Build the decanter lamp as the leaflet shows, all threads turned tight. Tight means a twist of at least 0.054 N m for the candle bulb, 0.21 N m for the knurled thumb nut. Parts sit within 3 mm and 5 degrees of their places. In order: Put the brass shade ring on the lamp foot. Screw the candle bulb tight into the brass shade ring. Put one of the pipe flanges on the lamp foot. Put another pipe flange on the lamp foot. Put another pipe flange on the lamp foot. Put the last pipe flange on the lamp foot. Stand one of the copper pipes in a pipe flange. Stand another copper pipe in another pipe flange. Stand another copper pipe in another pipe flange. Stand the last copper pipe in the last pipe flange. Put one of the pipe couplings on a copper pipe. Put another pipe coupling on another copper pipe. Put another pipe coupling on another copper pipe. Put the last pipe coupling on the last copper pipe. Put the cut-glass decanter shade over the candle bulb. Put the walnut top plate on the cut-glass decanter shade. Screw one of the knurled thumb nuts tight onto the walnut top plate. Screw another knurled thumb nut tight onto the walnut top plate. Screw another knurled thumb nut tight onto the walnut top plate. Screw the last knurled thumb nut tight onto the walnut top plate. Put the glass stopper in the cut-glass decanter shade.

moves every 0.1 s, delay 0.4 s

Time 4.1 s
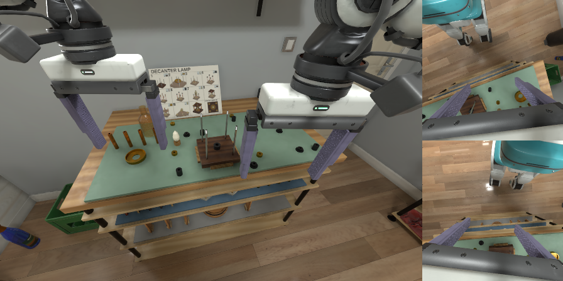C540 R534563297500600500400500503128e605507277 L457557312500600500400500502128e393502275

hold
B500500497
B500500491
B501500482
B501500472
R501500500 B501500463
L501500500 B501500456
B502500449
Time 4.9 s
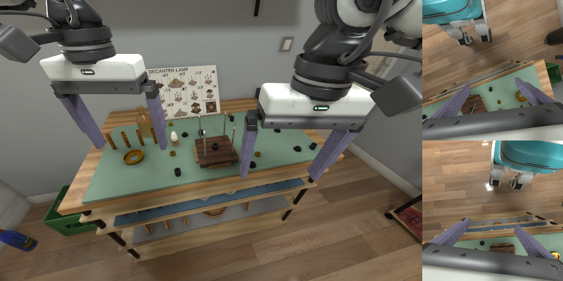C540 R534563297500600500400500503128e605507277 L457557312500600500400500502128e393502274

B502500441
L501500501 B502500435
R501500500 B502500430
B502500426
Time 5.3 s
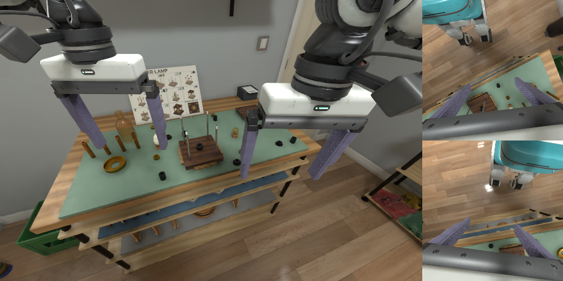C540 R534563297500600500400500503128e604507279 L457557312500600500400500502128e392502273

B502500423
B502499421
B502499420
B502500420
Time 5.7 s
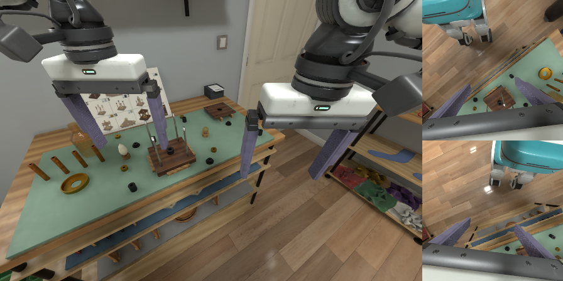C540 R534563297500600500400500503128e604507279 L458557313500600500400500502128e392501272

B503500421
B503500423
B502500426
B502500430
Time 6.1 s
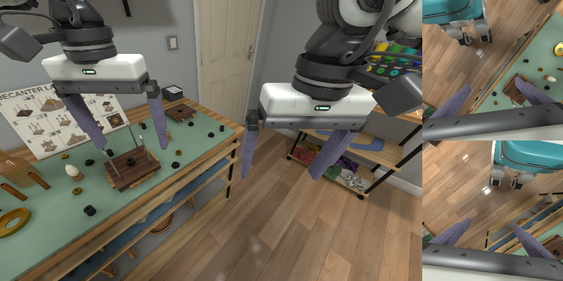C540 R534563297500600500400500503128e603507280 L458557313500600500400500502128e391501272

R500500499 B502500435
B502500442
B501500449
B501500456
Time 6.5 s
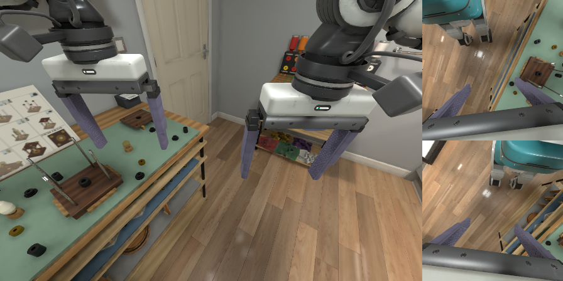C540 R534563297500600500400500503128e604507279 L458557313500600500400500502128e392501272

B501500464
R499500500 L499500500 B501500473
B501500482
L499500499 B500500491
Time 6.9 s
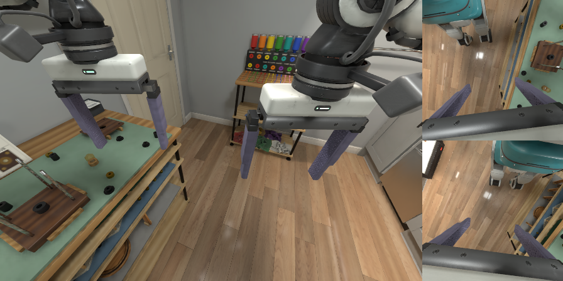C540 R534563297500600500400500503128e605507278 L458557313500600500400500502128e392501273

R499500500 L499500499 B501500499
B503500508
B505500516
B508500524
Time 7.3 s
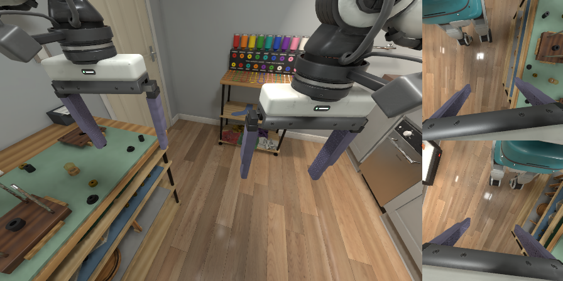C540 R534563297500600500400500503128e605507277 L457557313500600500400500502128e393502275

B511500531
B514500539
R499500501 B516501546
L499500500 B518501552
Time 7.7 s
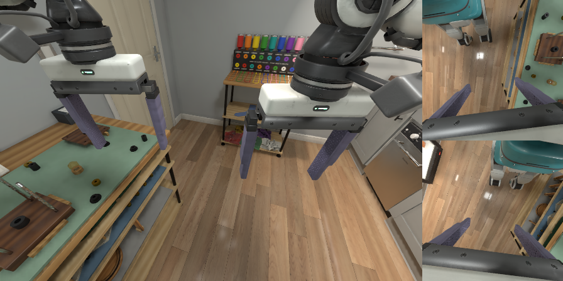C540 R534563297500600500400500503128e606507275 L457557312500600500400500502128e394502275

B520501558
L499500500 B522501563
B524502568
B526502572
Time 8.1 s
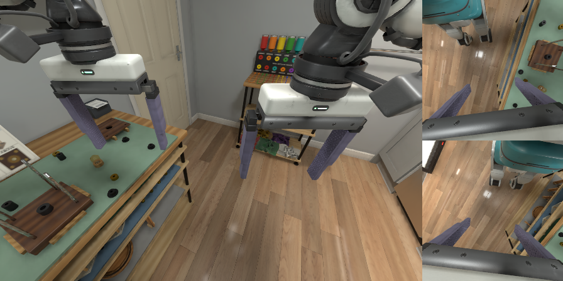C540 R534563297500600500400500503128e606507274 L457557312500600500400500502128e394502276

B527502576
B527502579
B528502581
R499500500 L499500499 B528502582
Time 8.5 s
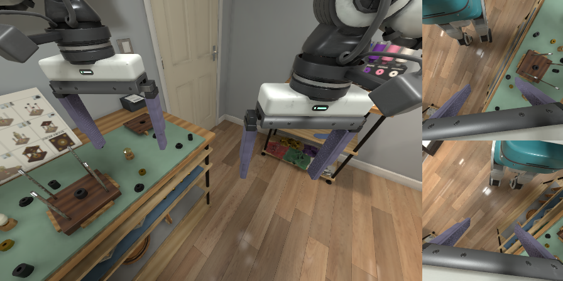C540 R534563297500600500400500503128e607507272 L457557312500600500400500502128e394502276

B528502582
B529502582
B529502581
B527502579
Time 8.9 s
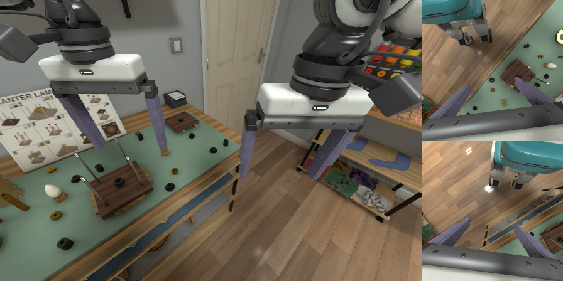C540 R534563297500600500400500503128e607507272 L457557312500600500400500502128e395502276

B526502576
B525502573
B524502569
B523501564
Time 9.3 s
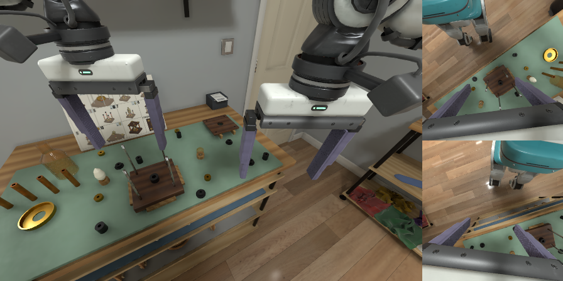C540 R534563297500600500400500503128e607507272 L457557312500600500400500502128e394502276

L500500500 B521501558
L501500500 B518501553
B516501547
B514500540
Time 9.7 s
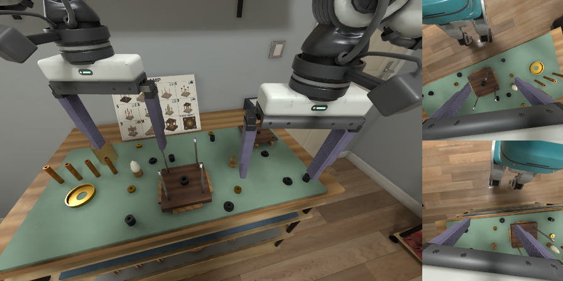C540 R534563297500600500400500503128e607507273 L457557312500600500400500502128e394502276

R501500500 B511500532
B509500525
R501499499 B506500517
L501500500 B503500510
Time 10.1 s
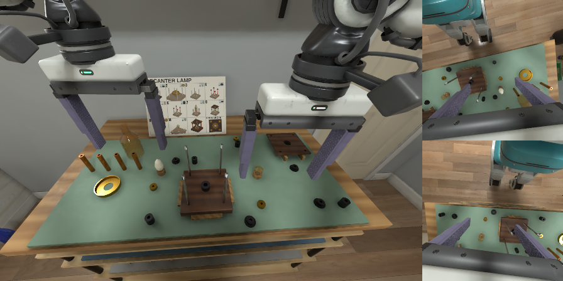C540 R534563297500600500400500503128e606507275 L457557312500600500400500502128e394502275

R501500499
hold
hold
hold
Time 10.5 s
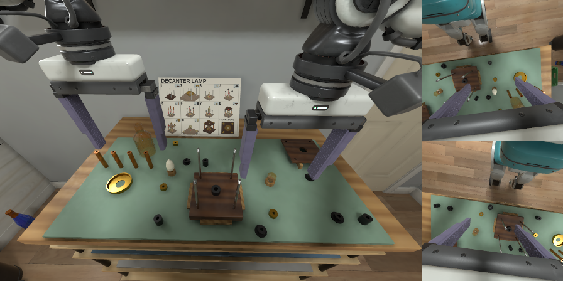C540 R534563297500600500400500503128e606507276 L457557312500600500400500502128e393502275

hold
R500504500e500504500 L500504500e500504500
R500512500e500512500 L500512500e500512500
R500520500e500519500 L500520500e500519500
R500524500e500523500 L500524500e499523500
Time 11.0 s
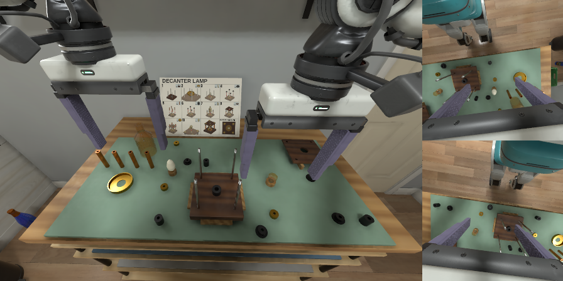C540 R534563297500600500400500503128e605507277 L457557312500600500400500502128e393502275

R500525500e501524501 L500525500e499524501
R500523500e501522501 L500523500e499522500
R500518500e500519499 L500518500e500519499
R500510500e499513499 L500510500e501514499
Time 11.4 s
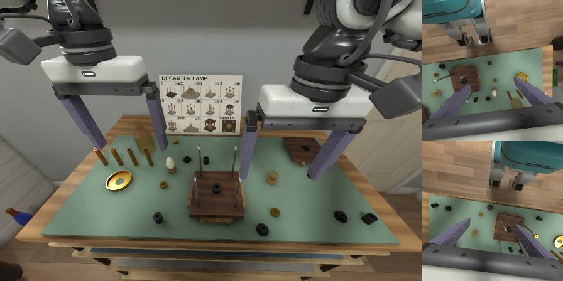C540 R534564297500600500400500503128e605508277 L457558312500600500400500502128e393502275

hold
hold
hold
hold
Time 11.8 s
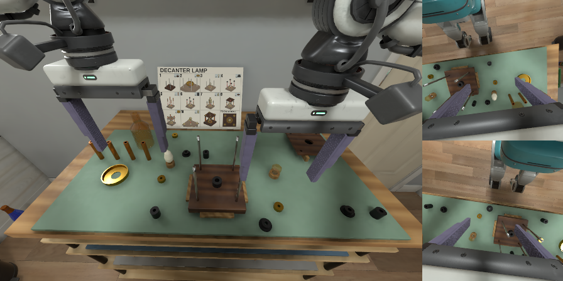C540 R534564297500600500400500503128e606508277 L457558312500600500400500502128e393502275

R501500501500502500500 L499501500500498500500
R505499503501513500500 L498499501501487500500
R509497506502527500500 L496498503502474500500
R513495509503539501500 L495498505503462499500e498493492
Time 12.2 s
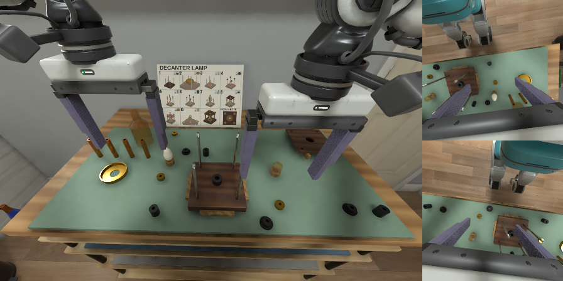C540 R534563297500600500400500503128e605507277 L457557312500600500400500502128e393502275

R516493512504546501500 L494497506503454498500e497491489
R517493513504549502500e510491484 L493496505503450497500e497491489
R517493513504551503500e510492484 L493496505504449497500e496492490
R517493512504551504500e510494485 L493497506504449497500e497492490
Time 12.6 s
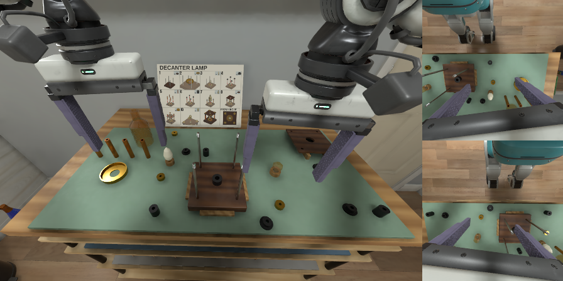C540 R536563298500600501403500523128e607507275 L456557313500600502402500482128e392501274

R517494512504551504500e509495486 L493497506504450496500e497492490
R517494512504551505500e508496487 L493497506504450494500e497493489
R517493512504550506500e508496487 L493497506504449493500e497493489
R517493513504550507500e507497487 L493496506503449493500e498493489
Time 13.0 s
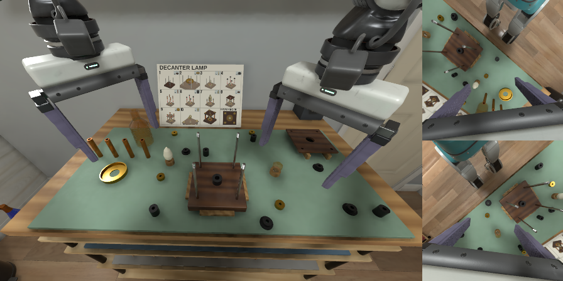C540 R543559304500600507443494582128e611503269 L453555315500600507439506421128e391497269

R517493513504550507500e506497488 L493496506504450493500e498493490
R517493512504550508500e506498489 L493497506504450492500e498494489
R517493512504550508500e506498489 L493497506504450491500e497496490
R517493512504550509500e506499489 L493496505503451490500e494502495
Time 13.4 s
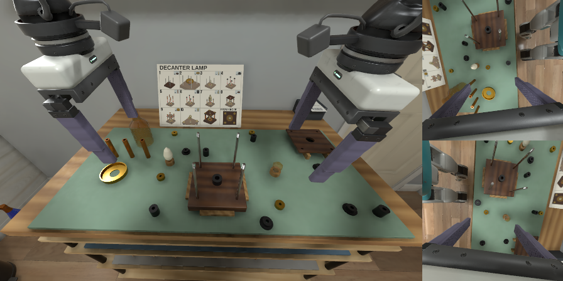C540 R551557309500599513517487598128e615502263 L450554318501599513512513402128e390494265

R516493512505547510500e505498490 L493496506503453490500
R513495510504539508500 L494498505503461491500e496501496
R510497507502529506500 L496498503503471494500e495506500
R505498504501516504500 L498499502501485497500
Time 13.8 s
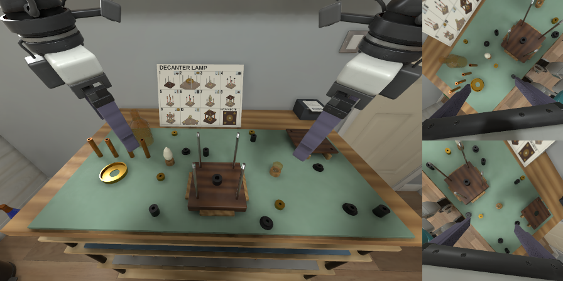C540 R558553314500598519581489557128e618500258 L447552321501598519578512438128e389491260

L500500501500495499500
L501500500
hold
R500500500
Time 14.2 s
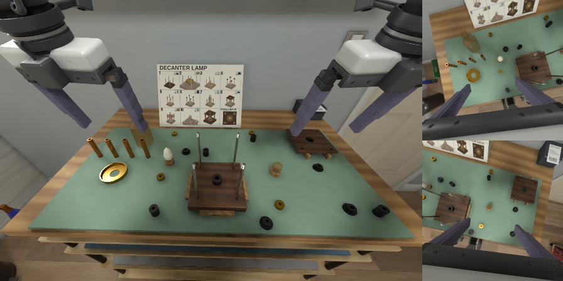C540 R564551319501597524600499501128e619500254 L445551323501597524600501493128e386493259

hold
L497500501
L492499503
L485505507498500500500
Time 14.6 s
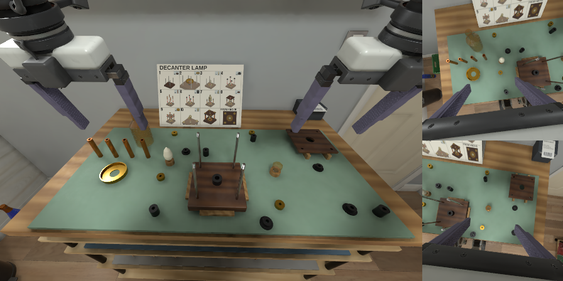C540 R565551319500597524600500497128e620500254 L445551323501597524600500497128e387493259

L476519511496500500500
L470531513495500500500
L469537513494500500500
L471540513494500500500
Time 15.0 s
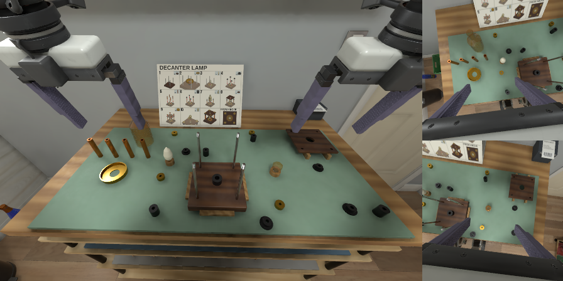C540 R565551319500597524600500497128e620500254 L442551324501597524600500497128e386494259

L472542512494500500500e492523509
L473543511494500501500e494523510
L475544510495500501500
L479545509495500500500
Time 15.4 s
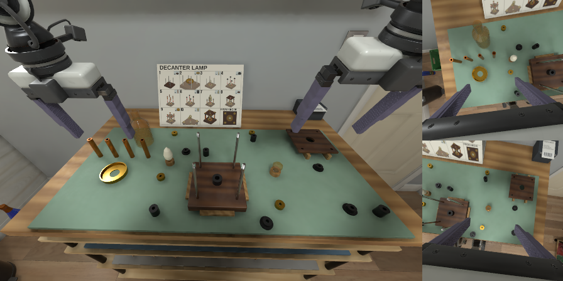C540 R565551319500597524600500497128e620500254 L430565329501599515600500497128e382501261

L481546507495499500500e499524512
L486543505496499501490
L491535503497500501500
L497521502
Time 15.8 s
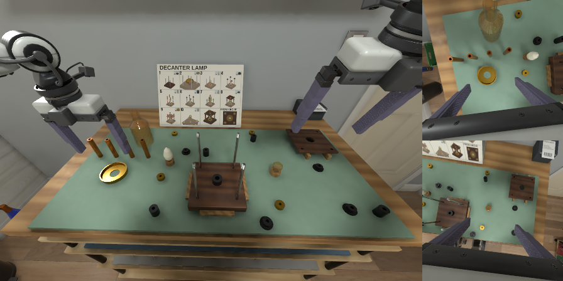C540 R565551319500597524600500497128e620500254 L419584334501600506600500497128e379511265

L499509500
hold
hold
hold
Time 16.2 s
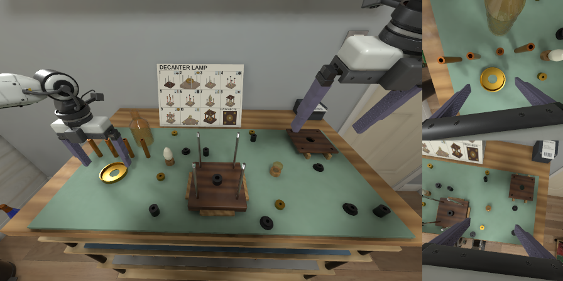C540 R565551319500597524600500497128e620500254 L413601336500600500600500497121e380519270

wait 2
L501509500500500500493
L501519501500500500486
L500523500
L500520500
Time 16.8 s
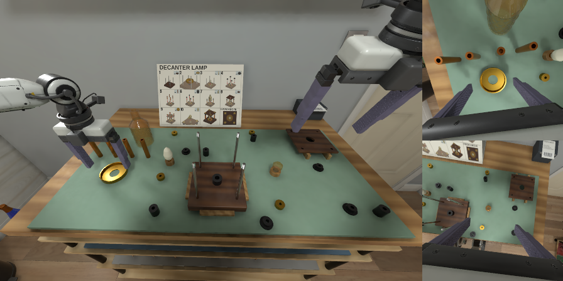C540 R565551319500597524600500497128e619500254 L413602336500600500600500497118e380520270

L500512500
hold
hold
L500500500500500500460
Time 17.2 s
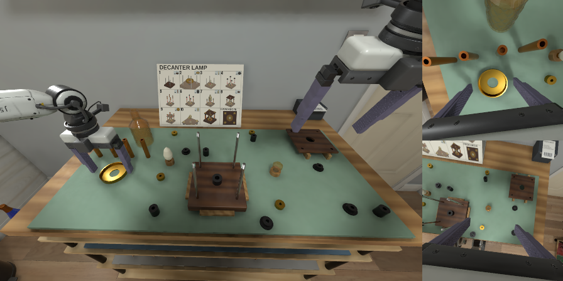C540 R565551319501597524600500497128e620500254 L413609336500600500600500497110e380522272

L500500500500500500460
L500501500500500500460
L500501500500500500490
L500501500500500500490
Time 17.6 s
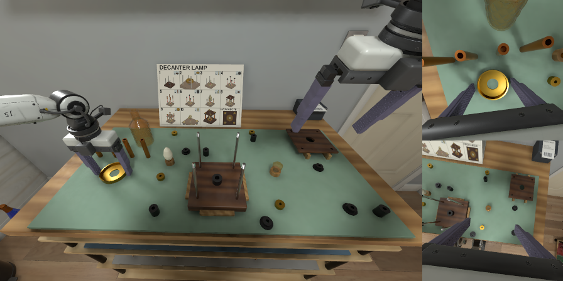C540 R565551319500597524600500497128e619500254 L413612336500600500600500497094e380523272

L500501500500500500490
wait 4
L501489500
L502476500
L508462499
L515454498e504481498
L523453497e509478502
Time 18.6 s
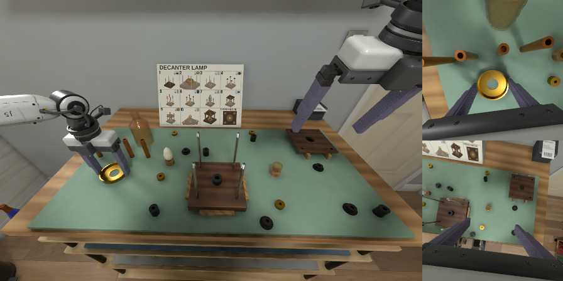C540 R565551319500597524600500497128e619500254 L413611336500600500600500497087e380524272

L530457496e512479505
L536462495e515481508
L541466494e517481509
L544470494e520482511
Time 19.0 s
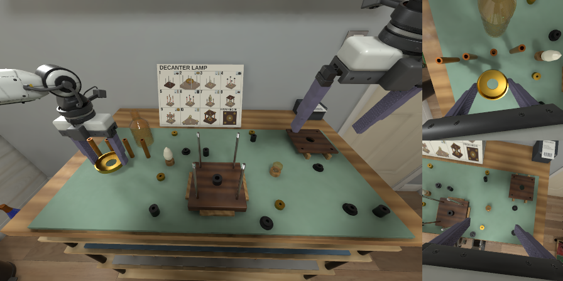C540 R565551319501597524600500497128e620500254 L418594336500600501600500497087e380518271

L545473493e523482512
L546475493e525483512
L548478493e527484512
L549481494e530484513
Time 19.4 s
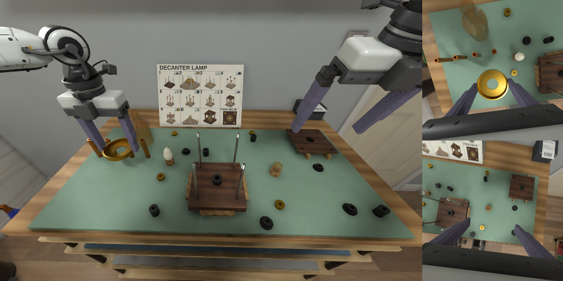C540 R565551319501597524600500497128e620500254 L434578333500600500600500497087e387510274

L550484493e532486512
L551486493e534488512
L552488493e536490511
L552492493e538491510
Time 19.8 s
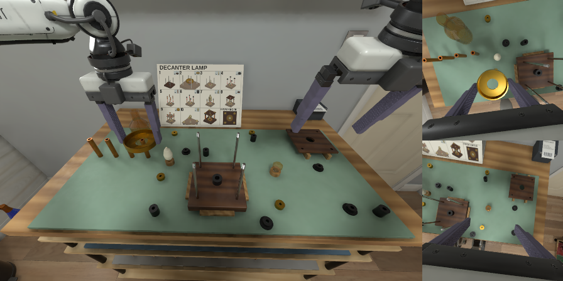C540 R565551319501597524600500497128e620500254 L455568330499600500600501497087e398502279

L552496492e539494509
L552502493e540497509
L550508493
L540517494
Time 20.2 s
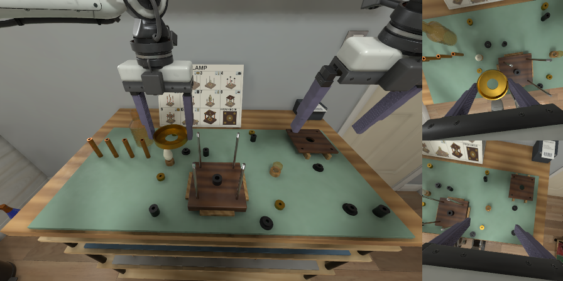C540 R565551319501597524600500497128e620500254 L478562327499600500600501497087e413496284

L528526496
L514537498
L504545500
L500549500
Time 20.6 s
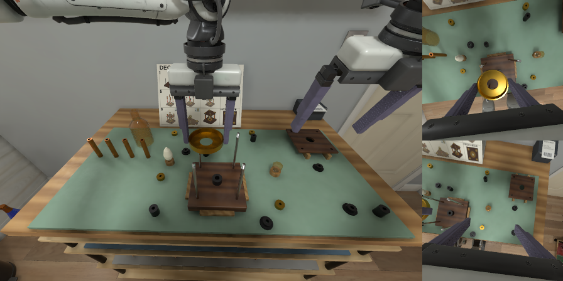C540 R565551319501597524600500497128e619500254 L500564323499600500600501497087e431495288

L499549500
L499542500
L500531500
L500516500
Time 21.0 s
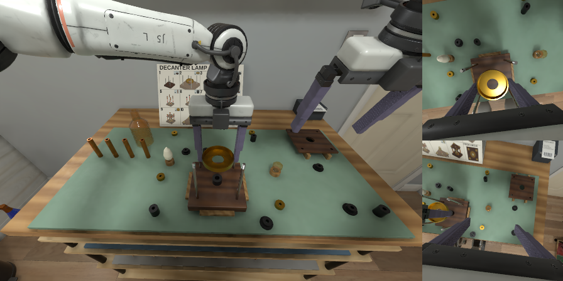C540 R565551319501597524600500497128e620500254 L505581323500600500600500497087e438500292

hold
hold
hold
hold
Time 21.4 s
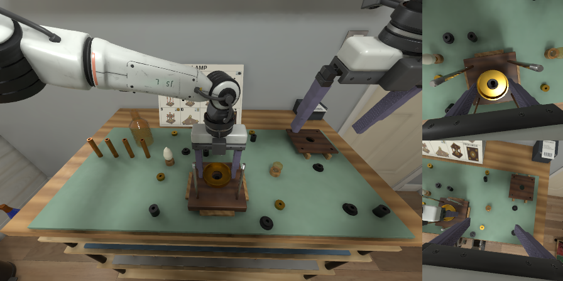C540 R565551319500597524600500497128e620500254 L505598323500600500600500497087e438508296

L500501500
L501504500
L501506500
L500505500
L500503500
hold
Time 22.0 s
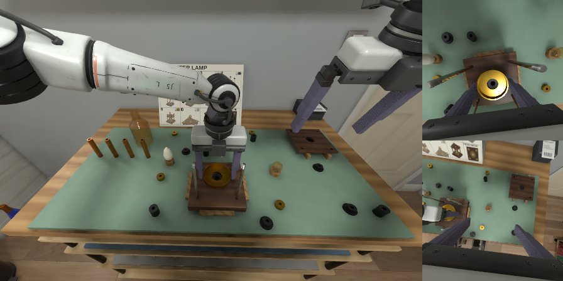C540 R565551319500597524600500497128e620500254 L505599323500600500600500497087e438509297

hold
hold
L500503500
L500507500
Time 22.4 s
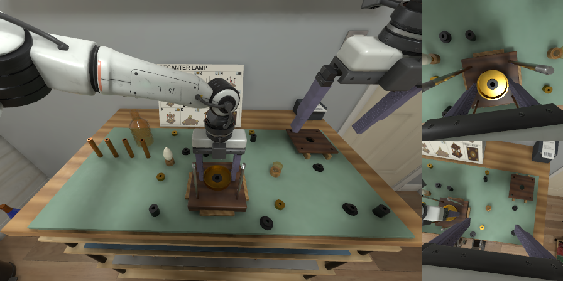C540 R565551319500597524600500497128e620500254 L505601323500600500600500497087e439510297

L500509500
L500509500500500500511e502501500
L500506500
hold
hold
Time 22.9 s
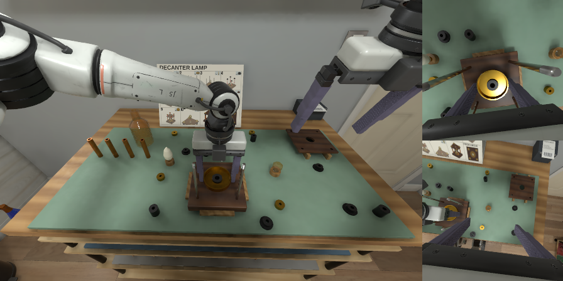C540 R565551319500597524600500497128e620500254 L505603323500600500600500497087e439511297

hold
hold
R506500498501499500500 L500492499
R513502495501497500485 L499485499
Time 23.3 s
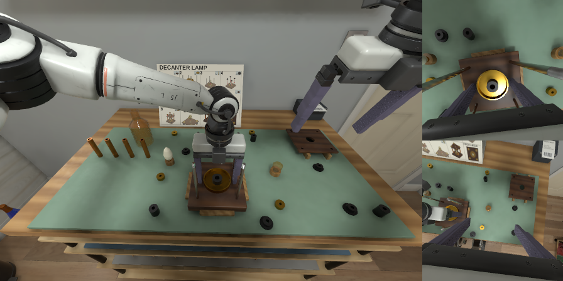C540 R565551319500597524600500497128e620500254 L505605323500600500600500497098e440511297

R523513491502492500500 L493484506500497500500
R530525488503486500471 L487486515500494500483
R533534487504484500500 L478485525500490500500
R533538487504483501460 L470482532500486500470
R532539487504483501480 L464481534500484500500
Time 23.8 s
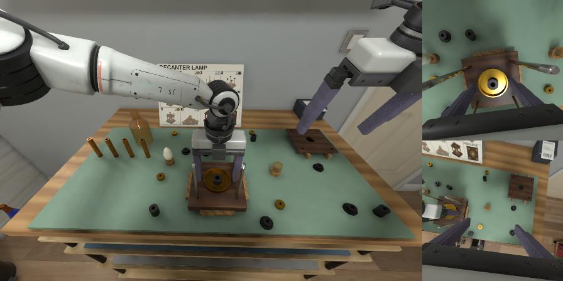C540 R569552318500597525600500501128e622502252 L505601323500600500600500498098e439510297

R531540487504483501485 L460482532500484500495
R530541488504483501500 L457484528500488500500
R529542488504483501500 L454486524500492501500
R527543488503483501500 L452489518500496501500
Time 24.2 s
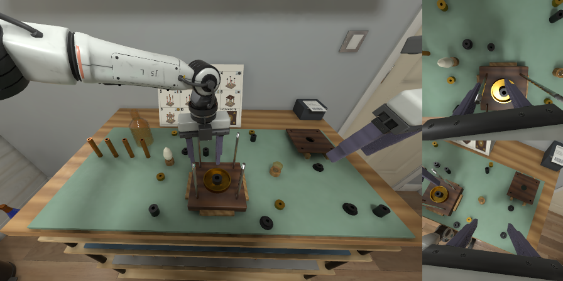C540 R583567312491595530597501525085e634520238 L494593334500600500599500515068e433508296

R524543489503484501482e495531470 L453494513
R517537493502488501500 L463503507
R510528496501493501500 L477510503
R505516497 L490508501
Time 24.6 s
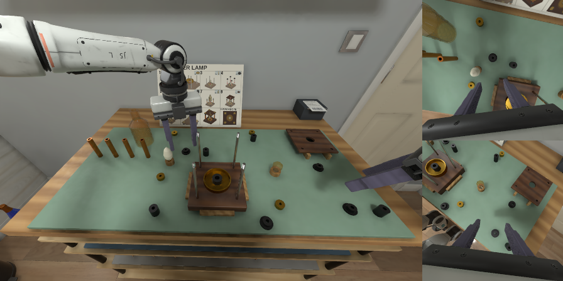C540 R596585306481593533587500549072e638541220 L475587346500600500595500531063e423508294

L497503500
R500500500
hold
L501501500500499500495
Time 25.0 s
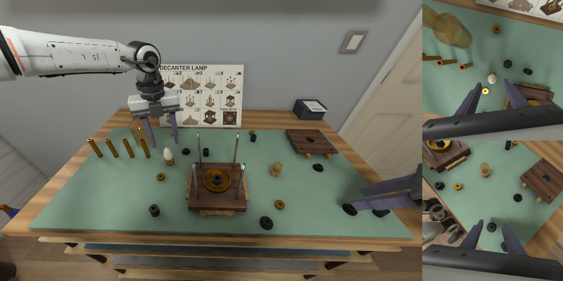C540 R602600303474591531578501562054e636550210 L461589349500600500595500531063e414509292

L501509500
L501518499
L500524500500500500496
L500525500e501508503
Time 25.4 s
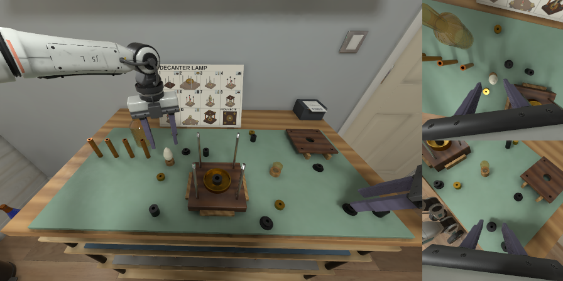C540 R602600303475591532578500562054e636551210 L461589349500600500595500531063e413509292

L500524500500500500496e502507503
L501519500
L500511500
L500504500
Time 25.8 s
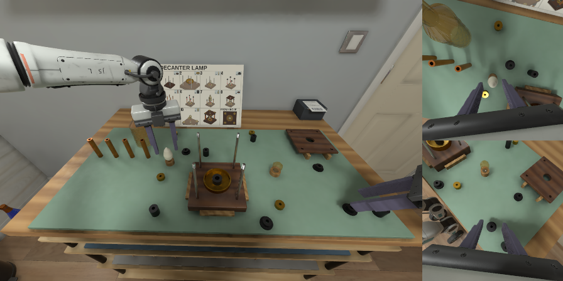C540 R602600303475591531579500562054e636551210 L461597349500600500595500532054e413512293

hold
L500500500500500500496
hold
L500500500500500500496
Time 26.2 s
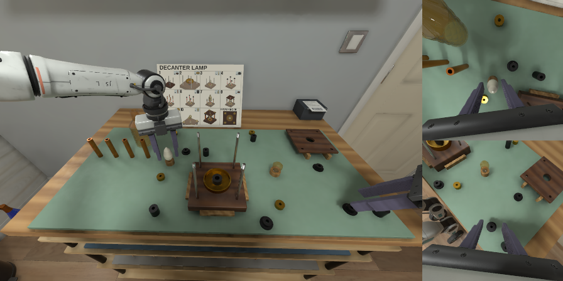C540 R602600303475591532579500562054e636551210 L461604349500600500595500532050e414515294

hold
L500500500500500500496
hold
L500500500500500500496
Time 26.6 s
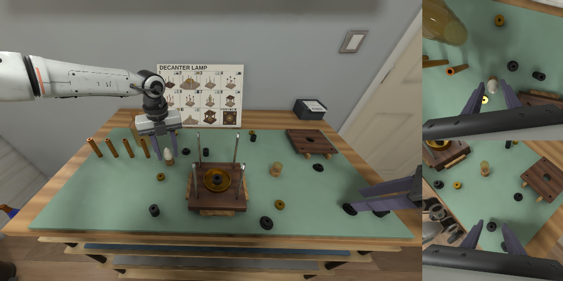C540 R602600303475591532579500562054e636551210 L461604349500600500595500532042e414515294

hold
L500500500500500500496
hold
L500500500500500500496
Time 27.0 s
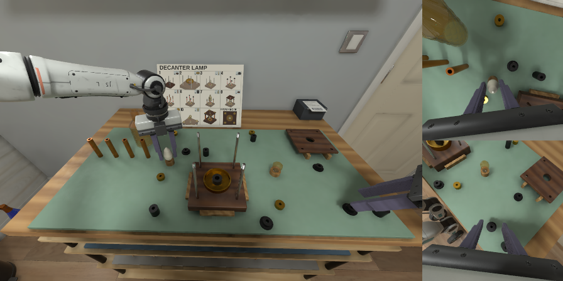C540 R602600303475591532579500562054e636551210 L461604349500600500595500532034e414515294

hold
L501500500500500500496
hold
L500500500
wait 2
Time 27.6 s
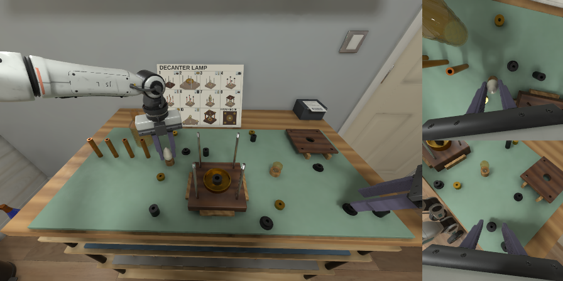C540 R602600303475591532579500562054e636551210 L461604349500600500595500532031e414515294

L500490500
L500480500
L501471499500497500500
L501465496500493500500
L505459490500489500500
L509458483500485500500
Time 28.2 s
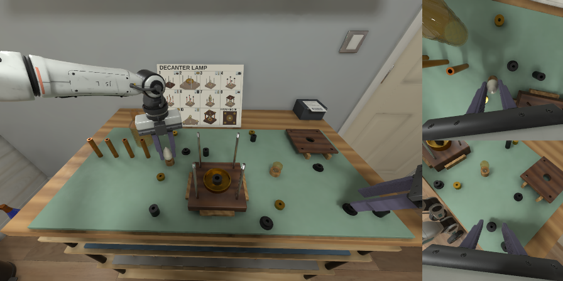C540 R602600303475591531579500562054e636551210 L461602349500600500595500532031e414514294

L515461476500483500500
L521468471499482500500
L529478468499483500500e511477490
L535486469499483500500e517479492
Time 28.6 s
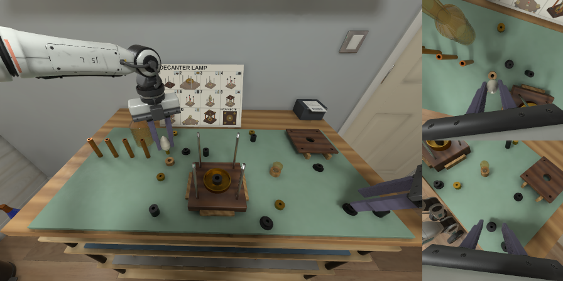C540 R602600303475591531579500562054e636551210 L462587347500600500591500541031e413507291

L540496472500483500500
L543504477500482500500
L544512483499482500500
L544519488499483499500
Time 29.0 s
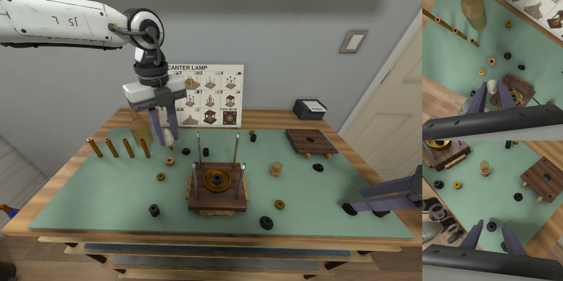C540 R602600303475591531579500562054e636551210 L471573335500600501577500563031e415497285

L541527494500483499500
L534531498501484499500
L523530500500489499500
L512524501500495499500
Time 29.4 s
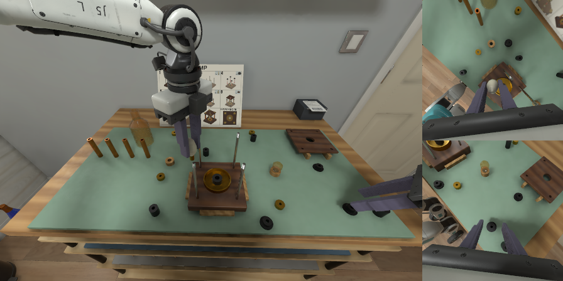C540 R602600304475591531579500562054e636551210 L489574324499600500558500582031e427492286

L504513501
L500504500
L500500500
hold
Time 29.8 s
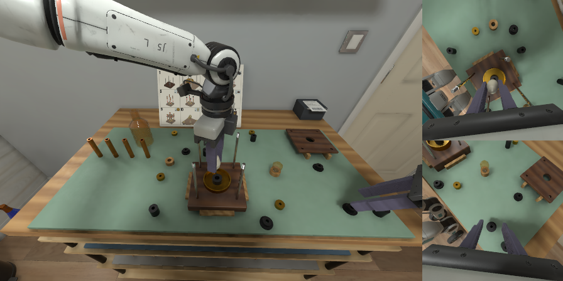C540 R602600303475591531579500562054e636551210 L504587322500600500538501592031e441496289

L500500500
L500502500
L501504500
L501505500500499500500
L500505500
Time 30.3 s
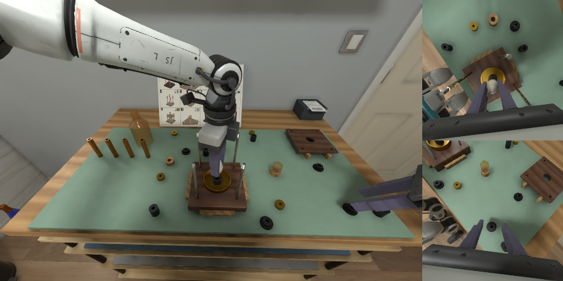C540 R602600303475591532579500562054e636551210 L505590323500600500537500593031e442497290

L500504500
hold
hold
hold
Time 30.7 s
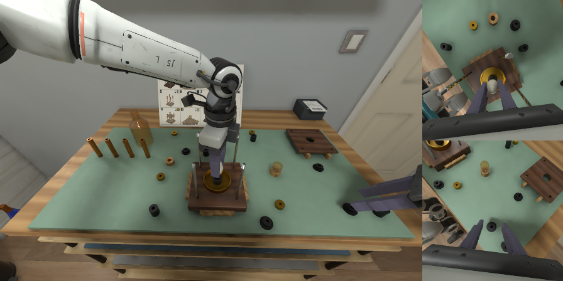C540 R602600303475591532579500562054e636551210 L505592323500600500537500593031e442498291

L500504500
L500507500501504500500
L500506500501523500500
L501502501500543500500
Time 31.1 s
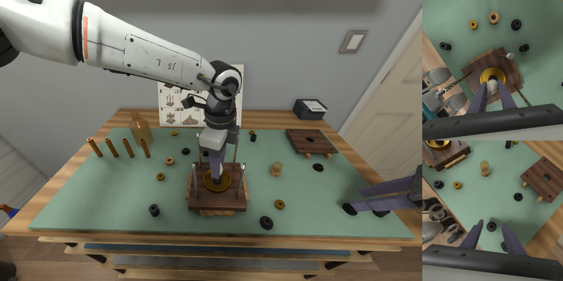C540 R602600303475591532579500562054e636551210 L505593323500600500536500593031e443498291

L500501500500552500500
L500501500500553500500
L500501500500554500500e494511506
L500501500499554500500
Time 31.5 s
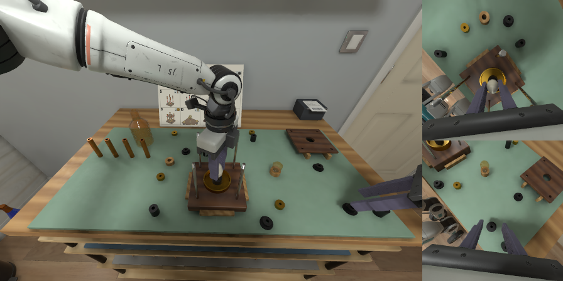C540 R602600304475591532579500562054e636551210 L505594323500600500557500582031e442500292

L500501500499553500500
L500501500500553500500
L501501500500554499500
L500502500500554500500
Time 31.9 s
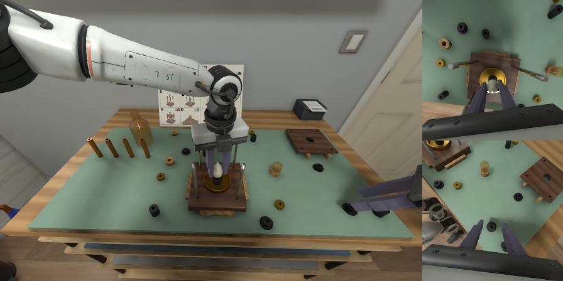C540 R602600304475591532579500562054e636551210 L505595323500600501599500515031e439505295

L501502500500553500500e498509503
L500501500499553500500
L500501500499554500500
L500501500499554500500
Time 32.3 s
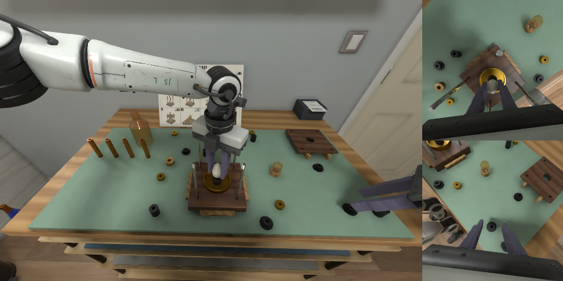C540 R602600303475591532579500562054e636551210 L505595323500600501579500439031e437510297

L501501500499553500500
L501501500499553500500e498507502
L500501500499553500500
L500501500500554500500
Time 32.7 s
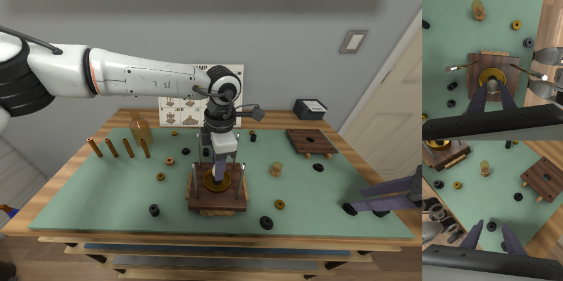C540 R602600303475591532579500562054e636551210 L505595323500600500510501401031e435514298

L500501500500554500500
L500501500499553500500
L500501500499553500500
L500501500500554500500e500504501
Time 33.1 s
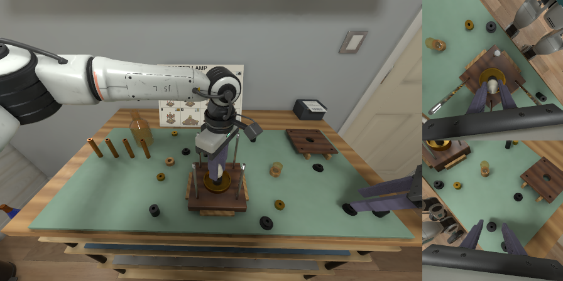C540 R602600304475591532579500562054e636551210 L505595323500600500435500424031e435518300

L500501500500554500500
L500501500500553500500
L500501500500553500500
L500501500500550500511
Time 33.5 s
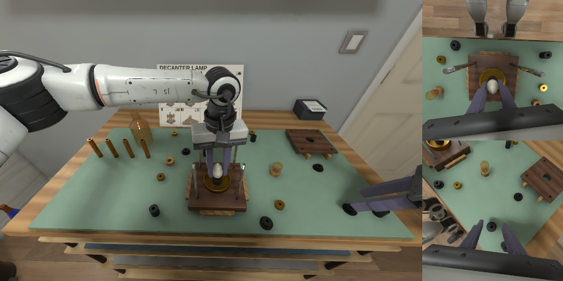C540 R602600303475591532579500562054e636551210 L505595323500600500400500494031e434522300

L500501500500531500500
L500501500500511500500
hold
hold
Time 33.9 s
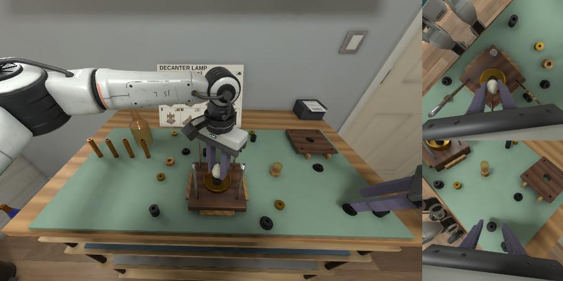C540 R602601303475591532579500562054e636551210 L505595323500600500427500568031e433524301

hold
L500500500500496500500
L500500500500476500500
L500500500500454500500e503492499
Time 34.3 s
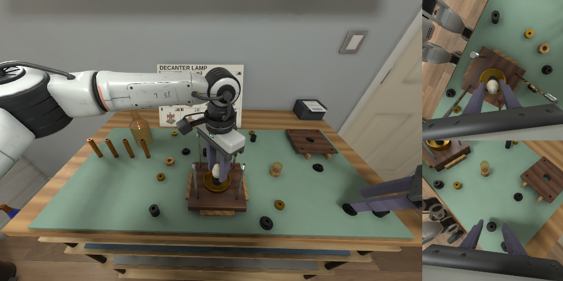C540 R602601303475591532579500562054e636551210 L505596323500600500441500580042e433526301

L500500500500444500500
L500499500500442500500
L500499500500442500500
L501499500500443500500
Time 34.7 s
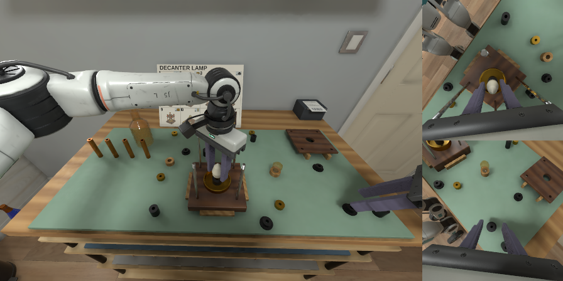C540 R602600303475591532579500562054e636551210 L505596323500600500422500563042e433525301

L500500500500443500500
L500500500500442500500e502490498
L500500500500442500500
L500500500500442500500
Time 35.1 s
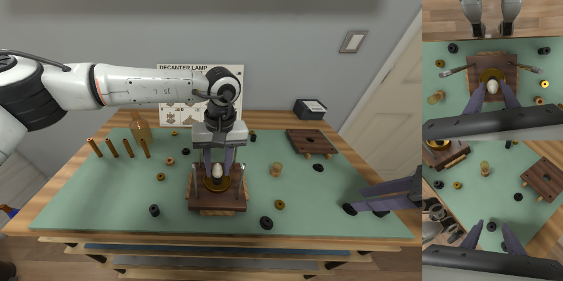C540 R602600303475591532579500562054e636551210 L505595323500600500402500481042e434522300

L500500500500442500500
L500499500500443500500
L500499500500443500500e502488496
L500500500500442500500
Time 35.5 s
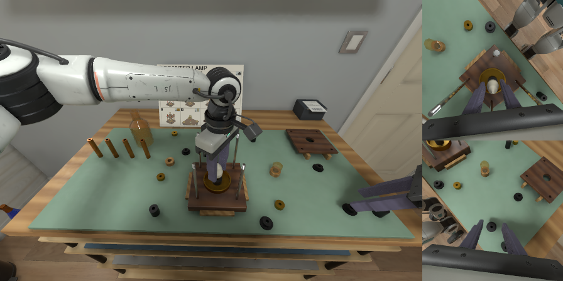C540 R602600304475591532579500562054e636551210 L505596323500600500451500413042e435518300

L500500500500442500500
L500500499500443500500
L500500499501443500500
L500500500500442500500
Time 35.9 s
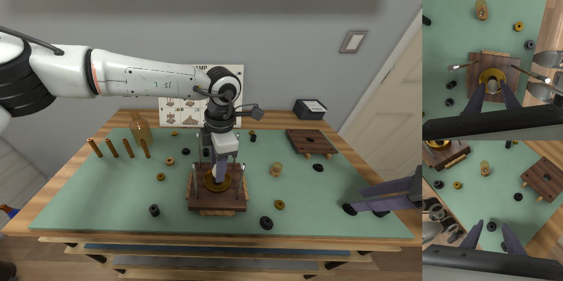C540 R602600303475591531579500562054e636551210 L505595323500600500535500406042e436514298

L500500500500442500500e507487495
L500500500500442500500
L500499500500443500500
L500500500500443500500
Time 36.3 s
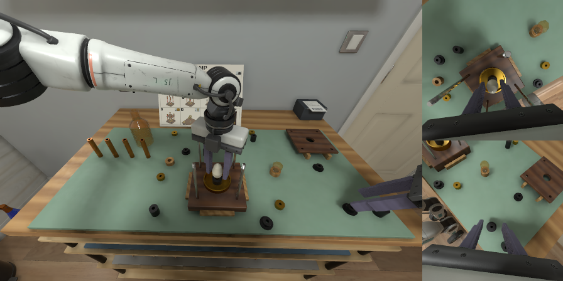C540 R602600303475591532579500562054e636551210 L505595322500600500594500467042e437510297

L500500500500442501500
L500500500500446500496e511486492
L500500500500467500500
hold
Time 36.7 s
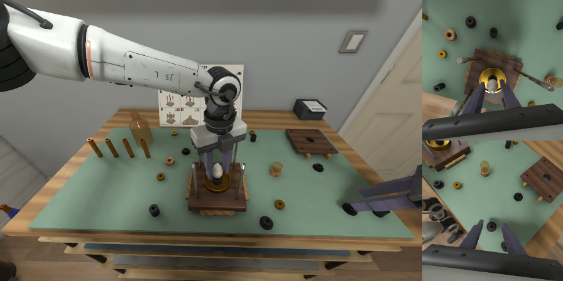C540 R602600303475591532579500562054e636551210 L505595322500600500586500551042e439505295

hold
hold
L500500500500500500496
hold
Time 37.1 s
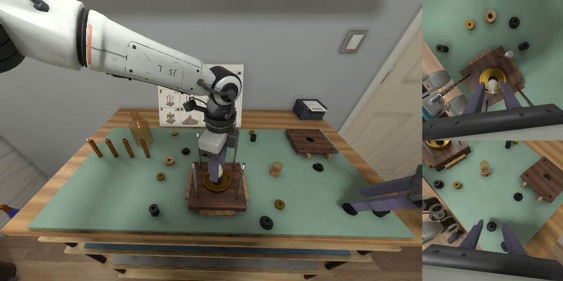C540 R602600303475591531579500562054e636551210 L505595322500600500540500592042e443499292

L500500500500500500496
hold
L500500500500501500496
hold
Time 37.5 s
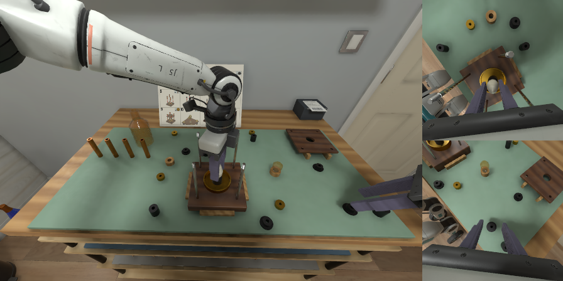C540 R602600303475591532579500562054e636551210 L505595322500600500540500592034e443499292

L500500500500500500496
L500500500500504500500
L500500500500524500500
L500500500500545500500
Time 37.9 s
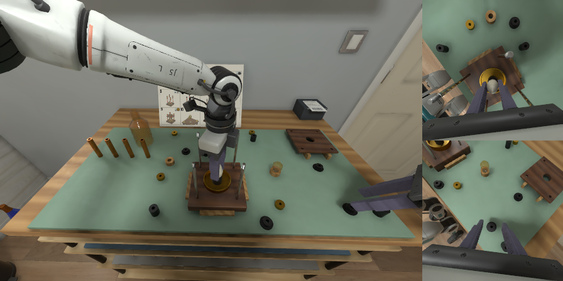C540 R602600303475591532579500562054e636551210 L505595323500600500541500591031e443499292

L500500500500555500500
L500500500500558499500
L500500500499558499500
L500500500499557500500
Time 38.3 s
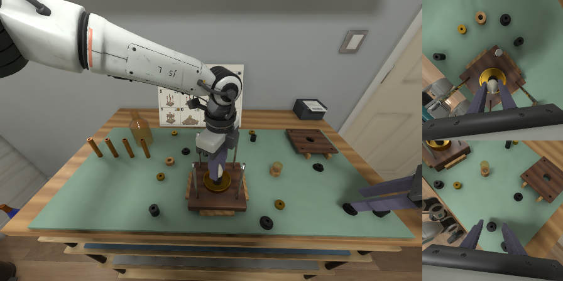C540 R602600303475591532579500562054e636551210 L505595323500600500562500578031e442500292

L500500500500557500500
L500500500500558500500e496509504
L500500500500558500500
L500500500500557500500
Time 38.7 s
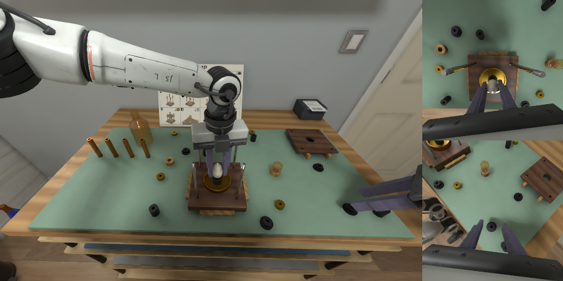C540 R602600303475591531579500562054e636551210 L505595322500600500600500503031e438507295

L500500500500557500500
L500500500500558500500
L500500500499558500500e498508502
L500500500499558500500
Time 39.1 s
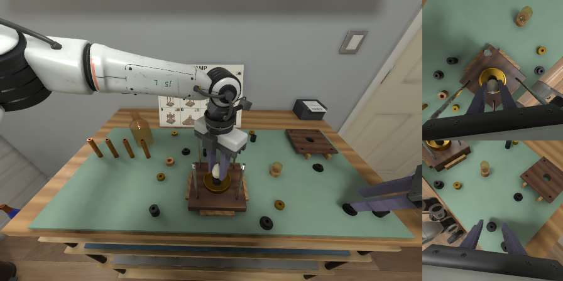C540 R602600304475591532579500562054e636551210 L505596323500600500567500426031e436512298

L500500500500558500500
L500500500500557500500
L500500500499557500500
L500500500499558500500e499505501
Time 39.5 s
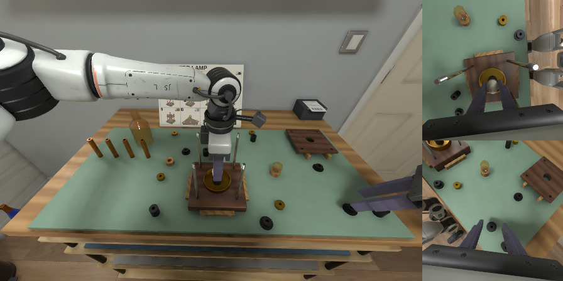C540 R602600303475591531579500562054e636551210 L505595323500600500486500401031e435516299

L500500500500558500500
L500500500500558500500
L500500500500558500500
L500500500500557500500
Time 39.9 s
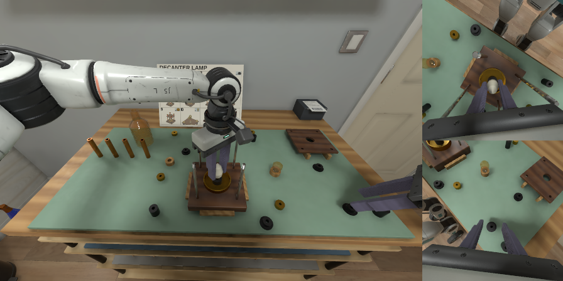C540 R602600303475591532579500562054e636551210 L505596323500600500415500447031e434520300

L500500500500557500500
L500500500500554500511
L500500500500534500500
hold
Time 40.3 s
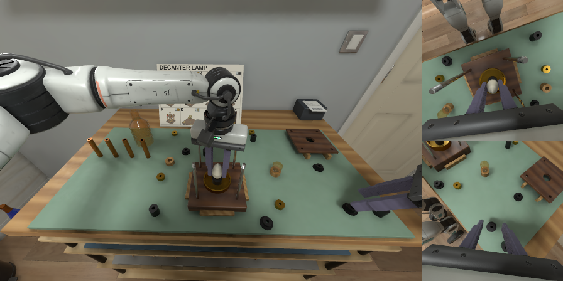C540 R602600303475591532579500562054e636551210 L505596323500600500405500531031e434523300

hold
L500500500500496500500
L500500500500476500500e501494499
L500500499500454500500
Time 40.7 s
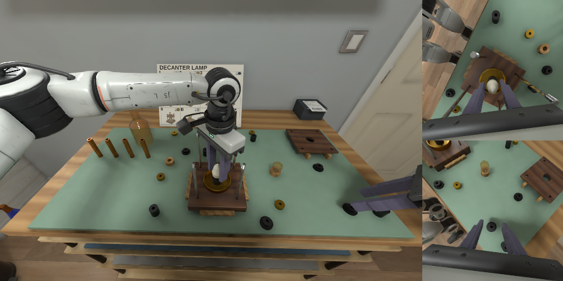C540 R602600303475591532579500562054e636551210 L505596323500600500441500581042e433526301

L501500500500444500500
L501500500500443500500
L500500500500442500500
L500500500500442500500e501491498
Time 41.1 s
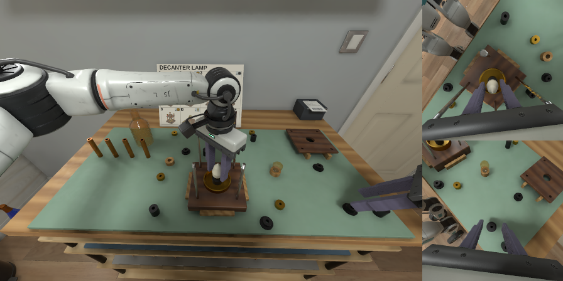C540 R602600303475591531579500562054e636551210 L505595323500600500423500564042e433525301

L500500500500442500500
L500500500500443500500
L500500500500443500500
L499500500500442500500
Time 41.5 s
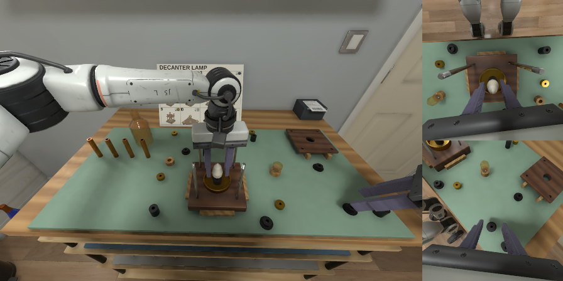C540 R602600303475591532579500562054e636551210 L505596323500600500402500482042e434522300

L500500500500442500500e502491498
L500500500500442500500
L500500500500443500500
L500500500501443500500
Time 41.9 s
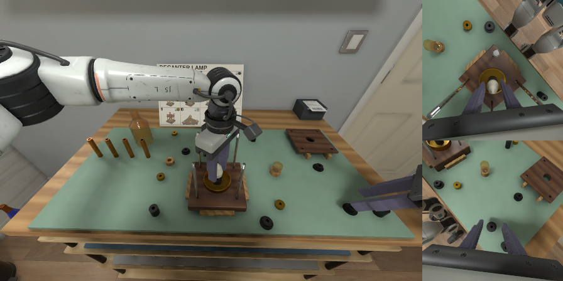C540 R602600303475591532579500562054e636551210 L505596323500600500450500413042e435519300

L500499500501442500500e503487496
L500500499500442500500
L500500500500443500500
L500500501500443500500
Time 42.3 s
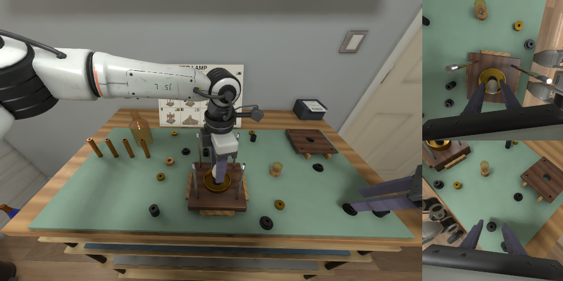C540 R602600304475591532579500562054e636551210 L505596323500600500534500406042e435516299

L500500500500442500500
L500500500500442500500e506486494
L500500500500442500500
L500499500500443500500
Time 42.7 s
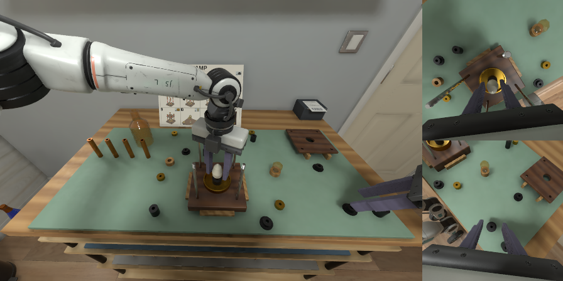C540 R602600303475591532579500562054e636551210 L505596322500600500594500466042e437511297

L500499500500443500500
L500500500500446501496
L500500500500467501500
hold
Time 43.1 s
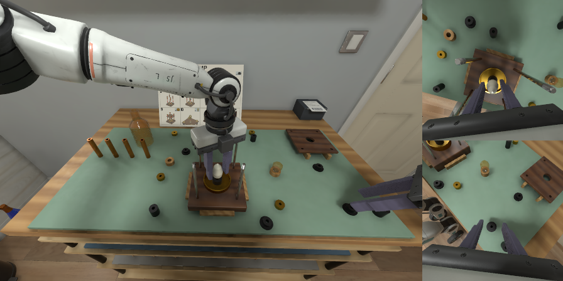C540 R602600303475591531579500562054e636551210 L505596323500600500586500551042e439505295

L500500500500499500500
L500500500500500500496
L500500500500500500496
L500500500500500500496
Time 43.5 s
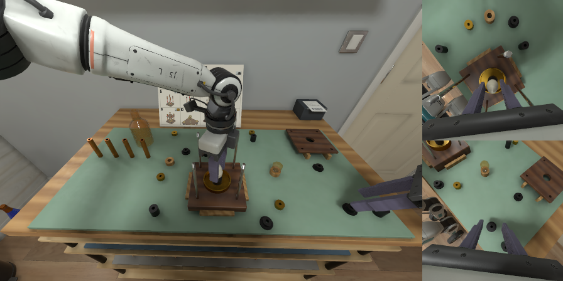C540 R602600303475591532579500562054e636551210 L505596323500600500541500591042e442501293

L500500500500501500496
L500500500500501500496
hold
L500500500500500500496
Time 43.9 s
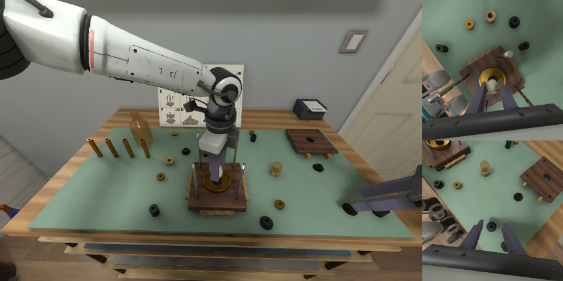C540 R602600304475591532579500562054e636551210 L505596323500600500541500591032e442501293

hold
L500500500500503500500
L500501500500522500505
L500501500500542500500
L500501500500552500500
L500501500500553499500
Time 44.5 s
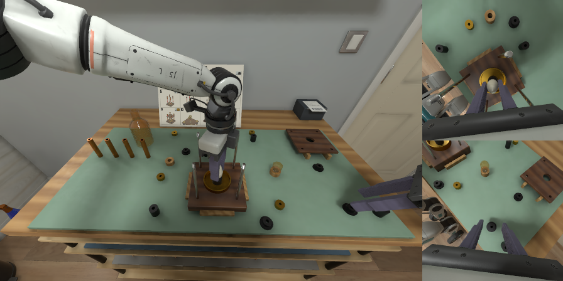C540 R602600303475591532579500562054e636551210 L505596323500600500542500591031e442501293

L500501500499553499500
L500501500500553500500e496509504
L500501500500553500500
L500501500500553500500
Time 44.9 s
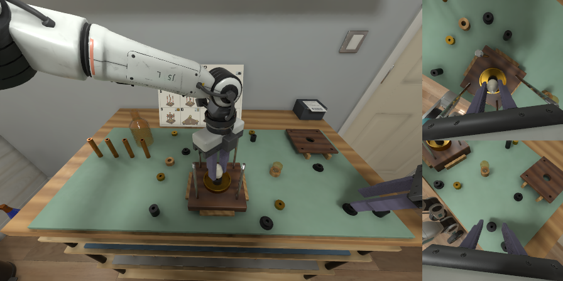C540 R602600303475591532579500562054e636551210 L505596322500600500582500558031e440504295

L500501500500554500500
L500501500500554500500
L501501500499553500500
L501501500499553500500
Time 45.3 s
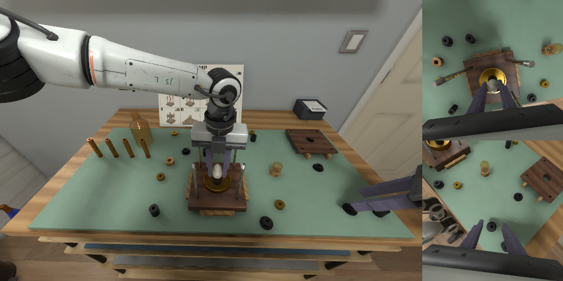C540 R602600304475591532579500562054e636551210 L505596323500600500598500481031e437509297

L501501500500553500500e498507502
L501501500500553499500
L501501500499553499500
L501501500499554500500
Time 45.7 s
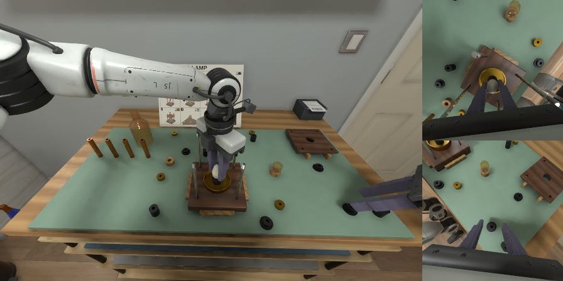C540 R602600303475591532579500562054e636551210 L505596323500600500554500416031e436514298

L501501500500554500500
L501501500500553500500e499505501
L501501500499553500500
L501501499499553500500
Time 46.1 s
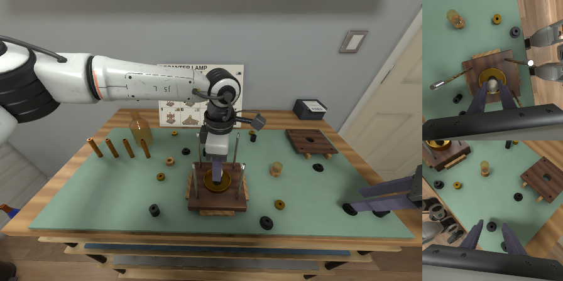C540 R602600303475591532579500562054e636551210 L505596323500600500477500403031e435518299

L500501499500553500500
L500501499500554500500
L500501500500554500500
L500501500500553500500e501503501
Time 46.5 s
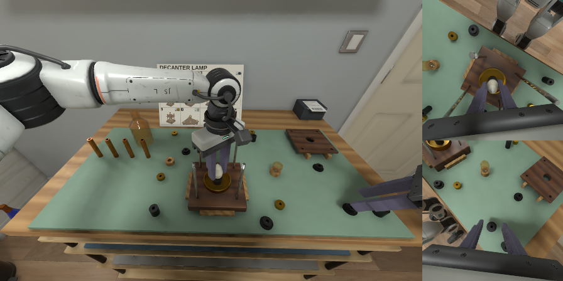C540 R602600303475591532579500562054e636551210 L505596323500600500414500449031e434521300

L500501500500553500500
L500501499500549500511
L500501500500531500500
hold
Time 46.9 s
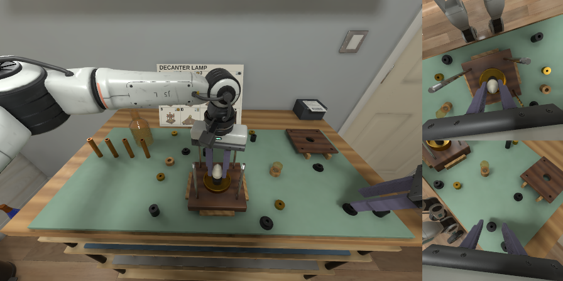C540 R602600303475591532579500562054e636551210 L505596323500600500404500528031e433524301

hold
L500500500500500500500
hold
L500499500500496500500
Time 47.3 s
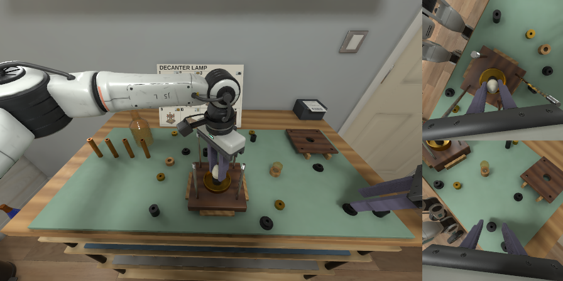C540 R602600303475591532579500562054e636551210 L505596323500600500441500581031e433526301

L500500500500476500500
L500500500500454500500
L500500500500444500500
L500500500500442500500e503492499
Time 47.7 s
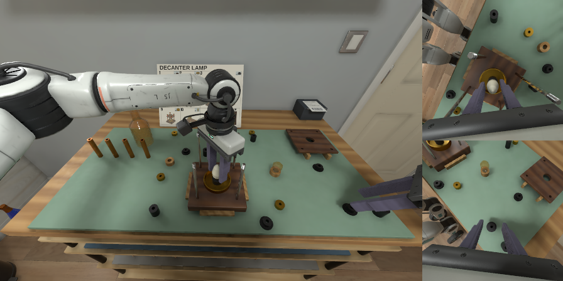C540 R602600303475591532579500562054e636551210 L505596323500600500442500581042e433526301

L500500500500442500500
L500500500500443500500
L500500500500443500500
L500500500500442500500
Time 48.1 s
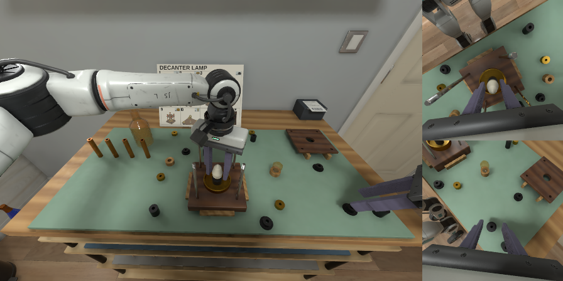C540 R602600303475591532579500562054e636551210 L505596322500600500404500527042e433525301

L501500500500442500500e502491498
L500500500500442500500
L500499500500442500500
L500500500500443500500
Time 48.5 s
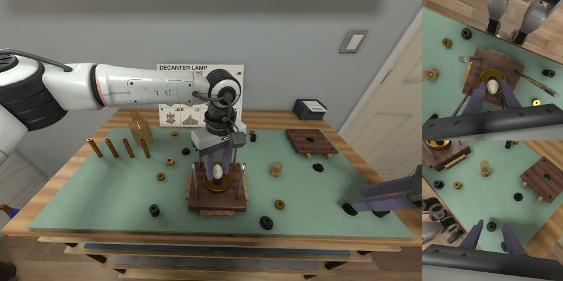C540 R602600303475591532579500562054e636551210 L505596323500600500417500444042e434522300

L500500500501443500500e501490497
L500500500501442500500
L500500500500442500500
L500500500500442500500e503488496
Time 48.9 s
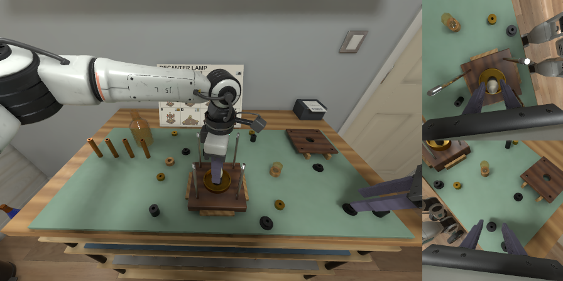C540 R602600304475591532579500562054e636551210 L506596322500600500490500400042e435518299

L500500500500443500500
L500500500500443500500
L500500500500442500500
L500500500501442500500
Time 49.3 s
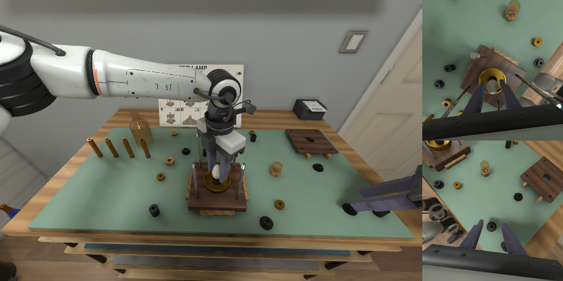C540 R602600303475591531579500562054e636551210 L505596323500600500570500429042e436514298

L500499500500443500500e507485494
L500500500500443500500
L500500500500442500500
L500500500500446500496
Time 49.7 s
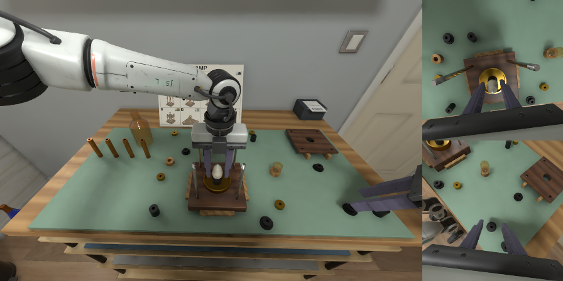C540 R602600303475591531579500562054e636551210 L505596322500600500600500508042e438509297

L500500500500467500500
hold
hold
hold
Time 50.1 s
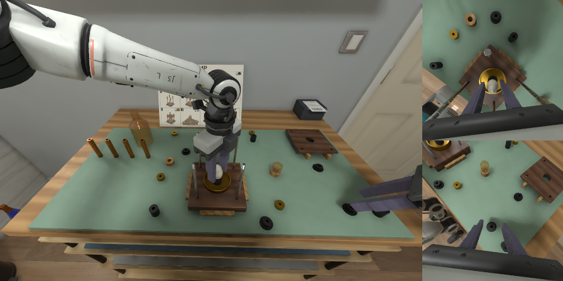C540 R602600303475591532579500562054e636551210 L505597323500600500559500581042e441503294

L500499500500500500496
hold
L500500500500500500496
hold
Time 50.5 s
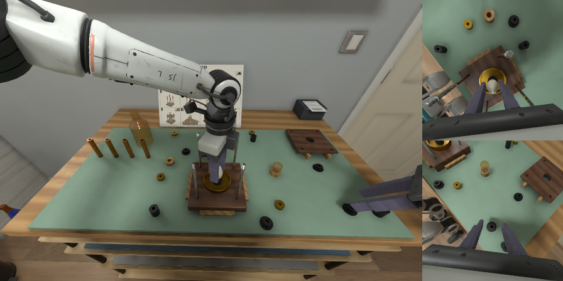C540 R602600303475591531579500562054e636551210 L505597322500600500543500590038e442502293

L500500500500500500496
hold
L500500500500500500496
L500500500500504500500
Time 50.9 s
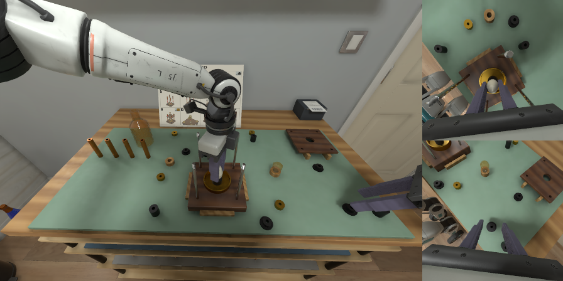C540 R602600303475591532579500562054e636551210 L505596322500600500542500591031e442502293

L500500500500524500500
L500501500500544500500
L500501500500553500500
L500501500500555500500
L500501500500555500500
L500501500500555500500
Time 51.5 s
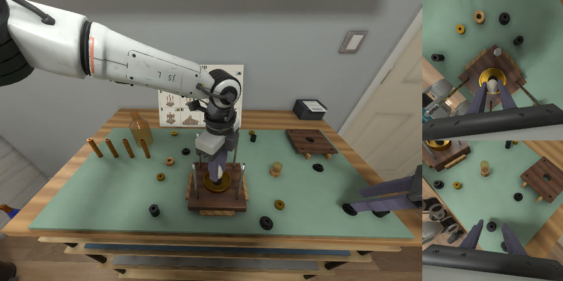C540 R602600303475591532579500562054e636551210 L505596322500600500563500577031e441503294

L500501500499555500500
L500501500499555500500e497509503
L500501500500555500500
L501501500500556500500
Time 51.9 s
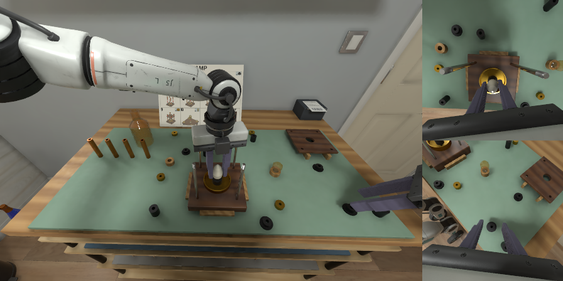C540 R602600303475591532579500562054e636551210 L505596322500600501600500506031e438508296

L501501500500556500500
L501501500500555499500
L501501500499555499500
L501501500499555500500
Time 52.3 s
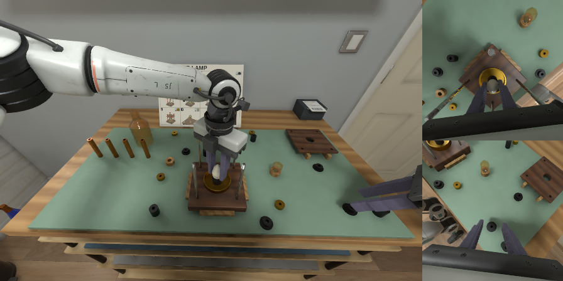C540 R602600303475591532579500562054e636551210 L505596323500600500571500430031e436512298

L501501500500555500500e500507502
L501500500500555500500
L501500500499556500500
L500500500500556500500
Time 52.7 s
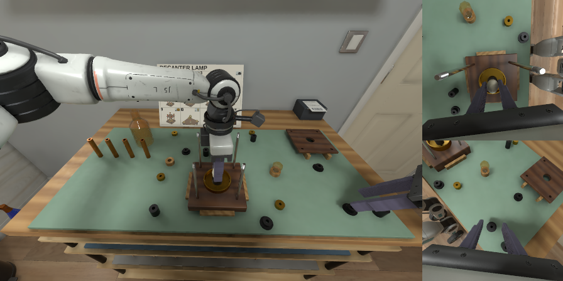C540 R602600303475591532579500562054e636551210 L505596323500600500495500400031e435517299

L500500500500556500500
L500500500500556500500e500504501
L500501500500557500500
L500500500500557500500
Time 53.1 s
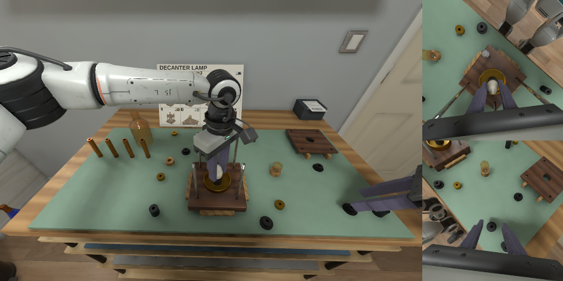C540 R602600304475591532579500562054e636551210 L505596322500600500423500436032e434521300

L500500501500556500500
L501500501500552500500
L500500500500533500500
L500501500500513500500
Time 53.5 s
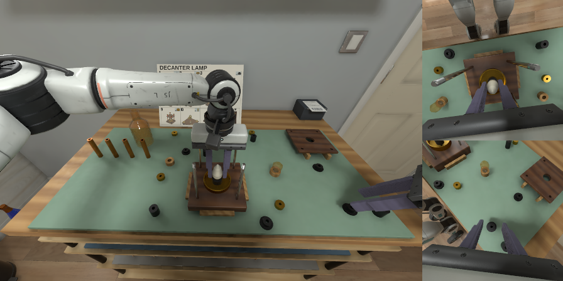C540 R602600304475591532579500562054e636551210 L505597322500600500401500514033e434523301

hold
hold
hold
hold
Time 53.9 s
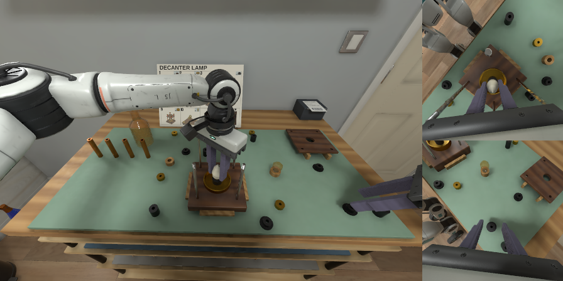C540 R602600303475591531579500562054e636551210 L505596323500600500426500567032e433526301

R500510500501500500496
R500519500e500496495
R500522499500500500500e501491496
R500520500
R500512500
R500504500
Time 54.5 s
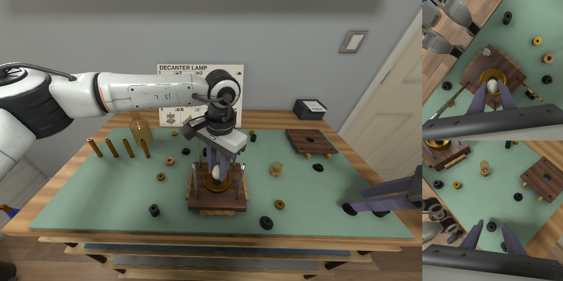C540 R602602304475591532579500562054e636551209 L505597323500600500427500568031e433526301

hold
L500501500500500500511
R500500500500500500496 L500500500
R500501500
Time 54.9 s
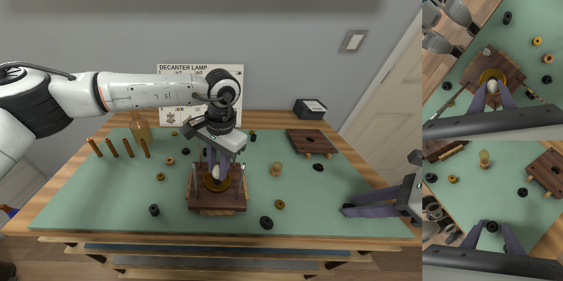C540 R602610303475591532578500562054e636548208 L505596323500600500427500568031e433526301

R500501500500500500496
hold
R500500500500500500496
hold
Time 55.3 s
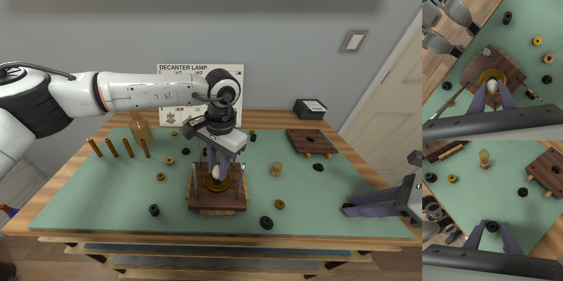C540 R602610303475591532579500562046e636548208 L505596323500600500427500568031e433526301

R500500500500500500496
hold
R500500500500500500496
hold
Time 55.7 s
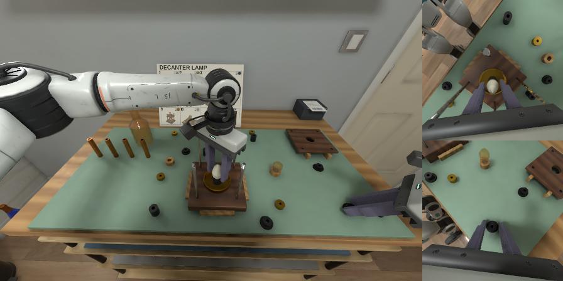C540 R602610303475591532579500562038e636548208 L505596323500600500427500568042e433526301

R500500500500500500496
hold
R500500500500500500496
hold
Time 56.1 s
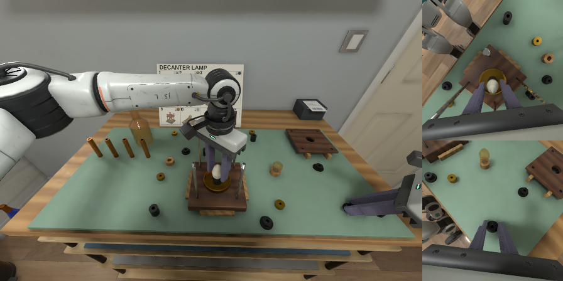C540 R602610303475591532579500562030e636548208 L505596323500600500427500568042e433526301

R500500500500500500496
hold
R500500500500500500496
hold
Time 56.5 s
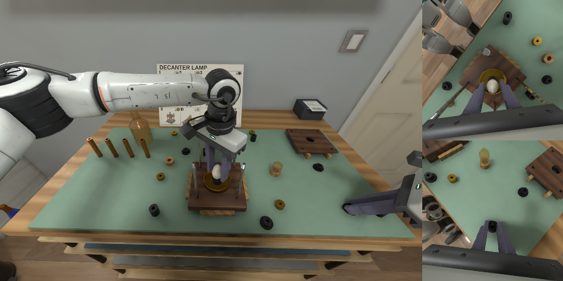C540 R602610303475591532578500562023e636548208 L505596323500600500427500568042e433526301

hold
R499488500500500500490 L500487500e500489498
R497475500 L500474499
R487466501 L500469499
R477462501 L497470498500498500500
R468462502 L490473494500487500500
R461465502 L481475489500473500500
R457469502 L474476488500460500500
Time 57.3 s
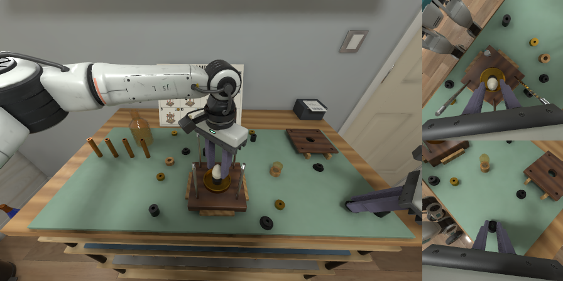C540 R602605303475591532579500562022e636548209 L505591323500600500427500568042e433522300

R456471502 L470477489499451500500
R455474502500505500500 L468478492499448500500e471481486
R454476503500511501500 L466480494499447500506e472481484
R454477504500515501500e490462540 L464481496499447500500e471483482
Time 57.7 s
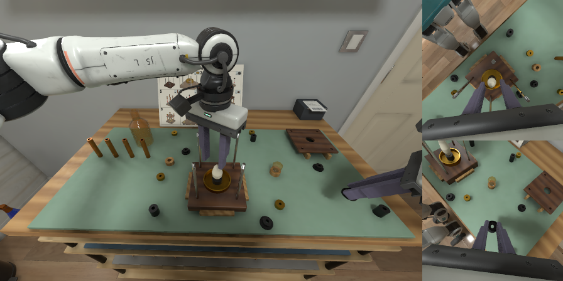C540 R589589304475591532579500562022e637543216 L501579320500600501415500552042e429516298

R454478503500516501500e483456543 L463482497499447501500
R454479503500517501500e475452544 L463483499500447501500
R453481503500518501500 L463484499500447500500
R452482503500518501500 L462485500500447500500
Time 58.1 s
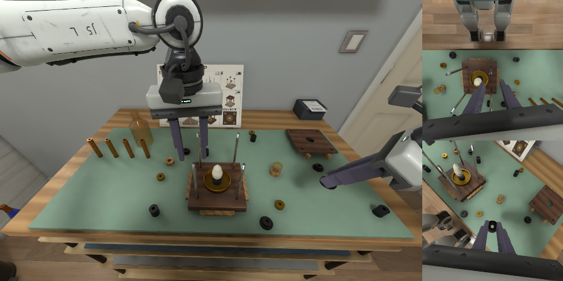C540 R569577305478592534583499555022e637531232 L487569316500600500402501478042e416508292

R451484503500518501500 L461486501500448500500
R452484503501518501500e445456533 L462488502499448500500e478493478
R452485502500517500500e440460526 L461489503499447501500e481493478
R451487502500517500500e437467522 L461490503500447501500e481496479
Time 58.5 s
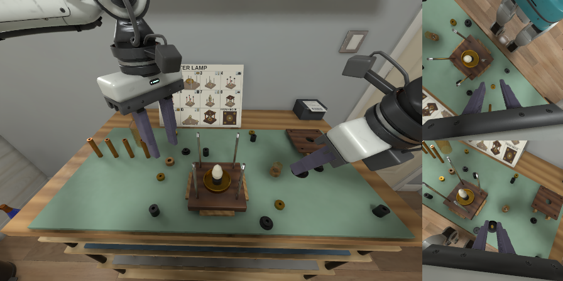C540 R549568307487592538595500532022e626510251 L471561315500600500448500414042e403502283

R450489503500517501500e436474517 L461492503500447501500e481499479
R450492503501517501500 L460495504500447500500e482501480
R451494502501517501500 L460499505500448500500e484503482
R451499501500517501500 L462505505500449501500e485504484
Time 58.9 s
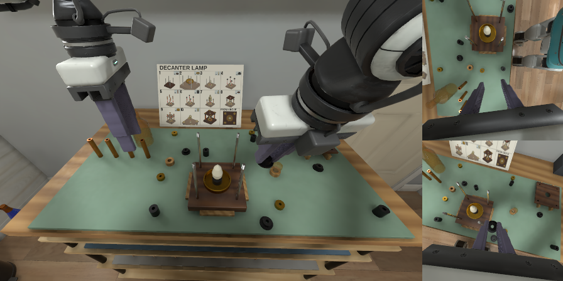C540 R528561308498592540600499506022e602491267 L454556316500600500525500403048e393500273

R455505501500516500500 L466510505500454501512
R468513501501510500500 L476516503500470501500
R482516501501504501500 L487519502500486501500
R493510501 L496512501
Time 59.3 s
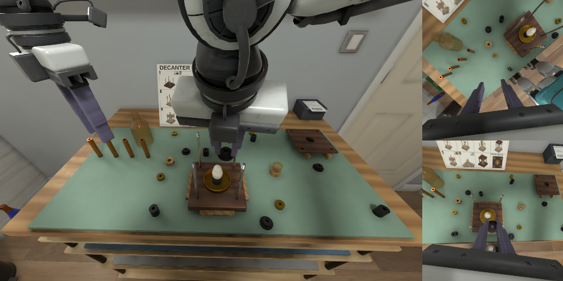C540 R506557309509591540598500479022e573481273 L436554318501600500587499451048e385500265

R499504501 L499504500
hold
hold
hold
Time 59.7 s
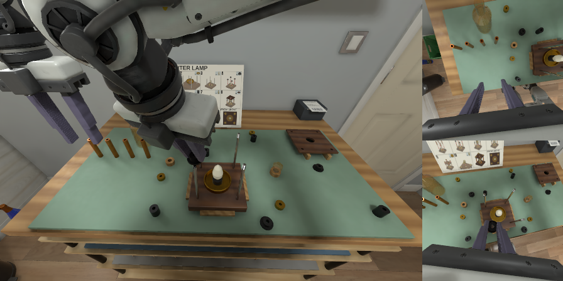C540 R491562309515591538593500463022e554482275 L426560320501600500600499497060e380504261

hold
R500502499
R500505499
R500511500
R500515500
R500516500
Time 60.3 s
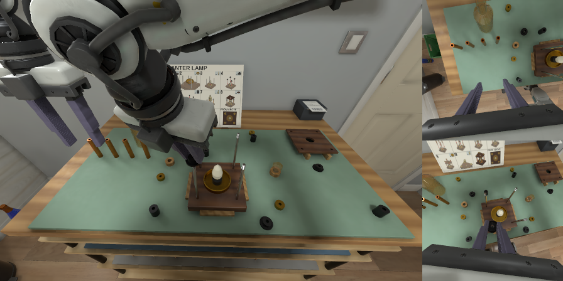C540 R491563310515591538593500463022e553483276 L425561320500600500600500497060e380505261

R500514500
R500508500
hold
hold
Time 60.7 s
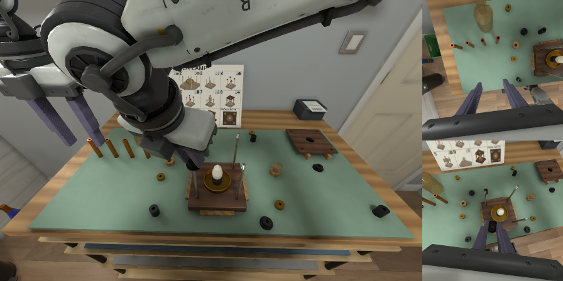C540 R491567309515591538593500463022e552484277 L425561320500600500600500497060e380504261

R500511500
R500523500
R500532500
R500535500
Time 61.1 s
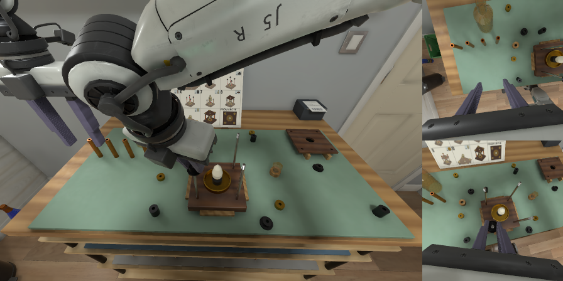C540 R491571310515591538593500463022e552485278 L425561320500600500600500497060e380504261

R500538499
R500538500
R500534500
R500530499
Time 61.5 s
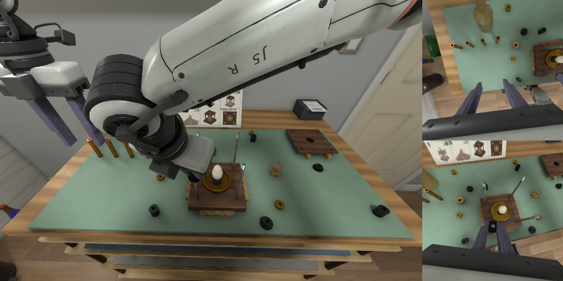C540 R491580310515591538593500463022e550488280 L425561320500600500600500497060e380504261

R500523499
R500516500500500500514
R500508500
hold
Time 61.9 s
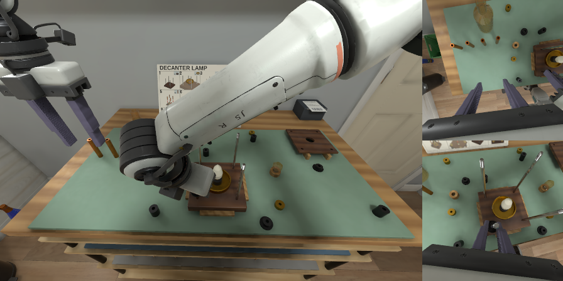C540 R491596310515591538593500463022e545494284 L425561320500600500600500497060e380504261

R500500500
hold
hold
R500486500 L506498506
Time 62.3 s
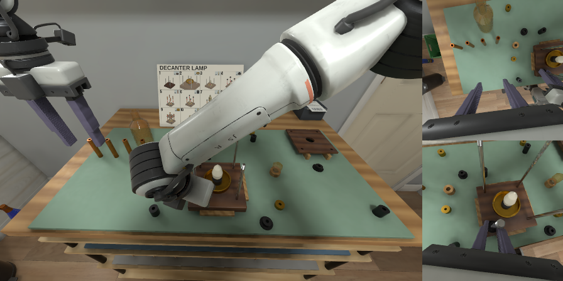C540 R491604309515591538593500463032e542498285 L425561320500600500600500497060e380504261

R500471500 L514498512
R501459500 L524504520
R500452500499500500500 L531513527
R499449501 L535520531502500500500
R500449501499500500500 L536523532504500500500e528499527
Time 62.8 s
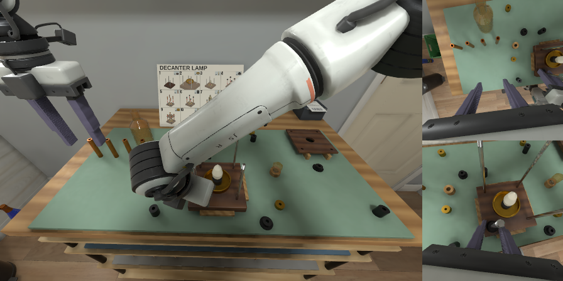C540 R491601309515591538593500463036e543497285 L426561321500600500600500497060e381504262

R501453500499500500500 L535524532507500499500e526500523
R504459500499500500507 L534525533509500499500
R515469504499500500500 L533527533511500499500
R528478509e530492493 L533528533511500500500
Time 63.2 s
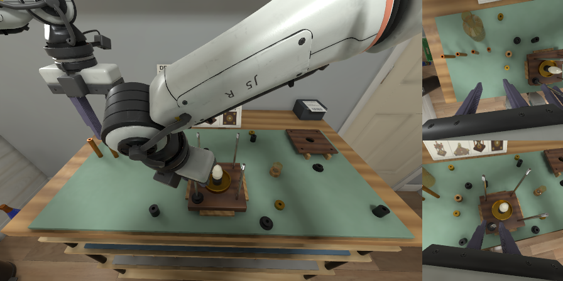C540 R491581309514592537593500463036e550489281 L439566331500600500600500497060e391502273

R540487513499500500500e539496495 L533529532511500500500
R547493515e545501496 L533530531511500499500
R550499516498500500500e547506496 L531531530511500499500
R550502516 L528532528510500500494
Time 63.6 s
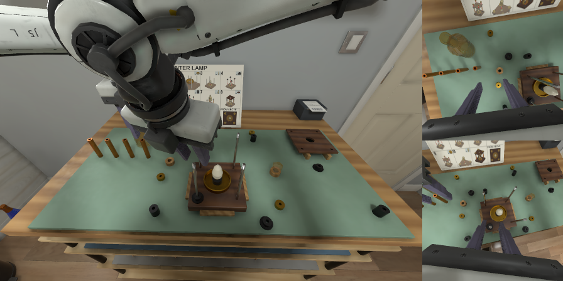C540 R494563310514592536593500463039e557484277 L454577345500599512600500497060e402503283

R550505515499501500500 L520530521508500500500
R549506515 L512524513506500499500
R549508515499500500500 L505513506
R549509515499500500500 L501504501
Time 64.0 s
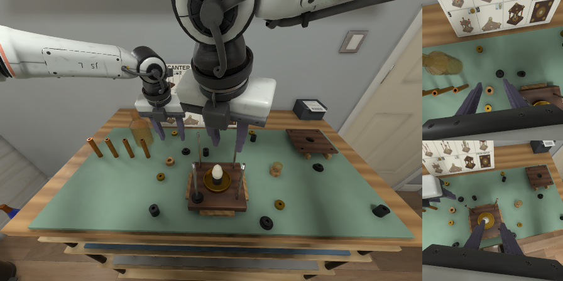C540 R513559316513593534593500464043e576484275 L468590359501597526600500497060e414508291

R549511515
R549513515499500500511e532517487
R548514515e529516486
R548514515
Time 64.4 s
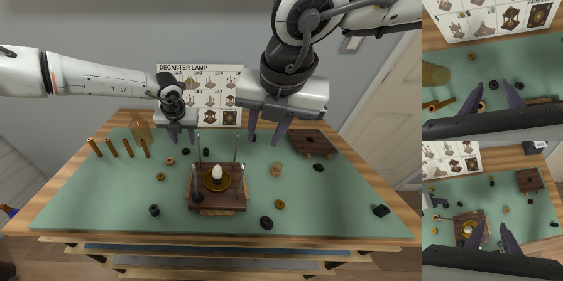C540 R535562323513594533593500464043e595490271 L475600365501594534600500497054e420513295

R548516515
R547519515
R546521515
R545523514
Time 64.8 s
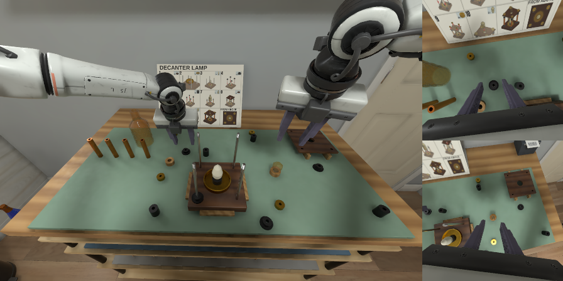C540 R556567329512594532593501464043e610498265 L474600365501594534600500497054e420513295

R543525513
R541529513
R537534512
R530537510
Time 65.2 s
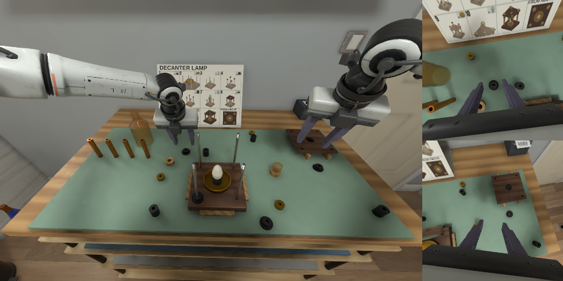C540 R577576336512594531593501464054e621508260 L474600365501594534600500497054e420513295

R519534506
R510528503e504516500
R504515501
R501505500
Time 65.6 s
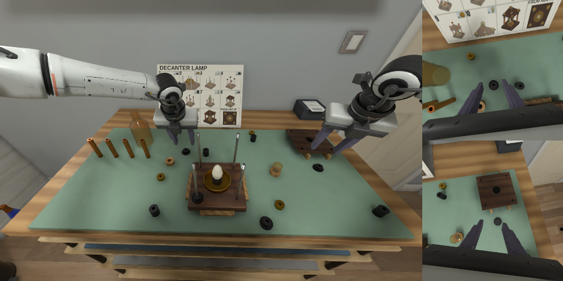C540 R595589341512594531593500464054e626517256 L474600365501594534600500497054e420513295

hold
hold
L501510500500500500492
L501520500500500500486
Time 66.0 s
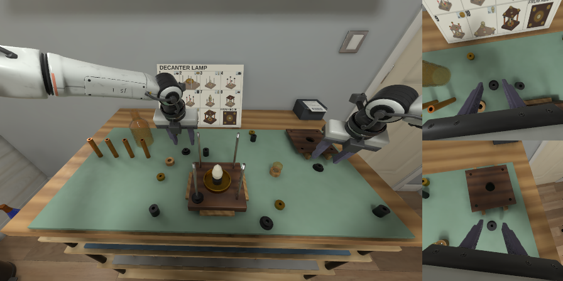C540 R601601343512594531593500464054e628523256 L474600365501594534600500497054e420513295

L500524500
L500520501
L500512500
hold
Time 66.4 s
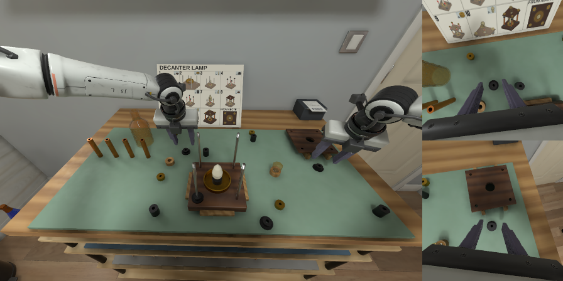C540 R601600343512594532593500463054e628523257 L475602365501594534600500497054e420514296

hold
L500500500500500500460
hold
L500501500
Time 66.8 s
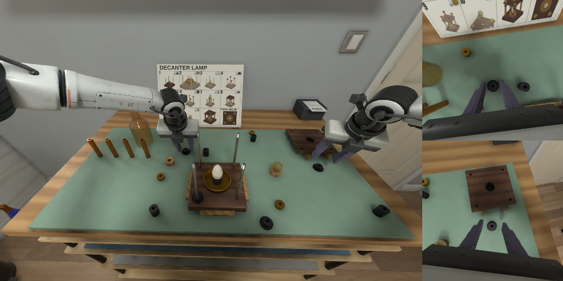C540 R601600343512594532593500463054e628523256 L475610365501594534600500497040e421518297

hold
hold
hold
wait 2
L500488500
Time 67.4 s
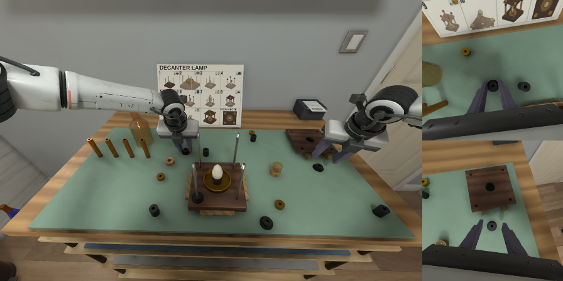C540 R601600343512594532593500463054e628523257 L475610365501594534600500497023e421518297

L500474500
L501460498500498500500e499478492
L503452494500496500500
L506448490500495500500
L508448487500495500500
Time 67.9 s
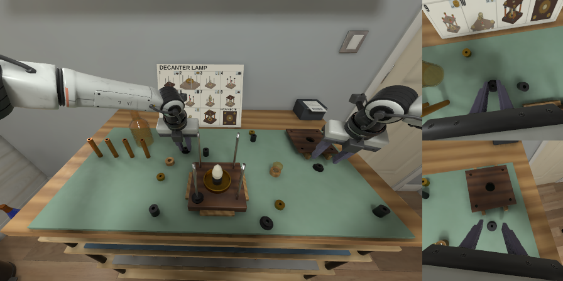C540 R601600343512594532593500463054e628523256 L475607365501594534600500497023e421517297

L511450483499496500500
L513453479499496501500
L517458474500495501500
L520463469500495500500
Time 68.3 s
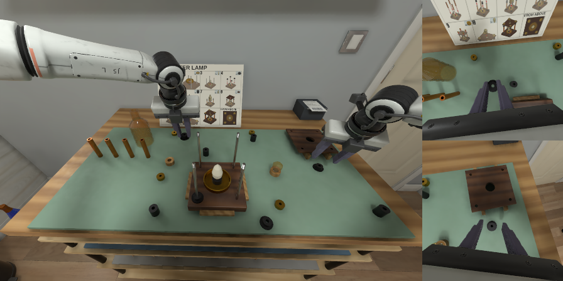C540 R601600343512594532593500463054e628523257 L476586362499594535600499503023e420506293

L521472467500496500500e511477487
L520483468499496500500e512481489
R500500500 L515498476
L509510486
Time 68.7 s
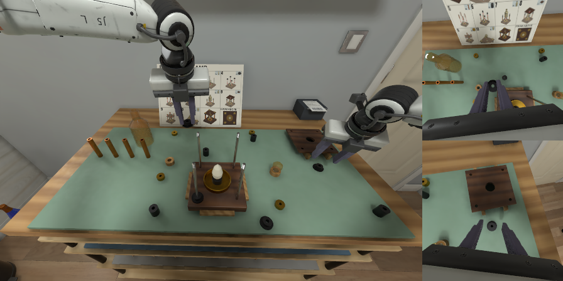C540 R601600343512594532593500463054e628523256 L483566351496594534599500510023e423496287

L504509495
L501503499
L500500500
hold
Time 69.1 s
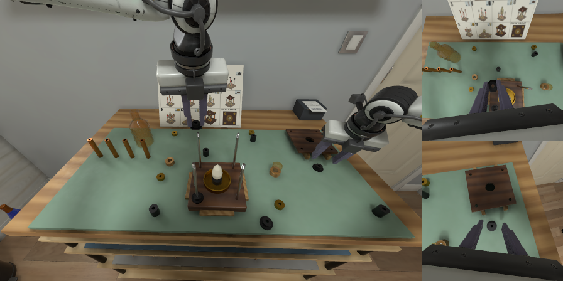C540 R601601343512594532593500463054e628523257 L490561340495594534599500514023e427489283

hold
L500503500
L500506500
L500511500
L500515500
L500516500
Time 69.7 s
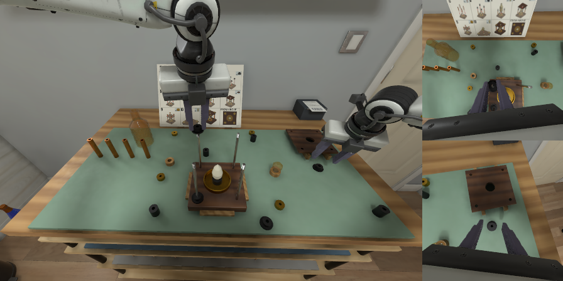C540 R601600343512594532593500463054e628523257 L491563339495594533599500514023e427489283

L500514500
L500510500
L500510499499500500500
hold
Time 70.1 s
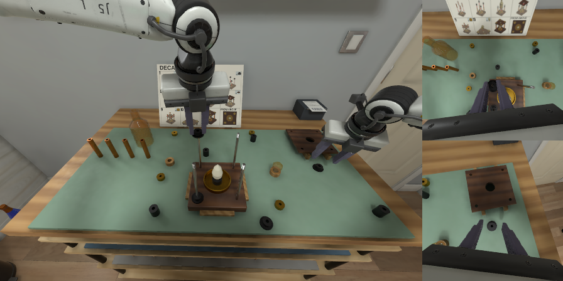C540 R601600343512594532593500463054e628523257 L491567339495594533599500514023e427490284

hold
hold
hold
R500510500500500500492 L500510500
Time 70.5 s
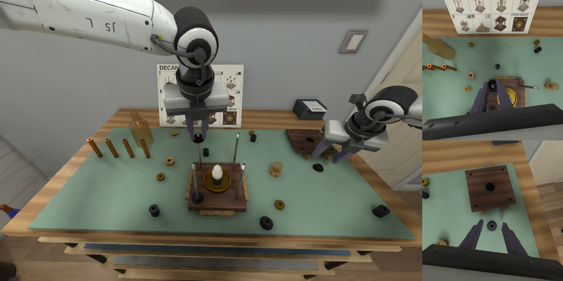C540 R601601343512594532593500463054e628523256 L491571338495594534599500514023e427491285

R500520499500500500486 L500522500
R500523499 L500532501
R500520500 L500537500
R500512500 L500538500
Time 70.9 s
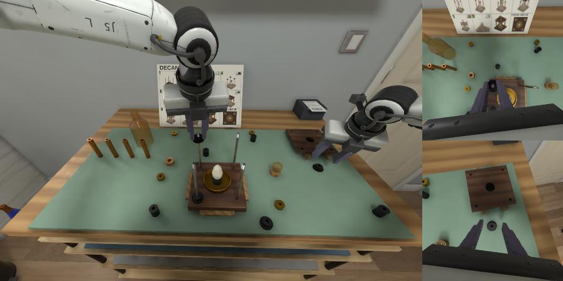C540 R601600343512594532593500463054e628523256 L491571338495594534599500514023e427491285

R500504500 L500538500e508512508
L500534500
L500530500
L500523499
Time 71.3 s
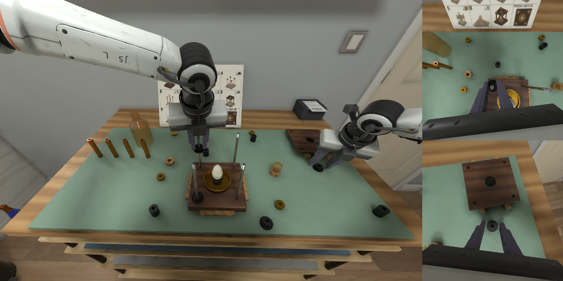C540 R601609343512594532593500463040e628526258 L491584339495594534599500515023e428496289

L500516499
L500507500
L500502500
hold
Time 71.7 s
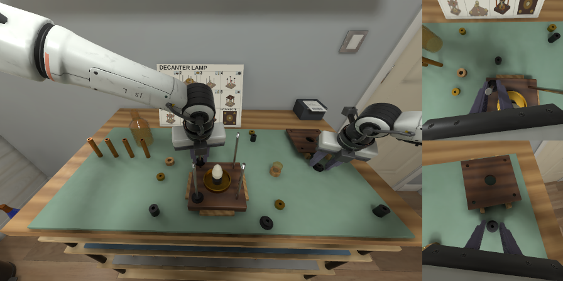C540 R601610343512594532593500463040e628526258 L491599339495594534599500514023e432501292

R500500500500500500460 L500500500500500500513
hold
R500501500 L500500500
hold
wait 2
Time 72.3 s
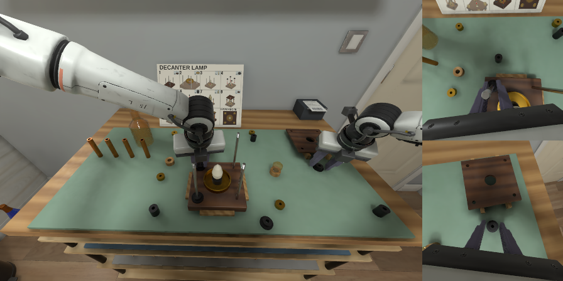C540 R601610343512594532593500463040e628526258 L491603339495594534599500514023e432503293

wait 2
R499489500 L500487500
R496477500 L500472500
R486467499 L500460499499499500500
R474463498 L500454500498498500500
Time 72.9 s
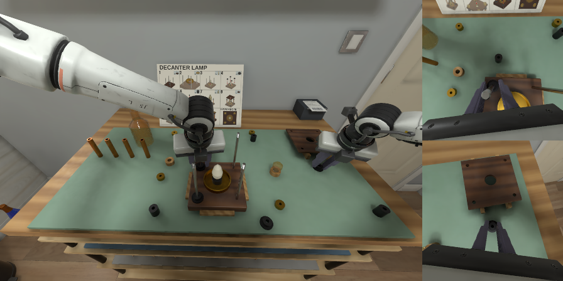C540 R601610343512594532593500463022e628526258 L491603339495594534599500514036e432503294

R466463498 L500450500498498500500
R461466498 L499449500498498500500
R459469498500499500500 L499449499498498500500
R457471497500498500500 L497451500498498500500e499484488
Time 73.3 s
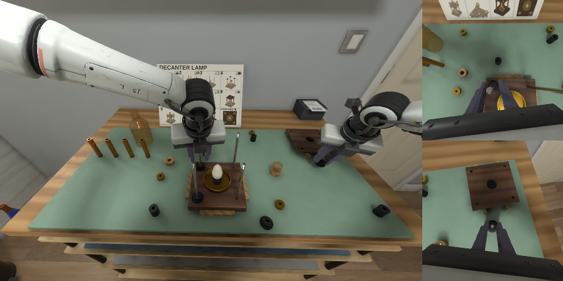C540 R598602343512594532593501464022e627524258 L491593338495594533599500515036e430499291

R456473497500497500500 L488458502498499500500e493487489
R455474497500496500500 L478465504498499499500e485492490
R454475498500496500500 L465476507498498499500
R454476498500496500500 L455485509498498500500
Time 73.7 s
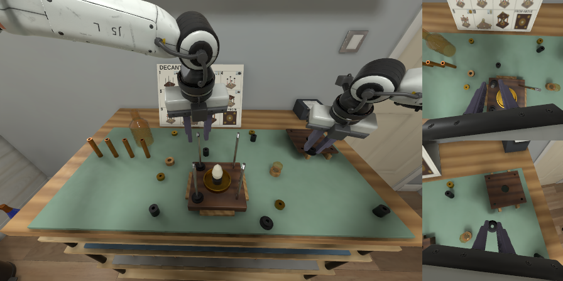C540 R582586342512594532593500464022e622517263 L491570338495595530598500518036e428492286

R454477497500496500500e472481515 L451494510498498500500
R453479497500496501500e470481514 L450501510498498500500
R452480497500496501500 L450506510498498500500
R451482497500496500500 L450509510498498500507
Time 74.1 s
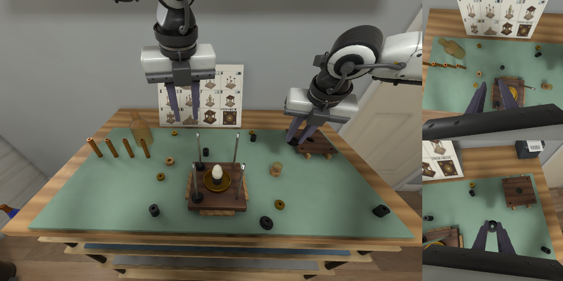C540 R562575340511594533595500469022e613509271 L482555340495596528598499520036e421488281

R452486497500496500500 L451511510498498500500
R455490497500496501500 L451512510498498500500
R466498498 L452514509498498500500e479512493
R479505499500499500500 L453515509498498500500e481512493
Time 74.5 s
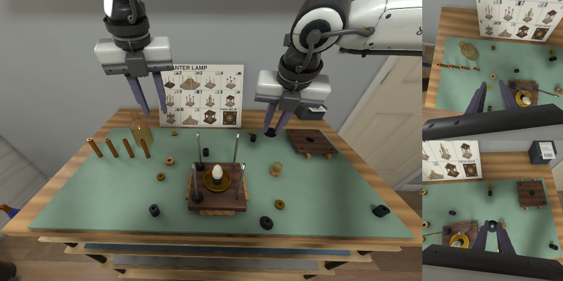C540 R541565339509594533597500475022e599501277 L460554344495597524597500523036e407492278

R491505500 L453516510498498500500e483514495
R498502500 L453518509498498500500e485514496
L454519509498498500500
L454520509498498500500
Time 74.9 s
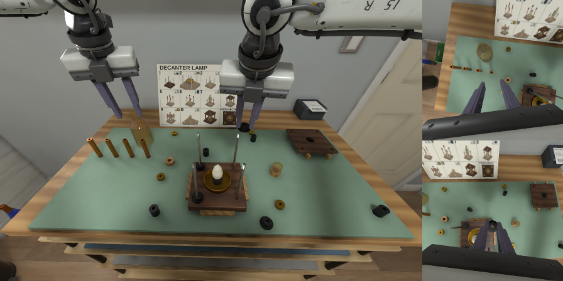C540 R523561338507594533598500479022e586498283 L438560349495598521597500526043e396498275

L454521509498498499500
L455523509498498499504
L457525509
L461526508499499500500
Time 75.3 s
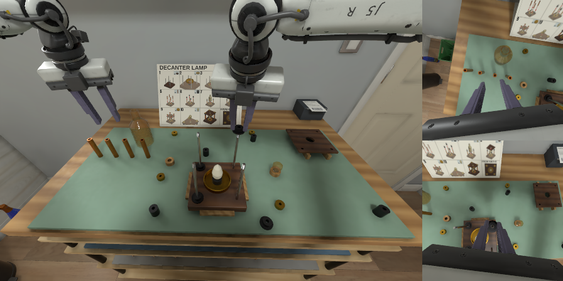C540 R520563338507594533598500480022e584498284 L418567353495598517596500528043e389504273

L470524506
L481521504500499501500e496516503
L491512502e497510501
hold
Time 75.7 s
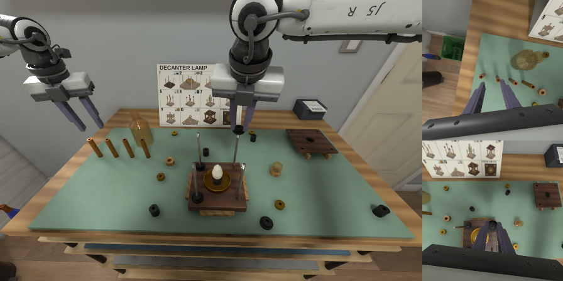C540 R520563338507594533598500480022e584498284 L398578357496599514595499531043e386512274

hold
hold
R500502500
R500505500
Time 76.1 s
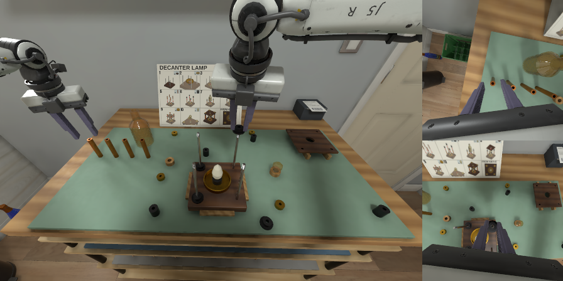C540 R520563338507594533598500480022e584498284 L388586359496599513595500532047e384518275

R500511500 L500500500
R500515500
R500516500
R500514500
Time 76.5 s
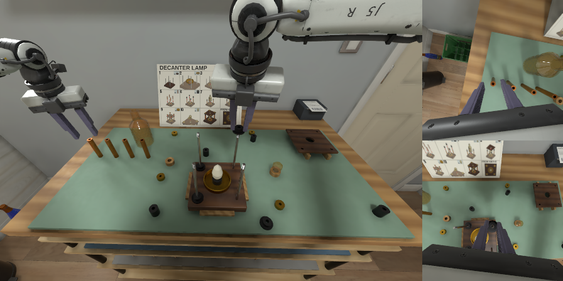C540 R520563338507594533598500480022e584498284 L388586359495599513595500532047e384518275

R500508500
R500503500
hold
hold
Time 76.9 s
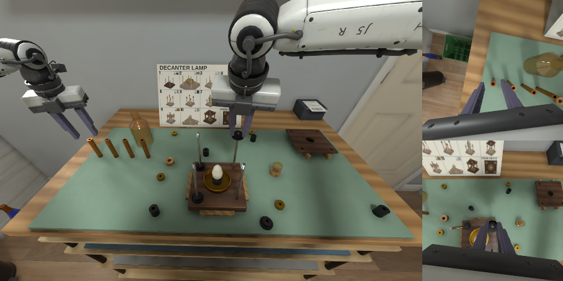C540 R520569338507594533598500480022e584500285 L388586359495599513595500532047e384518275

R500511500
R500522500
R500531500e500509505
R500536500e499511506
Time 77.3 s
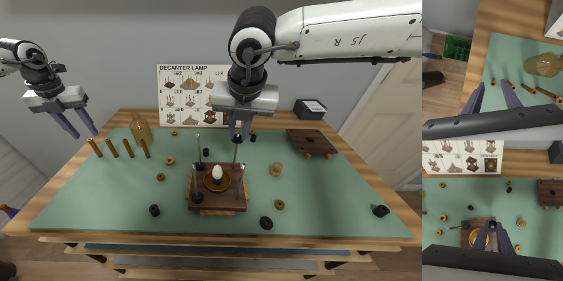C540 R520571338507594533598500480022e584501285 L388586359495599513595500532047e384518275

R500538499e499514507
R500537500
R500535500
R500531500
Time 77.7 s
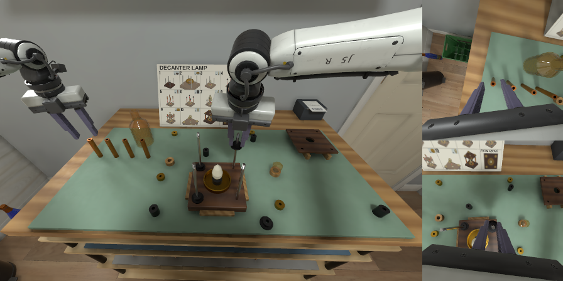C540 R520579338507594533598500480022e584504287 L388586359495599513595500532047e384518275

R500523500
R500515500500500500514
R500508499
hold
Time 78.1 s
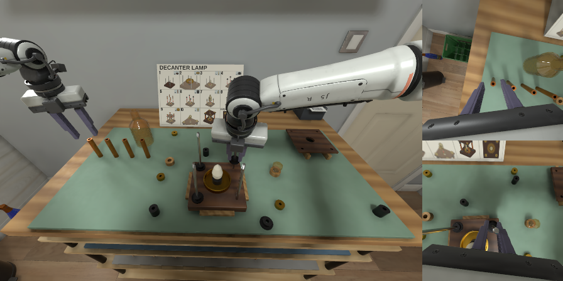C540 R520596338507594533598500480022e583510290 L388586359495599513595500532047e384518275

R500500500
hold
hold
hold
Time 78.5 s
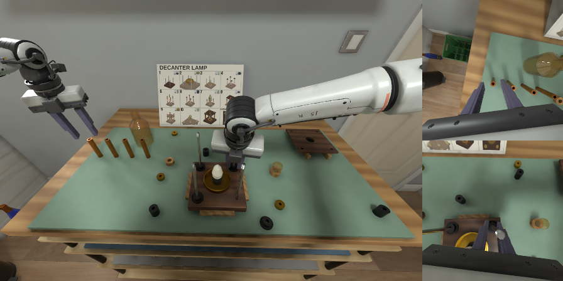C540 R520603338507594533598500480022e582514292 L388586359495599513595500532047e384518275

hold
R500487500500499500500
R500473500500495500500
R499462498500485500500
R499458496500475500500e523484484
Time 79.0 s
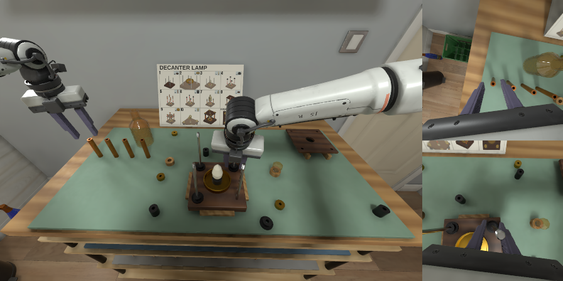C540 R520603338507594533598500480036e582514292 L388586359495599513595500532047e384518275

R500456494500469500500e528486482
R502456490500467500500e529491481
R504458485500467500500
R506462480499468500508
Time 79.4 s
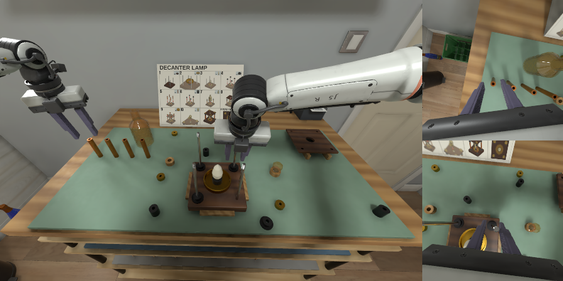C540 R520591337502594534600500496036e586510289 L388586359495599513595500532047e384518275

R510467474499468500500
R513473468500467500500
R516484463500467500500
R517497460499467499500
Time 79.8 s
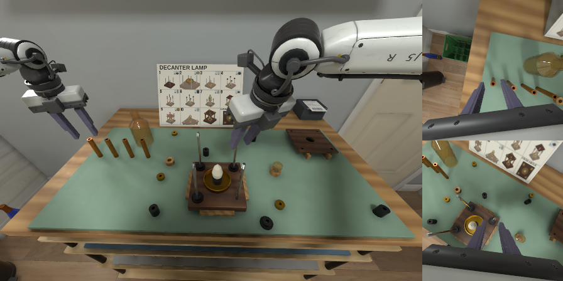C540 R521572332485594531590500543036e598506281 L388586359496599513595500532047e384518275

R517511460499467499500e526518481
R516521462499467500500e524521482
R514530467499467500500e519524487
R512536472499467500500e514523491
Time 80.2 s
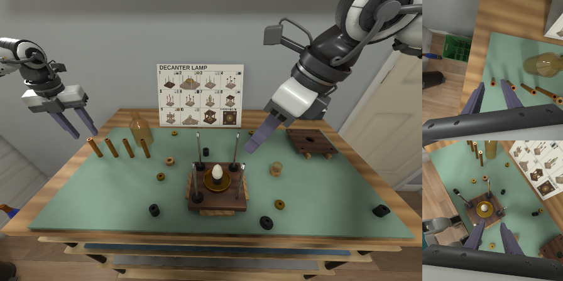C540 R527562317472594521559500581044e612509272 L388586359496599513595500532047e384518275

R510540477500467499500
R508541481500467499500
R506543485499468500500
R505543490500471500510
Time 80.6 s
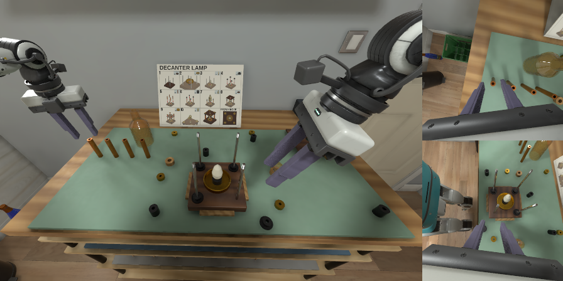C540 R534572302466594505513500599044e622518264 L388586359495599513595500532047e384518275

R503536494500480500500
R502527497500490500500
R501515499
hold
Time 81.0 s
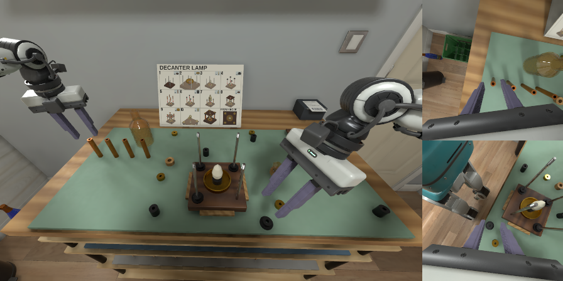C540 R537590294468594488465500594044e624528264 L388586359495599513595500532047e384518275

R500500500
hold
R500500500
hold
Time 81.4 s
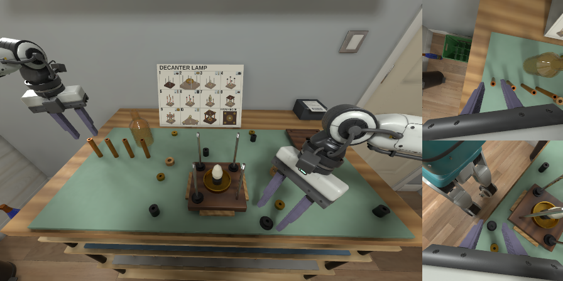C540 R538600293469594483452500588054e623533266 L388586359495599513595500532047e384518275

hold
R500510500500500500492
R500520500500500500486e500504501
R500523500
R500520500
R500512500
hold
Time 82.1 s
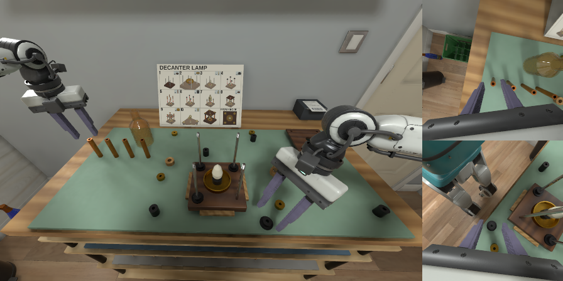C540 R538602293470594484452500588054e623534267 L388586359495599513595500532047e384518275

hold
R500500500500500499460
hold
R500501500500500500500
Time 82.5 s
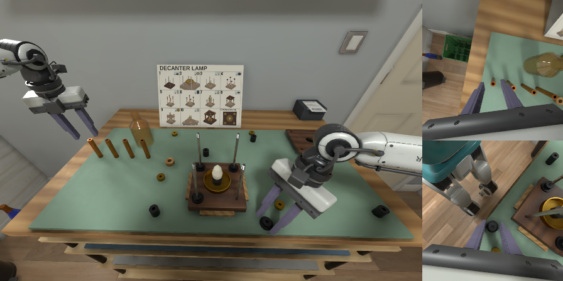C540 R538611292469594483452500588040e623537267 L388587359495599513595500532047e384518275

hold
hold
hold
R500490500500501500500
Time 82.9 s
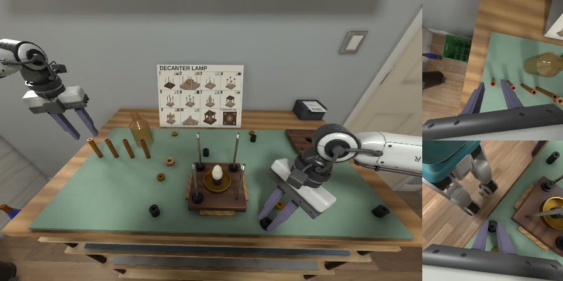C540 R538611293470594483452500588023e623536268 L388587359495599513595500532047e384518275

R499478500500502500500
R498468501500507500500
R497463503500513500500
R496460504500516500500
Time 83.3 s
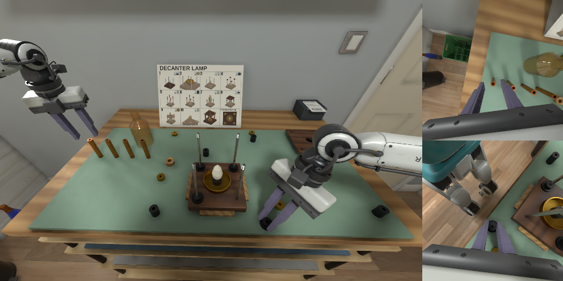C540 R538610292470594484452500588023e623537267 L388587359495599513595500532047e384518275

R494459505500517500500e500482496
R493459506499517500500e498479498
R491459507499517500500
R489460509500517500500
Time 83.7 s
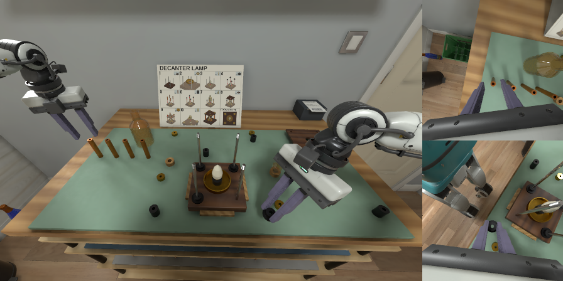C540 R537596293468594489465500594023e624532265 L388587359495599513595500532047e384518275

R487461510500517500500
R485462512500517501500
R483464513500517500500
R480469515500516500500e481475510
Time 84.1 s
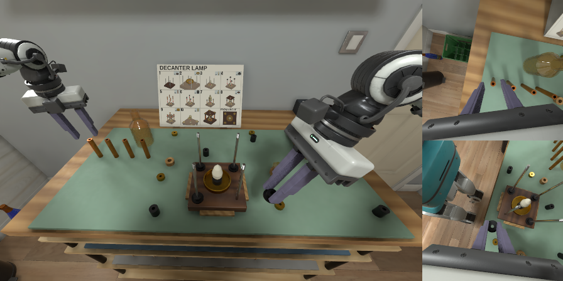C540 R533577296466594497491500600023e623523264 L388586359495599513595500532047e384518275

R479475517500515500500
R481489515501513500500
R485503511501510501500
R491514507500507501500
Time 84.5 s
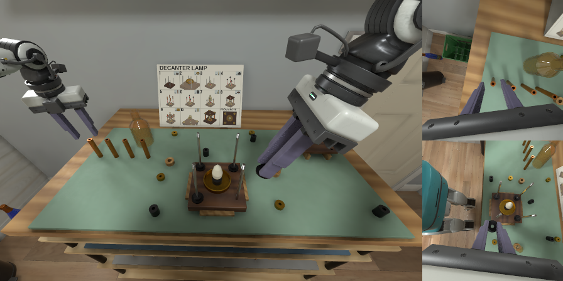C540 R526561302467594505517500599023e618515268 L388586359495599513595500532047e384518275

R495519504500504500500
R498513502
hold
hold
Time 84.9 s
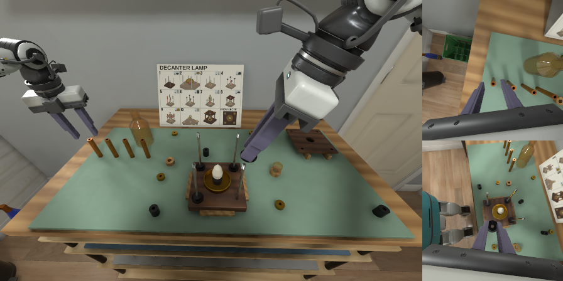C540 R519558307468594512534500594023e610507273 L388586359495599513595500532047e384518275

R501503499
R501506499
R500511500
R500515500
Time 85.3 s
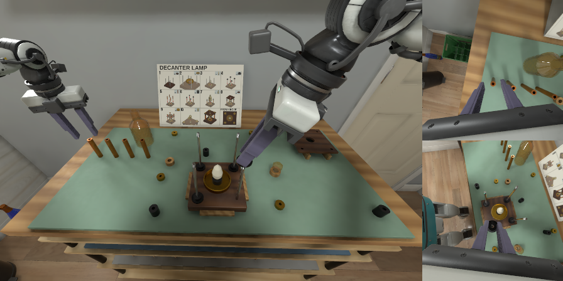C540 R518562308468594513536500593023e609509274 L388586359495599513595500532047e384518275

R500516500
R500514500
R501508500
R500502500
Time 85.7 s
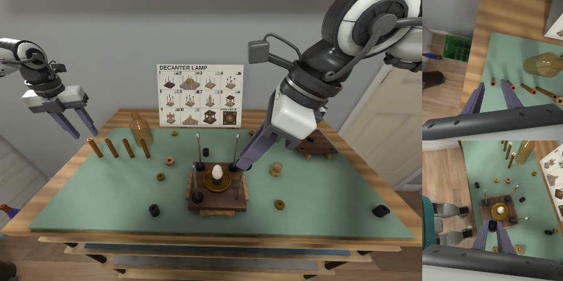C540 R518566308469594512536500593023e610510274 L388586359495599513595500532047e384518275

hold
hold
R500511500e502501499 L500510500500500500493
R500523500 L501521500500500500486
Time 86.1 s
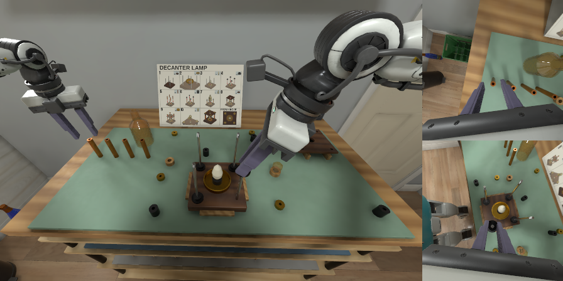C540 R518571308468594512536500593023e611512275 L388586359495599513595500532047e384518275

R500531500 L500525501
R500535500 L500521501
R500538500 L500512500
R501538500
R500534500 L501500500
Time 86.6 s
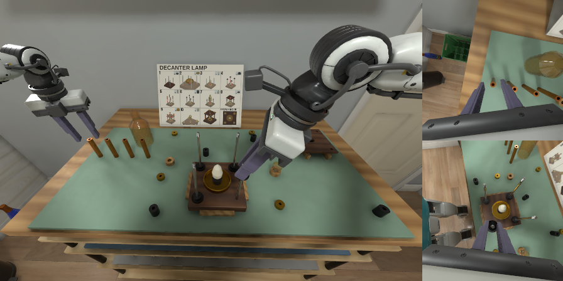C540 R518576308468594513536500593023e611513275 L388591359495599513595500532047e384520275

R500530500e499510504
R500523500
R500515500
R500508500
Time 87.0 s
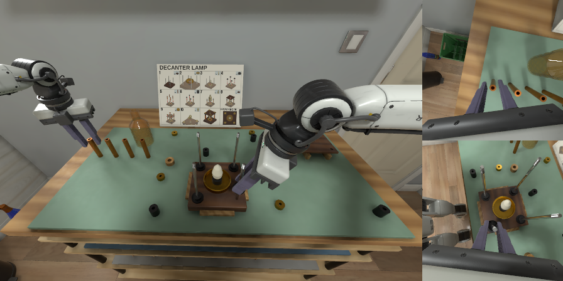C540 R518592308469594512536500593023e611520278 L388596359495599513595500532033e384522276

hold
hold
R500500500500501500513 L500500500500500500467
hold
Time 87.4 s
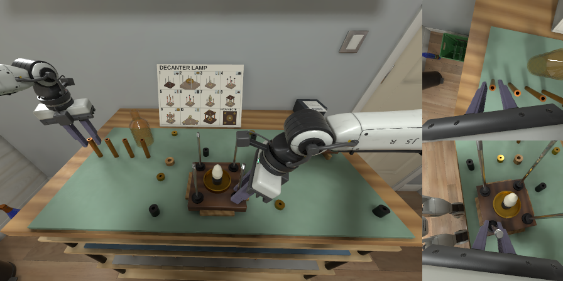C540 R518602308468594512536500593023e610524279 L389596359495599513595500532033e383522276

L500501500
hold
hold
hold
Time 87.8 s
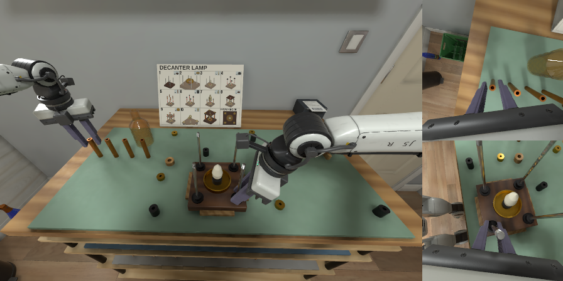C540 R518603308468594513537500593023e610525279 L389596359495599513595500532033e383522276

hold
hold
R502493499 L500490500
R505487499 L500479500
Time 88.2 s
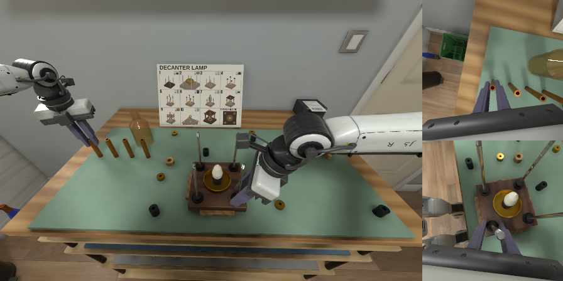C540 R518603308469594513537500593036e610525279 L389597359495599513595500532015e383522276

R514489496498503500500 L502470500
R524492493496508499500 L505466499500501500500
R531490493495512498500 L514461498500502500500
R534487495494515497507 L524458496500503500500e507480499
R534483497493517497500 L533461494500504500500e509479500
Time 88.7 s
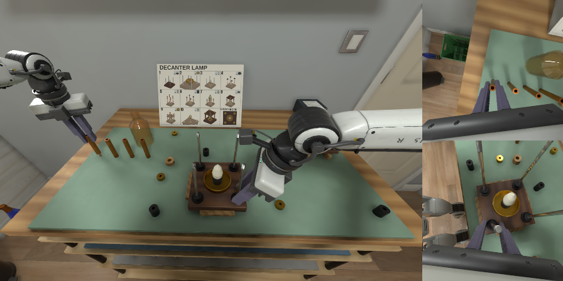C540 R520600308469594513538500593036e612524278 L389591359496599513595500532015e384520275

R533481499494517497500 L539466494500504500500
R532479501494516497500e510491482 L543472493499504500500
R531477502494516496500 L545475493499504500500
R531477504494517496500 L547478493500503500500
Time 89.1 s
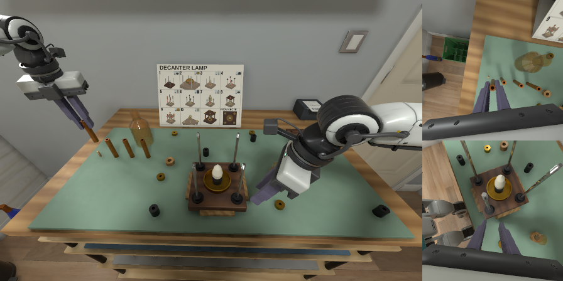C540 R534595305473596511555506583036e619523269 L396574358496599514596500528015e385514275

R530476504495517496508 L548480492500503499500
R529475505495517496500 L549482492500504499500
R528475506496517496500 L550484492500504500500
R528476507496517496500 L550486492500504500500e524486508
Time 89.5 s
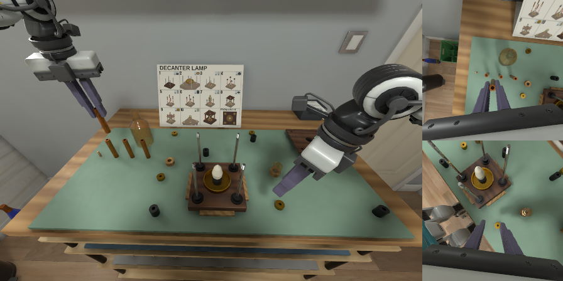C540 R548585305480598508575510566043e624520261 L415562355496599514597500523015e390506276

R528475507496517496500 L551487492500504499500e525486507
R528475507496517495500 L550488492500504500500
R528475508497517495500 L550489492500504500500
R529477510497517495500e497488498 L551490492500504499500
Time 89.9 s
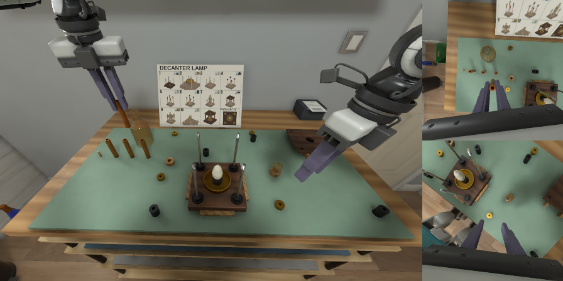C540 R560574308487599505590510544051e626517256 L437554351497599514598500517015e398501279

R529479510497517495500 L552492492500504499500
R526485509498515496500 L552493492500504500500
R523493509499511496509 L551494493500504500500
R516504507500506497500 L552495492500504499500
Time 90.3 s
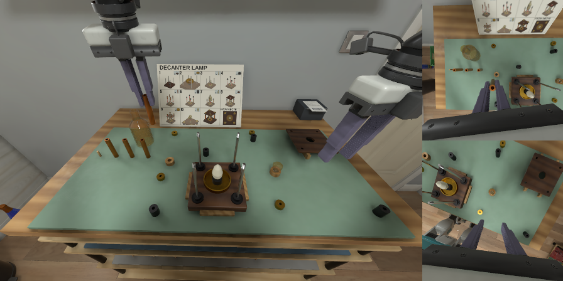C540 R573563311494600502598506518051e626514255 L459549347498599514599500511015e410495282

R508512504500502499500 L552496492500504499500
R504510501 L552497492500504500500
R501504500 L552499492500504500500
L551501492501503500500
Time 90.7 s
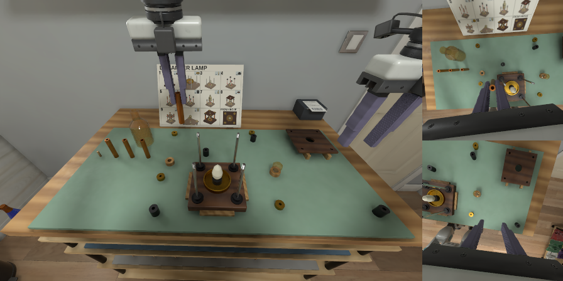C540 R584558315500600500600500498051e625511255 L482546344499599514600500505015e425493286

L548504492501503499500
L538509494
L526511496
L512507499500500500500
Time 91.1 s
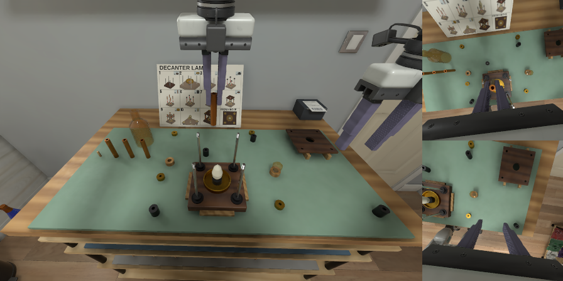C540 R585561315500600500600500498060e625513255 L505545340500599513600500499015e443493288

L503502500
hold
hold
L500502500
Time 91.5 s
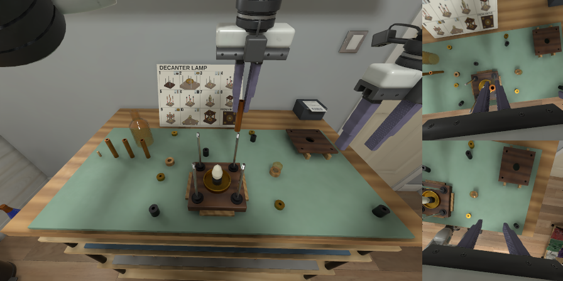C540 R585561315500600500600500498060e625513255 L520549337500599514600500497015e457496287

L500505499
L500511499e497499500
L500515500
L500515501
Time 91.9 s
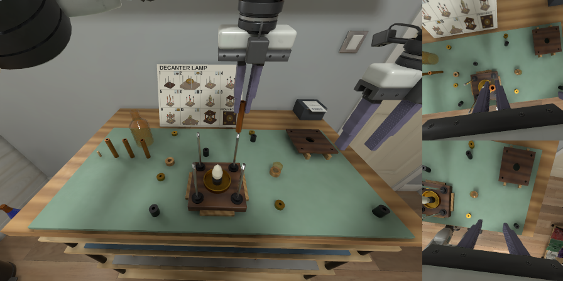C540 R585561315500600500600500498060e625513255 L520549337500599514600500497015e458496287

L500514500
L499508500
L499502500
hold
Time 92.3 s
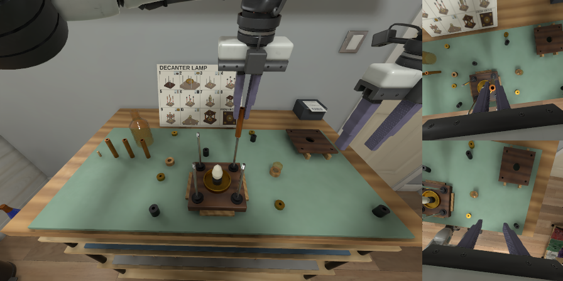C540 R585561315500600500600500498060e625513255 L520554337500599514600500497015e457496288

hold
L500513500
L500527500
L500538500
L500541500
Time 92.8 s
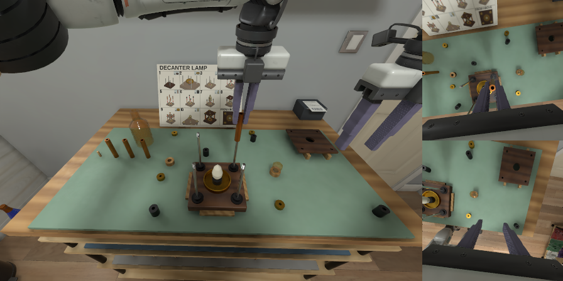C540 R585561315500600500600500498060e625513255 L520557337500599514600500497015e456498289

L500541500
L500537500
L500529500
L500519500500500500517
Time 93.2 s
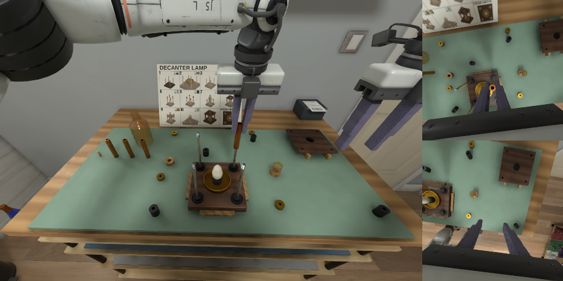C540 R585561315500600500600500498060e626513255 L520568337500599514600500497015e454501291

L500510499
hold
L500500500
hold
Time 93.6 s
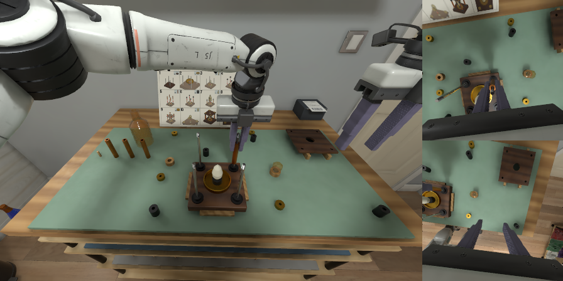C540 R585561315500600500600500498060e625513255 L520584337500599514600500497015e454507294

hold
hold
L500500500
hold
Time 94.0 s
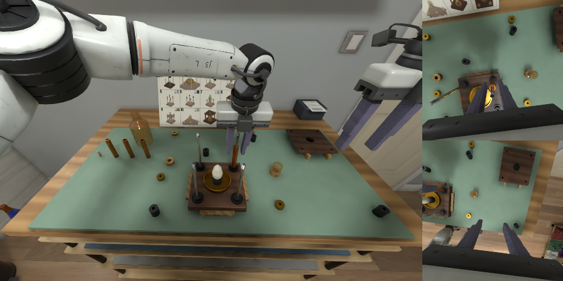C540 R585561315500600500600500498060e626513255 L520586337500599514600500497032e454508295

hold
L500487500
L500474500
L500463500
L499457500
L496454500499500500500
L490455501498500500500
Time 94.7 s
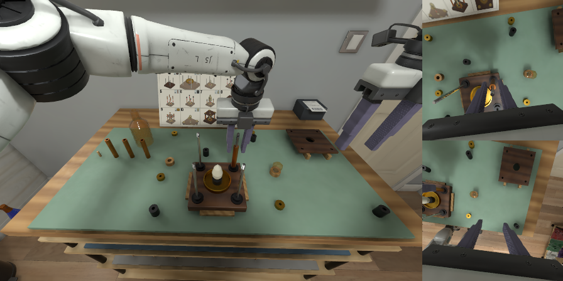C540 R585561315500600500600500498060e625513255 L520583337500599514600500497032e454507294

L478464504498500500500
L465474507498500500500
L455485509498500500500
L450494510498500500506e463495499
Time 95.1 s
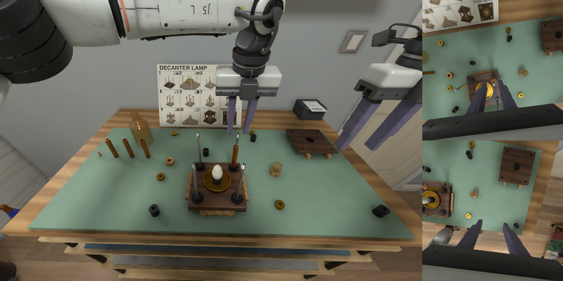C540 R585561315500600500600500498060e625513255 L519564337500599513600500497032e454501291

L449502510498500500500
L449506510498500500500
L449510510498500501500
L450512510498500501500
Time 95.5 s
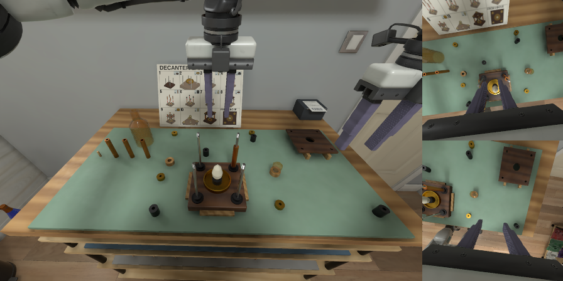C540 R585561315500600500600500498060e626513255 L503554341501599510600500497032e444497290

L451514510498500501500
L451515510498500500500
L451517510498500500500
L451518509498500501500
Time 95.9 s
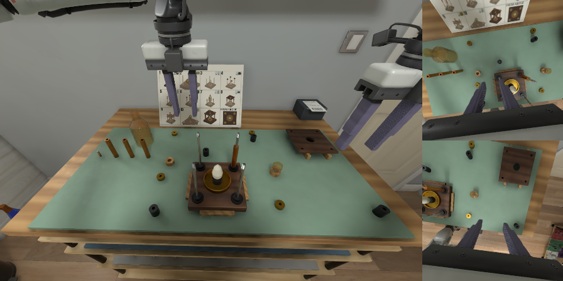C540 R585561315500600500600500498060e626513255 L480557345501600508600500497038e427497289

L453520509498500501500e478510495
L453521510
L454522509498500500500
L454524509
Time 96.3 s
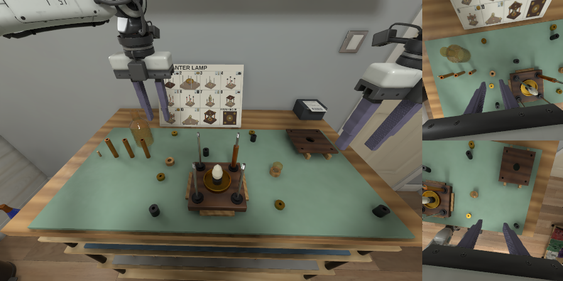C540 R585561315500600500600500498060e626513255 L459564350501600505600499497038e413503288

L456526509499499501500
L459527508499499501509
L469525506499500500500
L481522504
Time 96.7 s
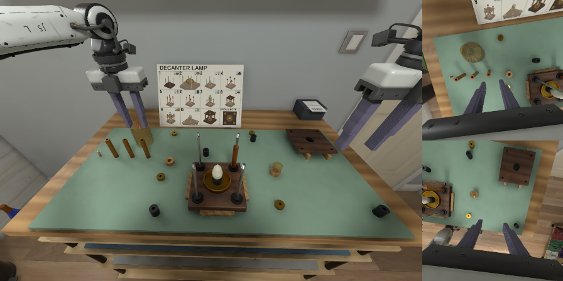C540 R585561315500600500600500498060e626513255 L438573354501600502600499497038e403508286

L491513502
hold
hold
hold
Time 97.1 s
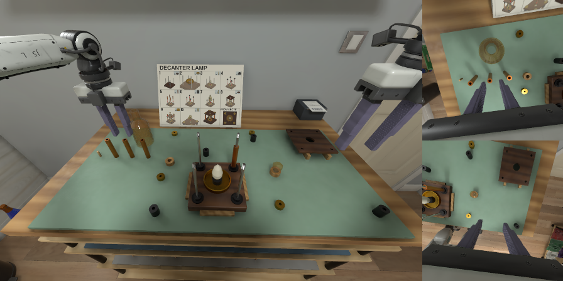C540 R585561315500600500600500498060e626513255 L423585357501600500600499497038e398515286

hold
L500510501500500500492
L500520501500500500486
L500524500
L501521500
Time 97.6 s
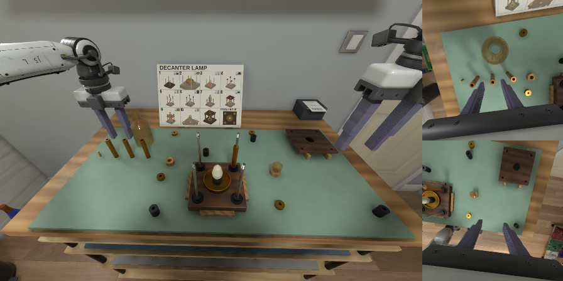C540 R585561315500600500600500498060e625513255 L421587357500600500600500497047e397517286

L500513500
hold
hold
L500499500500500500467
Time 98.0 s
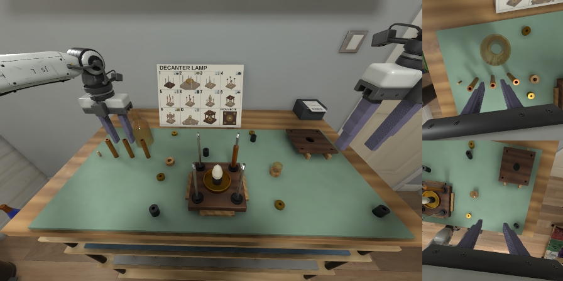C540 R585561315500600500600500498060e626513255 L421594357500600500600500497035e397520287

L500500500
hold
hold
hold
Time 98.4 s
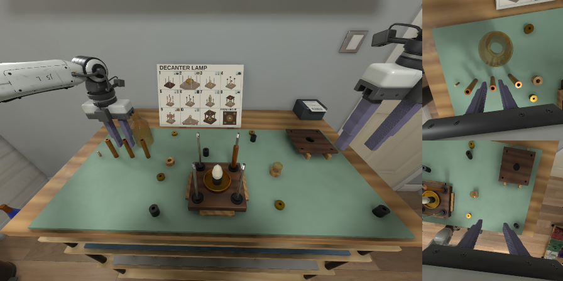C540 R585561315500600500600500498060e626513255 L421597357500600500600500497033e396521287

hold
L500490500
L501480500
L503471499e504485498
L506468497
L516464492
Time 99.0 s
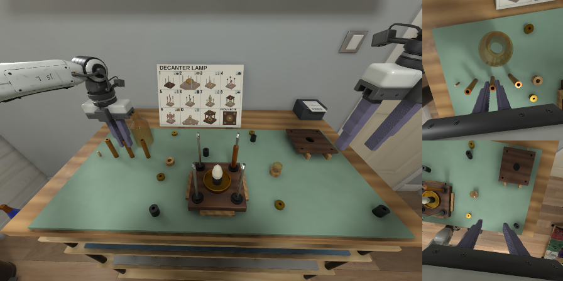C540 R585561315500600500600500498060e626513255 L421597357500600500600500497016e396521287

L526463487
L533465483
L537469481
L540473480
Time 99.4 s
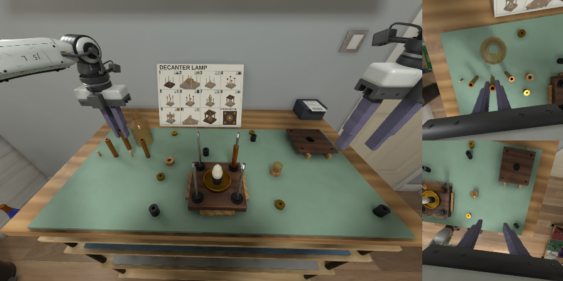C540 R585561315500600500600500498060e625512255 L423584356500600500600500497016e397516286

L542476480
L542478479e515482500
L543480478
L544481478
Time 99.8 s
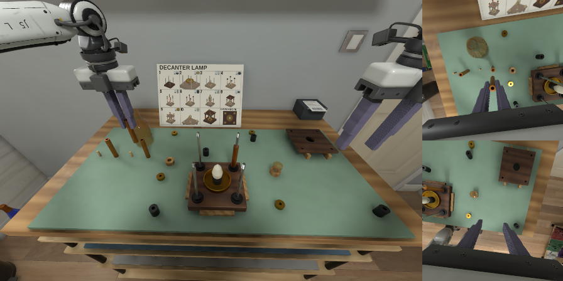C540 R585561315500600500600500498060e625512255 L438569349500600500600500497016e400508284

L544483478
L544484478
L544485478500500500500
L545486478
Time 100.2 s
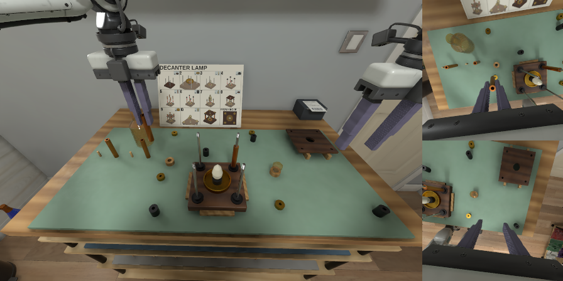C540 R585561315500600500600500498060e625513255 L457560339500600500600500497016e406501284

L545487478
L546489477e530487499
L546490477e532487498
L546491477e533490498
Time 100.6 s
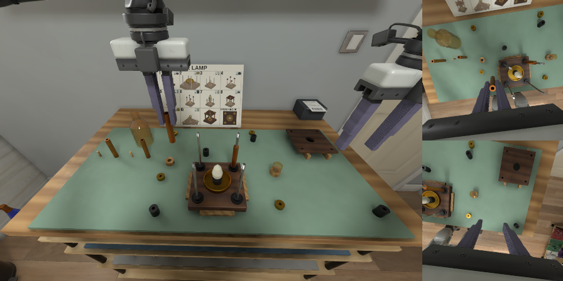C540 R585561315500600500600500498060e625513255 L476553330500600500600500497016e415495284

L546493478e534493498
L545496478e535495497
L543499479
L533504483
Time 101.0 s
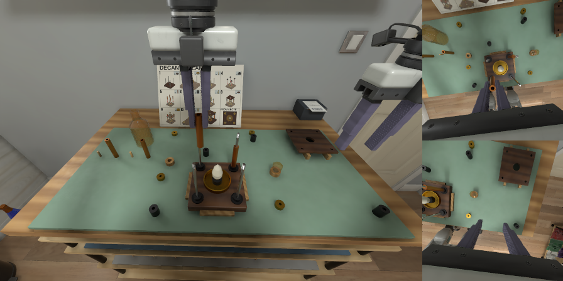C540 R585561315500600500600500498060e625513255 L496548319500600500600500497016e429490284

L521508489
L510506495
hold
L500500500
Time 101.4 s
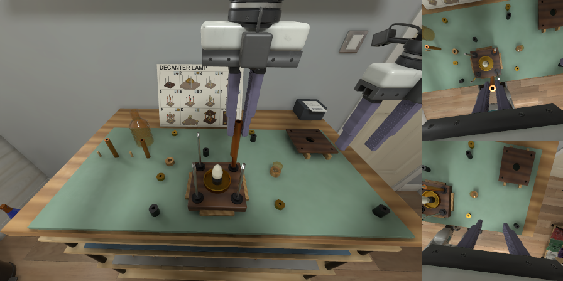C540 R585561315500600500600500498060e625513255 L515547310500600500600500497016e444487283

hold
hold
L500502500
L500506500
L500511500
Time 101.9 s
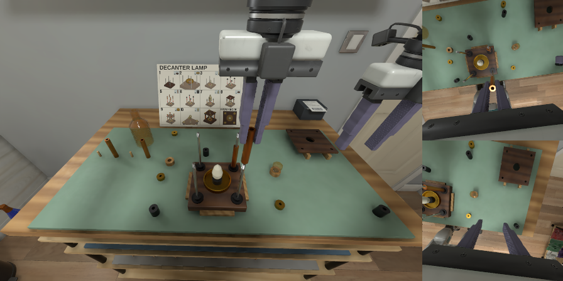C540 R585561315500600500600500498060e625513255 L519549308500600500600500497016e449488283

L500515500
L500516500
L500514500
L500508500
hold
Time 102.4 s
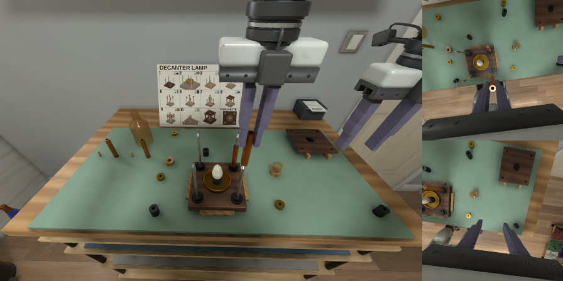C540 R585561315500600500600500498060e625513255 L519552308500600500600500497016e448488283

hold
L500513500
L500527500
L499537500
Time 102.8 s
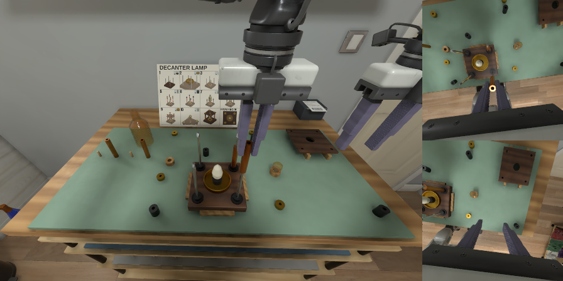C540 R585561315500600500600500498060e625513255 L519558308500600500600500497016e448490285

L500540500
L500541500
L500538500
L500529500
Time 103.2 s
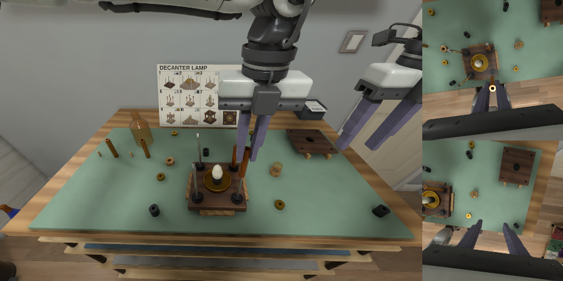C540 R585561315500600500600500498060e625513255 L519564308500600500600500497016e447492286

L500519500500500500516e503504502
L500509500
L500503500
hold
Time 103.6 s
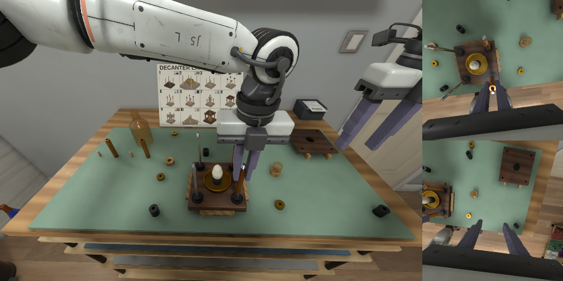C540 R585561315500600500600500498060e625513255 L519581308500600500600500497016e448498291

hold
hold
hold
hold
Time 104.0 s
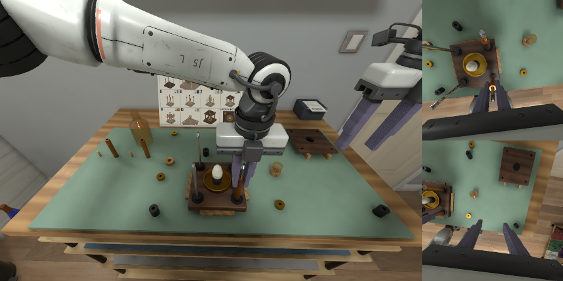C540 R585561315500600500600500498060e625513255 L519586308500600500600500497016e449499291

L500487500
L500472500
L500461500
L499457500
L495460503
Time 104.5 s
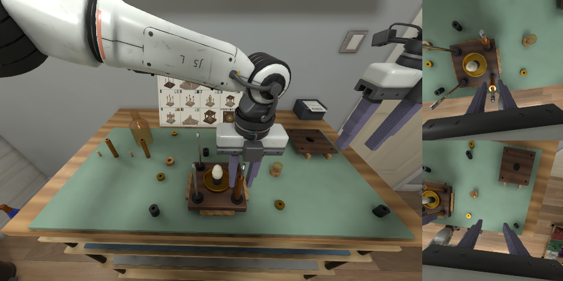C540 R585561315500600500600500498060e625513255 L519586308500600500600500497032e449499291

L489467507
L475476515
L462484522
L455493526
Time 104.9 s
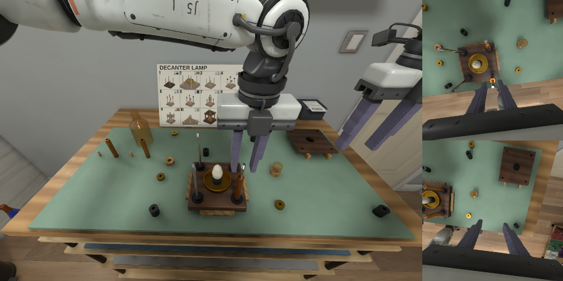C540 R585561315500600500600500498060e625513255 L519569308500600500600500497032e447494288

L454499527500500500506
L454503528
L453505528
L453507527e474508499
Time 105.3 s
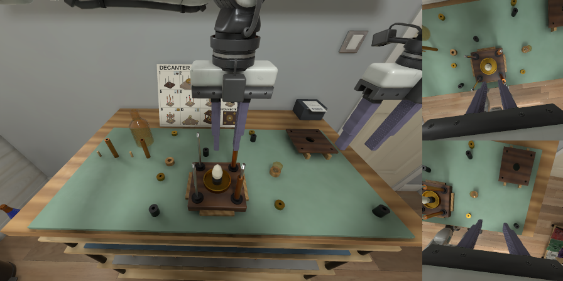C540 R585561315500600500600500498060e626513255 L507559315500600500600500497032e439491287

L454509527e476508498
L455510527
L455512527
L455515527
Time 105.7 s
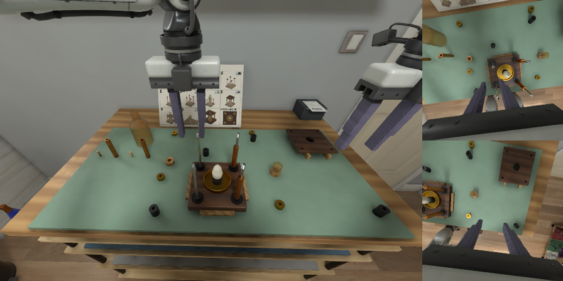C540 R585561315500600500600500498060e626513255 L486561328501600500600499497038e424495287

L455517527
L457519526
L458521525
L460525524
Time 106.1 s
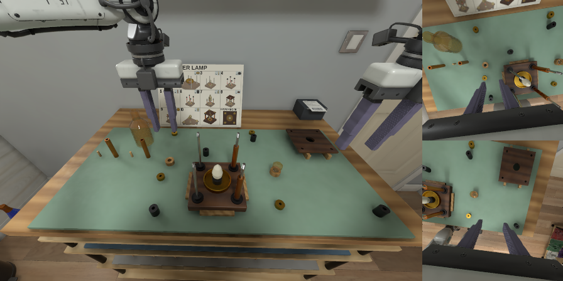C540 R585561315500600500600500498060e625513255 L466566340501600500600499497038e413500287

L464529522500500501509
L474529516
L485526509
L494515503501500500500
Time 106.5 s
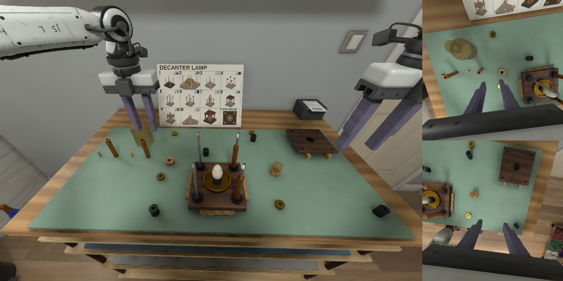C540 R585561315500600500600500498060e625513255 L447574351501600500600499497038e407507288

Le499498499
hold
hold
hold
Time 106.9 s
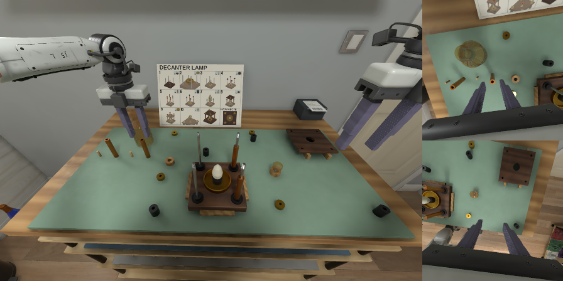C540 R585561315500600500600500498060e625512255 L437586357500600499600500497047e405515290

hold
L501510500500500500492
L501521500500500500486
L500525500
L500521501
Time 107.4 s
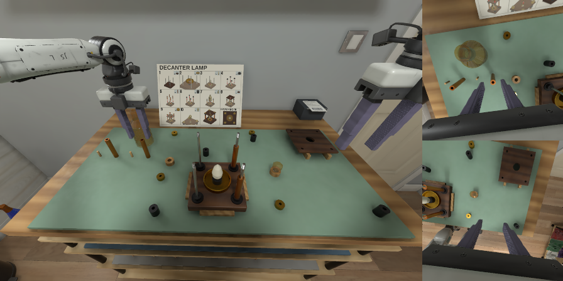C540 R585561315500600500600500498060e625513255 L437587357500600500600500497047e404514289

L500513500
hold
hold
L500500500500500500467
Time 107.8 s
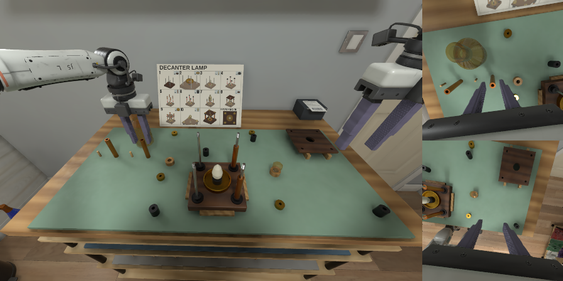C540 R585561315500600500600500498060e625512255 L437594357500600500600500497033e404517290

hold
hold
hold
hold
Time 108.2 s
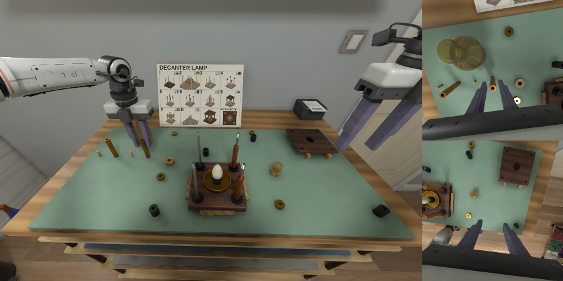C540 R585561315500600500600500498060e625513255 L437597357500600500600500497033e404519291

hold
L500490500
L500480500
L502472500
L506468498
L515463495
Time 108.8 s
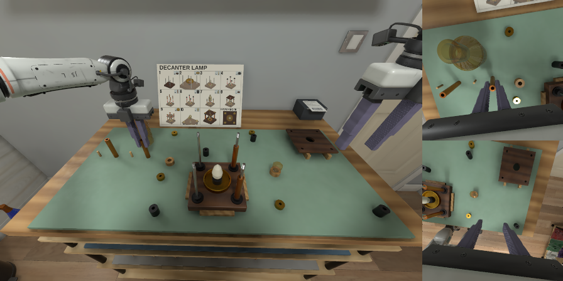C540 R585561315500600500600500498060e625513255 L437597357500600500600500497016e404519291

L523461491
L531461489
L534464488
L537466487e520479499
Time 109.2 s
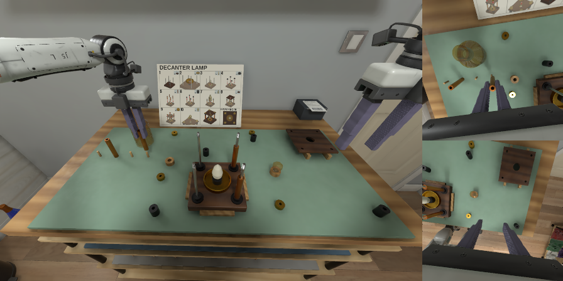C540 R585561315500600500600500498060e626513255 L439584356500600500600500498016e405514290

L538469486
L539470486
L540472486
L542474486
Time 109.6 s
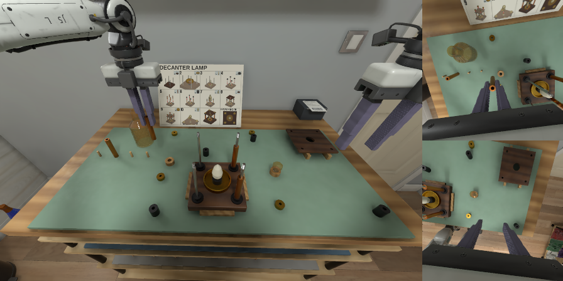C540 R585561315500600500600500498060e625513255 L453568351500600500600500497016e410506289

L543477485
L542481485
L539487486
L529497489
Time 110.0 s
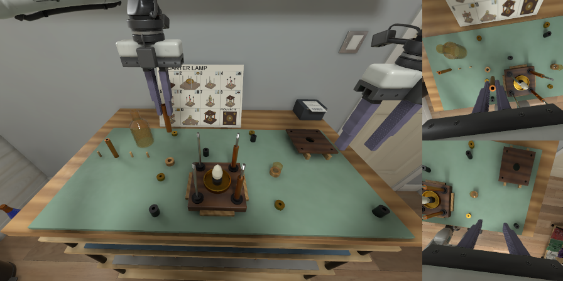C540 R585561315500600500600500498060e626513255 L470555345500600500600500497016e420499289

L518505493
L508505497
L502502500
hold
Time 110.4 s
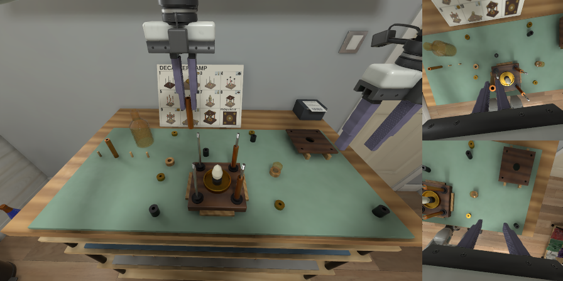C540 R585561315500600500600500498060e625513255 L488548339500600500600500497016e433495289

hold
L499502500
L500505500
L500511500
L500515500
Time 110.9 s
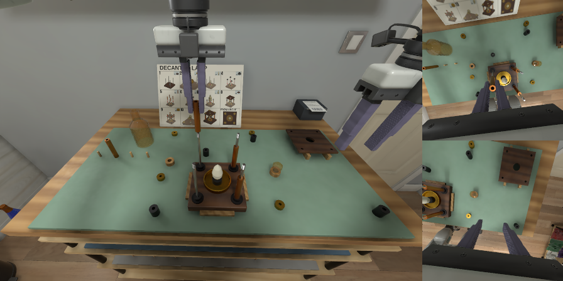C540 R585561315500600500600500498060e626513255 L491550337500600500600500497016e435495289

L499516500
L500514500e497501500
L500510499e499500499
hold
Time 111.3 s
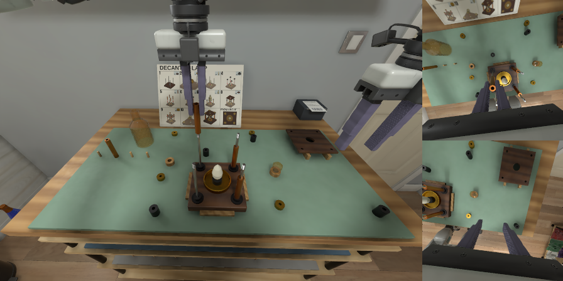C540 R585561315500600500600500498060e626513255 L491552337500600500600500497016e434496289

hold
hold
L500505500
L500501500
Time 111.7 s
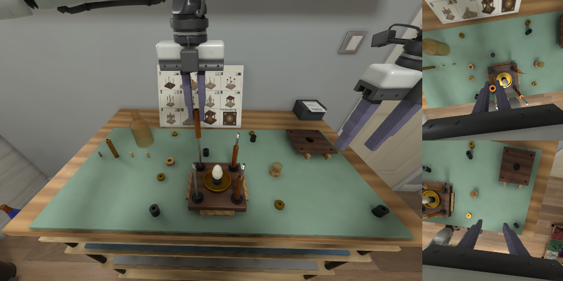C540 R585561316500600500600500498060e626513255 L491555338501600501600499498016e433496290

L500501501
hold
hold
L499501500
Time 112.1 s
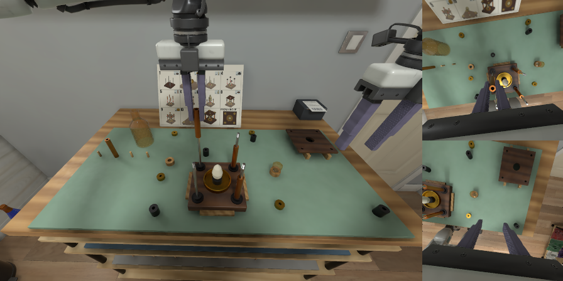C540 R585561315500600500600500498060e625513255 L491555338500600500600500498016e433496290

hold
L499501499
hold
L500501498
L501501499
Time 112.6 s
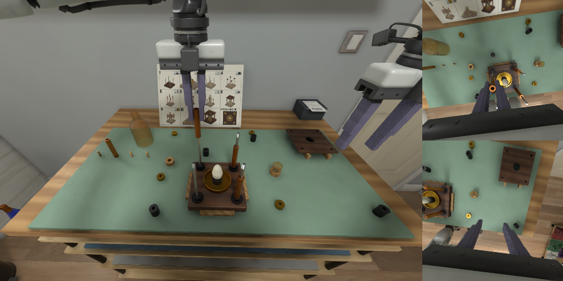C540 R585561315500600500600500498060e625513255 L491555338500600500600500497016e434496290

hold
L501501501
hold
hold
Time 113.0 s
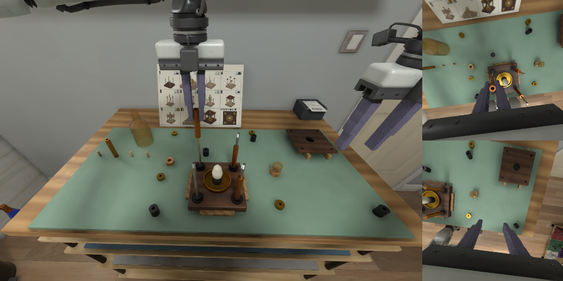C540 R585561315500600500600500498060e625513255 L491555337500600500600500497016e433496289

L500501500
L500505500
L500509500
L500510500
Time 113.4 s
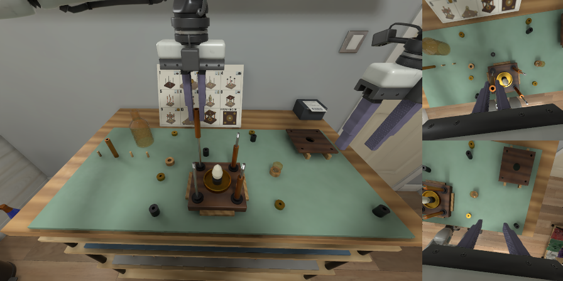C540 R585561315500600500600500498060e625513255 L491555337500600500600500497016e434496290

hold
hold
L500509501
hold
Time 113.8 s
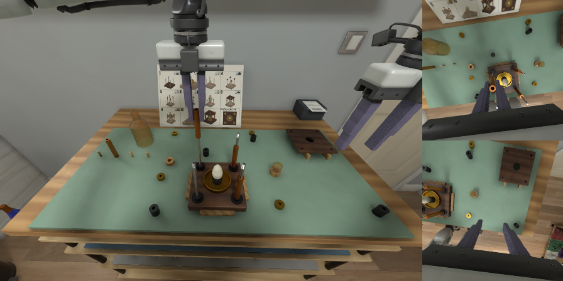C540 R585561315500600500600500498060e626513255 L491556338500600501600500498016e433496290

L500505501
L500502501
L500501502
L500501502
hold
L499501501
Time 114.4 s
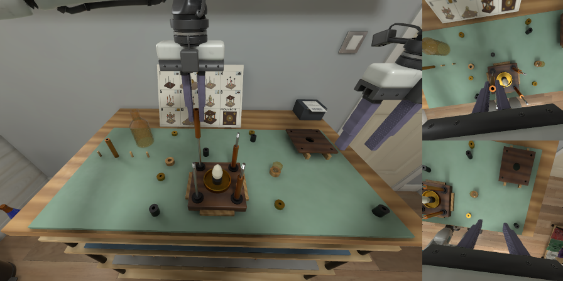C540 R585561315500600500600500498060e626513255 L491556337500600500600500497016e433496290

L498501500
L499501499
hold
L501501499
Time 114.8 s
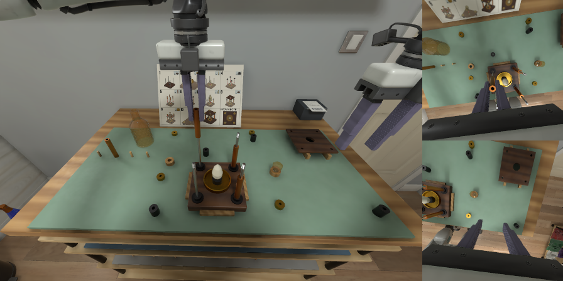C540 R585561315500600500600500498060e625513255 L491556337500600499600500497016e434496290

hold
L502501500
L502501501
L501501502
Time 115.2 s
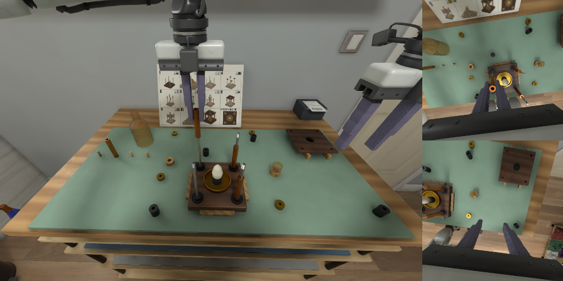C540 R585561315500600500600500498060e625513255 L491556337500600500600500497016e433496289

L499499501
L499500500
L499503500
L499507500
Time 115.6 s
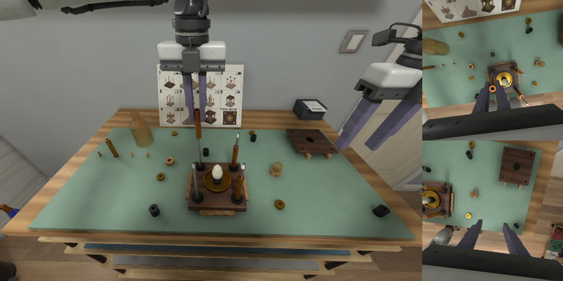C540 R585561315500600500600500498060e625513255 L491556337500600500600500497016e434496290

L500506500
L500502500
hold
hold
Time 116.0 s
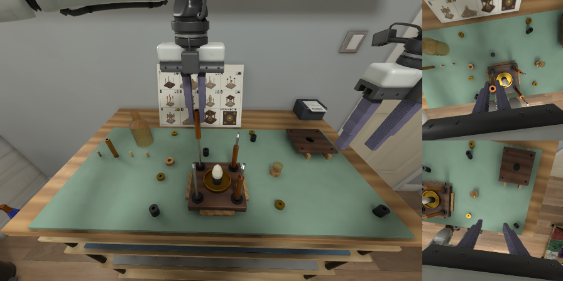C540 R585561315500600500600500498060e625513255 L491557337500600500600500497016e433496290

L500513500
L500527500
L499538500
L499541500
L500542500
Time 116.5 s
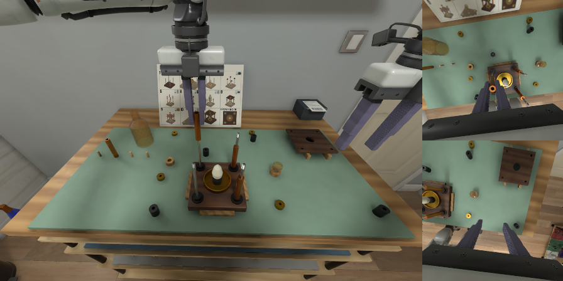C540 R585561315500600500600500498060e625513255 L491559337500600500600500497016e433497290

L500538500
L500529500
L500519500501500500516
L500510500
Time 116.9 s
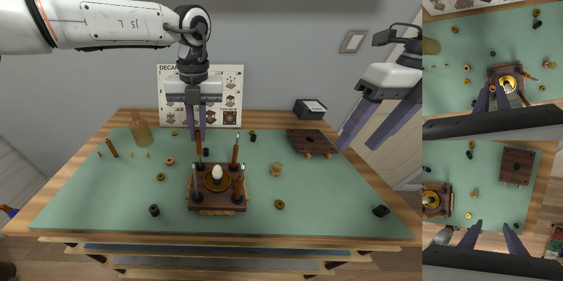C540 R585561315500600500600500498060e625513255 L491575337500600500600500497016e430502293

L500503500500500500500
hold
hold
hold
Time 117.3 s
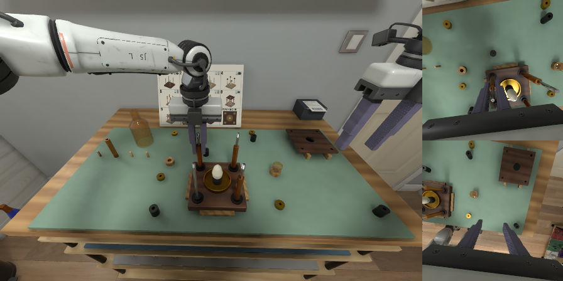C540 R585561315500600500600500498060e625513255 L491587337500600500600500497016e430508295

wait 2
L500487500
L500474500e502487494
L500463501e503483492
L499457500
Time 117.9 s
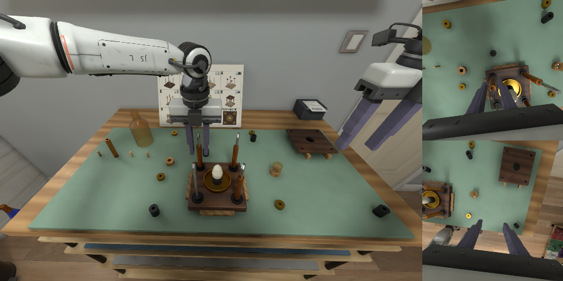C540 R585561315500600500600500498060e625513255 L491587337500600500600500497032e430508295

L496453501
L491455502
L479463505
L466473508
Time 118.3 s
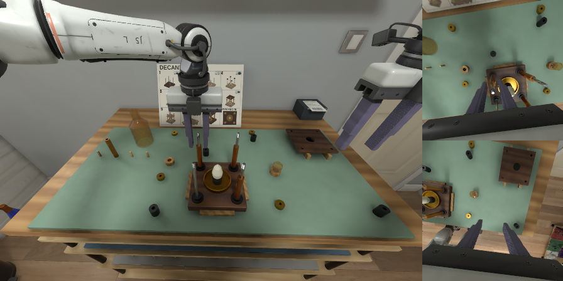C540 R585561315500600500600500498060e625513255 L491577338500600500600500497032e430503293

L456486510
L451496511500500500507
L449504512
L449509512e472506494
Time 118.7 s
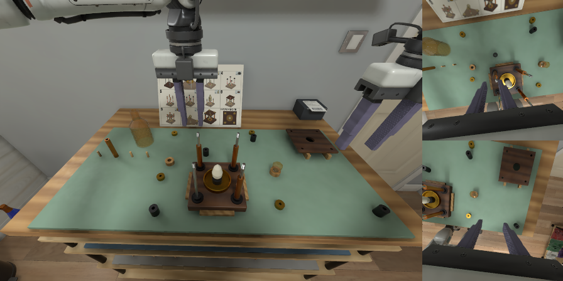C540 R585561315500600500600500498060e625513255 L486558339500600500600500497032e429497290

L450513511e473507493
L451514511
L452517511
L452519511
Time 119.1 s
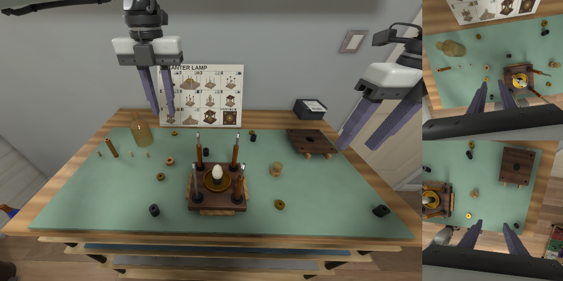C540 R585561315500600500600500498060e625513255 L466555343500600500600500497035e417498287

L453521511
L454522511
L455524511
L455525510
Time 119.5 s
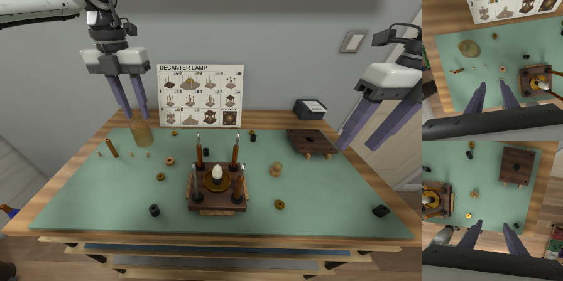C540 R585561315500600500600500498060e626513255 L444561349500600500600500497039e405503284

L457528510
L461529509500500500508
L471527507e496511501
L481522505
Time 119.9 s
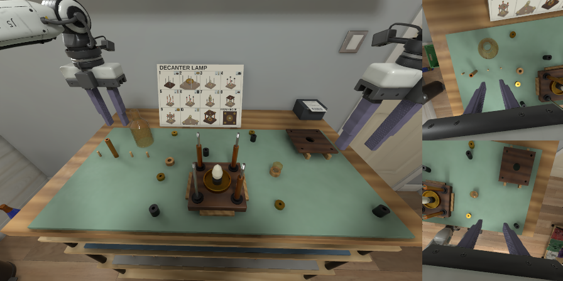C540 R585561315500600500600500498060e626513255 L424571353500600500600500497039e397510283

L492512502
hold
L500500500
hold
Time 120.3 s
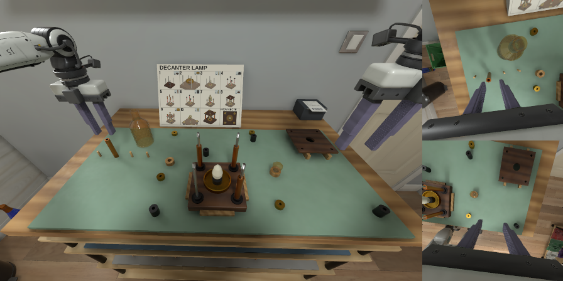C540 R585561315500600500600500498060e626513255 L407583357501600499600499497047e394516283

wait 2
L501510500500500500492
L501521501500500500486
L500525501
L500521500
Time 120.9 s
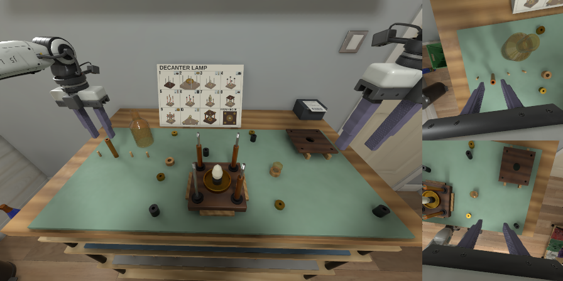C540 R585561315500600500600500498060e625513255 L405587358500600500600500497047e393518283

L500512499
L500504500
hold
L500500500500500500467
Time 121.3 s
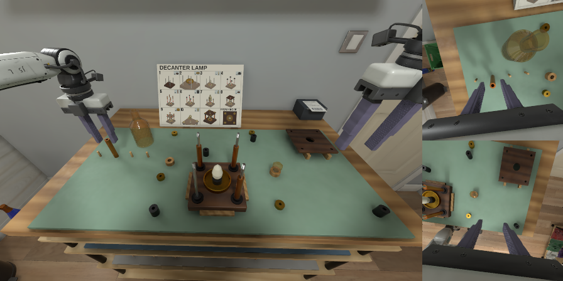C540 R585561315500600500600500498060e626513255 L405594358500600500600500497035e393521284

hold
L500501500
hold
hold
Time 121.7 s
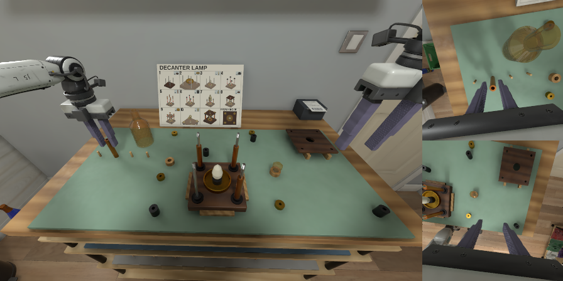C540 R585561315500600500600500498060e625513255 L405597358500600500600500497033e392522284

hold
L500491500
L501480500
L503472499
L507469496
L519467489
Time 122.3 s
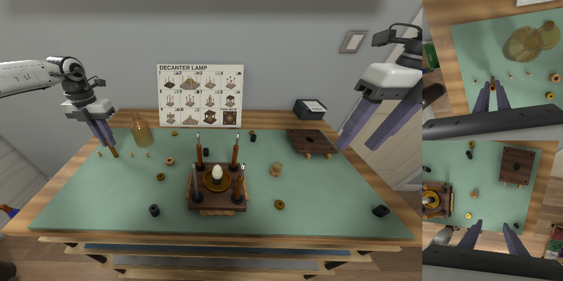C540 R585561315500600500600500498060e625513255 L405597358500600500600500497016e392522284

L529467484
L535469480
L538472478e501481491
L539475477e503481493
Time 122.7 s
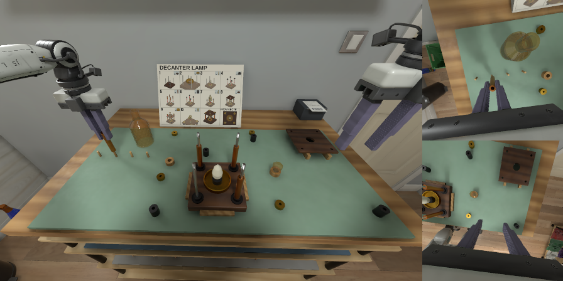C540 R585561315500600500600500498060e626513255 L406586357500600500600500497016e393518283

L540476477
L541477477
L541479477
L541480476
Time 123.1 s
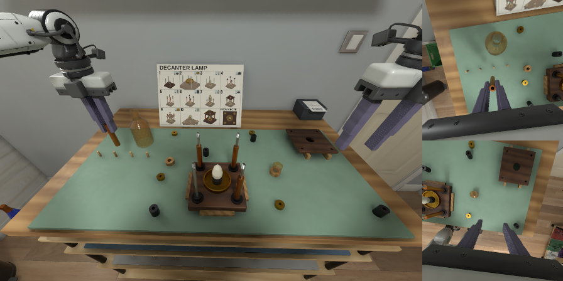C540 R585561315500600500600500498060e625513255 L421573349500600501600500497016e392510279

L542481476
L542482476
L543482476e519482500
L543483476
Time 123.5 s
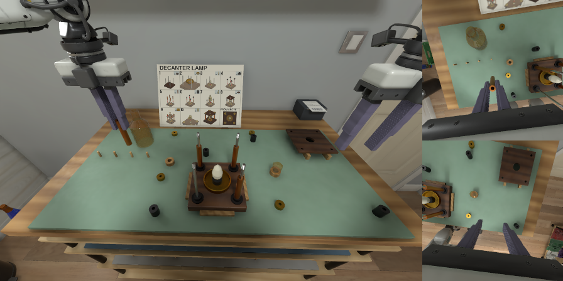C540 R585561315500600500600500498060e625513255 L438563339500600500600500497016e395503277

L543485475
L543487475
L543488476
L543490476
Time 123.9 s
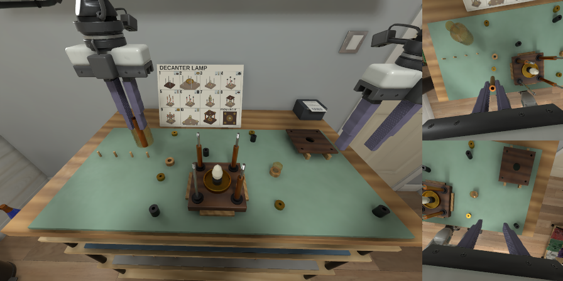C540 R585561315500600500600500498060e626513255 L457555328500600500600500497016e402496277

L541494476
L531501482500500500500e521491500
L520506489e513495500
L509506495e505499501
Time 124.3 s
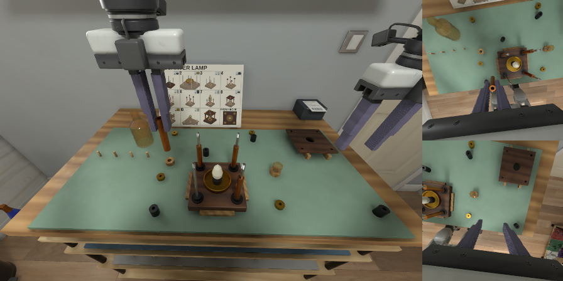C540 R585561315500600500600500498060e626513255 L476549317500600500600500497016e412489278

hold
hold
hold
L500502500
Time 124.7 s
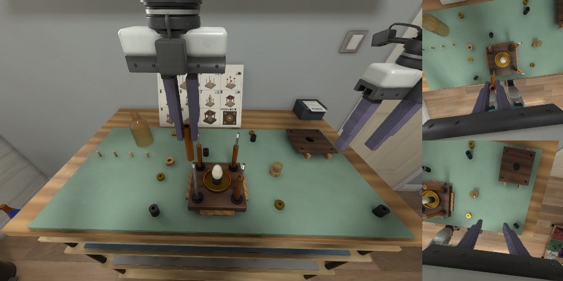C540 R585561315500600500600500498060e625513255 L490549309499600500600501497016e421486279

L500505500
L500510500
L500515500
L500516500
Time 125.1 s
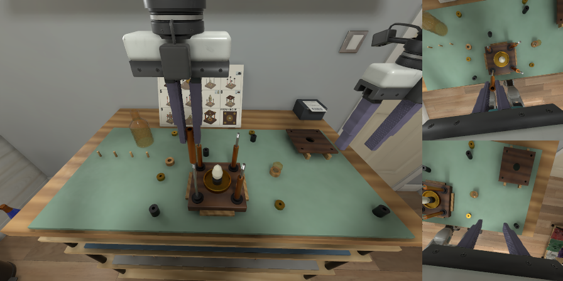C540 R585561315500600500600500498060e625513255 L490549308500600500600500497016e421486279

L500514500
L500508500
hold
hold
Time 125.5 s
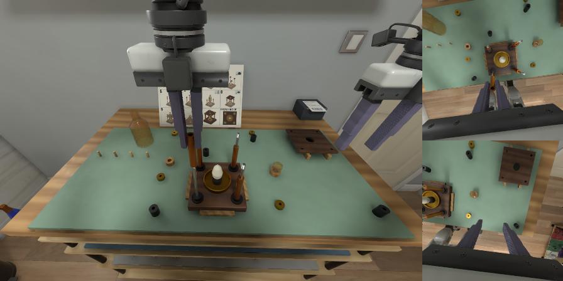C540 R585561315500600500600500498060e625513255 L490554308500600500600500497016e421487280

L500513500
L500527500
L500537501
L500541500
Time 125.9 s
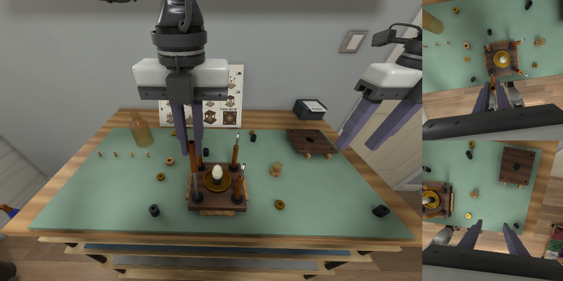C540 R585561315500600500600500498060e625513255 L490558308500600500600500497016e420488281

L500541500e501511509
L500537500e503510508
L500529500e502509507
L500520500500500500516
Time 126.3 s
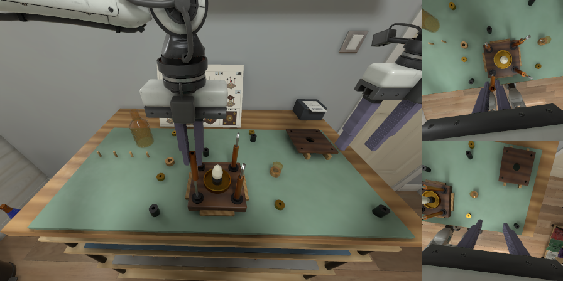C540 R585561315500600500600500498060e626513255 L490568308500600500600500497016e420492284

L500509500
L500503500
hold
hold
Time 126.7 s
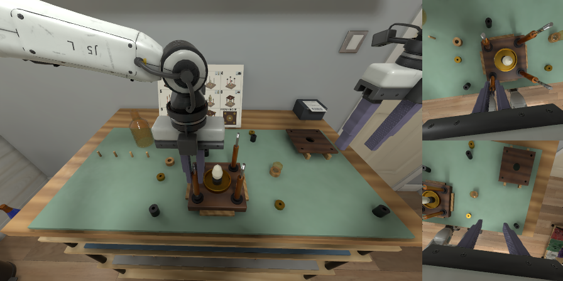C540 R585561315500600500600500498060e625513255 L490584308500600500600500497016e421496287

hold
L500487499
L500476500
L500474506
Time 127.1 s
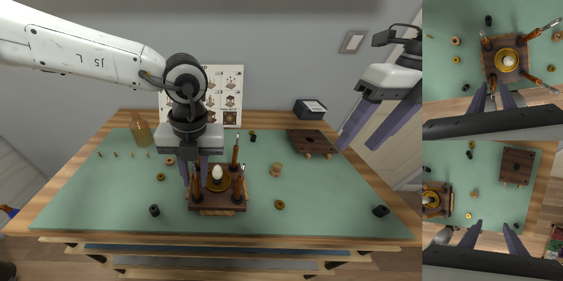C540 R585561315500600500600500498060e626513255 L490587308500600500600500497032e421498288

L501478513501502500507
L502482527503504499500
L502485541504505499515
L503493549505506499500
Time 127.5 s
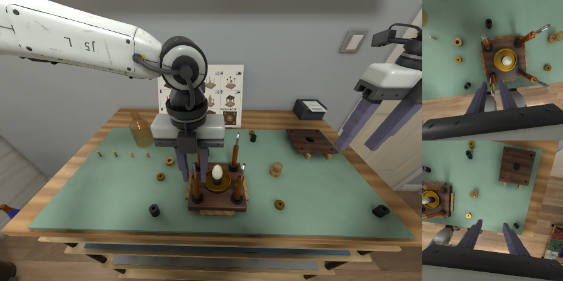C540 R585561315500600500600500498060e626513255 L490580309500600500600500498032e421496287

L504503551506507500500
L505514550506507500500e517514512
L505521548506507499508
L505527545505505500500
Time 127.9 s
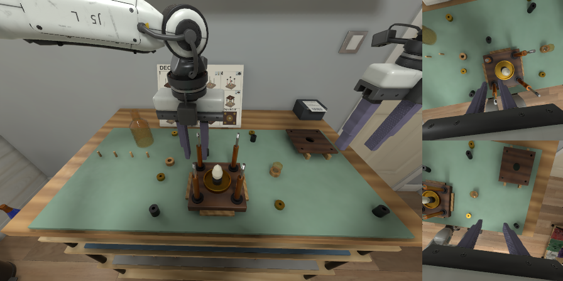C540 R585561315500600500600500498060e626513255 L491573323501600504600499491042e422496287

L505532542503502500500
L504537537502501500500
L503539531
L503535521
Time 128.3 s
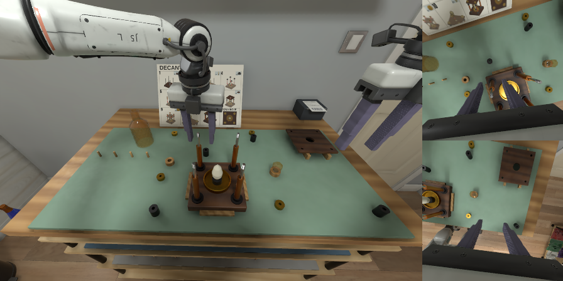C540 R585561315500600500600500498060e625513255 L493579344503599512598499481055e429502293

L502528513
L501516506
hold
hold
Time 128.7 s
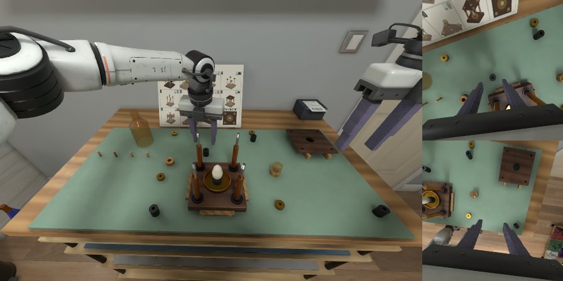C540 R585561315500600500600500498060e626513255 L495595358502599513598500480055e438515299

hold
L500510499500500500492
L500520499500500500486
L501524500
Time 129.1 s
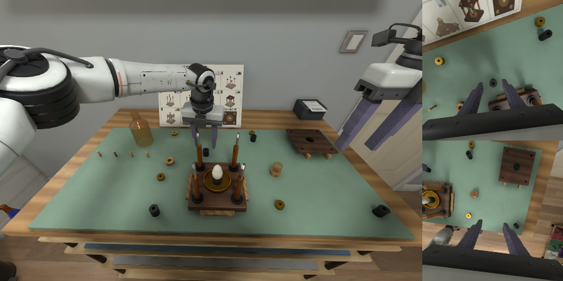C540 R585561315500600500600500498060e625513255 L495600361503599514598500480055e441520300

L501520500
L500512500
hold
L500500500
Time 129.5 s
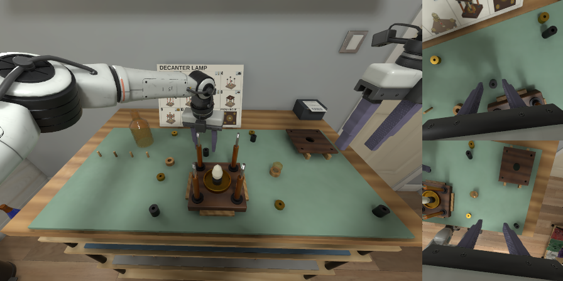C540 R585561315500600500600500498060e626513255 L495606361503599514598500480055e440522301

L500500500500500500460
L500500500
hold
hold
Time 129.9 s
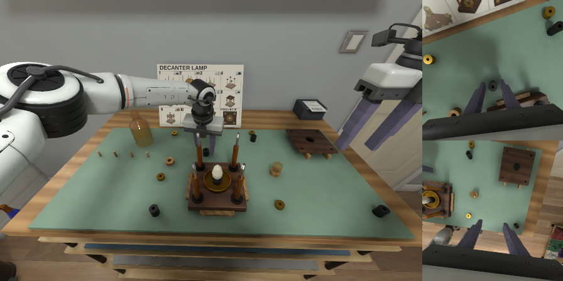C540 R585561315500600500600500498060e626513255 L496610361503599514598500480041e441525301

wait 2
L500489500
L500476499500499500500
L499462498500496500500
L499454496500494500500
L499450493500493500500e498471491
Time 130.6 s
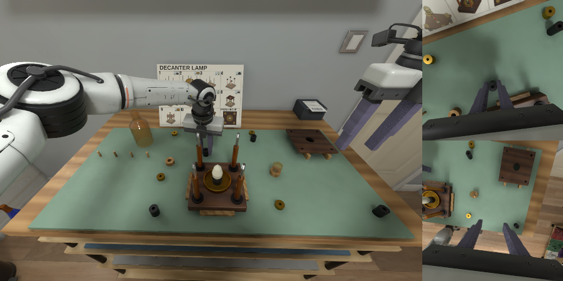C540 R585561315500600500600500498060e625513255 L496610361503599514598500480024e441525301

L498450490500492500500e497471490
L497450486499492500500e496472489
L496452482499493500500e493472487
L495455476
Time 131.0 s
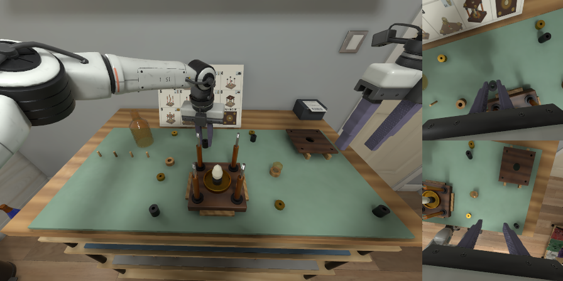C540 R585561315500600500600500498060e626513255 L495595360502599514599500485024e440517299

L495459472
L495469470
L494482471
L496498479
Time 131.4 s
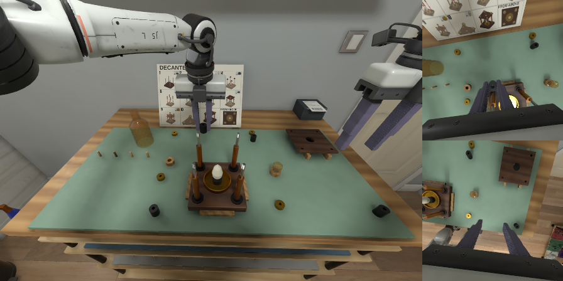C540 R585561315500600500600500498060e625513255 L494573354501599514600500496024e437504294

L498509489
L499509496
L500504499
hold
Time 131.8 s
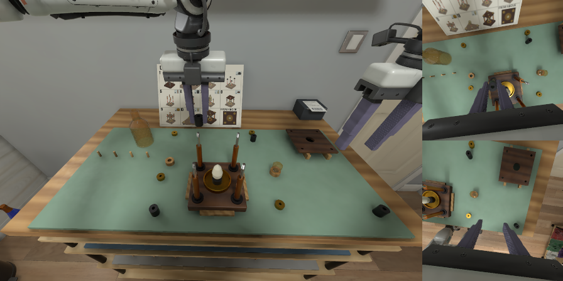C540 R585561315500600500600500498060e625513255 L492560341500599514600500497024e430495288

hold
L500502500
L500505500
L500511500
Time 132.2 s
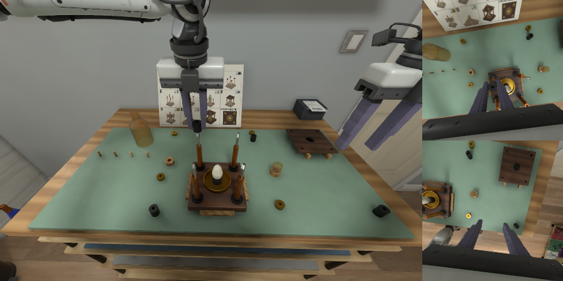C540 R585561315500600500600500498060e625513255 L491562338500599514600500497024e428495288

L500515500
L500516500
L500514500
L500508500
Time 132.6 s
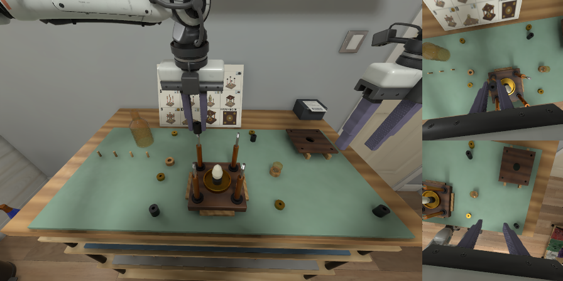C540 R585561315500600500600500498060e625513255 L491564338500599514600500497024e428495288

hold
hold
L500506500
L500512500
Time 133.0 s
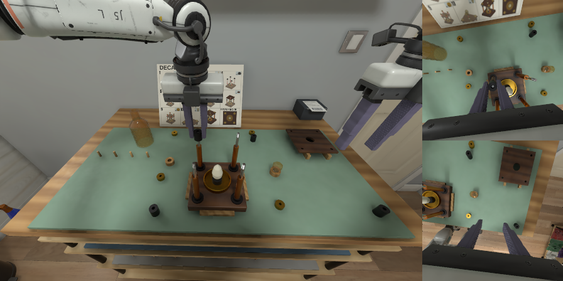C540 R585561315500600500600500498060e625513255 L491571338500599514600500497024e427497289

L500515500
L500513500500500500514
L500508500
L500503500
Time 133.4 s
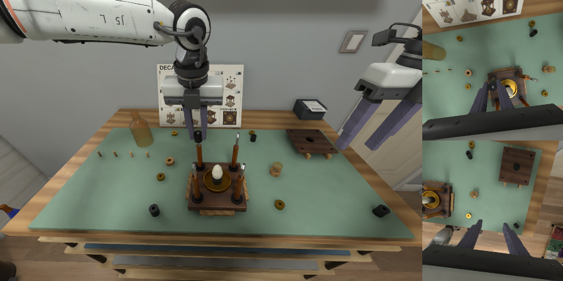C540 R585561315500600500600500498060e625513255 L491573338500599514600500497024e427498290

hold
hold
hold
hold
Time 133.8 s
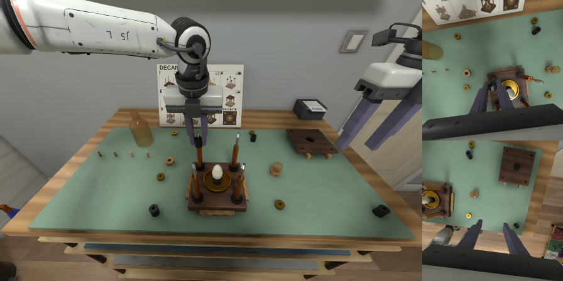C540 R585561315500600500600500498060e625513255 L491577338500599514600500497029e427500291

hold
R496497507 L500490500
R491497516501500500500 L500480499
R485503528504500500500 L498480494
R480510537506500500500 L496486487499500500500e494489492
R477515542507500500500 L488494476497500500500
R477518542507500500500e481499524 L480503467495500500511
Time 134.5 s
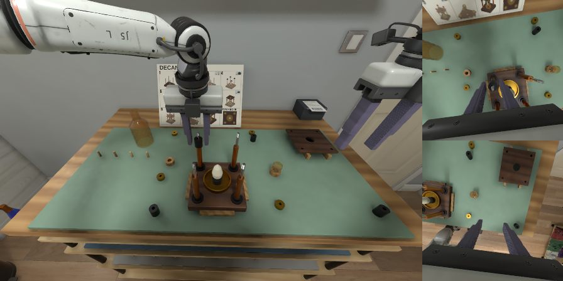C540 R584561317500600500600500498060e625512256 L491576338500599514600500497038e427499291

R477520542508501500500e480500523 L474512464495500500500
R477521542508500500500 L472518464494500500500
R477522542508500500500 L471523466494500500500
R478523542508500500500 L471526469494499501517
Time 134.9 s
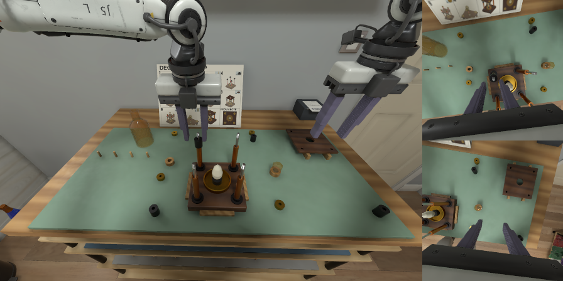C540 R576564331500600507600500498060e618511266 L488569332500599512600500497038e423495287

R478523541508500500500 L472529471495500501500
R478524541508500500500 L473531474
R478526540508500500500 L474534476e476511490
R479527539508500500500 L477535479e480511492
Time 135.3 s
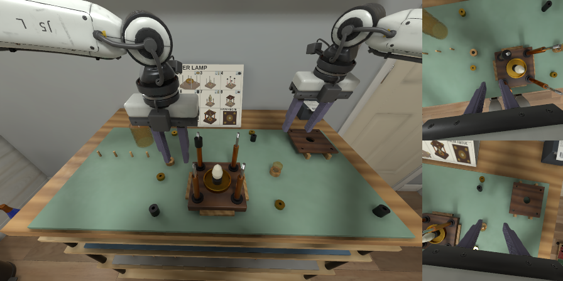C540 R566573350500599517600500497060e609512276 L477576317501600505600499497038e409497282

R481529538508500500500 L484530486e487511497
R482530535508500500495 L491523493e494509501
R487527526506500499500 L497513497
R492522516 L499504499
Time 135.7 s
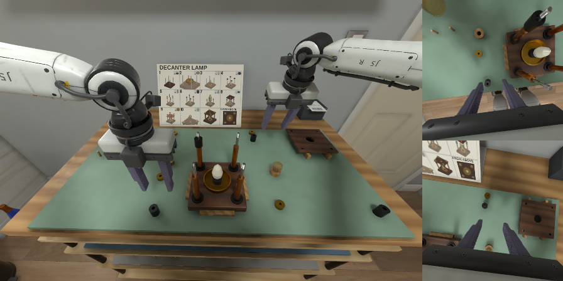C540 R557584367500596527600500497060e598517286 L465590305500600501600500497055e397502278

R497512507
hold
hold
R500500500
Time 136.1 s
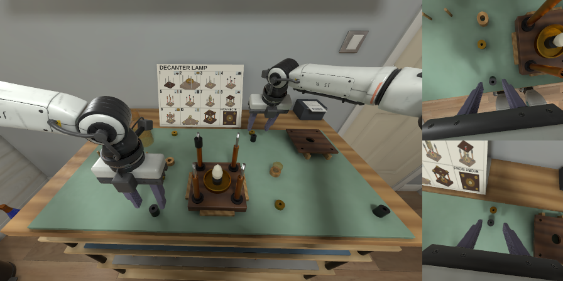C540 R549596381501593536600500497060e587525293 L460601301500600500600500497055e393506278

hold
hold
R500510500500500500493
R500519500500500500486
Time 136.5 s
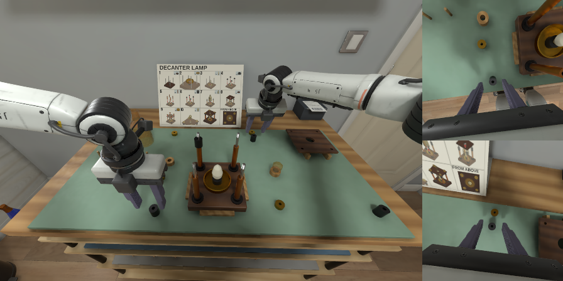C540 R548600383501593537600500497055e585527294 L460601301500600500600500497055e393506278

R500523500
R500521500
R500512500
hold
hold
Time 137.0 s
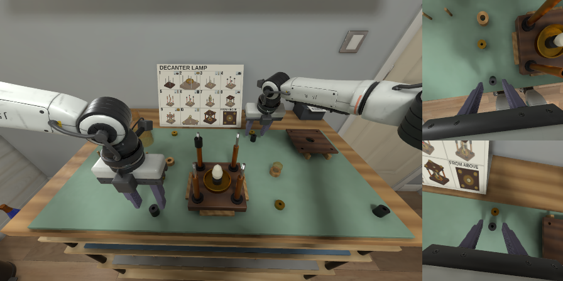C540 R548605383501593537600500497055e585529295 L460601301500600500600500497055e393506278

R500500500500500501460
hold
R500501500500500500500
hold
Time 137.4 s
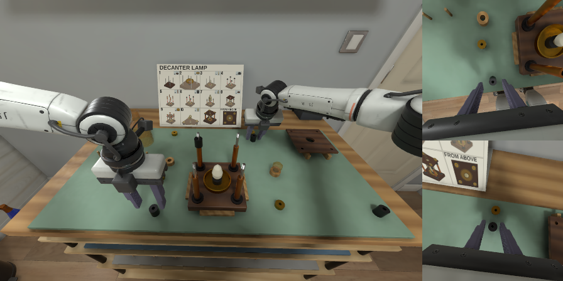C540 R548609383501593537600500497041e585532295 L460601301500600500600500497055e393506278

hold
hold
R500489499
R499477497
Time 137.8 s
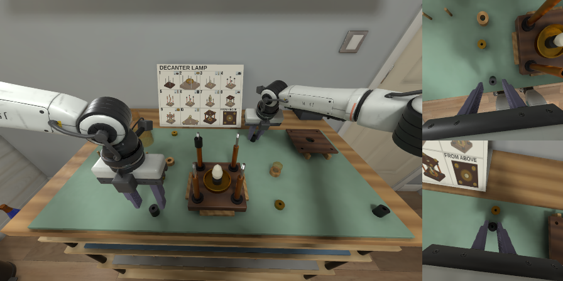C540 R548609384501593537600500497024e585532295 L460601301500600500600500497055e393506278

R494464491
R489458482e507471492
R485457475
R483459471
R481462469
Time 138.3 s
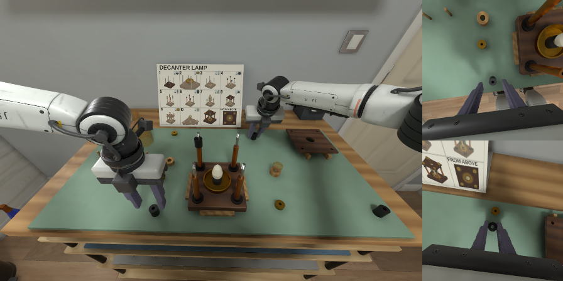C540 R548605383501593537600500497024e586529294 L460601301500600500600500497055e393506278

R480464468
R479466466
R478467465
R477469464
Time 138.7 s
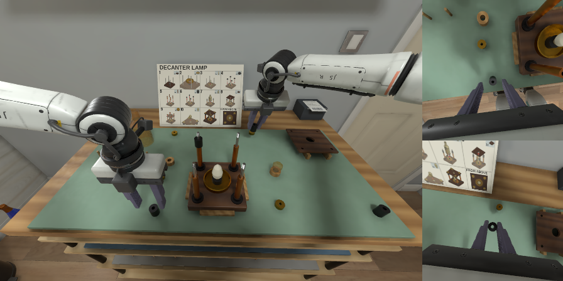C540 R542586373501593538600500497024e589517290 L460600301500600500600500497055e393506278

R476471462
R477476462
R478482465
R484494474e494488495
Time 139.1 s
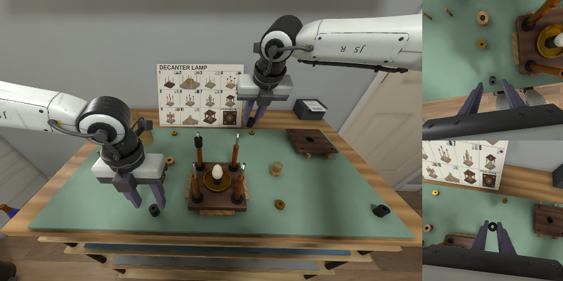C540 R533571358501593538600500497024e591507286 L460600301500600500600500497055e393506278

R490503484
R495505493
hold
hold
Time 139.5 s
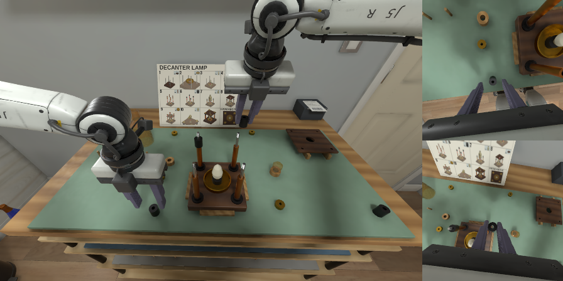C540 R523560342501593538600500497024e589499282 L460600301500600500600500497055e393506278

hold
R500509500
R500517500
R501519500
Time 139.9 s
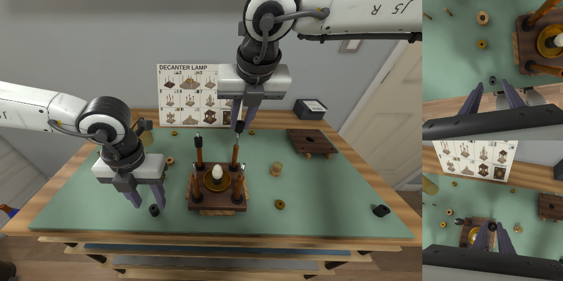C540 R520561338501593537600500497024e588497282 L460600301500600500600500497055e393506278

R501517500
R500510500
hold
hold
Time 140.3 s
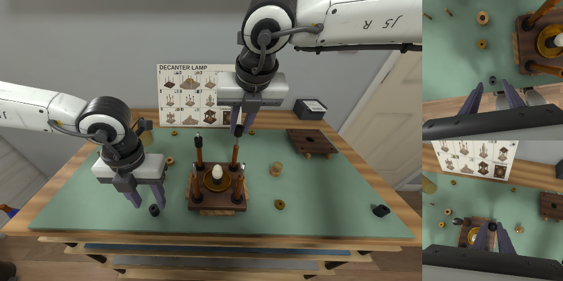C540 R520566338501593537600500497024e588499282 L460600301500600500600500497055e393506278

hold
R500506500 L500510500500500500493
R500512500 L500520500500500500486
R500515501 L500523500
R500513500 L500520500
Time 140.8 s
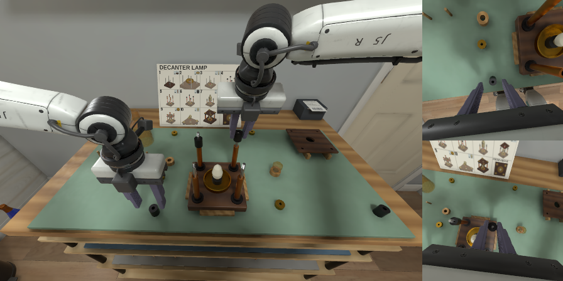C540 R520570338501593537600500497024e588500283 L460600301500600500600500497055e393506278

R500508499 L500512500
hold
hold
R500500500500500500514 L500500500500500500460
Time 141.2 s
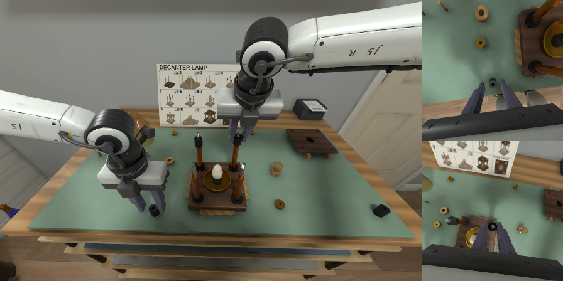C540 R520574338501593537600500497024e588502284 L460607301500600500600500497041e394509280

hold
hold
hold
hold
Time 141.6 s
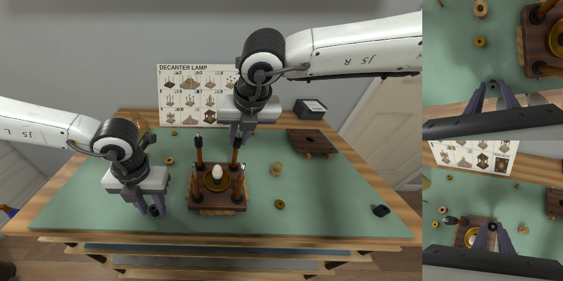C540 R520576338501593537600500497024e588503285 L460610301500600500600500497041e395510282

hold
hold
hold
hold
hold
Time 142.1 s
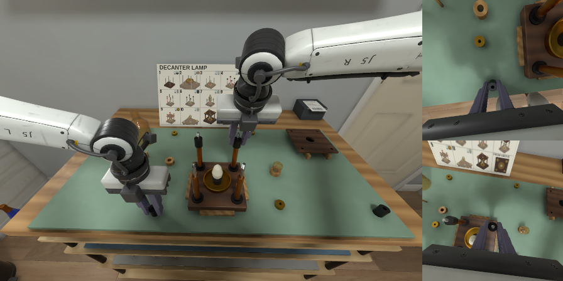C540 R520576338501593537600500497027e588503285 L460610301500600500600500497024e395510282

R500489500 L500489500
R500480499 L501475500
R502484491 L503460501e498481488
R504494482 L506452501e501478488
R512501470498500500500 L511448503e505478490
R521505461496500500500 L516449504e511479494
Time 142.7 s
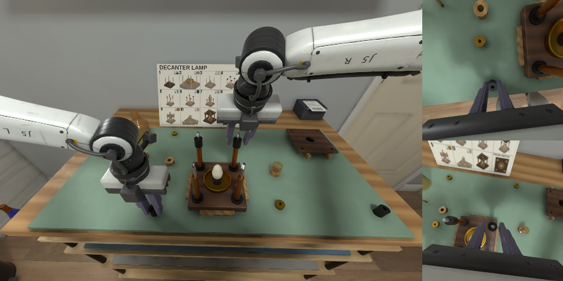C540 R520574338501593537600500497038e588502284 L460609301500600500600500497024e394509281

R530507460495500500500 L521450505e517479498
R536508463494500500500 L525453506e522480502
R540509467494500500500 L531457508e528481505
R543510471494500500507 L536462510e533483507
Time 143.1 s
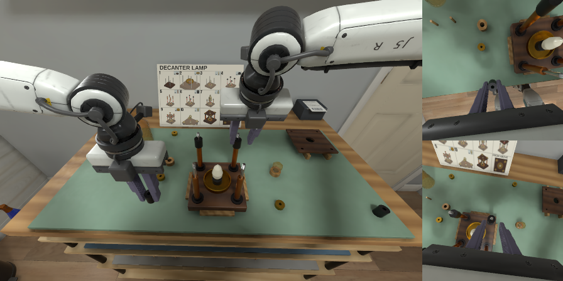C540 R523571330501593536600500497038e593500281 L462589302500600501600500497024e395501276

R545511475494500500500 L539472510e537487510
R546511478494500500500 L538484510e536491510
R547511481494500499500 L528499507
R548511484494501499500 L516509504
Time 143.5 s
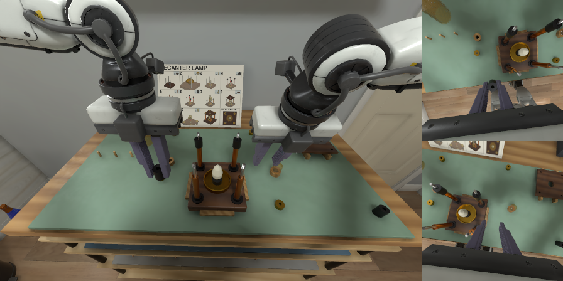C540 R537574314501595530600500498038e608503271 L473568304500600500600500497024e404492276

R549512487495501499500 L506509502
R549512489495500500500
R549512491494500500500
R550513493494500499500
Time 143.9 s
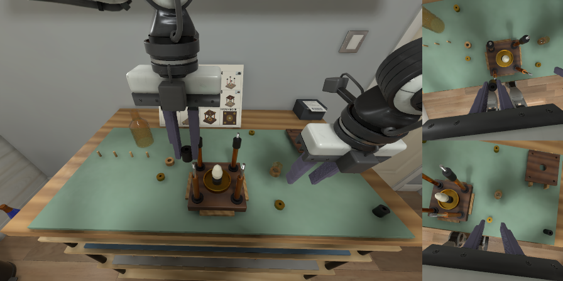C540 R557579304500598522600501498045e625513256 L489561308499600500600501497024e419488280

R550514496495500499500
R550514498495500499500
R550514500495500499500
R549515503495500499500
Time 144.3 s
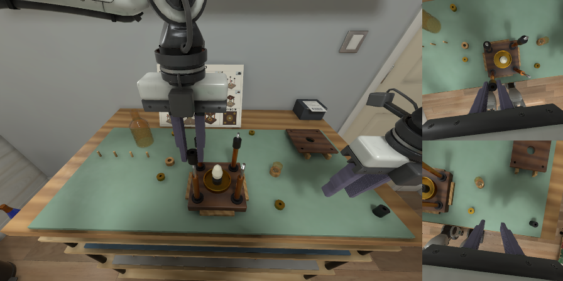C540 R579584299499599514600501497045e635526239 L490563308500600500600500497024e420489282

R547517505495500499500
R544518506496500499510
R534518506
R522517505
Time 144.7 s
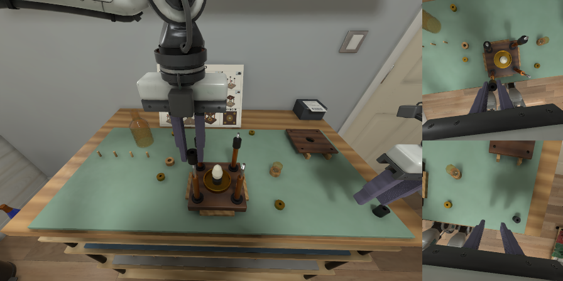C540 R601590297499600506600501498045e637535228 L490563308500600500600500497024e420489281

R511510503
R503503501
R500500500
hold
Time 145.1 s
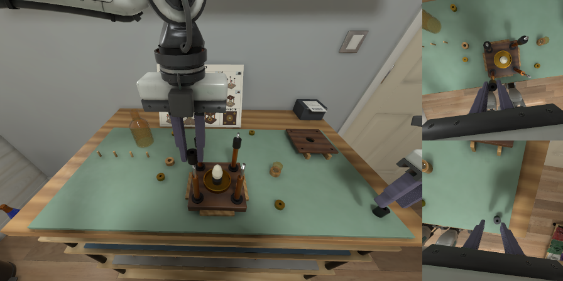C540 R619598299499600500600501498045e638537226 L490563308500600500600500497024e420489281

hold
hold
L500502500
L500505500
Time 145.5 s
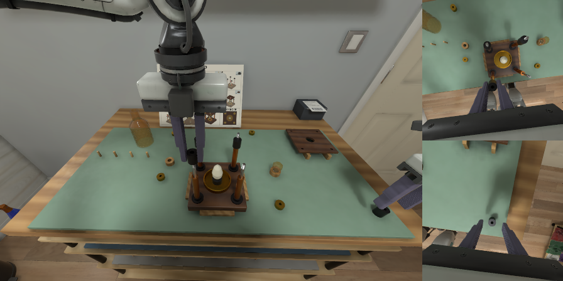C540 R622601300500600500600500498055e638537226 L490563308500600500600500497024e420489281

L500511500
L500515500
L500516500
L500514500
L500508500
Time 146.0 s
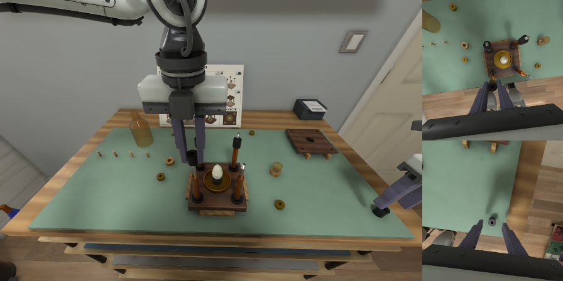C540 R622601300500600501600500498055e638537226 L490564308500600500600500497024e420489282

hold
L500500500
hold
R500502500499500500493 L500501500
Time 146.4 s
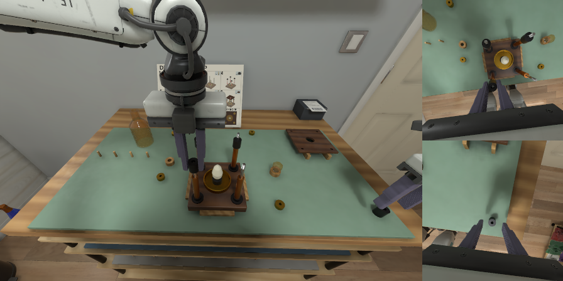C540 R622601300500600501600500498055e638537226 L490571308500600500600500497024e420491283

R499510500 L500506500
R499519500500500500486 L500512500
R499522500 L500514500
R500520499 L500513500
R500512499 L500508499
hold
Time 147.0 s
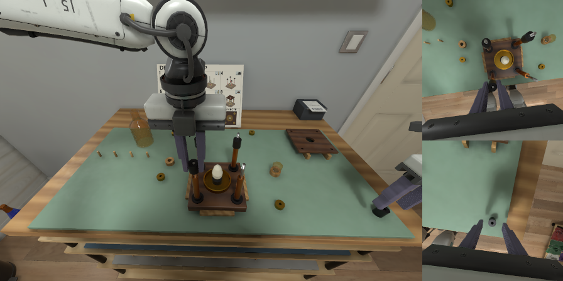C540 R622603300500600500600500498055e638537227 L490572308500600500600500497024e420492284

hold
R500499500500500500460 L500500500500500500514
R500500501
hold
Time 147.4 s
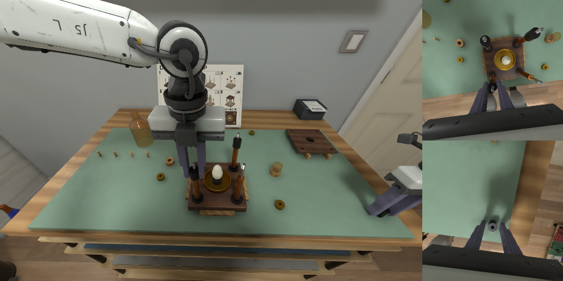C540 R622611300500600500600500498041e638538226 L490577308500600500600500497024e421494285

hold
hold
hold
hold
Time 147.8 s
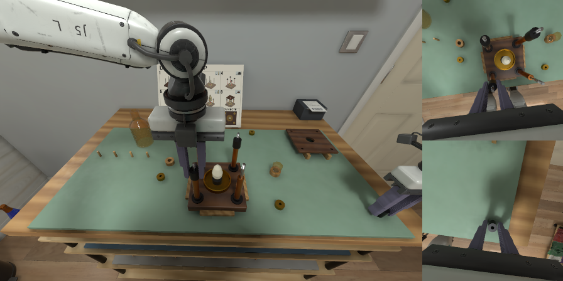C540 R622611300500600500600500498024e638538226 L490577308500600500600500497024e421494285

hold
R499490500 L500490501
R496479500 L500480502
R484470501 L497479507
R472467502 L493483514500499500500
R465467503 L485485526502498500500
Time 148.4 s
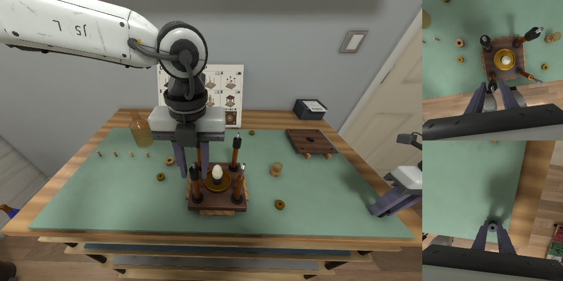C540 R622611300500600500600500498024e638538227 L490577308500600500600500497038e421494285

R460470503 L477486536504498500506
R457473503 L471489539504497501500e489501497
R456475504 L468492539504497501500e489502497
R456477504e492481526 L467493539505497501500
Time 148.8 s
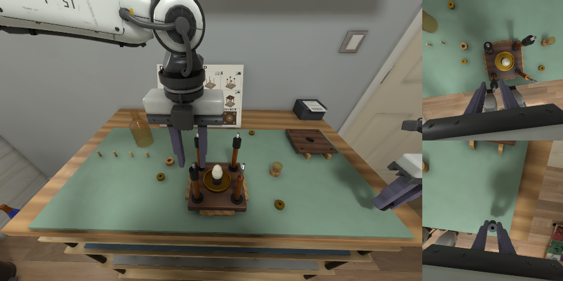C540 R615599300500600500600500498024e637536229 L489569312500600500600500498038e420492284

R455478503e489477527 L466494539505497500500
R454479503 L465495538505498500500
R454480503 L464497538504497501509
R454480504 L464498538504497501500
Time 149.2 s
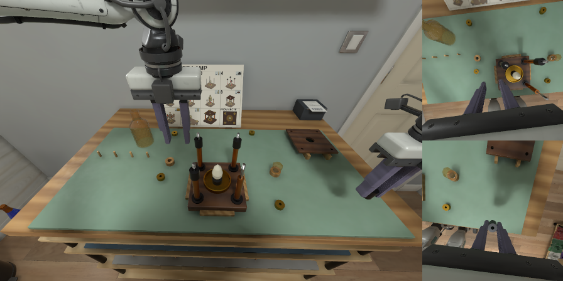C540 R597587302501600500600499498024e636530238 L477564328499600506600501502038e415493283

R453481504 L465499538505497501500
R453482504e475476528 L465499537505497501500
R453482504 L464501537505497500500
R453483504 L464502536505498500500
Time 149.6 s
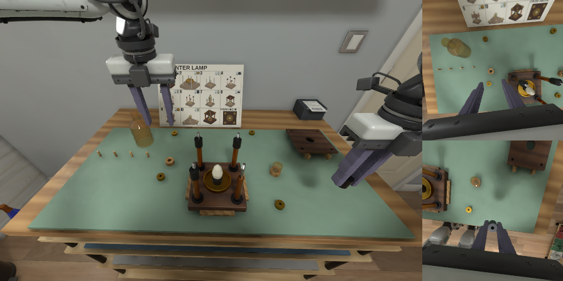C540 R577577303501600500600499498024e630520251 L462562345499599512600501506053e410496283

R452484504 L463504536505498501500
R452486503 L464506536505497501500
R452488503 L467509534505497500509
R452490504e462484519 L475512525
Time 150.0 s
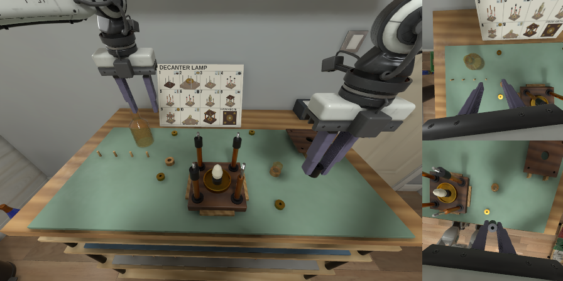C540 R556569305501600500600499498024e618510264 L446562361498598518599501510053e409501285

R455494504 L484514516
R467500502 L493509508
R479506501
R490505501
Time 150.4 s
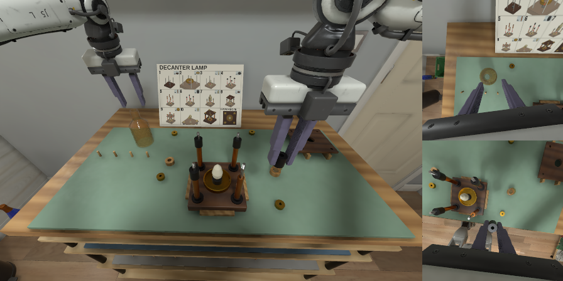C540 R535563306501600500600499498024e603502276 L431564377497597524599500514053e410507289

hold
hold
hold
hold
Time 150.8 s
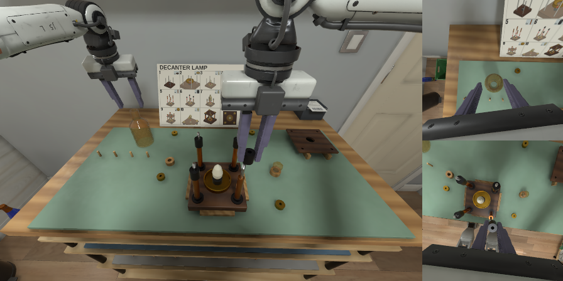C540 R520562308500600500600500498024e590499282 L426569381497597525599500514062e411511291

hold
R500502500
R500505500
R500511500
R500515500
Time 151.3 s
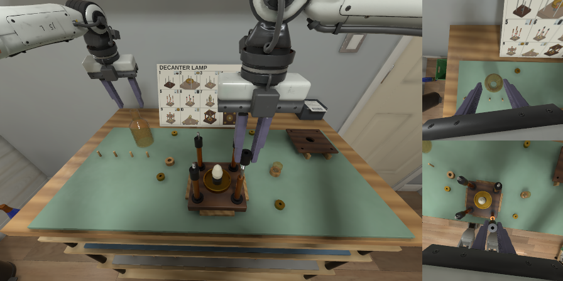C540 R519563308500600500600500498024e590499282 L426568381496597525599500514062e411511291

R501516501
R500514500
R500508500
hold
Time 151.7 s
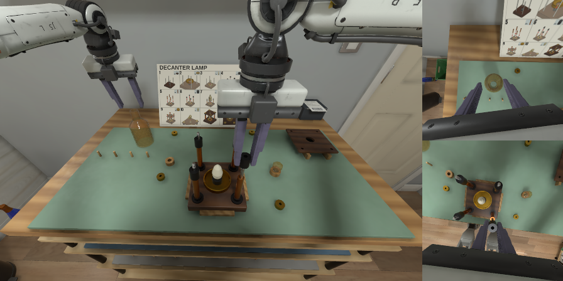C540 R519566308500600500600500498024e590500283 L426568381496597525599500514062e411510291

hold
hold
R500506500 L501510500501500500493
R500512500 L501520501501500500486
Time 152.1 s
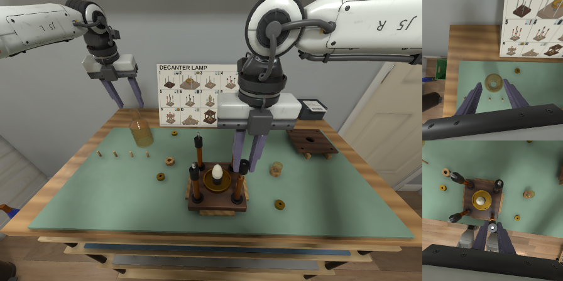C540 R519571308500600500600500498024e590503284 L426568381496597525599500514062e411510291

R500515500 L500524501
R500513500 L500521500
R500508499 L500512499
L500504500
hold
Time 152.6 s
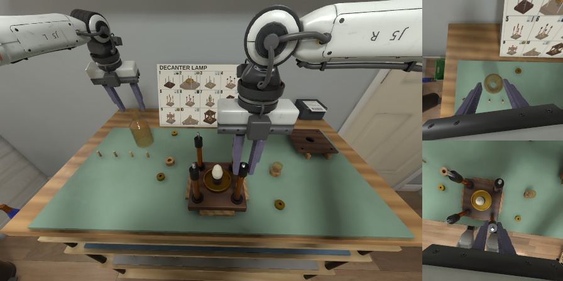C540 R519574308500600500600500498024e591504284 L427574381496596526599500514060e410512291

R500500500500500500514 L500500500499500500460
L500500500499500500460
R500500501 L500501500500500500469
hold
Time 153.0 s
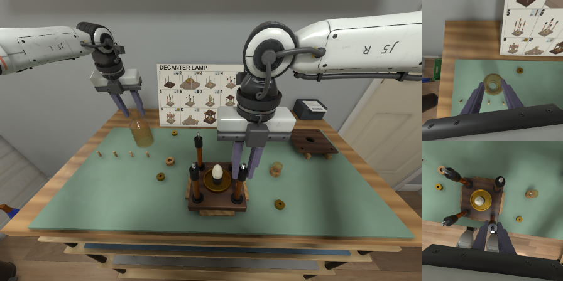C540 R519577308500600500600500498024e591505285 L427578381496596526599500514048e408514291

hold
hold
hold
hold
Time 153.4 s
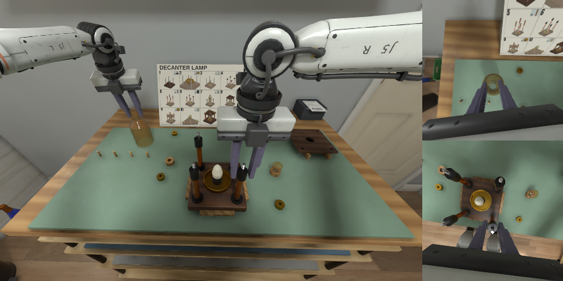C540 R519577308500600500600500498038e591505285 L427578381496597526599500514031e409514292

R500489500 L500490500
R500479501 L500478497e503488497
R503476509501500500500 L503465489e497479490
R509480519502500500508 L506460479501501500500
R519485529504501500500 L510461471500502500500
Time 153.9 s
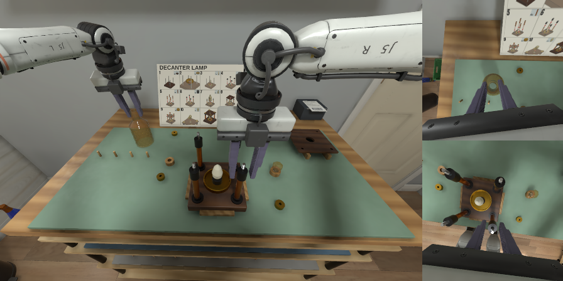C540 R519577308500600500600500498038e591505285 L427578381496597526599500514031e409514292

R529490536506500500514 L513465465
R538496538507500500500e520503490 L517468462500502500500
R541501536508500500519 L520471461500502500500
R542503533508500499500 L523474461499502500500
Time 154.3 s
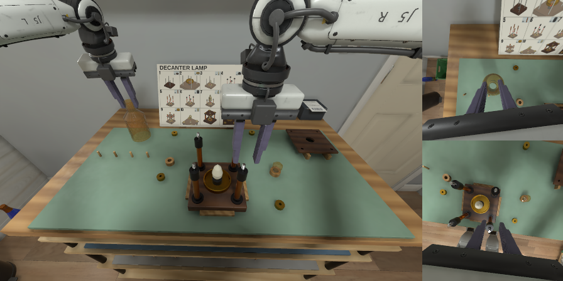C540 R522568314500600502600500497038e591503283 L428564375496596526599500513031e407507288

R543506532508500499506 L526475462499502500500
R544509531508500500500 L530477464500502499500
R544510529508500500507 L533479465500502499500e503483487
R543510528508500499500 L536481466499502500500e509482490
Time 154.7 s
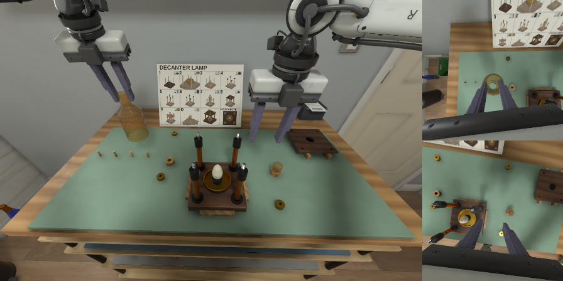C540 R538566330500599512600500498058e599504280 L436551358497596526599500511031e400498278

R544512528507501499500 L538483469499502500500e513484494
R544513528507500500500 L541487472500502500500e516486497
R544514527507500500506 L543488475500502500500e520486499
R544514525505500499500 L546491478500502500500e525486502
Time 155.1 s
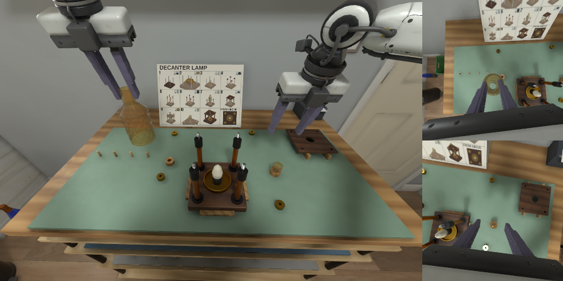C540 R558570343500597523600500498071e609510275 L449541343498596526600500508031e399491271

R544516524503500499500 L548494481500502500500e529487504
R544517523 L548500485500502500500e532490506
R543518522 L549504489500502499500e534493507
R543519522 L549510493500503499500e535496509
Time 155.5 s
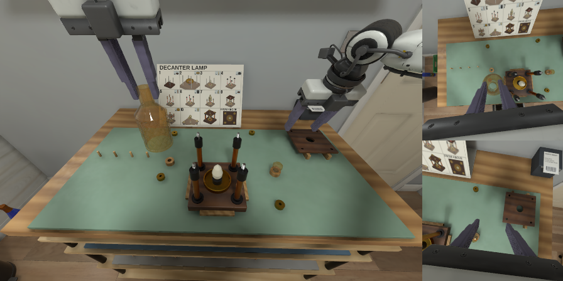C540 R577576355500595533600500497077e617516270 L467536330498596526600500505031e406485270

R543520522 L546517495
R541522521 L539527499500502500500
R538524519 L531535501500502500500
R529523515 L518543501500502500500
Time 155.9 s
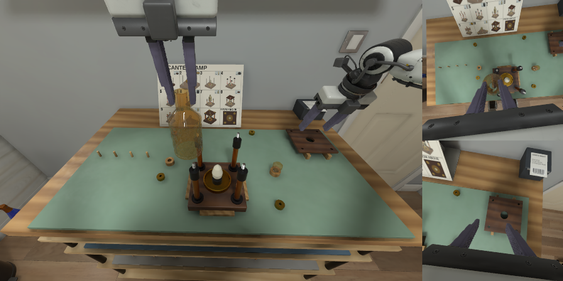C540 R596584365501594534600500498077e619521270 L488537324499597526600500502031e420480272

R519520510 L507545500500502500500
R509511504 L501538500
L499528500
L500514499
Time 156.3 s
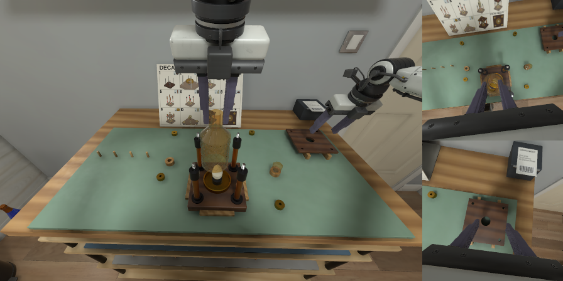C540 R614594373501594534600500498077e616528275 L504550324500597526600500499031e434482277

L500504499
hold
hold
L500501500
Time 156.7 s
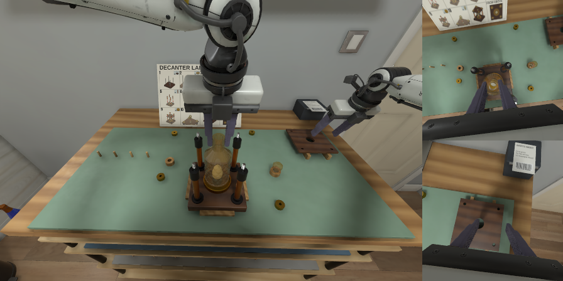C540 R618598375501594534600500498077e614531277 L505566324500597526600500497031e435486282

L500503499
L500506499
L500506500
L500503500
hold
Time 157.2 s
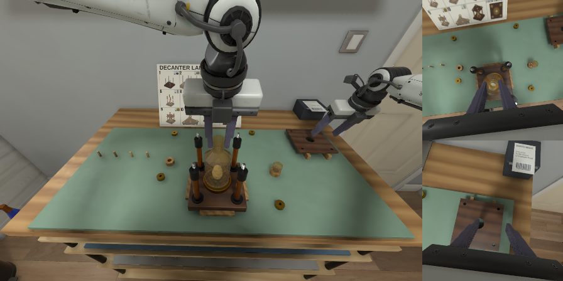C540 R618598375501594534600500497077e614531277 L505566324500597526600500497031e435487282

R500500500 L500499499
hold
R499502500 L500499500
R500510501 L500502500
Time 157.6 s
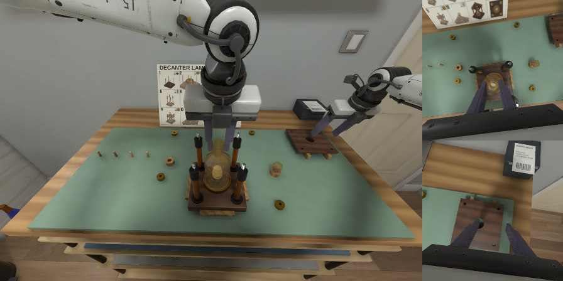C540 R618598375501594534600500497077e614531277 L505569324500597526600500497031e435487283

R500519501 L500505500
R500522500 L500504500
R500520500
R501512500
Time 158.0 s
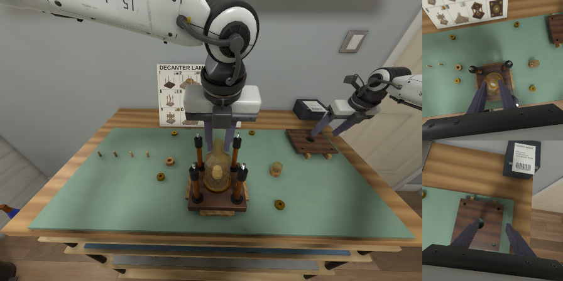C540 R617598375501594534600500497077e614531277 L505569323500597526600500497031e435487283

R500504500
hold
R500500499500500500460 L500500500500500500516
R500500500500500500460 L500501500
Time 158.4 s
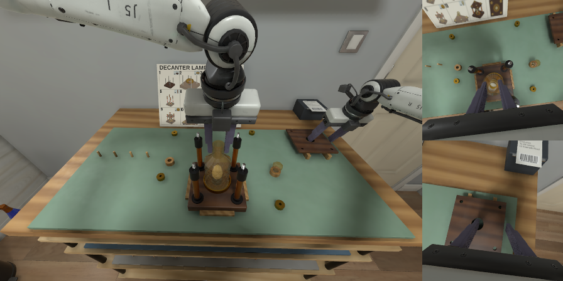C540 R617607375501594534600500497077e614535278 L505571324500597526600500497031e435488283

R500500500500500500460
R500500500500500500460
R500500500500500500490
R500500500500500500490
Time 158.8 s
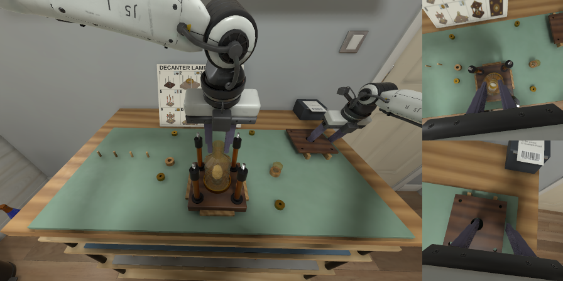C540 R617608375501594534600500498077e614535278 L505571324500597526600500497031e435488284

R500500500500500500490
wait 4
R500490500 L500487500e499494495
R498478499 L500475501e498491492
R490467496 L499472506503500498500e495492492
R481463492 L497476513506500497500e491493492
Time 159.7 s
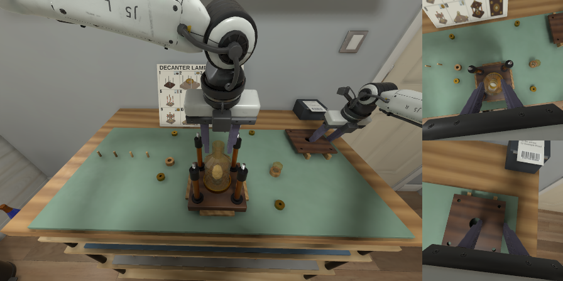C540 R617608375501594534600500498058e614535278 L505571324500597526600500497047e435488284

R472463488 L491477520511501493500
R465467485e505479490 L485476523516502489494
R460471484 L478479518517502485500
R458473483 L475483512514503483500
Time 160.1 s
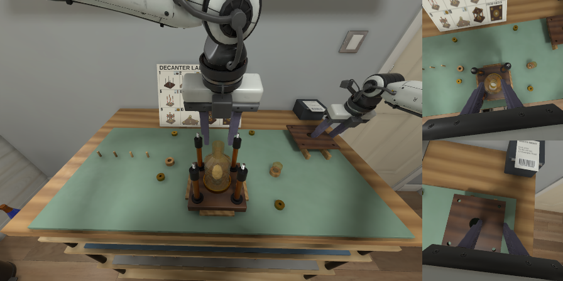C540 R616600375501594534600500498058e615532276 L505563325501596528600499497047e434485281

R458476482 L474488507511504481500
R457478482 L474491504509504480500
R456479482 L474493500507505478500
R455480482 L475496498504506478493
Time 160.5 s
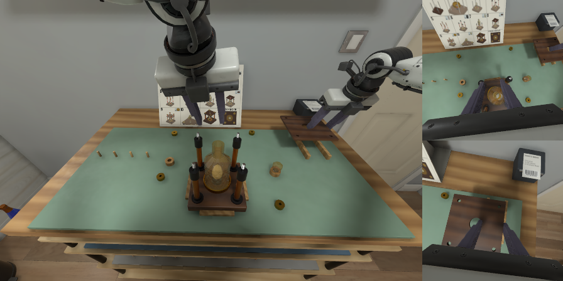C540 R601585369502594535600499497058e617523272 L499553333517587547599485494041e419483275

R455482482 L476498496501507478500
R456483481e488484505 L476499495499508478500
R455484481e486483506 L477500494497509478500
R454484481e484484507 L477501493495509478500
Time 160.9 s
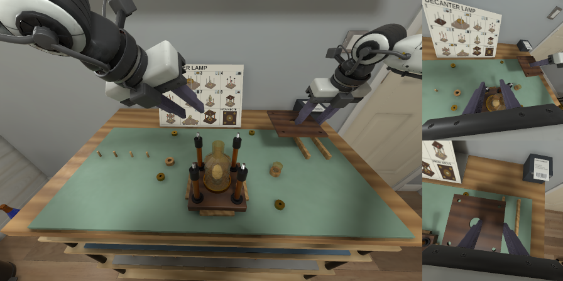C540 R582575361502594535600499497058e616517271 L488548335545570556589457483041e390495266

R454485481e481485509 L478502493494509479500
R455486481e480485509 L479503492492511480494
R454487481e478485509 L480504491491512480500
R454488481 L481505491490512481500
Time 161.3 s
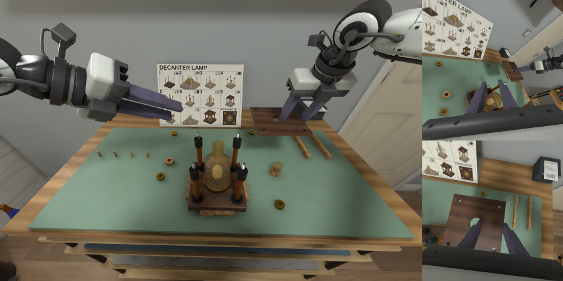C540 R563568353502594535600499497058e611511273 L477548333571551548567430475035e370519254

R453489481500500501500 L482506490489513482500
R453490481 L483507490488513483500
R453491481 L485510491487514485500
R453493481 L487512492487514487495
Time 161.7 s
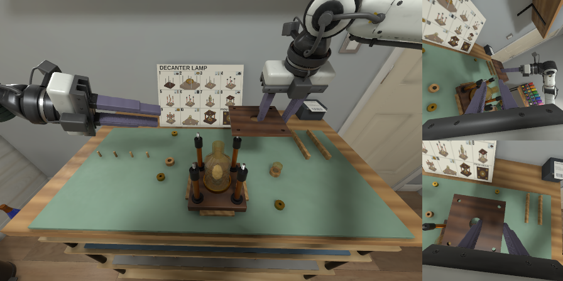C540 R542562344502594534600499497058e602504277 L468550330590530531538410477035e365533246

R453495481 L491516494490510491500
R453497480e463488504 L494519496494506495500
R454501480 L497512497497503498500
R457506482 L499504499
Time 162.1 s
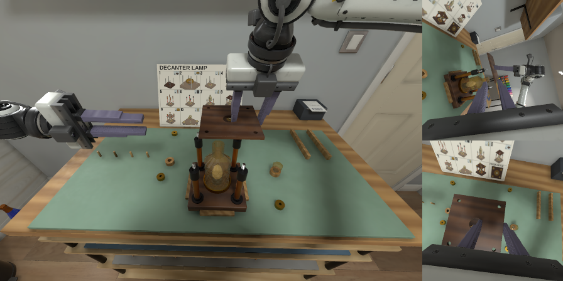C540 R522557336501594535600500497058e589498282 L460553326599509509510401490029e366537250

R469513488 L500501500500500500500
R483515493
R493510497
R498503499
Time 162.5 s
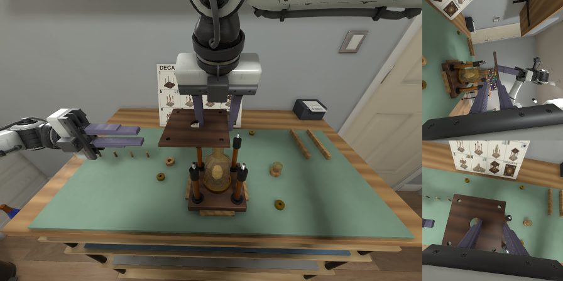C540 R501556327502594534600499497058e573494284 L457559324600500497500400500024e369540256

hold
hold
L508500500
L517500499
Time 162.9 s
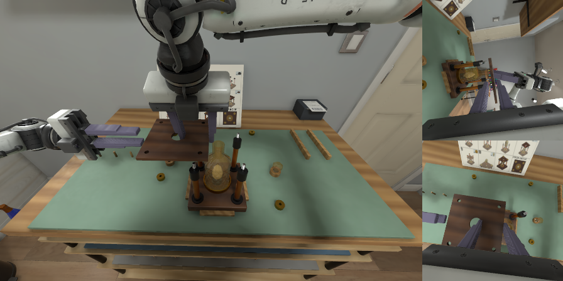C540 R492561324501594535600500497058e565494286 L457560324600500497500400500024e369540256

L522500499
L523500500e503496508
L521500499e504498508
L517499499e503499507
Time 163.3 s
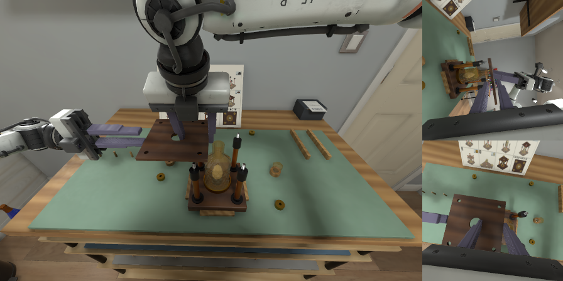C540 R492561324501594534600500497058e565495286 L459560324600500497500400500024e369540256

L509500500e502499504
L503500500e500499500
Le500501500
L499500500500500500476
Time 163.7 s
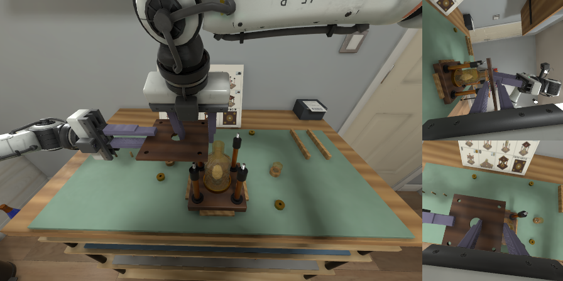C540 R492561324501594534600500497058e565494286 L468560323600500497500400500024e370539259

hold
L500500500
L501500500
hold
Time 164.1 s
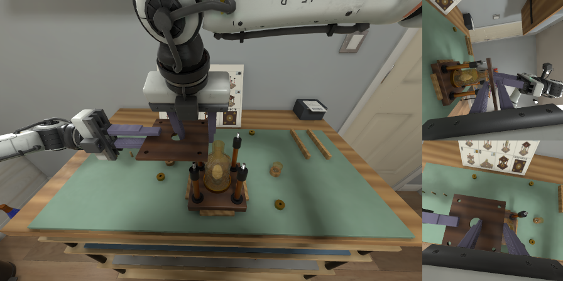C540 R492561324501594534600500497058e565494286 L470559323600500497500400500024e371539260

hold
hold
hold
R500500500500500500514
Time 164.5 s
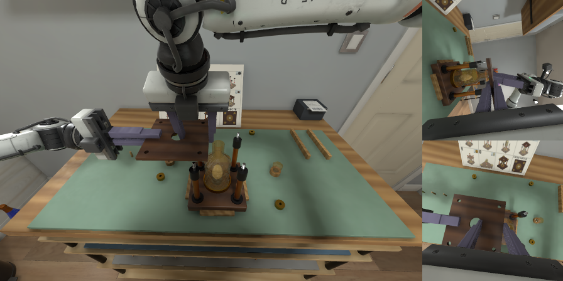C540 R492561324501594534600500497058e565494286 L470559323600500497500400500008e371539260

hold
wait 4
R500495500
R500487500499500500500
R505486496496500500508
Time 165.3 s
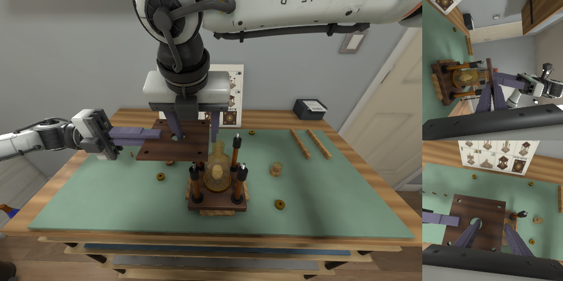C540 R492561324501594534600500497072e565494286 L470559323600500497500400500008e371539260

R514494489492500500500
R522500484491500501520
R527502481492500500500
R527501481493500500509
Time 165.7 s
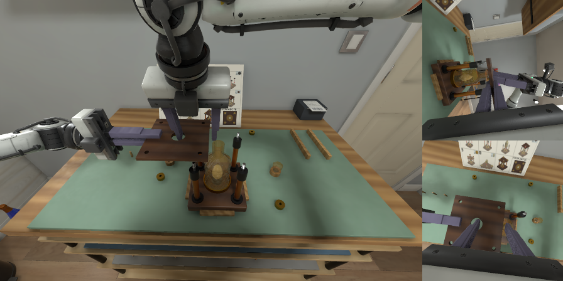C540 R492558324501594534600500497072e565494285 L470559323600500497500400500008e371539260

R524500483495500500500
R517500488496500500500
R508500494
hold
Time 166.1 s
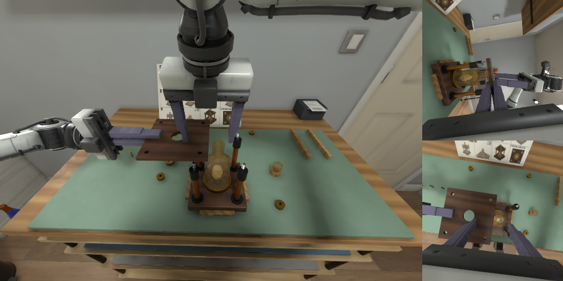C540 R500557317500597523600500497092e573495284 L470559323600500497500400500008e370539260

R500500500500500499500
R500500501
hold
hold
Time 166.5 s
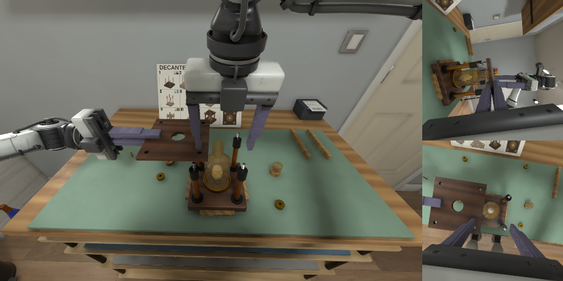C540 R508557312500598517600501497100e581495283 L470559323600500497500400500008e370539260

L512500499
L524501499
L534501500
L538501500
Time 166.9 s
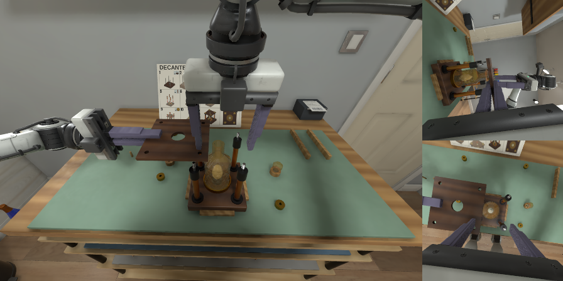C540 R508557312500598517600500497100e580495283 L470559323600500497500400500008e371539260

L538501499
L534502499
L524502499
L513503500
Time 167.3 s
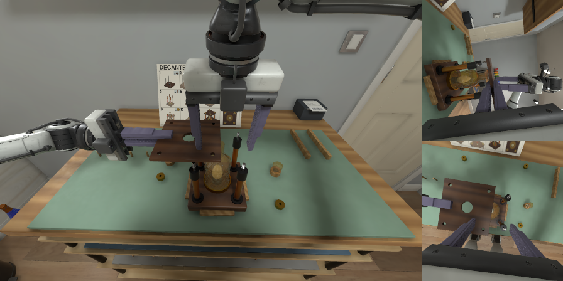C540 R508557312501598517600500497100e580495283 L479560323600500497500400500008e373540264

L505504500
L501504500
L500503500
hold
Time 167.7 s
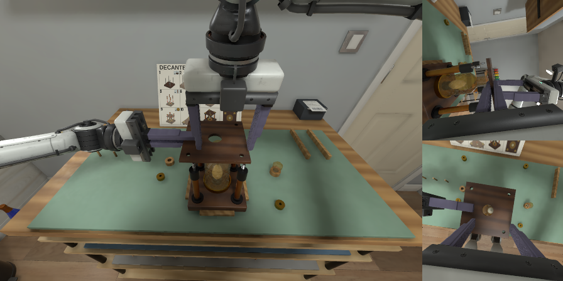C540 R508557312501598517600500497100e580495283 L493561323600500497500400500008e377542271

hold
hold
L500500500
L500502500
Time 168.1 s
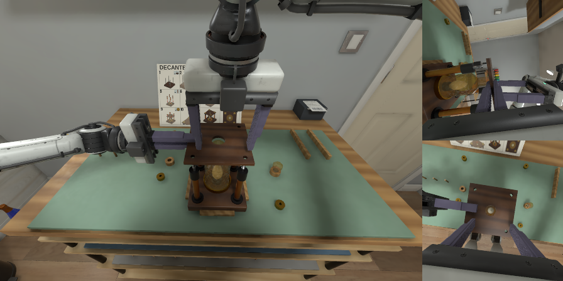C540 R508557312501598517600500497100e580495283 L495562323600500497500400500008e378543272

L500505500
L500507500
L500509500e503500504
Re500497498 L500508500e502500503
L500504500
hold
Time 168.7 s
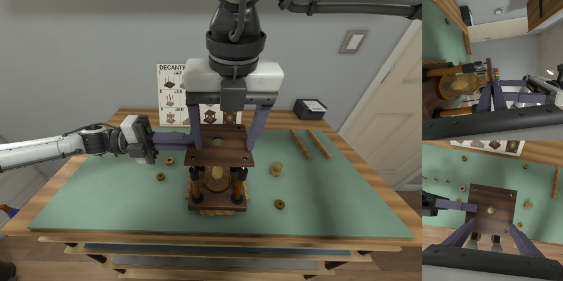C540 R508557312501598517600500497100e580495283 L495564323600500497500400499008e378543272

hold
hold
L500502500
L500505500
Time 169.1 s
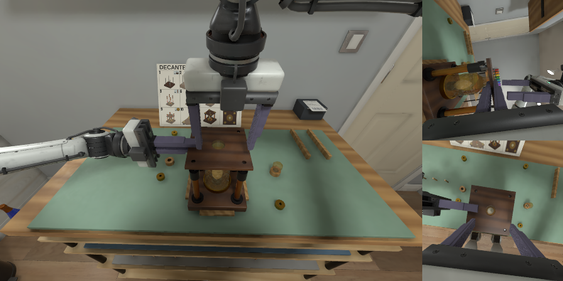C540 R508557312501598517600500497100e580495283 L495567323600500497500400500008e379543272

L500507500
L500507500
L500508500
L500508500
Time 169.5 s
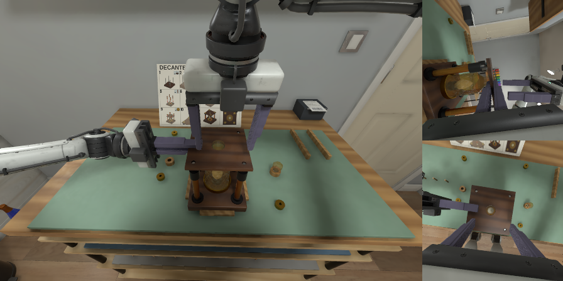C540 R508557312501598517600500497100e580495283 L495567323600500497500400500008e379544272

hold
hold
R500494503
R502490508
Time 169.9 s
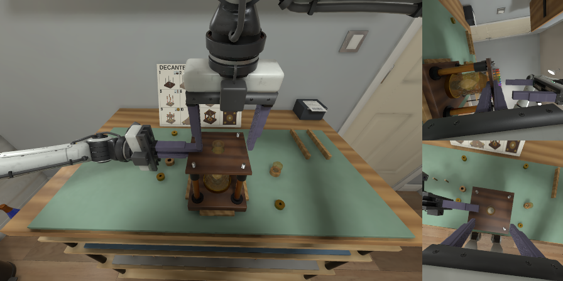C540 R508557312501598517600500497100e580495283 L495571323600500497500400500008e379545273

R507492521503500500500
R512498535505500500487
R517506544507500500500
R520512546508500500479
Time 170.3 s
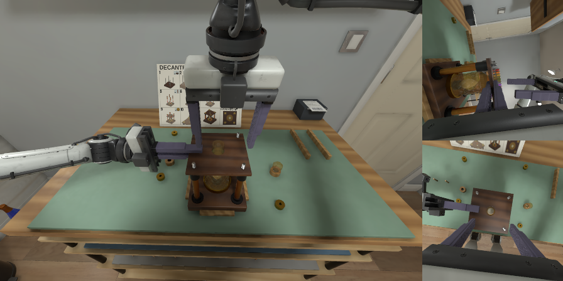C540 R508556313500598517600500497100e580494283 L495571323600500497500400500008e379546273

R521516545509500500500
R521517545509500500471 L500500500500500500514
R521519544509500500500
R521520543509500499492
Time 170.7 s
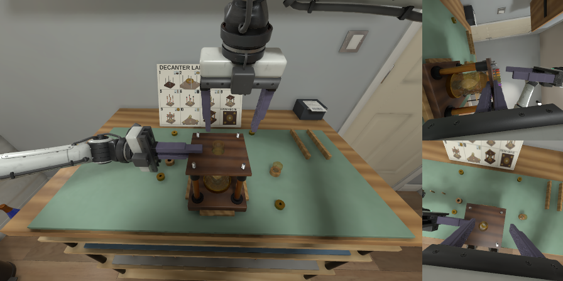C540 R514556329501597525600500498100e582497283 L495571323600500497500400500008e379546273

R521521542509500499500e509512503
R521522542509500500494e508513503
R521523541508500500500
R521524540507500500500
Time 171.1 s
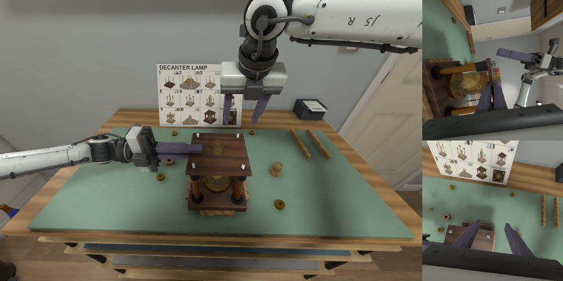C540 R523564348501593537600500498063e587503285 L495571323600500497500400500009e379546273

R521525539
R521526538
R520527537
R520529536
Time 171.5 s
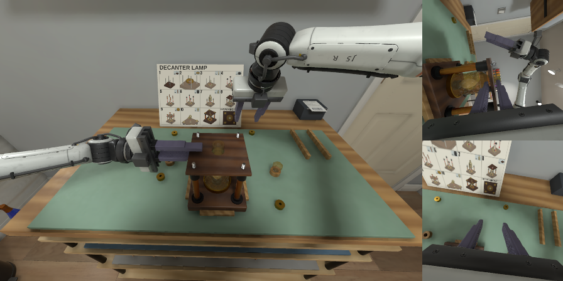C540 R533574366501588547600500498057e590510287 L495572323600500497500400500022e379546273

R519530535
R517531532
R512528523
R507522514
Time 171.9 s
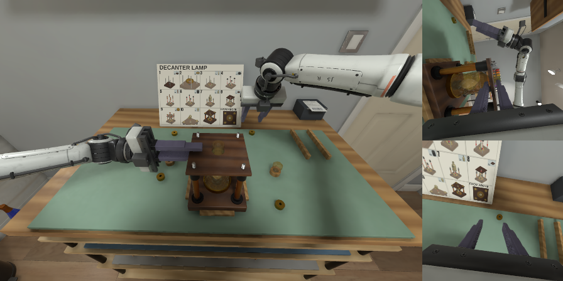C540 R542586383501587549600500498057e589519291 L495572323600500497500400500022e379546273

R502512507
hold
hold
hold
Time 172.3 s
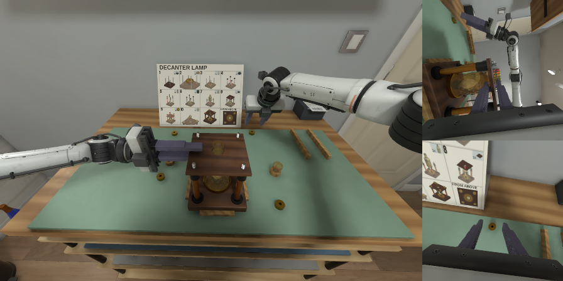C540 R549599395501587549600500498057e583530295 L495572323600500497500400500022e379546273

R500510500501500500493
R500520500501500500486
R500523500
R499519500
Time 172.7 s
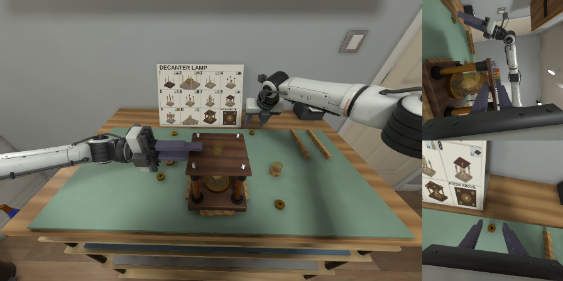C540 R549600396501587550600500498057e582532296 L495572323600500497500400500022e379546273

R500512499
R500504500
hold
R500500500499500500460
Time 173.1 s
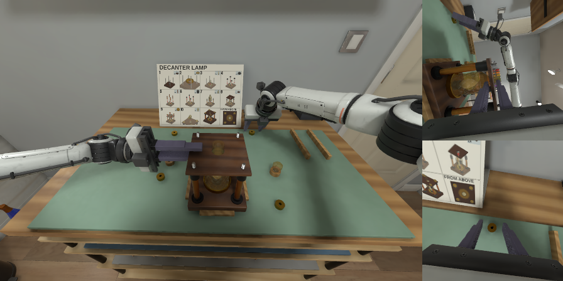C540 R549608396501586550600500498051e582535296 L495572323600500497500400500022e379546273

R500500500499500500460
R500501500500500500473
hold
hold
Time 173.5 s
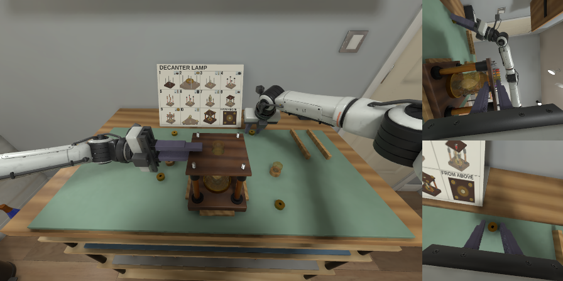C540 R549610396501586550600500498033e581537296 L495572323600500497500400500022e379546273

hold
R500490499 L488500500
R498478497 L474500501
R494465489 L465500501
R490460480e514471493 L463500502502499501500
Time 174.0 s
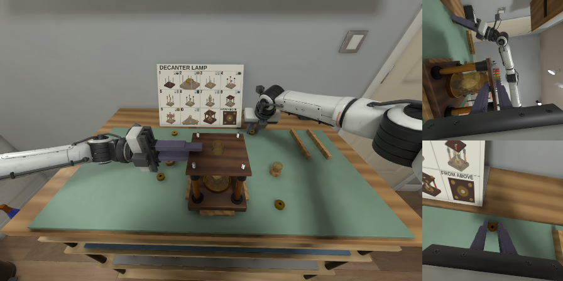C540 R549610396501587550600500498027e581537296 L495572323600500497500400500022e379546273

R488460473e515469491 L466501506508493506500
R485463469e514471489 L470503510513488510500
R483466466 L473504514514486512500
R482468464 L474504519514485513509
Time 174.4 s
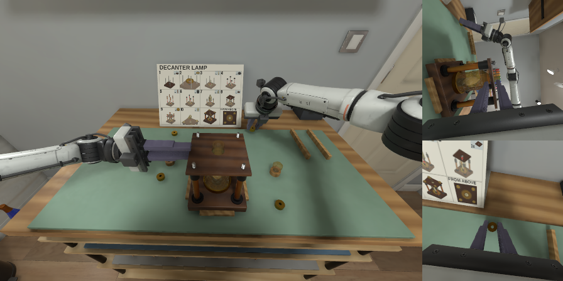C540 R548602394501587550600500498027e584532295 L485572323600500498500400500022e376545268

R482469463 L476504524514486515500
R481470462 L478505527513487516500
R481472462 L481506531512487517500
R480474461 L483507534511487518515
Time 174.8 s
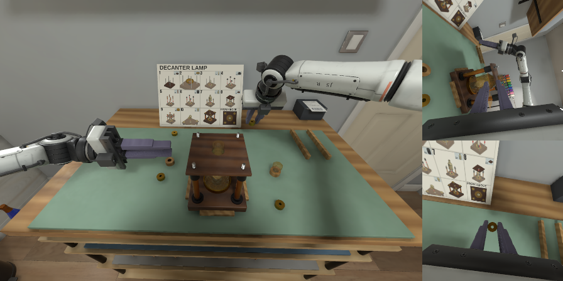C540 R542586381501586550600500498027e590519291 L472573328598512514514402485022e369542257

R479475460e498478490 L486507535509487519500e504481509
R479477459 L489507537508488520500
R479481459 L492507538506489521500
R481486462 L494509538504489522507e526449533
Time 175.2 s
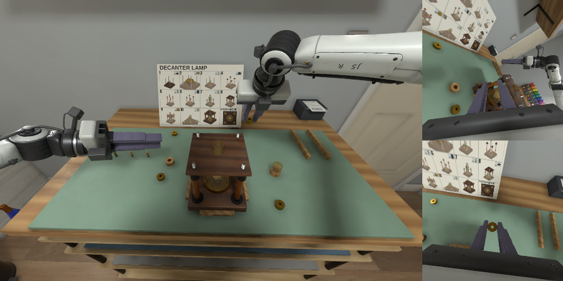C540 R534573365501586551600500498027e593510286 L462575339588529537541413471031e366538250

R487495474 L494508534503491520500e534443532
R492503485 L495507529501493517500e538449529
R495506492 L495508529499493517500e537464527
R498504496 L497510533498492519500e539478531
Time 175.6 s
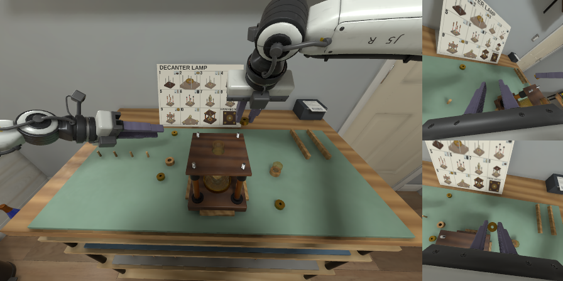C540 R525562347501586550600500497027e592501282 L457578355569547556569433471037e370527258

L498512538496492521508e541491536
R500500500 L500515539494492521500e542504538
L502519537491493520500e544516539
L503523534489494519500e546528539
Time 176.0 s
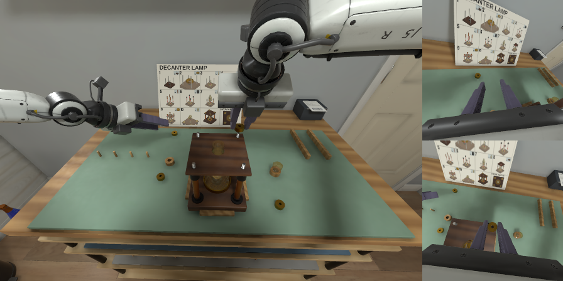C540 R520562338501587550600500497027e590499281 L455581369547561564587456479044e385507270

L504527529488495516505e549534536
L504529519491497510500
L504527510495499505500
L501517504
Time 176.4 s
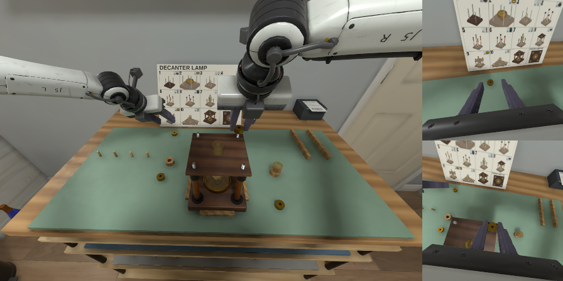C540 R520563338501587550600500497027e591499281 L455588386518577561598484491052e403508287

hold
hold
hold
R500503500
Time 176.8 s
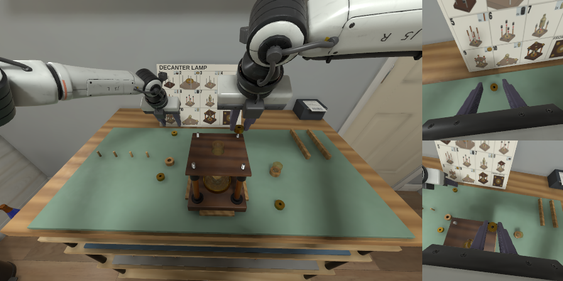C540 R520563338501587550600500498027e590499281 L457599395502586550600500497057e420521298

R500505500
R500506500
R500506500
hold
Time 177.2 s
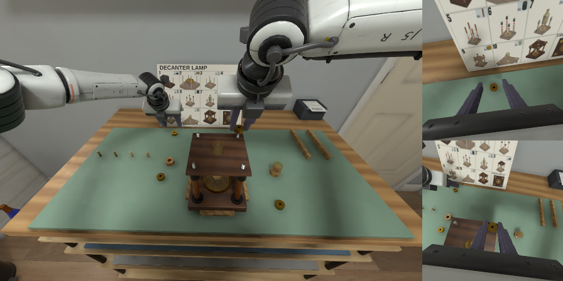C540 R520563338501587550600500498027e591499281 L457600395501586550600500497057e421522298

R500501500
hold
hold
R500503500
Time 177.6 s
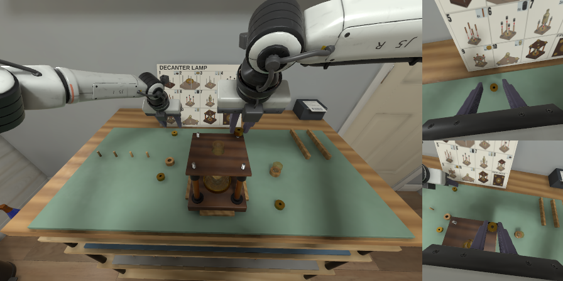C540 R520565338501587550600500498027e591500282 L457600395501586551600500497057e421522298

R500506500500500500511
R500505500
R500502500
hold
hold
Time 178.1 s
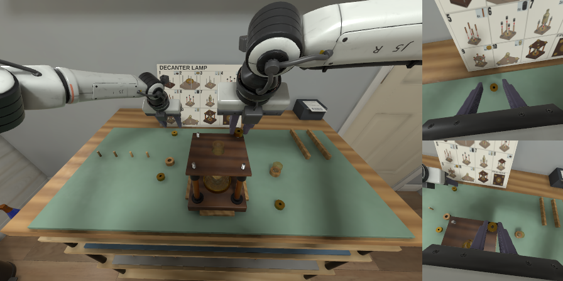C540 R520566338501587550600500497027e591500282 L457600395501586551600500497057e421522298

hold
R500500500500498499500
R500500500497488494500
R500500500494476487500
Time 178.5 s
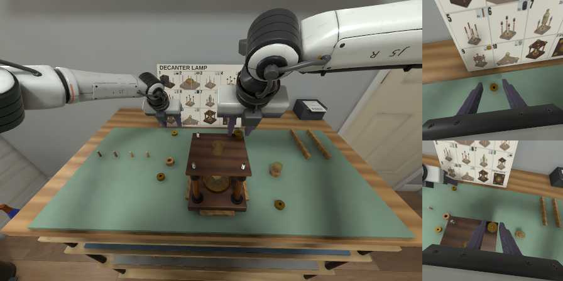C540 R520567338501587550600500498038e591501283 L457600395501586550600500497057e421522298

R500500500491465482500
R500500500489457480500
R500501500489452481500
R500500499489450483500
R500500499489450484500e492505506
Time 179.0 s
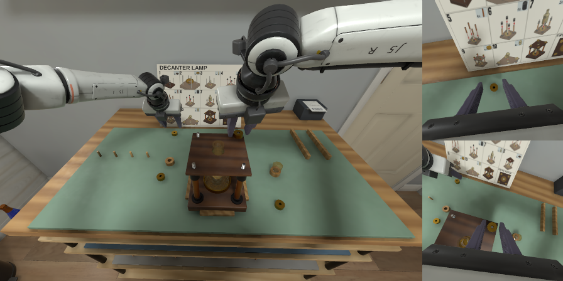C540 R520567338501589546598490516038e590502283 L457600395501586551600500497057e421522298

R500500499489449486500
R500501499489448488500
R500501498489448490500
R500502498490448493500
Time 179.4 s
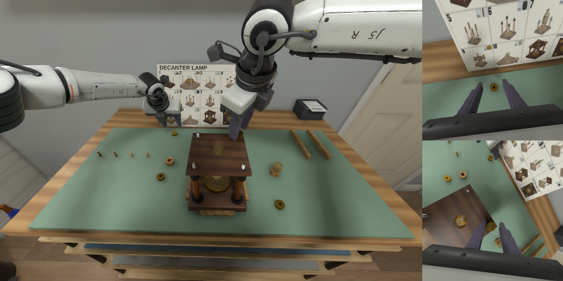C540 R520567338500595531559475577038e588505286 L457600395501586551600500497057e421522298

R500501498490447495500
R500502499491447497500
R500502499494447498500
R500501500497446499500e495504503
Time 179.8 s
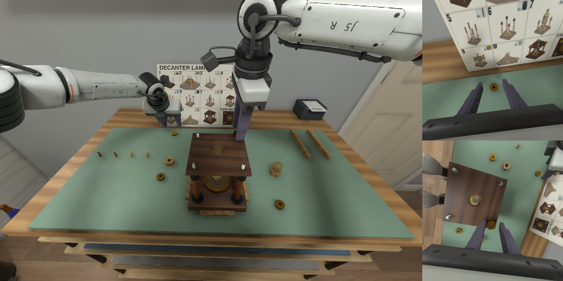C540 R520567337500599514484486598038e584508289 L457600395501586551600500497057e421522298

R500500500499446500500
R500500500500447500500
R501502500501449500500
R500502500501457500500
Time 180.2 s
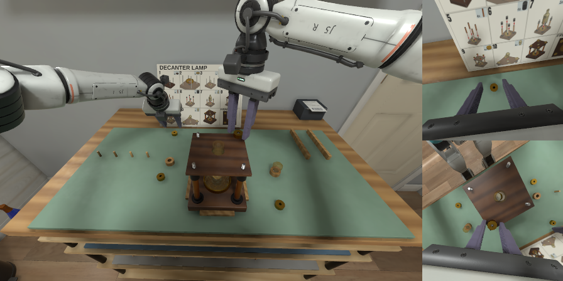C540 R520568337500600501418499557038e580513292 L457600395501586550600500497057e421522298

R500500500500468500481
R500500500500482500500
hold
hold
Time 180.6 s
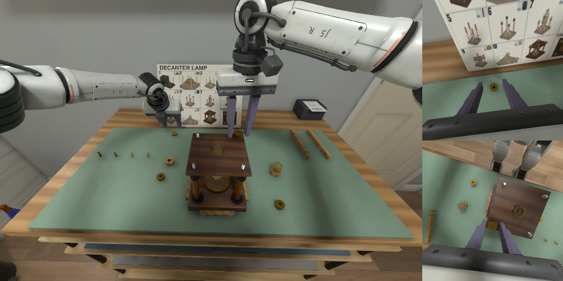C540 R520569337500600500402500481038e580516293 L457601395501586551600500497057e421522298

hold
hold
hold
hold
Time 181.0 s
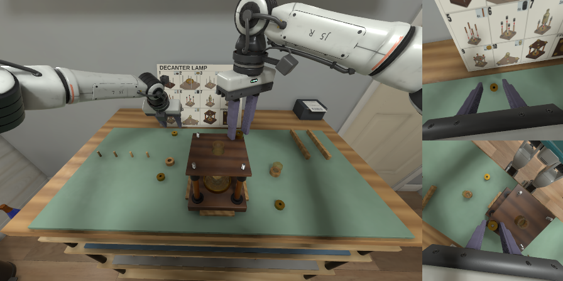C540 R520569337500600500412500452038e580517294 L457601395501586550600500497057e421522298

R500501500
R500501500500504499500
R500502500500524500500
R500502500500545500500
R500502500500555500500e499493498
R500502500500557500500
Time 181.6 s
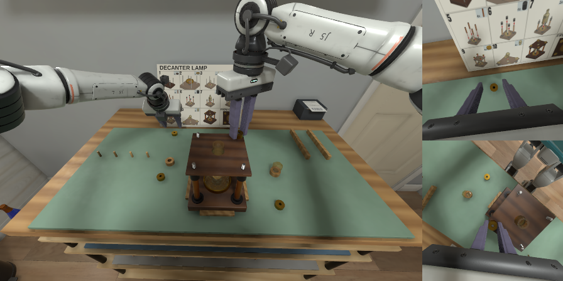C540 R520569337500600500412500453025e580517294 L457601395501586551600500497057e421522298

R500502500500557500500
R500502500500557500500
R500502500500557500500
R499502500500557500500e499491497
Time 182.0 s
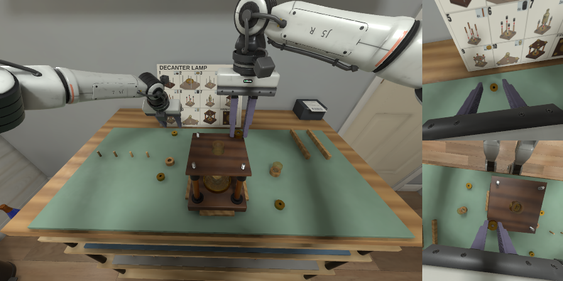C540 R520568337500600500401500517025e580515293 L457600395501586550600500497057e421521298

R499502500500557500500
R499502500500557500500
R499502501500556500500
R499502501500556500500
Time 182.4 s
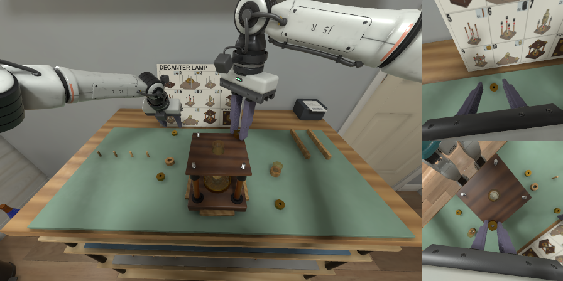C540 R520569337500600500448500585025e580513292 L457600395501586551600500497057e421521298

R499502501500557500500
R499502501500557500500e498490496 L500501501499500500500
R499502501500557500500
R499502501500556500500
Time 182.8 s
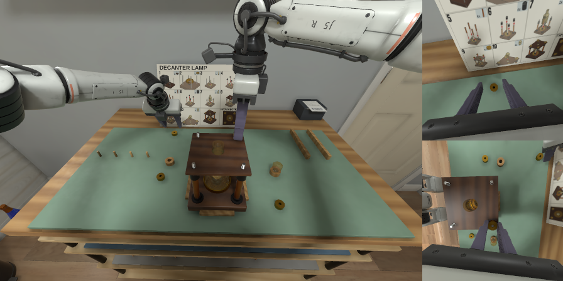C540 R520569337500600500530500595025e579509291 L457600395501586551600500497057e420522298

R500502501500556500500
R500502501501557500500 L500500500
R500502501501557500500e496489495
R500502501500557500500
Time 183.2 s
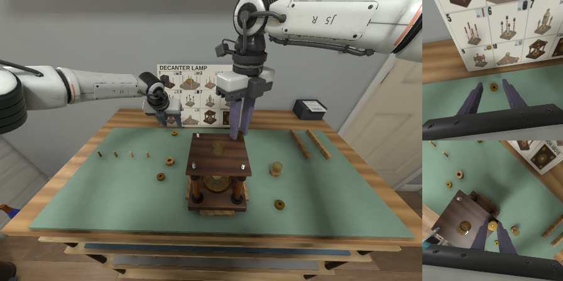C540 R520569337500600500592500540025e578506290 L457600395501587550600500497057e421522298

R500501501500557500500
R500502501500557500500
R500502501500556500500
R500502501500556500500e493487494
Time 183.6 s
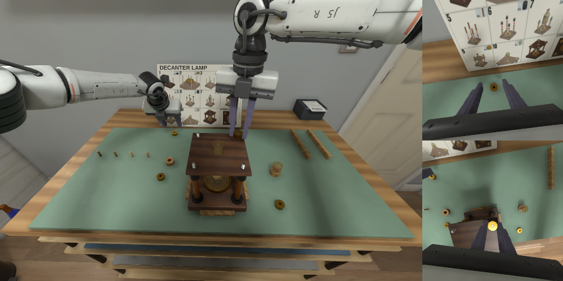C540 R520569337500600500590500457025e577501288 L457600395501587550600500497057e421522298

R500502501500557500500
R500502501500553500510
R501501501500533500500
hold
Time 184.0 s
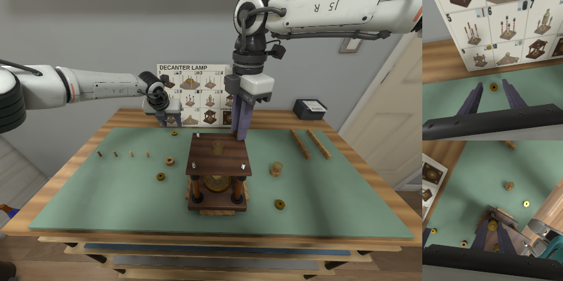C540 R520569337500600500527500404025e575498286 L457600395501587550600500497057e421522298

R500501500
R499500499500496500500
R499500500500477500500
R500500500500457500500
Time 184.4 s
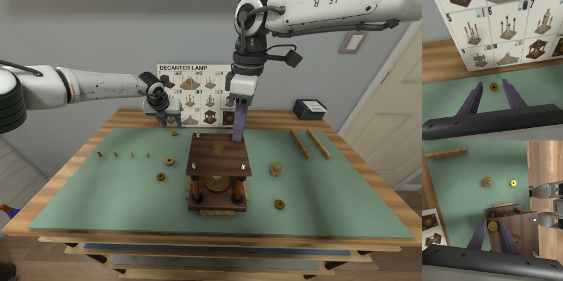C540 R520569337500600500466500406035e573493284 L457600395501587550600500497057e421522298

R501500500500447500500
R500500500500446500500
R500499500500446500500
R500500500500446500500
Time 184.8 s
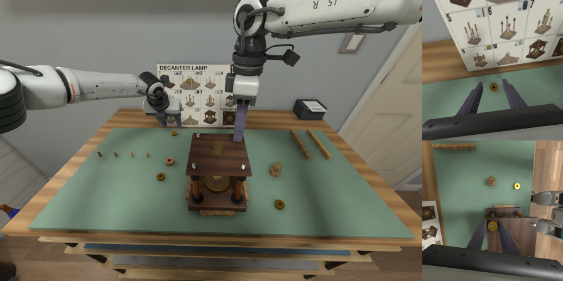C540 R520569337500600500490500401035e573494284 L457600395501587550600500497057e421522298

R500500500500446500500
R500500500501445500500e503507503
R500500500500445500500
R500499500500446500500
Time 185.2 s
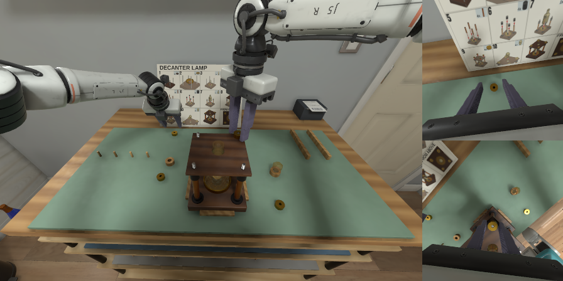C540 R520569337500600500565500424035e576499287 L457600395501587550600500497057e421522298

R500500501500446500500
R500500500500446500500
R500500500500446500500
R500500500500446500500e502505502
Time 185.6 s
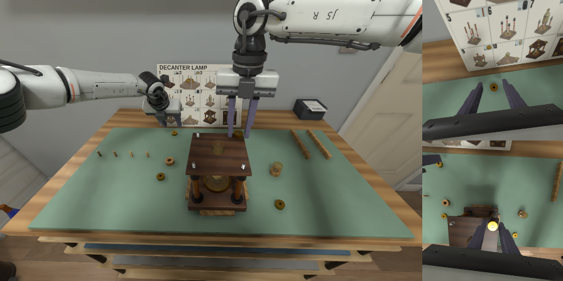C540 R520569337500600500600500497035e578503288 L457600395501587550600500497057e421522298

R500500500500446500500
R500500500500445500500
R500500500500445500500
R500500500500446500500
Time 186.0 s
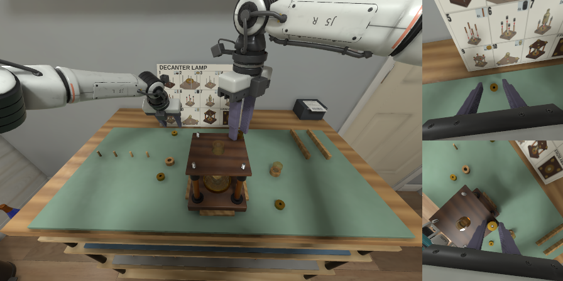C540 R520569337500600500571500571035e579507290 L457600395501587550600500497057e421522298

R500500500500446500500
R500501500499446500500
R500500500500446500500e499504502
R500500500500446500500
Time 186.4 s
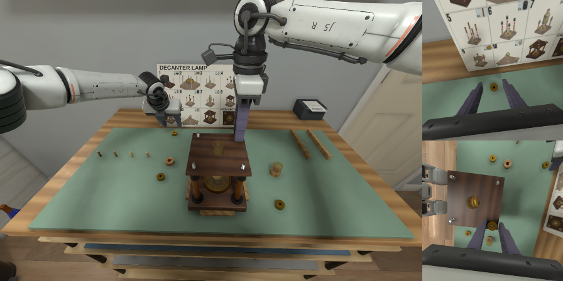C540 R520569337500600500496500600035e580510291 L457600395501587550600500497057e421522298

R500500500500446500500
R500500500500446500500
R500500500500445500500
R500500500500445500500
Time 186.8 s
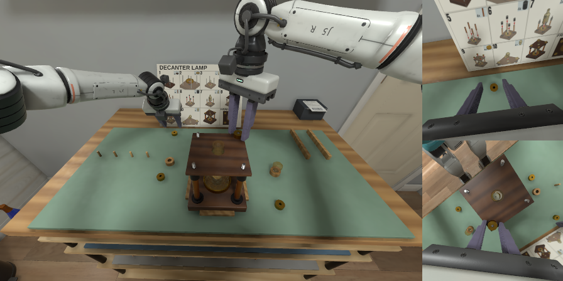C540 R520569337500600500424500565035e580513292 L457600395501587550600500497057e421522298

R500500500500446500500e499502501
R500500500500450499484
R500500500500469500500
hold
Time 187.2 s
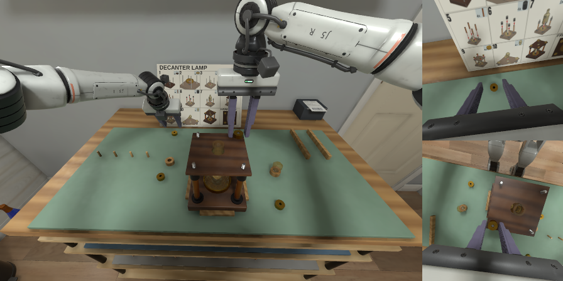C540 R520569337500600500401500488035e580516293 L457600395501587550600500497057e421522298

hold
hold
hold
R500500500501500500492
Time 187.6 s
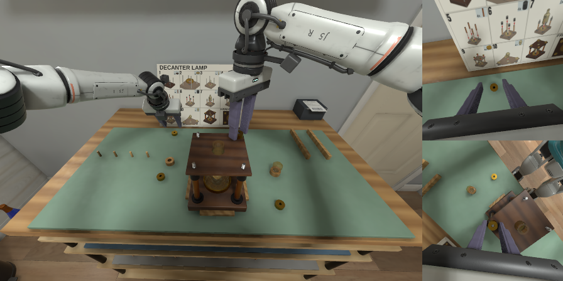C540 R520569337500600499423499436027e580517294 L457600395501587550600500497057e421522298

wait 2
R500500500500523499500
R500500500500546499500
R500500500500553500500
R500500500500554500500
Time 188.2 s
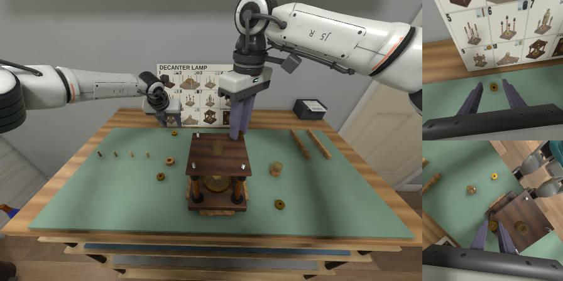C540 R520569337499600500423500436027e580517294 L457600395501587550600500497057e421522298

R500500500500554500500e500493498
R500500500500554500500
R500500500500554500500
R500500500500555500500
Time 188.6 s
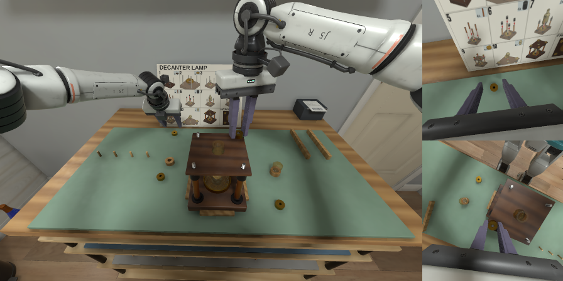C540 R520569337500600500401500484027e580516293 L457600395501587550600500497057e421522298

R500500500500555500500
R499500500500554500500e500491496
R499500500500554500500
R500500501500554500500
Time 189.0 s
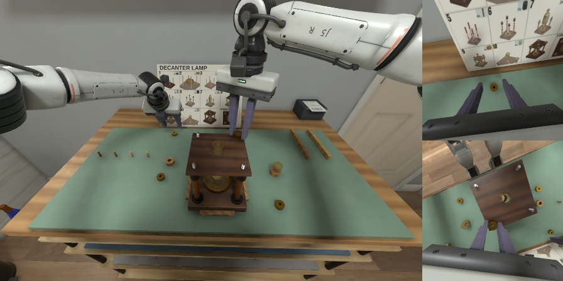C540 R520569337500600500421500561027e580514293 L457600395501587550600500497057e421522298

R500500501500554500504
R500500501501555500500
R500500501501555500500
R500500501500554500500e498490496
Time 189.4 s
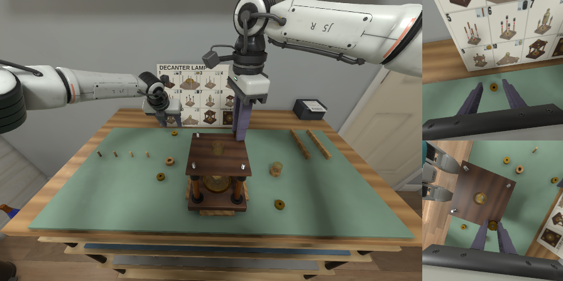C540 R520569337500600500492500600026e579510292 L457600395501587550600500497057e421522298

R500500501500554500500
R500500501500554500500
R500500501500554500500
R500500501500554499500
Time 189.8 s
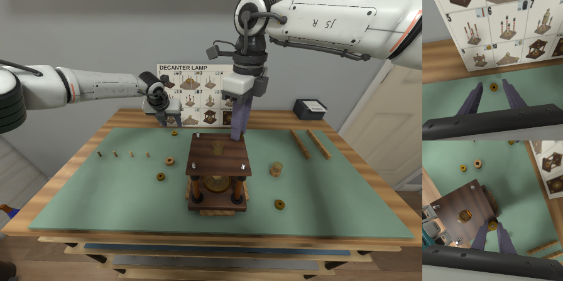C540 R520569337500600500567500574025e579508291 L457600395501587550600500497057e421522298

R500500501500554499500
R500500501500555500500e496488494
R500500501500555500500
R500500501500554499500
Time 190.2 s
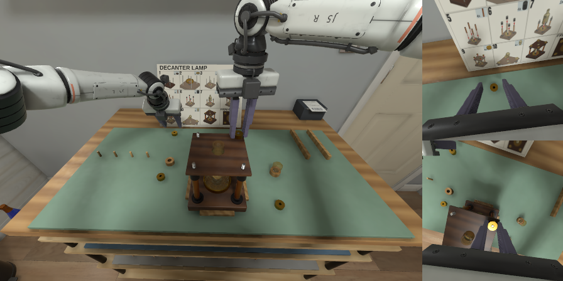C540 R520569337500600500600500502025e578504289 L457600395501587550600500497057e421522298

R500500501500554499500
R500500501500554499500
R500500501500554500500
R500500501500551500510
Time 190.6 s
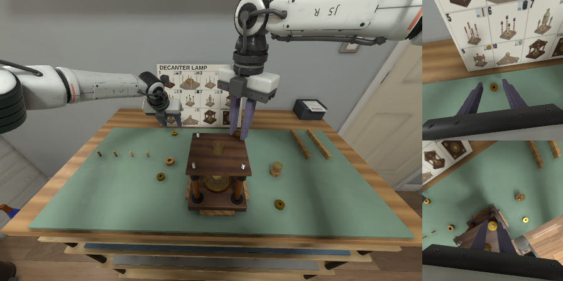C540 R520569337499600500569500428025e576499287 L457600395501587550600500497057e421522298

R500500501500532499500
hold
hold
R500500499500496500500
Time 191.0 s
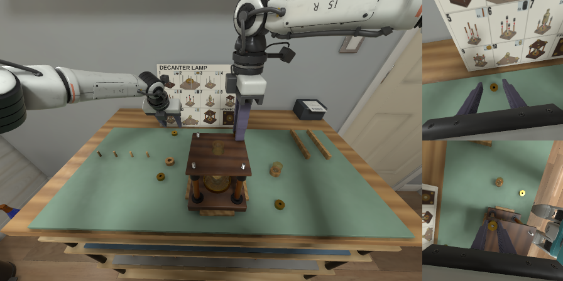C540 R520569337500600500494500400025e574495285 L457600395501587550600500497057e421522298

R500500499500476500500
R500500499500454500500
R500501500500444500500e506509505
R500501500500442500500
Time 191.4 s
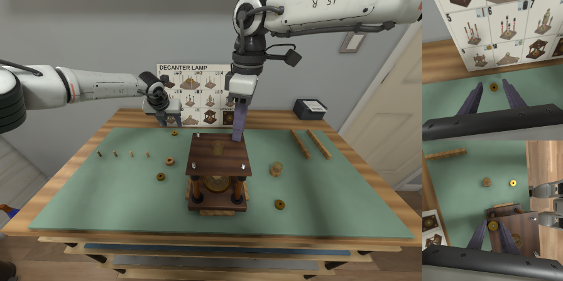C540 R520569337500600500466500406035e573494284 L457600395501587550600500497057e421522298

R500500500500442500500
R500500500500443500500
R501500500500443500500
R500500500500442500500
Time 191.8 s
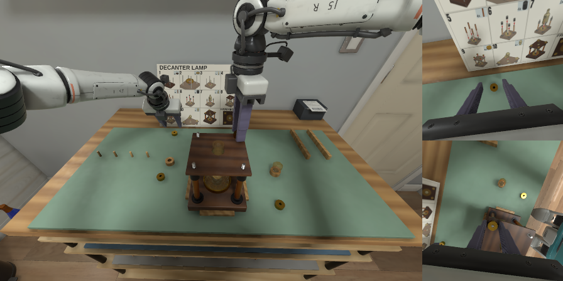C540 R520569337500600500523500403035e575497286 L457600395501587550600500497057e421522298

R500500500500442500500e502508504
R500501500500443500500
R500500500500443500500
R500500500500442500500
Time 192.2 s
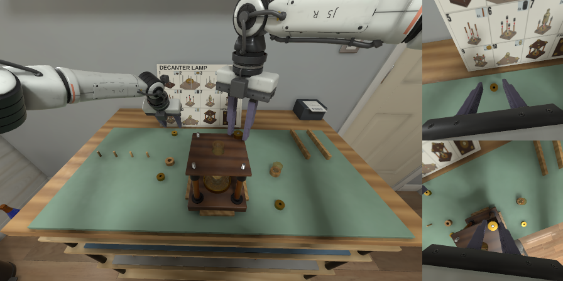C540 R520569337500600500589500455035e577502288 L457600395501587550600500497057e421522298

R500500501500442500500
R500500500500442500500e501506503
R500500500500443500500
R500500500500443500500
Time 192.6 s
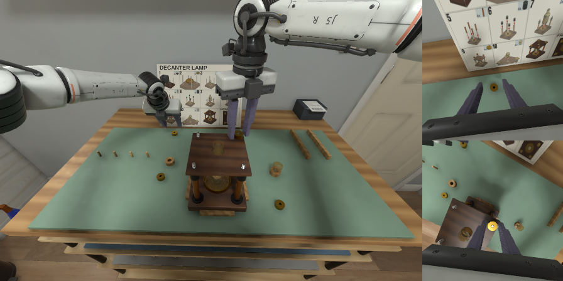C540 R520569337500600500592500539035e579506290 L457600395501587550600500497057e421522298

R500501500499442500500
R500500500500442500500
R500500500500442500500
R500500500500443500500e500504501
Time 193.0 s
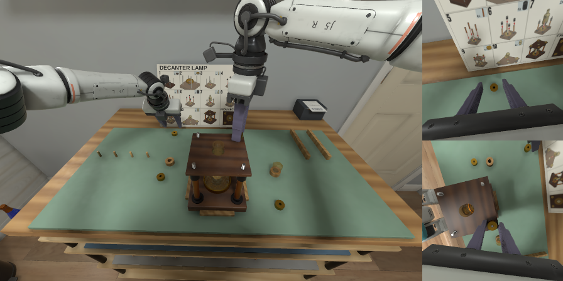C540 R520569337500600501529499596035e580509291 L457601395501587550600500497057e421522298

R500500500500443500500
R500500500500442500500
R500500500500442500500
R500500500500447500484
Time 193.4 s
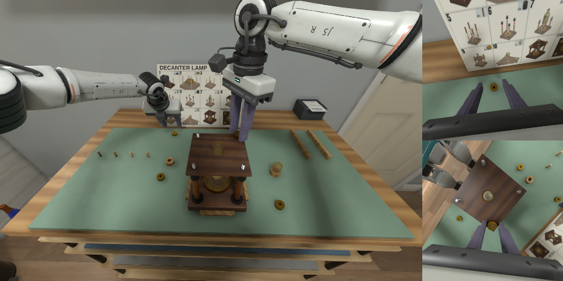C540 R520569337500600500445500583035e580513292 L457601395501587550600500497057e421522298

R500500500500467500500
hold
hold
hold
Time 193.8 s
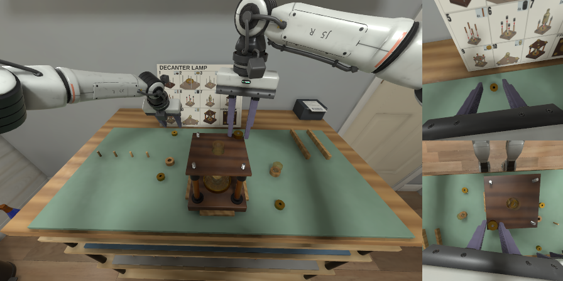C540 R520569337500600500401500511035e580516293 L457600395501587550600500497057e421522298

hold
hold
R500500500500500500492
hold
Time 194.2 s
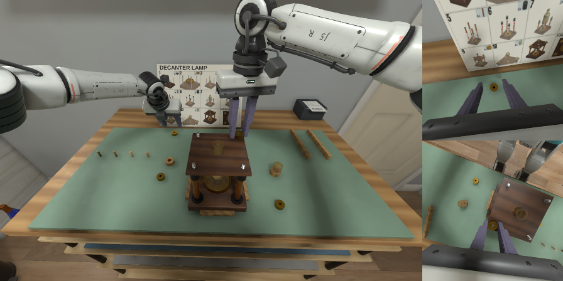C540 R520569337499600500402499482027e580517294 L457600395501587550600500497057e421522298

hold
R500500500500524499500
R500500500500549499500e500492497
R500500500500557500500
R500500500500557500500
R500500500500557500500
R500500500500558500500
R499500500500558500500
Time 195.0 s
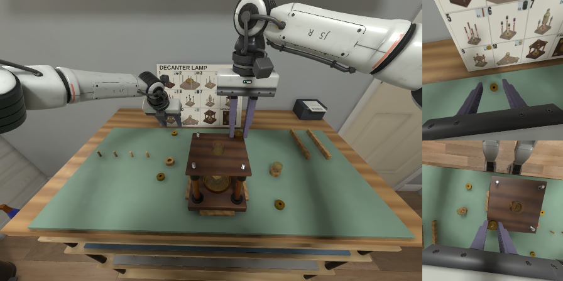C540 R520569337500600500402500518027e580515293 L457600395501587550600500497057e421522298

R499500500500558500500e498491497
R499500500500557500500
R499500501500557500500
R499500501500558500500
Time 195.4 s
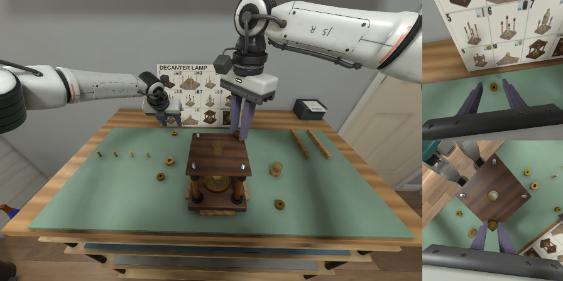C540 R520569337500600500450500587027e580513292 L457600395501587550600500497057e421522298

R499500501500558500500
R499500501500557500500e498489496
R499500501500557500500
R500500501501558500500
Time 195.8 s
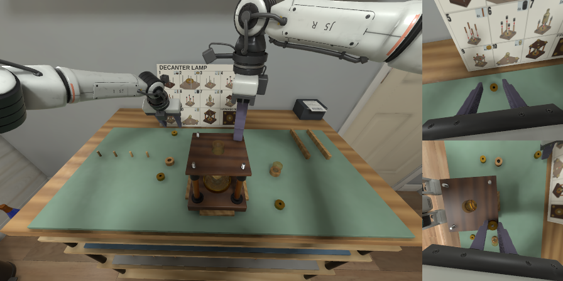C540 R520569337500600500534500594027e579509291 L457600395501587550600500497057e421522298

R500500501501558500500
R500500501500558500500
R500500501500557500500
R500500501500557499500e494488494
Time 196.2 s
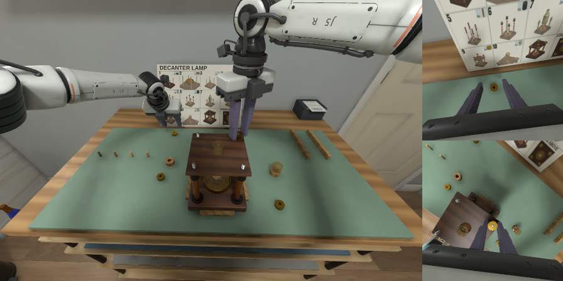C540 R520570337500600499594500535027e578506290 L457600395501587550600500497057e421522298

R500500501500558499500
R500500501500558499500
R500500501500558500500
R500500501500557500500
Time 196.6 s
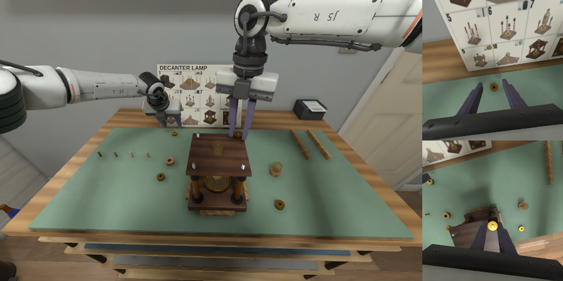C540 R520569337499600500587500450027e578502288 L457601395501587550600500497057e421522298

R501500501500553500510
R501500501500534499508
hold
hold
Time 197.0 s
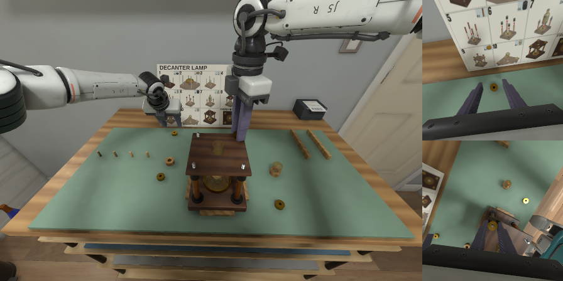C540 R520569337500600500517500402027e575497286 L457600395501587550600500497057e421522298

R500500500500500500500
hold
R500500499500496500500
R500500500500475500500
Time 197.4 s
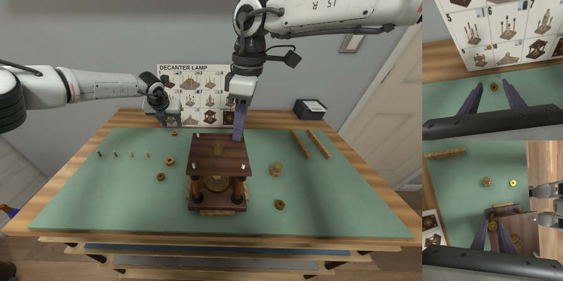C540 R520569337500600500467500406030e573494285 L457600395501587550600500497057e421522298

R500500500500454500500e505507504
R500501500500445500500
R500500500500442500500
R500500500500442500500
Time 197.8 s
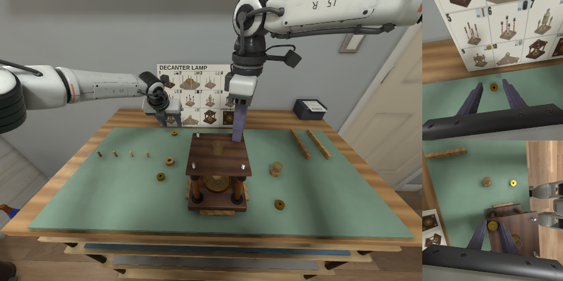C540 R520569337500600500469500405035e573495284 L457600395501587550600500497057e421522298

R500500500500443500500
R500500500500442500500
R500500500500442500500e503508503
R500500500500443500500
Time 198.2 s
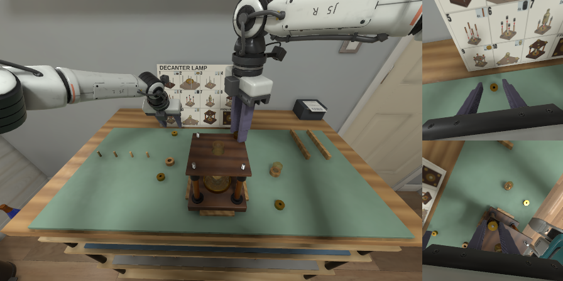C540 R520570337500600500544500410035e576499287 L457601395501587550600500497057e421522298

R500500500500443500500
R500500500500442500500
R500501500500442500500
R500500500500442500500
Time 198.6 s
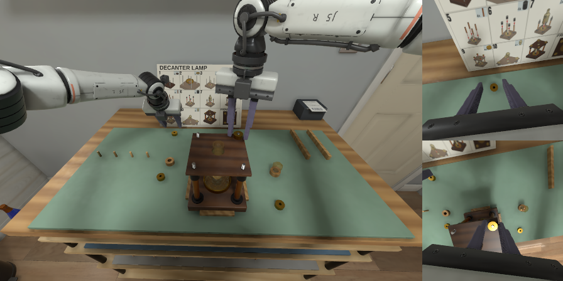C540 R520569337500600500597500476035e578503289 L457600395501587550600500497057e421522298

R500500500500443500500e501505502
R500500500500443500500
R500500500500442500500
R500500500500442500500
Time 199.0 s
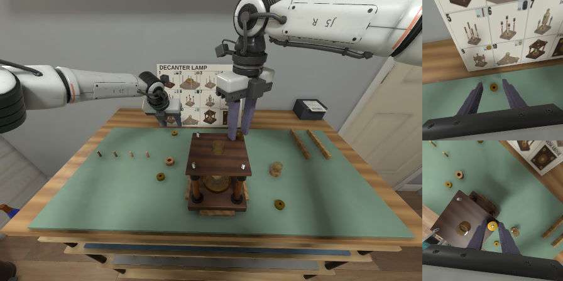C540 R520569337500600500581500559035e579507290 L457600395501587550600500497057e421522298

R500500500500443500500
R500500500500443500500
R500500500500442500500
R500501500500442499500e499504502
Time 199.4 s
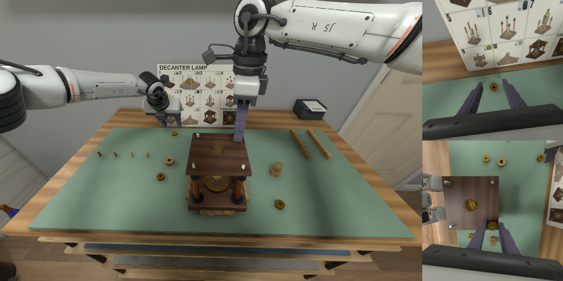C540 R520569337500600500507500600035e580510292 L457600395501587550600500497057e421522298

R500500500500442499500
R500500500500442500500
R500500500500447500484
R500500500500468500500
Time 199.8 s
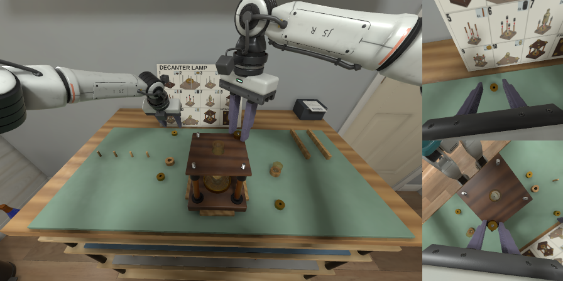C540 R520569337500600500428499569035e580514293 L457600395501587550600500497057e421522298

R500500500500489500500
R500500500
hold
hold
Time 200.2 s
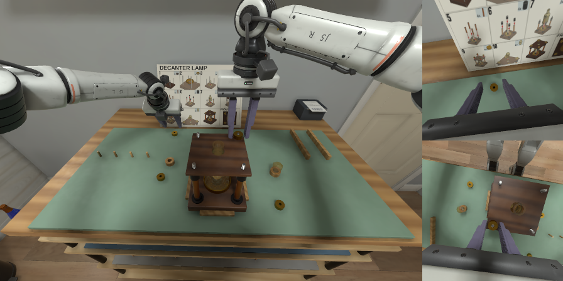C540 R520570337500600500400500492035e580517293 L457601395501587550600500497057e421522298

hold
hold
R500500500500524500500
R500500500500548500500e499493498
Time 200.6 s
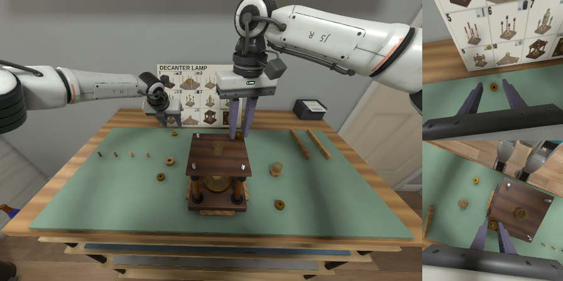C540 R520570337500600500402500482027e580517294 L457601395501587550600500497057e421522298

R500500500500557500500
R500500500500558500500
R500500500500558500500
R500500500500557500500
R499500500500557500500e499491497
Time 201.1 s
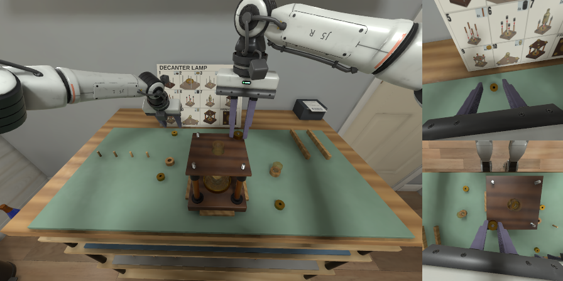C540 R520569337500600500404500528027e580515293 L457600395501587550600500497057e421522298

R499500500500558500500
R499500500500558500500
R499500501500557500500
R500500501500557501500
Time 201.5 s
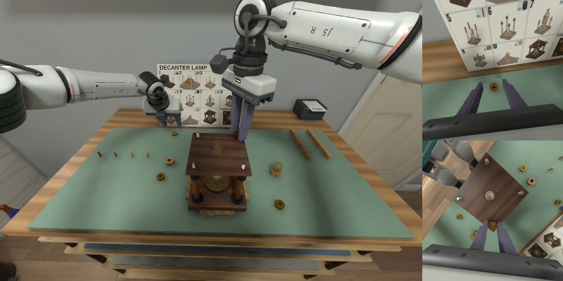C540 R520569337500600500460500591027e580513292 L457600395501587550600500497057e421522298

R501500501500558500500e500490495
R501500500500558500500
R500500500500557500500
R500500500500557500500
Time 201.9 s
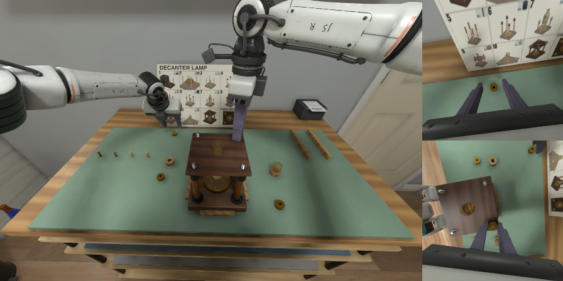C540 R520570337500600500544500590026e579510291 L457600395501587550600500497057e421522298

R500500500500558500500
R500500500500558500500
R500500500500557500500e495488495
R500500500500557500500
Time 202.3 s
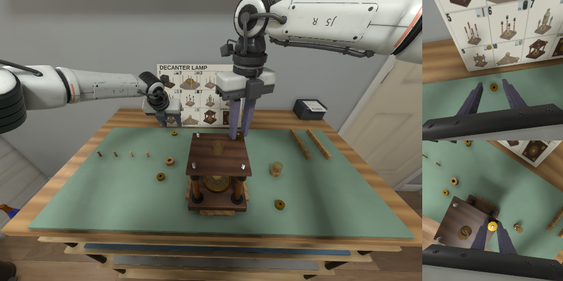C540 R520569337500600500597500524025e579506290 L457600395501587550600500497057e421522298

R500500500500558500500
R499500500500558500500
R499500500500557500500
R499500500500557500500
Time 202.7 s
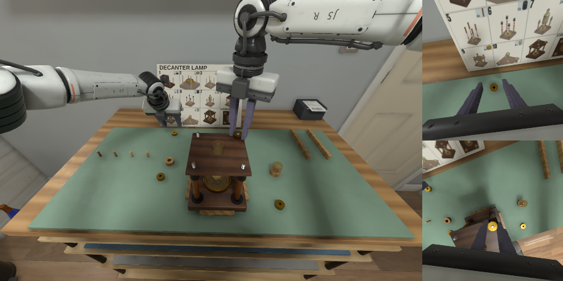C540 R520569337500600500581500442025e577502288 L457600395501587550600500497057e421522298

R499500500500553500510
R499500501500533500500
R499500501500512500500
hold
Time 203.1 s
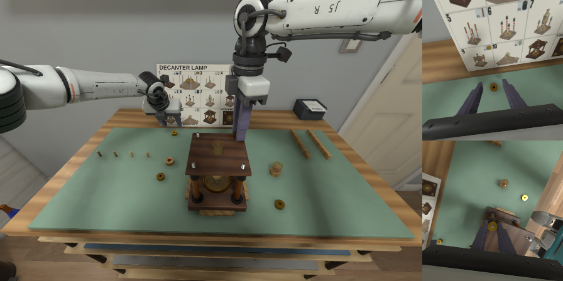C540 R520569337500600500508500400025e575497286 L457600395501587550600500497057e421522298

hold
hold
R500500500500496500500
R500500500500476500500
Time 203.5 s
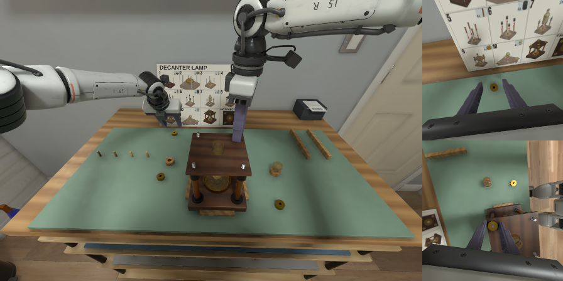C540 R520569337500600500467500406035e574495285 L457600395501587550600500497057e421522298

R500500500500454500500e504507504
R501501500500444500500
R500500500500442500500
R500500500500442500500
R500500500500443500500
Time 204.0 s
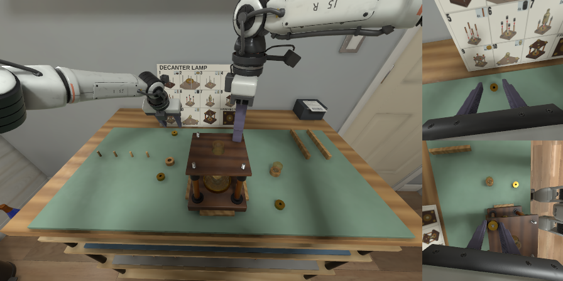C540 R520569337500600500482500402035e574496285 L457600395501587550600500497057e421522298

R500500500500443500500
R500500500500442500500e503507503
R500500500500442500500
R500500500500443500500
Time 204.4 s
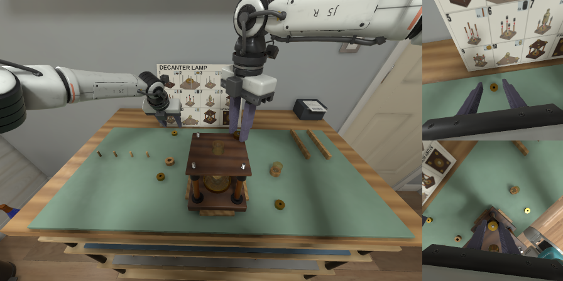C540 R520570337500600500563500422035e577500287 L457600395501587550600500497057e421522298

R501500500500443500500
R500500500500442500500
R500500500500442500500
R500501500500443500500
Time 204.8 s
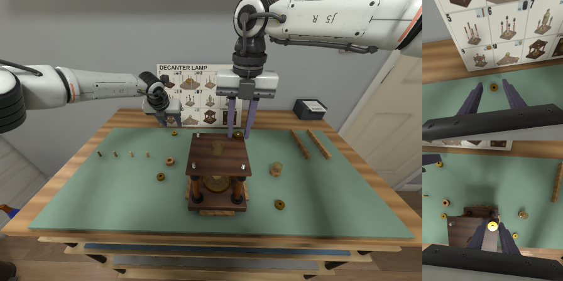C540 R520570337500600500600500498035e578504289 L457600395501587550600500497057e421522298

R500501500500443500500e501505502
R499500500500442500500
R500499500500442500500
R500500500500442500500
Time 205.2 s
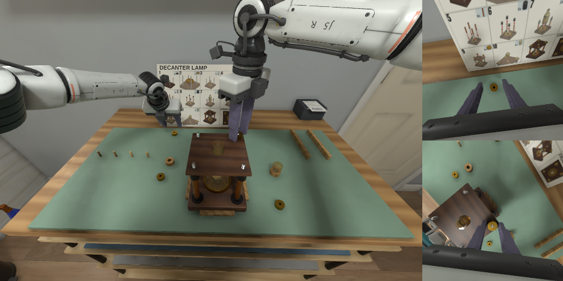C540 R520570337500600500566500575035e579509291 L457600395501587550600500497057e421522298

R500500500500442500500
R500500500500443500500
R500500500500443500500
R500501500500442500500e500504501
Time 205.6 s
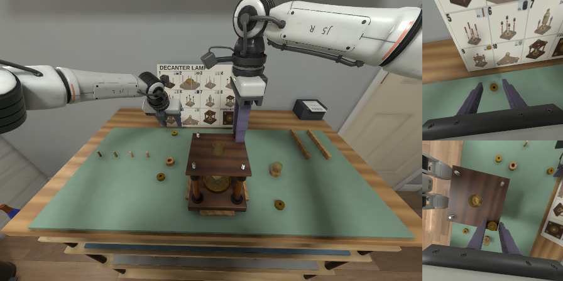C540 R520570337500600500484500599035e580512292 L457600395501587550600500497057e421522298

R500501500500442500500
R500500500500447500484
R500500500500467499500
R500500500
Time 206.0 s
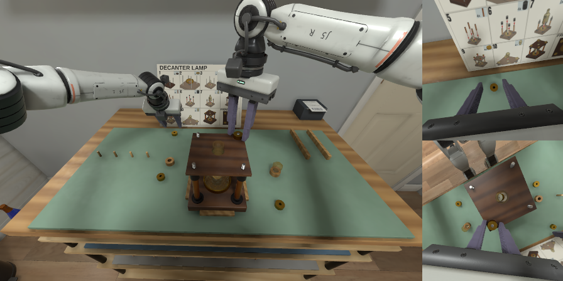C540 R520570337500600500414500552035e580515293 L457601395501587550600500497057e421522298

hold
hold
hold
hold
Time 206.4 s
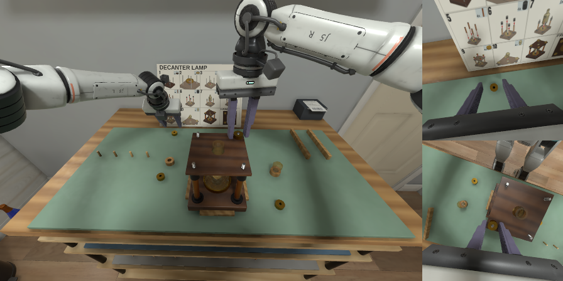C540 R520570337500600500402500483035e580517294 L457600395501587550600500497057e421522298

R500500500500500501492
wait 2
R500500500500523500500
R500500500500546500500
R500500500500554500500
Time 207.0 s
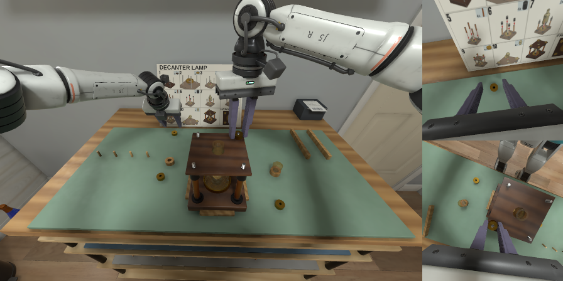C540 R520570337500600500402500481027e580517294 L457600395501587550600500497057e421522298

R500500500500554500500e500492498
R500500500500555500500
R500500500500555500500
R499500500500555500500
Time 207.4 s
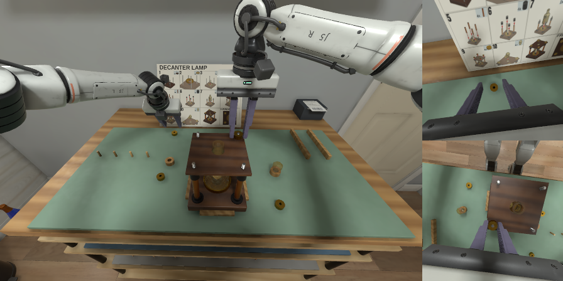C540 R520570337500600500401500515027e580516293 L457600395501587550600500497057e421522298

R499500500500554500500
R499500500500554500500e498491497
R499500500500555500500
R499500501500555500500
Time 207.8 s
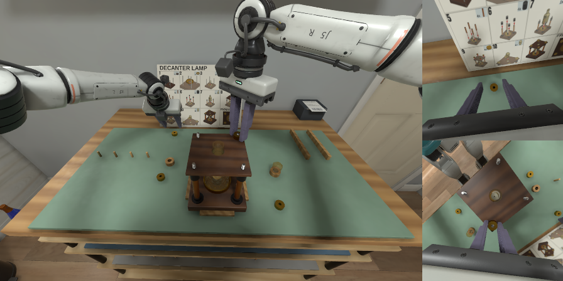C540 R520570337500600500444500583027e580514293 L457601395501587550600500497057e421522298

R499500501500554500500
R499500501501554500500
R499500501501555500500
R499500501501555500500e498490496
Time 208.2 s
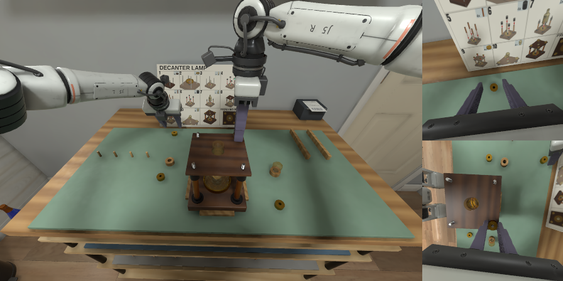C540 R520570337500600500523500597027e579510292 L457600395501587550600500497057e421522298

R500500501501554500500
R500500501500554500500
R500500501500555500500
R500500501501555500500
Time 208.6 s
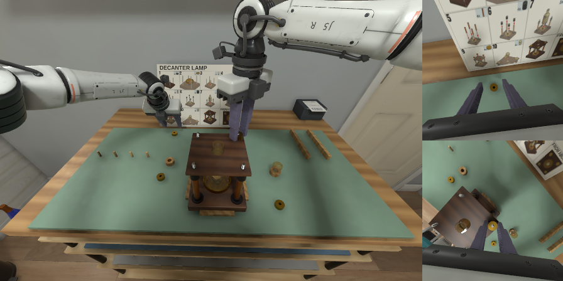C540 R520570337500600500587500549027e579508291 L457600395501587550600500497057e421522298

R500500501501555499500e495488495
R500500501500555500500
R500500500500551500500
R500500500500532500500
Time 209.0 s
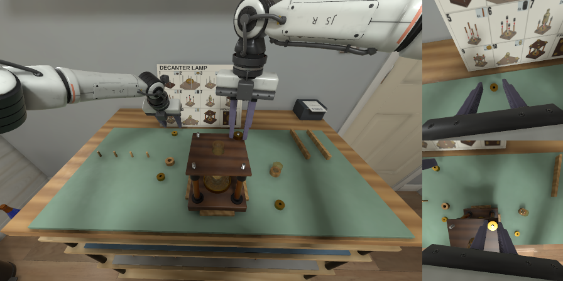C540 R520570336500600499595500469027e578504289 L457600395501587550600500497057e421522298

R500499500500511500500
hold
hold
hold
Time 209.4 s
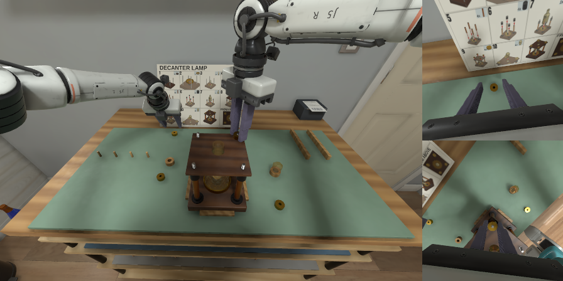C540 R520570337500600500544500410026e576500287 L457601395501587550600500497057e421522298

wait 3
R500498500500515500500
R500498500500527500500
R500499500500521500504
hold
hold
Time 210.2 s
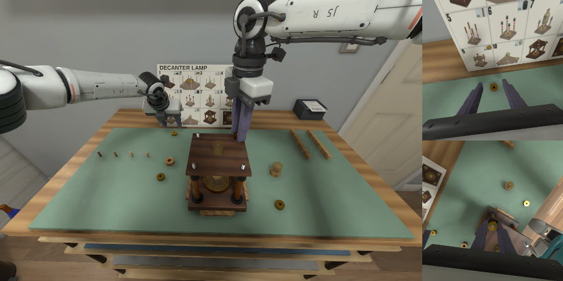C540 R520570337500600500535500406025e576499287 L457601395501587550600500497057e421522298

hold
hold
hold
hold
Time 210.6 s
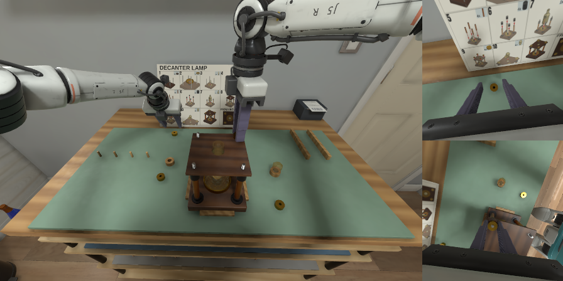C540 R520570337500600500510500400027e576498286 L457601395501587550600500497057e421522298

L500510500500500500493
L501520500500500500486
L501524501
L500520501
L500512500
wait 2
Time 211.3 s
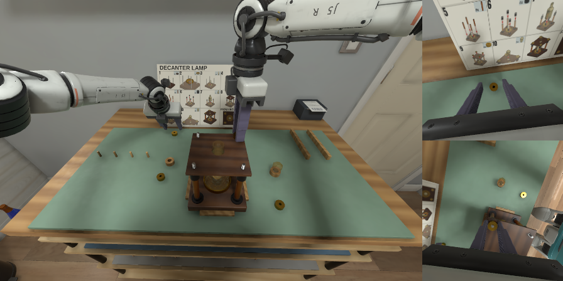C540 R520570337500600500510500400027e576498286 L457605395502587550600500497057e421524299

R500499500500500500510 L499500500500500500460
R500499500500500500509 L499500500500500500460
L500500500500500500474
hold
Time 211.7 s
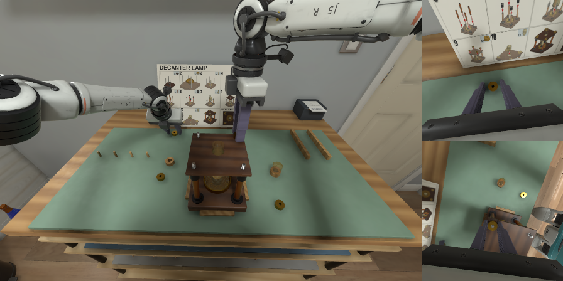C540 R520570337500600500510500400027e576498286 L458611395501587550600500497043e422527299

hold
R500500500
hold
hold
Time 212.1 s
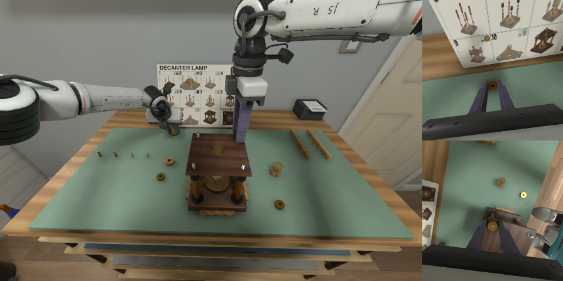C540 R520570337500600500510500400037e576498286 L457611395501587550600500497025e422527299

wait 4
R500501500
hold
hold
hold
R501492500 L500489499
R504483500500498500500 L502477497
R512480499500488500500 L506466489
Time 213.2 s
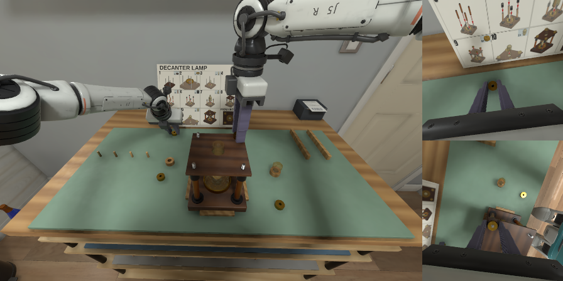C540 R520570337500600500510500400036e576498286 L458611395501587550600500497025e422527299

R520484497500476500500 L512462481
R526489493500466500500e524498491 L516461474
R528494488500460500507 L518463469
R527501483500458500500 L519466467
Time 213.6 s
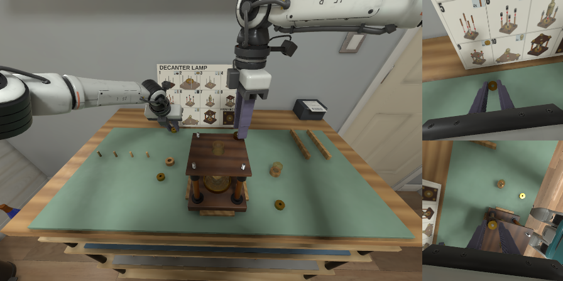C540 R522565337500600500513500401036e576497285 L458604394502587550600500497025e421524299

R524508481500458500500 L520468466
R521514480500459500500 L522470465
R519517479500459499500 L522471464
R517520479500458499500 L523473463
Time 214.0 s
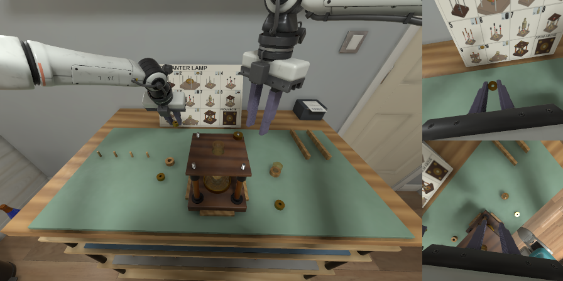C540 R533561333500600500562500421036e586496282 L465587382501586550600500497025e418511294

R515522480499458500507e522514492 L523474462
R513523481499458500500 L524475461
R511524481499459500500 L524477461
R510525482500459500500 L524482461
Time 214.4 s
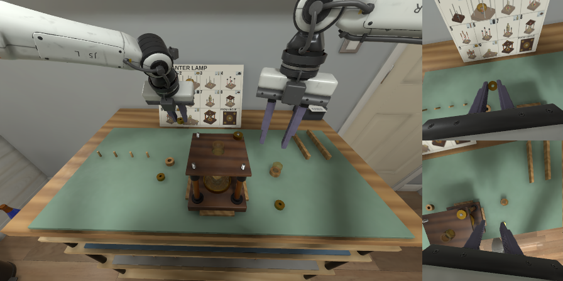C540 R542568324500600501596500473043e600502278 L474574367501586550600500497025e416499288

R510527483500458500500 L522487464
R508528484500458500500 L516497473
R507529486500459500500e510514495 L510504484
R506530488500459500500 L505506493
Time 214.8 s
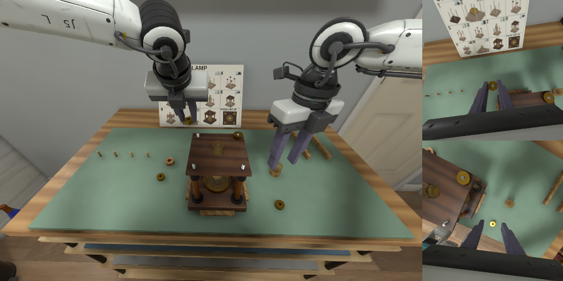C540 R547578315500600500594500535050e609509274 L485563349501586550600500497025e418490282

R504529490499461500507
R503527492499472500500
R502523495500484500500
R501514498500493500500
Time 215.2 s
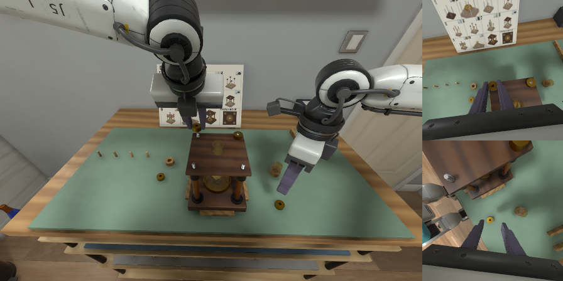C540 R551590309500600501554500584050e615516272 L491562339501587550600500497025e422486279

hold
hold
hold
hold
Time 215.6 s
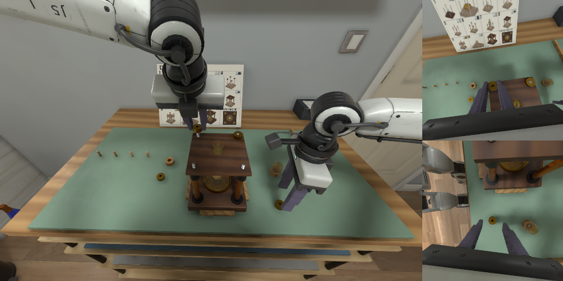C540 R552601305500600500520500598057e618522271 L491563339502587550600500497025e422486279

hold
L500502499
L501504498
L501506498
L500506499
L500504500
hold
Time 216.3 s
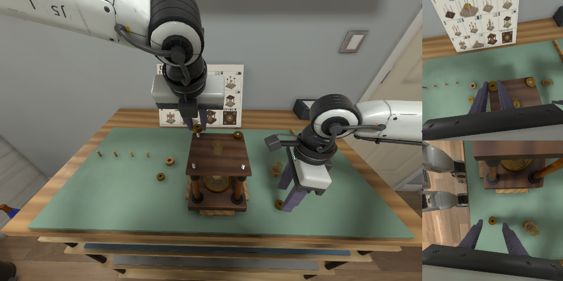C540 R552602306500600500520500598057e618523271 L491563339502587550600500497025e422486279

hold
hold
L499503500
L499506500500500500513
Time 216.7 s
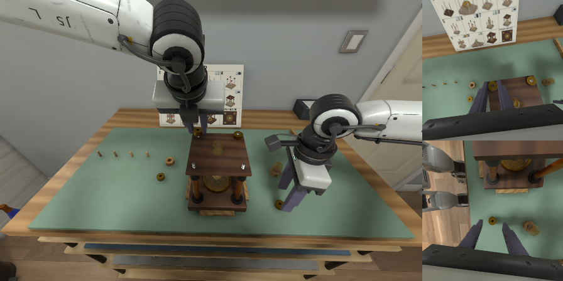C540 R552602306500600500520500598057e618523271 L491565338502587550600500497025e422486280

L500505500
hold
L500500500
hold
hold
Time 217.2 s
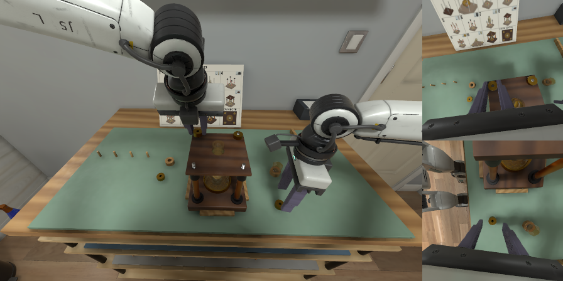C540 R552602306500600500520500598057e618523271 L491567338502587550600500497025e422487280

L500500500499498499500
L500500500493491496500
L500500501487484493500
L500501501482478491500
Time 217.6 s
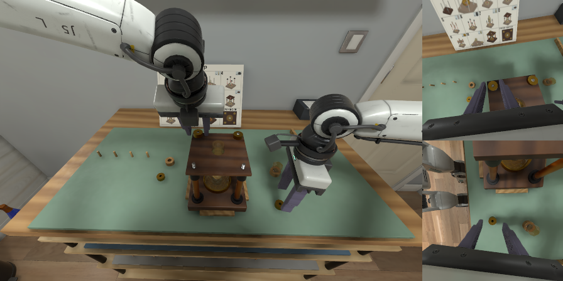C540 R552602306500600500520500598057e618523271 L491567338502587550600500497038e423487280

L500501499480475492500
L500501498479474494500
L500501497480472495500
L501502497484469497500e518507508
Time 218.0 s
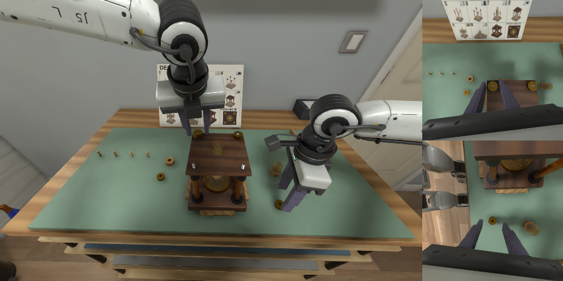C540 R552602306500600500520500598057e618523271 L491567339501593538599493515038e423489282

L500503498489468498500
L500502499495470499500
L499502500498475500481
L500501500500486500500
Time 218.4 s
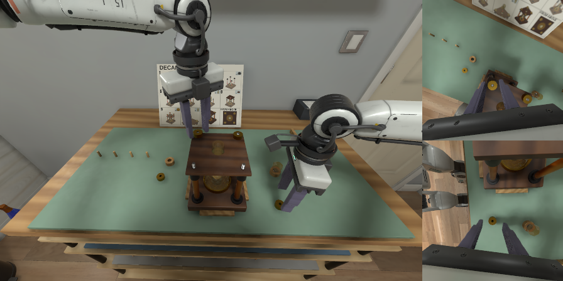C540 R552602306500600500520500598057e618523271 L491568338500600508583495556038e429495288

hold
L500499500500499500500
hold
hold
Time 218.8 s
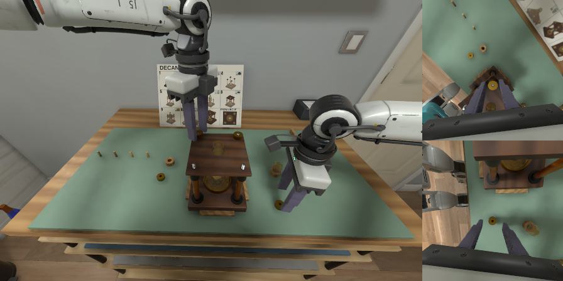C540 R552602306500600500520500598057e618523271 L491569337500600500554500584038e434495289

hold
L500500500500501500492
hold
hold
hold
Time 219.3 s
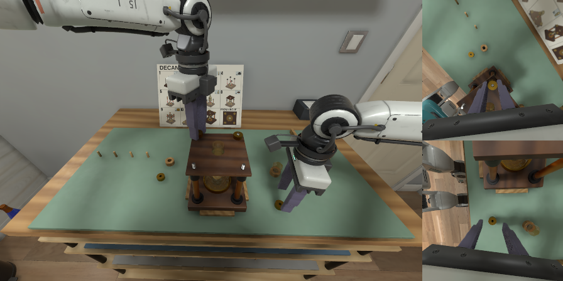C540 R552602306500600500520500598057e618523271 L491569337500600500552500585027e434495289

L500501500500503500500
L500501500500522500500
L500501500500543500500
L500501500500552500500
L500501500500553500500
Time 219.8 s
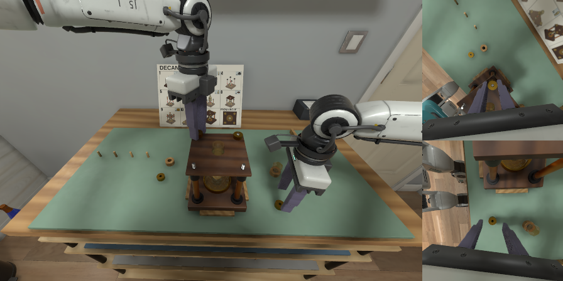C540 R552602306500600500520500598057e618523271 L491569337500600500553500585027e434495289

L500501500500553500500e496508504
L500501500500553500500
L500501500500553500500
L500501500500553500500
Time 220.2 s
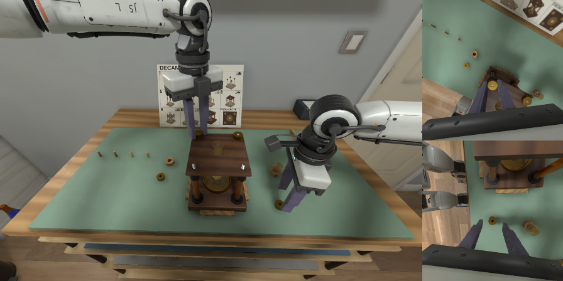C540 R552602306500600500520500598057e618523271 L491569337500600500588500547027e432498291

L500501500500554500500
L500501500499554500500
L500501500499553500500e499507503
L500501500500553500500
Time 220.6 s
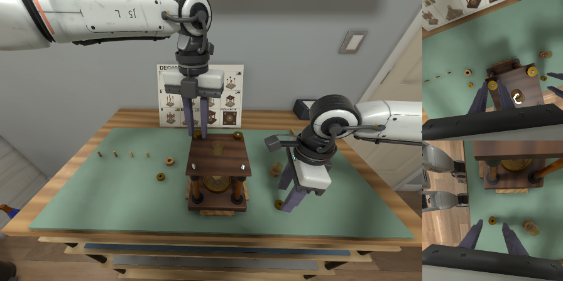C540 R552602306500600500520500598057e618523271 L491569337500600500595500469027e431502293

L501501500500553500500
L501501500500554500500
L501501499500554500500
L501501499499553500500
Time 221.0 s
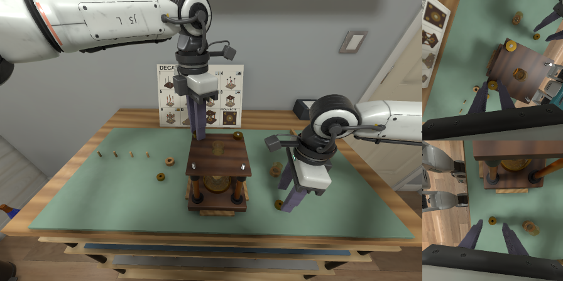C540 R552602306500600500520500598057e618523271 L491569337500600500543500410027e430506295

L501501499499553500500e501505502
L500501499499554500500
L500501499499554500500
L500501499499553500500
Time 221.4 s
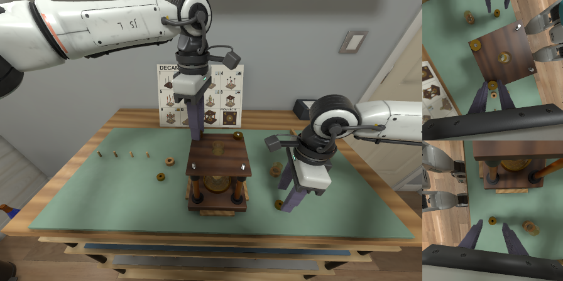C540 R552602306500600500520500598057e618523271 L491569337500600501464500407027e429510296

L500501499499553500500
L500501499500554500500
L500501499500554500500
L500501499499550500510e501502501
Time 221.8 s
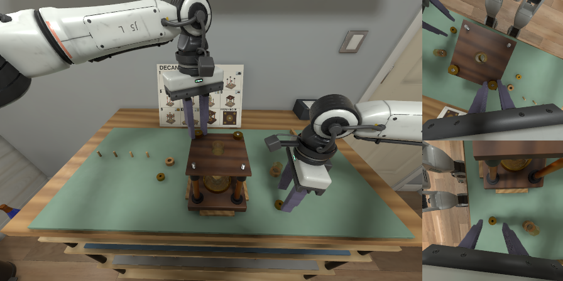C540 R552602306500600500520500598057e618523271 L491569338500600500408500461027e429512297

L500501499499531500508
hold
hold
L500500500500496500500
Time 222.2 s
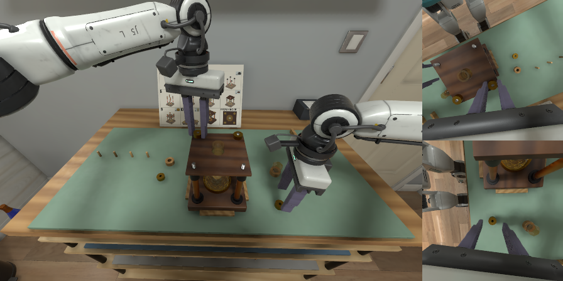C540 R552602306500600500520500598057e618523271 L491569338500600501408500540027e428515298

L500500500500477500500
L500499500500457500500
L500499500500447501500
L500500500500446501500
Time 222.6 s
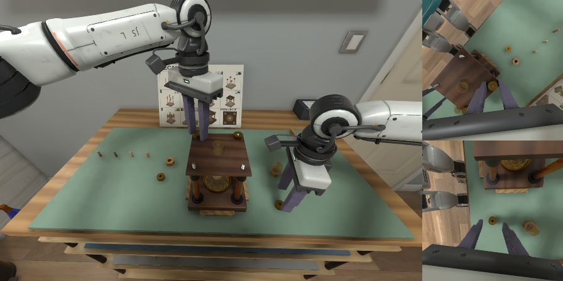C540 R552602306500600500520500598057e618523271 L491569337500600500423500563035e429515298

L500500500500446500500
L500500500500445500500
L500499501501445500500e500491496
L501499500501446500500
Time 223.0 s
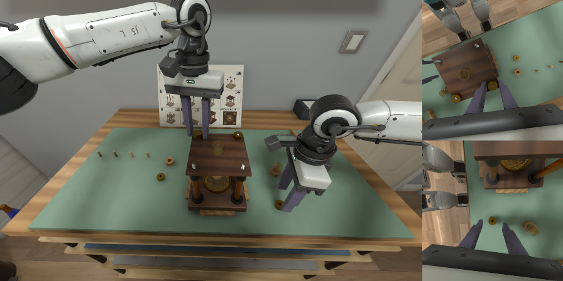C540 R552602306500600500520500598057e618523271 L491569337500600500401500514035e429514298

L500500500500446500500
L500500500500446499500
L500500500500446500500
L500500500500446500500e501490496
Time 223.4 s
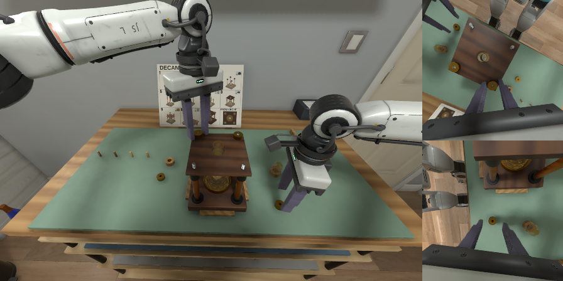C540 R552602306500600500520500598057e618523271 L491569337500600500422500437035e429511297

L500500500500446500500
L500499500500445500500
L500499500500445500500
L500500500500446500500
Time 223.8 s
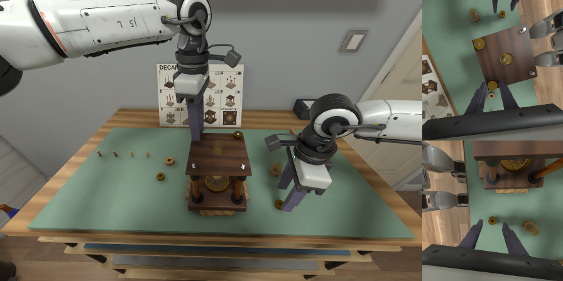C540 R552602306500600500520500598057e618523271 L491569337500600500493500400035e429509296

L500500500501446500500
L500500500501446500500e503489495
L500500500500446500500
L500500500500446500500
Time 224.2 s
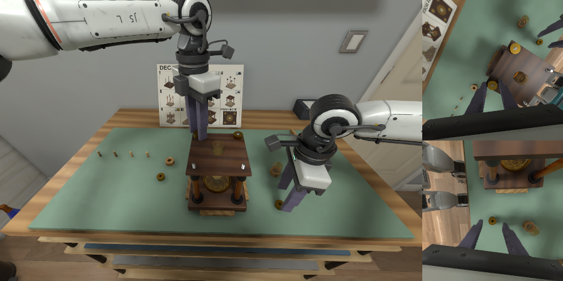C540 R552602306500600500520500598057e618523271 L491569337500600500569500427035e430505294

L500500500500446500500
L500500500500446500500e506489494
L500500500500445500500
L500500500500445500500
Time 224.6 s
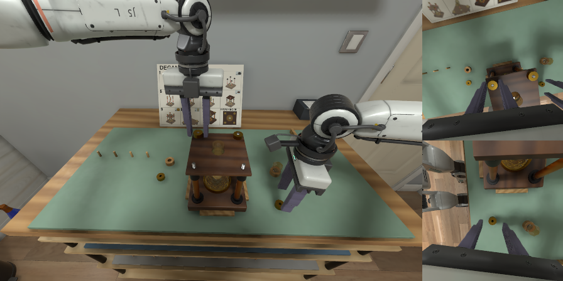C540 R552602306500600500520500598057e618523271 L491569337500600500600500500035e431501292

L500500500500446500500
L500500500500446500500
L500500500500446500500
L500500499500450500484
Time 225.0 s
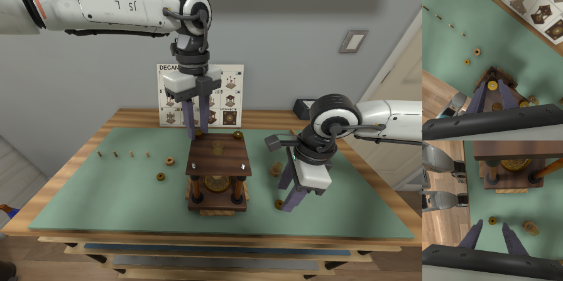C540 R552602306500600500520500598057e618523271 L491569337500600500567500574035e433496290

L500500500500469500500e507492495
L500499500
hold
hold
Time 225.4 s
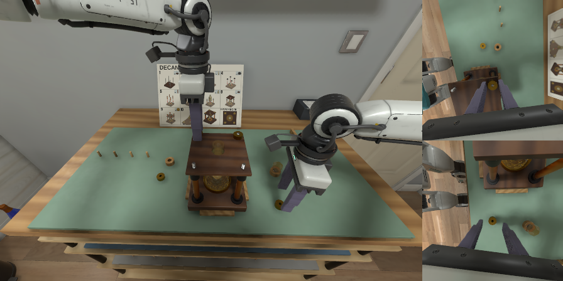C540 R552602306500600500520500598057e618523271 L491569337500600500492500600035e436492287

hold
hold
hold
L500500500500523500500
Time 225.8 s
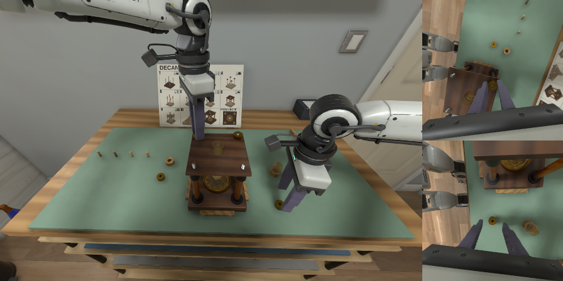C540 R552602306500600500520500598057e618523271 L491569337500600500465500594027e438490286

L500500500500545500500
L500500500500553500500
L500500500500553500500
L500500500500554500500
L500500499499554500500
L500500499499554500500
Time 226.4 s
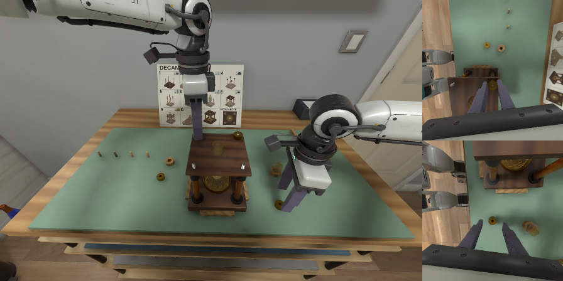C540 R552602306500600500520500598057e618523271 L491569337500600500498500600027e436492287

L500500499500554500500e496508504
L500500499500553500500
L500500499499553500500
L500500499499554500500
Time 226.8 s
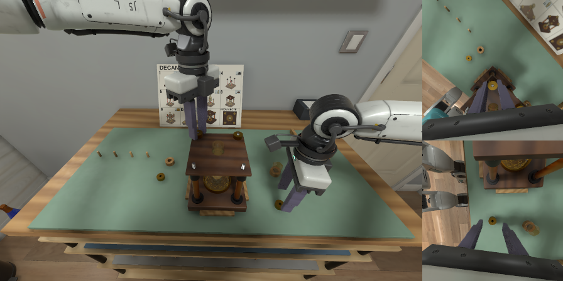C540 R552602306500600500520500598057e618523271 L491569337500600500571500570027e433497290

L500500499500554500500
L500500499500554500500
L500500499499554500500e498506503
L500500499499554500500
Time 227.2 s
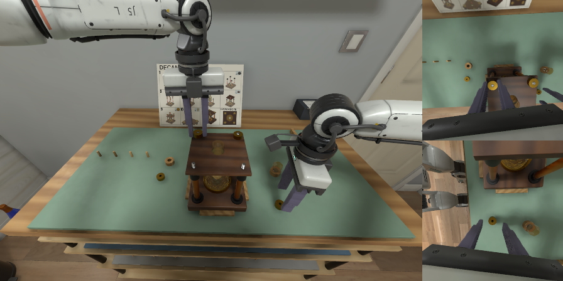C540 R552602306500600500520500598057e618523271 L491569337500600500600500497027e431501292

L500500499500554500500
L500500499500554500500
L500500499499553500500
L500500499499553500500
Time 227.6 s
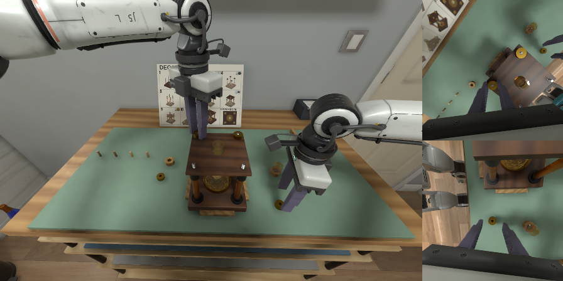C540 R552602306500600500520500598057e618523271 L491569337500600500566500425027e430505294

L500500500500554500500
L500500500500554500500e499505501
L500500500500554500500
L500500500500554500500
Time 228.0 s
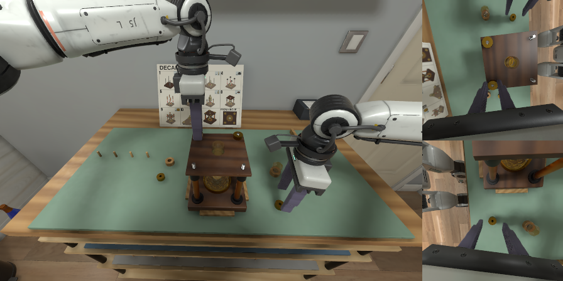C540 R552602306500600500520500598057e618523271 L491569337500600500491500400027e429509296

L500500500500554500500
L500500500500554500500
L500500500500554500500
L500500500500553500500e500503501
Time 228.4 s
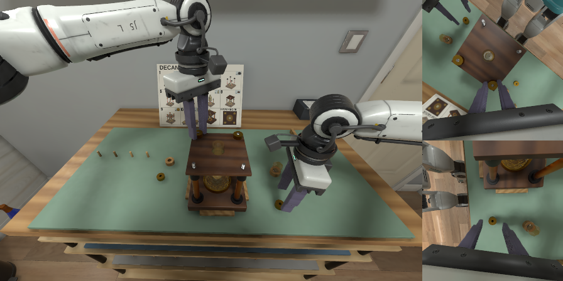C540 R552602306500600500520500598057e618523271 L491569337500600500421500438027e429511297

L500500500500550500510
L500500500500531500508
L500500500500511500500
hold
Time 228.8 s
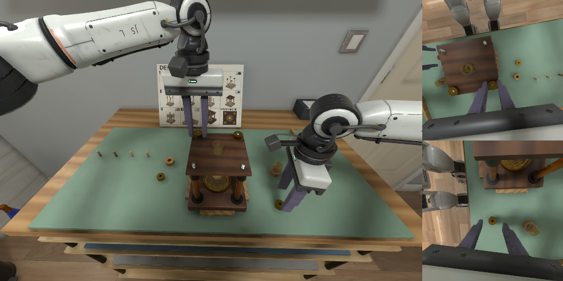C540 R552602306500600500520500598057e618523271 L491569337500600500401500515027e428515298

L500500500500496500500
L500500500500477500500
L500500500500457500500
L500500500500447500500
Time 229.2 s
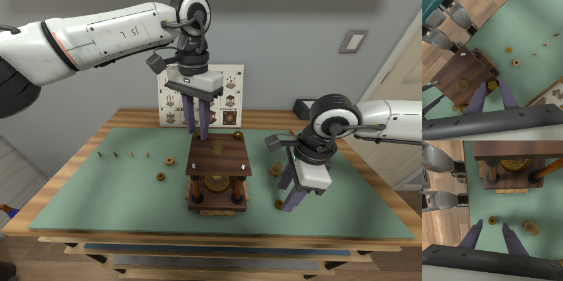C540 R552602306500600500520500598057e618523271 L491569337500600500419500559037e428516298

L500500500500446500500e501492498
L500500500500446500500
L500500500500445500500
L500500499500445500500
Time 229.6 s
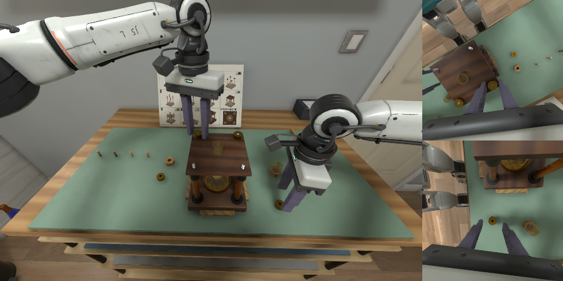C540 R552602306500600500520500598057e618523271 L491569337500600500404500529035e428515298

L500500500500446500500
L500500500500446500500e501492497
L500500500500446500500
L500500500500446500500
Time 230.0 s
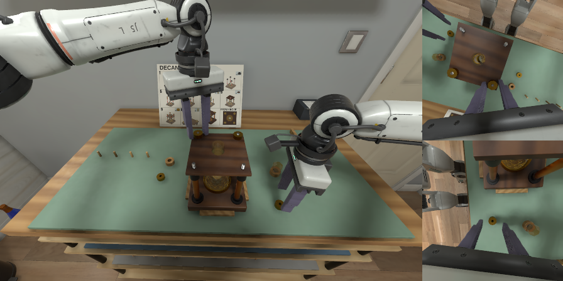C540 R552602306500600500520500598057e618523271 L491569337500600500414500450035e429512297

L501500500500446499500
L500500500500445500500
L500500500500445500500e502490496
L500500500501446500500
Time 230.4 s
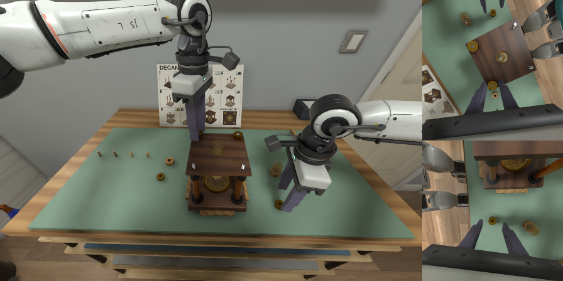C540 R552602306500600500520500598057e618523271 L491569337500600500478500402035e429509296

L500499500500446500500
L500500500500446500500
L500500500500446500500
L500500500500446500500e504489494
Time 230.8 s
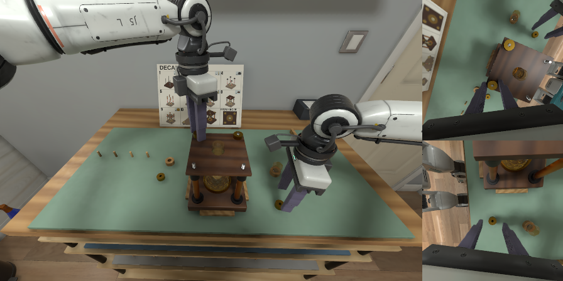C540 R552602306500600500520500598057e618523271 L491569337500600500557500418035e430506295

L500500500500446500500
L500500500500446500500
L500500500500446500500
L500500500500445500500
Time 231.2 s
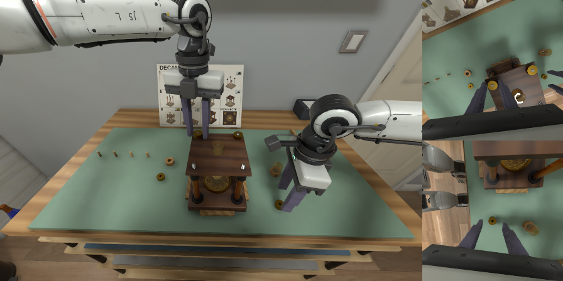C540 R552602306500600500520500598057e618523271 L491569337500600500599500485035e430502293

L500500500500445500500
L500499500500446500500
L500500500500446500500e510488494
L500500500500446500500
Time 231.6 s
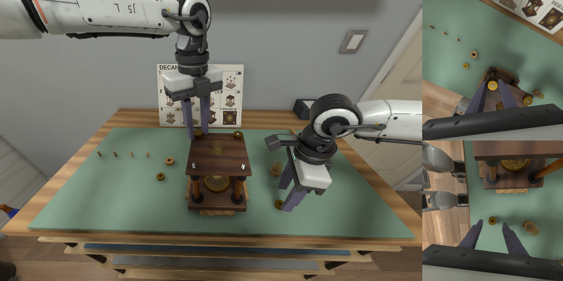C540 R552602306500600500520500598057e618523271 L491569337500600500578500562035e432498290

L500500500500450500484
L500500500499469500500
hold
hold
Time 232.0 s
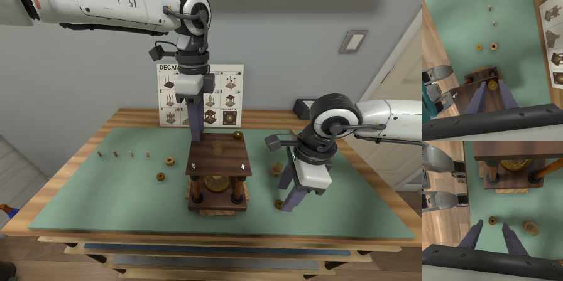C540 R552602306500600500520500598057e618523271 L491569337500600500507500600035e435493288

hold
hold
hold
L500500500500523500500
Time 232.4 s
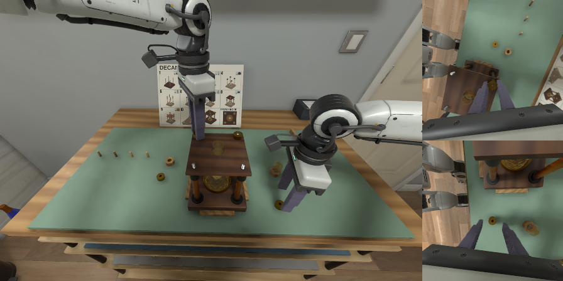C540 R552602306500600500520500598057e618523271 L491569337500600500460500592025e437491286

L500500500500546500500
L500500500500554500500
L500500500500554500500
L500500500500554500500
L500500500500554500500e494508504
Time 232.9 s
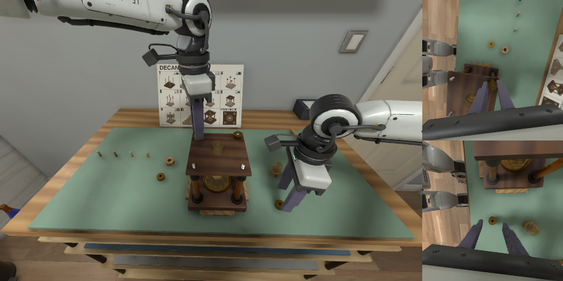C540 R552602306500600500520500598057e618523271 L491569337500600500483500599025e437492287

L500500500500554500500
L500500500500554500500
L500500500500554500500
L500500500500554500500
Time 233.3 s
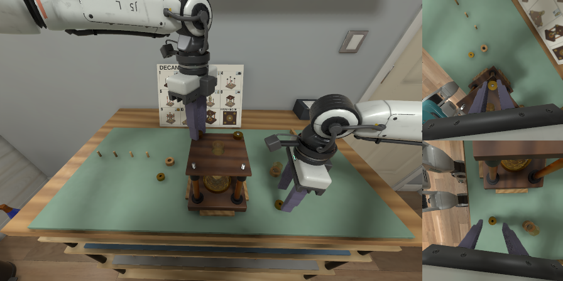C540 R552602306500600500520500598057e618523271 L491569337500600500561500580025e433496290

L500500500499555500500
L500500500499555500500e497507503
L500500500500554500500
L500500500500554499500
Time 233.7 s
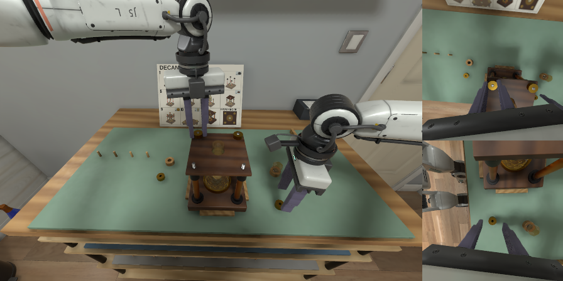C540 R552602306500600500520500598057e618523271 L491569337500600500599500510025e431500292

L500500500500554499500
L500500500500554500500
L500500500500554500500
L500500500500555500500
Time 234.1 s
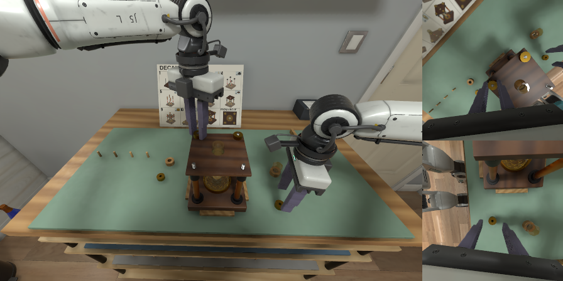C540 R552602306500600500520500598057e618523271 L491569337500600500575500434025e430504294

L500500499500555500500e500505502
L500500499500554500500
L500500499499554500500
L500500500499555500500
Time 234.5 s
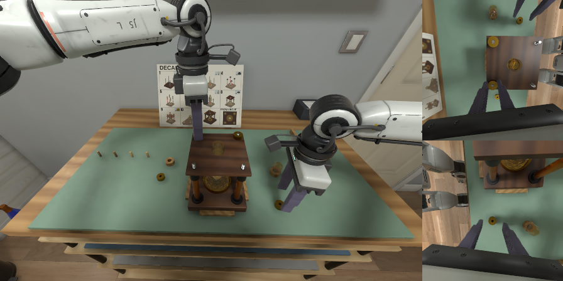C540 R552602306500600500520500598057e618523271 L491569337500600500503500400025e429509296

L500500499500555500500
L500500499500554500500
L500500499500554500500e501503502
L500500499500554500500
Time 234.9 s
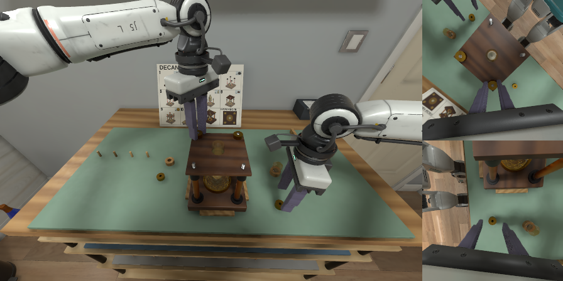C540 R552602306500600500520500598057e618523271 L491569337500600500429500430025e428511297

L500500499500554500500
L500500499500551500510
L500500499500532500500
L500500499500511500500
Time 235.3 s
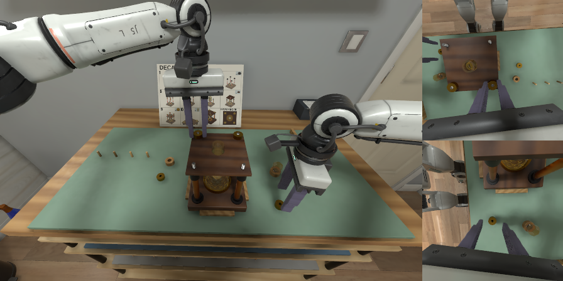C540 R552602306500600500520500598057e618523271 L491569337500600500400500505025e428514297

hold
hold
hold
L500500501500496500500
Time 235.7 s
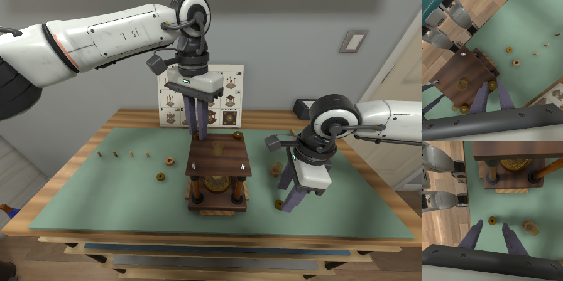C540 R552602306500600500520500598057e618523271 L491569337500600500419500559025e428516298

L500500501500476500500
L500500500500454500500
L500500500500444500500e501492498
L500500500500443500500
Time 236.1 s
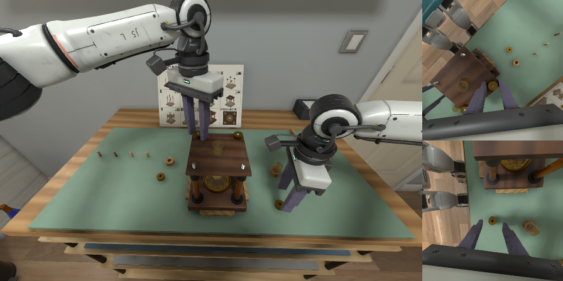C540 R552602306500600500520500598057e618523271 L491569337500600500419500559035e428516298

L500500500500442500500
L500500500500442500500
L500499500500443500500
L500500500500443500500e501491497
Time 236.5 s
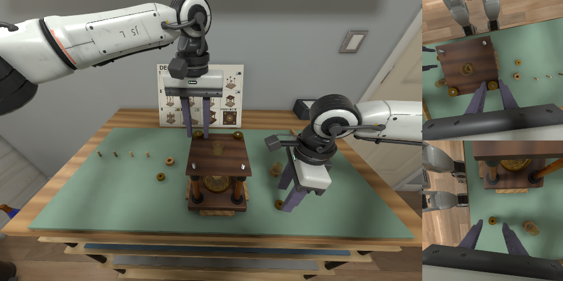C540 R552602306500600500520500598057e618523271 L491569337500600500400500495035e428514298

L500500500500442500500
L500500500500442500500
L500500500500442500500
L501500500500442500500
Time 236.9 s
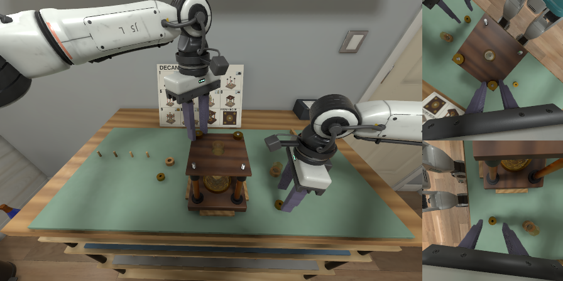C540 R552602306500600500520500598057e618523271 L491569337500600500439500421035e429512297

L500500500500443500500e501490495
L500500500501443500500
L500499500501442500500
L500500500500442500500
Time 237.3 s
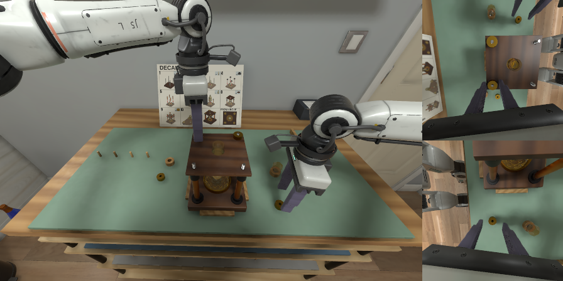C540 R552602306500600500520500598057e618523271 L491570337500600500522500402035e429509296

L500500500500443500500
L500500500500443500500
L500500500500442500500e504488494
L500500500500442500500
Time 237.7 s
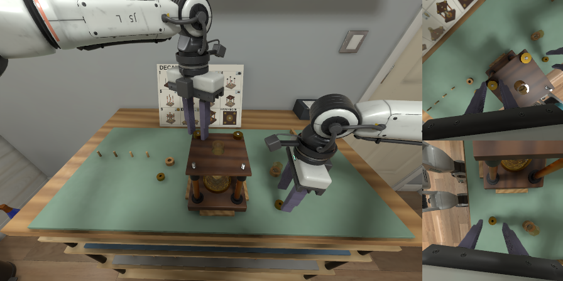C540 R552602306500600500520500598057e618523271 L491569337500600500589500454035e430504294

L500499500500443500500
L500500500500443500500
L500500500500442500500
L500500500500446500484
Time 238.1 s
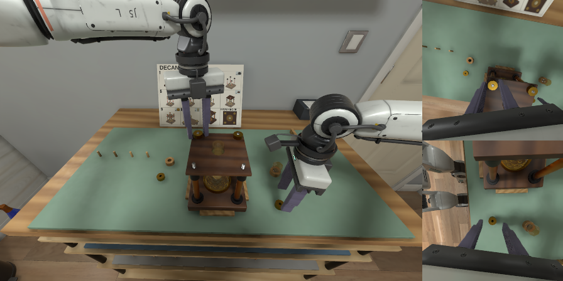C540 R552602306500600500520500598057e618523271 L491570337500600500592500539035e431500292

L500500499500467500500
hold
L500500500
hold
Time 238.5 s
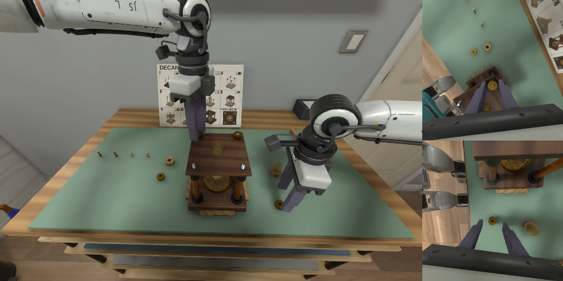C540 R552602306500600500520500598057e618523271 L491569337500600500530500595035e433496289

hold
L500500500500500501492
hold
hold
L500500500499523500500
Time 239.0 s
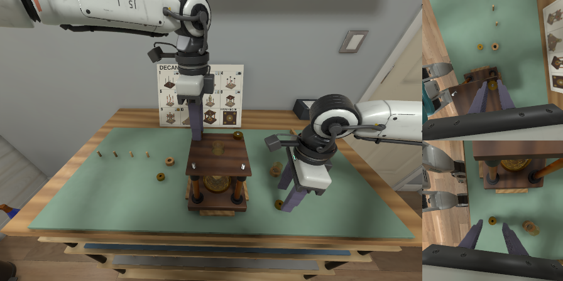C540 R552602306500600500520500598057e618523271 L491569337500600500512500599027e434494288

L500500500499546500500e495507504
L500500500500553499500
L500500500500553500500
L500500500500553500500
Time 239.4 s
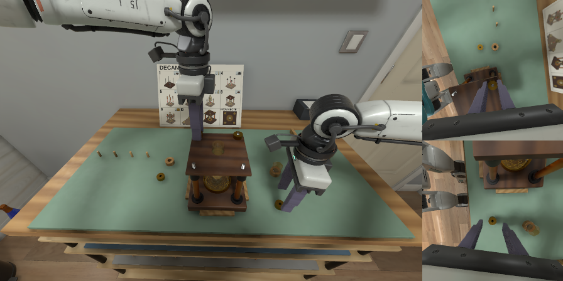C540 R552602306500600500520500598057e618523271 L491569337500600500512500599027e435494289

L500500500500554500500
L500500500500554500500
L500500500499554500500
L500500500499554500500e498507503
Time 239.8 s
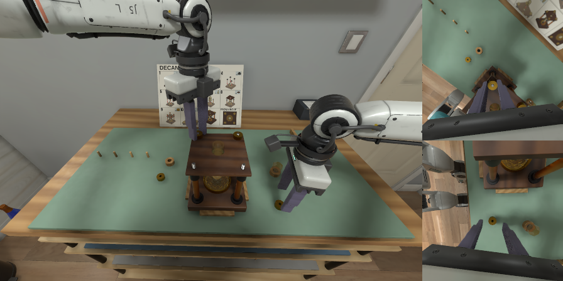C540 R552602306500600500520500598057e618523271 L491570337500600500576500565027e432498291

L500500500500553500500
L500500500500553499500
L500500500500554499500
L500500500500554500500
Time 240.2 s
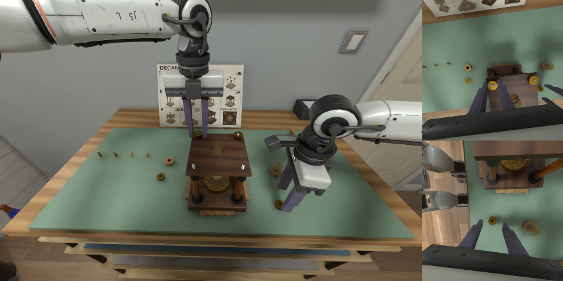C540 R552602306500600500520500598057e618523271 L491570337500600500599500490027e431503293

L500500500500553500500
L500500500500553500500
L500500500499554500500e501505502
L500500500499554500500
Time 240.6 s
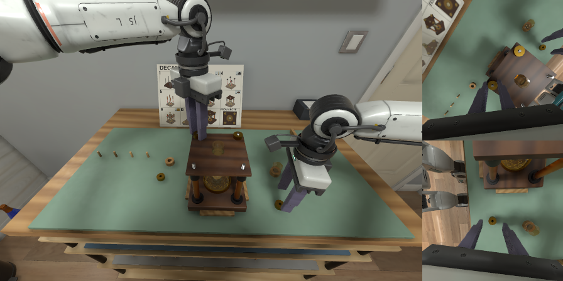C540 R552602306500600500520500598057e618523271 L491570337500600500561500421027e429506295

L500500499500554500500
L500500499500554500500
L500500499500554500500
L500500500500554500500
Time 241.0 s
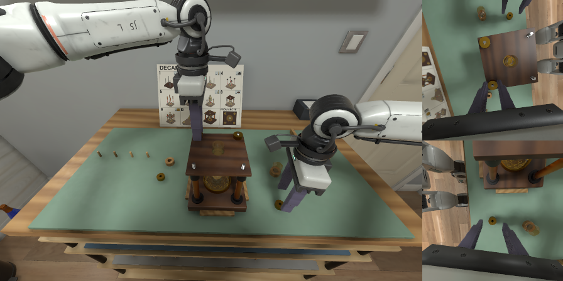C540 R552602306500600500520500598057e618523271 L491570337500600500485500401027e429510296

L500501500500553500500
L500501499500553500500
L500501499500554500500e501504502
L500501499499554500500
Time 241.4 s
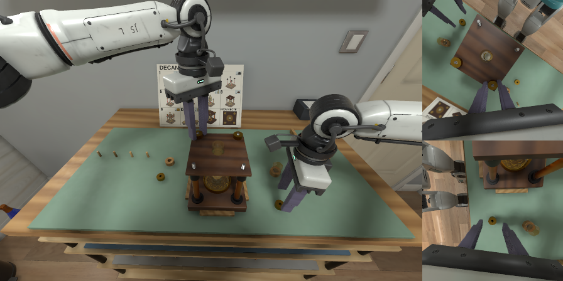C540 R552602306500600500520500598057e618523271 L491570337500600500418500443027e428513297

L500501499499550500510
L500501500500531500508
L500500500500511500500
hold
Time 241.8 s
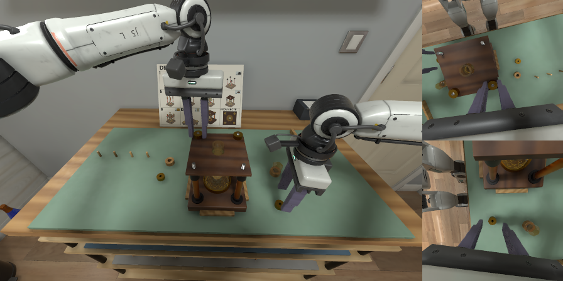C540 R552602306500600500520500598057e618523271 L491570337500600500402500521027e428515298

L500500500500496500500
L500500500500476500500
L500500500500454500500e500493498
L500500500500444500500
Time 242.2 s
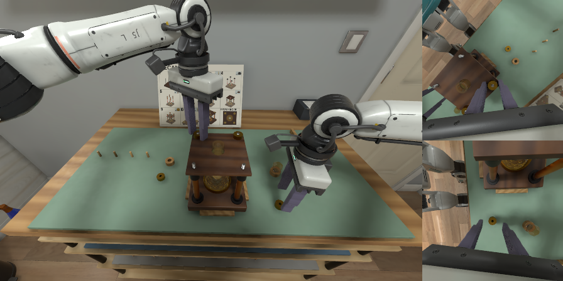C540 R552602306500600500520500598057e618523271 L491570337500600500423500564037e428517298

L500500500500442500500
L500500500500442500500
L501500500500442500500
L500500500500443500500e500492497
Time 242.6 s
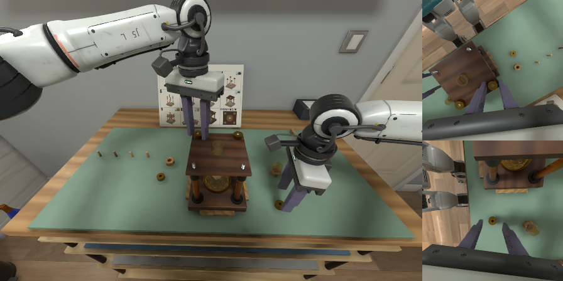C540 R552602306500600500520500598057e618523271 L491570337500600500406500533035e428515298

L500499500500443500500
L500500500500442500500
L500500500500442500500
L500500500500442500500
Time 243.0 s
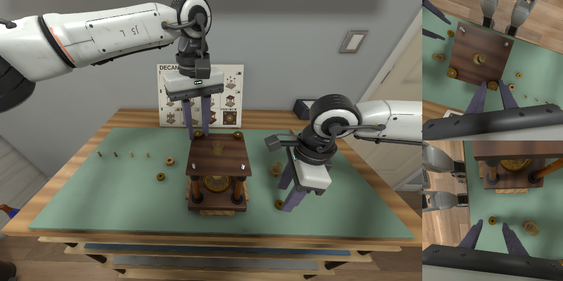C540 R552602306500600500520500598057e618523271 L491570337500600500414500449035e429513297

L500500500500443500500e501490496
L501500500500443500500
L500500500501442500500
L500500500501442500500
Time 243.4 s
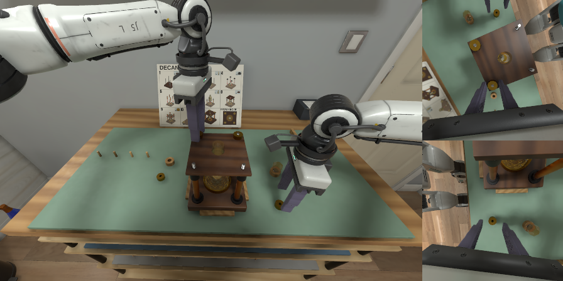C540 R552602306500600500520500598057e618523271 L491570337500600500484500401035e429510296

L499500500500442500500
L500500500500443500500
L500499500500443500500e504488494
L500500500500442500500
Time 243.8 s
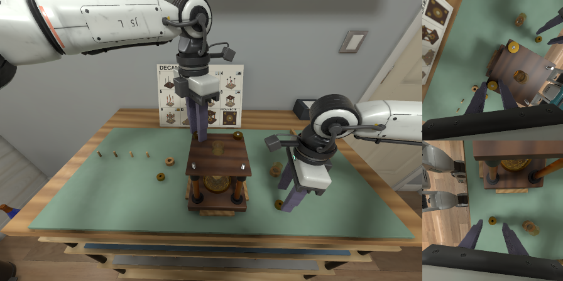C540 R552602306500600500520500598057e618523271 L491570337500600500565500424035e430506295

L500500500500442500500
L500500500500443500500
L500500500500443500500
L500500500500442500500
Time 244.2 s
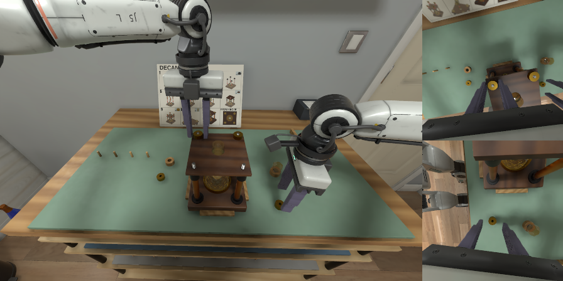C540 R552602306500600500520500598057e618523271 L491570337500600500600500501035e431502293

L500500499500446500484e507488493
L500499500500467500500
hold
hold
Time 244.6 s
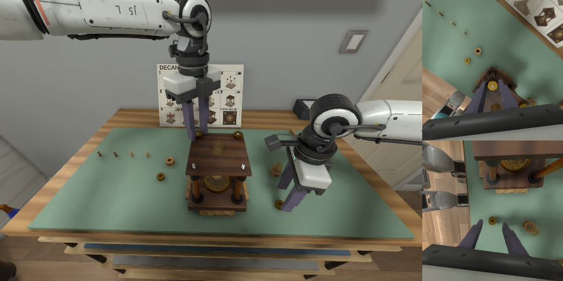C540 R552602306500600500520500598057e618523271 L491570337500600500563500577035e432498291

hold
L500501500
hold
hold
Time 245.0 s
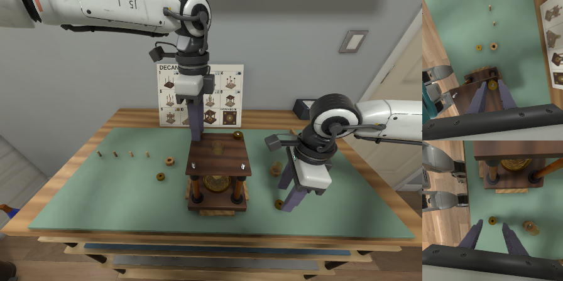C540 R552602306500600500520500598057e618523271 L491569337500600500517500599027e434494289

L500501500500524500500
L500501500500548500500
L500501500500556500500
L500501500500556500500
L500501500500557500500
L500501500500557500500
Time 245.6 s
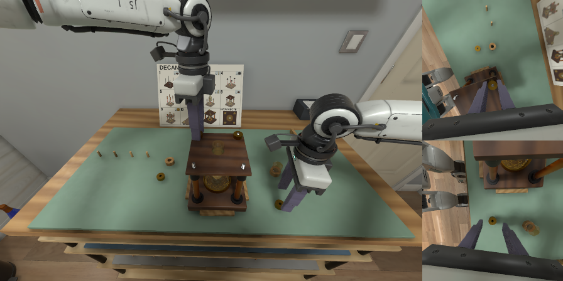C540 R552602306500600500520500598057e618523271 L491569338500600500531500595027e434495289

L500501500500557500500e497508504
L500501500500557500500
L500501500500557500500
L500501500500557500500
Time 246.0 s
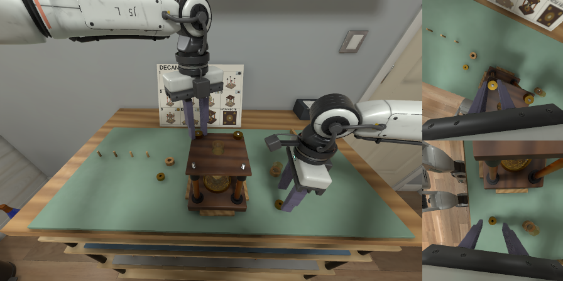C540 R552602306500600500520500598057e618523271 L491569337500600500592500540027e431500292

L500501500500557500500
L500501500500556500500
L500501500500556500500e499506503
L500501500500557500500
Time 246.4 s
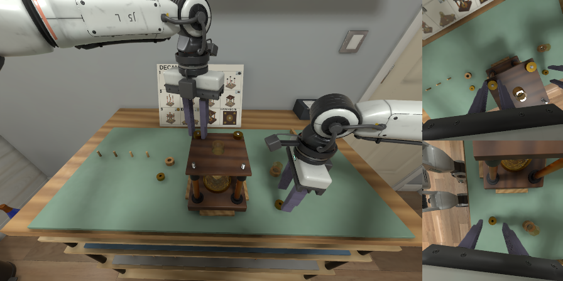C540 R552602306500600500520500598057e618523271 L491569337500600500590500457027e430504294

L500501500500557500500
L500501500500557500500
L500501500500556500500
L500501499500556501500
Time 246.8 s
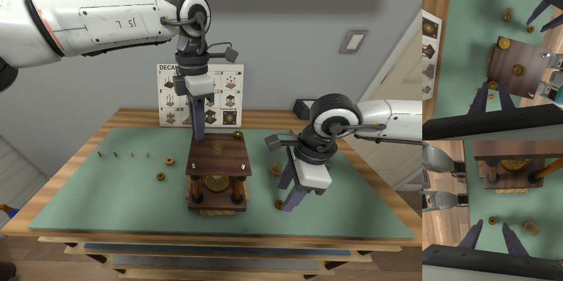C540 R552602306500600500520500598057e618523271 L491569337500600500527500404027e429508295

L500501500500557501500
L500500500500557500500e501504502
L500500500500557500500
L500500499500553500500
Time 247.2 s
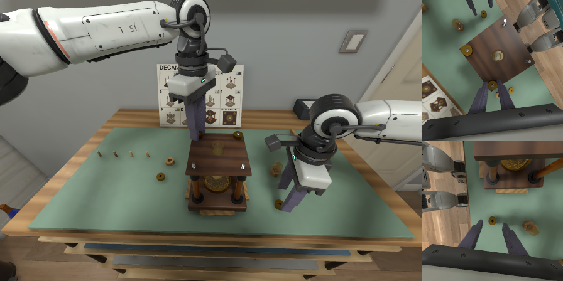C540 R552602306500600500520500598057e618523271 L491570337501600500445500417026e428512297

L500500499499534500500
hold
hold
L500500500501500500504
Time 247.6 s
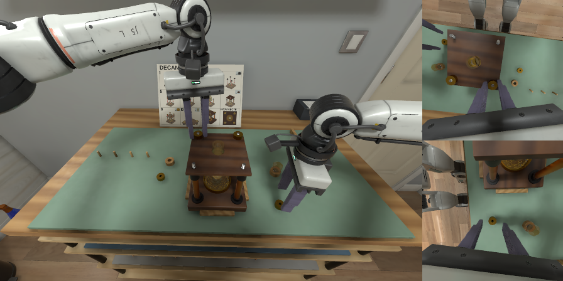C540 R552602306500600500520500598057e618523271 L491570337500600500401500487028e428514298

hold
hold
L500500500500514500500
L500500500500526500500
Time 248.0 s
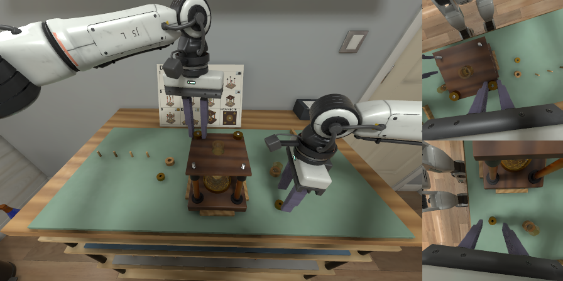C540 R552602306500600500520500598057e618523271 L491570337500600499401500517025e429515298

L500500500499520500500
hold
L500500500500502500500
hold
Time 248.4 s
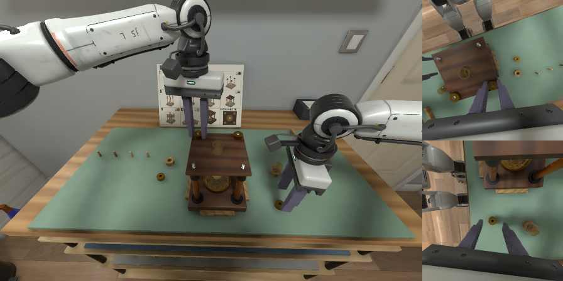C540 R552602306500600500520500598057e618523271 L491570337500600500403500525026e428516298

R500502500500500500493
R499510499
R499519499500500500486
R500522500
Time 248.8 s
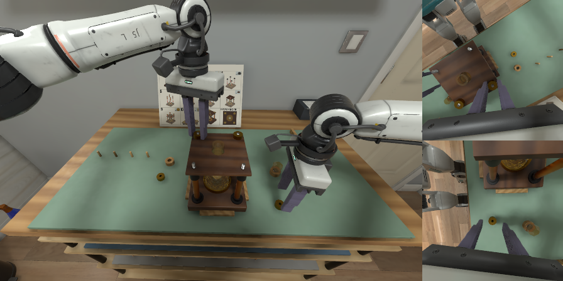C540 R552602306500600500520500598057e618523271 L491570337500600500409500541027e428516298

R500520500
R500512500
hold
hold
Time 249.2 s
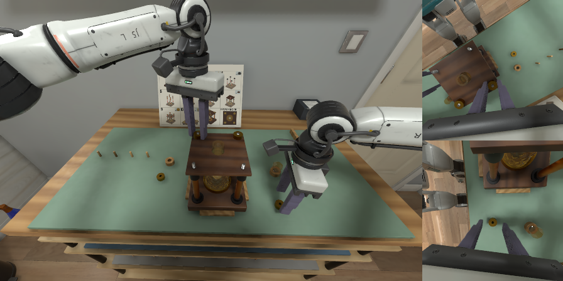C540 R552606305500600500520500598056e618525272 L491570337500600500409500541027e428516298

R500500500500500500460 L500500500500500500510
R500500500500500500460
R500501500500500500460
Re498496501
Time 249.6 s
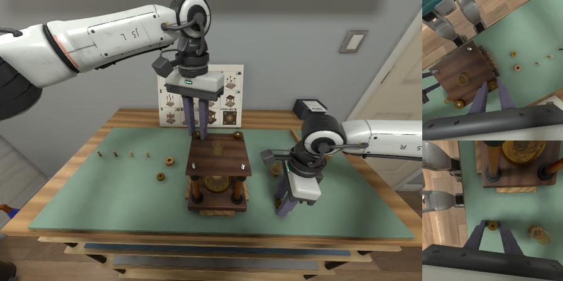C540 R552612305500600500520500598043e617527273 L491570337500600500409500541027e428516298

R500500500500500500474
hold
hold
hold
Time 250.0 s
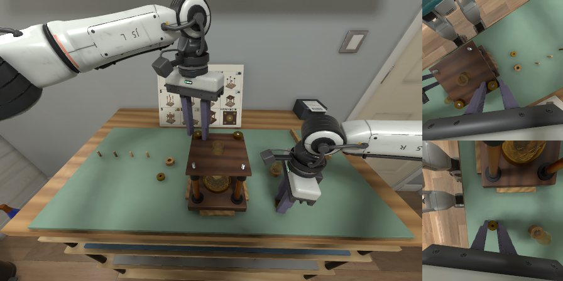C540 R552612305500600500520500598025e617527273 L491570337500600500409500541037e428516298

R500489500500499500500 L500491499
R500477500500496500500 L498484497500498500500
R499471500500486500500 L495482491500485500500
R497469500500476500500 L491485487500470500500
R495468500500472500500 L487489486500459500500e484487492
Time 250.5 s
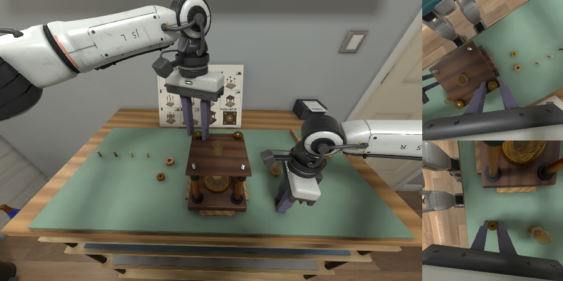C540 R552612305500600500520500598025e617527273 L491570337500600500409500541037e428516298

R494468500500470500500 L484492486500453500500e481486490
R493468501500470500500 L481497487500449500500
R491468501500470499500 L479503490499448500506
R489469501500470499500 L478508494499449500500
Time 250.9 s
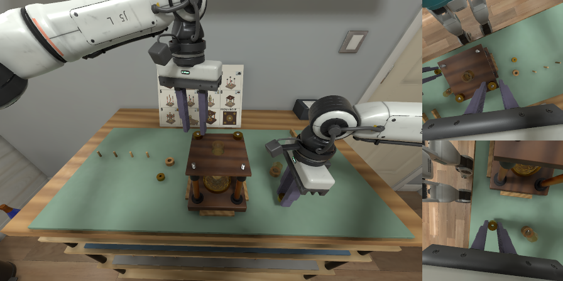C540 R551600306500600500500500600025e618523271 L489563334500600500402500519037e426513297

R488469501500470500500e489486505 L479512496499449500500
R486470501500470500500e488486506 L481515498500449500500
R484471501500470500500e486488508 L482517500500449500500
R483473501499470500500e485490509 L482518501500449500500
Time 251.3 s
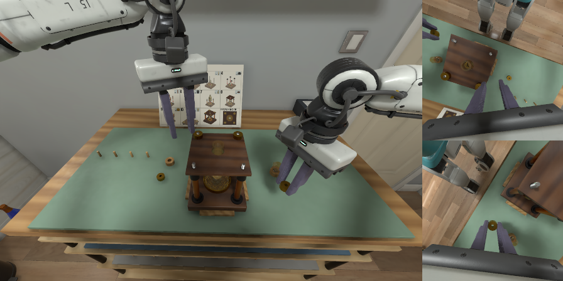C540 R548586306500600500456500590025e615518272 L481562329500600500415500448037e416508292

R481474501500470500500e483490510 L483519501500449500500
R479475502500469500500e480490511 L485519502500449500500
R477476502500469500500 L486520503500449500508e492500495
R474480502500470500500 L487521503500449500500e492500495
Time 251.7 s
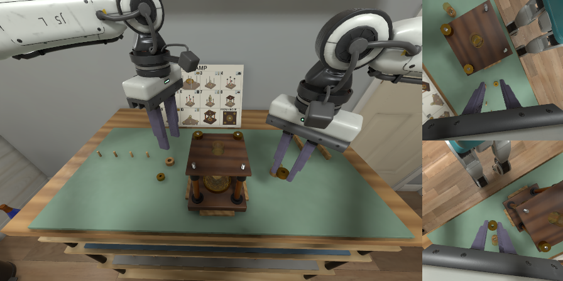C540 R542573306500600500421500561025e610512275 L472568328500600500476500403043e408509289

R473485502500471500500 L488521503500449500500e493502497
R473496501500472500500 L488522503500448500500e494502497
R476506501500475500500 L489523503500449500500e495502498
R484515501500483501500 L491522503500449500500e496503499
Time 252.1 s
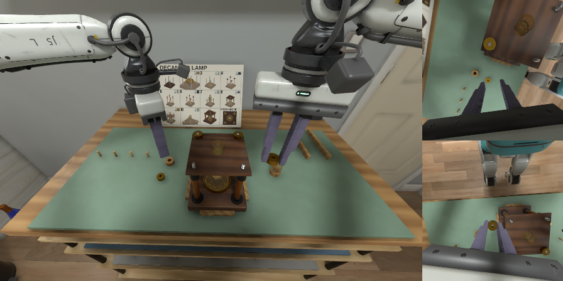C540 R533561307500600500402500519025e602508280 L465576329500600500550500414043e403509286

R492518501500491501500 L492522503500449500500e498502500
R498513500500496500500 L493523503500449500500
L494523502500452500506
L495522501500466501500
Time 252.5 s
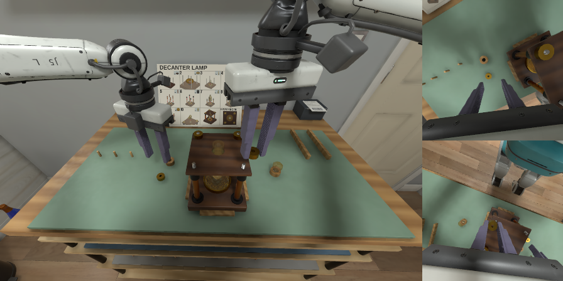C540 R521559307501600499403501477025e591507286 L460586330500600500597500474051e400510285

L497519501500481501500
R500500500 L499512500500492500500
hold
L500500500
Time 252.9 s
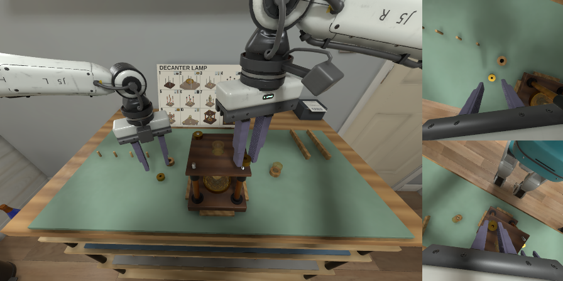C540 R519564308500600500405500468025e590510287 L457597331501600500588500547051e400512286

hold
hold
hold
R500502500
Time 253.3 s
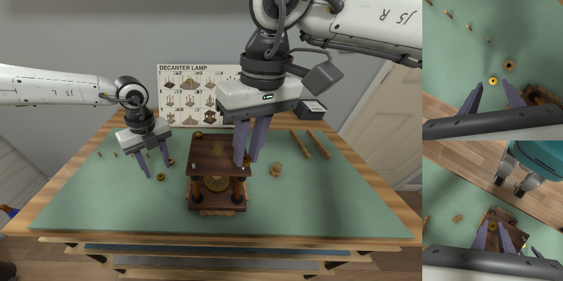C540 R519564308500600500405500468025e590510287 L456602331500600500578500562057e400513286

R500504500
R500506500
R500506500
R500504500
hold
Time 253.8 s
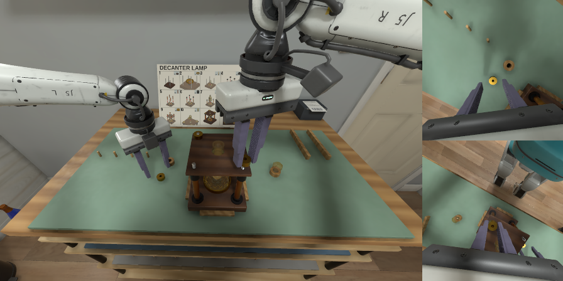C540 R519565308500600500405500468025e590510287 L456602331500600500579500562057e400513287

hold
hold
R500504500
R500507500500504500500
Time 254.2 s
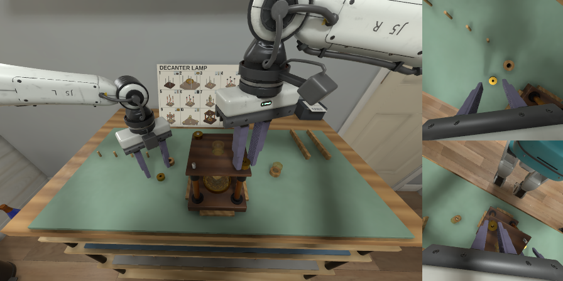C540 R519567308500600500405500468025e591511288 L456602331500600500579500562057e400513287

R501505500500523500500
R500501500501544500500
R500501500500553500500e501489494
R500501500500555500500
R500501500500555500500
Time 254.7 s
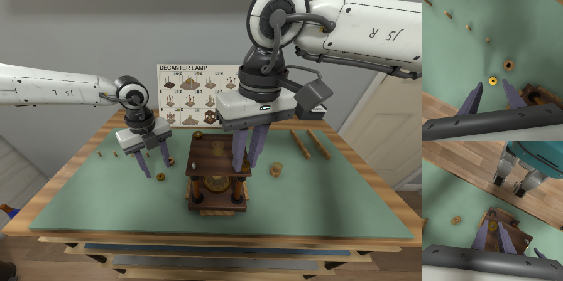C540 R519569308500600500403500475025e591512288 L456602331500600500579500562057e400513286

R500501500500555500500e500487494
R500501500500555500500
R500501500500555500500
R500501500500556500500e498487493
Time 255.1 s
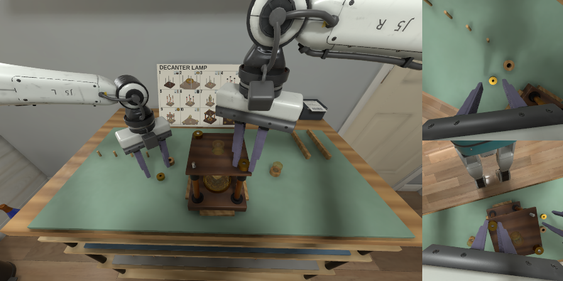C540 R519568308500600500414500551025e591507286 L456602331500600500579500562057e400513287

R500501500500556500500
R500501500500555500500
R500501500500555500500e495485492
R500501500500555500500
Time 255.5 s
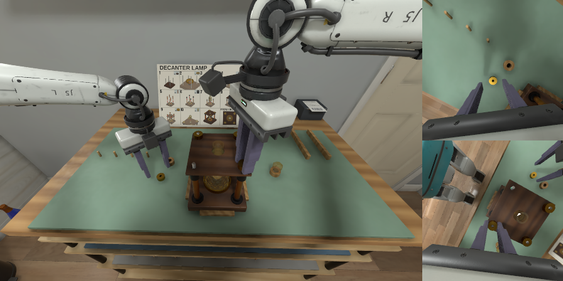C540 R519569308500600500481500598025e590502283 L456602331500600500579500562057e400513287

R500501500500555500500
R500501500500555500500e493484491
R500501500500555500500
R500501500500555500500
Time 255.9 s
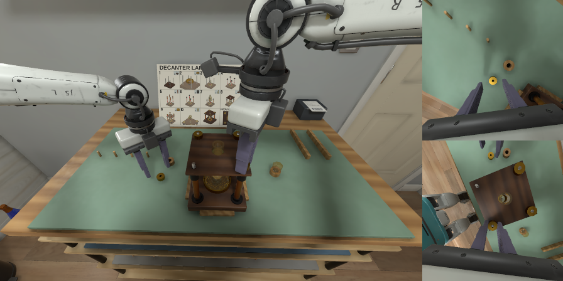C540 R519569308500600500560500580025e589496280 L456602331500600500579500562057e400513287

R500501500500555500500e489484488
R500501500500555500500
R500501500500555500500
R500501500500555500500
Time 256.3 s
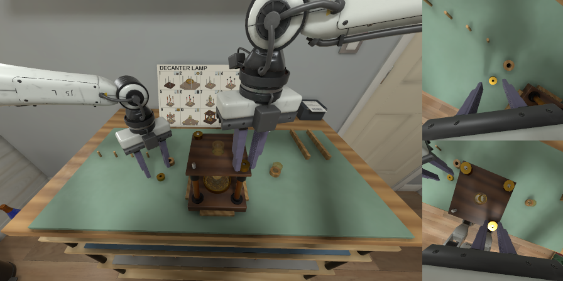C540 R519569308500600500600500509025e587489276 L456602331500600500579500562057e400513287

R500501500500555500500
R500501500499555500500e490490492
R500501500499552500510
R500501500500532500500
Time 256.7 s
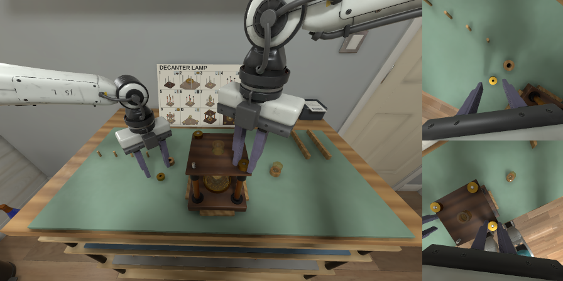C540 R519569308500600500574500432025e582482271 L456602331500600500579500562057e400513287

R500501500500511500500
hold
R500500500500496500500
R500500500500477500500
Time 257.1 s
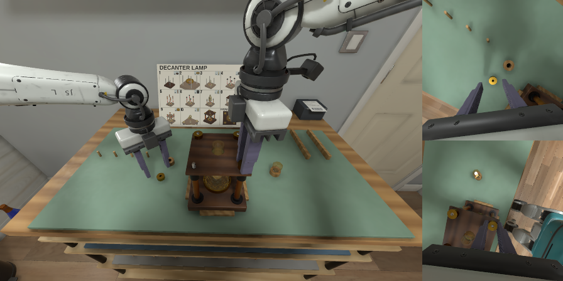C540 R519569308500600500506500400025e577477266 L456602331500600500579500562057e400513287

R500500500500456500500
R500500500500447500500
R500499500500446500500
R500499500500446500500
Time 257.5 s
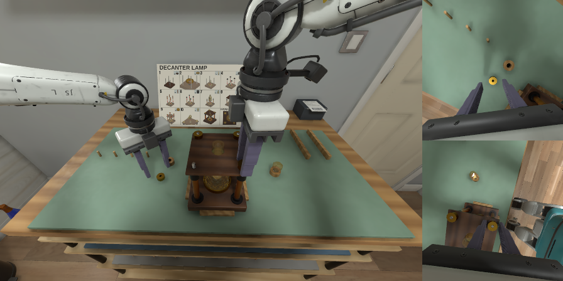C540 R519569308500600500508500400035e577476266 L456602331500600500579500562057e400513286

R500500500500446500500
R500501500500446500500
R500500500500446500500e507514510
R499500500500446500500
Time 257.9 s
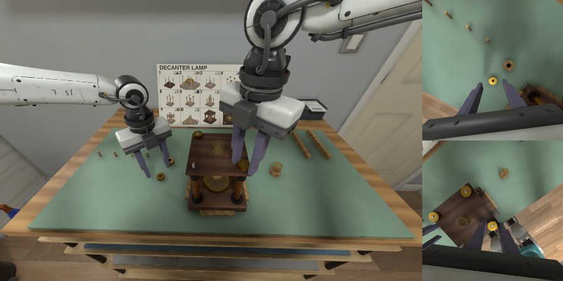C540 R519569307500600500576500436035e583483271 L456602331500600500579500562057e400513286

R499500500500446500500
R500500500500446500500
R500500500500446500500e505513507
R500500500500446500500
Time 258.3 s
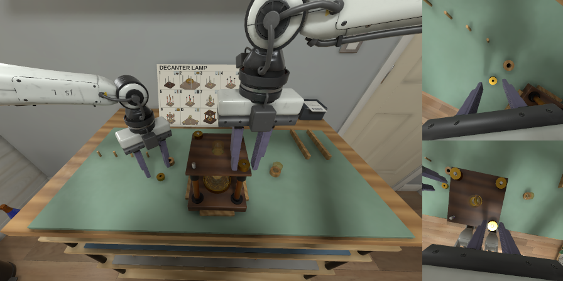C540 R519569307500600500599500512035e587490277 L456602331500600500579500562057e400513286

R500500500500446500500
R500500500500446500500e504513506
R500500500500445500500
R500500500499445500500
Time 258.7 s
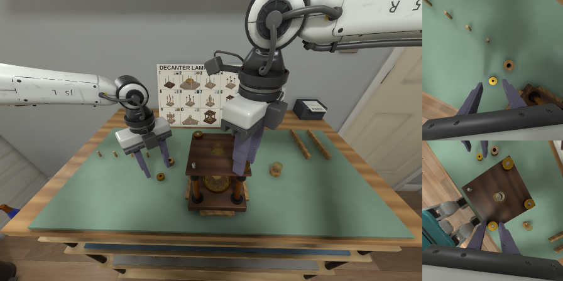C540 R519569308500600500559500581035e589497281 L456602331500600500579500562057e400513286

R500500500499446500500e501511506
R500500500500446500500
R500500500500446500500
R500501500500446500500
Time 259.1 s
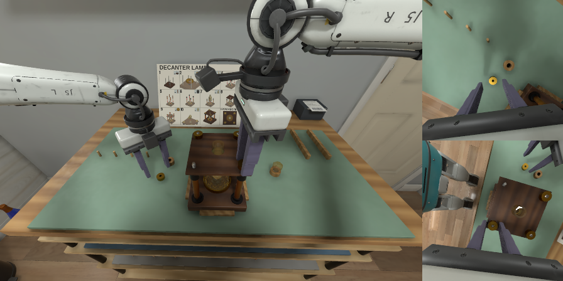C540 R519569308500600500480500598035e591503284 L456602331500600500579500562057e400513286

R500500500500446500500e500509504
R500500500500446500500
R500500500500446500500
R500501500500445500500
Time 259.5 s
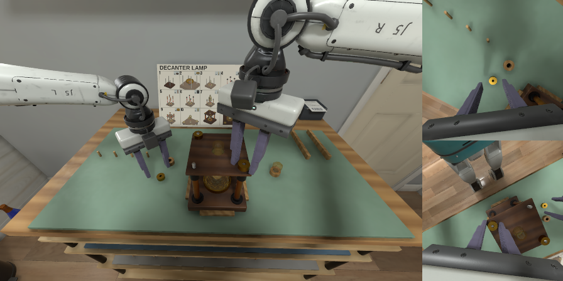C540 R519569308500600500415500553035e591508286 L456602331500600500579500562057e400513287

R500500500500445500500e499508503
R500500500500446500500
R500500500500450500484
R500500500500469500500
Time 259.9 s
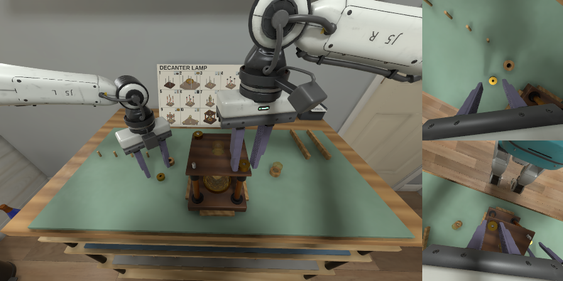C540 R519569308500600500404500474035e591513288 L456602331500600500579500562057e400513286

hold
hold
hold
hold
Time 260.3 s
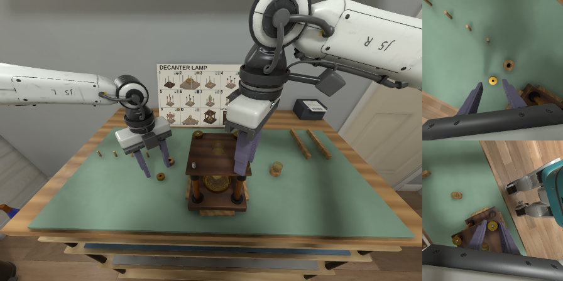C540 R519569308500600499448499415035e591517290 L456602331500600500579500562057e400513286

R500500500501500500492
hold
hold
R500500500500523500500
R500500500500546500500e500490497
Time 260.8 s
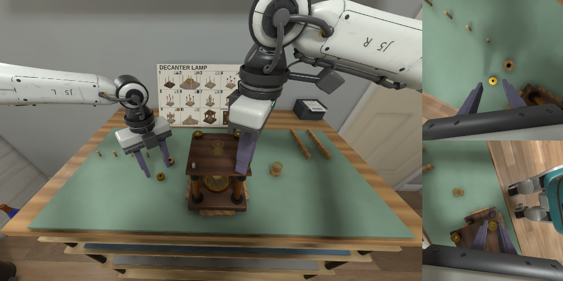C540 R519569308500600500451500413027e591518290 L456602331500600500579500562057e400513286

R500500500500553500500
R500500500500554500500
R500500500500554500500e500487495
R500500500499554500500
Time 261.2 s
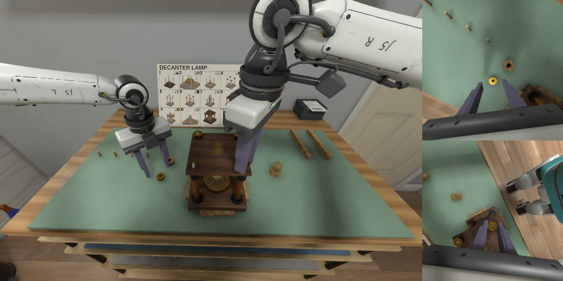C540 R519569308500600500432500427027e591517290 L456602331500600500579500562057e400513286

R500500500500554500504
R500500500500554500500
R500500500500554500500e500487494
R500500500500554500500
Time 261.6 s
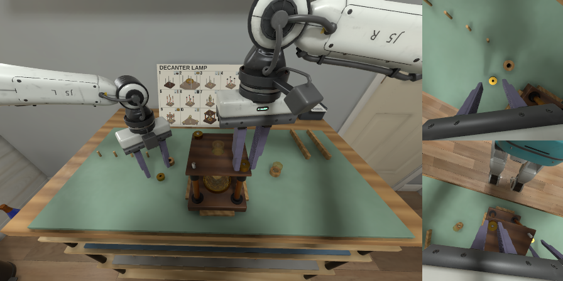C540 R519569308500600500400500499025e591512288 L456602331500600500579500562057e400513286

R500500500500554500500
R500500500500554500500
R500500500500554500500e498486493
R500500500500554500500
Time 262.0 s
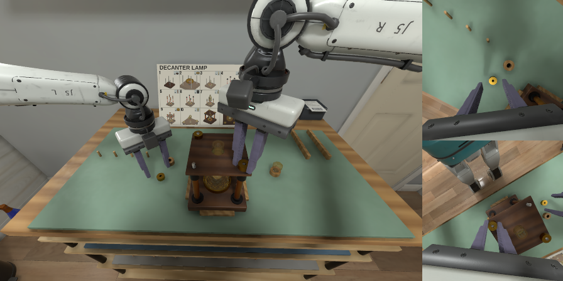C540 R519569308500600500431500572025e591508286 L456602331500600500579500562057e400513287

R500500500500554500500
R500500500500554500500
R500500500500554500500e496484492
R500500500500554500500
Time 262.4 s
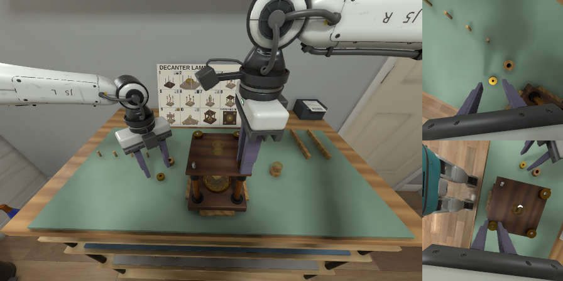C540 R519569308500600500506500600025e590502283 L456602331500600500579500562057e400513286

R500500500500554500500
R500500500500554500500
R500500499500554500500e493483489
R500500499500554500500
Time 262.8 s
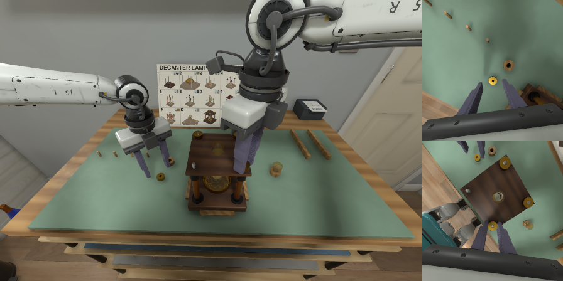C540 R519569308500600500577500564025e589497280 L456602331500600500579500562057e400513286

R500500499500554500500
R500500499500554500500
R500500499500554500500e488483488
R500500500500554500500
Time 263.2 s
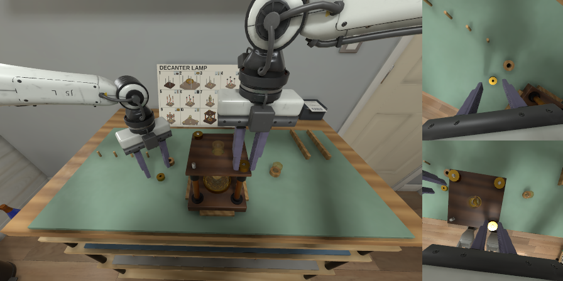C540 R519569308500600500599500488025e587490276 L456602331500600500579500562057e400513286

R500500500500554500500
R500500500500550500510
R500500500500531500500
R500500500500511500500
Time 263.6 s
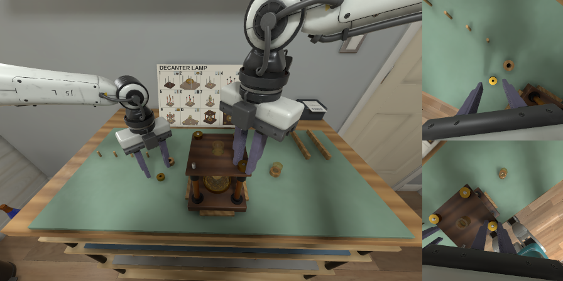C540 R519569308500600500559500419025e583483272 L456602331500600500579500562057e400513286

hold
R500500500500496500500
R500500500500477500500
R500500500500456500500
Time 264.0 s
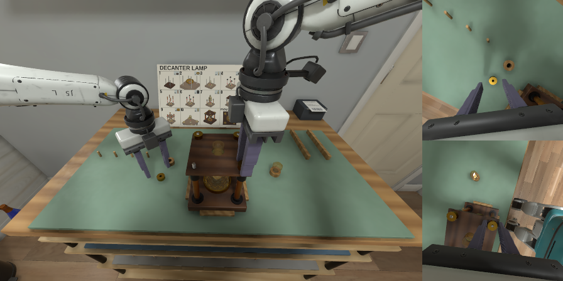C540 R519569308500600500504500400035e578478267 L456602331500600500579500562057e400513287

R500500500500447500500e511515512
R500500500500446500500
R500500500500446500500
R500500501500446500500
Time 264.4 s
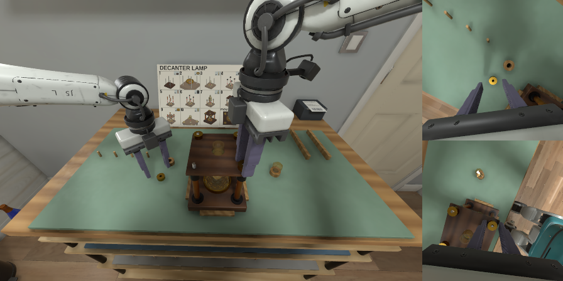C540 R519569308500600500527500404035e579479268 L456602331500600500579500562057e400513287

R500500501500446500500
R500500500500446500500e507513509
R500500500500446500500
R500500500500446500500
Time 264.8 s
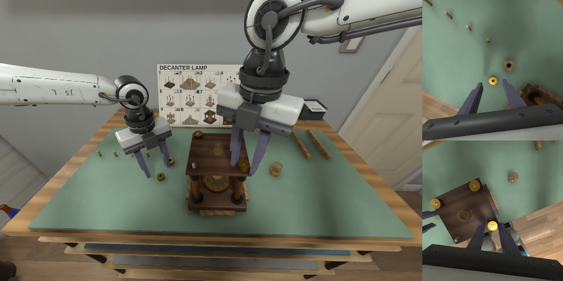C540 R519569307500600500589500454035e584486274 L456602331500600500579500562057e400513286

R500500500500446500500
R500500500500445500500e505513507
R500500500500445500500
R500500500500446500500
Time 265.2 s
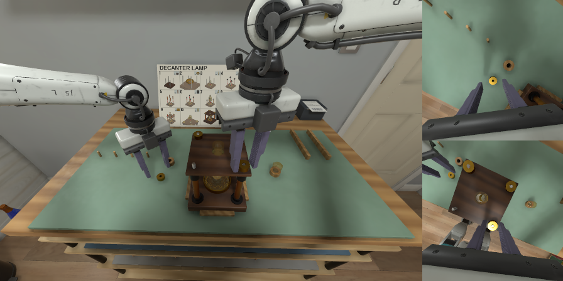C540 R519569308500600500594500534035e588493278 L456602331500600500579500562057e400513287

R500501500500446500500
R500501499500446500500e502511505
R500500499500446500500
R500500500499446500500
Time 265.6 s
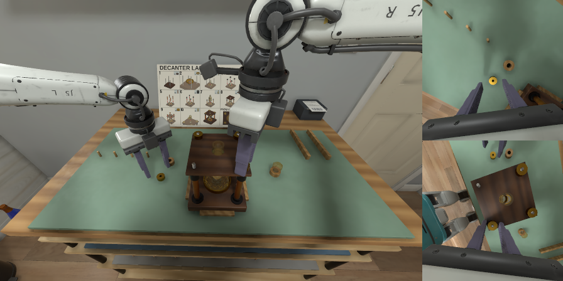C540 R519569308500600500539500592035e590499282 L456602331500600500579500562057e400513287

R500500501499446500500
R500500500500446500500e500510505
R500500500501446500500
R500500500500446500500
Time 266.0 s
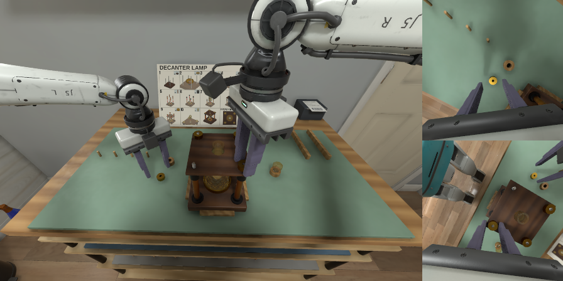C540 R519569307500600500459500591035e591505285 L456602331500600500579500562057e400513287

R500501500500446500500e499510504
R500500500500445500500
R500500500500445500500
R500500500500446500500
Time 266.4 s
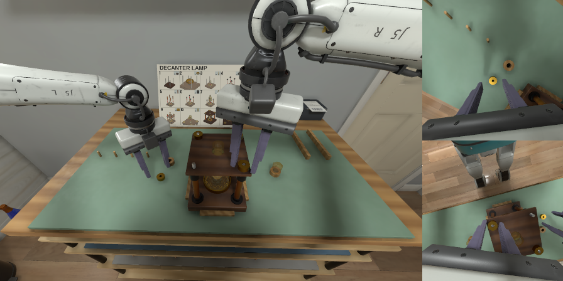C540 R519569308500600500405500532035e591510287 L456602331500600500579500562057e400513287

R500500500500446499500e499507503
R500500500501450500484
R500500500500469500500
hold
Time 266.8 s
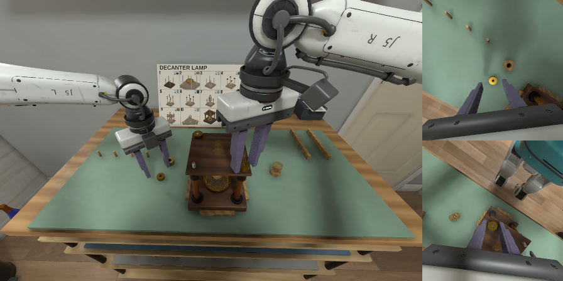C540 R519569308500600500412499452035e591515289 L456602331500600500579500562057e400513286

hold
hold
hold
hold
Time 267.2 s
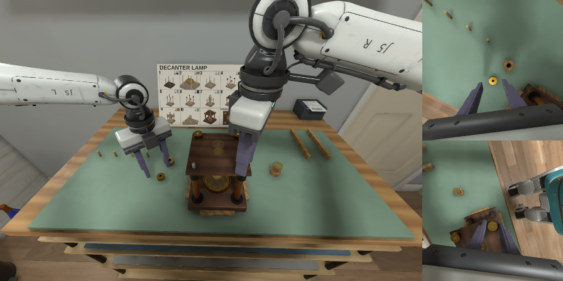C540 R519569308500600500453500412035e591518290 L456602331500600500579500562057e400513286

R500500500501500500492
hold
R500500500500500500500
hold
R500500500500504500500
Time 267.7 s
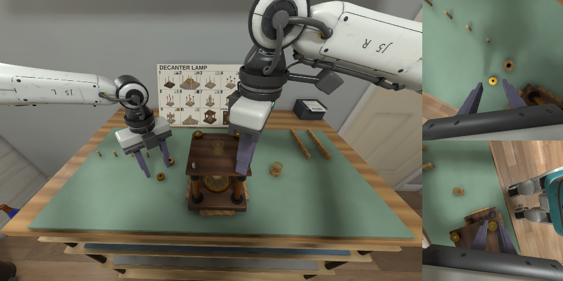C540 R519569308500600500453500412027e591518290 L456602331500600500579500562057e400513286

R500500500500523500500
R500500500500543500500
R500500500500552500500e501488496
R500500500500554500500
R500500500500554500500
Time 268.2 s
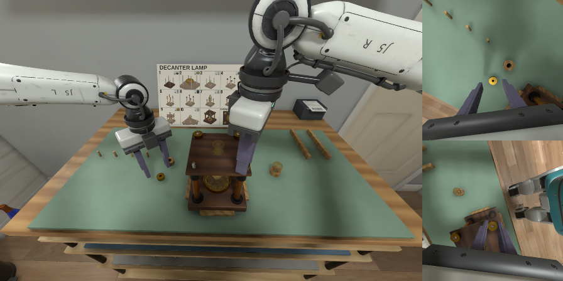C540 R519569308500600500451500413027e591518290 L456602331500600500579500562057e400513286

R500500500500554500500
R500500500500554500504e500488495
R500500500500554500500
R500500500500555500500
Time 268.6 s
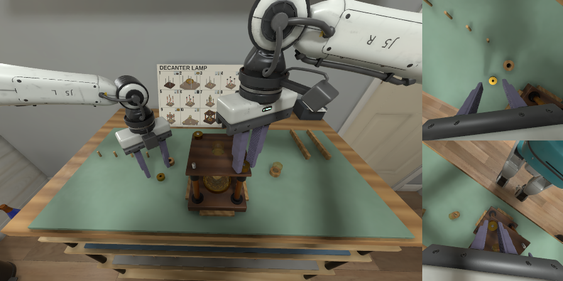C540 R519569308500600500406500467027e591514289 L456602331500600500579500562057e400513287

R500500500500555500500e500487494
R500500500500554500500
R500500500500554500500
R500500500500554500500
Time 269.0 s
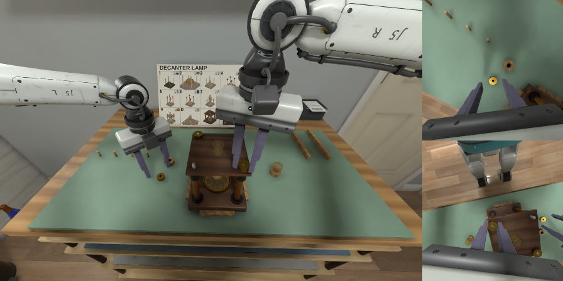C540 R519569308500600500411500546025e591510287 L456602331500600500579500562057e400513287

R501500500500554500500e498486493
R501500500500554500500
R501500500500554500500
R500500500500554500500e496485492
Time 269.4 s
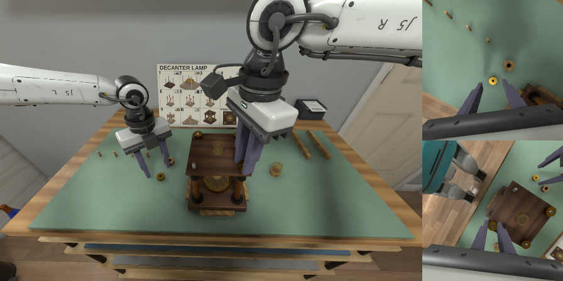C540 R519569308500600500474500597025e591505285 L456602331500600500579500562057e400513286

R500500500500554500500
R500500499500555500500
R500500499500555500500
R500500499500554500500e493484490
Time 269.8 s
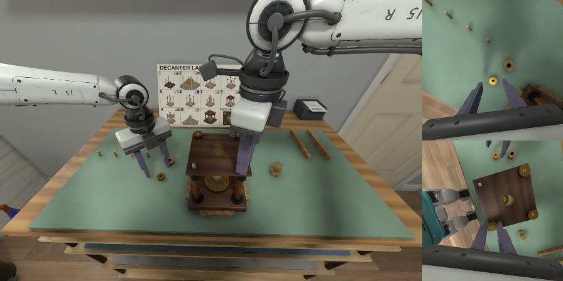C540 R519569308500600500553500585025e590499282 L456602331500600500579500562057e400513286

R500500499500554500500
R500500499500554500500
R500500499500554500500e490483489
R500500499500554500500
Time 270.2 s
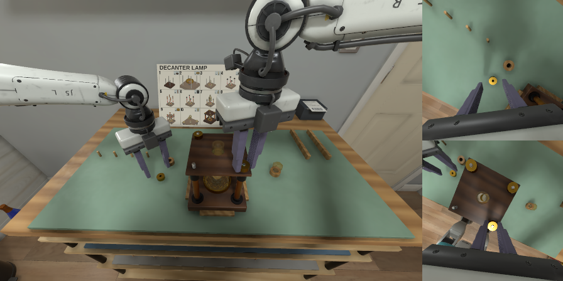C540 R519569308500600500598500519025e588493278 L456602331500600500579500562057e400513286

R500500499500554500500
R500500499500554500500
R500500499500550500510
R500500500500531500500
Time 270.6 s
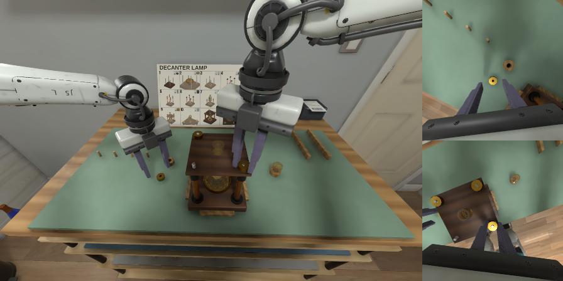C540 R519569308500600500581500441025e584486273 L456602331500600500579500562057e400513286

R500500500500511500500
hold
R500500500500496500500e498500499
R499500500500475500500e504506504
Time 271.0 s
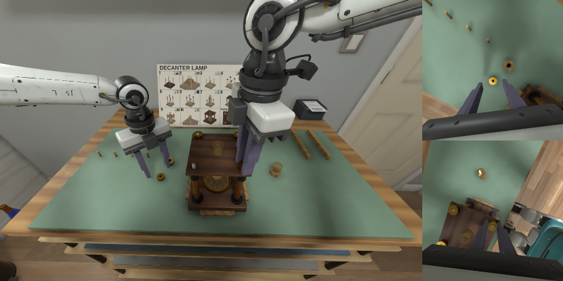C540 R519570308500600500514500401025e579479268 L456602331500600500579500562057e400513286

R499499500500454500500
R501500501500444500500
R501500501500443500500
R500500500500443500500
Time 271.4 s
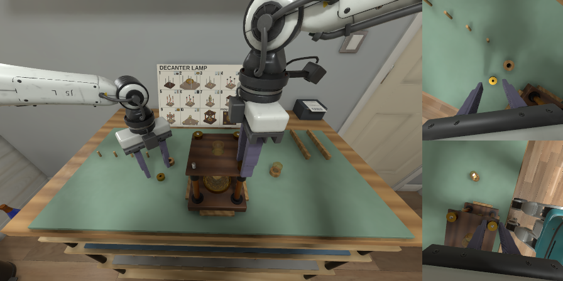C540 R519570308500600500506500400035e578478268 L456602331500600500579500562057e400513286

R500500500500442500500e509515511
R500500500500442500500
R500500500500442500500
R500501500500443500500
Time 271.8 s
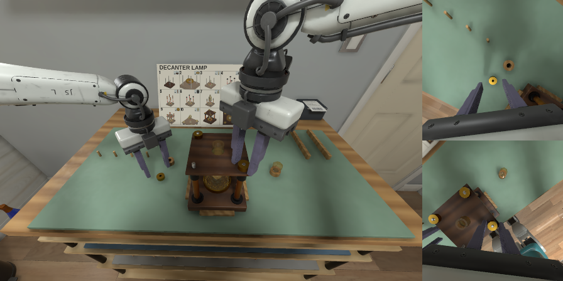C540 R519569308500600500574500433035e584485273 L456602331500600500579500562057e400513286

R500501500500443500500e505514508
R500500500500442500500
R500500500500442500500
R500500500500443500500
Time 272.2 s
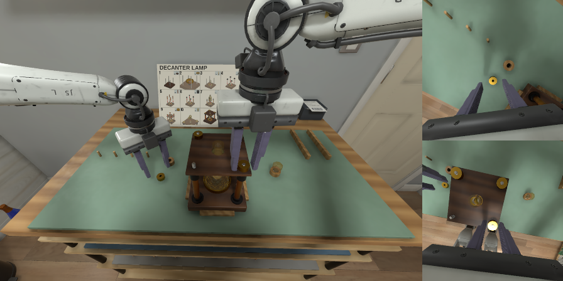C540 R519569308500600500599500514035e588492278 L456602331500600500579500562057e400513286

R500500500500443500500e502512507
R500500500500443500500
R500500500500442500500
R500501500499442500500e501513506
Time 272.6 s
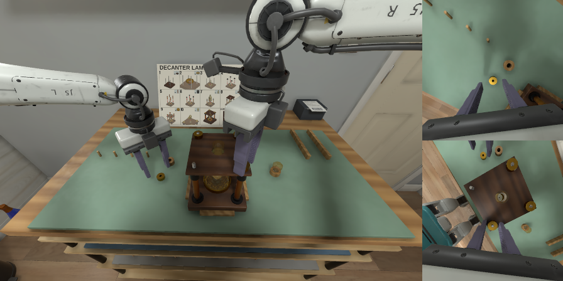C540 R519569308500600500553500585035e590499282 L456602331500600500579500562057e400513286

R500500500500443500500
R500500500500443500500
R500500500500442500500
R500500500500442500500e499509504
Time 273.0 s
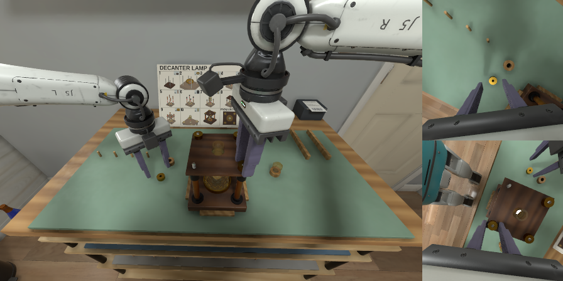C540 R519569308500600500469500595035e591506285 L456602331500600500579500562057e400513287

R500500500500443500500
R499500500500443500500
R500500500500446500484
R500500500500467500500
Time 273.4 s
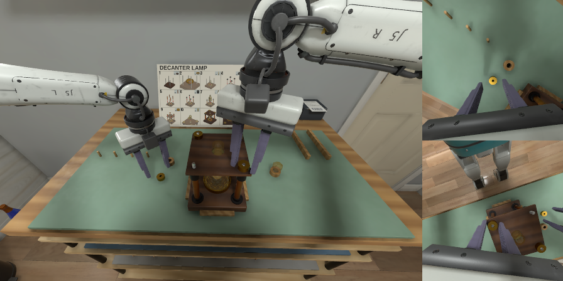C540 R519569308499600500407500538035e591511287 L456602331500600500579500562057e400513287

hold
R500500500501499499500
hold
R500500500500500500500
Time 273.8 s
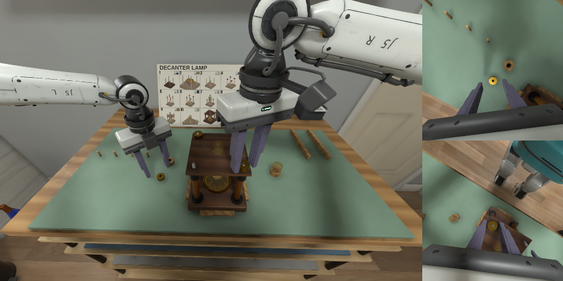C540 R519569308500600500411499455035e591516289 L456602331500600500579500562057e400513286

R500500500500500500492
hold
hold
R500500500500524500500e501492497
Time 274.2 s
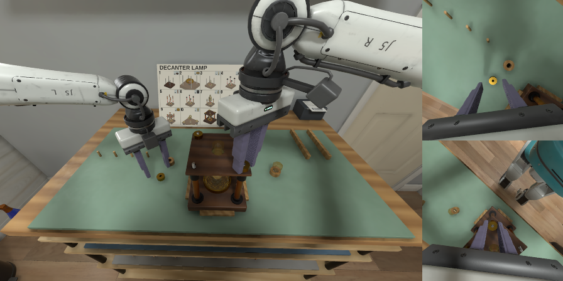C540 R519569308500600500415500447027e591516290 L456602331500600500579500562057e400513286

R500500500500549500500
R500500500500557500500
R500500500500557500500
R500500500500558500500e500488495
R500500500500558500500
R500500500500557500500e500486494
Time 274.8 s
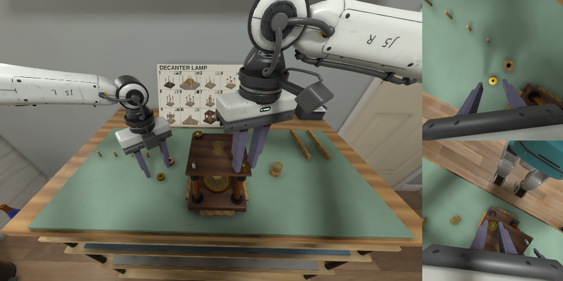C540 R519569308500600500402500480027e591514289 L456602331500600500579500562057e400513287

R500500500500557500500
R500500500500558500500
R500500500500558500500e498486493
R500500500500558500500
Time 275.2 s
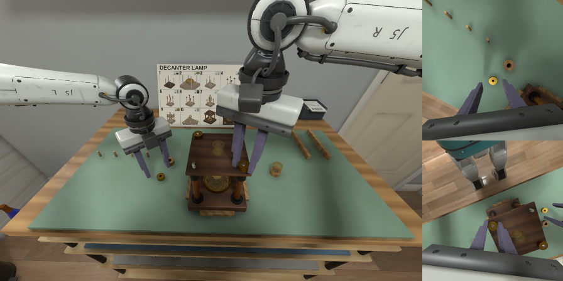C540 R519569308500600500422500562027e591509287 L456602331500600500579500562057e400513287

R500500500500558500500
R500500500500557500500e497485492
R500500500500557500500
R500500500500557500500
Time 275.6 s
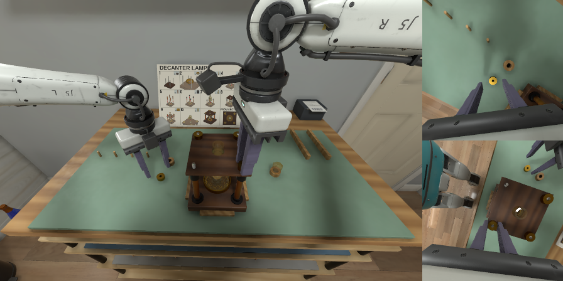C540 R519569308500600500497500600027e591503284 L456602331500600500579500562057e400513286

R500500500500558500500e495484491
R500500500500558500500
R500500500500557500500
R500500500500557500500e492483489
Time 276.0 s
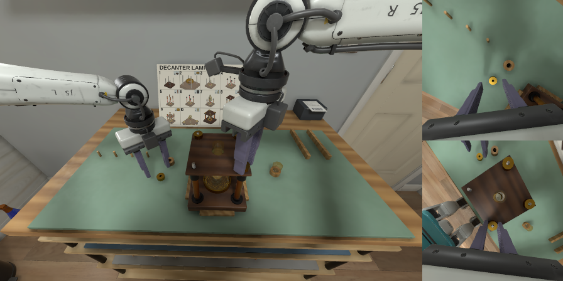C540 R519569308500600500574500567027e589497281 L456602331500600500579500562057e400513287

R500500500500558500500
R500500500500558500500
R500500500500557500500
R500500500500557500500e486482486
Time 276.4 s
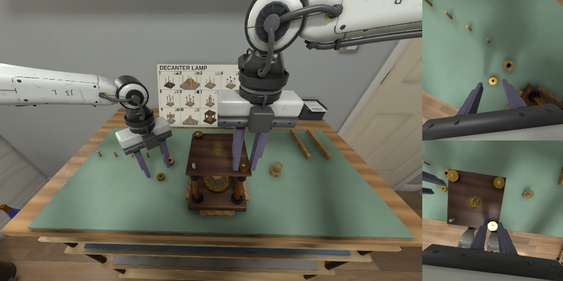C540 R519570308500600500599500486027e587491277 L456602331500600500579500562057e400513287

R500500500500554500510
R500500500500534499508
hold
R500500500500501500500
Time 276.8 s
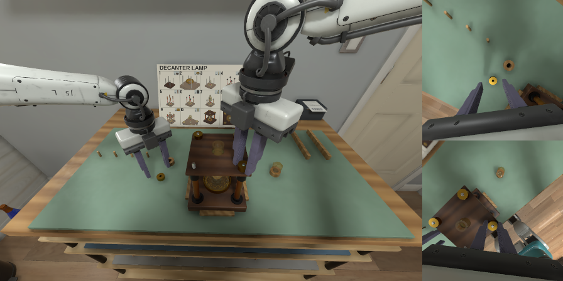C540 R519570308500600500553500415027e583483272 L456602331500600500579500562057e400513287

R500500500500496500500
R500500500500475500500
R500500500500454500500
R501500500500444500500
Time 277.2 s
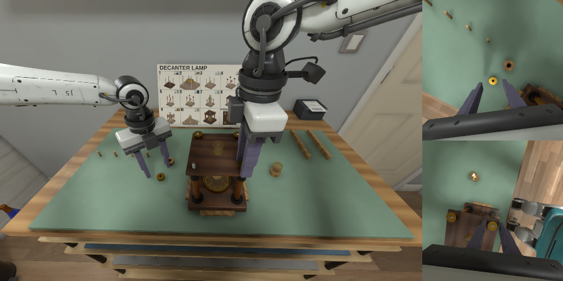C540 R519570308500600500504500400037e578479268 L456602331500600500579500562057e400513287

R500500500500442500500
R500500500500443500500
R500500500500443500500e508515510
R500501500500442500500
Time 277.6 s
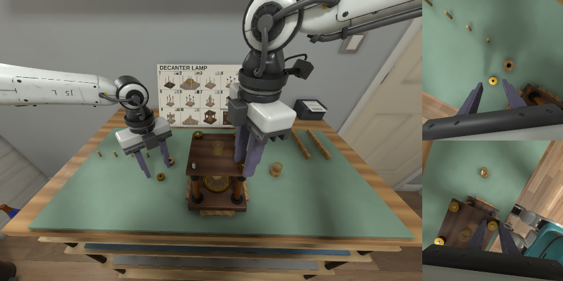C540 R519570308500600500539500408035e582482271 L456602331500600500579500562057e400513287

R500501500500442500500
R500500500500443500500
R500500500500443500500e505514508
R500500500500443500500
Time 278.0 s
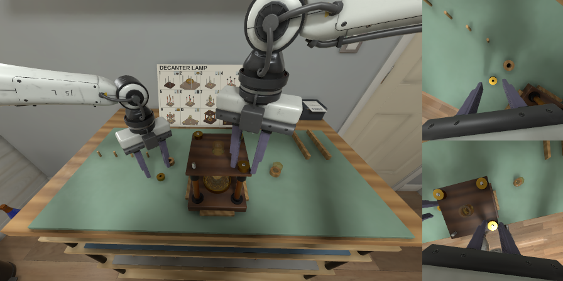C540 R519570308500600500596500470035e586489276 L456602331500600500579500562057e400513286

R500500500500442500500
R500500500500442500500e503513507
R500500500500443500500
R499500500500443500500
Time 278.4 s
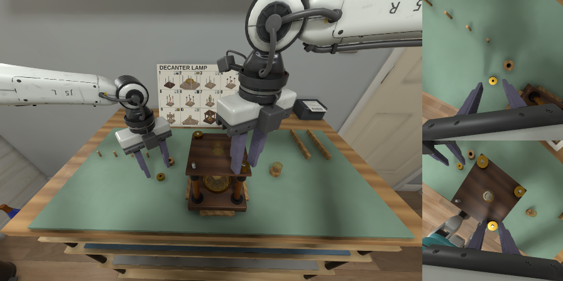C540 R519570308500600500584500554035e589496280 L456602331500600500579500562057e400513286

R500501500500442500500
R500500500500442500500e501511505
R500500500500443500500
R500500500500443499500
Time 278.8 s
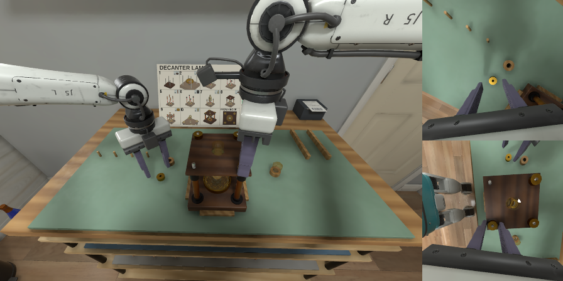C540 R519570308500600501513499599035e591503284 L456602331500600500579500562057e400513286

R500501500500442499500
R500500500500442500500e499510504
R500500500500442500500
R500500500500443500500
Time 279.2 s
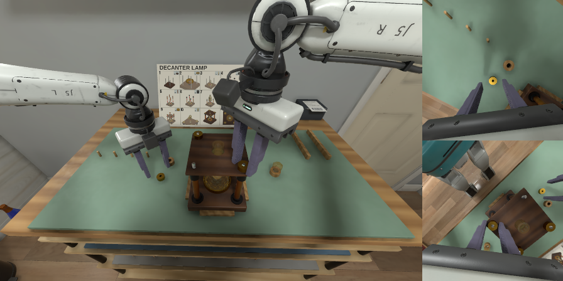C540 R519570308499600500432499573035e591508286 L456602331500600500579500562057e400513287

R500500500500447500484
R500500500500467500500e499503502
hold
hold
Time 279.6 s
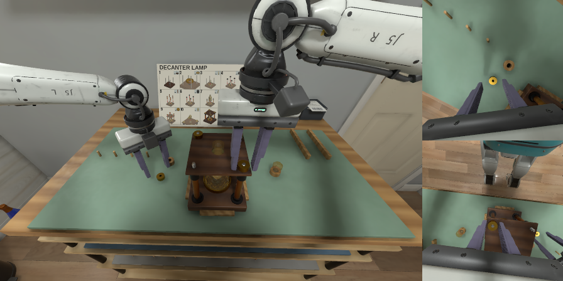C540 R519569308500600500400500495035e591513288 L456602331500600500579500562057e400513286

hold
hold
hold
hold
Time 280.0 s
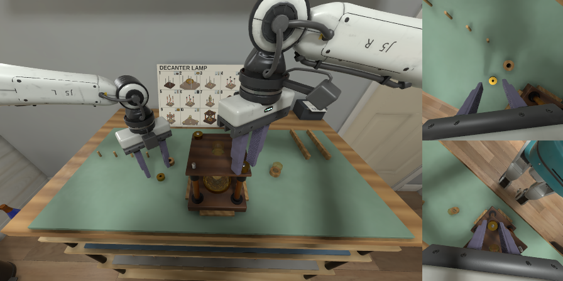C540 R519570308500600500415500447027e591516289 L456602331500600500579500562057e400513287

R500500500500523500500
R500500500500546500500
R500500500500554500500
R500500500500554500500e500488495
R500500500500555500500
R500500500500555500500
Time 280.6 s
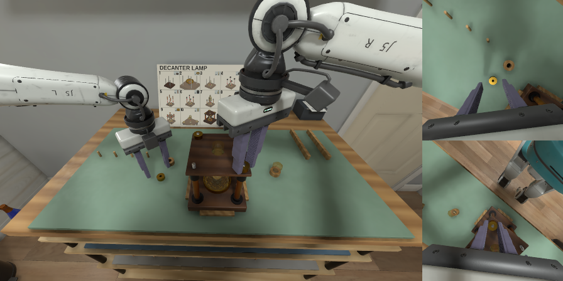C540 R519570308500600500409500459026e591516289 L456602331500600500579500562057e400513286

R500500500500555500500e499487495
R500500500500555500500
R500500500500555500500
R500500500500555500500e499488494
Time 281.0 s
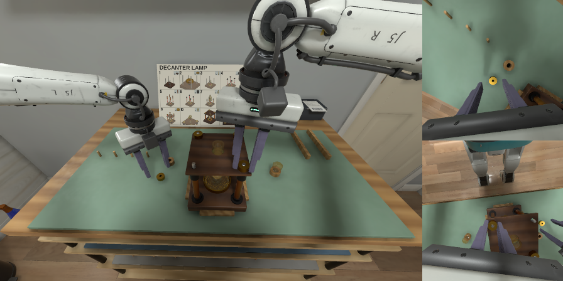C540 R519570308500600500408500539025e591511287 L456602331500600500579500562057e400513287

R500500500500555500500
R500500500500555500500
R500500500500554500500e498486493
R500500500500554500500
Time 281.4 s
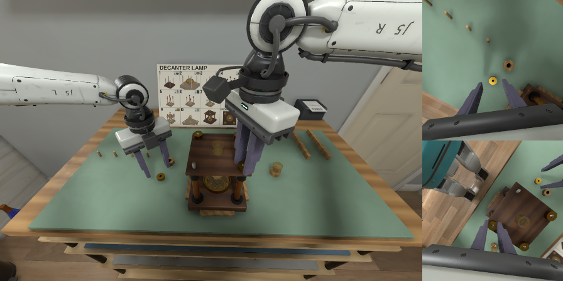C540 R519570308500600500467500594025e591506285 L456602331500600500579500562057e400513287

R500500500500555500500
R500500500500555500500e496485491
R500500500500555500500
R500500500500555500500
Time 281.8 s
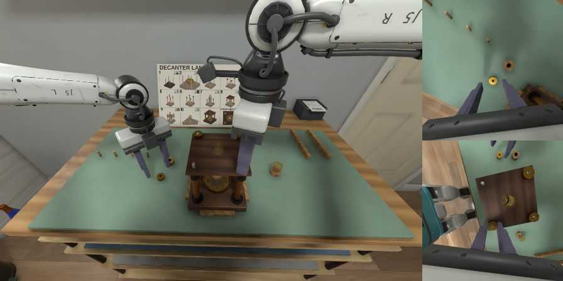C540 R519570308500600500547500588025e590500282 L456602331500600500579500562057e400513286

R500500500500555500500e494484490
R500500500500555500500
R500500500500555500500
R500500500500551500500
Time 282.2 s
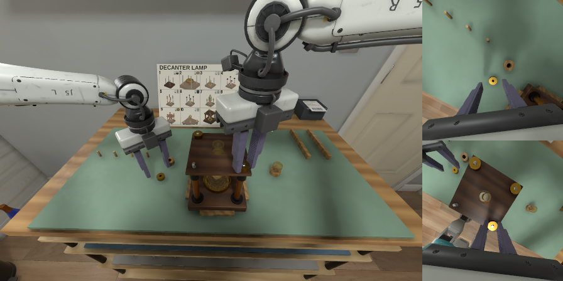C540 R519570308500600500597500525025e588494279 L456602331500600500579500562057e400513286

R500500500500532500500
R500500500500512500500
hold
R500500500500501499491
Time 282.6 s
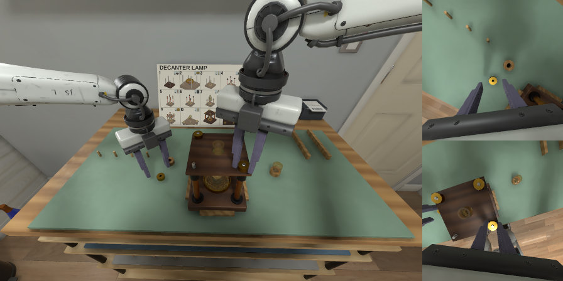C540 R519570308500600500584500445025e585488275 L456602331500600500579500562057e400513286

hold
hold
R500500500500515500500
R500500500500527500500
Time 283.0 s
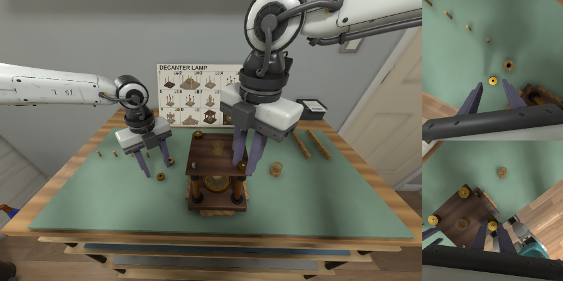C540 R519570308500600500565500424027e584485273 L456602331500600500579500562057e400513286

R500500500500520500500e495492494
hold
R501500500500501500500
hold
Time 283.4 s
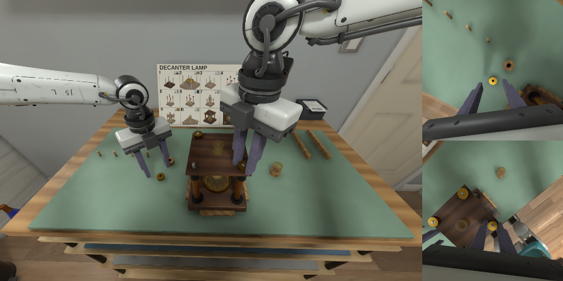C540 R519570308500600500558500419027e583485273 L456602331500600500579500562057e400513286

hold
hold
L501510500500500500493
L501520500500500500486
L500523500
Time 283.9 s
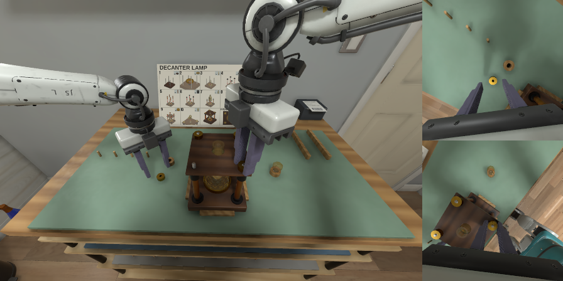C540 R519570308500600500543500410027e582483271 L456602331500600500579500562057e400513286

L500520500
L501512500
hold
L500500500
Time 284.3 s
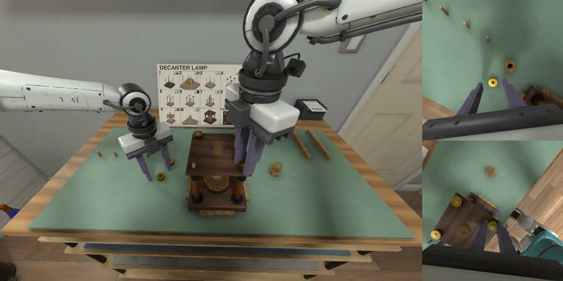C540 R519570308500600500543500410027e582483271 L456607331500600499578500562057e400515287

R500500500500500500510 L500500499501500500460
R500500500500500500509 L500500500501500500460
R500499500 L500500500500500500473
hold
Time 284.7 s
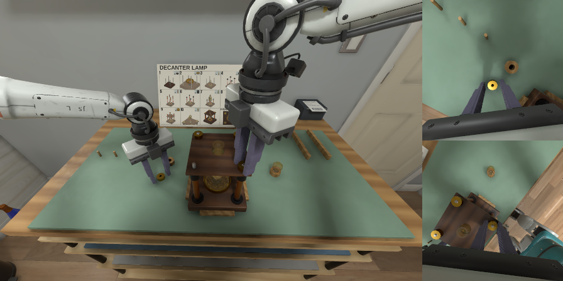C540 R519570308500600500543500410027e582483271 L457612331500600500579500562043e401518289

hold
R500500500
hold
hold
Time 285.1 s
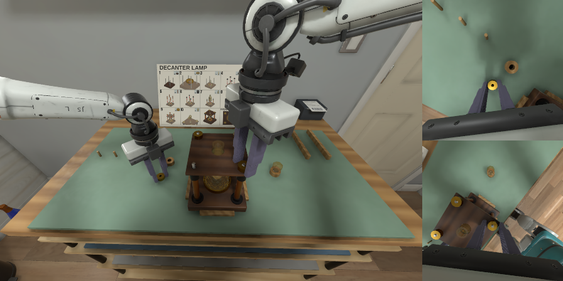C540 R519570308500600500543500410037e582483271 L456612331500600500579500562026e400518288

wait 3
R502492501 L500490500e501492498
R504484502500499500500 L501478499500499500500
R511481506500495500500 L504466497500495500500
R519483510500489500500 L508459495500490500500
R526487515500485500500 L513456492500489500500
R529492518500483500509 L518456489499489500500
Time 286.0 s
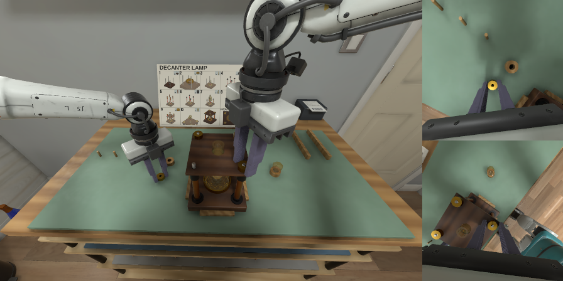C540 R520568308500600500543500410036e583482271 L457610331500600500578500562026e401516288

R529498520500482500500 L521458486499488500500
R529504520500482499500 L524461484499488500500
R528510520500482499500 L527463482500488500500e518475494
R526514520501482500507 L528465481500488500500
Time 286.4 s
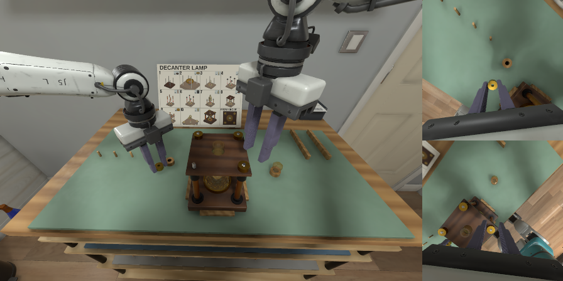C540 R527561312500600500556500417036e589484269 L460593329500600501571499571026e401508285

R525519519501482500500 L531468480500489500500
R522522519500482500500 L532472479499489500500
R520525518500482499500 L532478479499489500500
R519527516501482499507e507514506 L529486480500491500500
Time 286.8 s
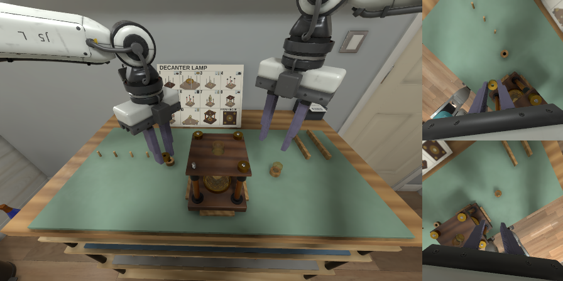C540 R540562321500600499576500435045e596490271 L470576322500600500556500583026e407498282

R516529514501482500500e507514505 L521497485500495500500
R514530513500482500500 L512506491
R512532512500482500500 L505507497499499499500
R509532509501483500504
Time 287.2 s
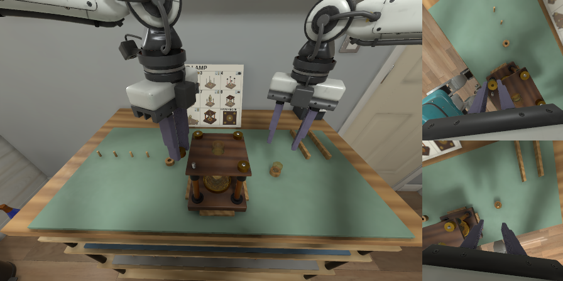C540 R550572329500600499591500458052e601498274 L484563313500600500541500591026e416489280

R506529505501488500500 L500500500
R503524502500493500500
R501514501
hold
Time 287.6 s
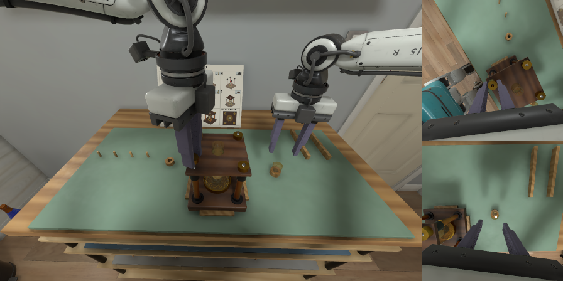C540 R556585334500600499599500485059e603506277 L490564308500600500537500593026e421488280

R500500500
hold
hold
L500502500
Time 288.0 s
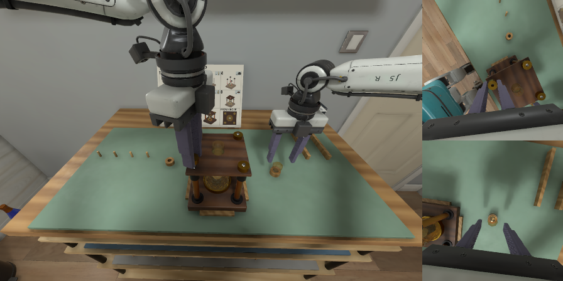C540 R558595336500600499600500498063e604511279 L490564308500600500537500593026e421488281

L501505500
L501506500
L500506500
L500504500
hold
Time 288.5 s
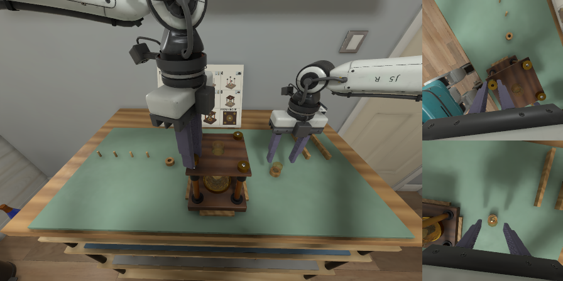C540 R558595336500600500600500497063e604511280 L490565308500600500537500593026e421488281

hold
L500503500
L500507500500504500500
L500506500500523500500
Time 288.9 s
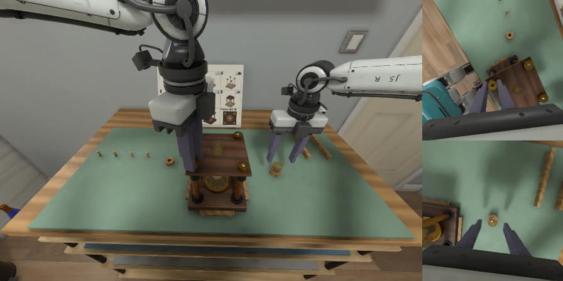C540 R558595336500600500600500497063e604511279 L490567308500600500537500593026e421489281

L500502500500543500500
L500501500500553500500
L500501500500555500500
L500501500500555500500e495514508
L500501500500555499500
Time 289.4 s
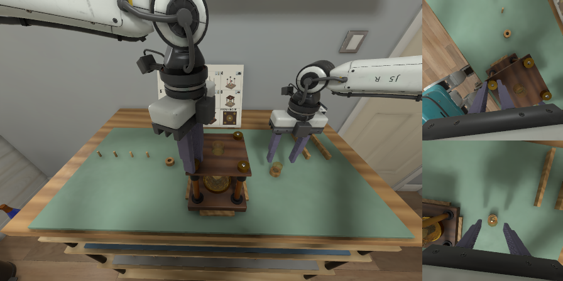C540 R558595336500600500600500497063e604511280 L491569308500600500550500587026e421490283

L500501500500555500500
L500501500500554500500
L500501500499554499500e497513506
L500501500499555500500
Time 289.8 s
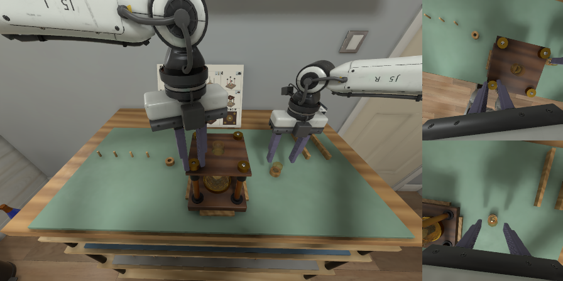C540 R558595336500600500600500497063e604511280 L491569308500600500597500524025e419497287

L500501500500555500500
L500501500500554499500
L500501500499554500500
L500501500499555500500e500510505
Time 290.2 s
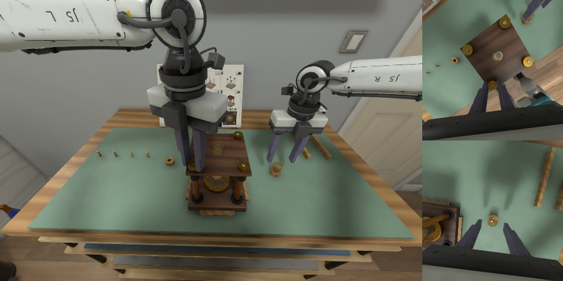C540 R558595336500600500600500497063e604511279 L490569308500600500584500445025e417503290

L500501500500555500500
L500501500500555500500
L500501499499554500500
L500501499499554500500
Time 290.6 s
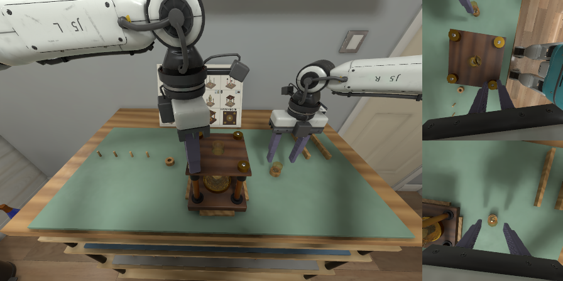C540 R558595336500600500600500497063e604511279 L490569308500600500516500401025e417509293

L500501499499555500500
L500501499499555500500e502508503
L500501499499555500500
L500501499500555500500e501500500
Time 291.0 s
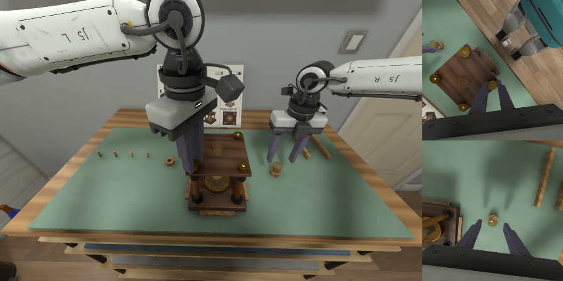C540 R558596336500600500600500497063e604511279 L490569309500600500439500421025e417514295

L500501499500554500500e500497499
L500501499500554501500
L500501499500555501500
L500501499499551500510
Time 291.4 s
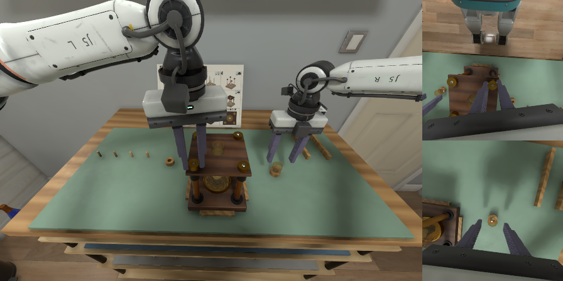C540 R558595336500600500600500497063e604511279 L490569309500600500400500492025e418518296

L500501499499532500500
hold
hold
hold
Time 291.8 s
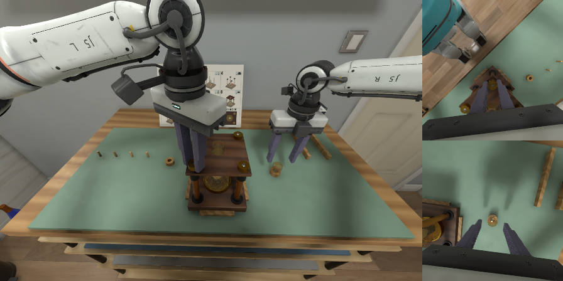C540 R558595336500600500600500497063e604511279 L491569308500600500426500568025e418519297

hold
L500501500500500500500
hold
L500500500500496500500
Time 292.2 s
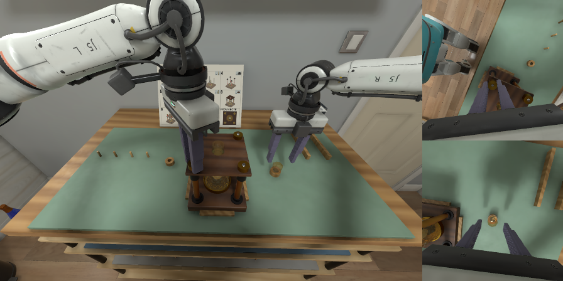C540 R558595336500600500600500497063e604511279 L491569308500600500448500586025e419521297

L500500500500477500500e500493498
L500499500500457500500
L499499500500447500500
L499500500500445500500
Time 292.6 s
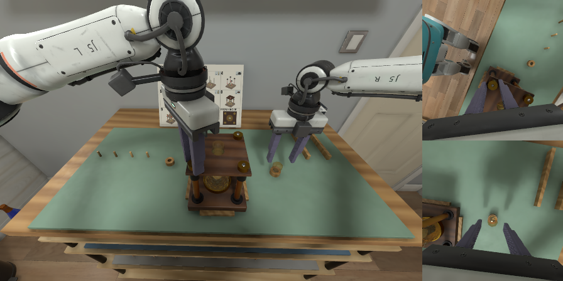C540 R558595336500600500600500497063e604511279 L491569308500600500449500586035e419521297

L500500500500446500500e499488496
L500499500500446500500
L500499500500446500500
L500500500500446500500
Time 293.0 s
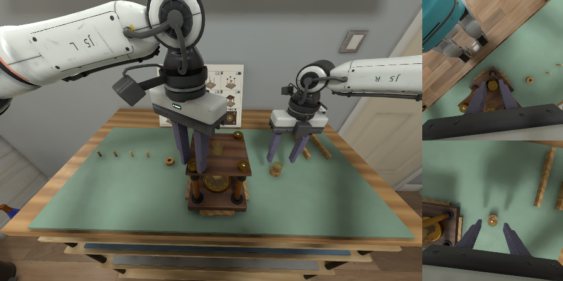C540 R558595336500600500600500497063e604511279 L490569308500600500412500547035e418518296

L501500500500445500500e499488495
L500500500500445500500
L500499500500446500500
L500499500500446500500
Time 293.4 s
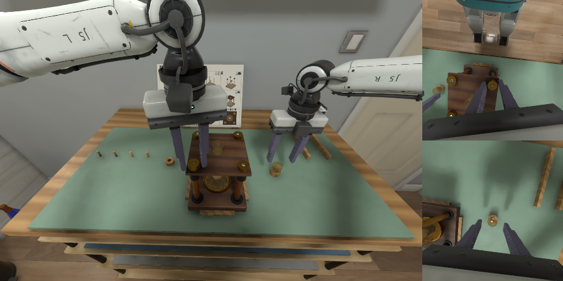C540 R558595336500600500600500497063e604511280 L490569308500600500406500467035e417513295

L500500500500446500500e500486494
L500500500500446500500
L500500499500446500500
L500500500501446500500
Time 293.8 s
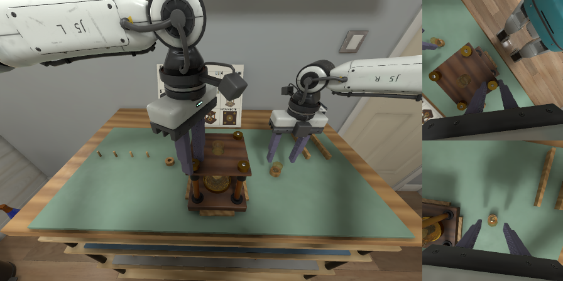C540 R558595336500600500600500497063e604511279 L490569308500600500460500408035e417508293

L500500500501446500500e502485491
L500500500500445500500
L500499500500445500500
L500500500500446500500
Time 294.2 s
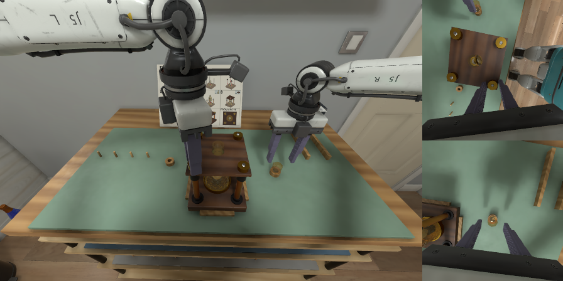C540 R558595336500600500600500497063e604511280 L490569308500600499540500408035e418503290

L500500500500446500500e504484491
L500500500500446500500
L500500500500446500500
L500500500500446500500
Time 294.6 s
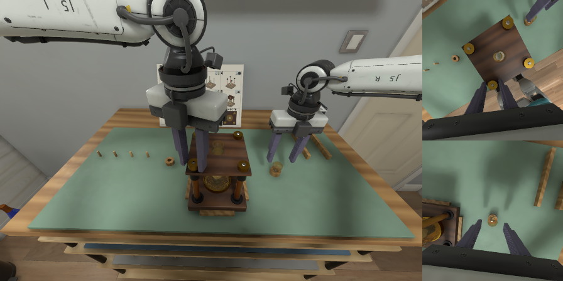C540 R558595336500600500600500497063e604511279 L490568308500600500595500467035e419496287

L500500500500446500500e509483487
L500500500500446500500
L500499500500446501500
L500500500500450501484
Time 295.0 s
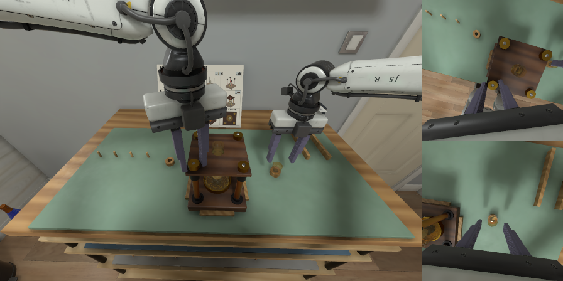C540 R558595336500600500600500497063e604511280 L490569308500600500588500547035e420490283

L500500500500469500500
hold
L500500500500499500500
hold
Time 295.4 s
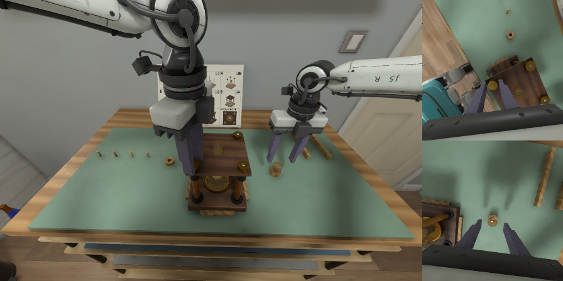C540 R558595336500600500600500497063e604511280 L490569308500600500526500597035e425483277

hold
L500500500500500500492
hold
hold
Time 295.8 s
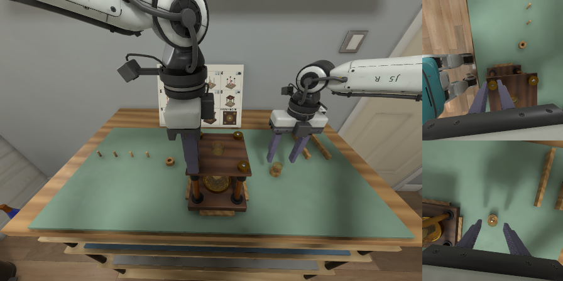C540 R558595336500600500600500497063e604511279 L490569308500600500499500600027e426481275

L500500500500524500500
L500500500500549500500
L500500500500557500500
L500500500500557500500
L500500500500557500500
L500500500499557499500e492515510
L500500500499557499500
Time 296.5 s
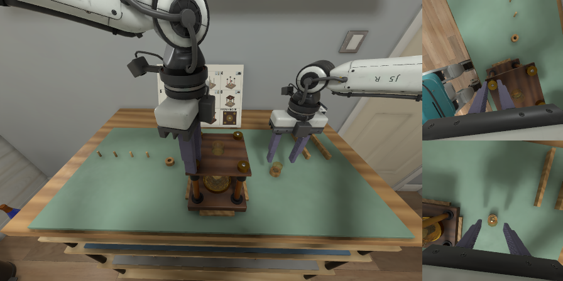C540 R558595336500600500600500497063e604511279 L490569308500600500534500594027e424484278

L500500500500558500500
L500500500500558500500
L500500500500557500500
L500500500500557499500e496513507
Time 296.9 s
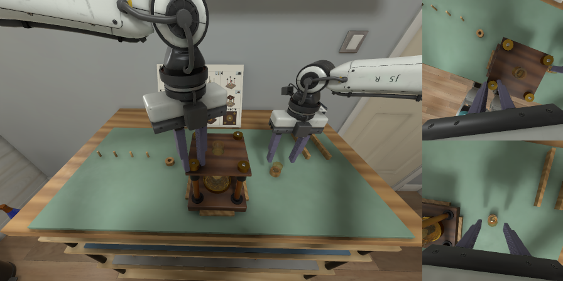C540 R558595336500600500600500497063e604511279 L490569308500600500594500535027e420491283

L500500500500557499500
L500500500500557500500
L500500500499558500500
L500500500499558500500
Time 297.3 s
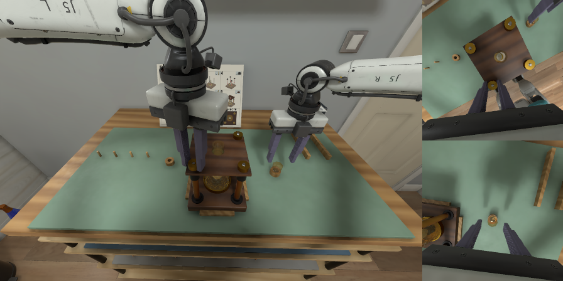C540 R558595336500600500600500497063e604511279 L490569308500600500587500451027e418498288

L500501500500557500500e500511505
L500501500500557500500
L500501500500558500500
L500501500500558500500
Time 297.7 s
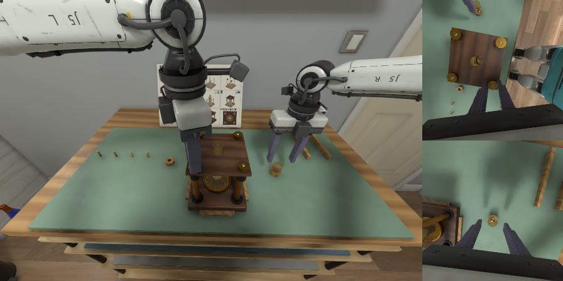C540 R558595336500600500600500497063e604511279 L490569308500600500519500402027e417505291

L500501500500557500500e501510504
L500501500500557500500
L500501500500557500500
L500501500500558500500
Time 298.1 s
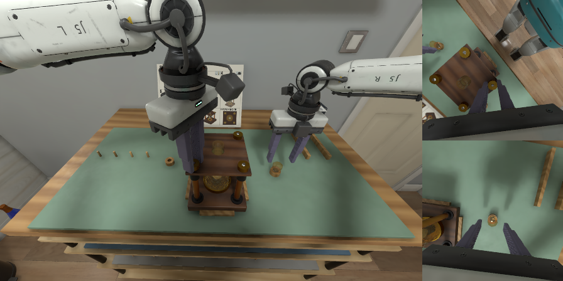C540 R558595336500600500600500497063e604511279 L490569308500600500437500422025e417510294

L500501500500558500500e501508503
L500501500500557500500
L500501500500553500510
L500501500500534500500
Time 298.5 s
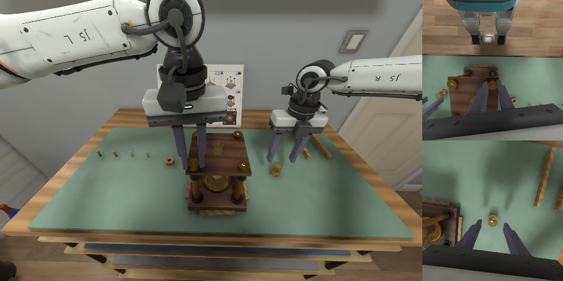C540 R558595336500600500600500497063e604511279 L490569308500600500400500497025e418515295

hold
hold
hold
L500500500500500500500
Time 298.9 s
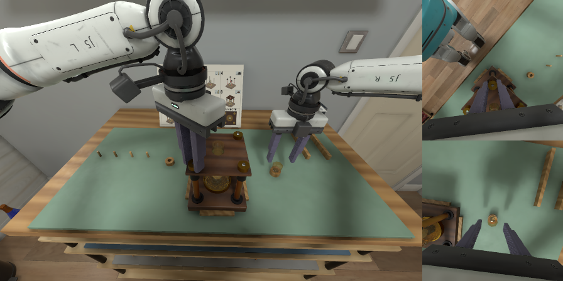C540 R558595336500600500600500497063e604511279 L490569309500600500431500573025e418519297

L500499500500496500500
L500499500500476500500e498485495
L500500500500454500500e496477492
L500500500500444500500
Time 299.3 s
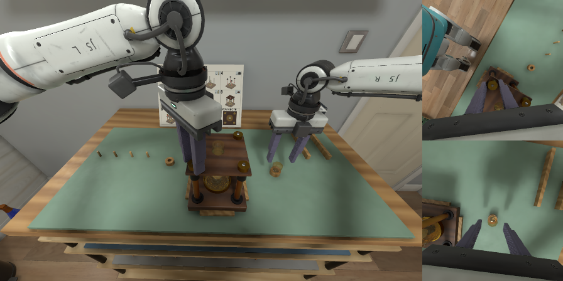C540 R558595336500600500600500497063e604511279 L490569308500600500440500580035e418520297

L500500499500443500500
L500500500500442500500
L500500500500442500500e499486494
L500500500500443500500
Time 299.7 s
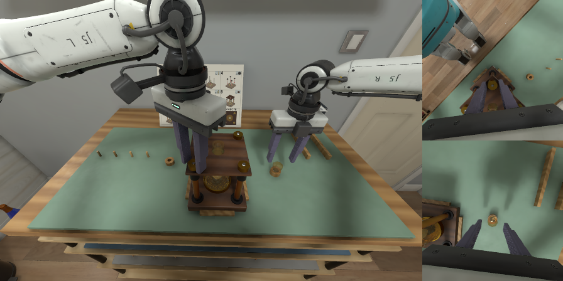C540 R558595336500600500600500497063e604511279 L490569308500600500416500554035e418515295

L500499500500443500500
L501500500500442499500
L500500500500442500500e500486493
L500500500500442500500
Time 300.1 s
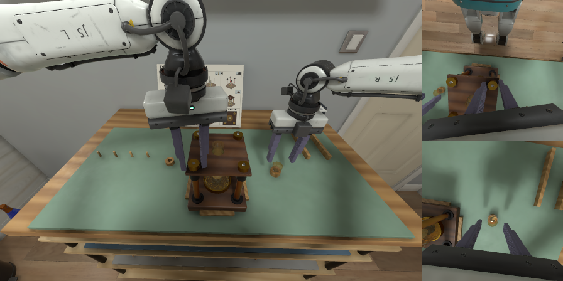C540 R558595336500600500600500497063e604511279 L490569308500600500405500470035e417510293

L500499500501443500500e500492496
L500500500500443500500
L500500500500442500500
L500500500500442500500e503484491
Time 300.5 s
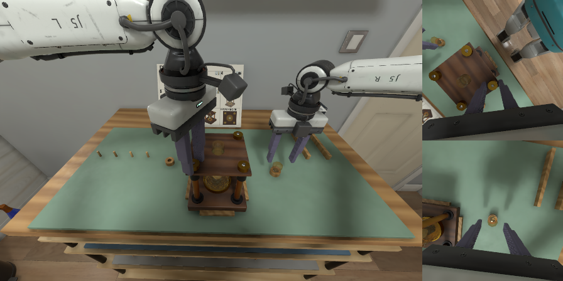C540 R558595336500600500600500497063e604511279 L490569308500600500462499408035e418504291

L500500500500443500500
L500500500500443500500
L500500500500442500500
L500500500501442500500e506482488
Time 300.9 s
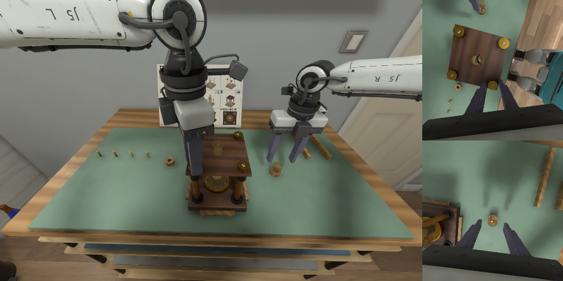C540 R558595336500600500600500497063e604511279 L490569308500600500546500411035e418500289

L500500500501443500500
L500499500500443500500
L500500500499442500500
L500500500500442500500e512481486
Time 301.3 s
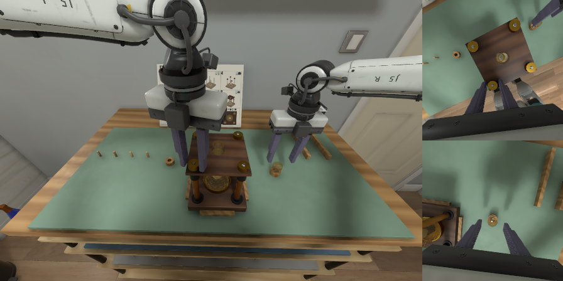C540 R558595336500600500600500497063e604511279 L490569308500600500598500478035e419493285

L500500500500447500484
L500499499500468500500
L500500500500489500500
hold
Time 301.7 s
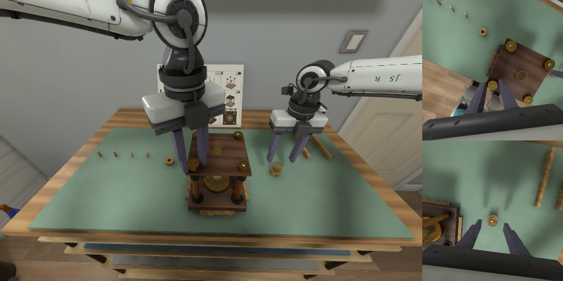C540 R558595336500600500600500497063e604511279 L490569308500600500579500561035e423486280

hold
hold
hold
L500500500500500500492
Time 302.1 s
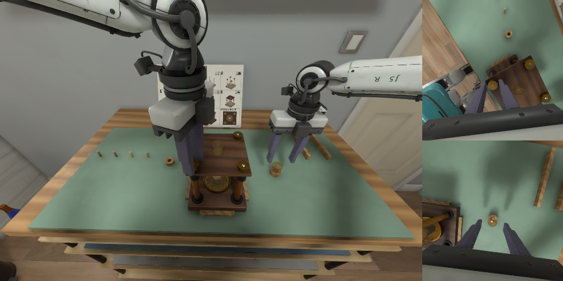C540 R558595336500600500600500497063e604511279 L490569308500600500539500592034e426481276

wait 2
L500500500500525500500
L500500500500549500500
L500500500500557500500
L500500500500557500500
L500500500500557500500e493515511
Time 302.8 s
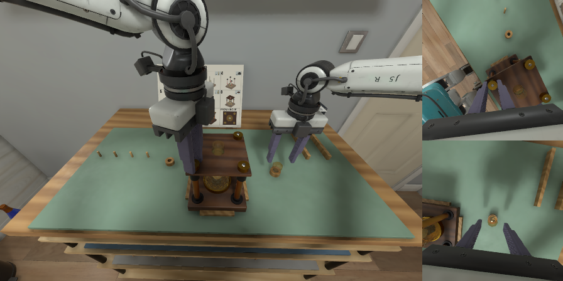C540 R558595336500600500600500497063e604511280 L490569308500600500544500590027e426481276

L500500500500557500500
L500500500500558500500
L500500500499558500500
L500500500500557500500e497515509
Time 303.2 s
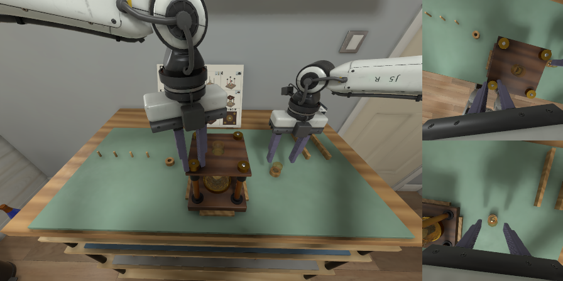C540 R558595336500600500600500497063e604511279 L490569308500600500597500526027e421489281

L500500500500557500500
L500500500500558500500
L500500500500558500500e498513507
L500500500500557500500
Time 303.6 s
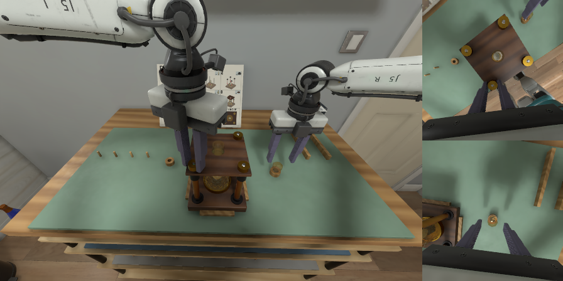C540 R558595336500600500600500497063e604511279 L490569308500600500582500443027e419496286

L500500500499557500500
L500500500499558500500
L500500500500558500500e499511505
L500500500500557500500
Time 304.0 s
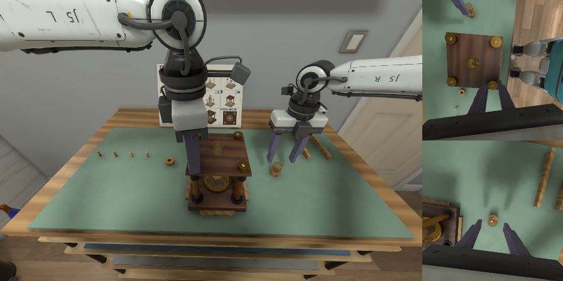C540 R558595336500600500600500497063e604511279 L490569308500600500509500400027e418502290

L500500500500557500500
L500500500500558500500
L500500500500558500500e501510504
L500500500500558500500
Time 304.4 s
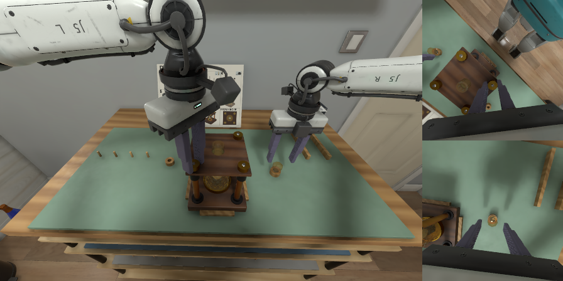C540 R558595336500600500600500497063e604511279 L490569308500600500430500429027e417508293

L500500500500558500500
L500500500500558500500
L500500500500553500510e502508503
L500500500500533500508
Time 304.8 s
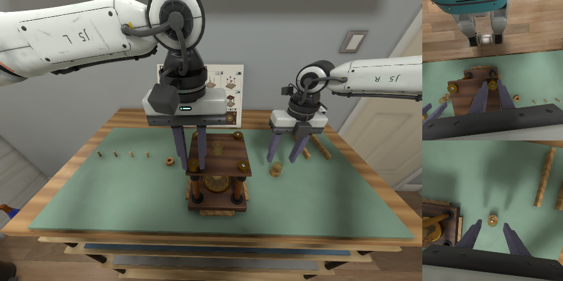C540 R558595336500600500600500497063e604511279 L490569308500600500400500508027e417513295

L500500500500512500500
hold
hold
hold
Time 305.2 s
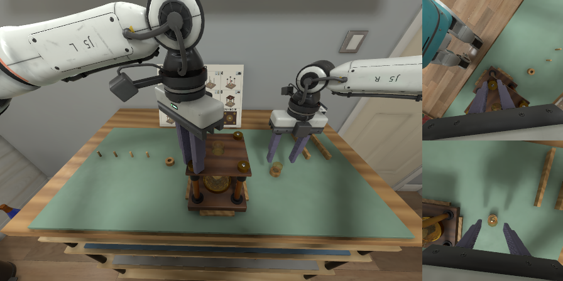C540 R558595336500600500600500497063e604511279 L490569308500600500436500577027e418518296

L500500500500496500500
L500500500500476500500
L500500500500454500500
L500500500500444500500e499488496
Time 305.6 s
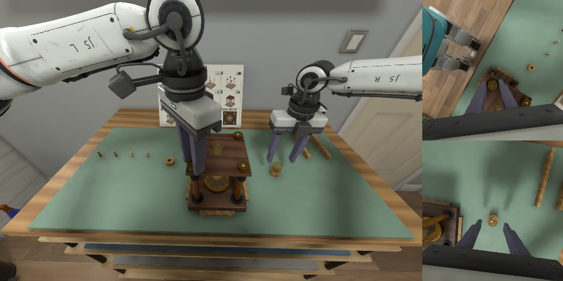C540 R558595336500600500600500497063e604511279 L490569308500600500440500580035e418518296

L500500500500442500500
L500500499500442500500
L500500500500443500500e499488495
L500500500500443500500
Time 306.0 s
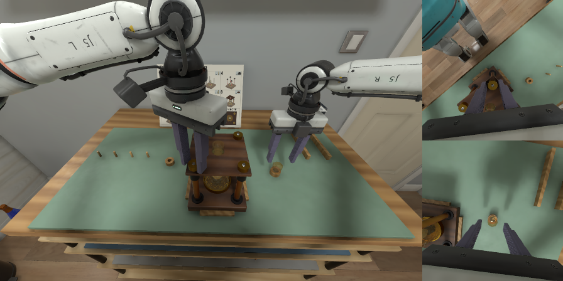C540 R558595336500600500600500497063e604511279 L490569308500600500410500545035e418517296

L500500500500442500500
L500500500500442499500e499487494
L500500500500442499500
L500500499500443500500
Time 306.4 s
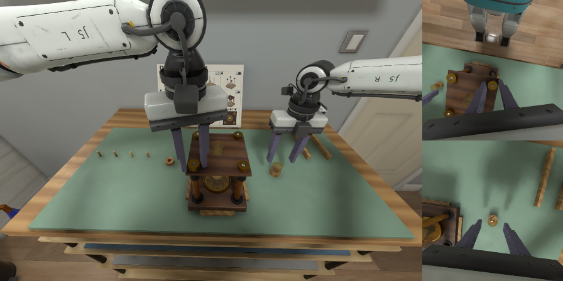C540 R558595336500600500600500497063e604511279 L490569308500600500408500460035e417511294

L500500500500443500500
L501500500500442500500e502484492
L500500500500442500500
L500499500500443500500
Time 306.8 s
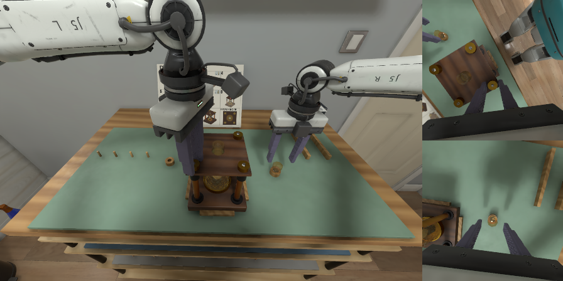C540 R558595336500600500600500497063e604511280 L490569308500600500472500404035e417506292

L500500500500443500500
L500500500500442500500e504484490
L500500500500442500500
L500499500500443500500
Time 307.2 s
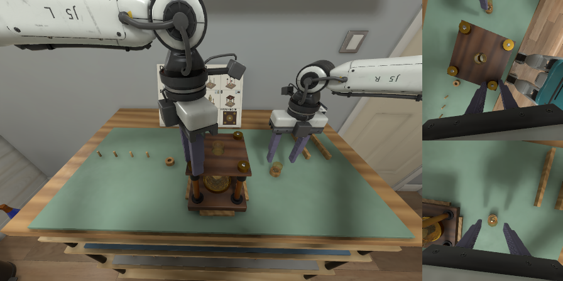C540 R558595336500600500600500497063e604511280 L491569308500600500555500417035e418500289

L500500500500443500500
L500500500500442501500e508481488
L500500500500442501500
L500500500501443500500
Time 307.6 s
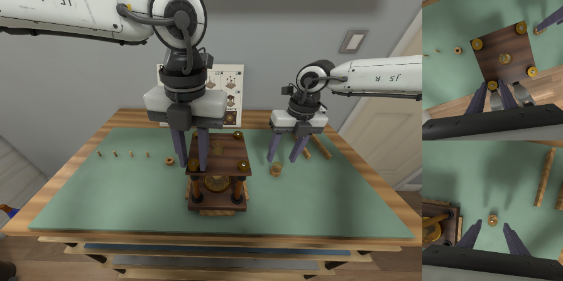C540 R558595336500600500600500497063e604511280 L491569308500600500599500489035e419493285

L499500500500447500484
L499499500500467500500
hold
hold
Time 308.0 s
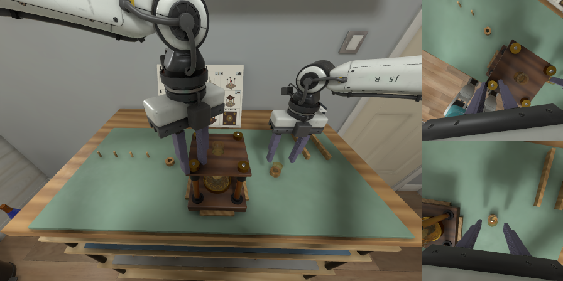C540 R558595336500600500600500497063e604511280 L491570308500600500572500569035e423486280

hold
hold
hold
L500501500500522500500
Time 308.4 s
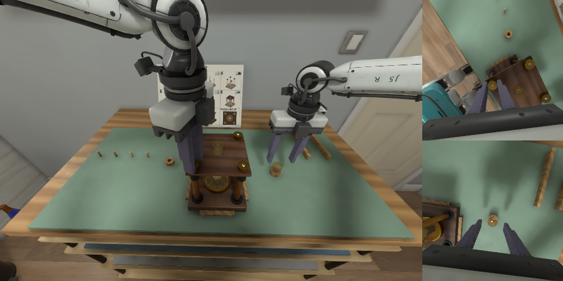C540 R558595336500600500600500497063e604511280 L490569308500600500540499592027e425482276

L500501500500545500500
L500501500499553500500e492515511
L500501500499554500500
L500501500500554500500
L500501500500554500500
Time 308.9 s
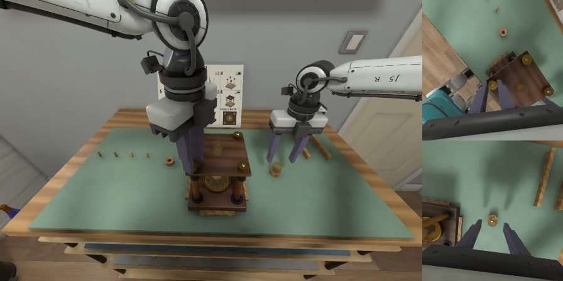C540 R558595336500600500600500497063e604511280 L490569309500600501559500580027e424483277

L500501500500553500500
L500501500500553500500e494514509
L500501500499554500500
L500501500499554500500
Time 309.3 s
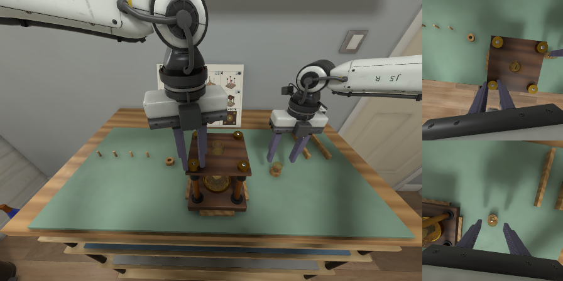C540 R558595336500600500600500497063e604511279 L490569308500600500599500513027e421490282

L500501500500553499500e496513507
L500501500500553499500
L500501499500553500500
L500501500499553500500
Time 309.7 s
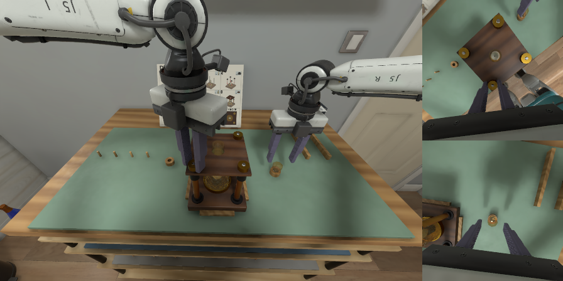C540 R558595336500600500600500497063e604511279 L490569309499600500578500437027e419496287

L500501500499553500500
L500500500499553500500e500511505
L500500500500553500500
L500501500500554500500
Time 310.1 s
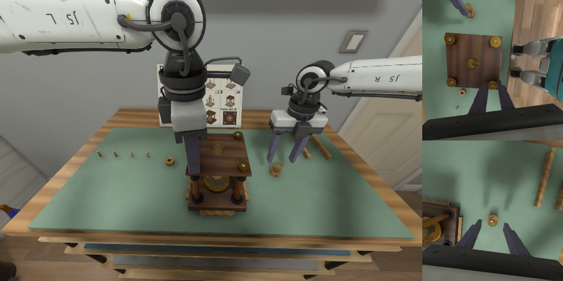C540 R558595336500600500600500497063e604511279 L490569308500600501508501400025e417502290

L500501499500554500500
L500501499500553500500e501509504
L500501499500553500500
L500501499499553500500
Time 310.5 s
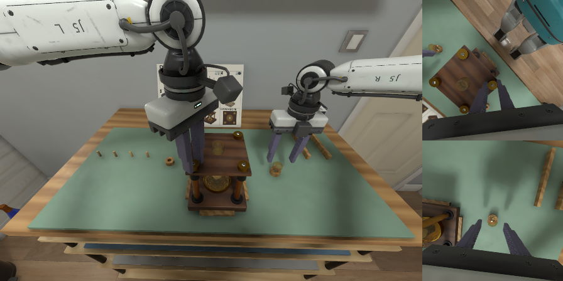C540 R558595336500600500600500497063e604511279 L490569308500600500434500425025e417508292

L500501499499554500500
L500501499500554500500e501508503
L500501499500553500500
L500500499500549500510
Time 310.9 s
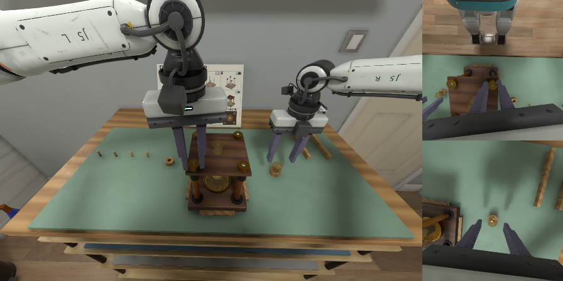C540 R558595336500600500600500497063e604511279 L490569308500600500400500496025e417513294

L500500499500531500500
L500500500500511500500
L500500500500502500500
L500500500500496500500
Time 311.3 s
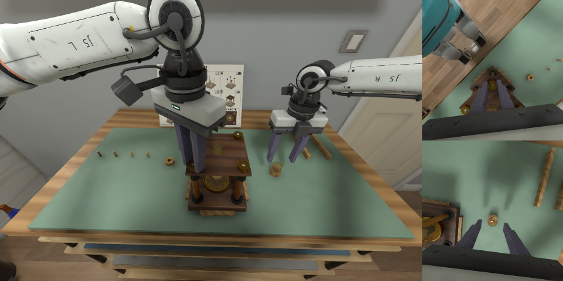C540 R558595336500600500600500497063e604511279 L490569308500600500427500568025e418517296

L500500500500475500500
L500500500500454500500e499490497
L500500500500444500500
L500500500500442500500
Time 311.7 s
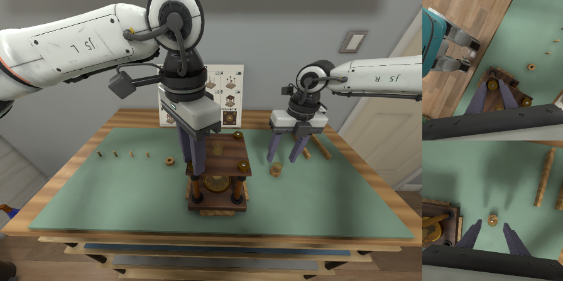C540 R558595336500600500600500497063e604511279 L490569308500600500441500581035e418519297

L500500500500442500500e499488495
L500500500500443500500
L500500500500443500500
L500500500500442500500
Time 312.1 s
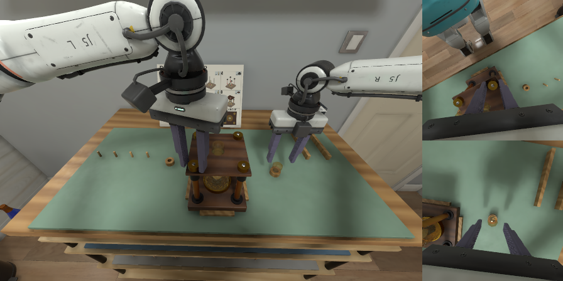C540 R558595336500600500600500497063e604511280 L490570308500600500403500525035e418516296

L500500500500442500500e499486494
L500500500500443500500
L500499500500443500500
L501500500500442500500
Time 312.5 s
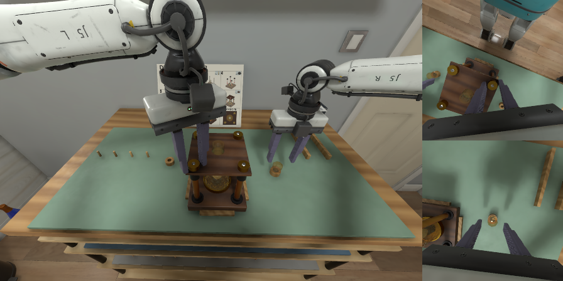C540 R558595336500600500600500497063e604511279 L490569308500600500418500442035e417511294

L500500500500442500500e500485492
L500500500501443500500
L500499500501443500500
L500500500500442500500
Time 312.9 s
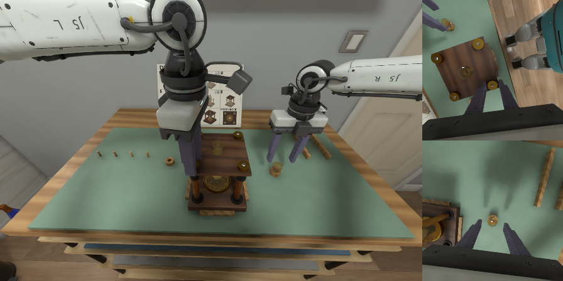C540 R558595336500600500600500497063e604511279 L490569308500600500492500400035e418505291

L500500500500442500500e503484491
L500500500500442500500
L500500500500443500500
L500500500500443500500e506483489
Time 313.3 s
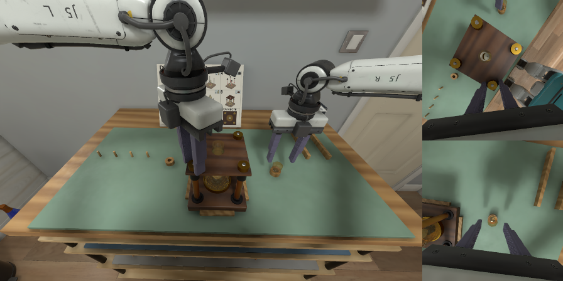C540 R558595336500600500600500497063e604511279 L490569308500600500571500429035e418499288

L500500500500442500500
L500500500501442500500
L500500500500443501500
L500499500500447500484
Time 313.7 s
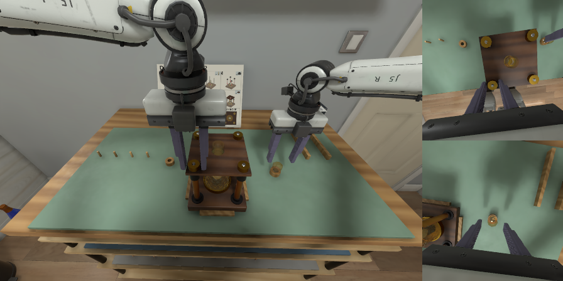C540 R558595336500600500600500497063e604511279 L490570308500600500600500509035e420493284

L500500500500467500500
hold
hold
hold
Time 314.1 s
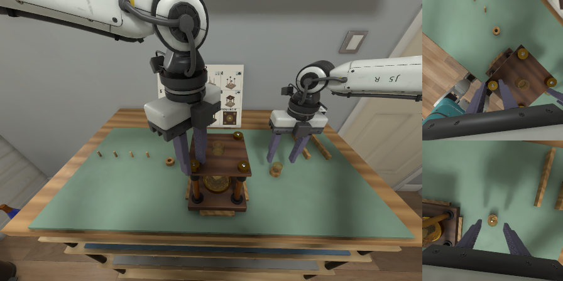C540 R558595336500600500600500497063e604511280 L490570308500600500558500582035e423485279

hold
hold
L500499500500500500492
hold
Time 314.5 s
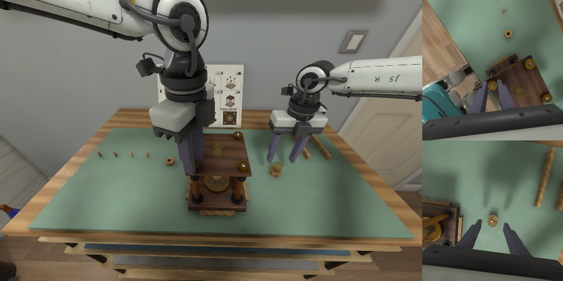C540 R558595336500600500600500497063e604511279 L490570308500600500541500591027e425483277

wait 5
L500499499500522500500
L500499499500545500500e493511508
L500499499500553500500
L500499499500553500500
L500499499499552500500
L500499499499552500500
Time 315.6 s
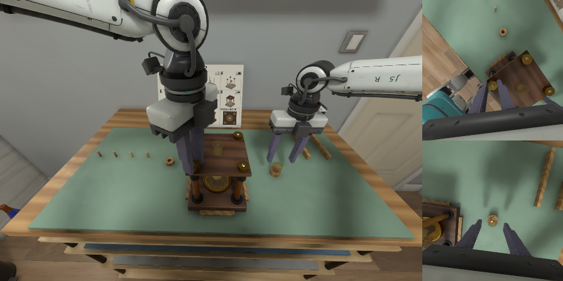C540 R558595336500600500600500497063e604511279 L490570308500600500561500579027e424484278

L500499499500553500500e495513509
L500499499500553500500
L500499499499553500500
L500499499499553500500
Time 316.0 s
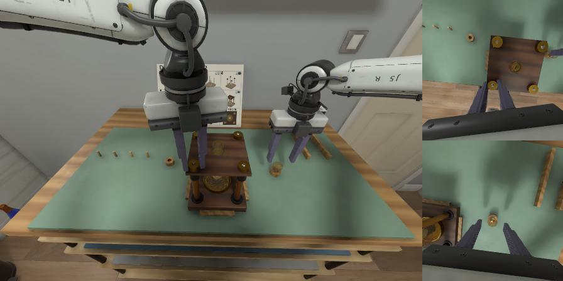C540 R558595336500600500600500497063e604511279 L490570308500600500599500512027e421491283

L500499499499553500500e497512506
L500499499500553499500
L500499499500553499500
L500499499499553500500
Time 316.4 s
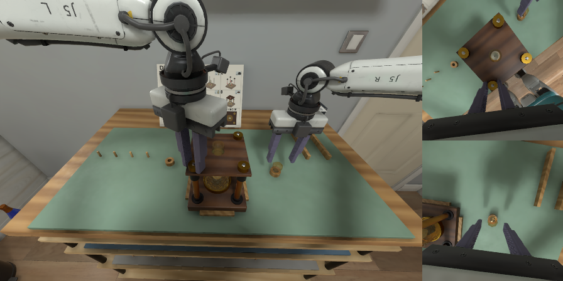C540 R558595336500600500600500497063e604511279 L490570308500600500578500437027e419497287

L500499499499553501500
L500499499500553500500e500510505
L500499499500553500500
L500499500499552500500
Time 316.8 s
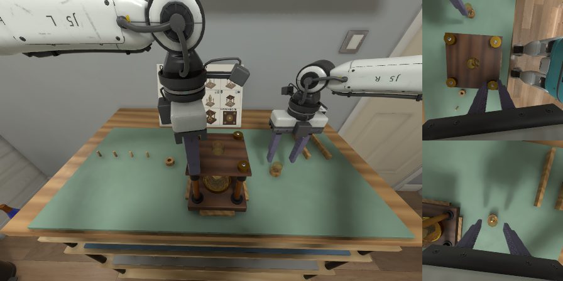C540 R558595336500600500600500497063e604511279 L490570308500600500509500400027e417503290

L500499500499552500500
L500499500500553500500e501507503
L500499500500553500500
L500499500500553500500
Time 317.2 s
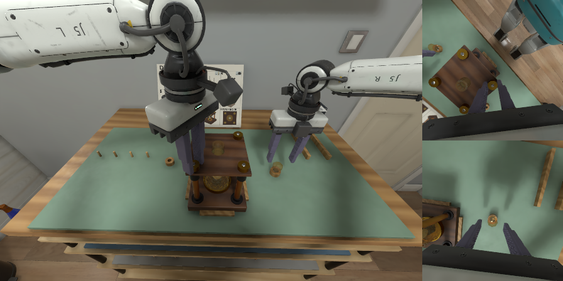C540 R558595336500600500600500497063e604511279 L490570308500600500435500424027e417508293

L500499500500553500500
L500499500500549500500
L500499499500531500500
L500499499500512500500
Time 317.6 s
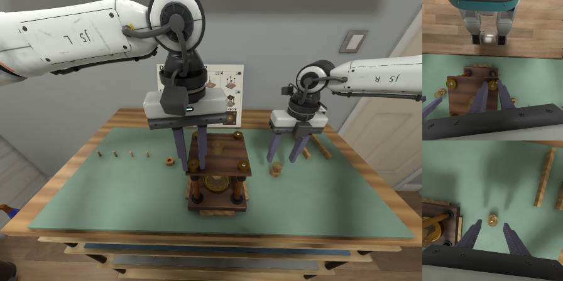C540 R558595336500600500600500497063e604511279 L490570308500600500400500494027e417513295

hold
hold
R500510500500500500493
R500520500500500500486
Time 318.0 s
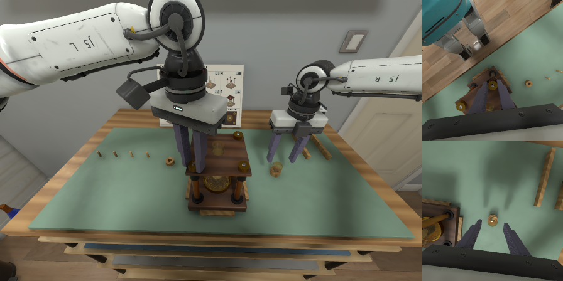C540 R558595336500600500600500497063e604511279 L490570308500600500413500549026e418517296

R500523499
R500520500
R500512500
hold
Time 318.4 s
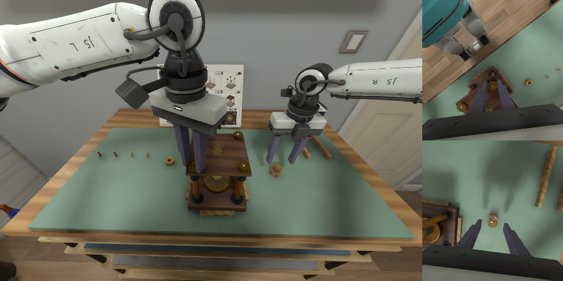C540 R558598336500600500600500497063e604512280 L490570308500600500413500550026e418517296

hold
R500500500500500500460 L500499500500499500510
R500500500500500500460
R500501500500500500467
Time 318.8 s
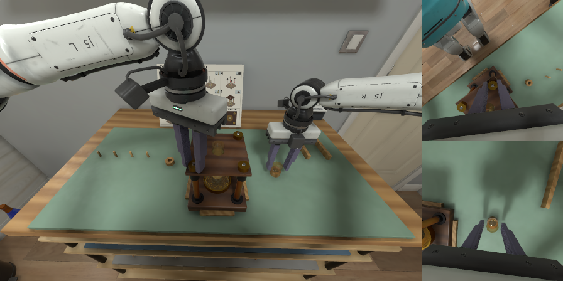C540 R558605336500600500600500497049e604515281 L490570308500600500413500550026e418517296

hold
hold
hold
hold
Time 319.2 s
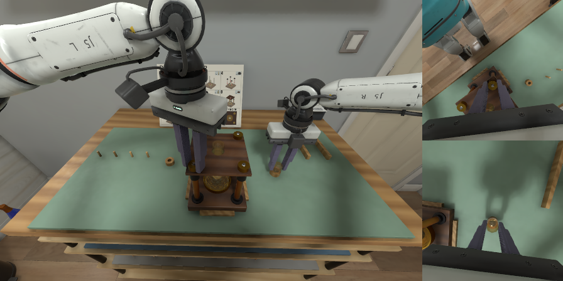C540 R558605336500600500600500497033e604515281 L490569308500600500413500550031e418517296

hold
L500501500
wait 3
R500490500e500492497 L499492499
R500479500 L497483496500497500500
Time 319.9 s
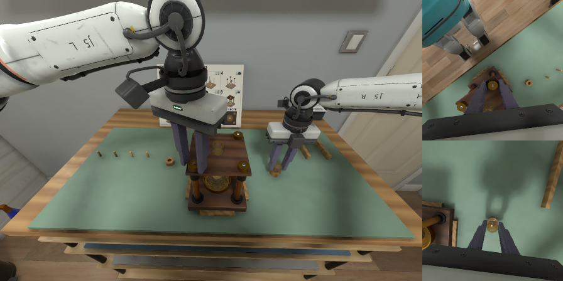C540 R558605336500600500600500497033e604515282 L490569308500600500413500549036e418517296

R498468499 L490478491500483500500
R495461498 L483478488500467500500e484481487
R490454498 L476478489500455500500e478479483
R484452496500500500500 L471479493500449500507e475483481
R477453495 L468482497500447500500e473486480
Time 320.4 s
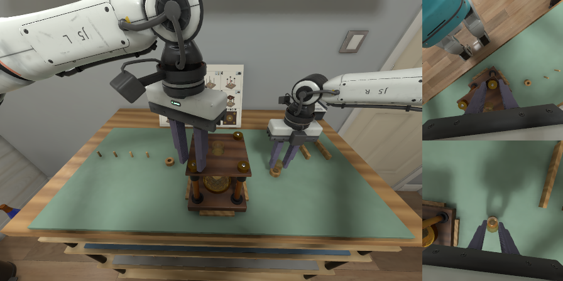C540 R558601336500600500600500497033e604513280 L490566307500600500412500548036e417516295

R473457493 L466485501499447500500e473489479
R467461492 L465488504499447500500e474492479
R463465491 L464490506500446500500e476494479
R460468489 L464492508500446501500e478496480
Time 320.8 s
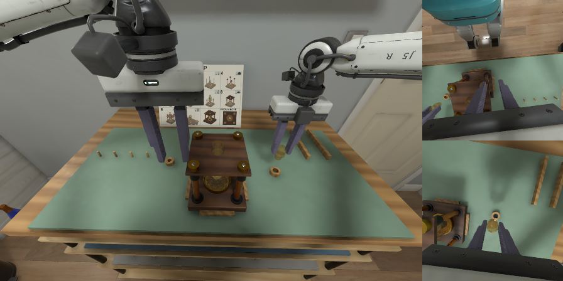C540 R554582335500600500600500497033e602505278 L480556303500600500401500487036e408507289

R458472489 L465494510500447501508e480498481
R455477489 L465496511500447500500e481499481
R453482488 L464497512500447500500e483500482
R453488487 L464500512500447501500e485501484
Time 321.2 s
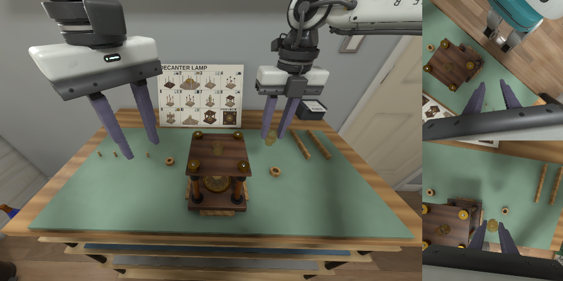C540 R540565331500600500600500497033e593497278 L465551305501600500441500419043e397504279

R456495488 L465502513500447501500e486503486
R467504492 L467505514500447500500e487504487
R480511496 L467509514500447501500e489505488
R491508498 L470514514500447501500e490506490
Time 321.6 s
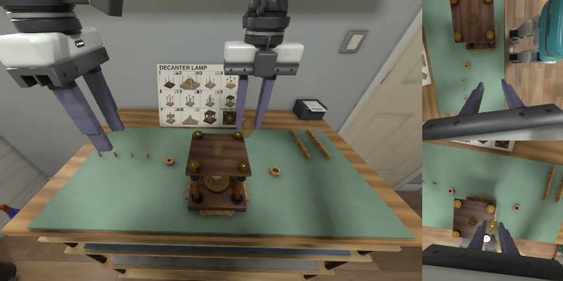C540 R520554326500600500600500497033e579491280 L449549310501600500518500402051e388503271

R498503499 L474518512501450501509
L481522508501465501500
L489522505500482500500
L496514502500493500500
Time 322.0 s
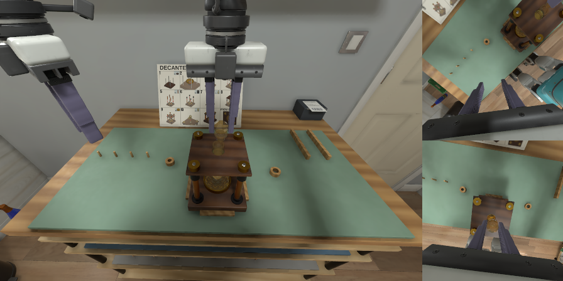C540 R506555323500600500600500497033e568490282 L434551316501600499584499445051e382505265

hold
L500500500
hold
L500500500
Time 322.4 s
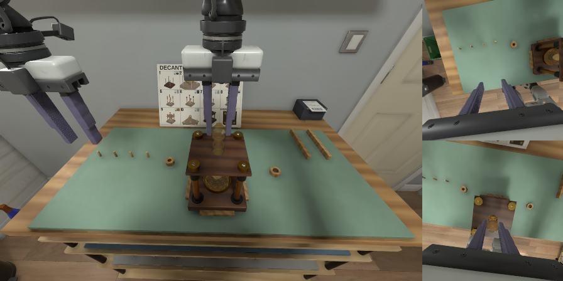C540 R505556322500600500600500497033e568490282 L425560319501600500600499496051e379509263

hold
hold
R500502500
R500504500
R500506500
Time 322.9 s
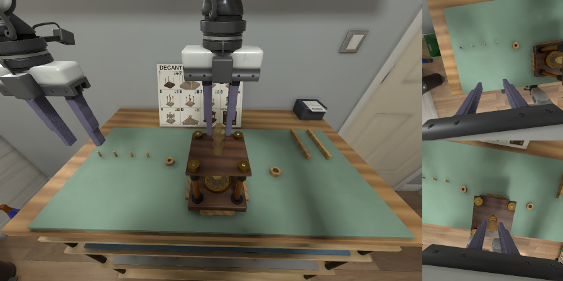C540 R505556322500600500600500497033e568490282 L425561320500600500600500498060e378510263

R500506500
R501504500
hold
hold
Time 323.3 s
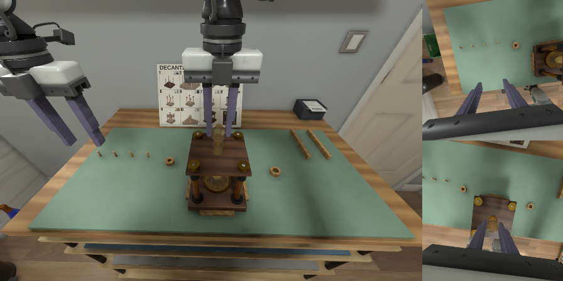C540 R505557322500600500600500497033e568490282 L425561320500600500600500498060e378510263

hold
R499503500
R499507500
R500508500
R501509500
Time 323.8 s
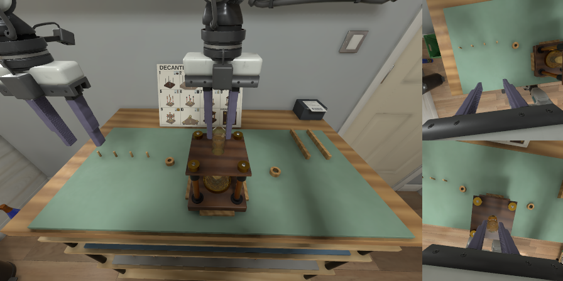C540 R505558322500600500600500497033e569491283 L425561320500600500600500497060e378510263

R501511499
R501513499
R500513500
R500513500
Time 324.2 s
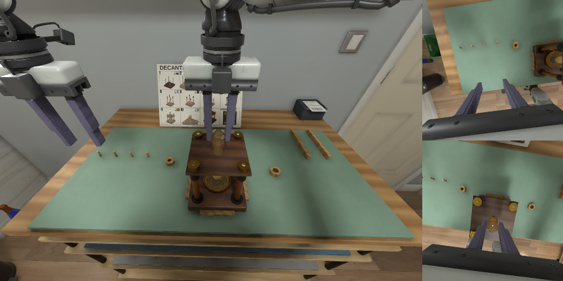C540 R505560323500600500600500497033e569491283 L425561320500600500600500497060e378510263

R500514500
hold
hold
R500510500
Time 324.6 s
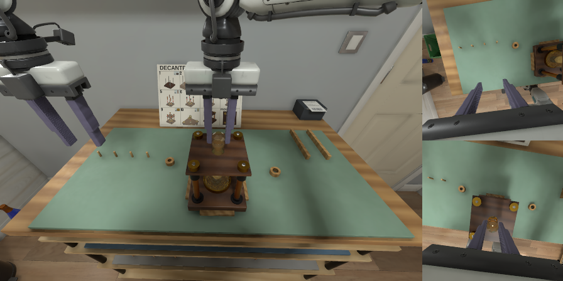C540 R505562323500600501600500497033e569492284 L425561320500600500600500497060e378510263

R500507500
R500503500
R500501500499500500515
R500500500
hold
R500499499
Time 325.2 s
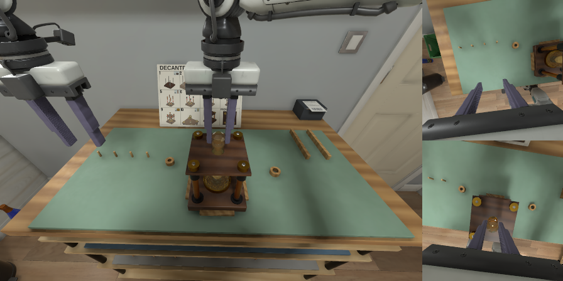C540 R505562323500600501600500497033e569492284 L425561320500600500600500498060e378510263

hold
hold
hold
R500489500
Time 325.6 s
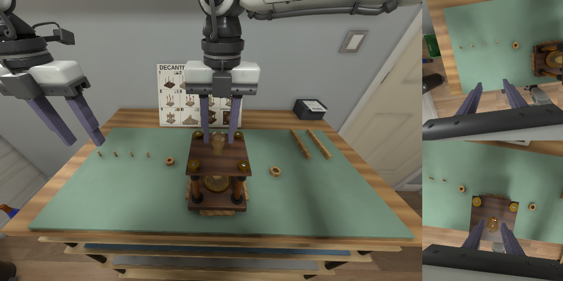C540 R505562323500600500600500497048e569492283 L425561320500600500600500498060e378510263

R501477500
R502476495
R507480490
R521483487e519488486
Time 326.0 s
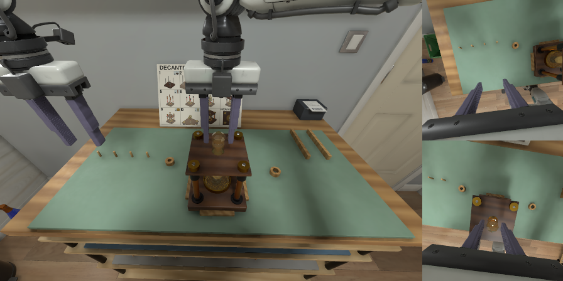C540 R505561322500600500600500497048e569492283 L425561320500600500600500497060e378510263

R536484487
R546488490
R551493494500500500507
R553498497
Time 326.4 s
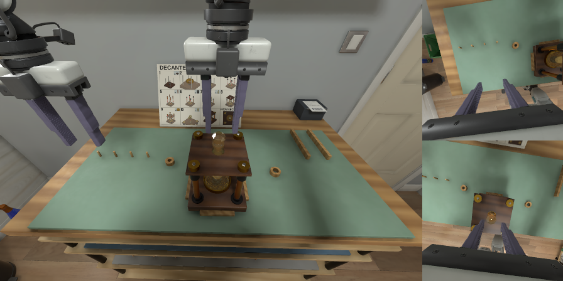C540 R508551319500600500600500497048e570489281 L425561320500600500600500497060e378510263

R553500499
R552503501
R550506502499500499505e531511485
R540509502e523509488
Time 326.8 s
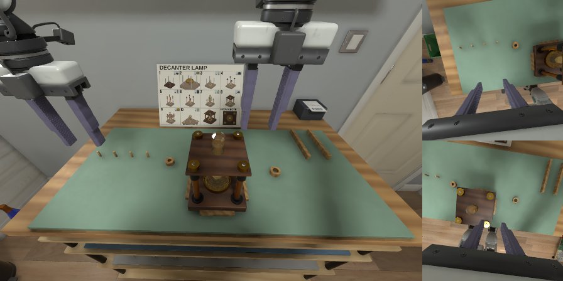C540 R528547316499600501600501497048e587487273 L425561320500600500600500497060e378510263

R527510501
R513507501
hold
hold
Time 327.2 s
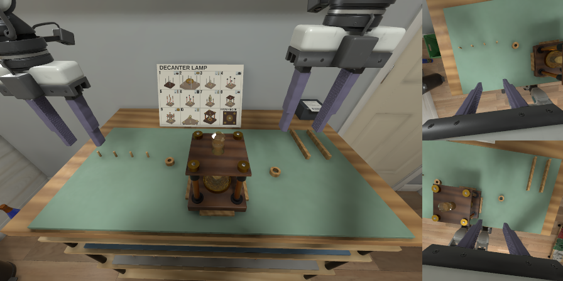C540 R550549316499600500600501497060e604492266 L425561320500600500600500497060e378510263

hold
hold
hold
hold
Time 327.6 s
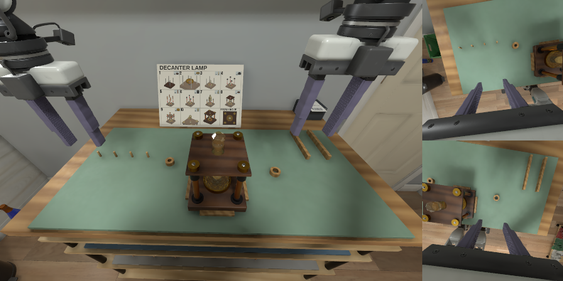C540 R555551316500600500600500497060e608494264 L425561320500600500600500498060e378510263

hold
hold
hold
hold
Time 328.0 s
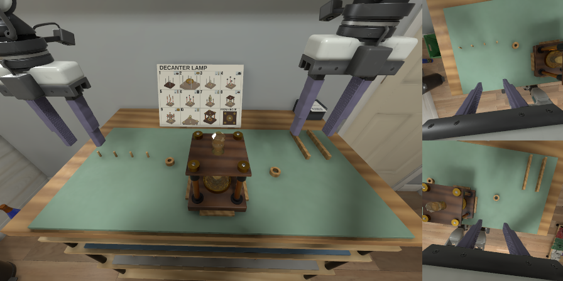C540 R555551316500600500600500497060e608494264 L425561320500600500600500498060e378510263

hold
hold
hold
hold
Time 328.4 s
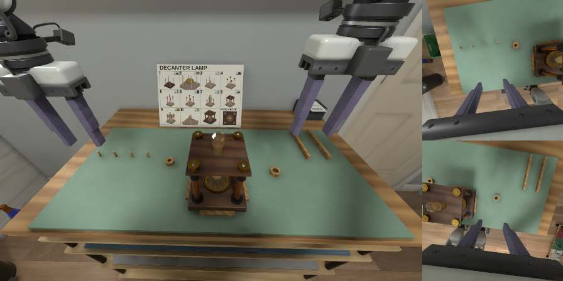C540 R555551316500600500600500497060e608494264 L425561320500600500600500497060e378510263

done
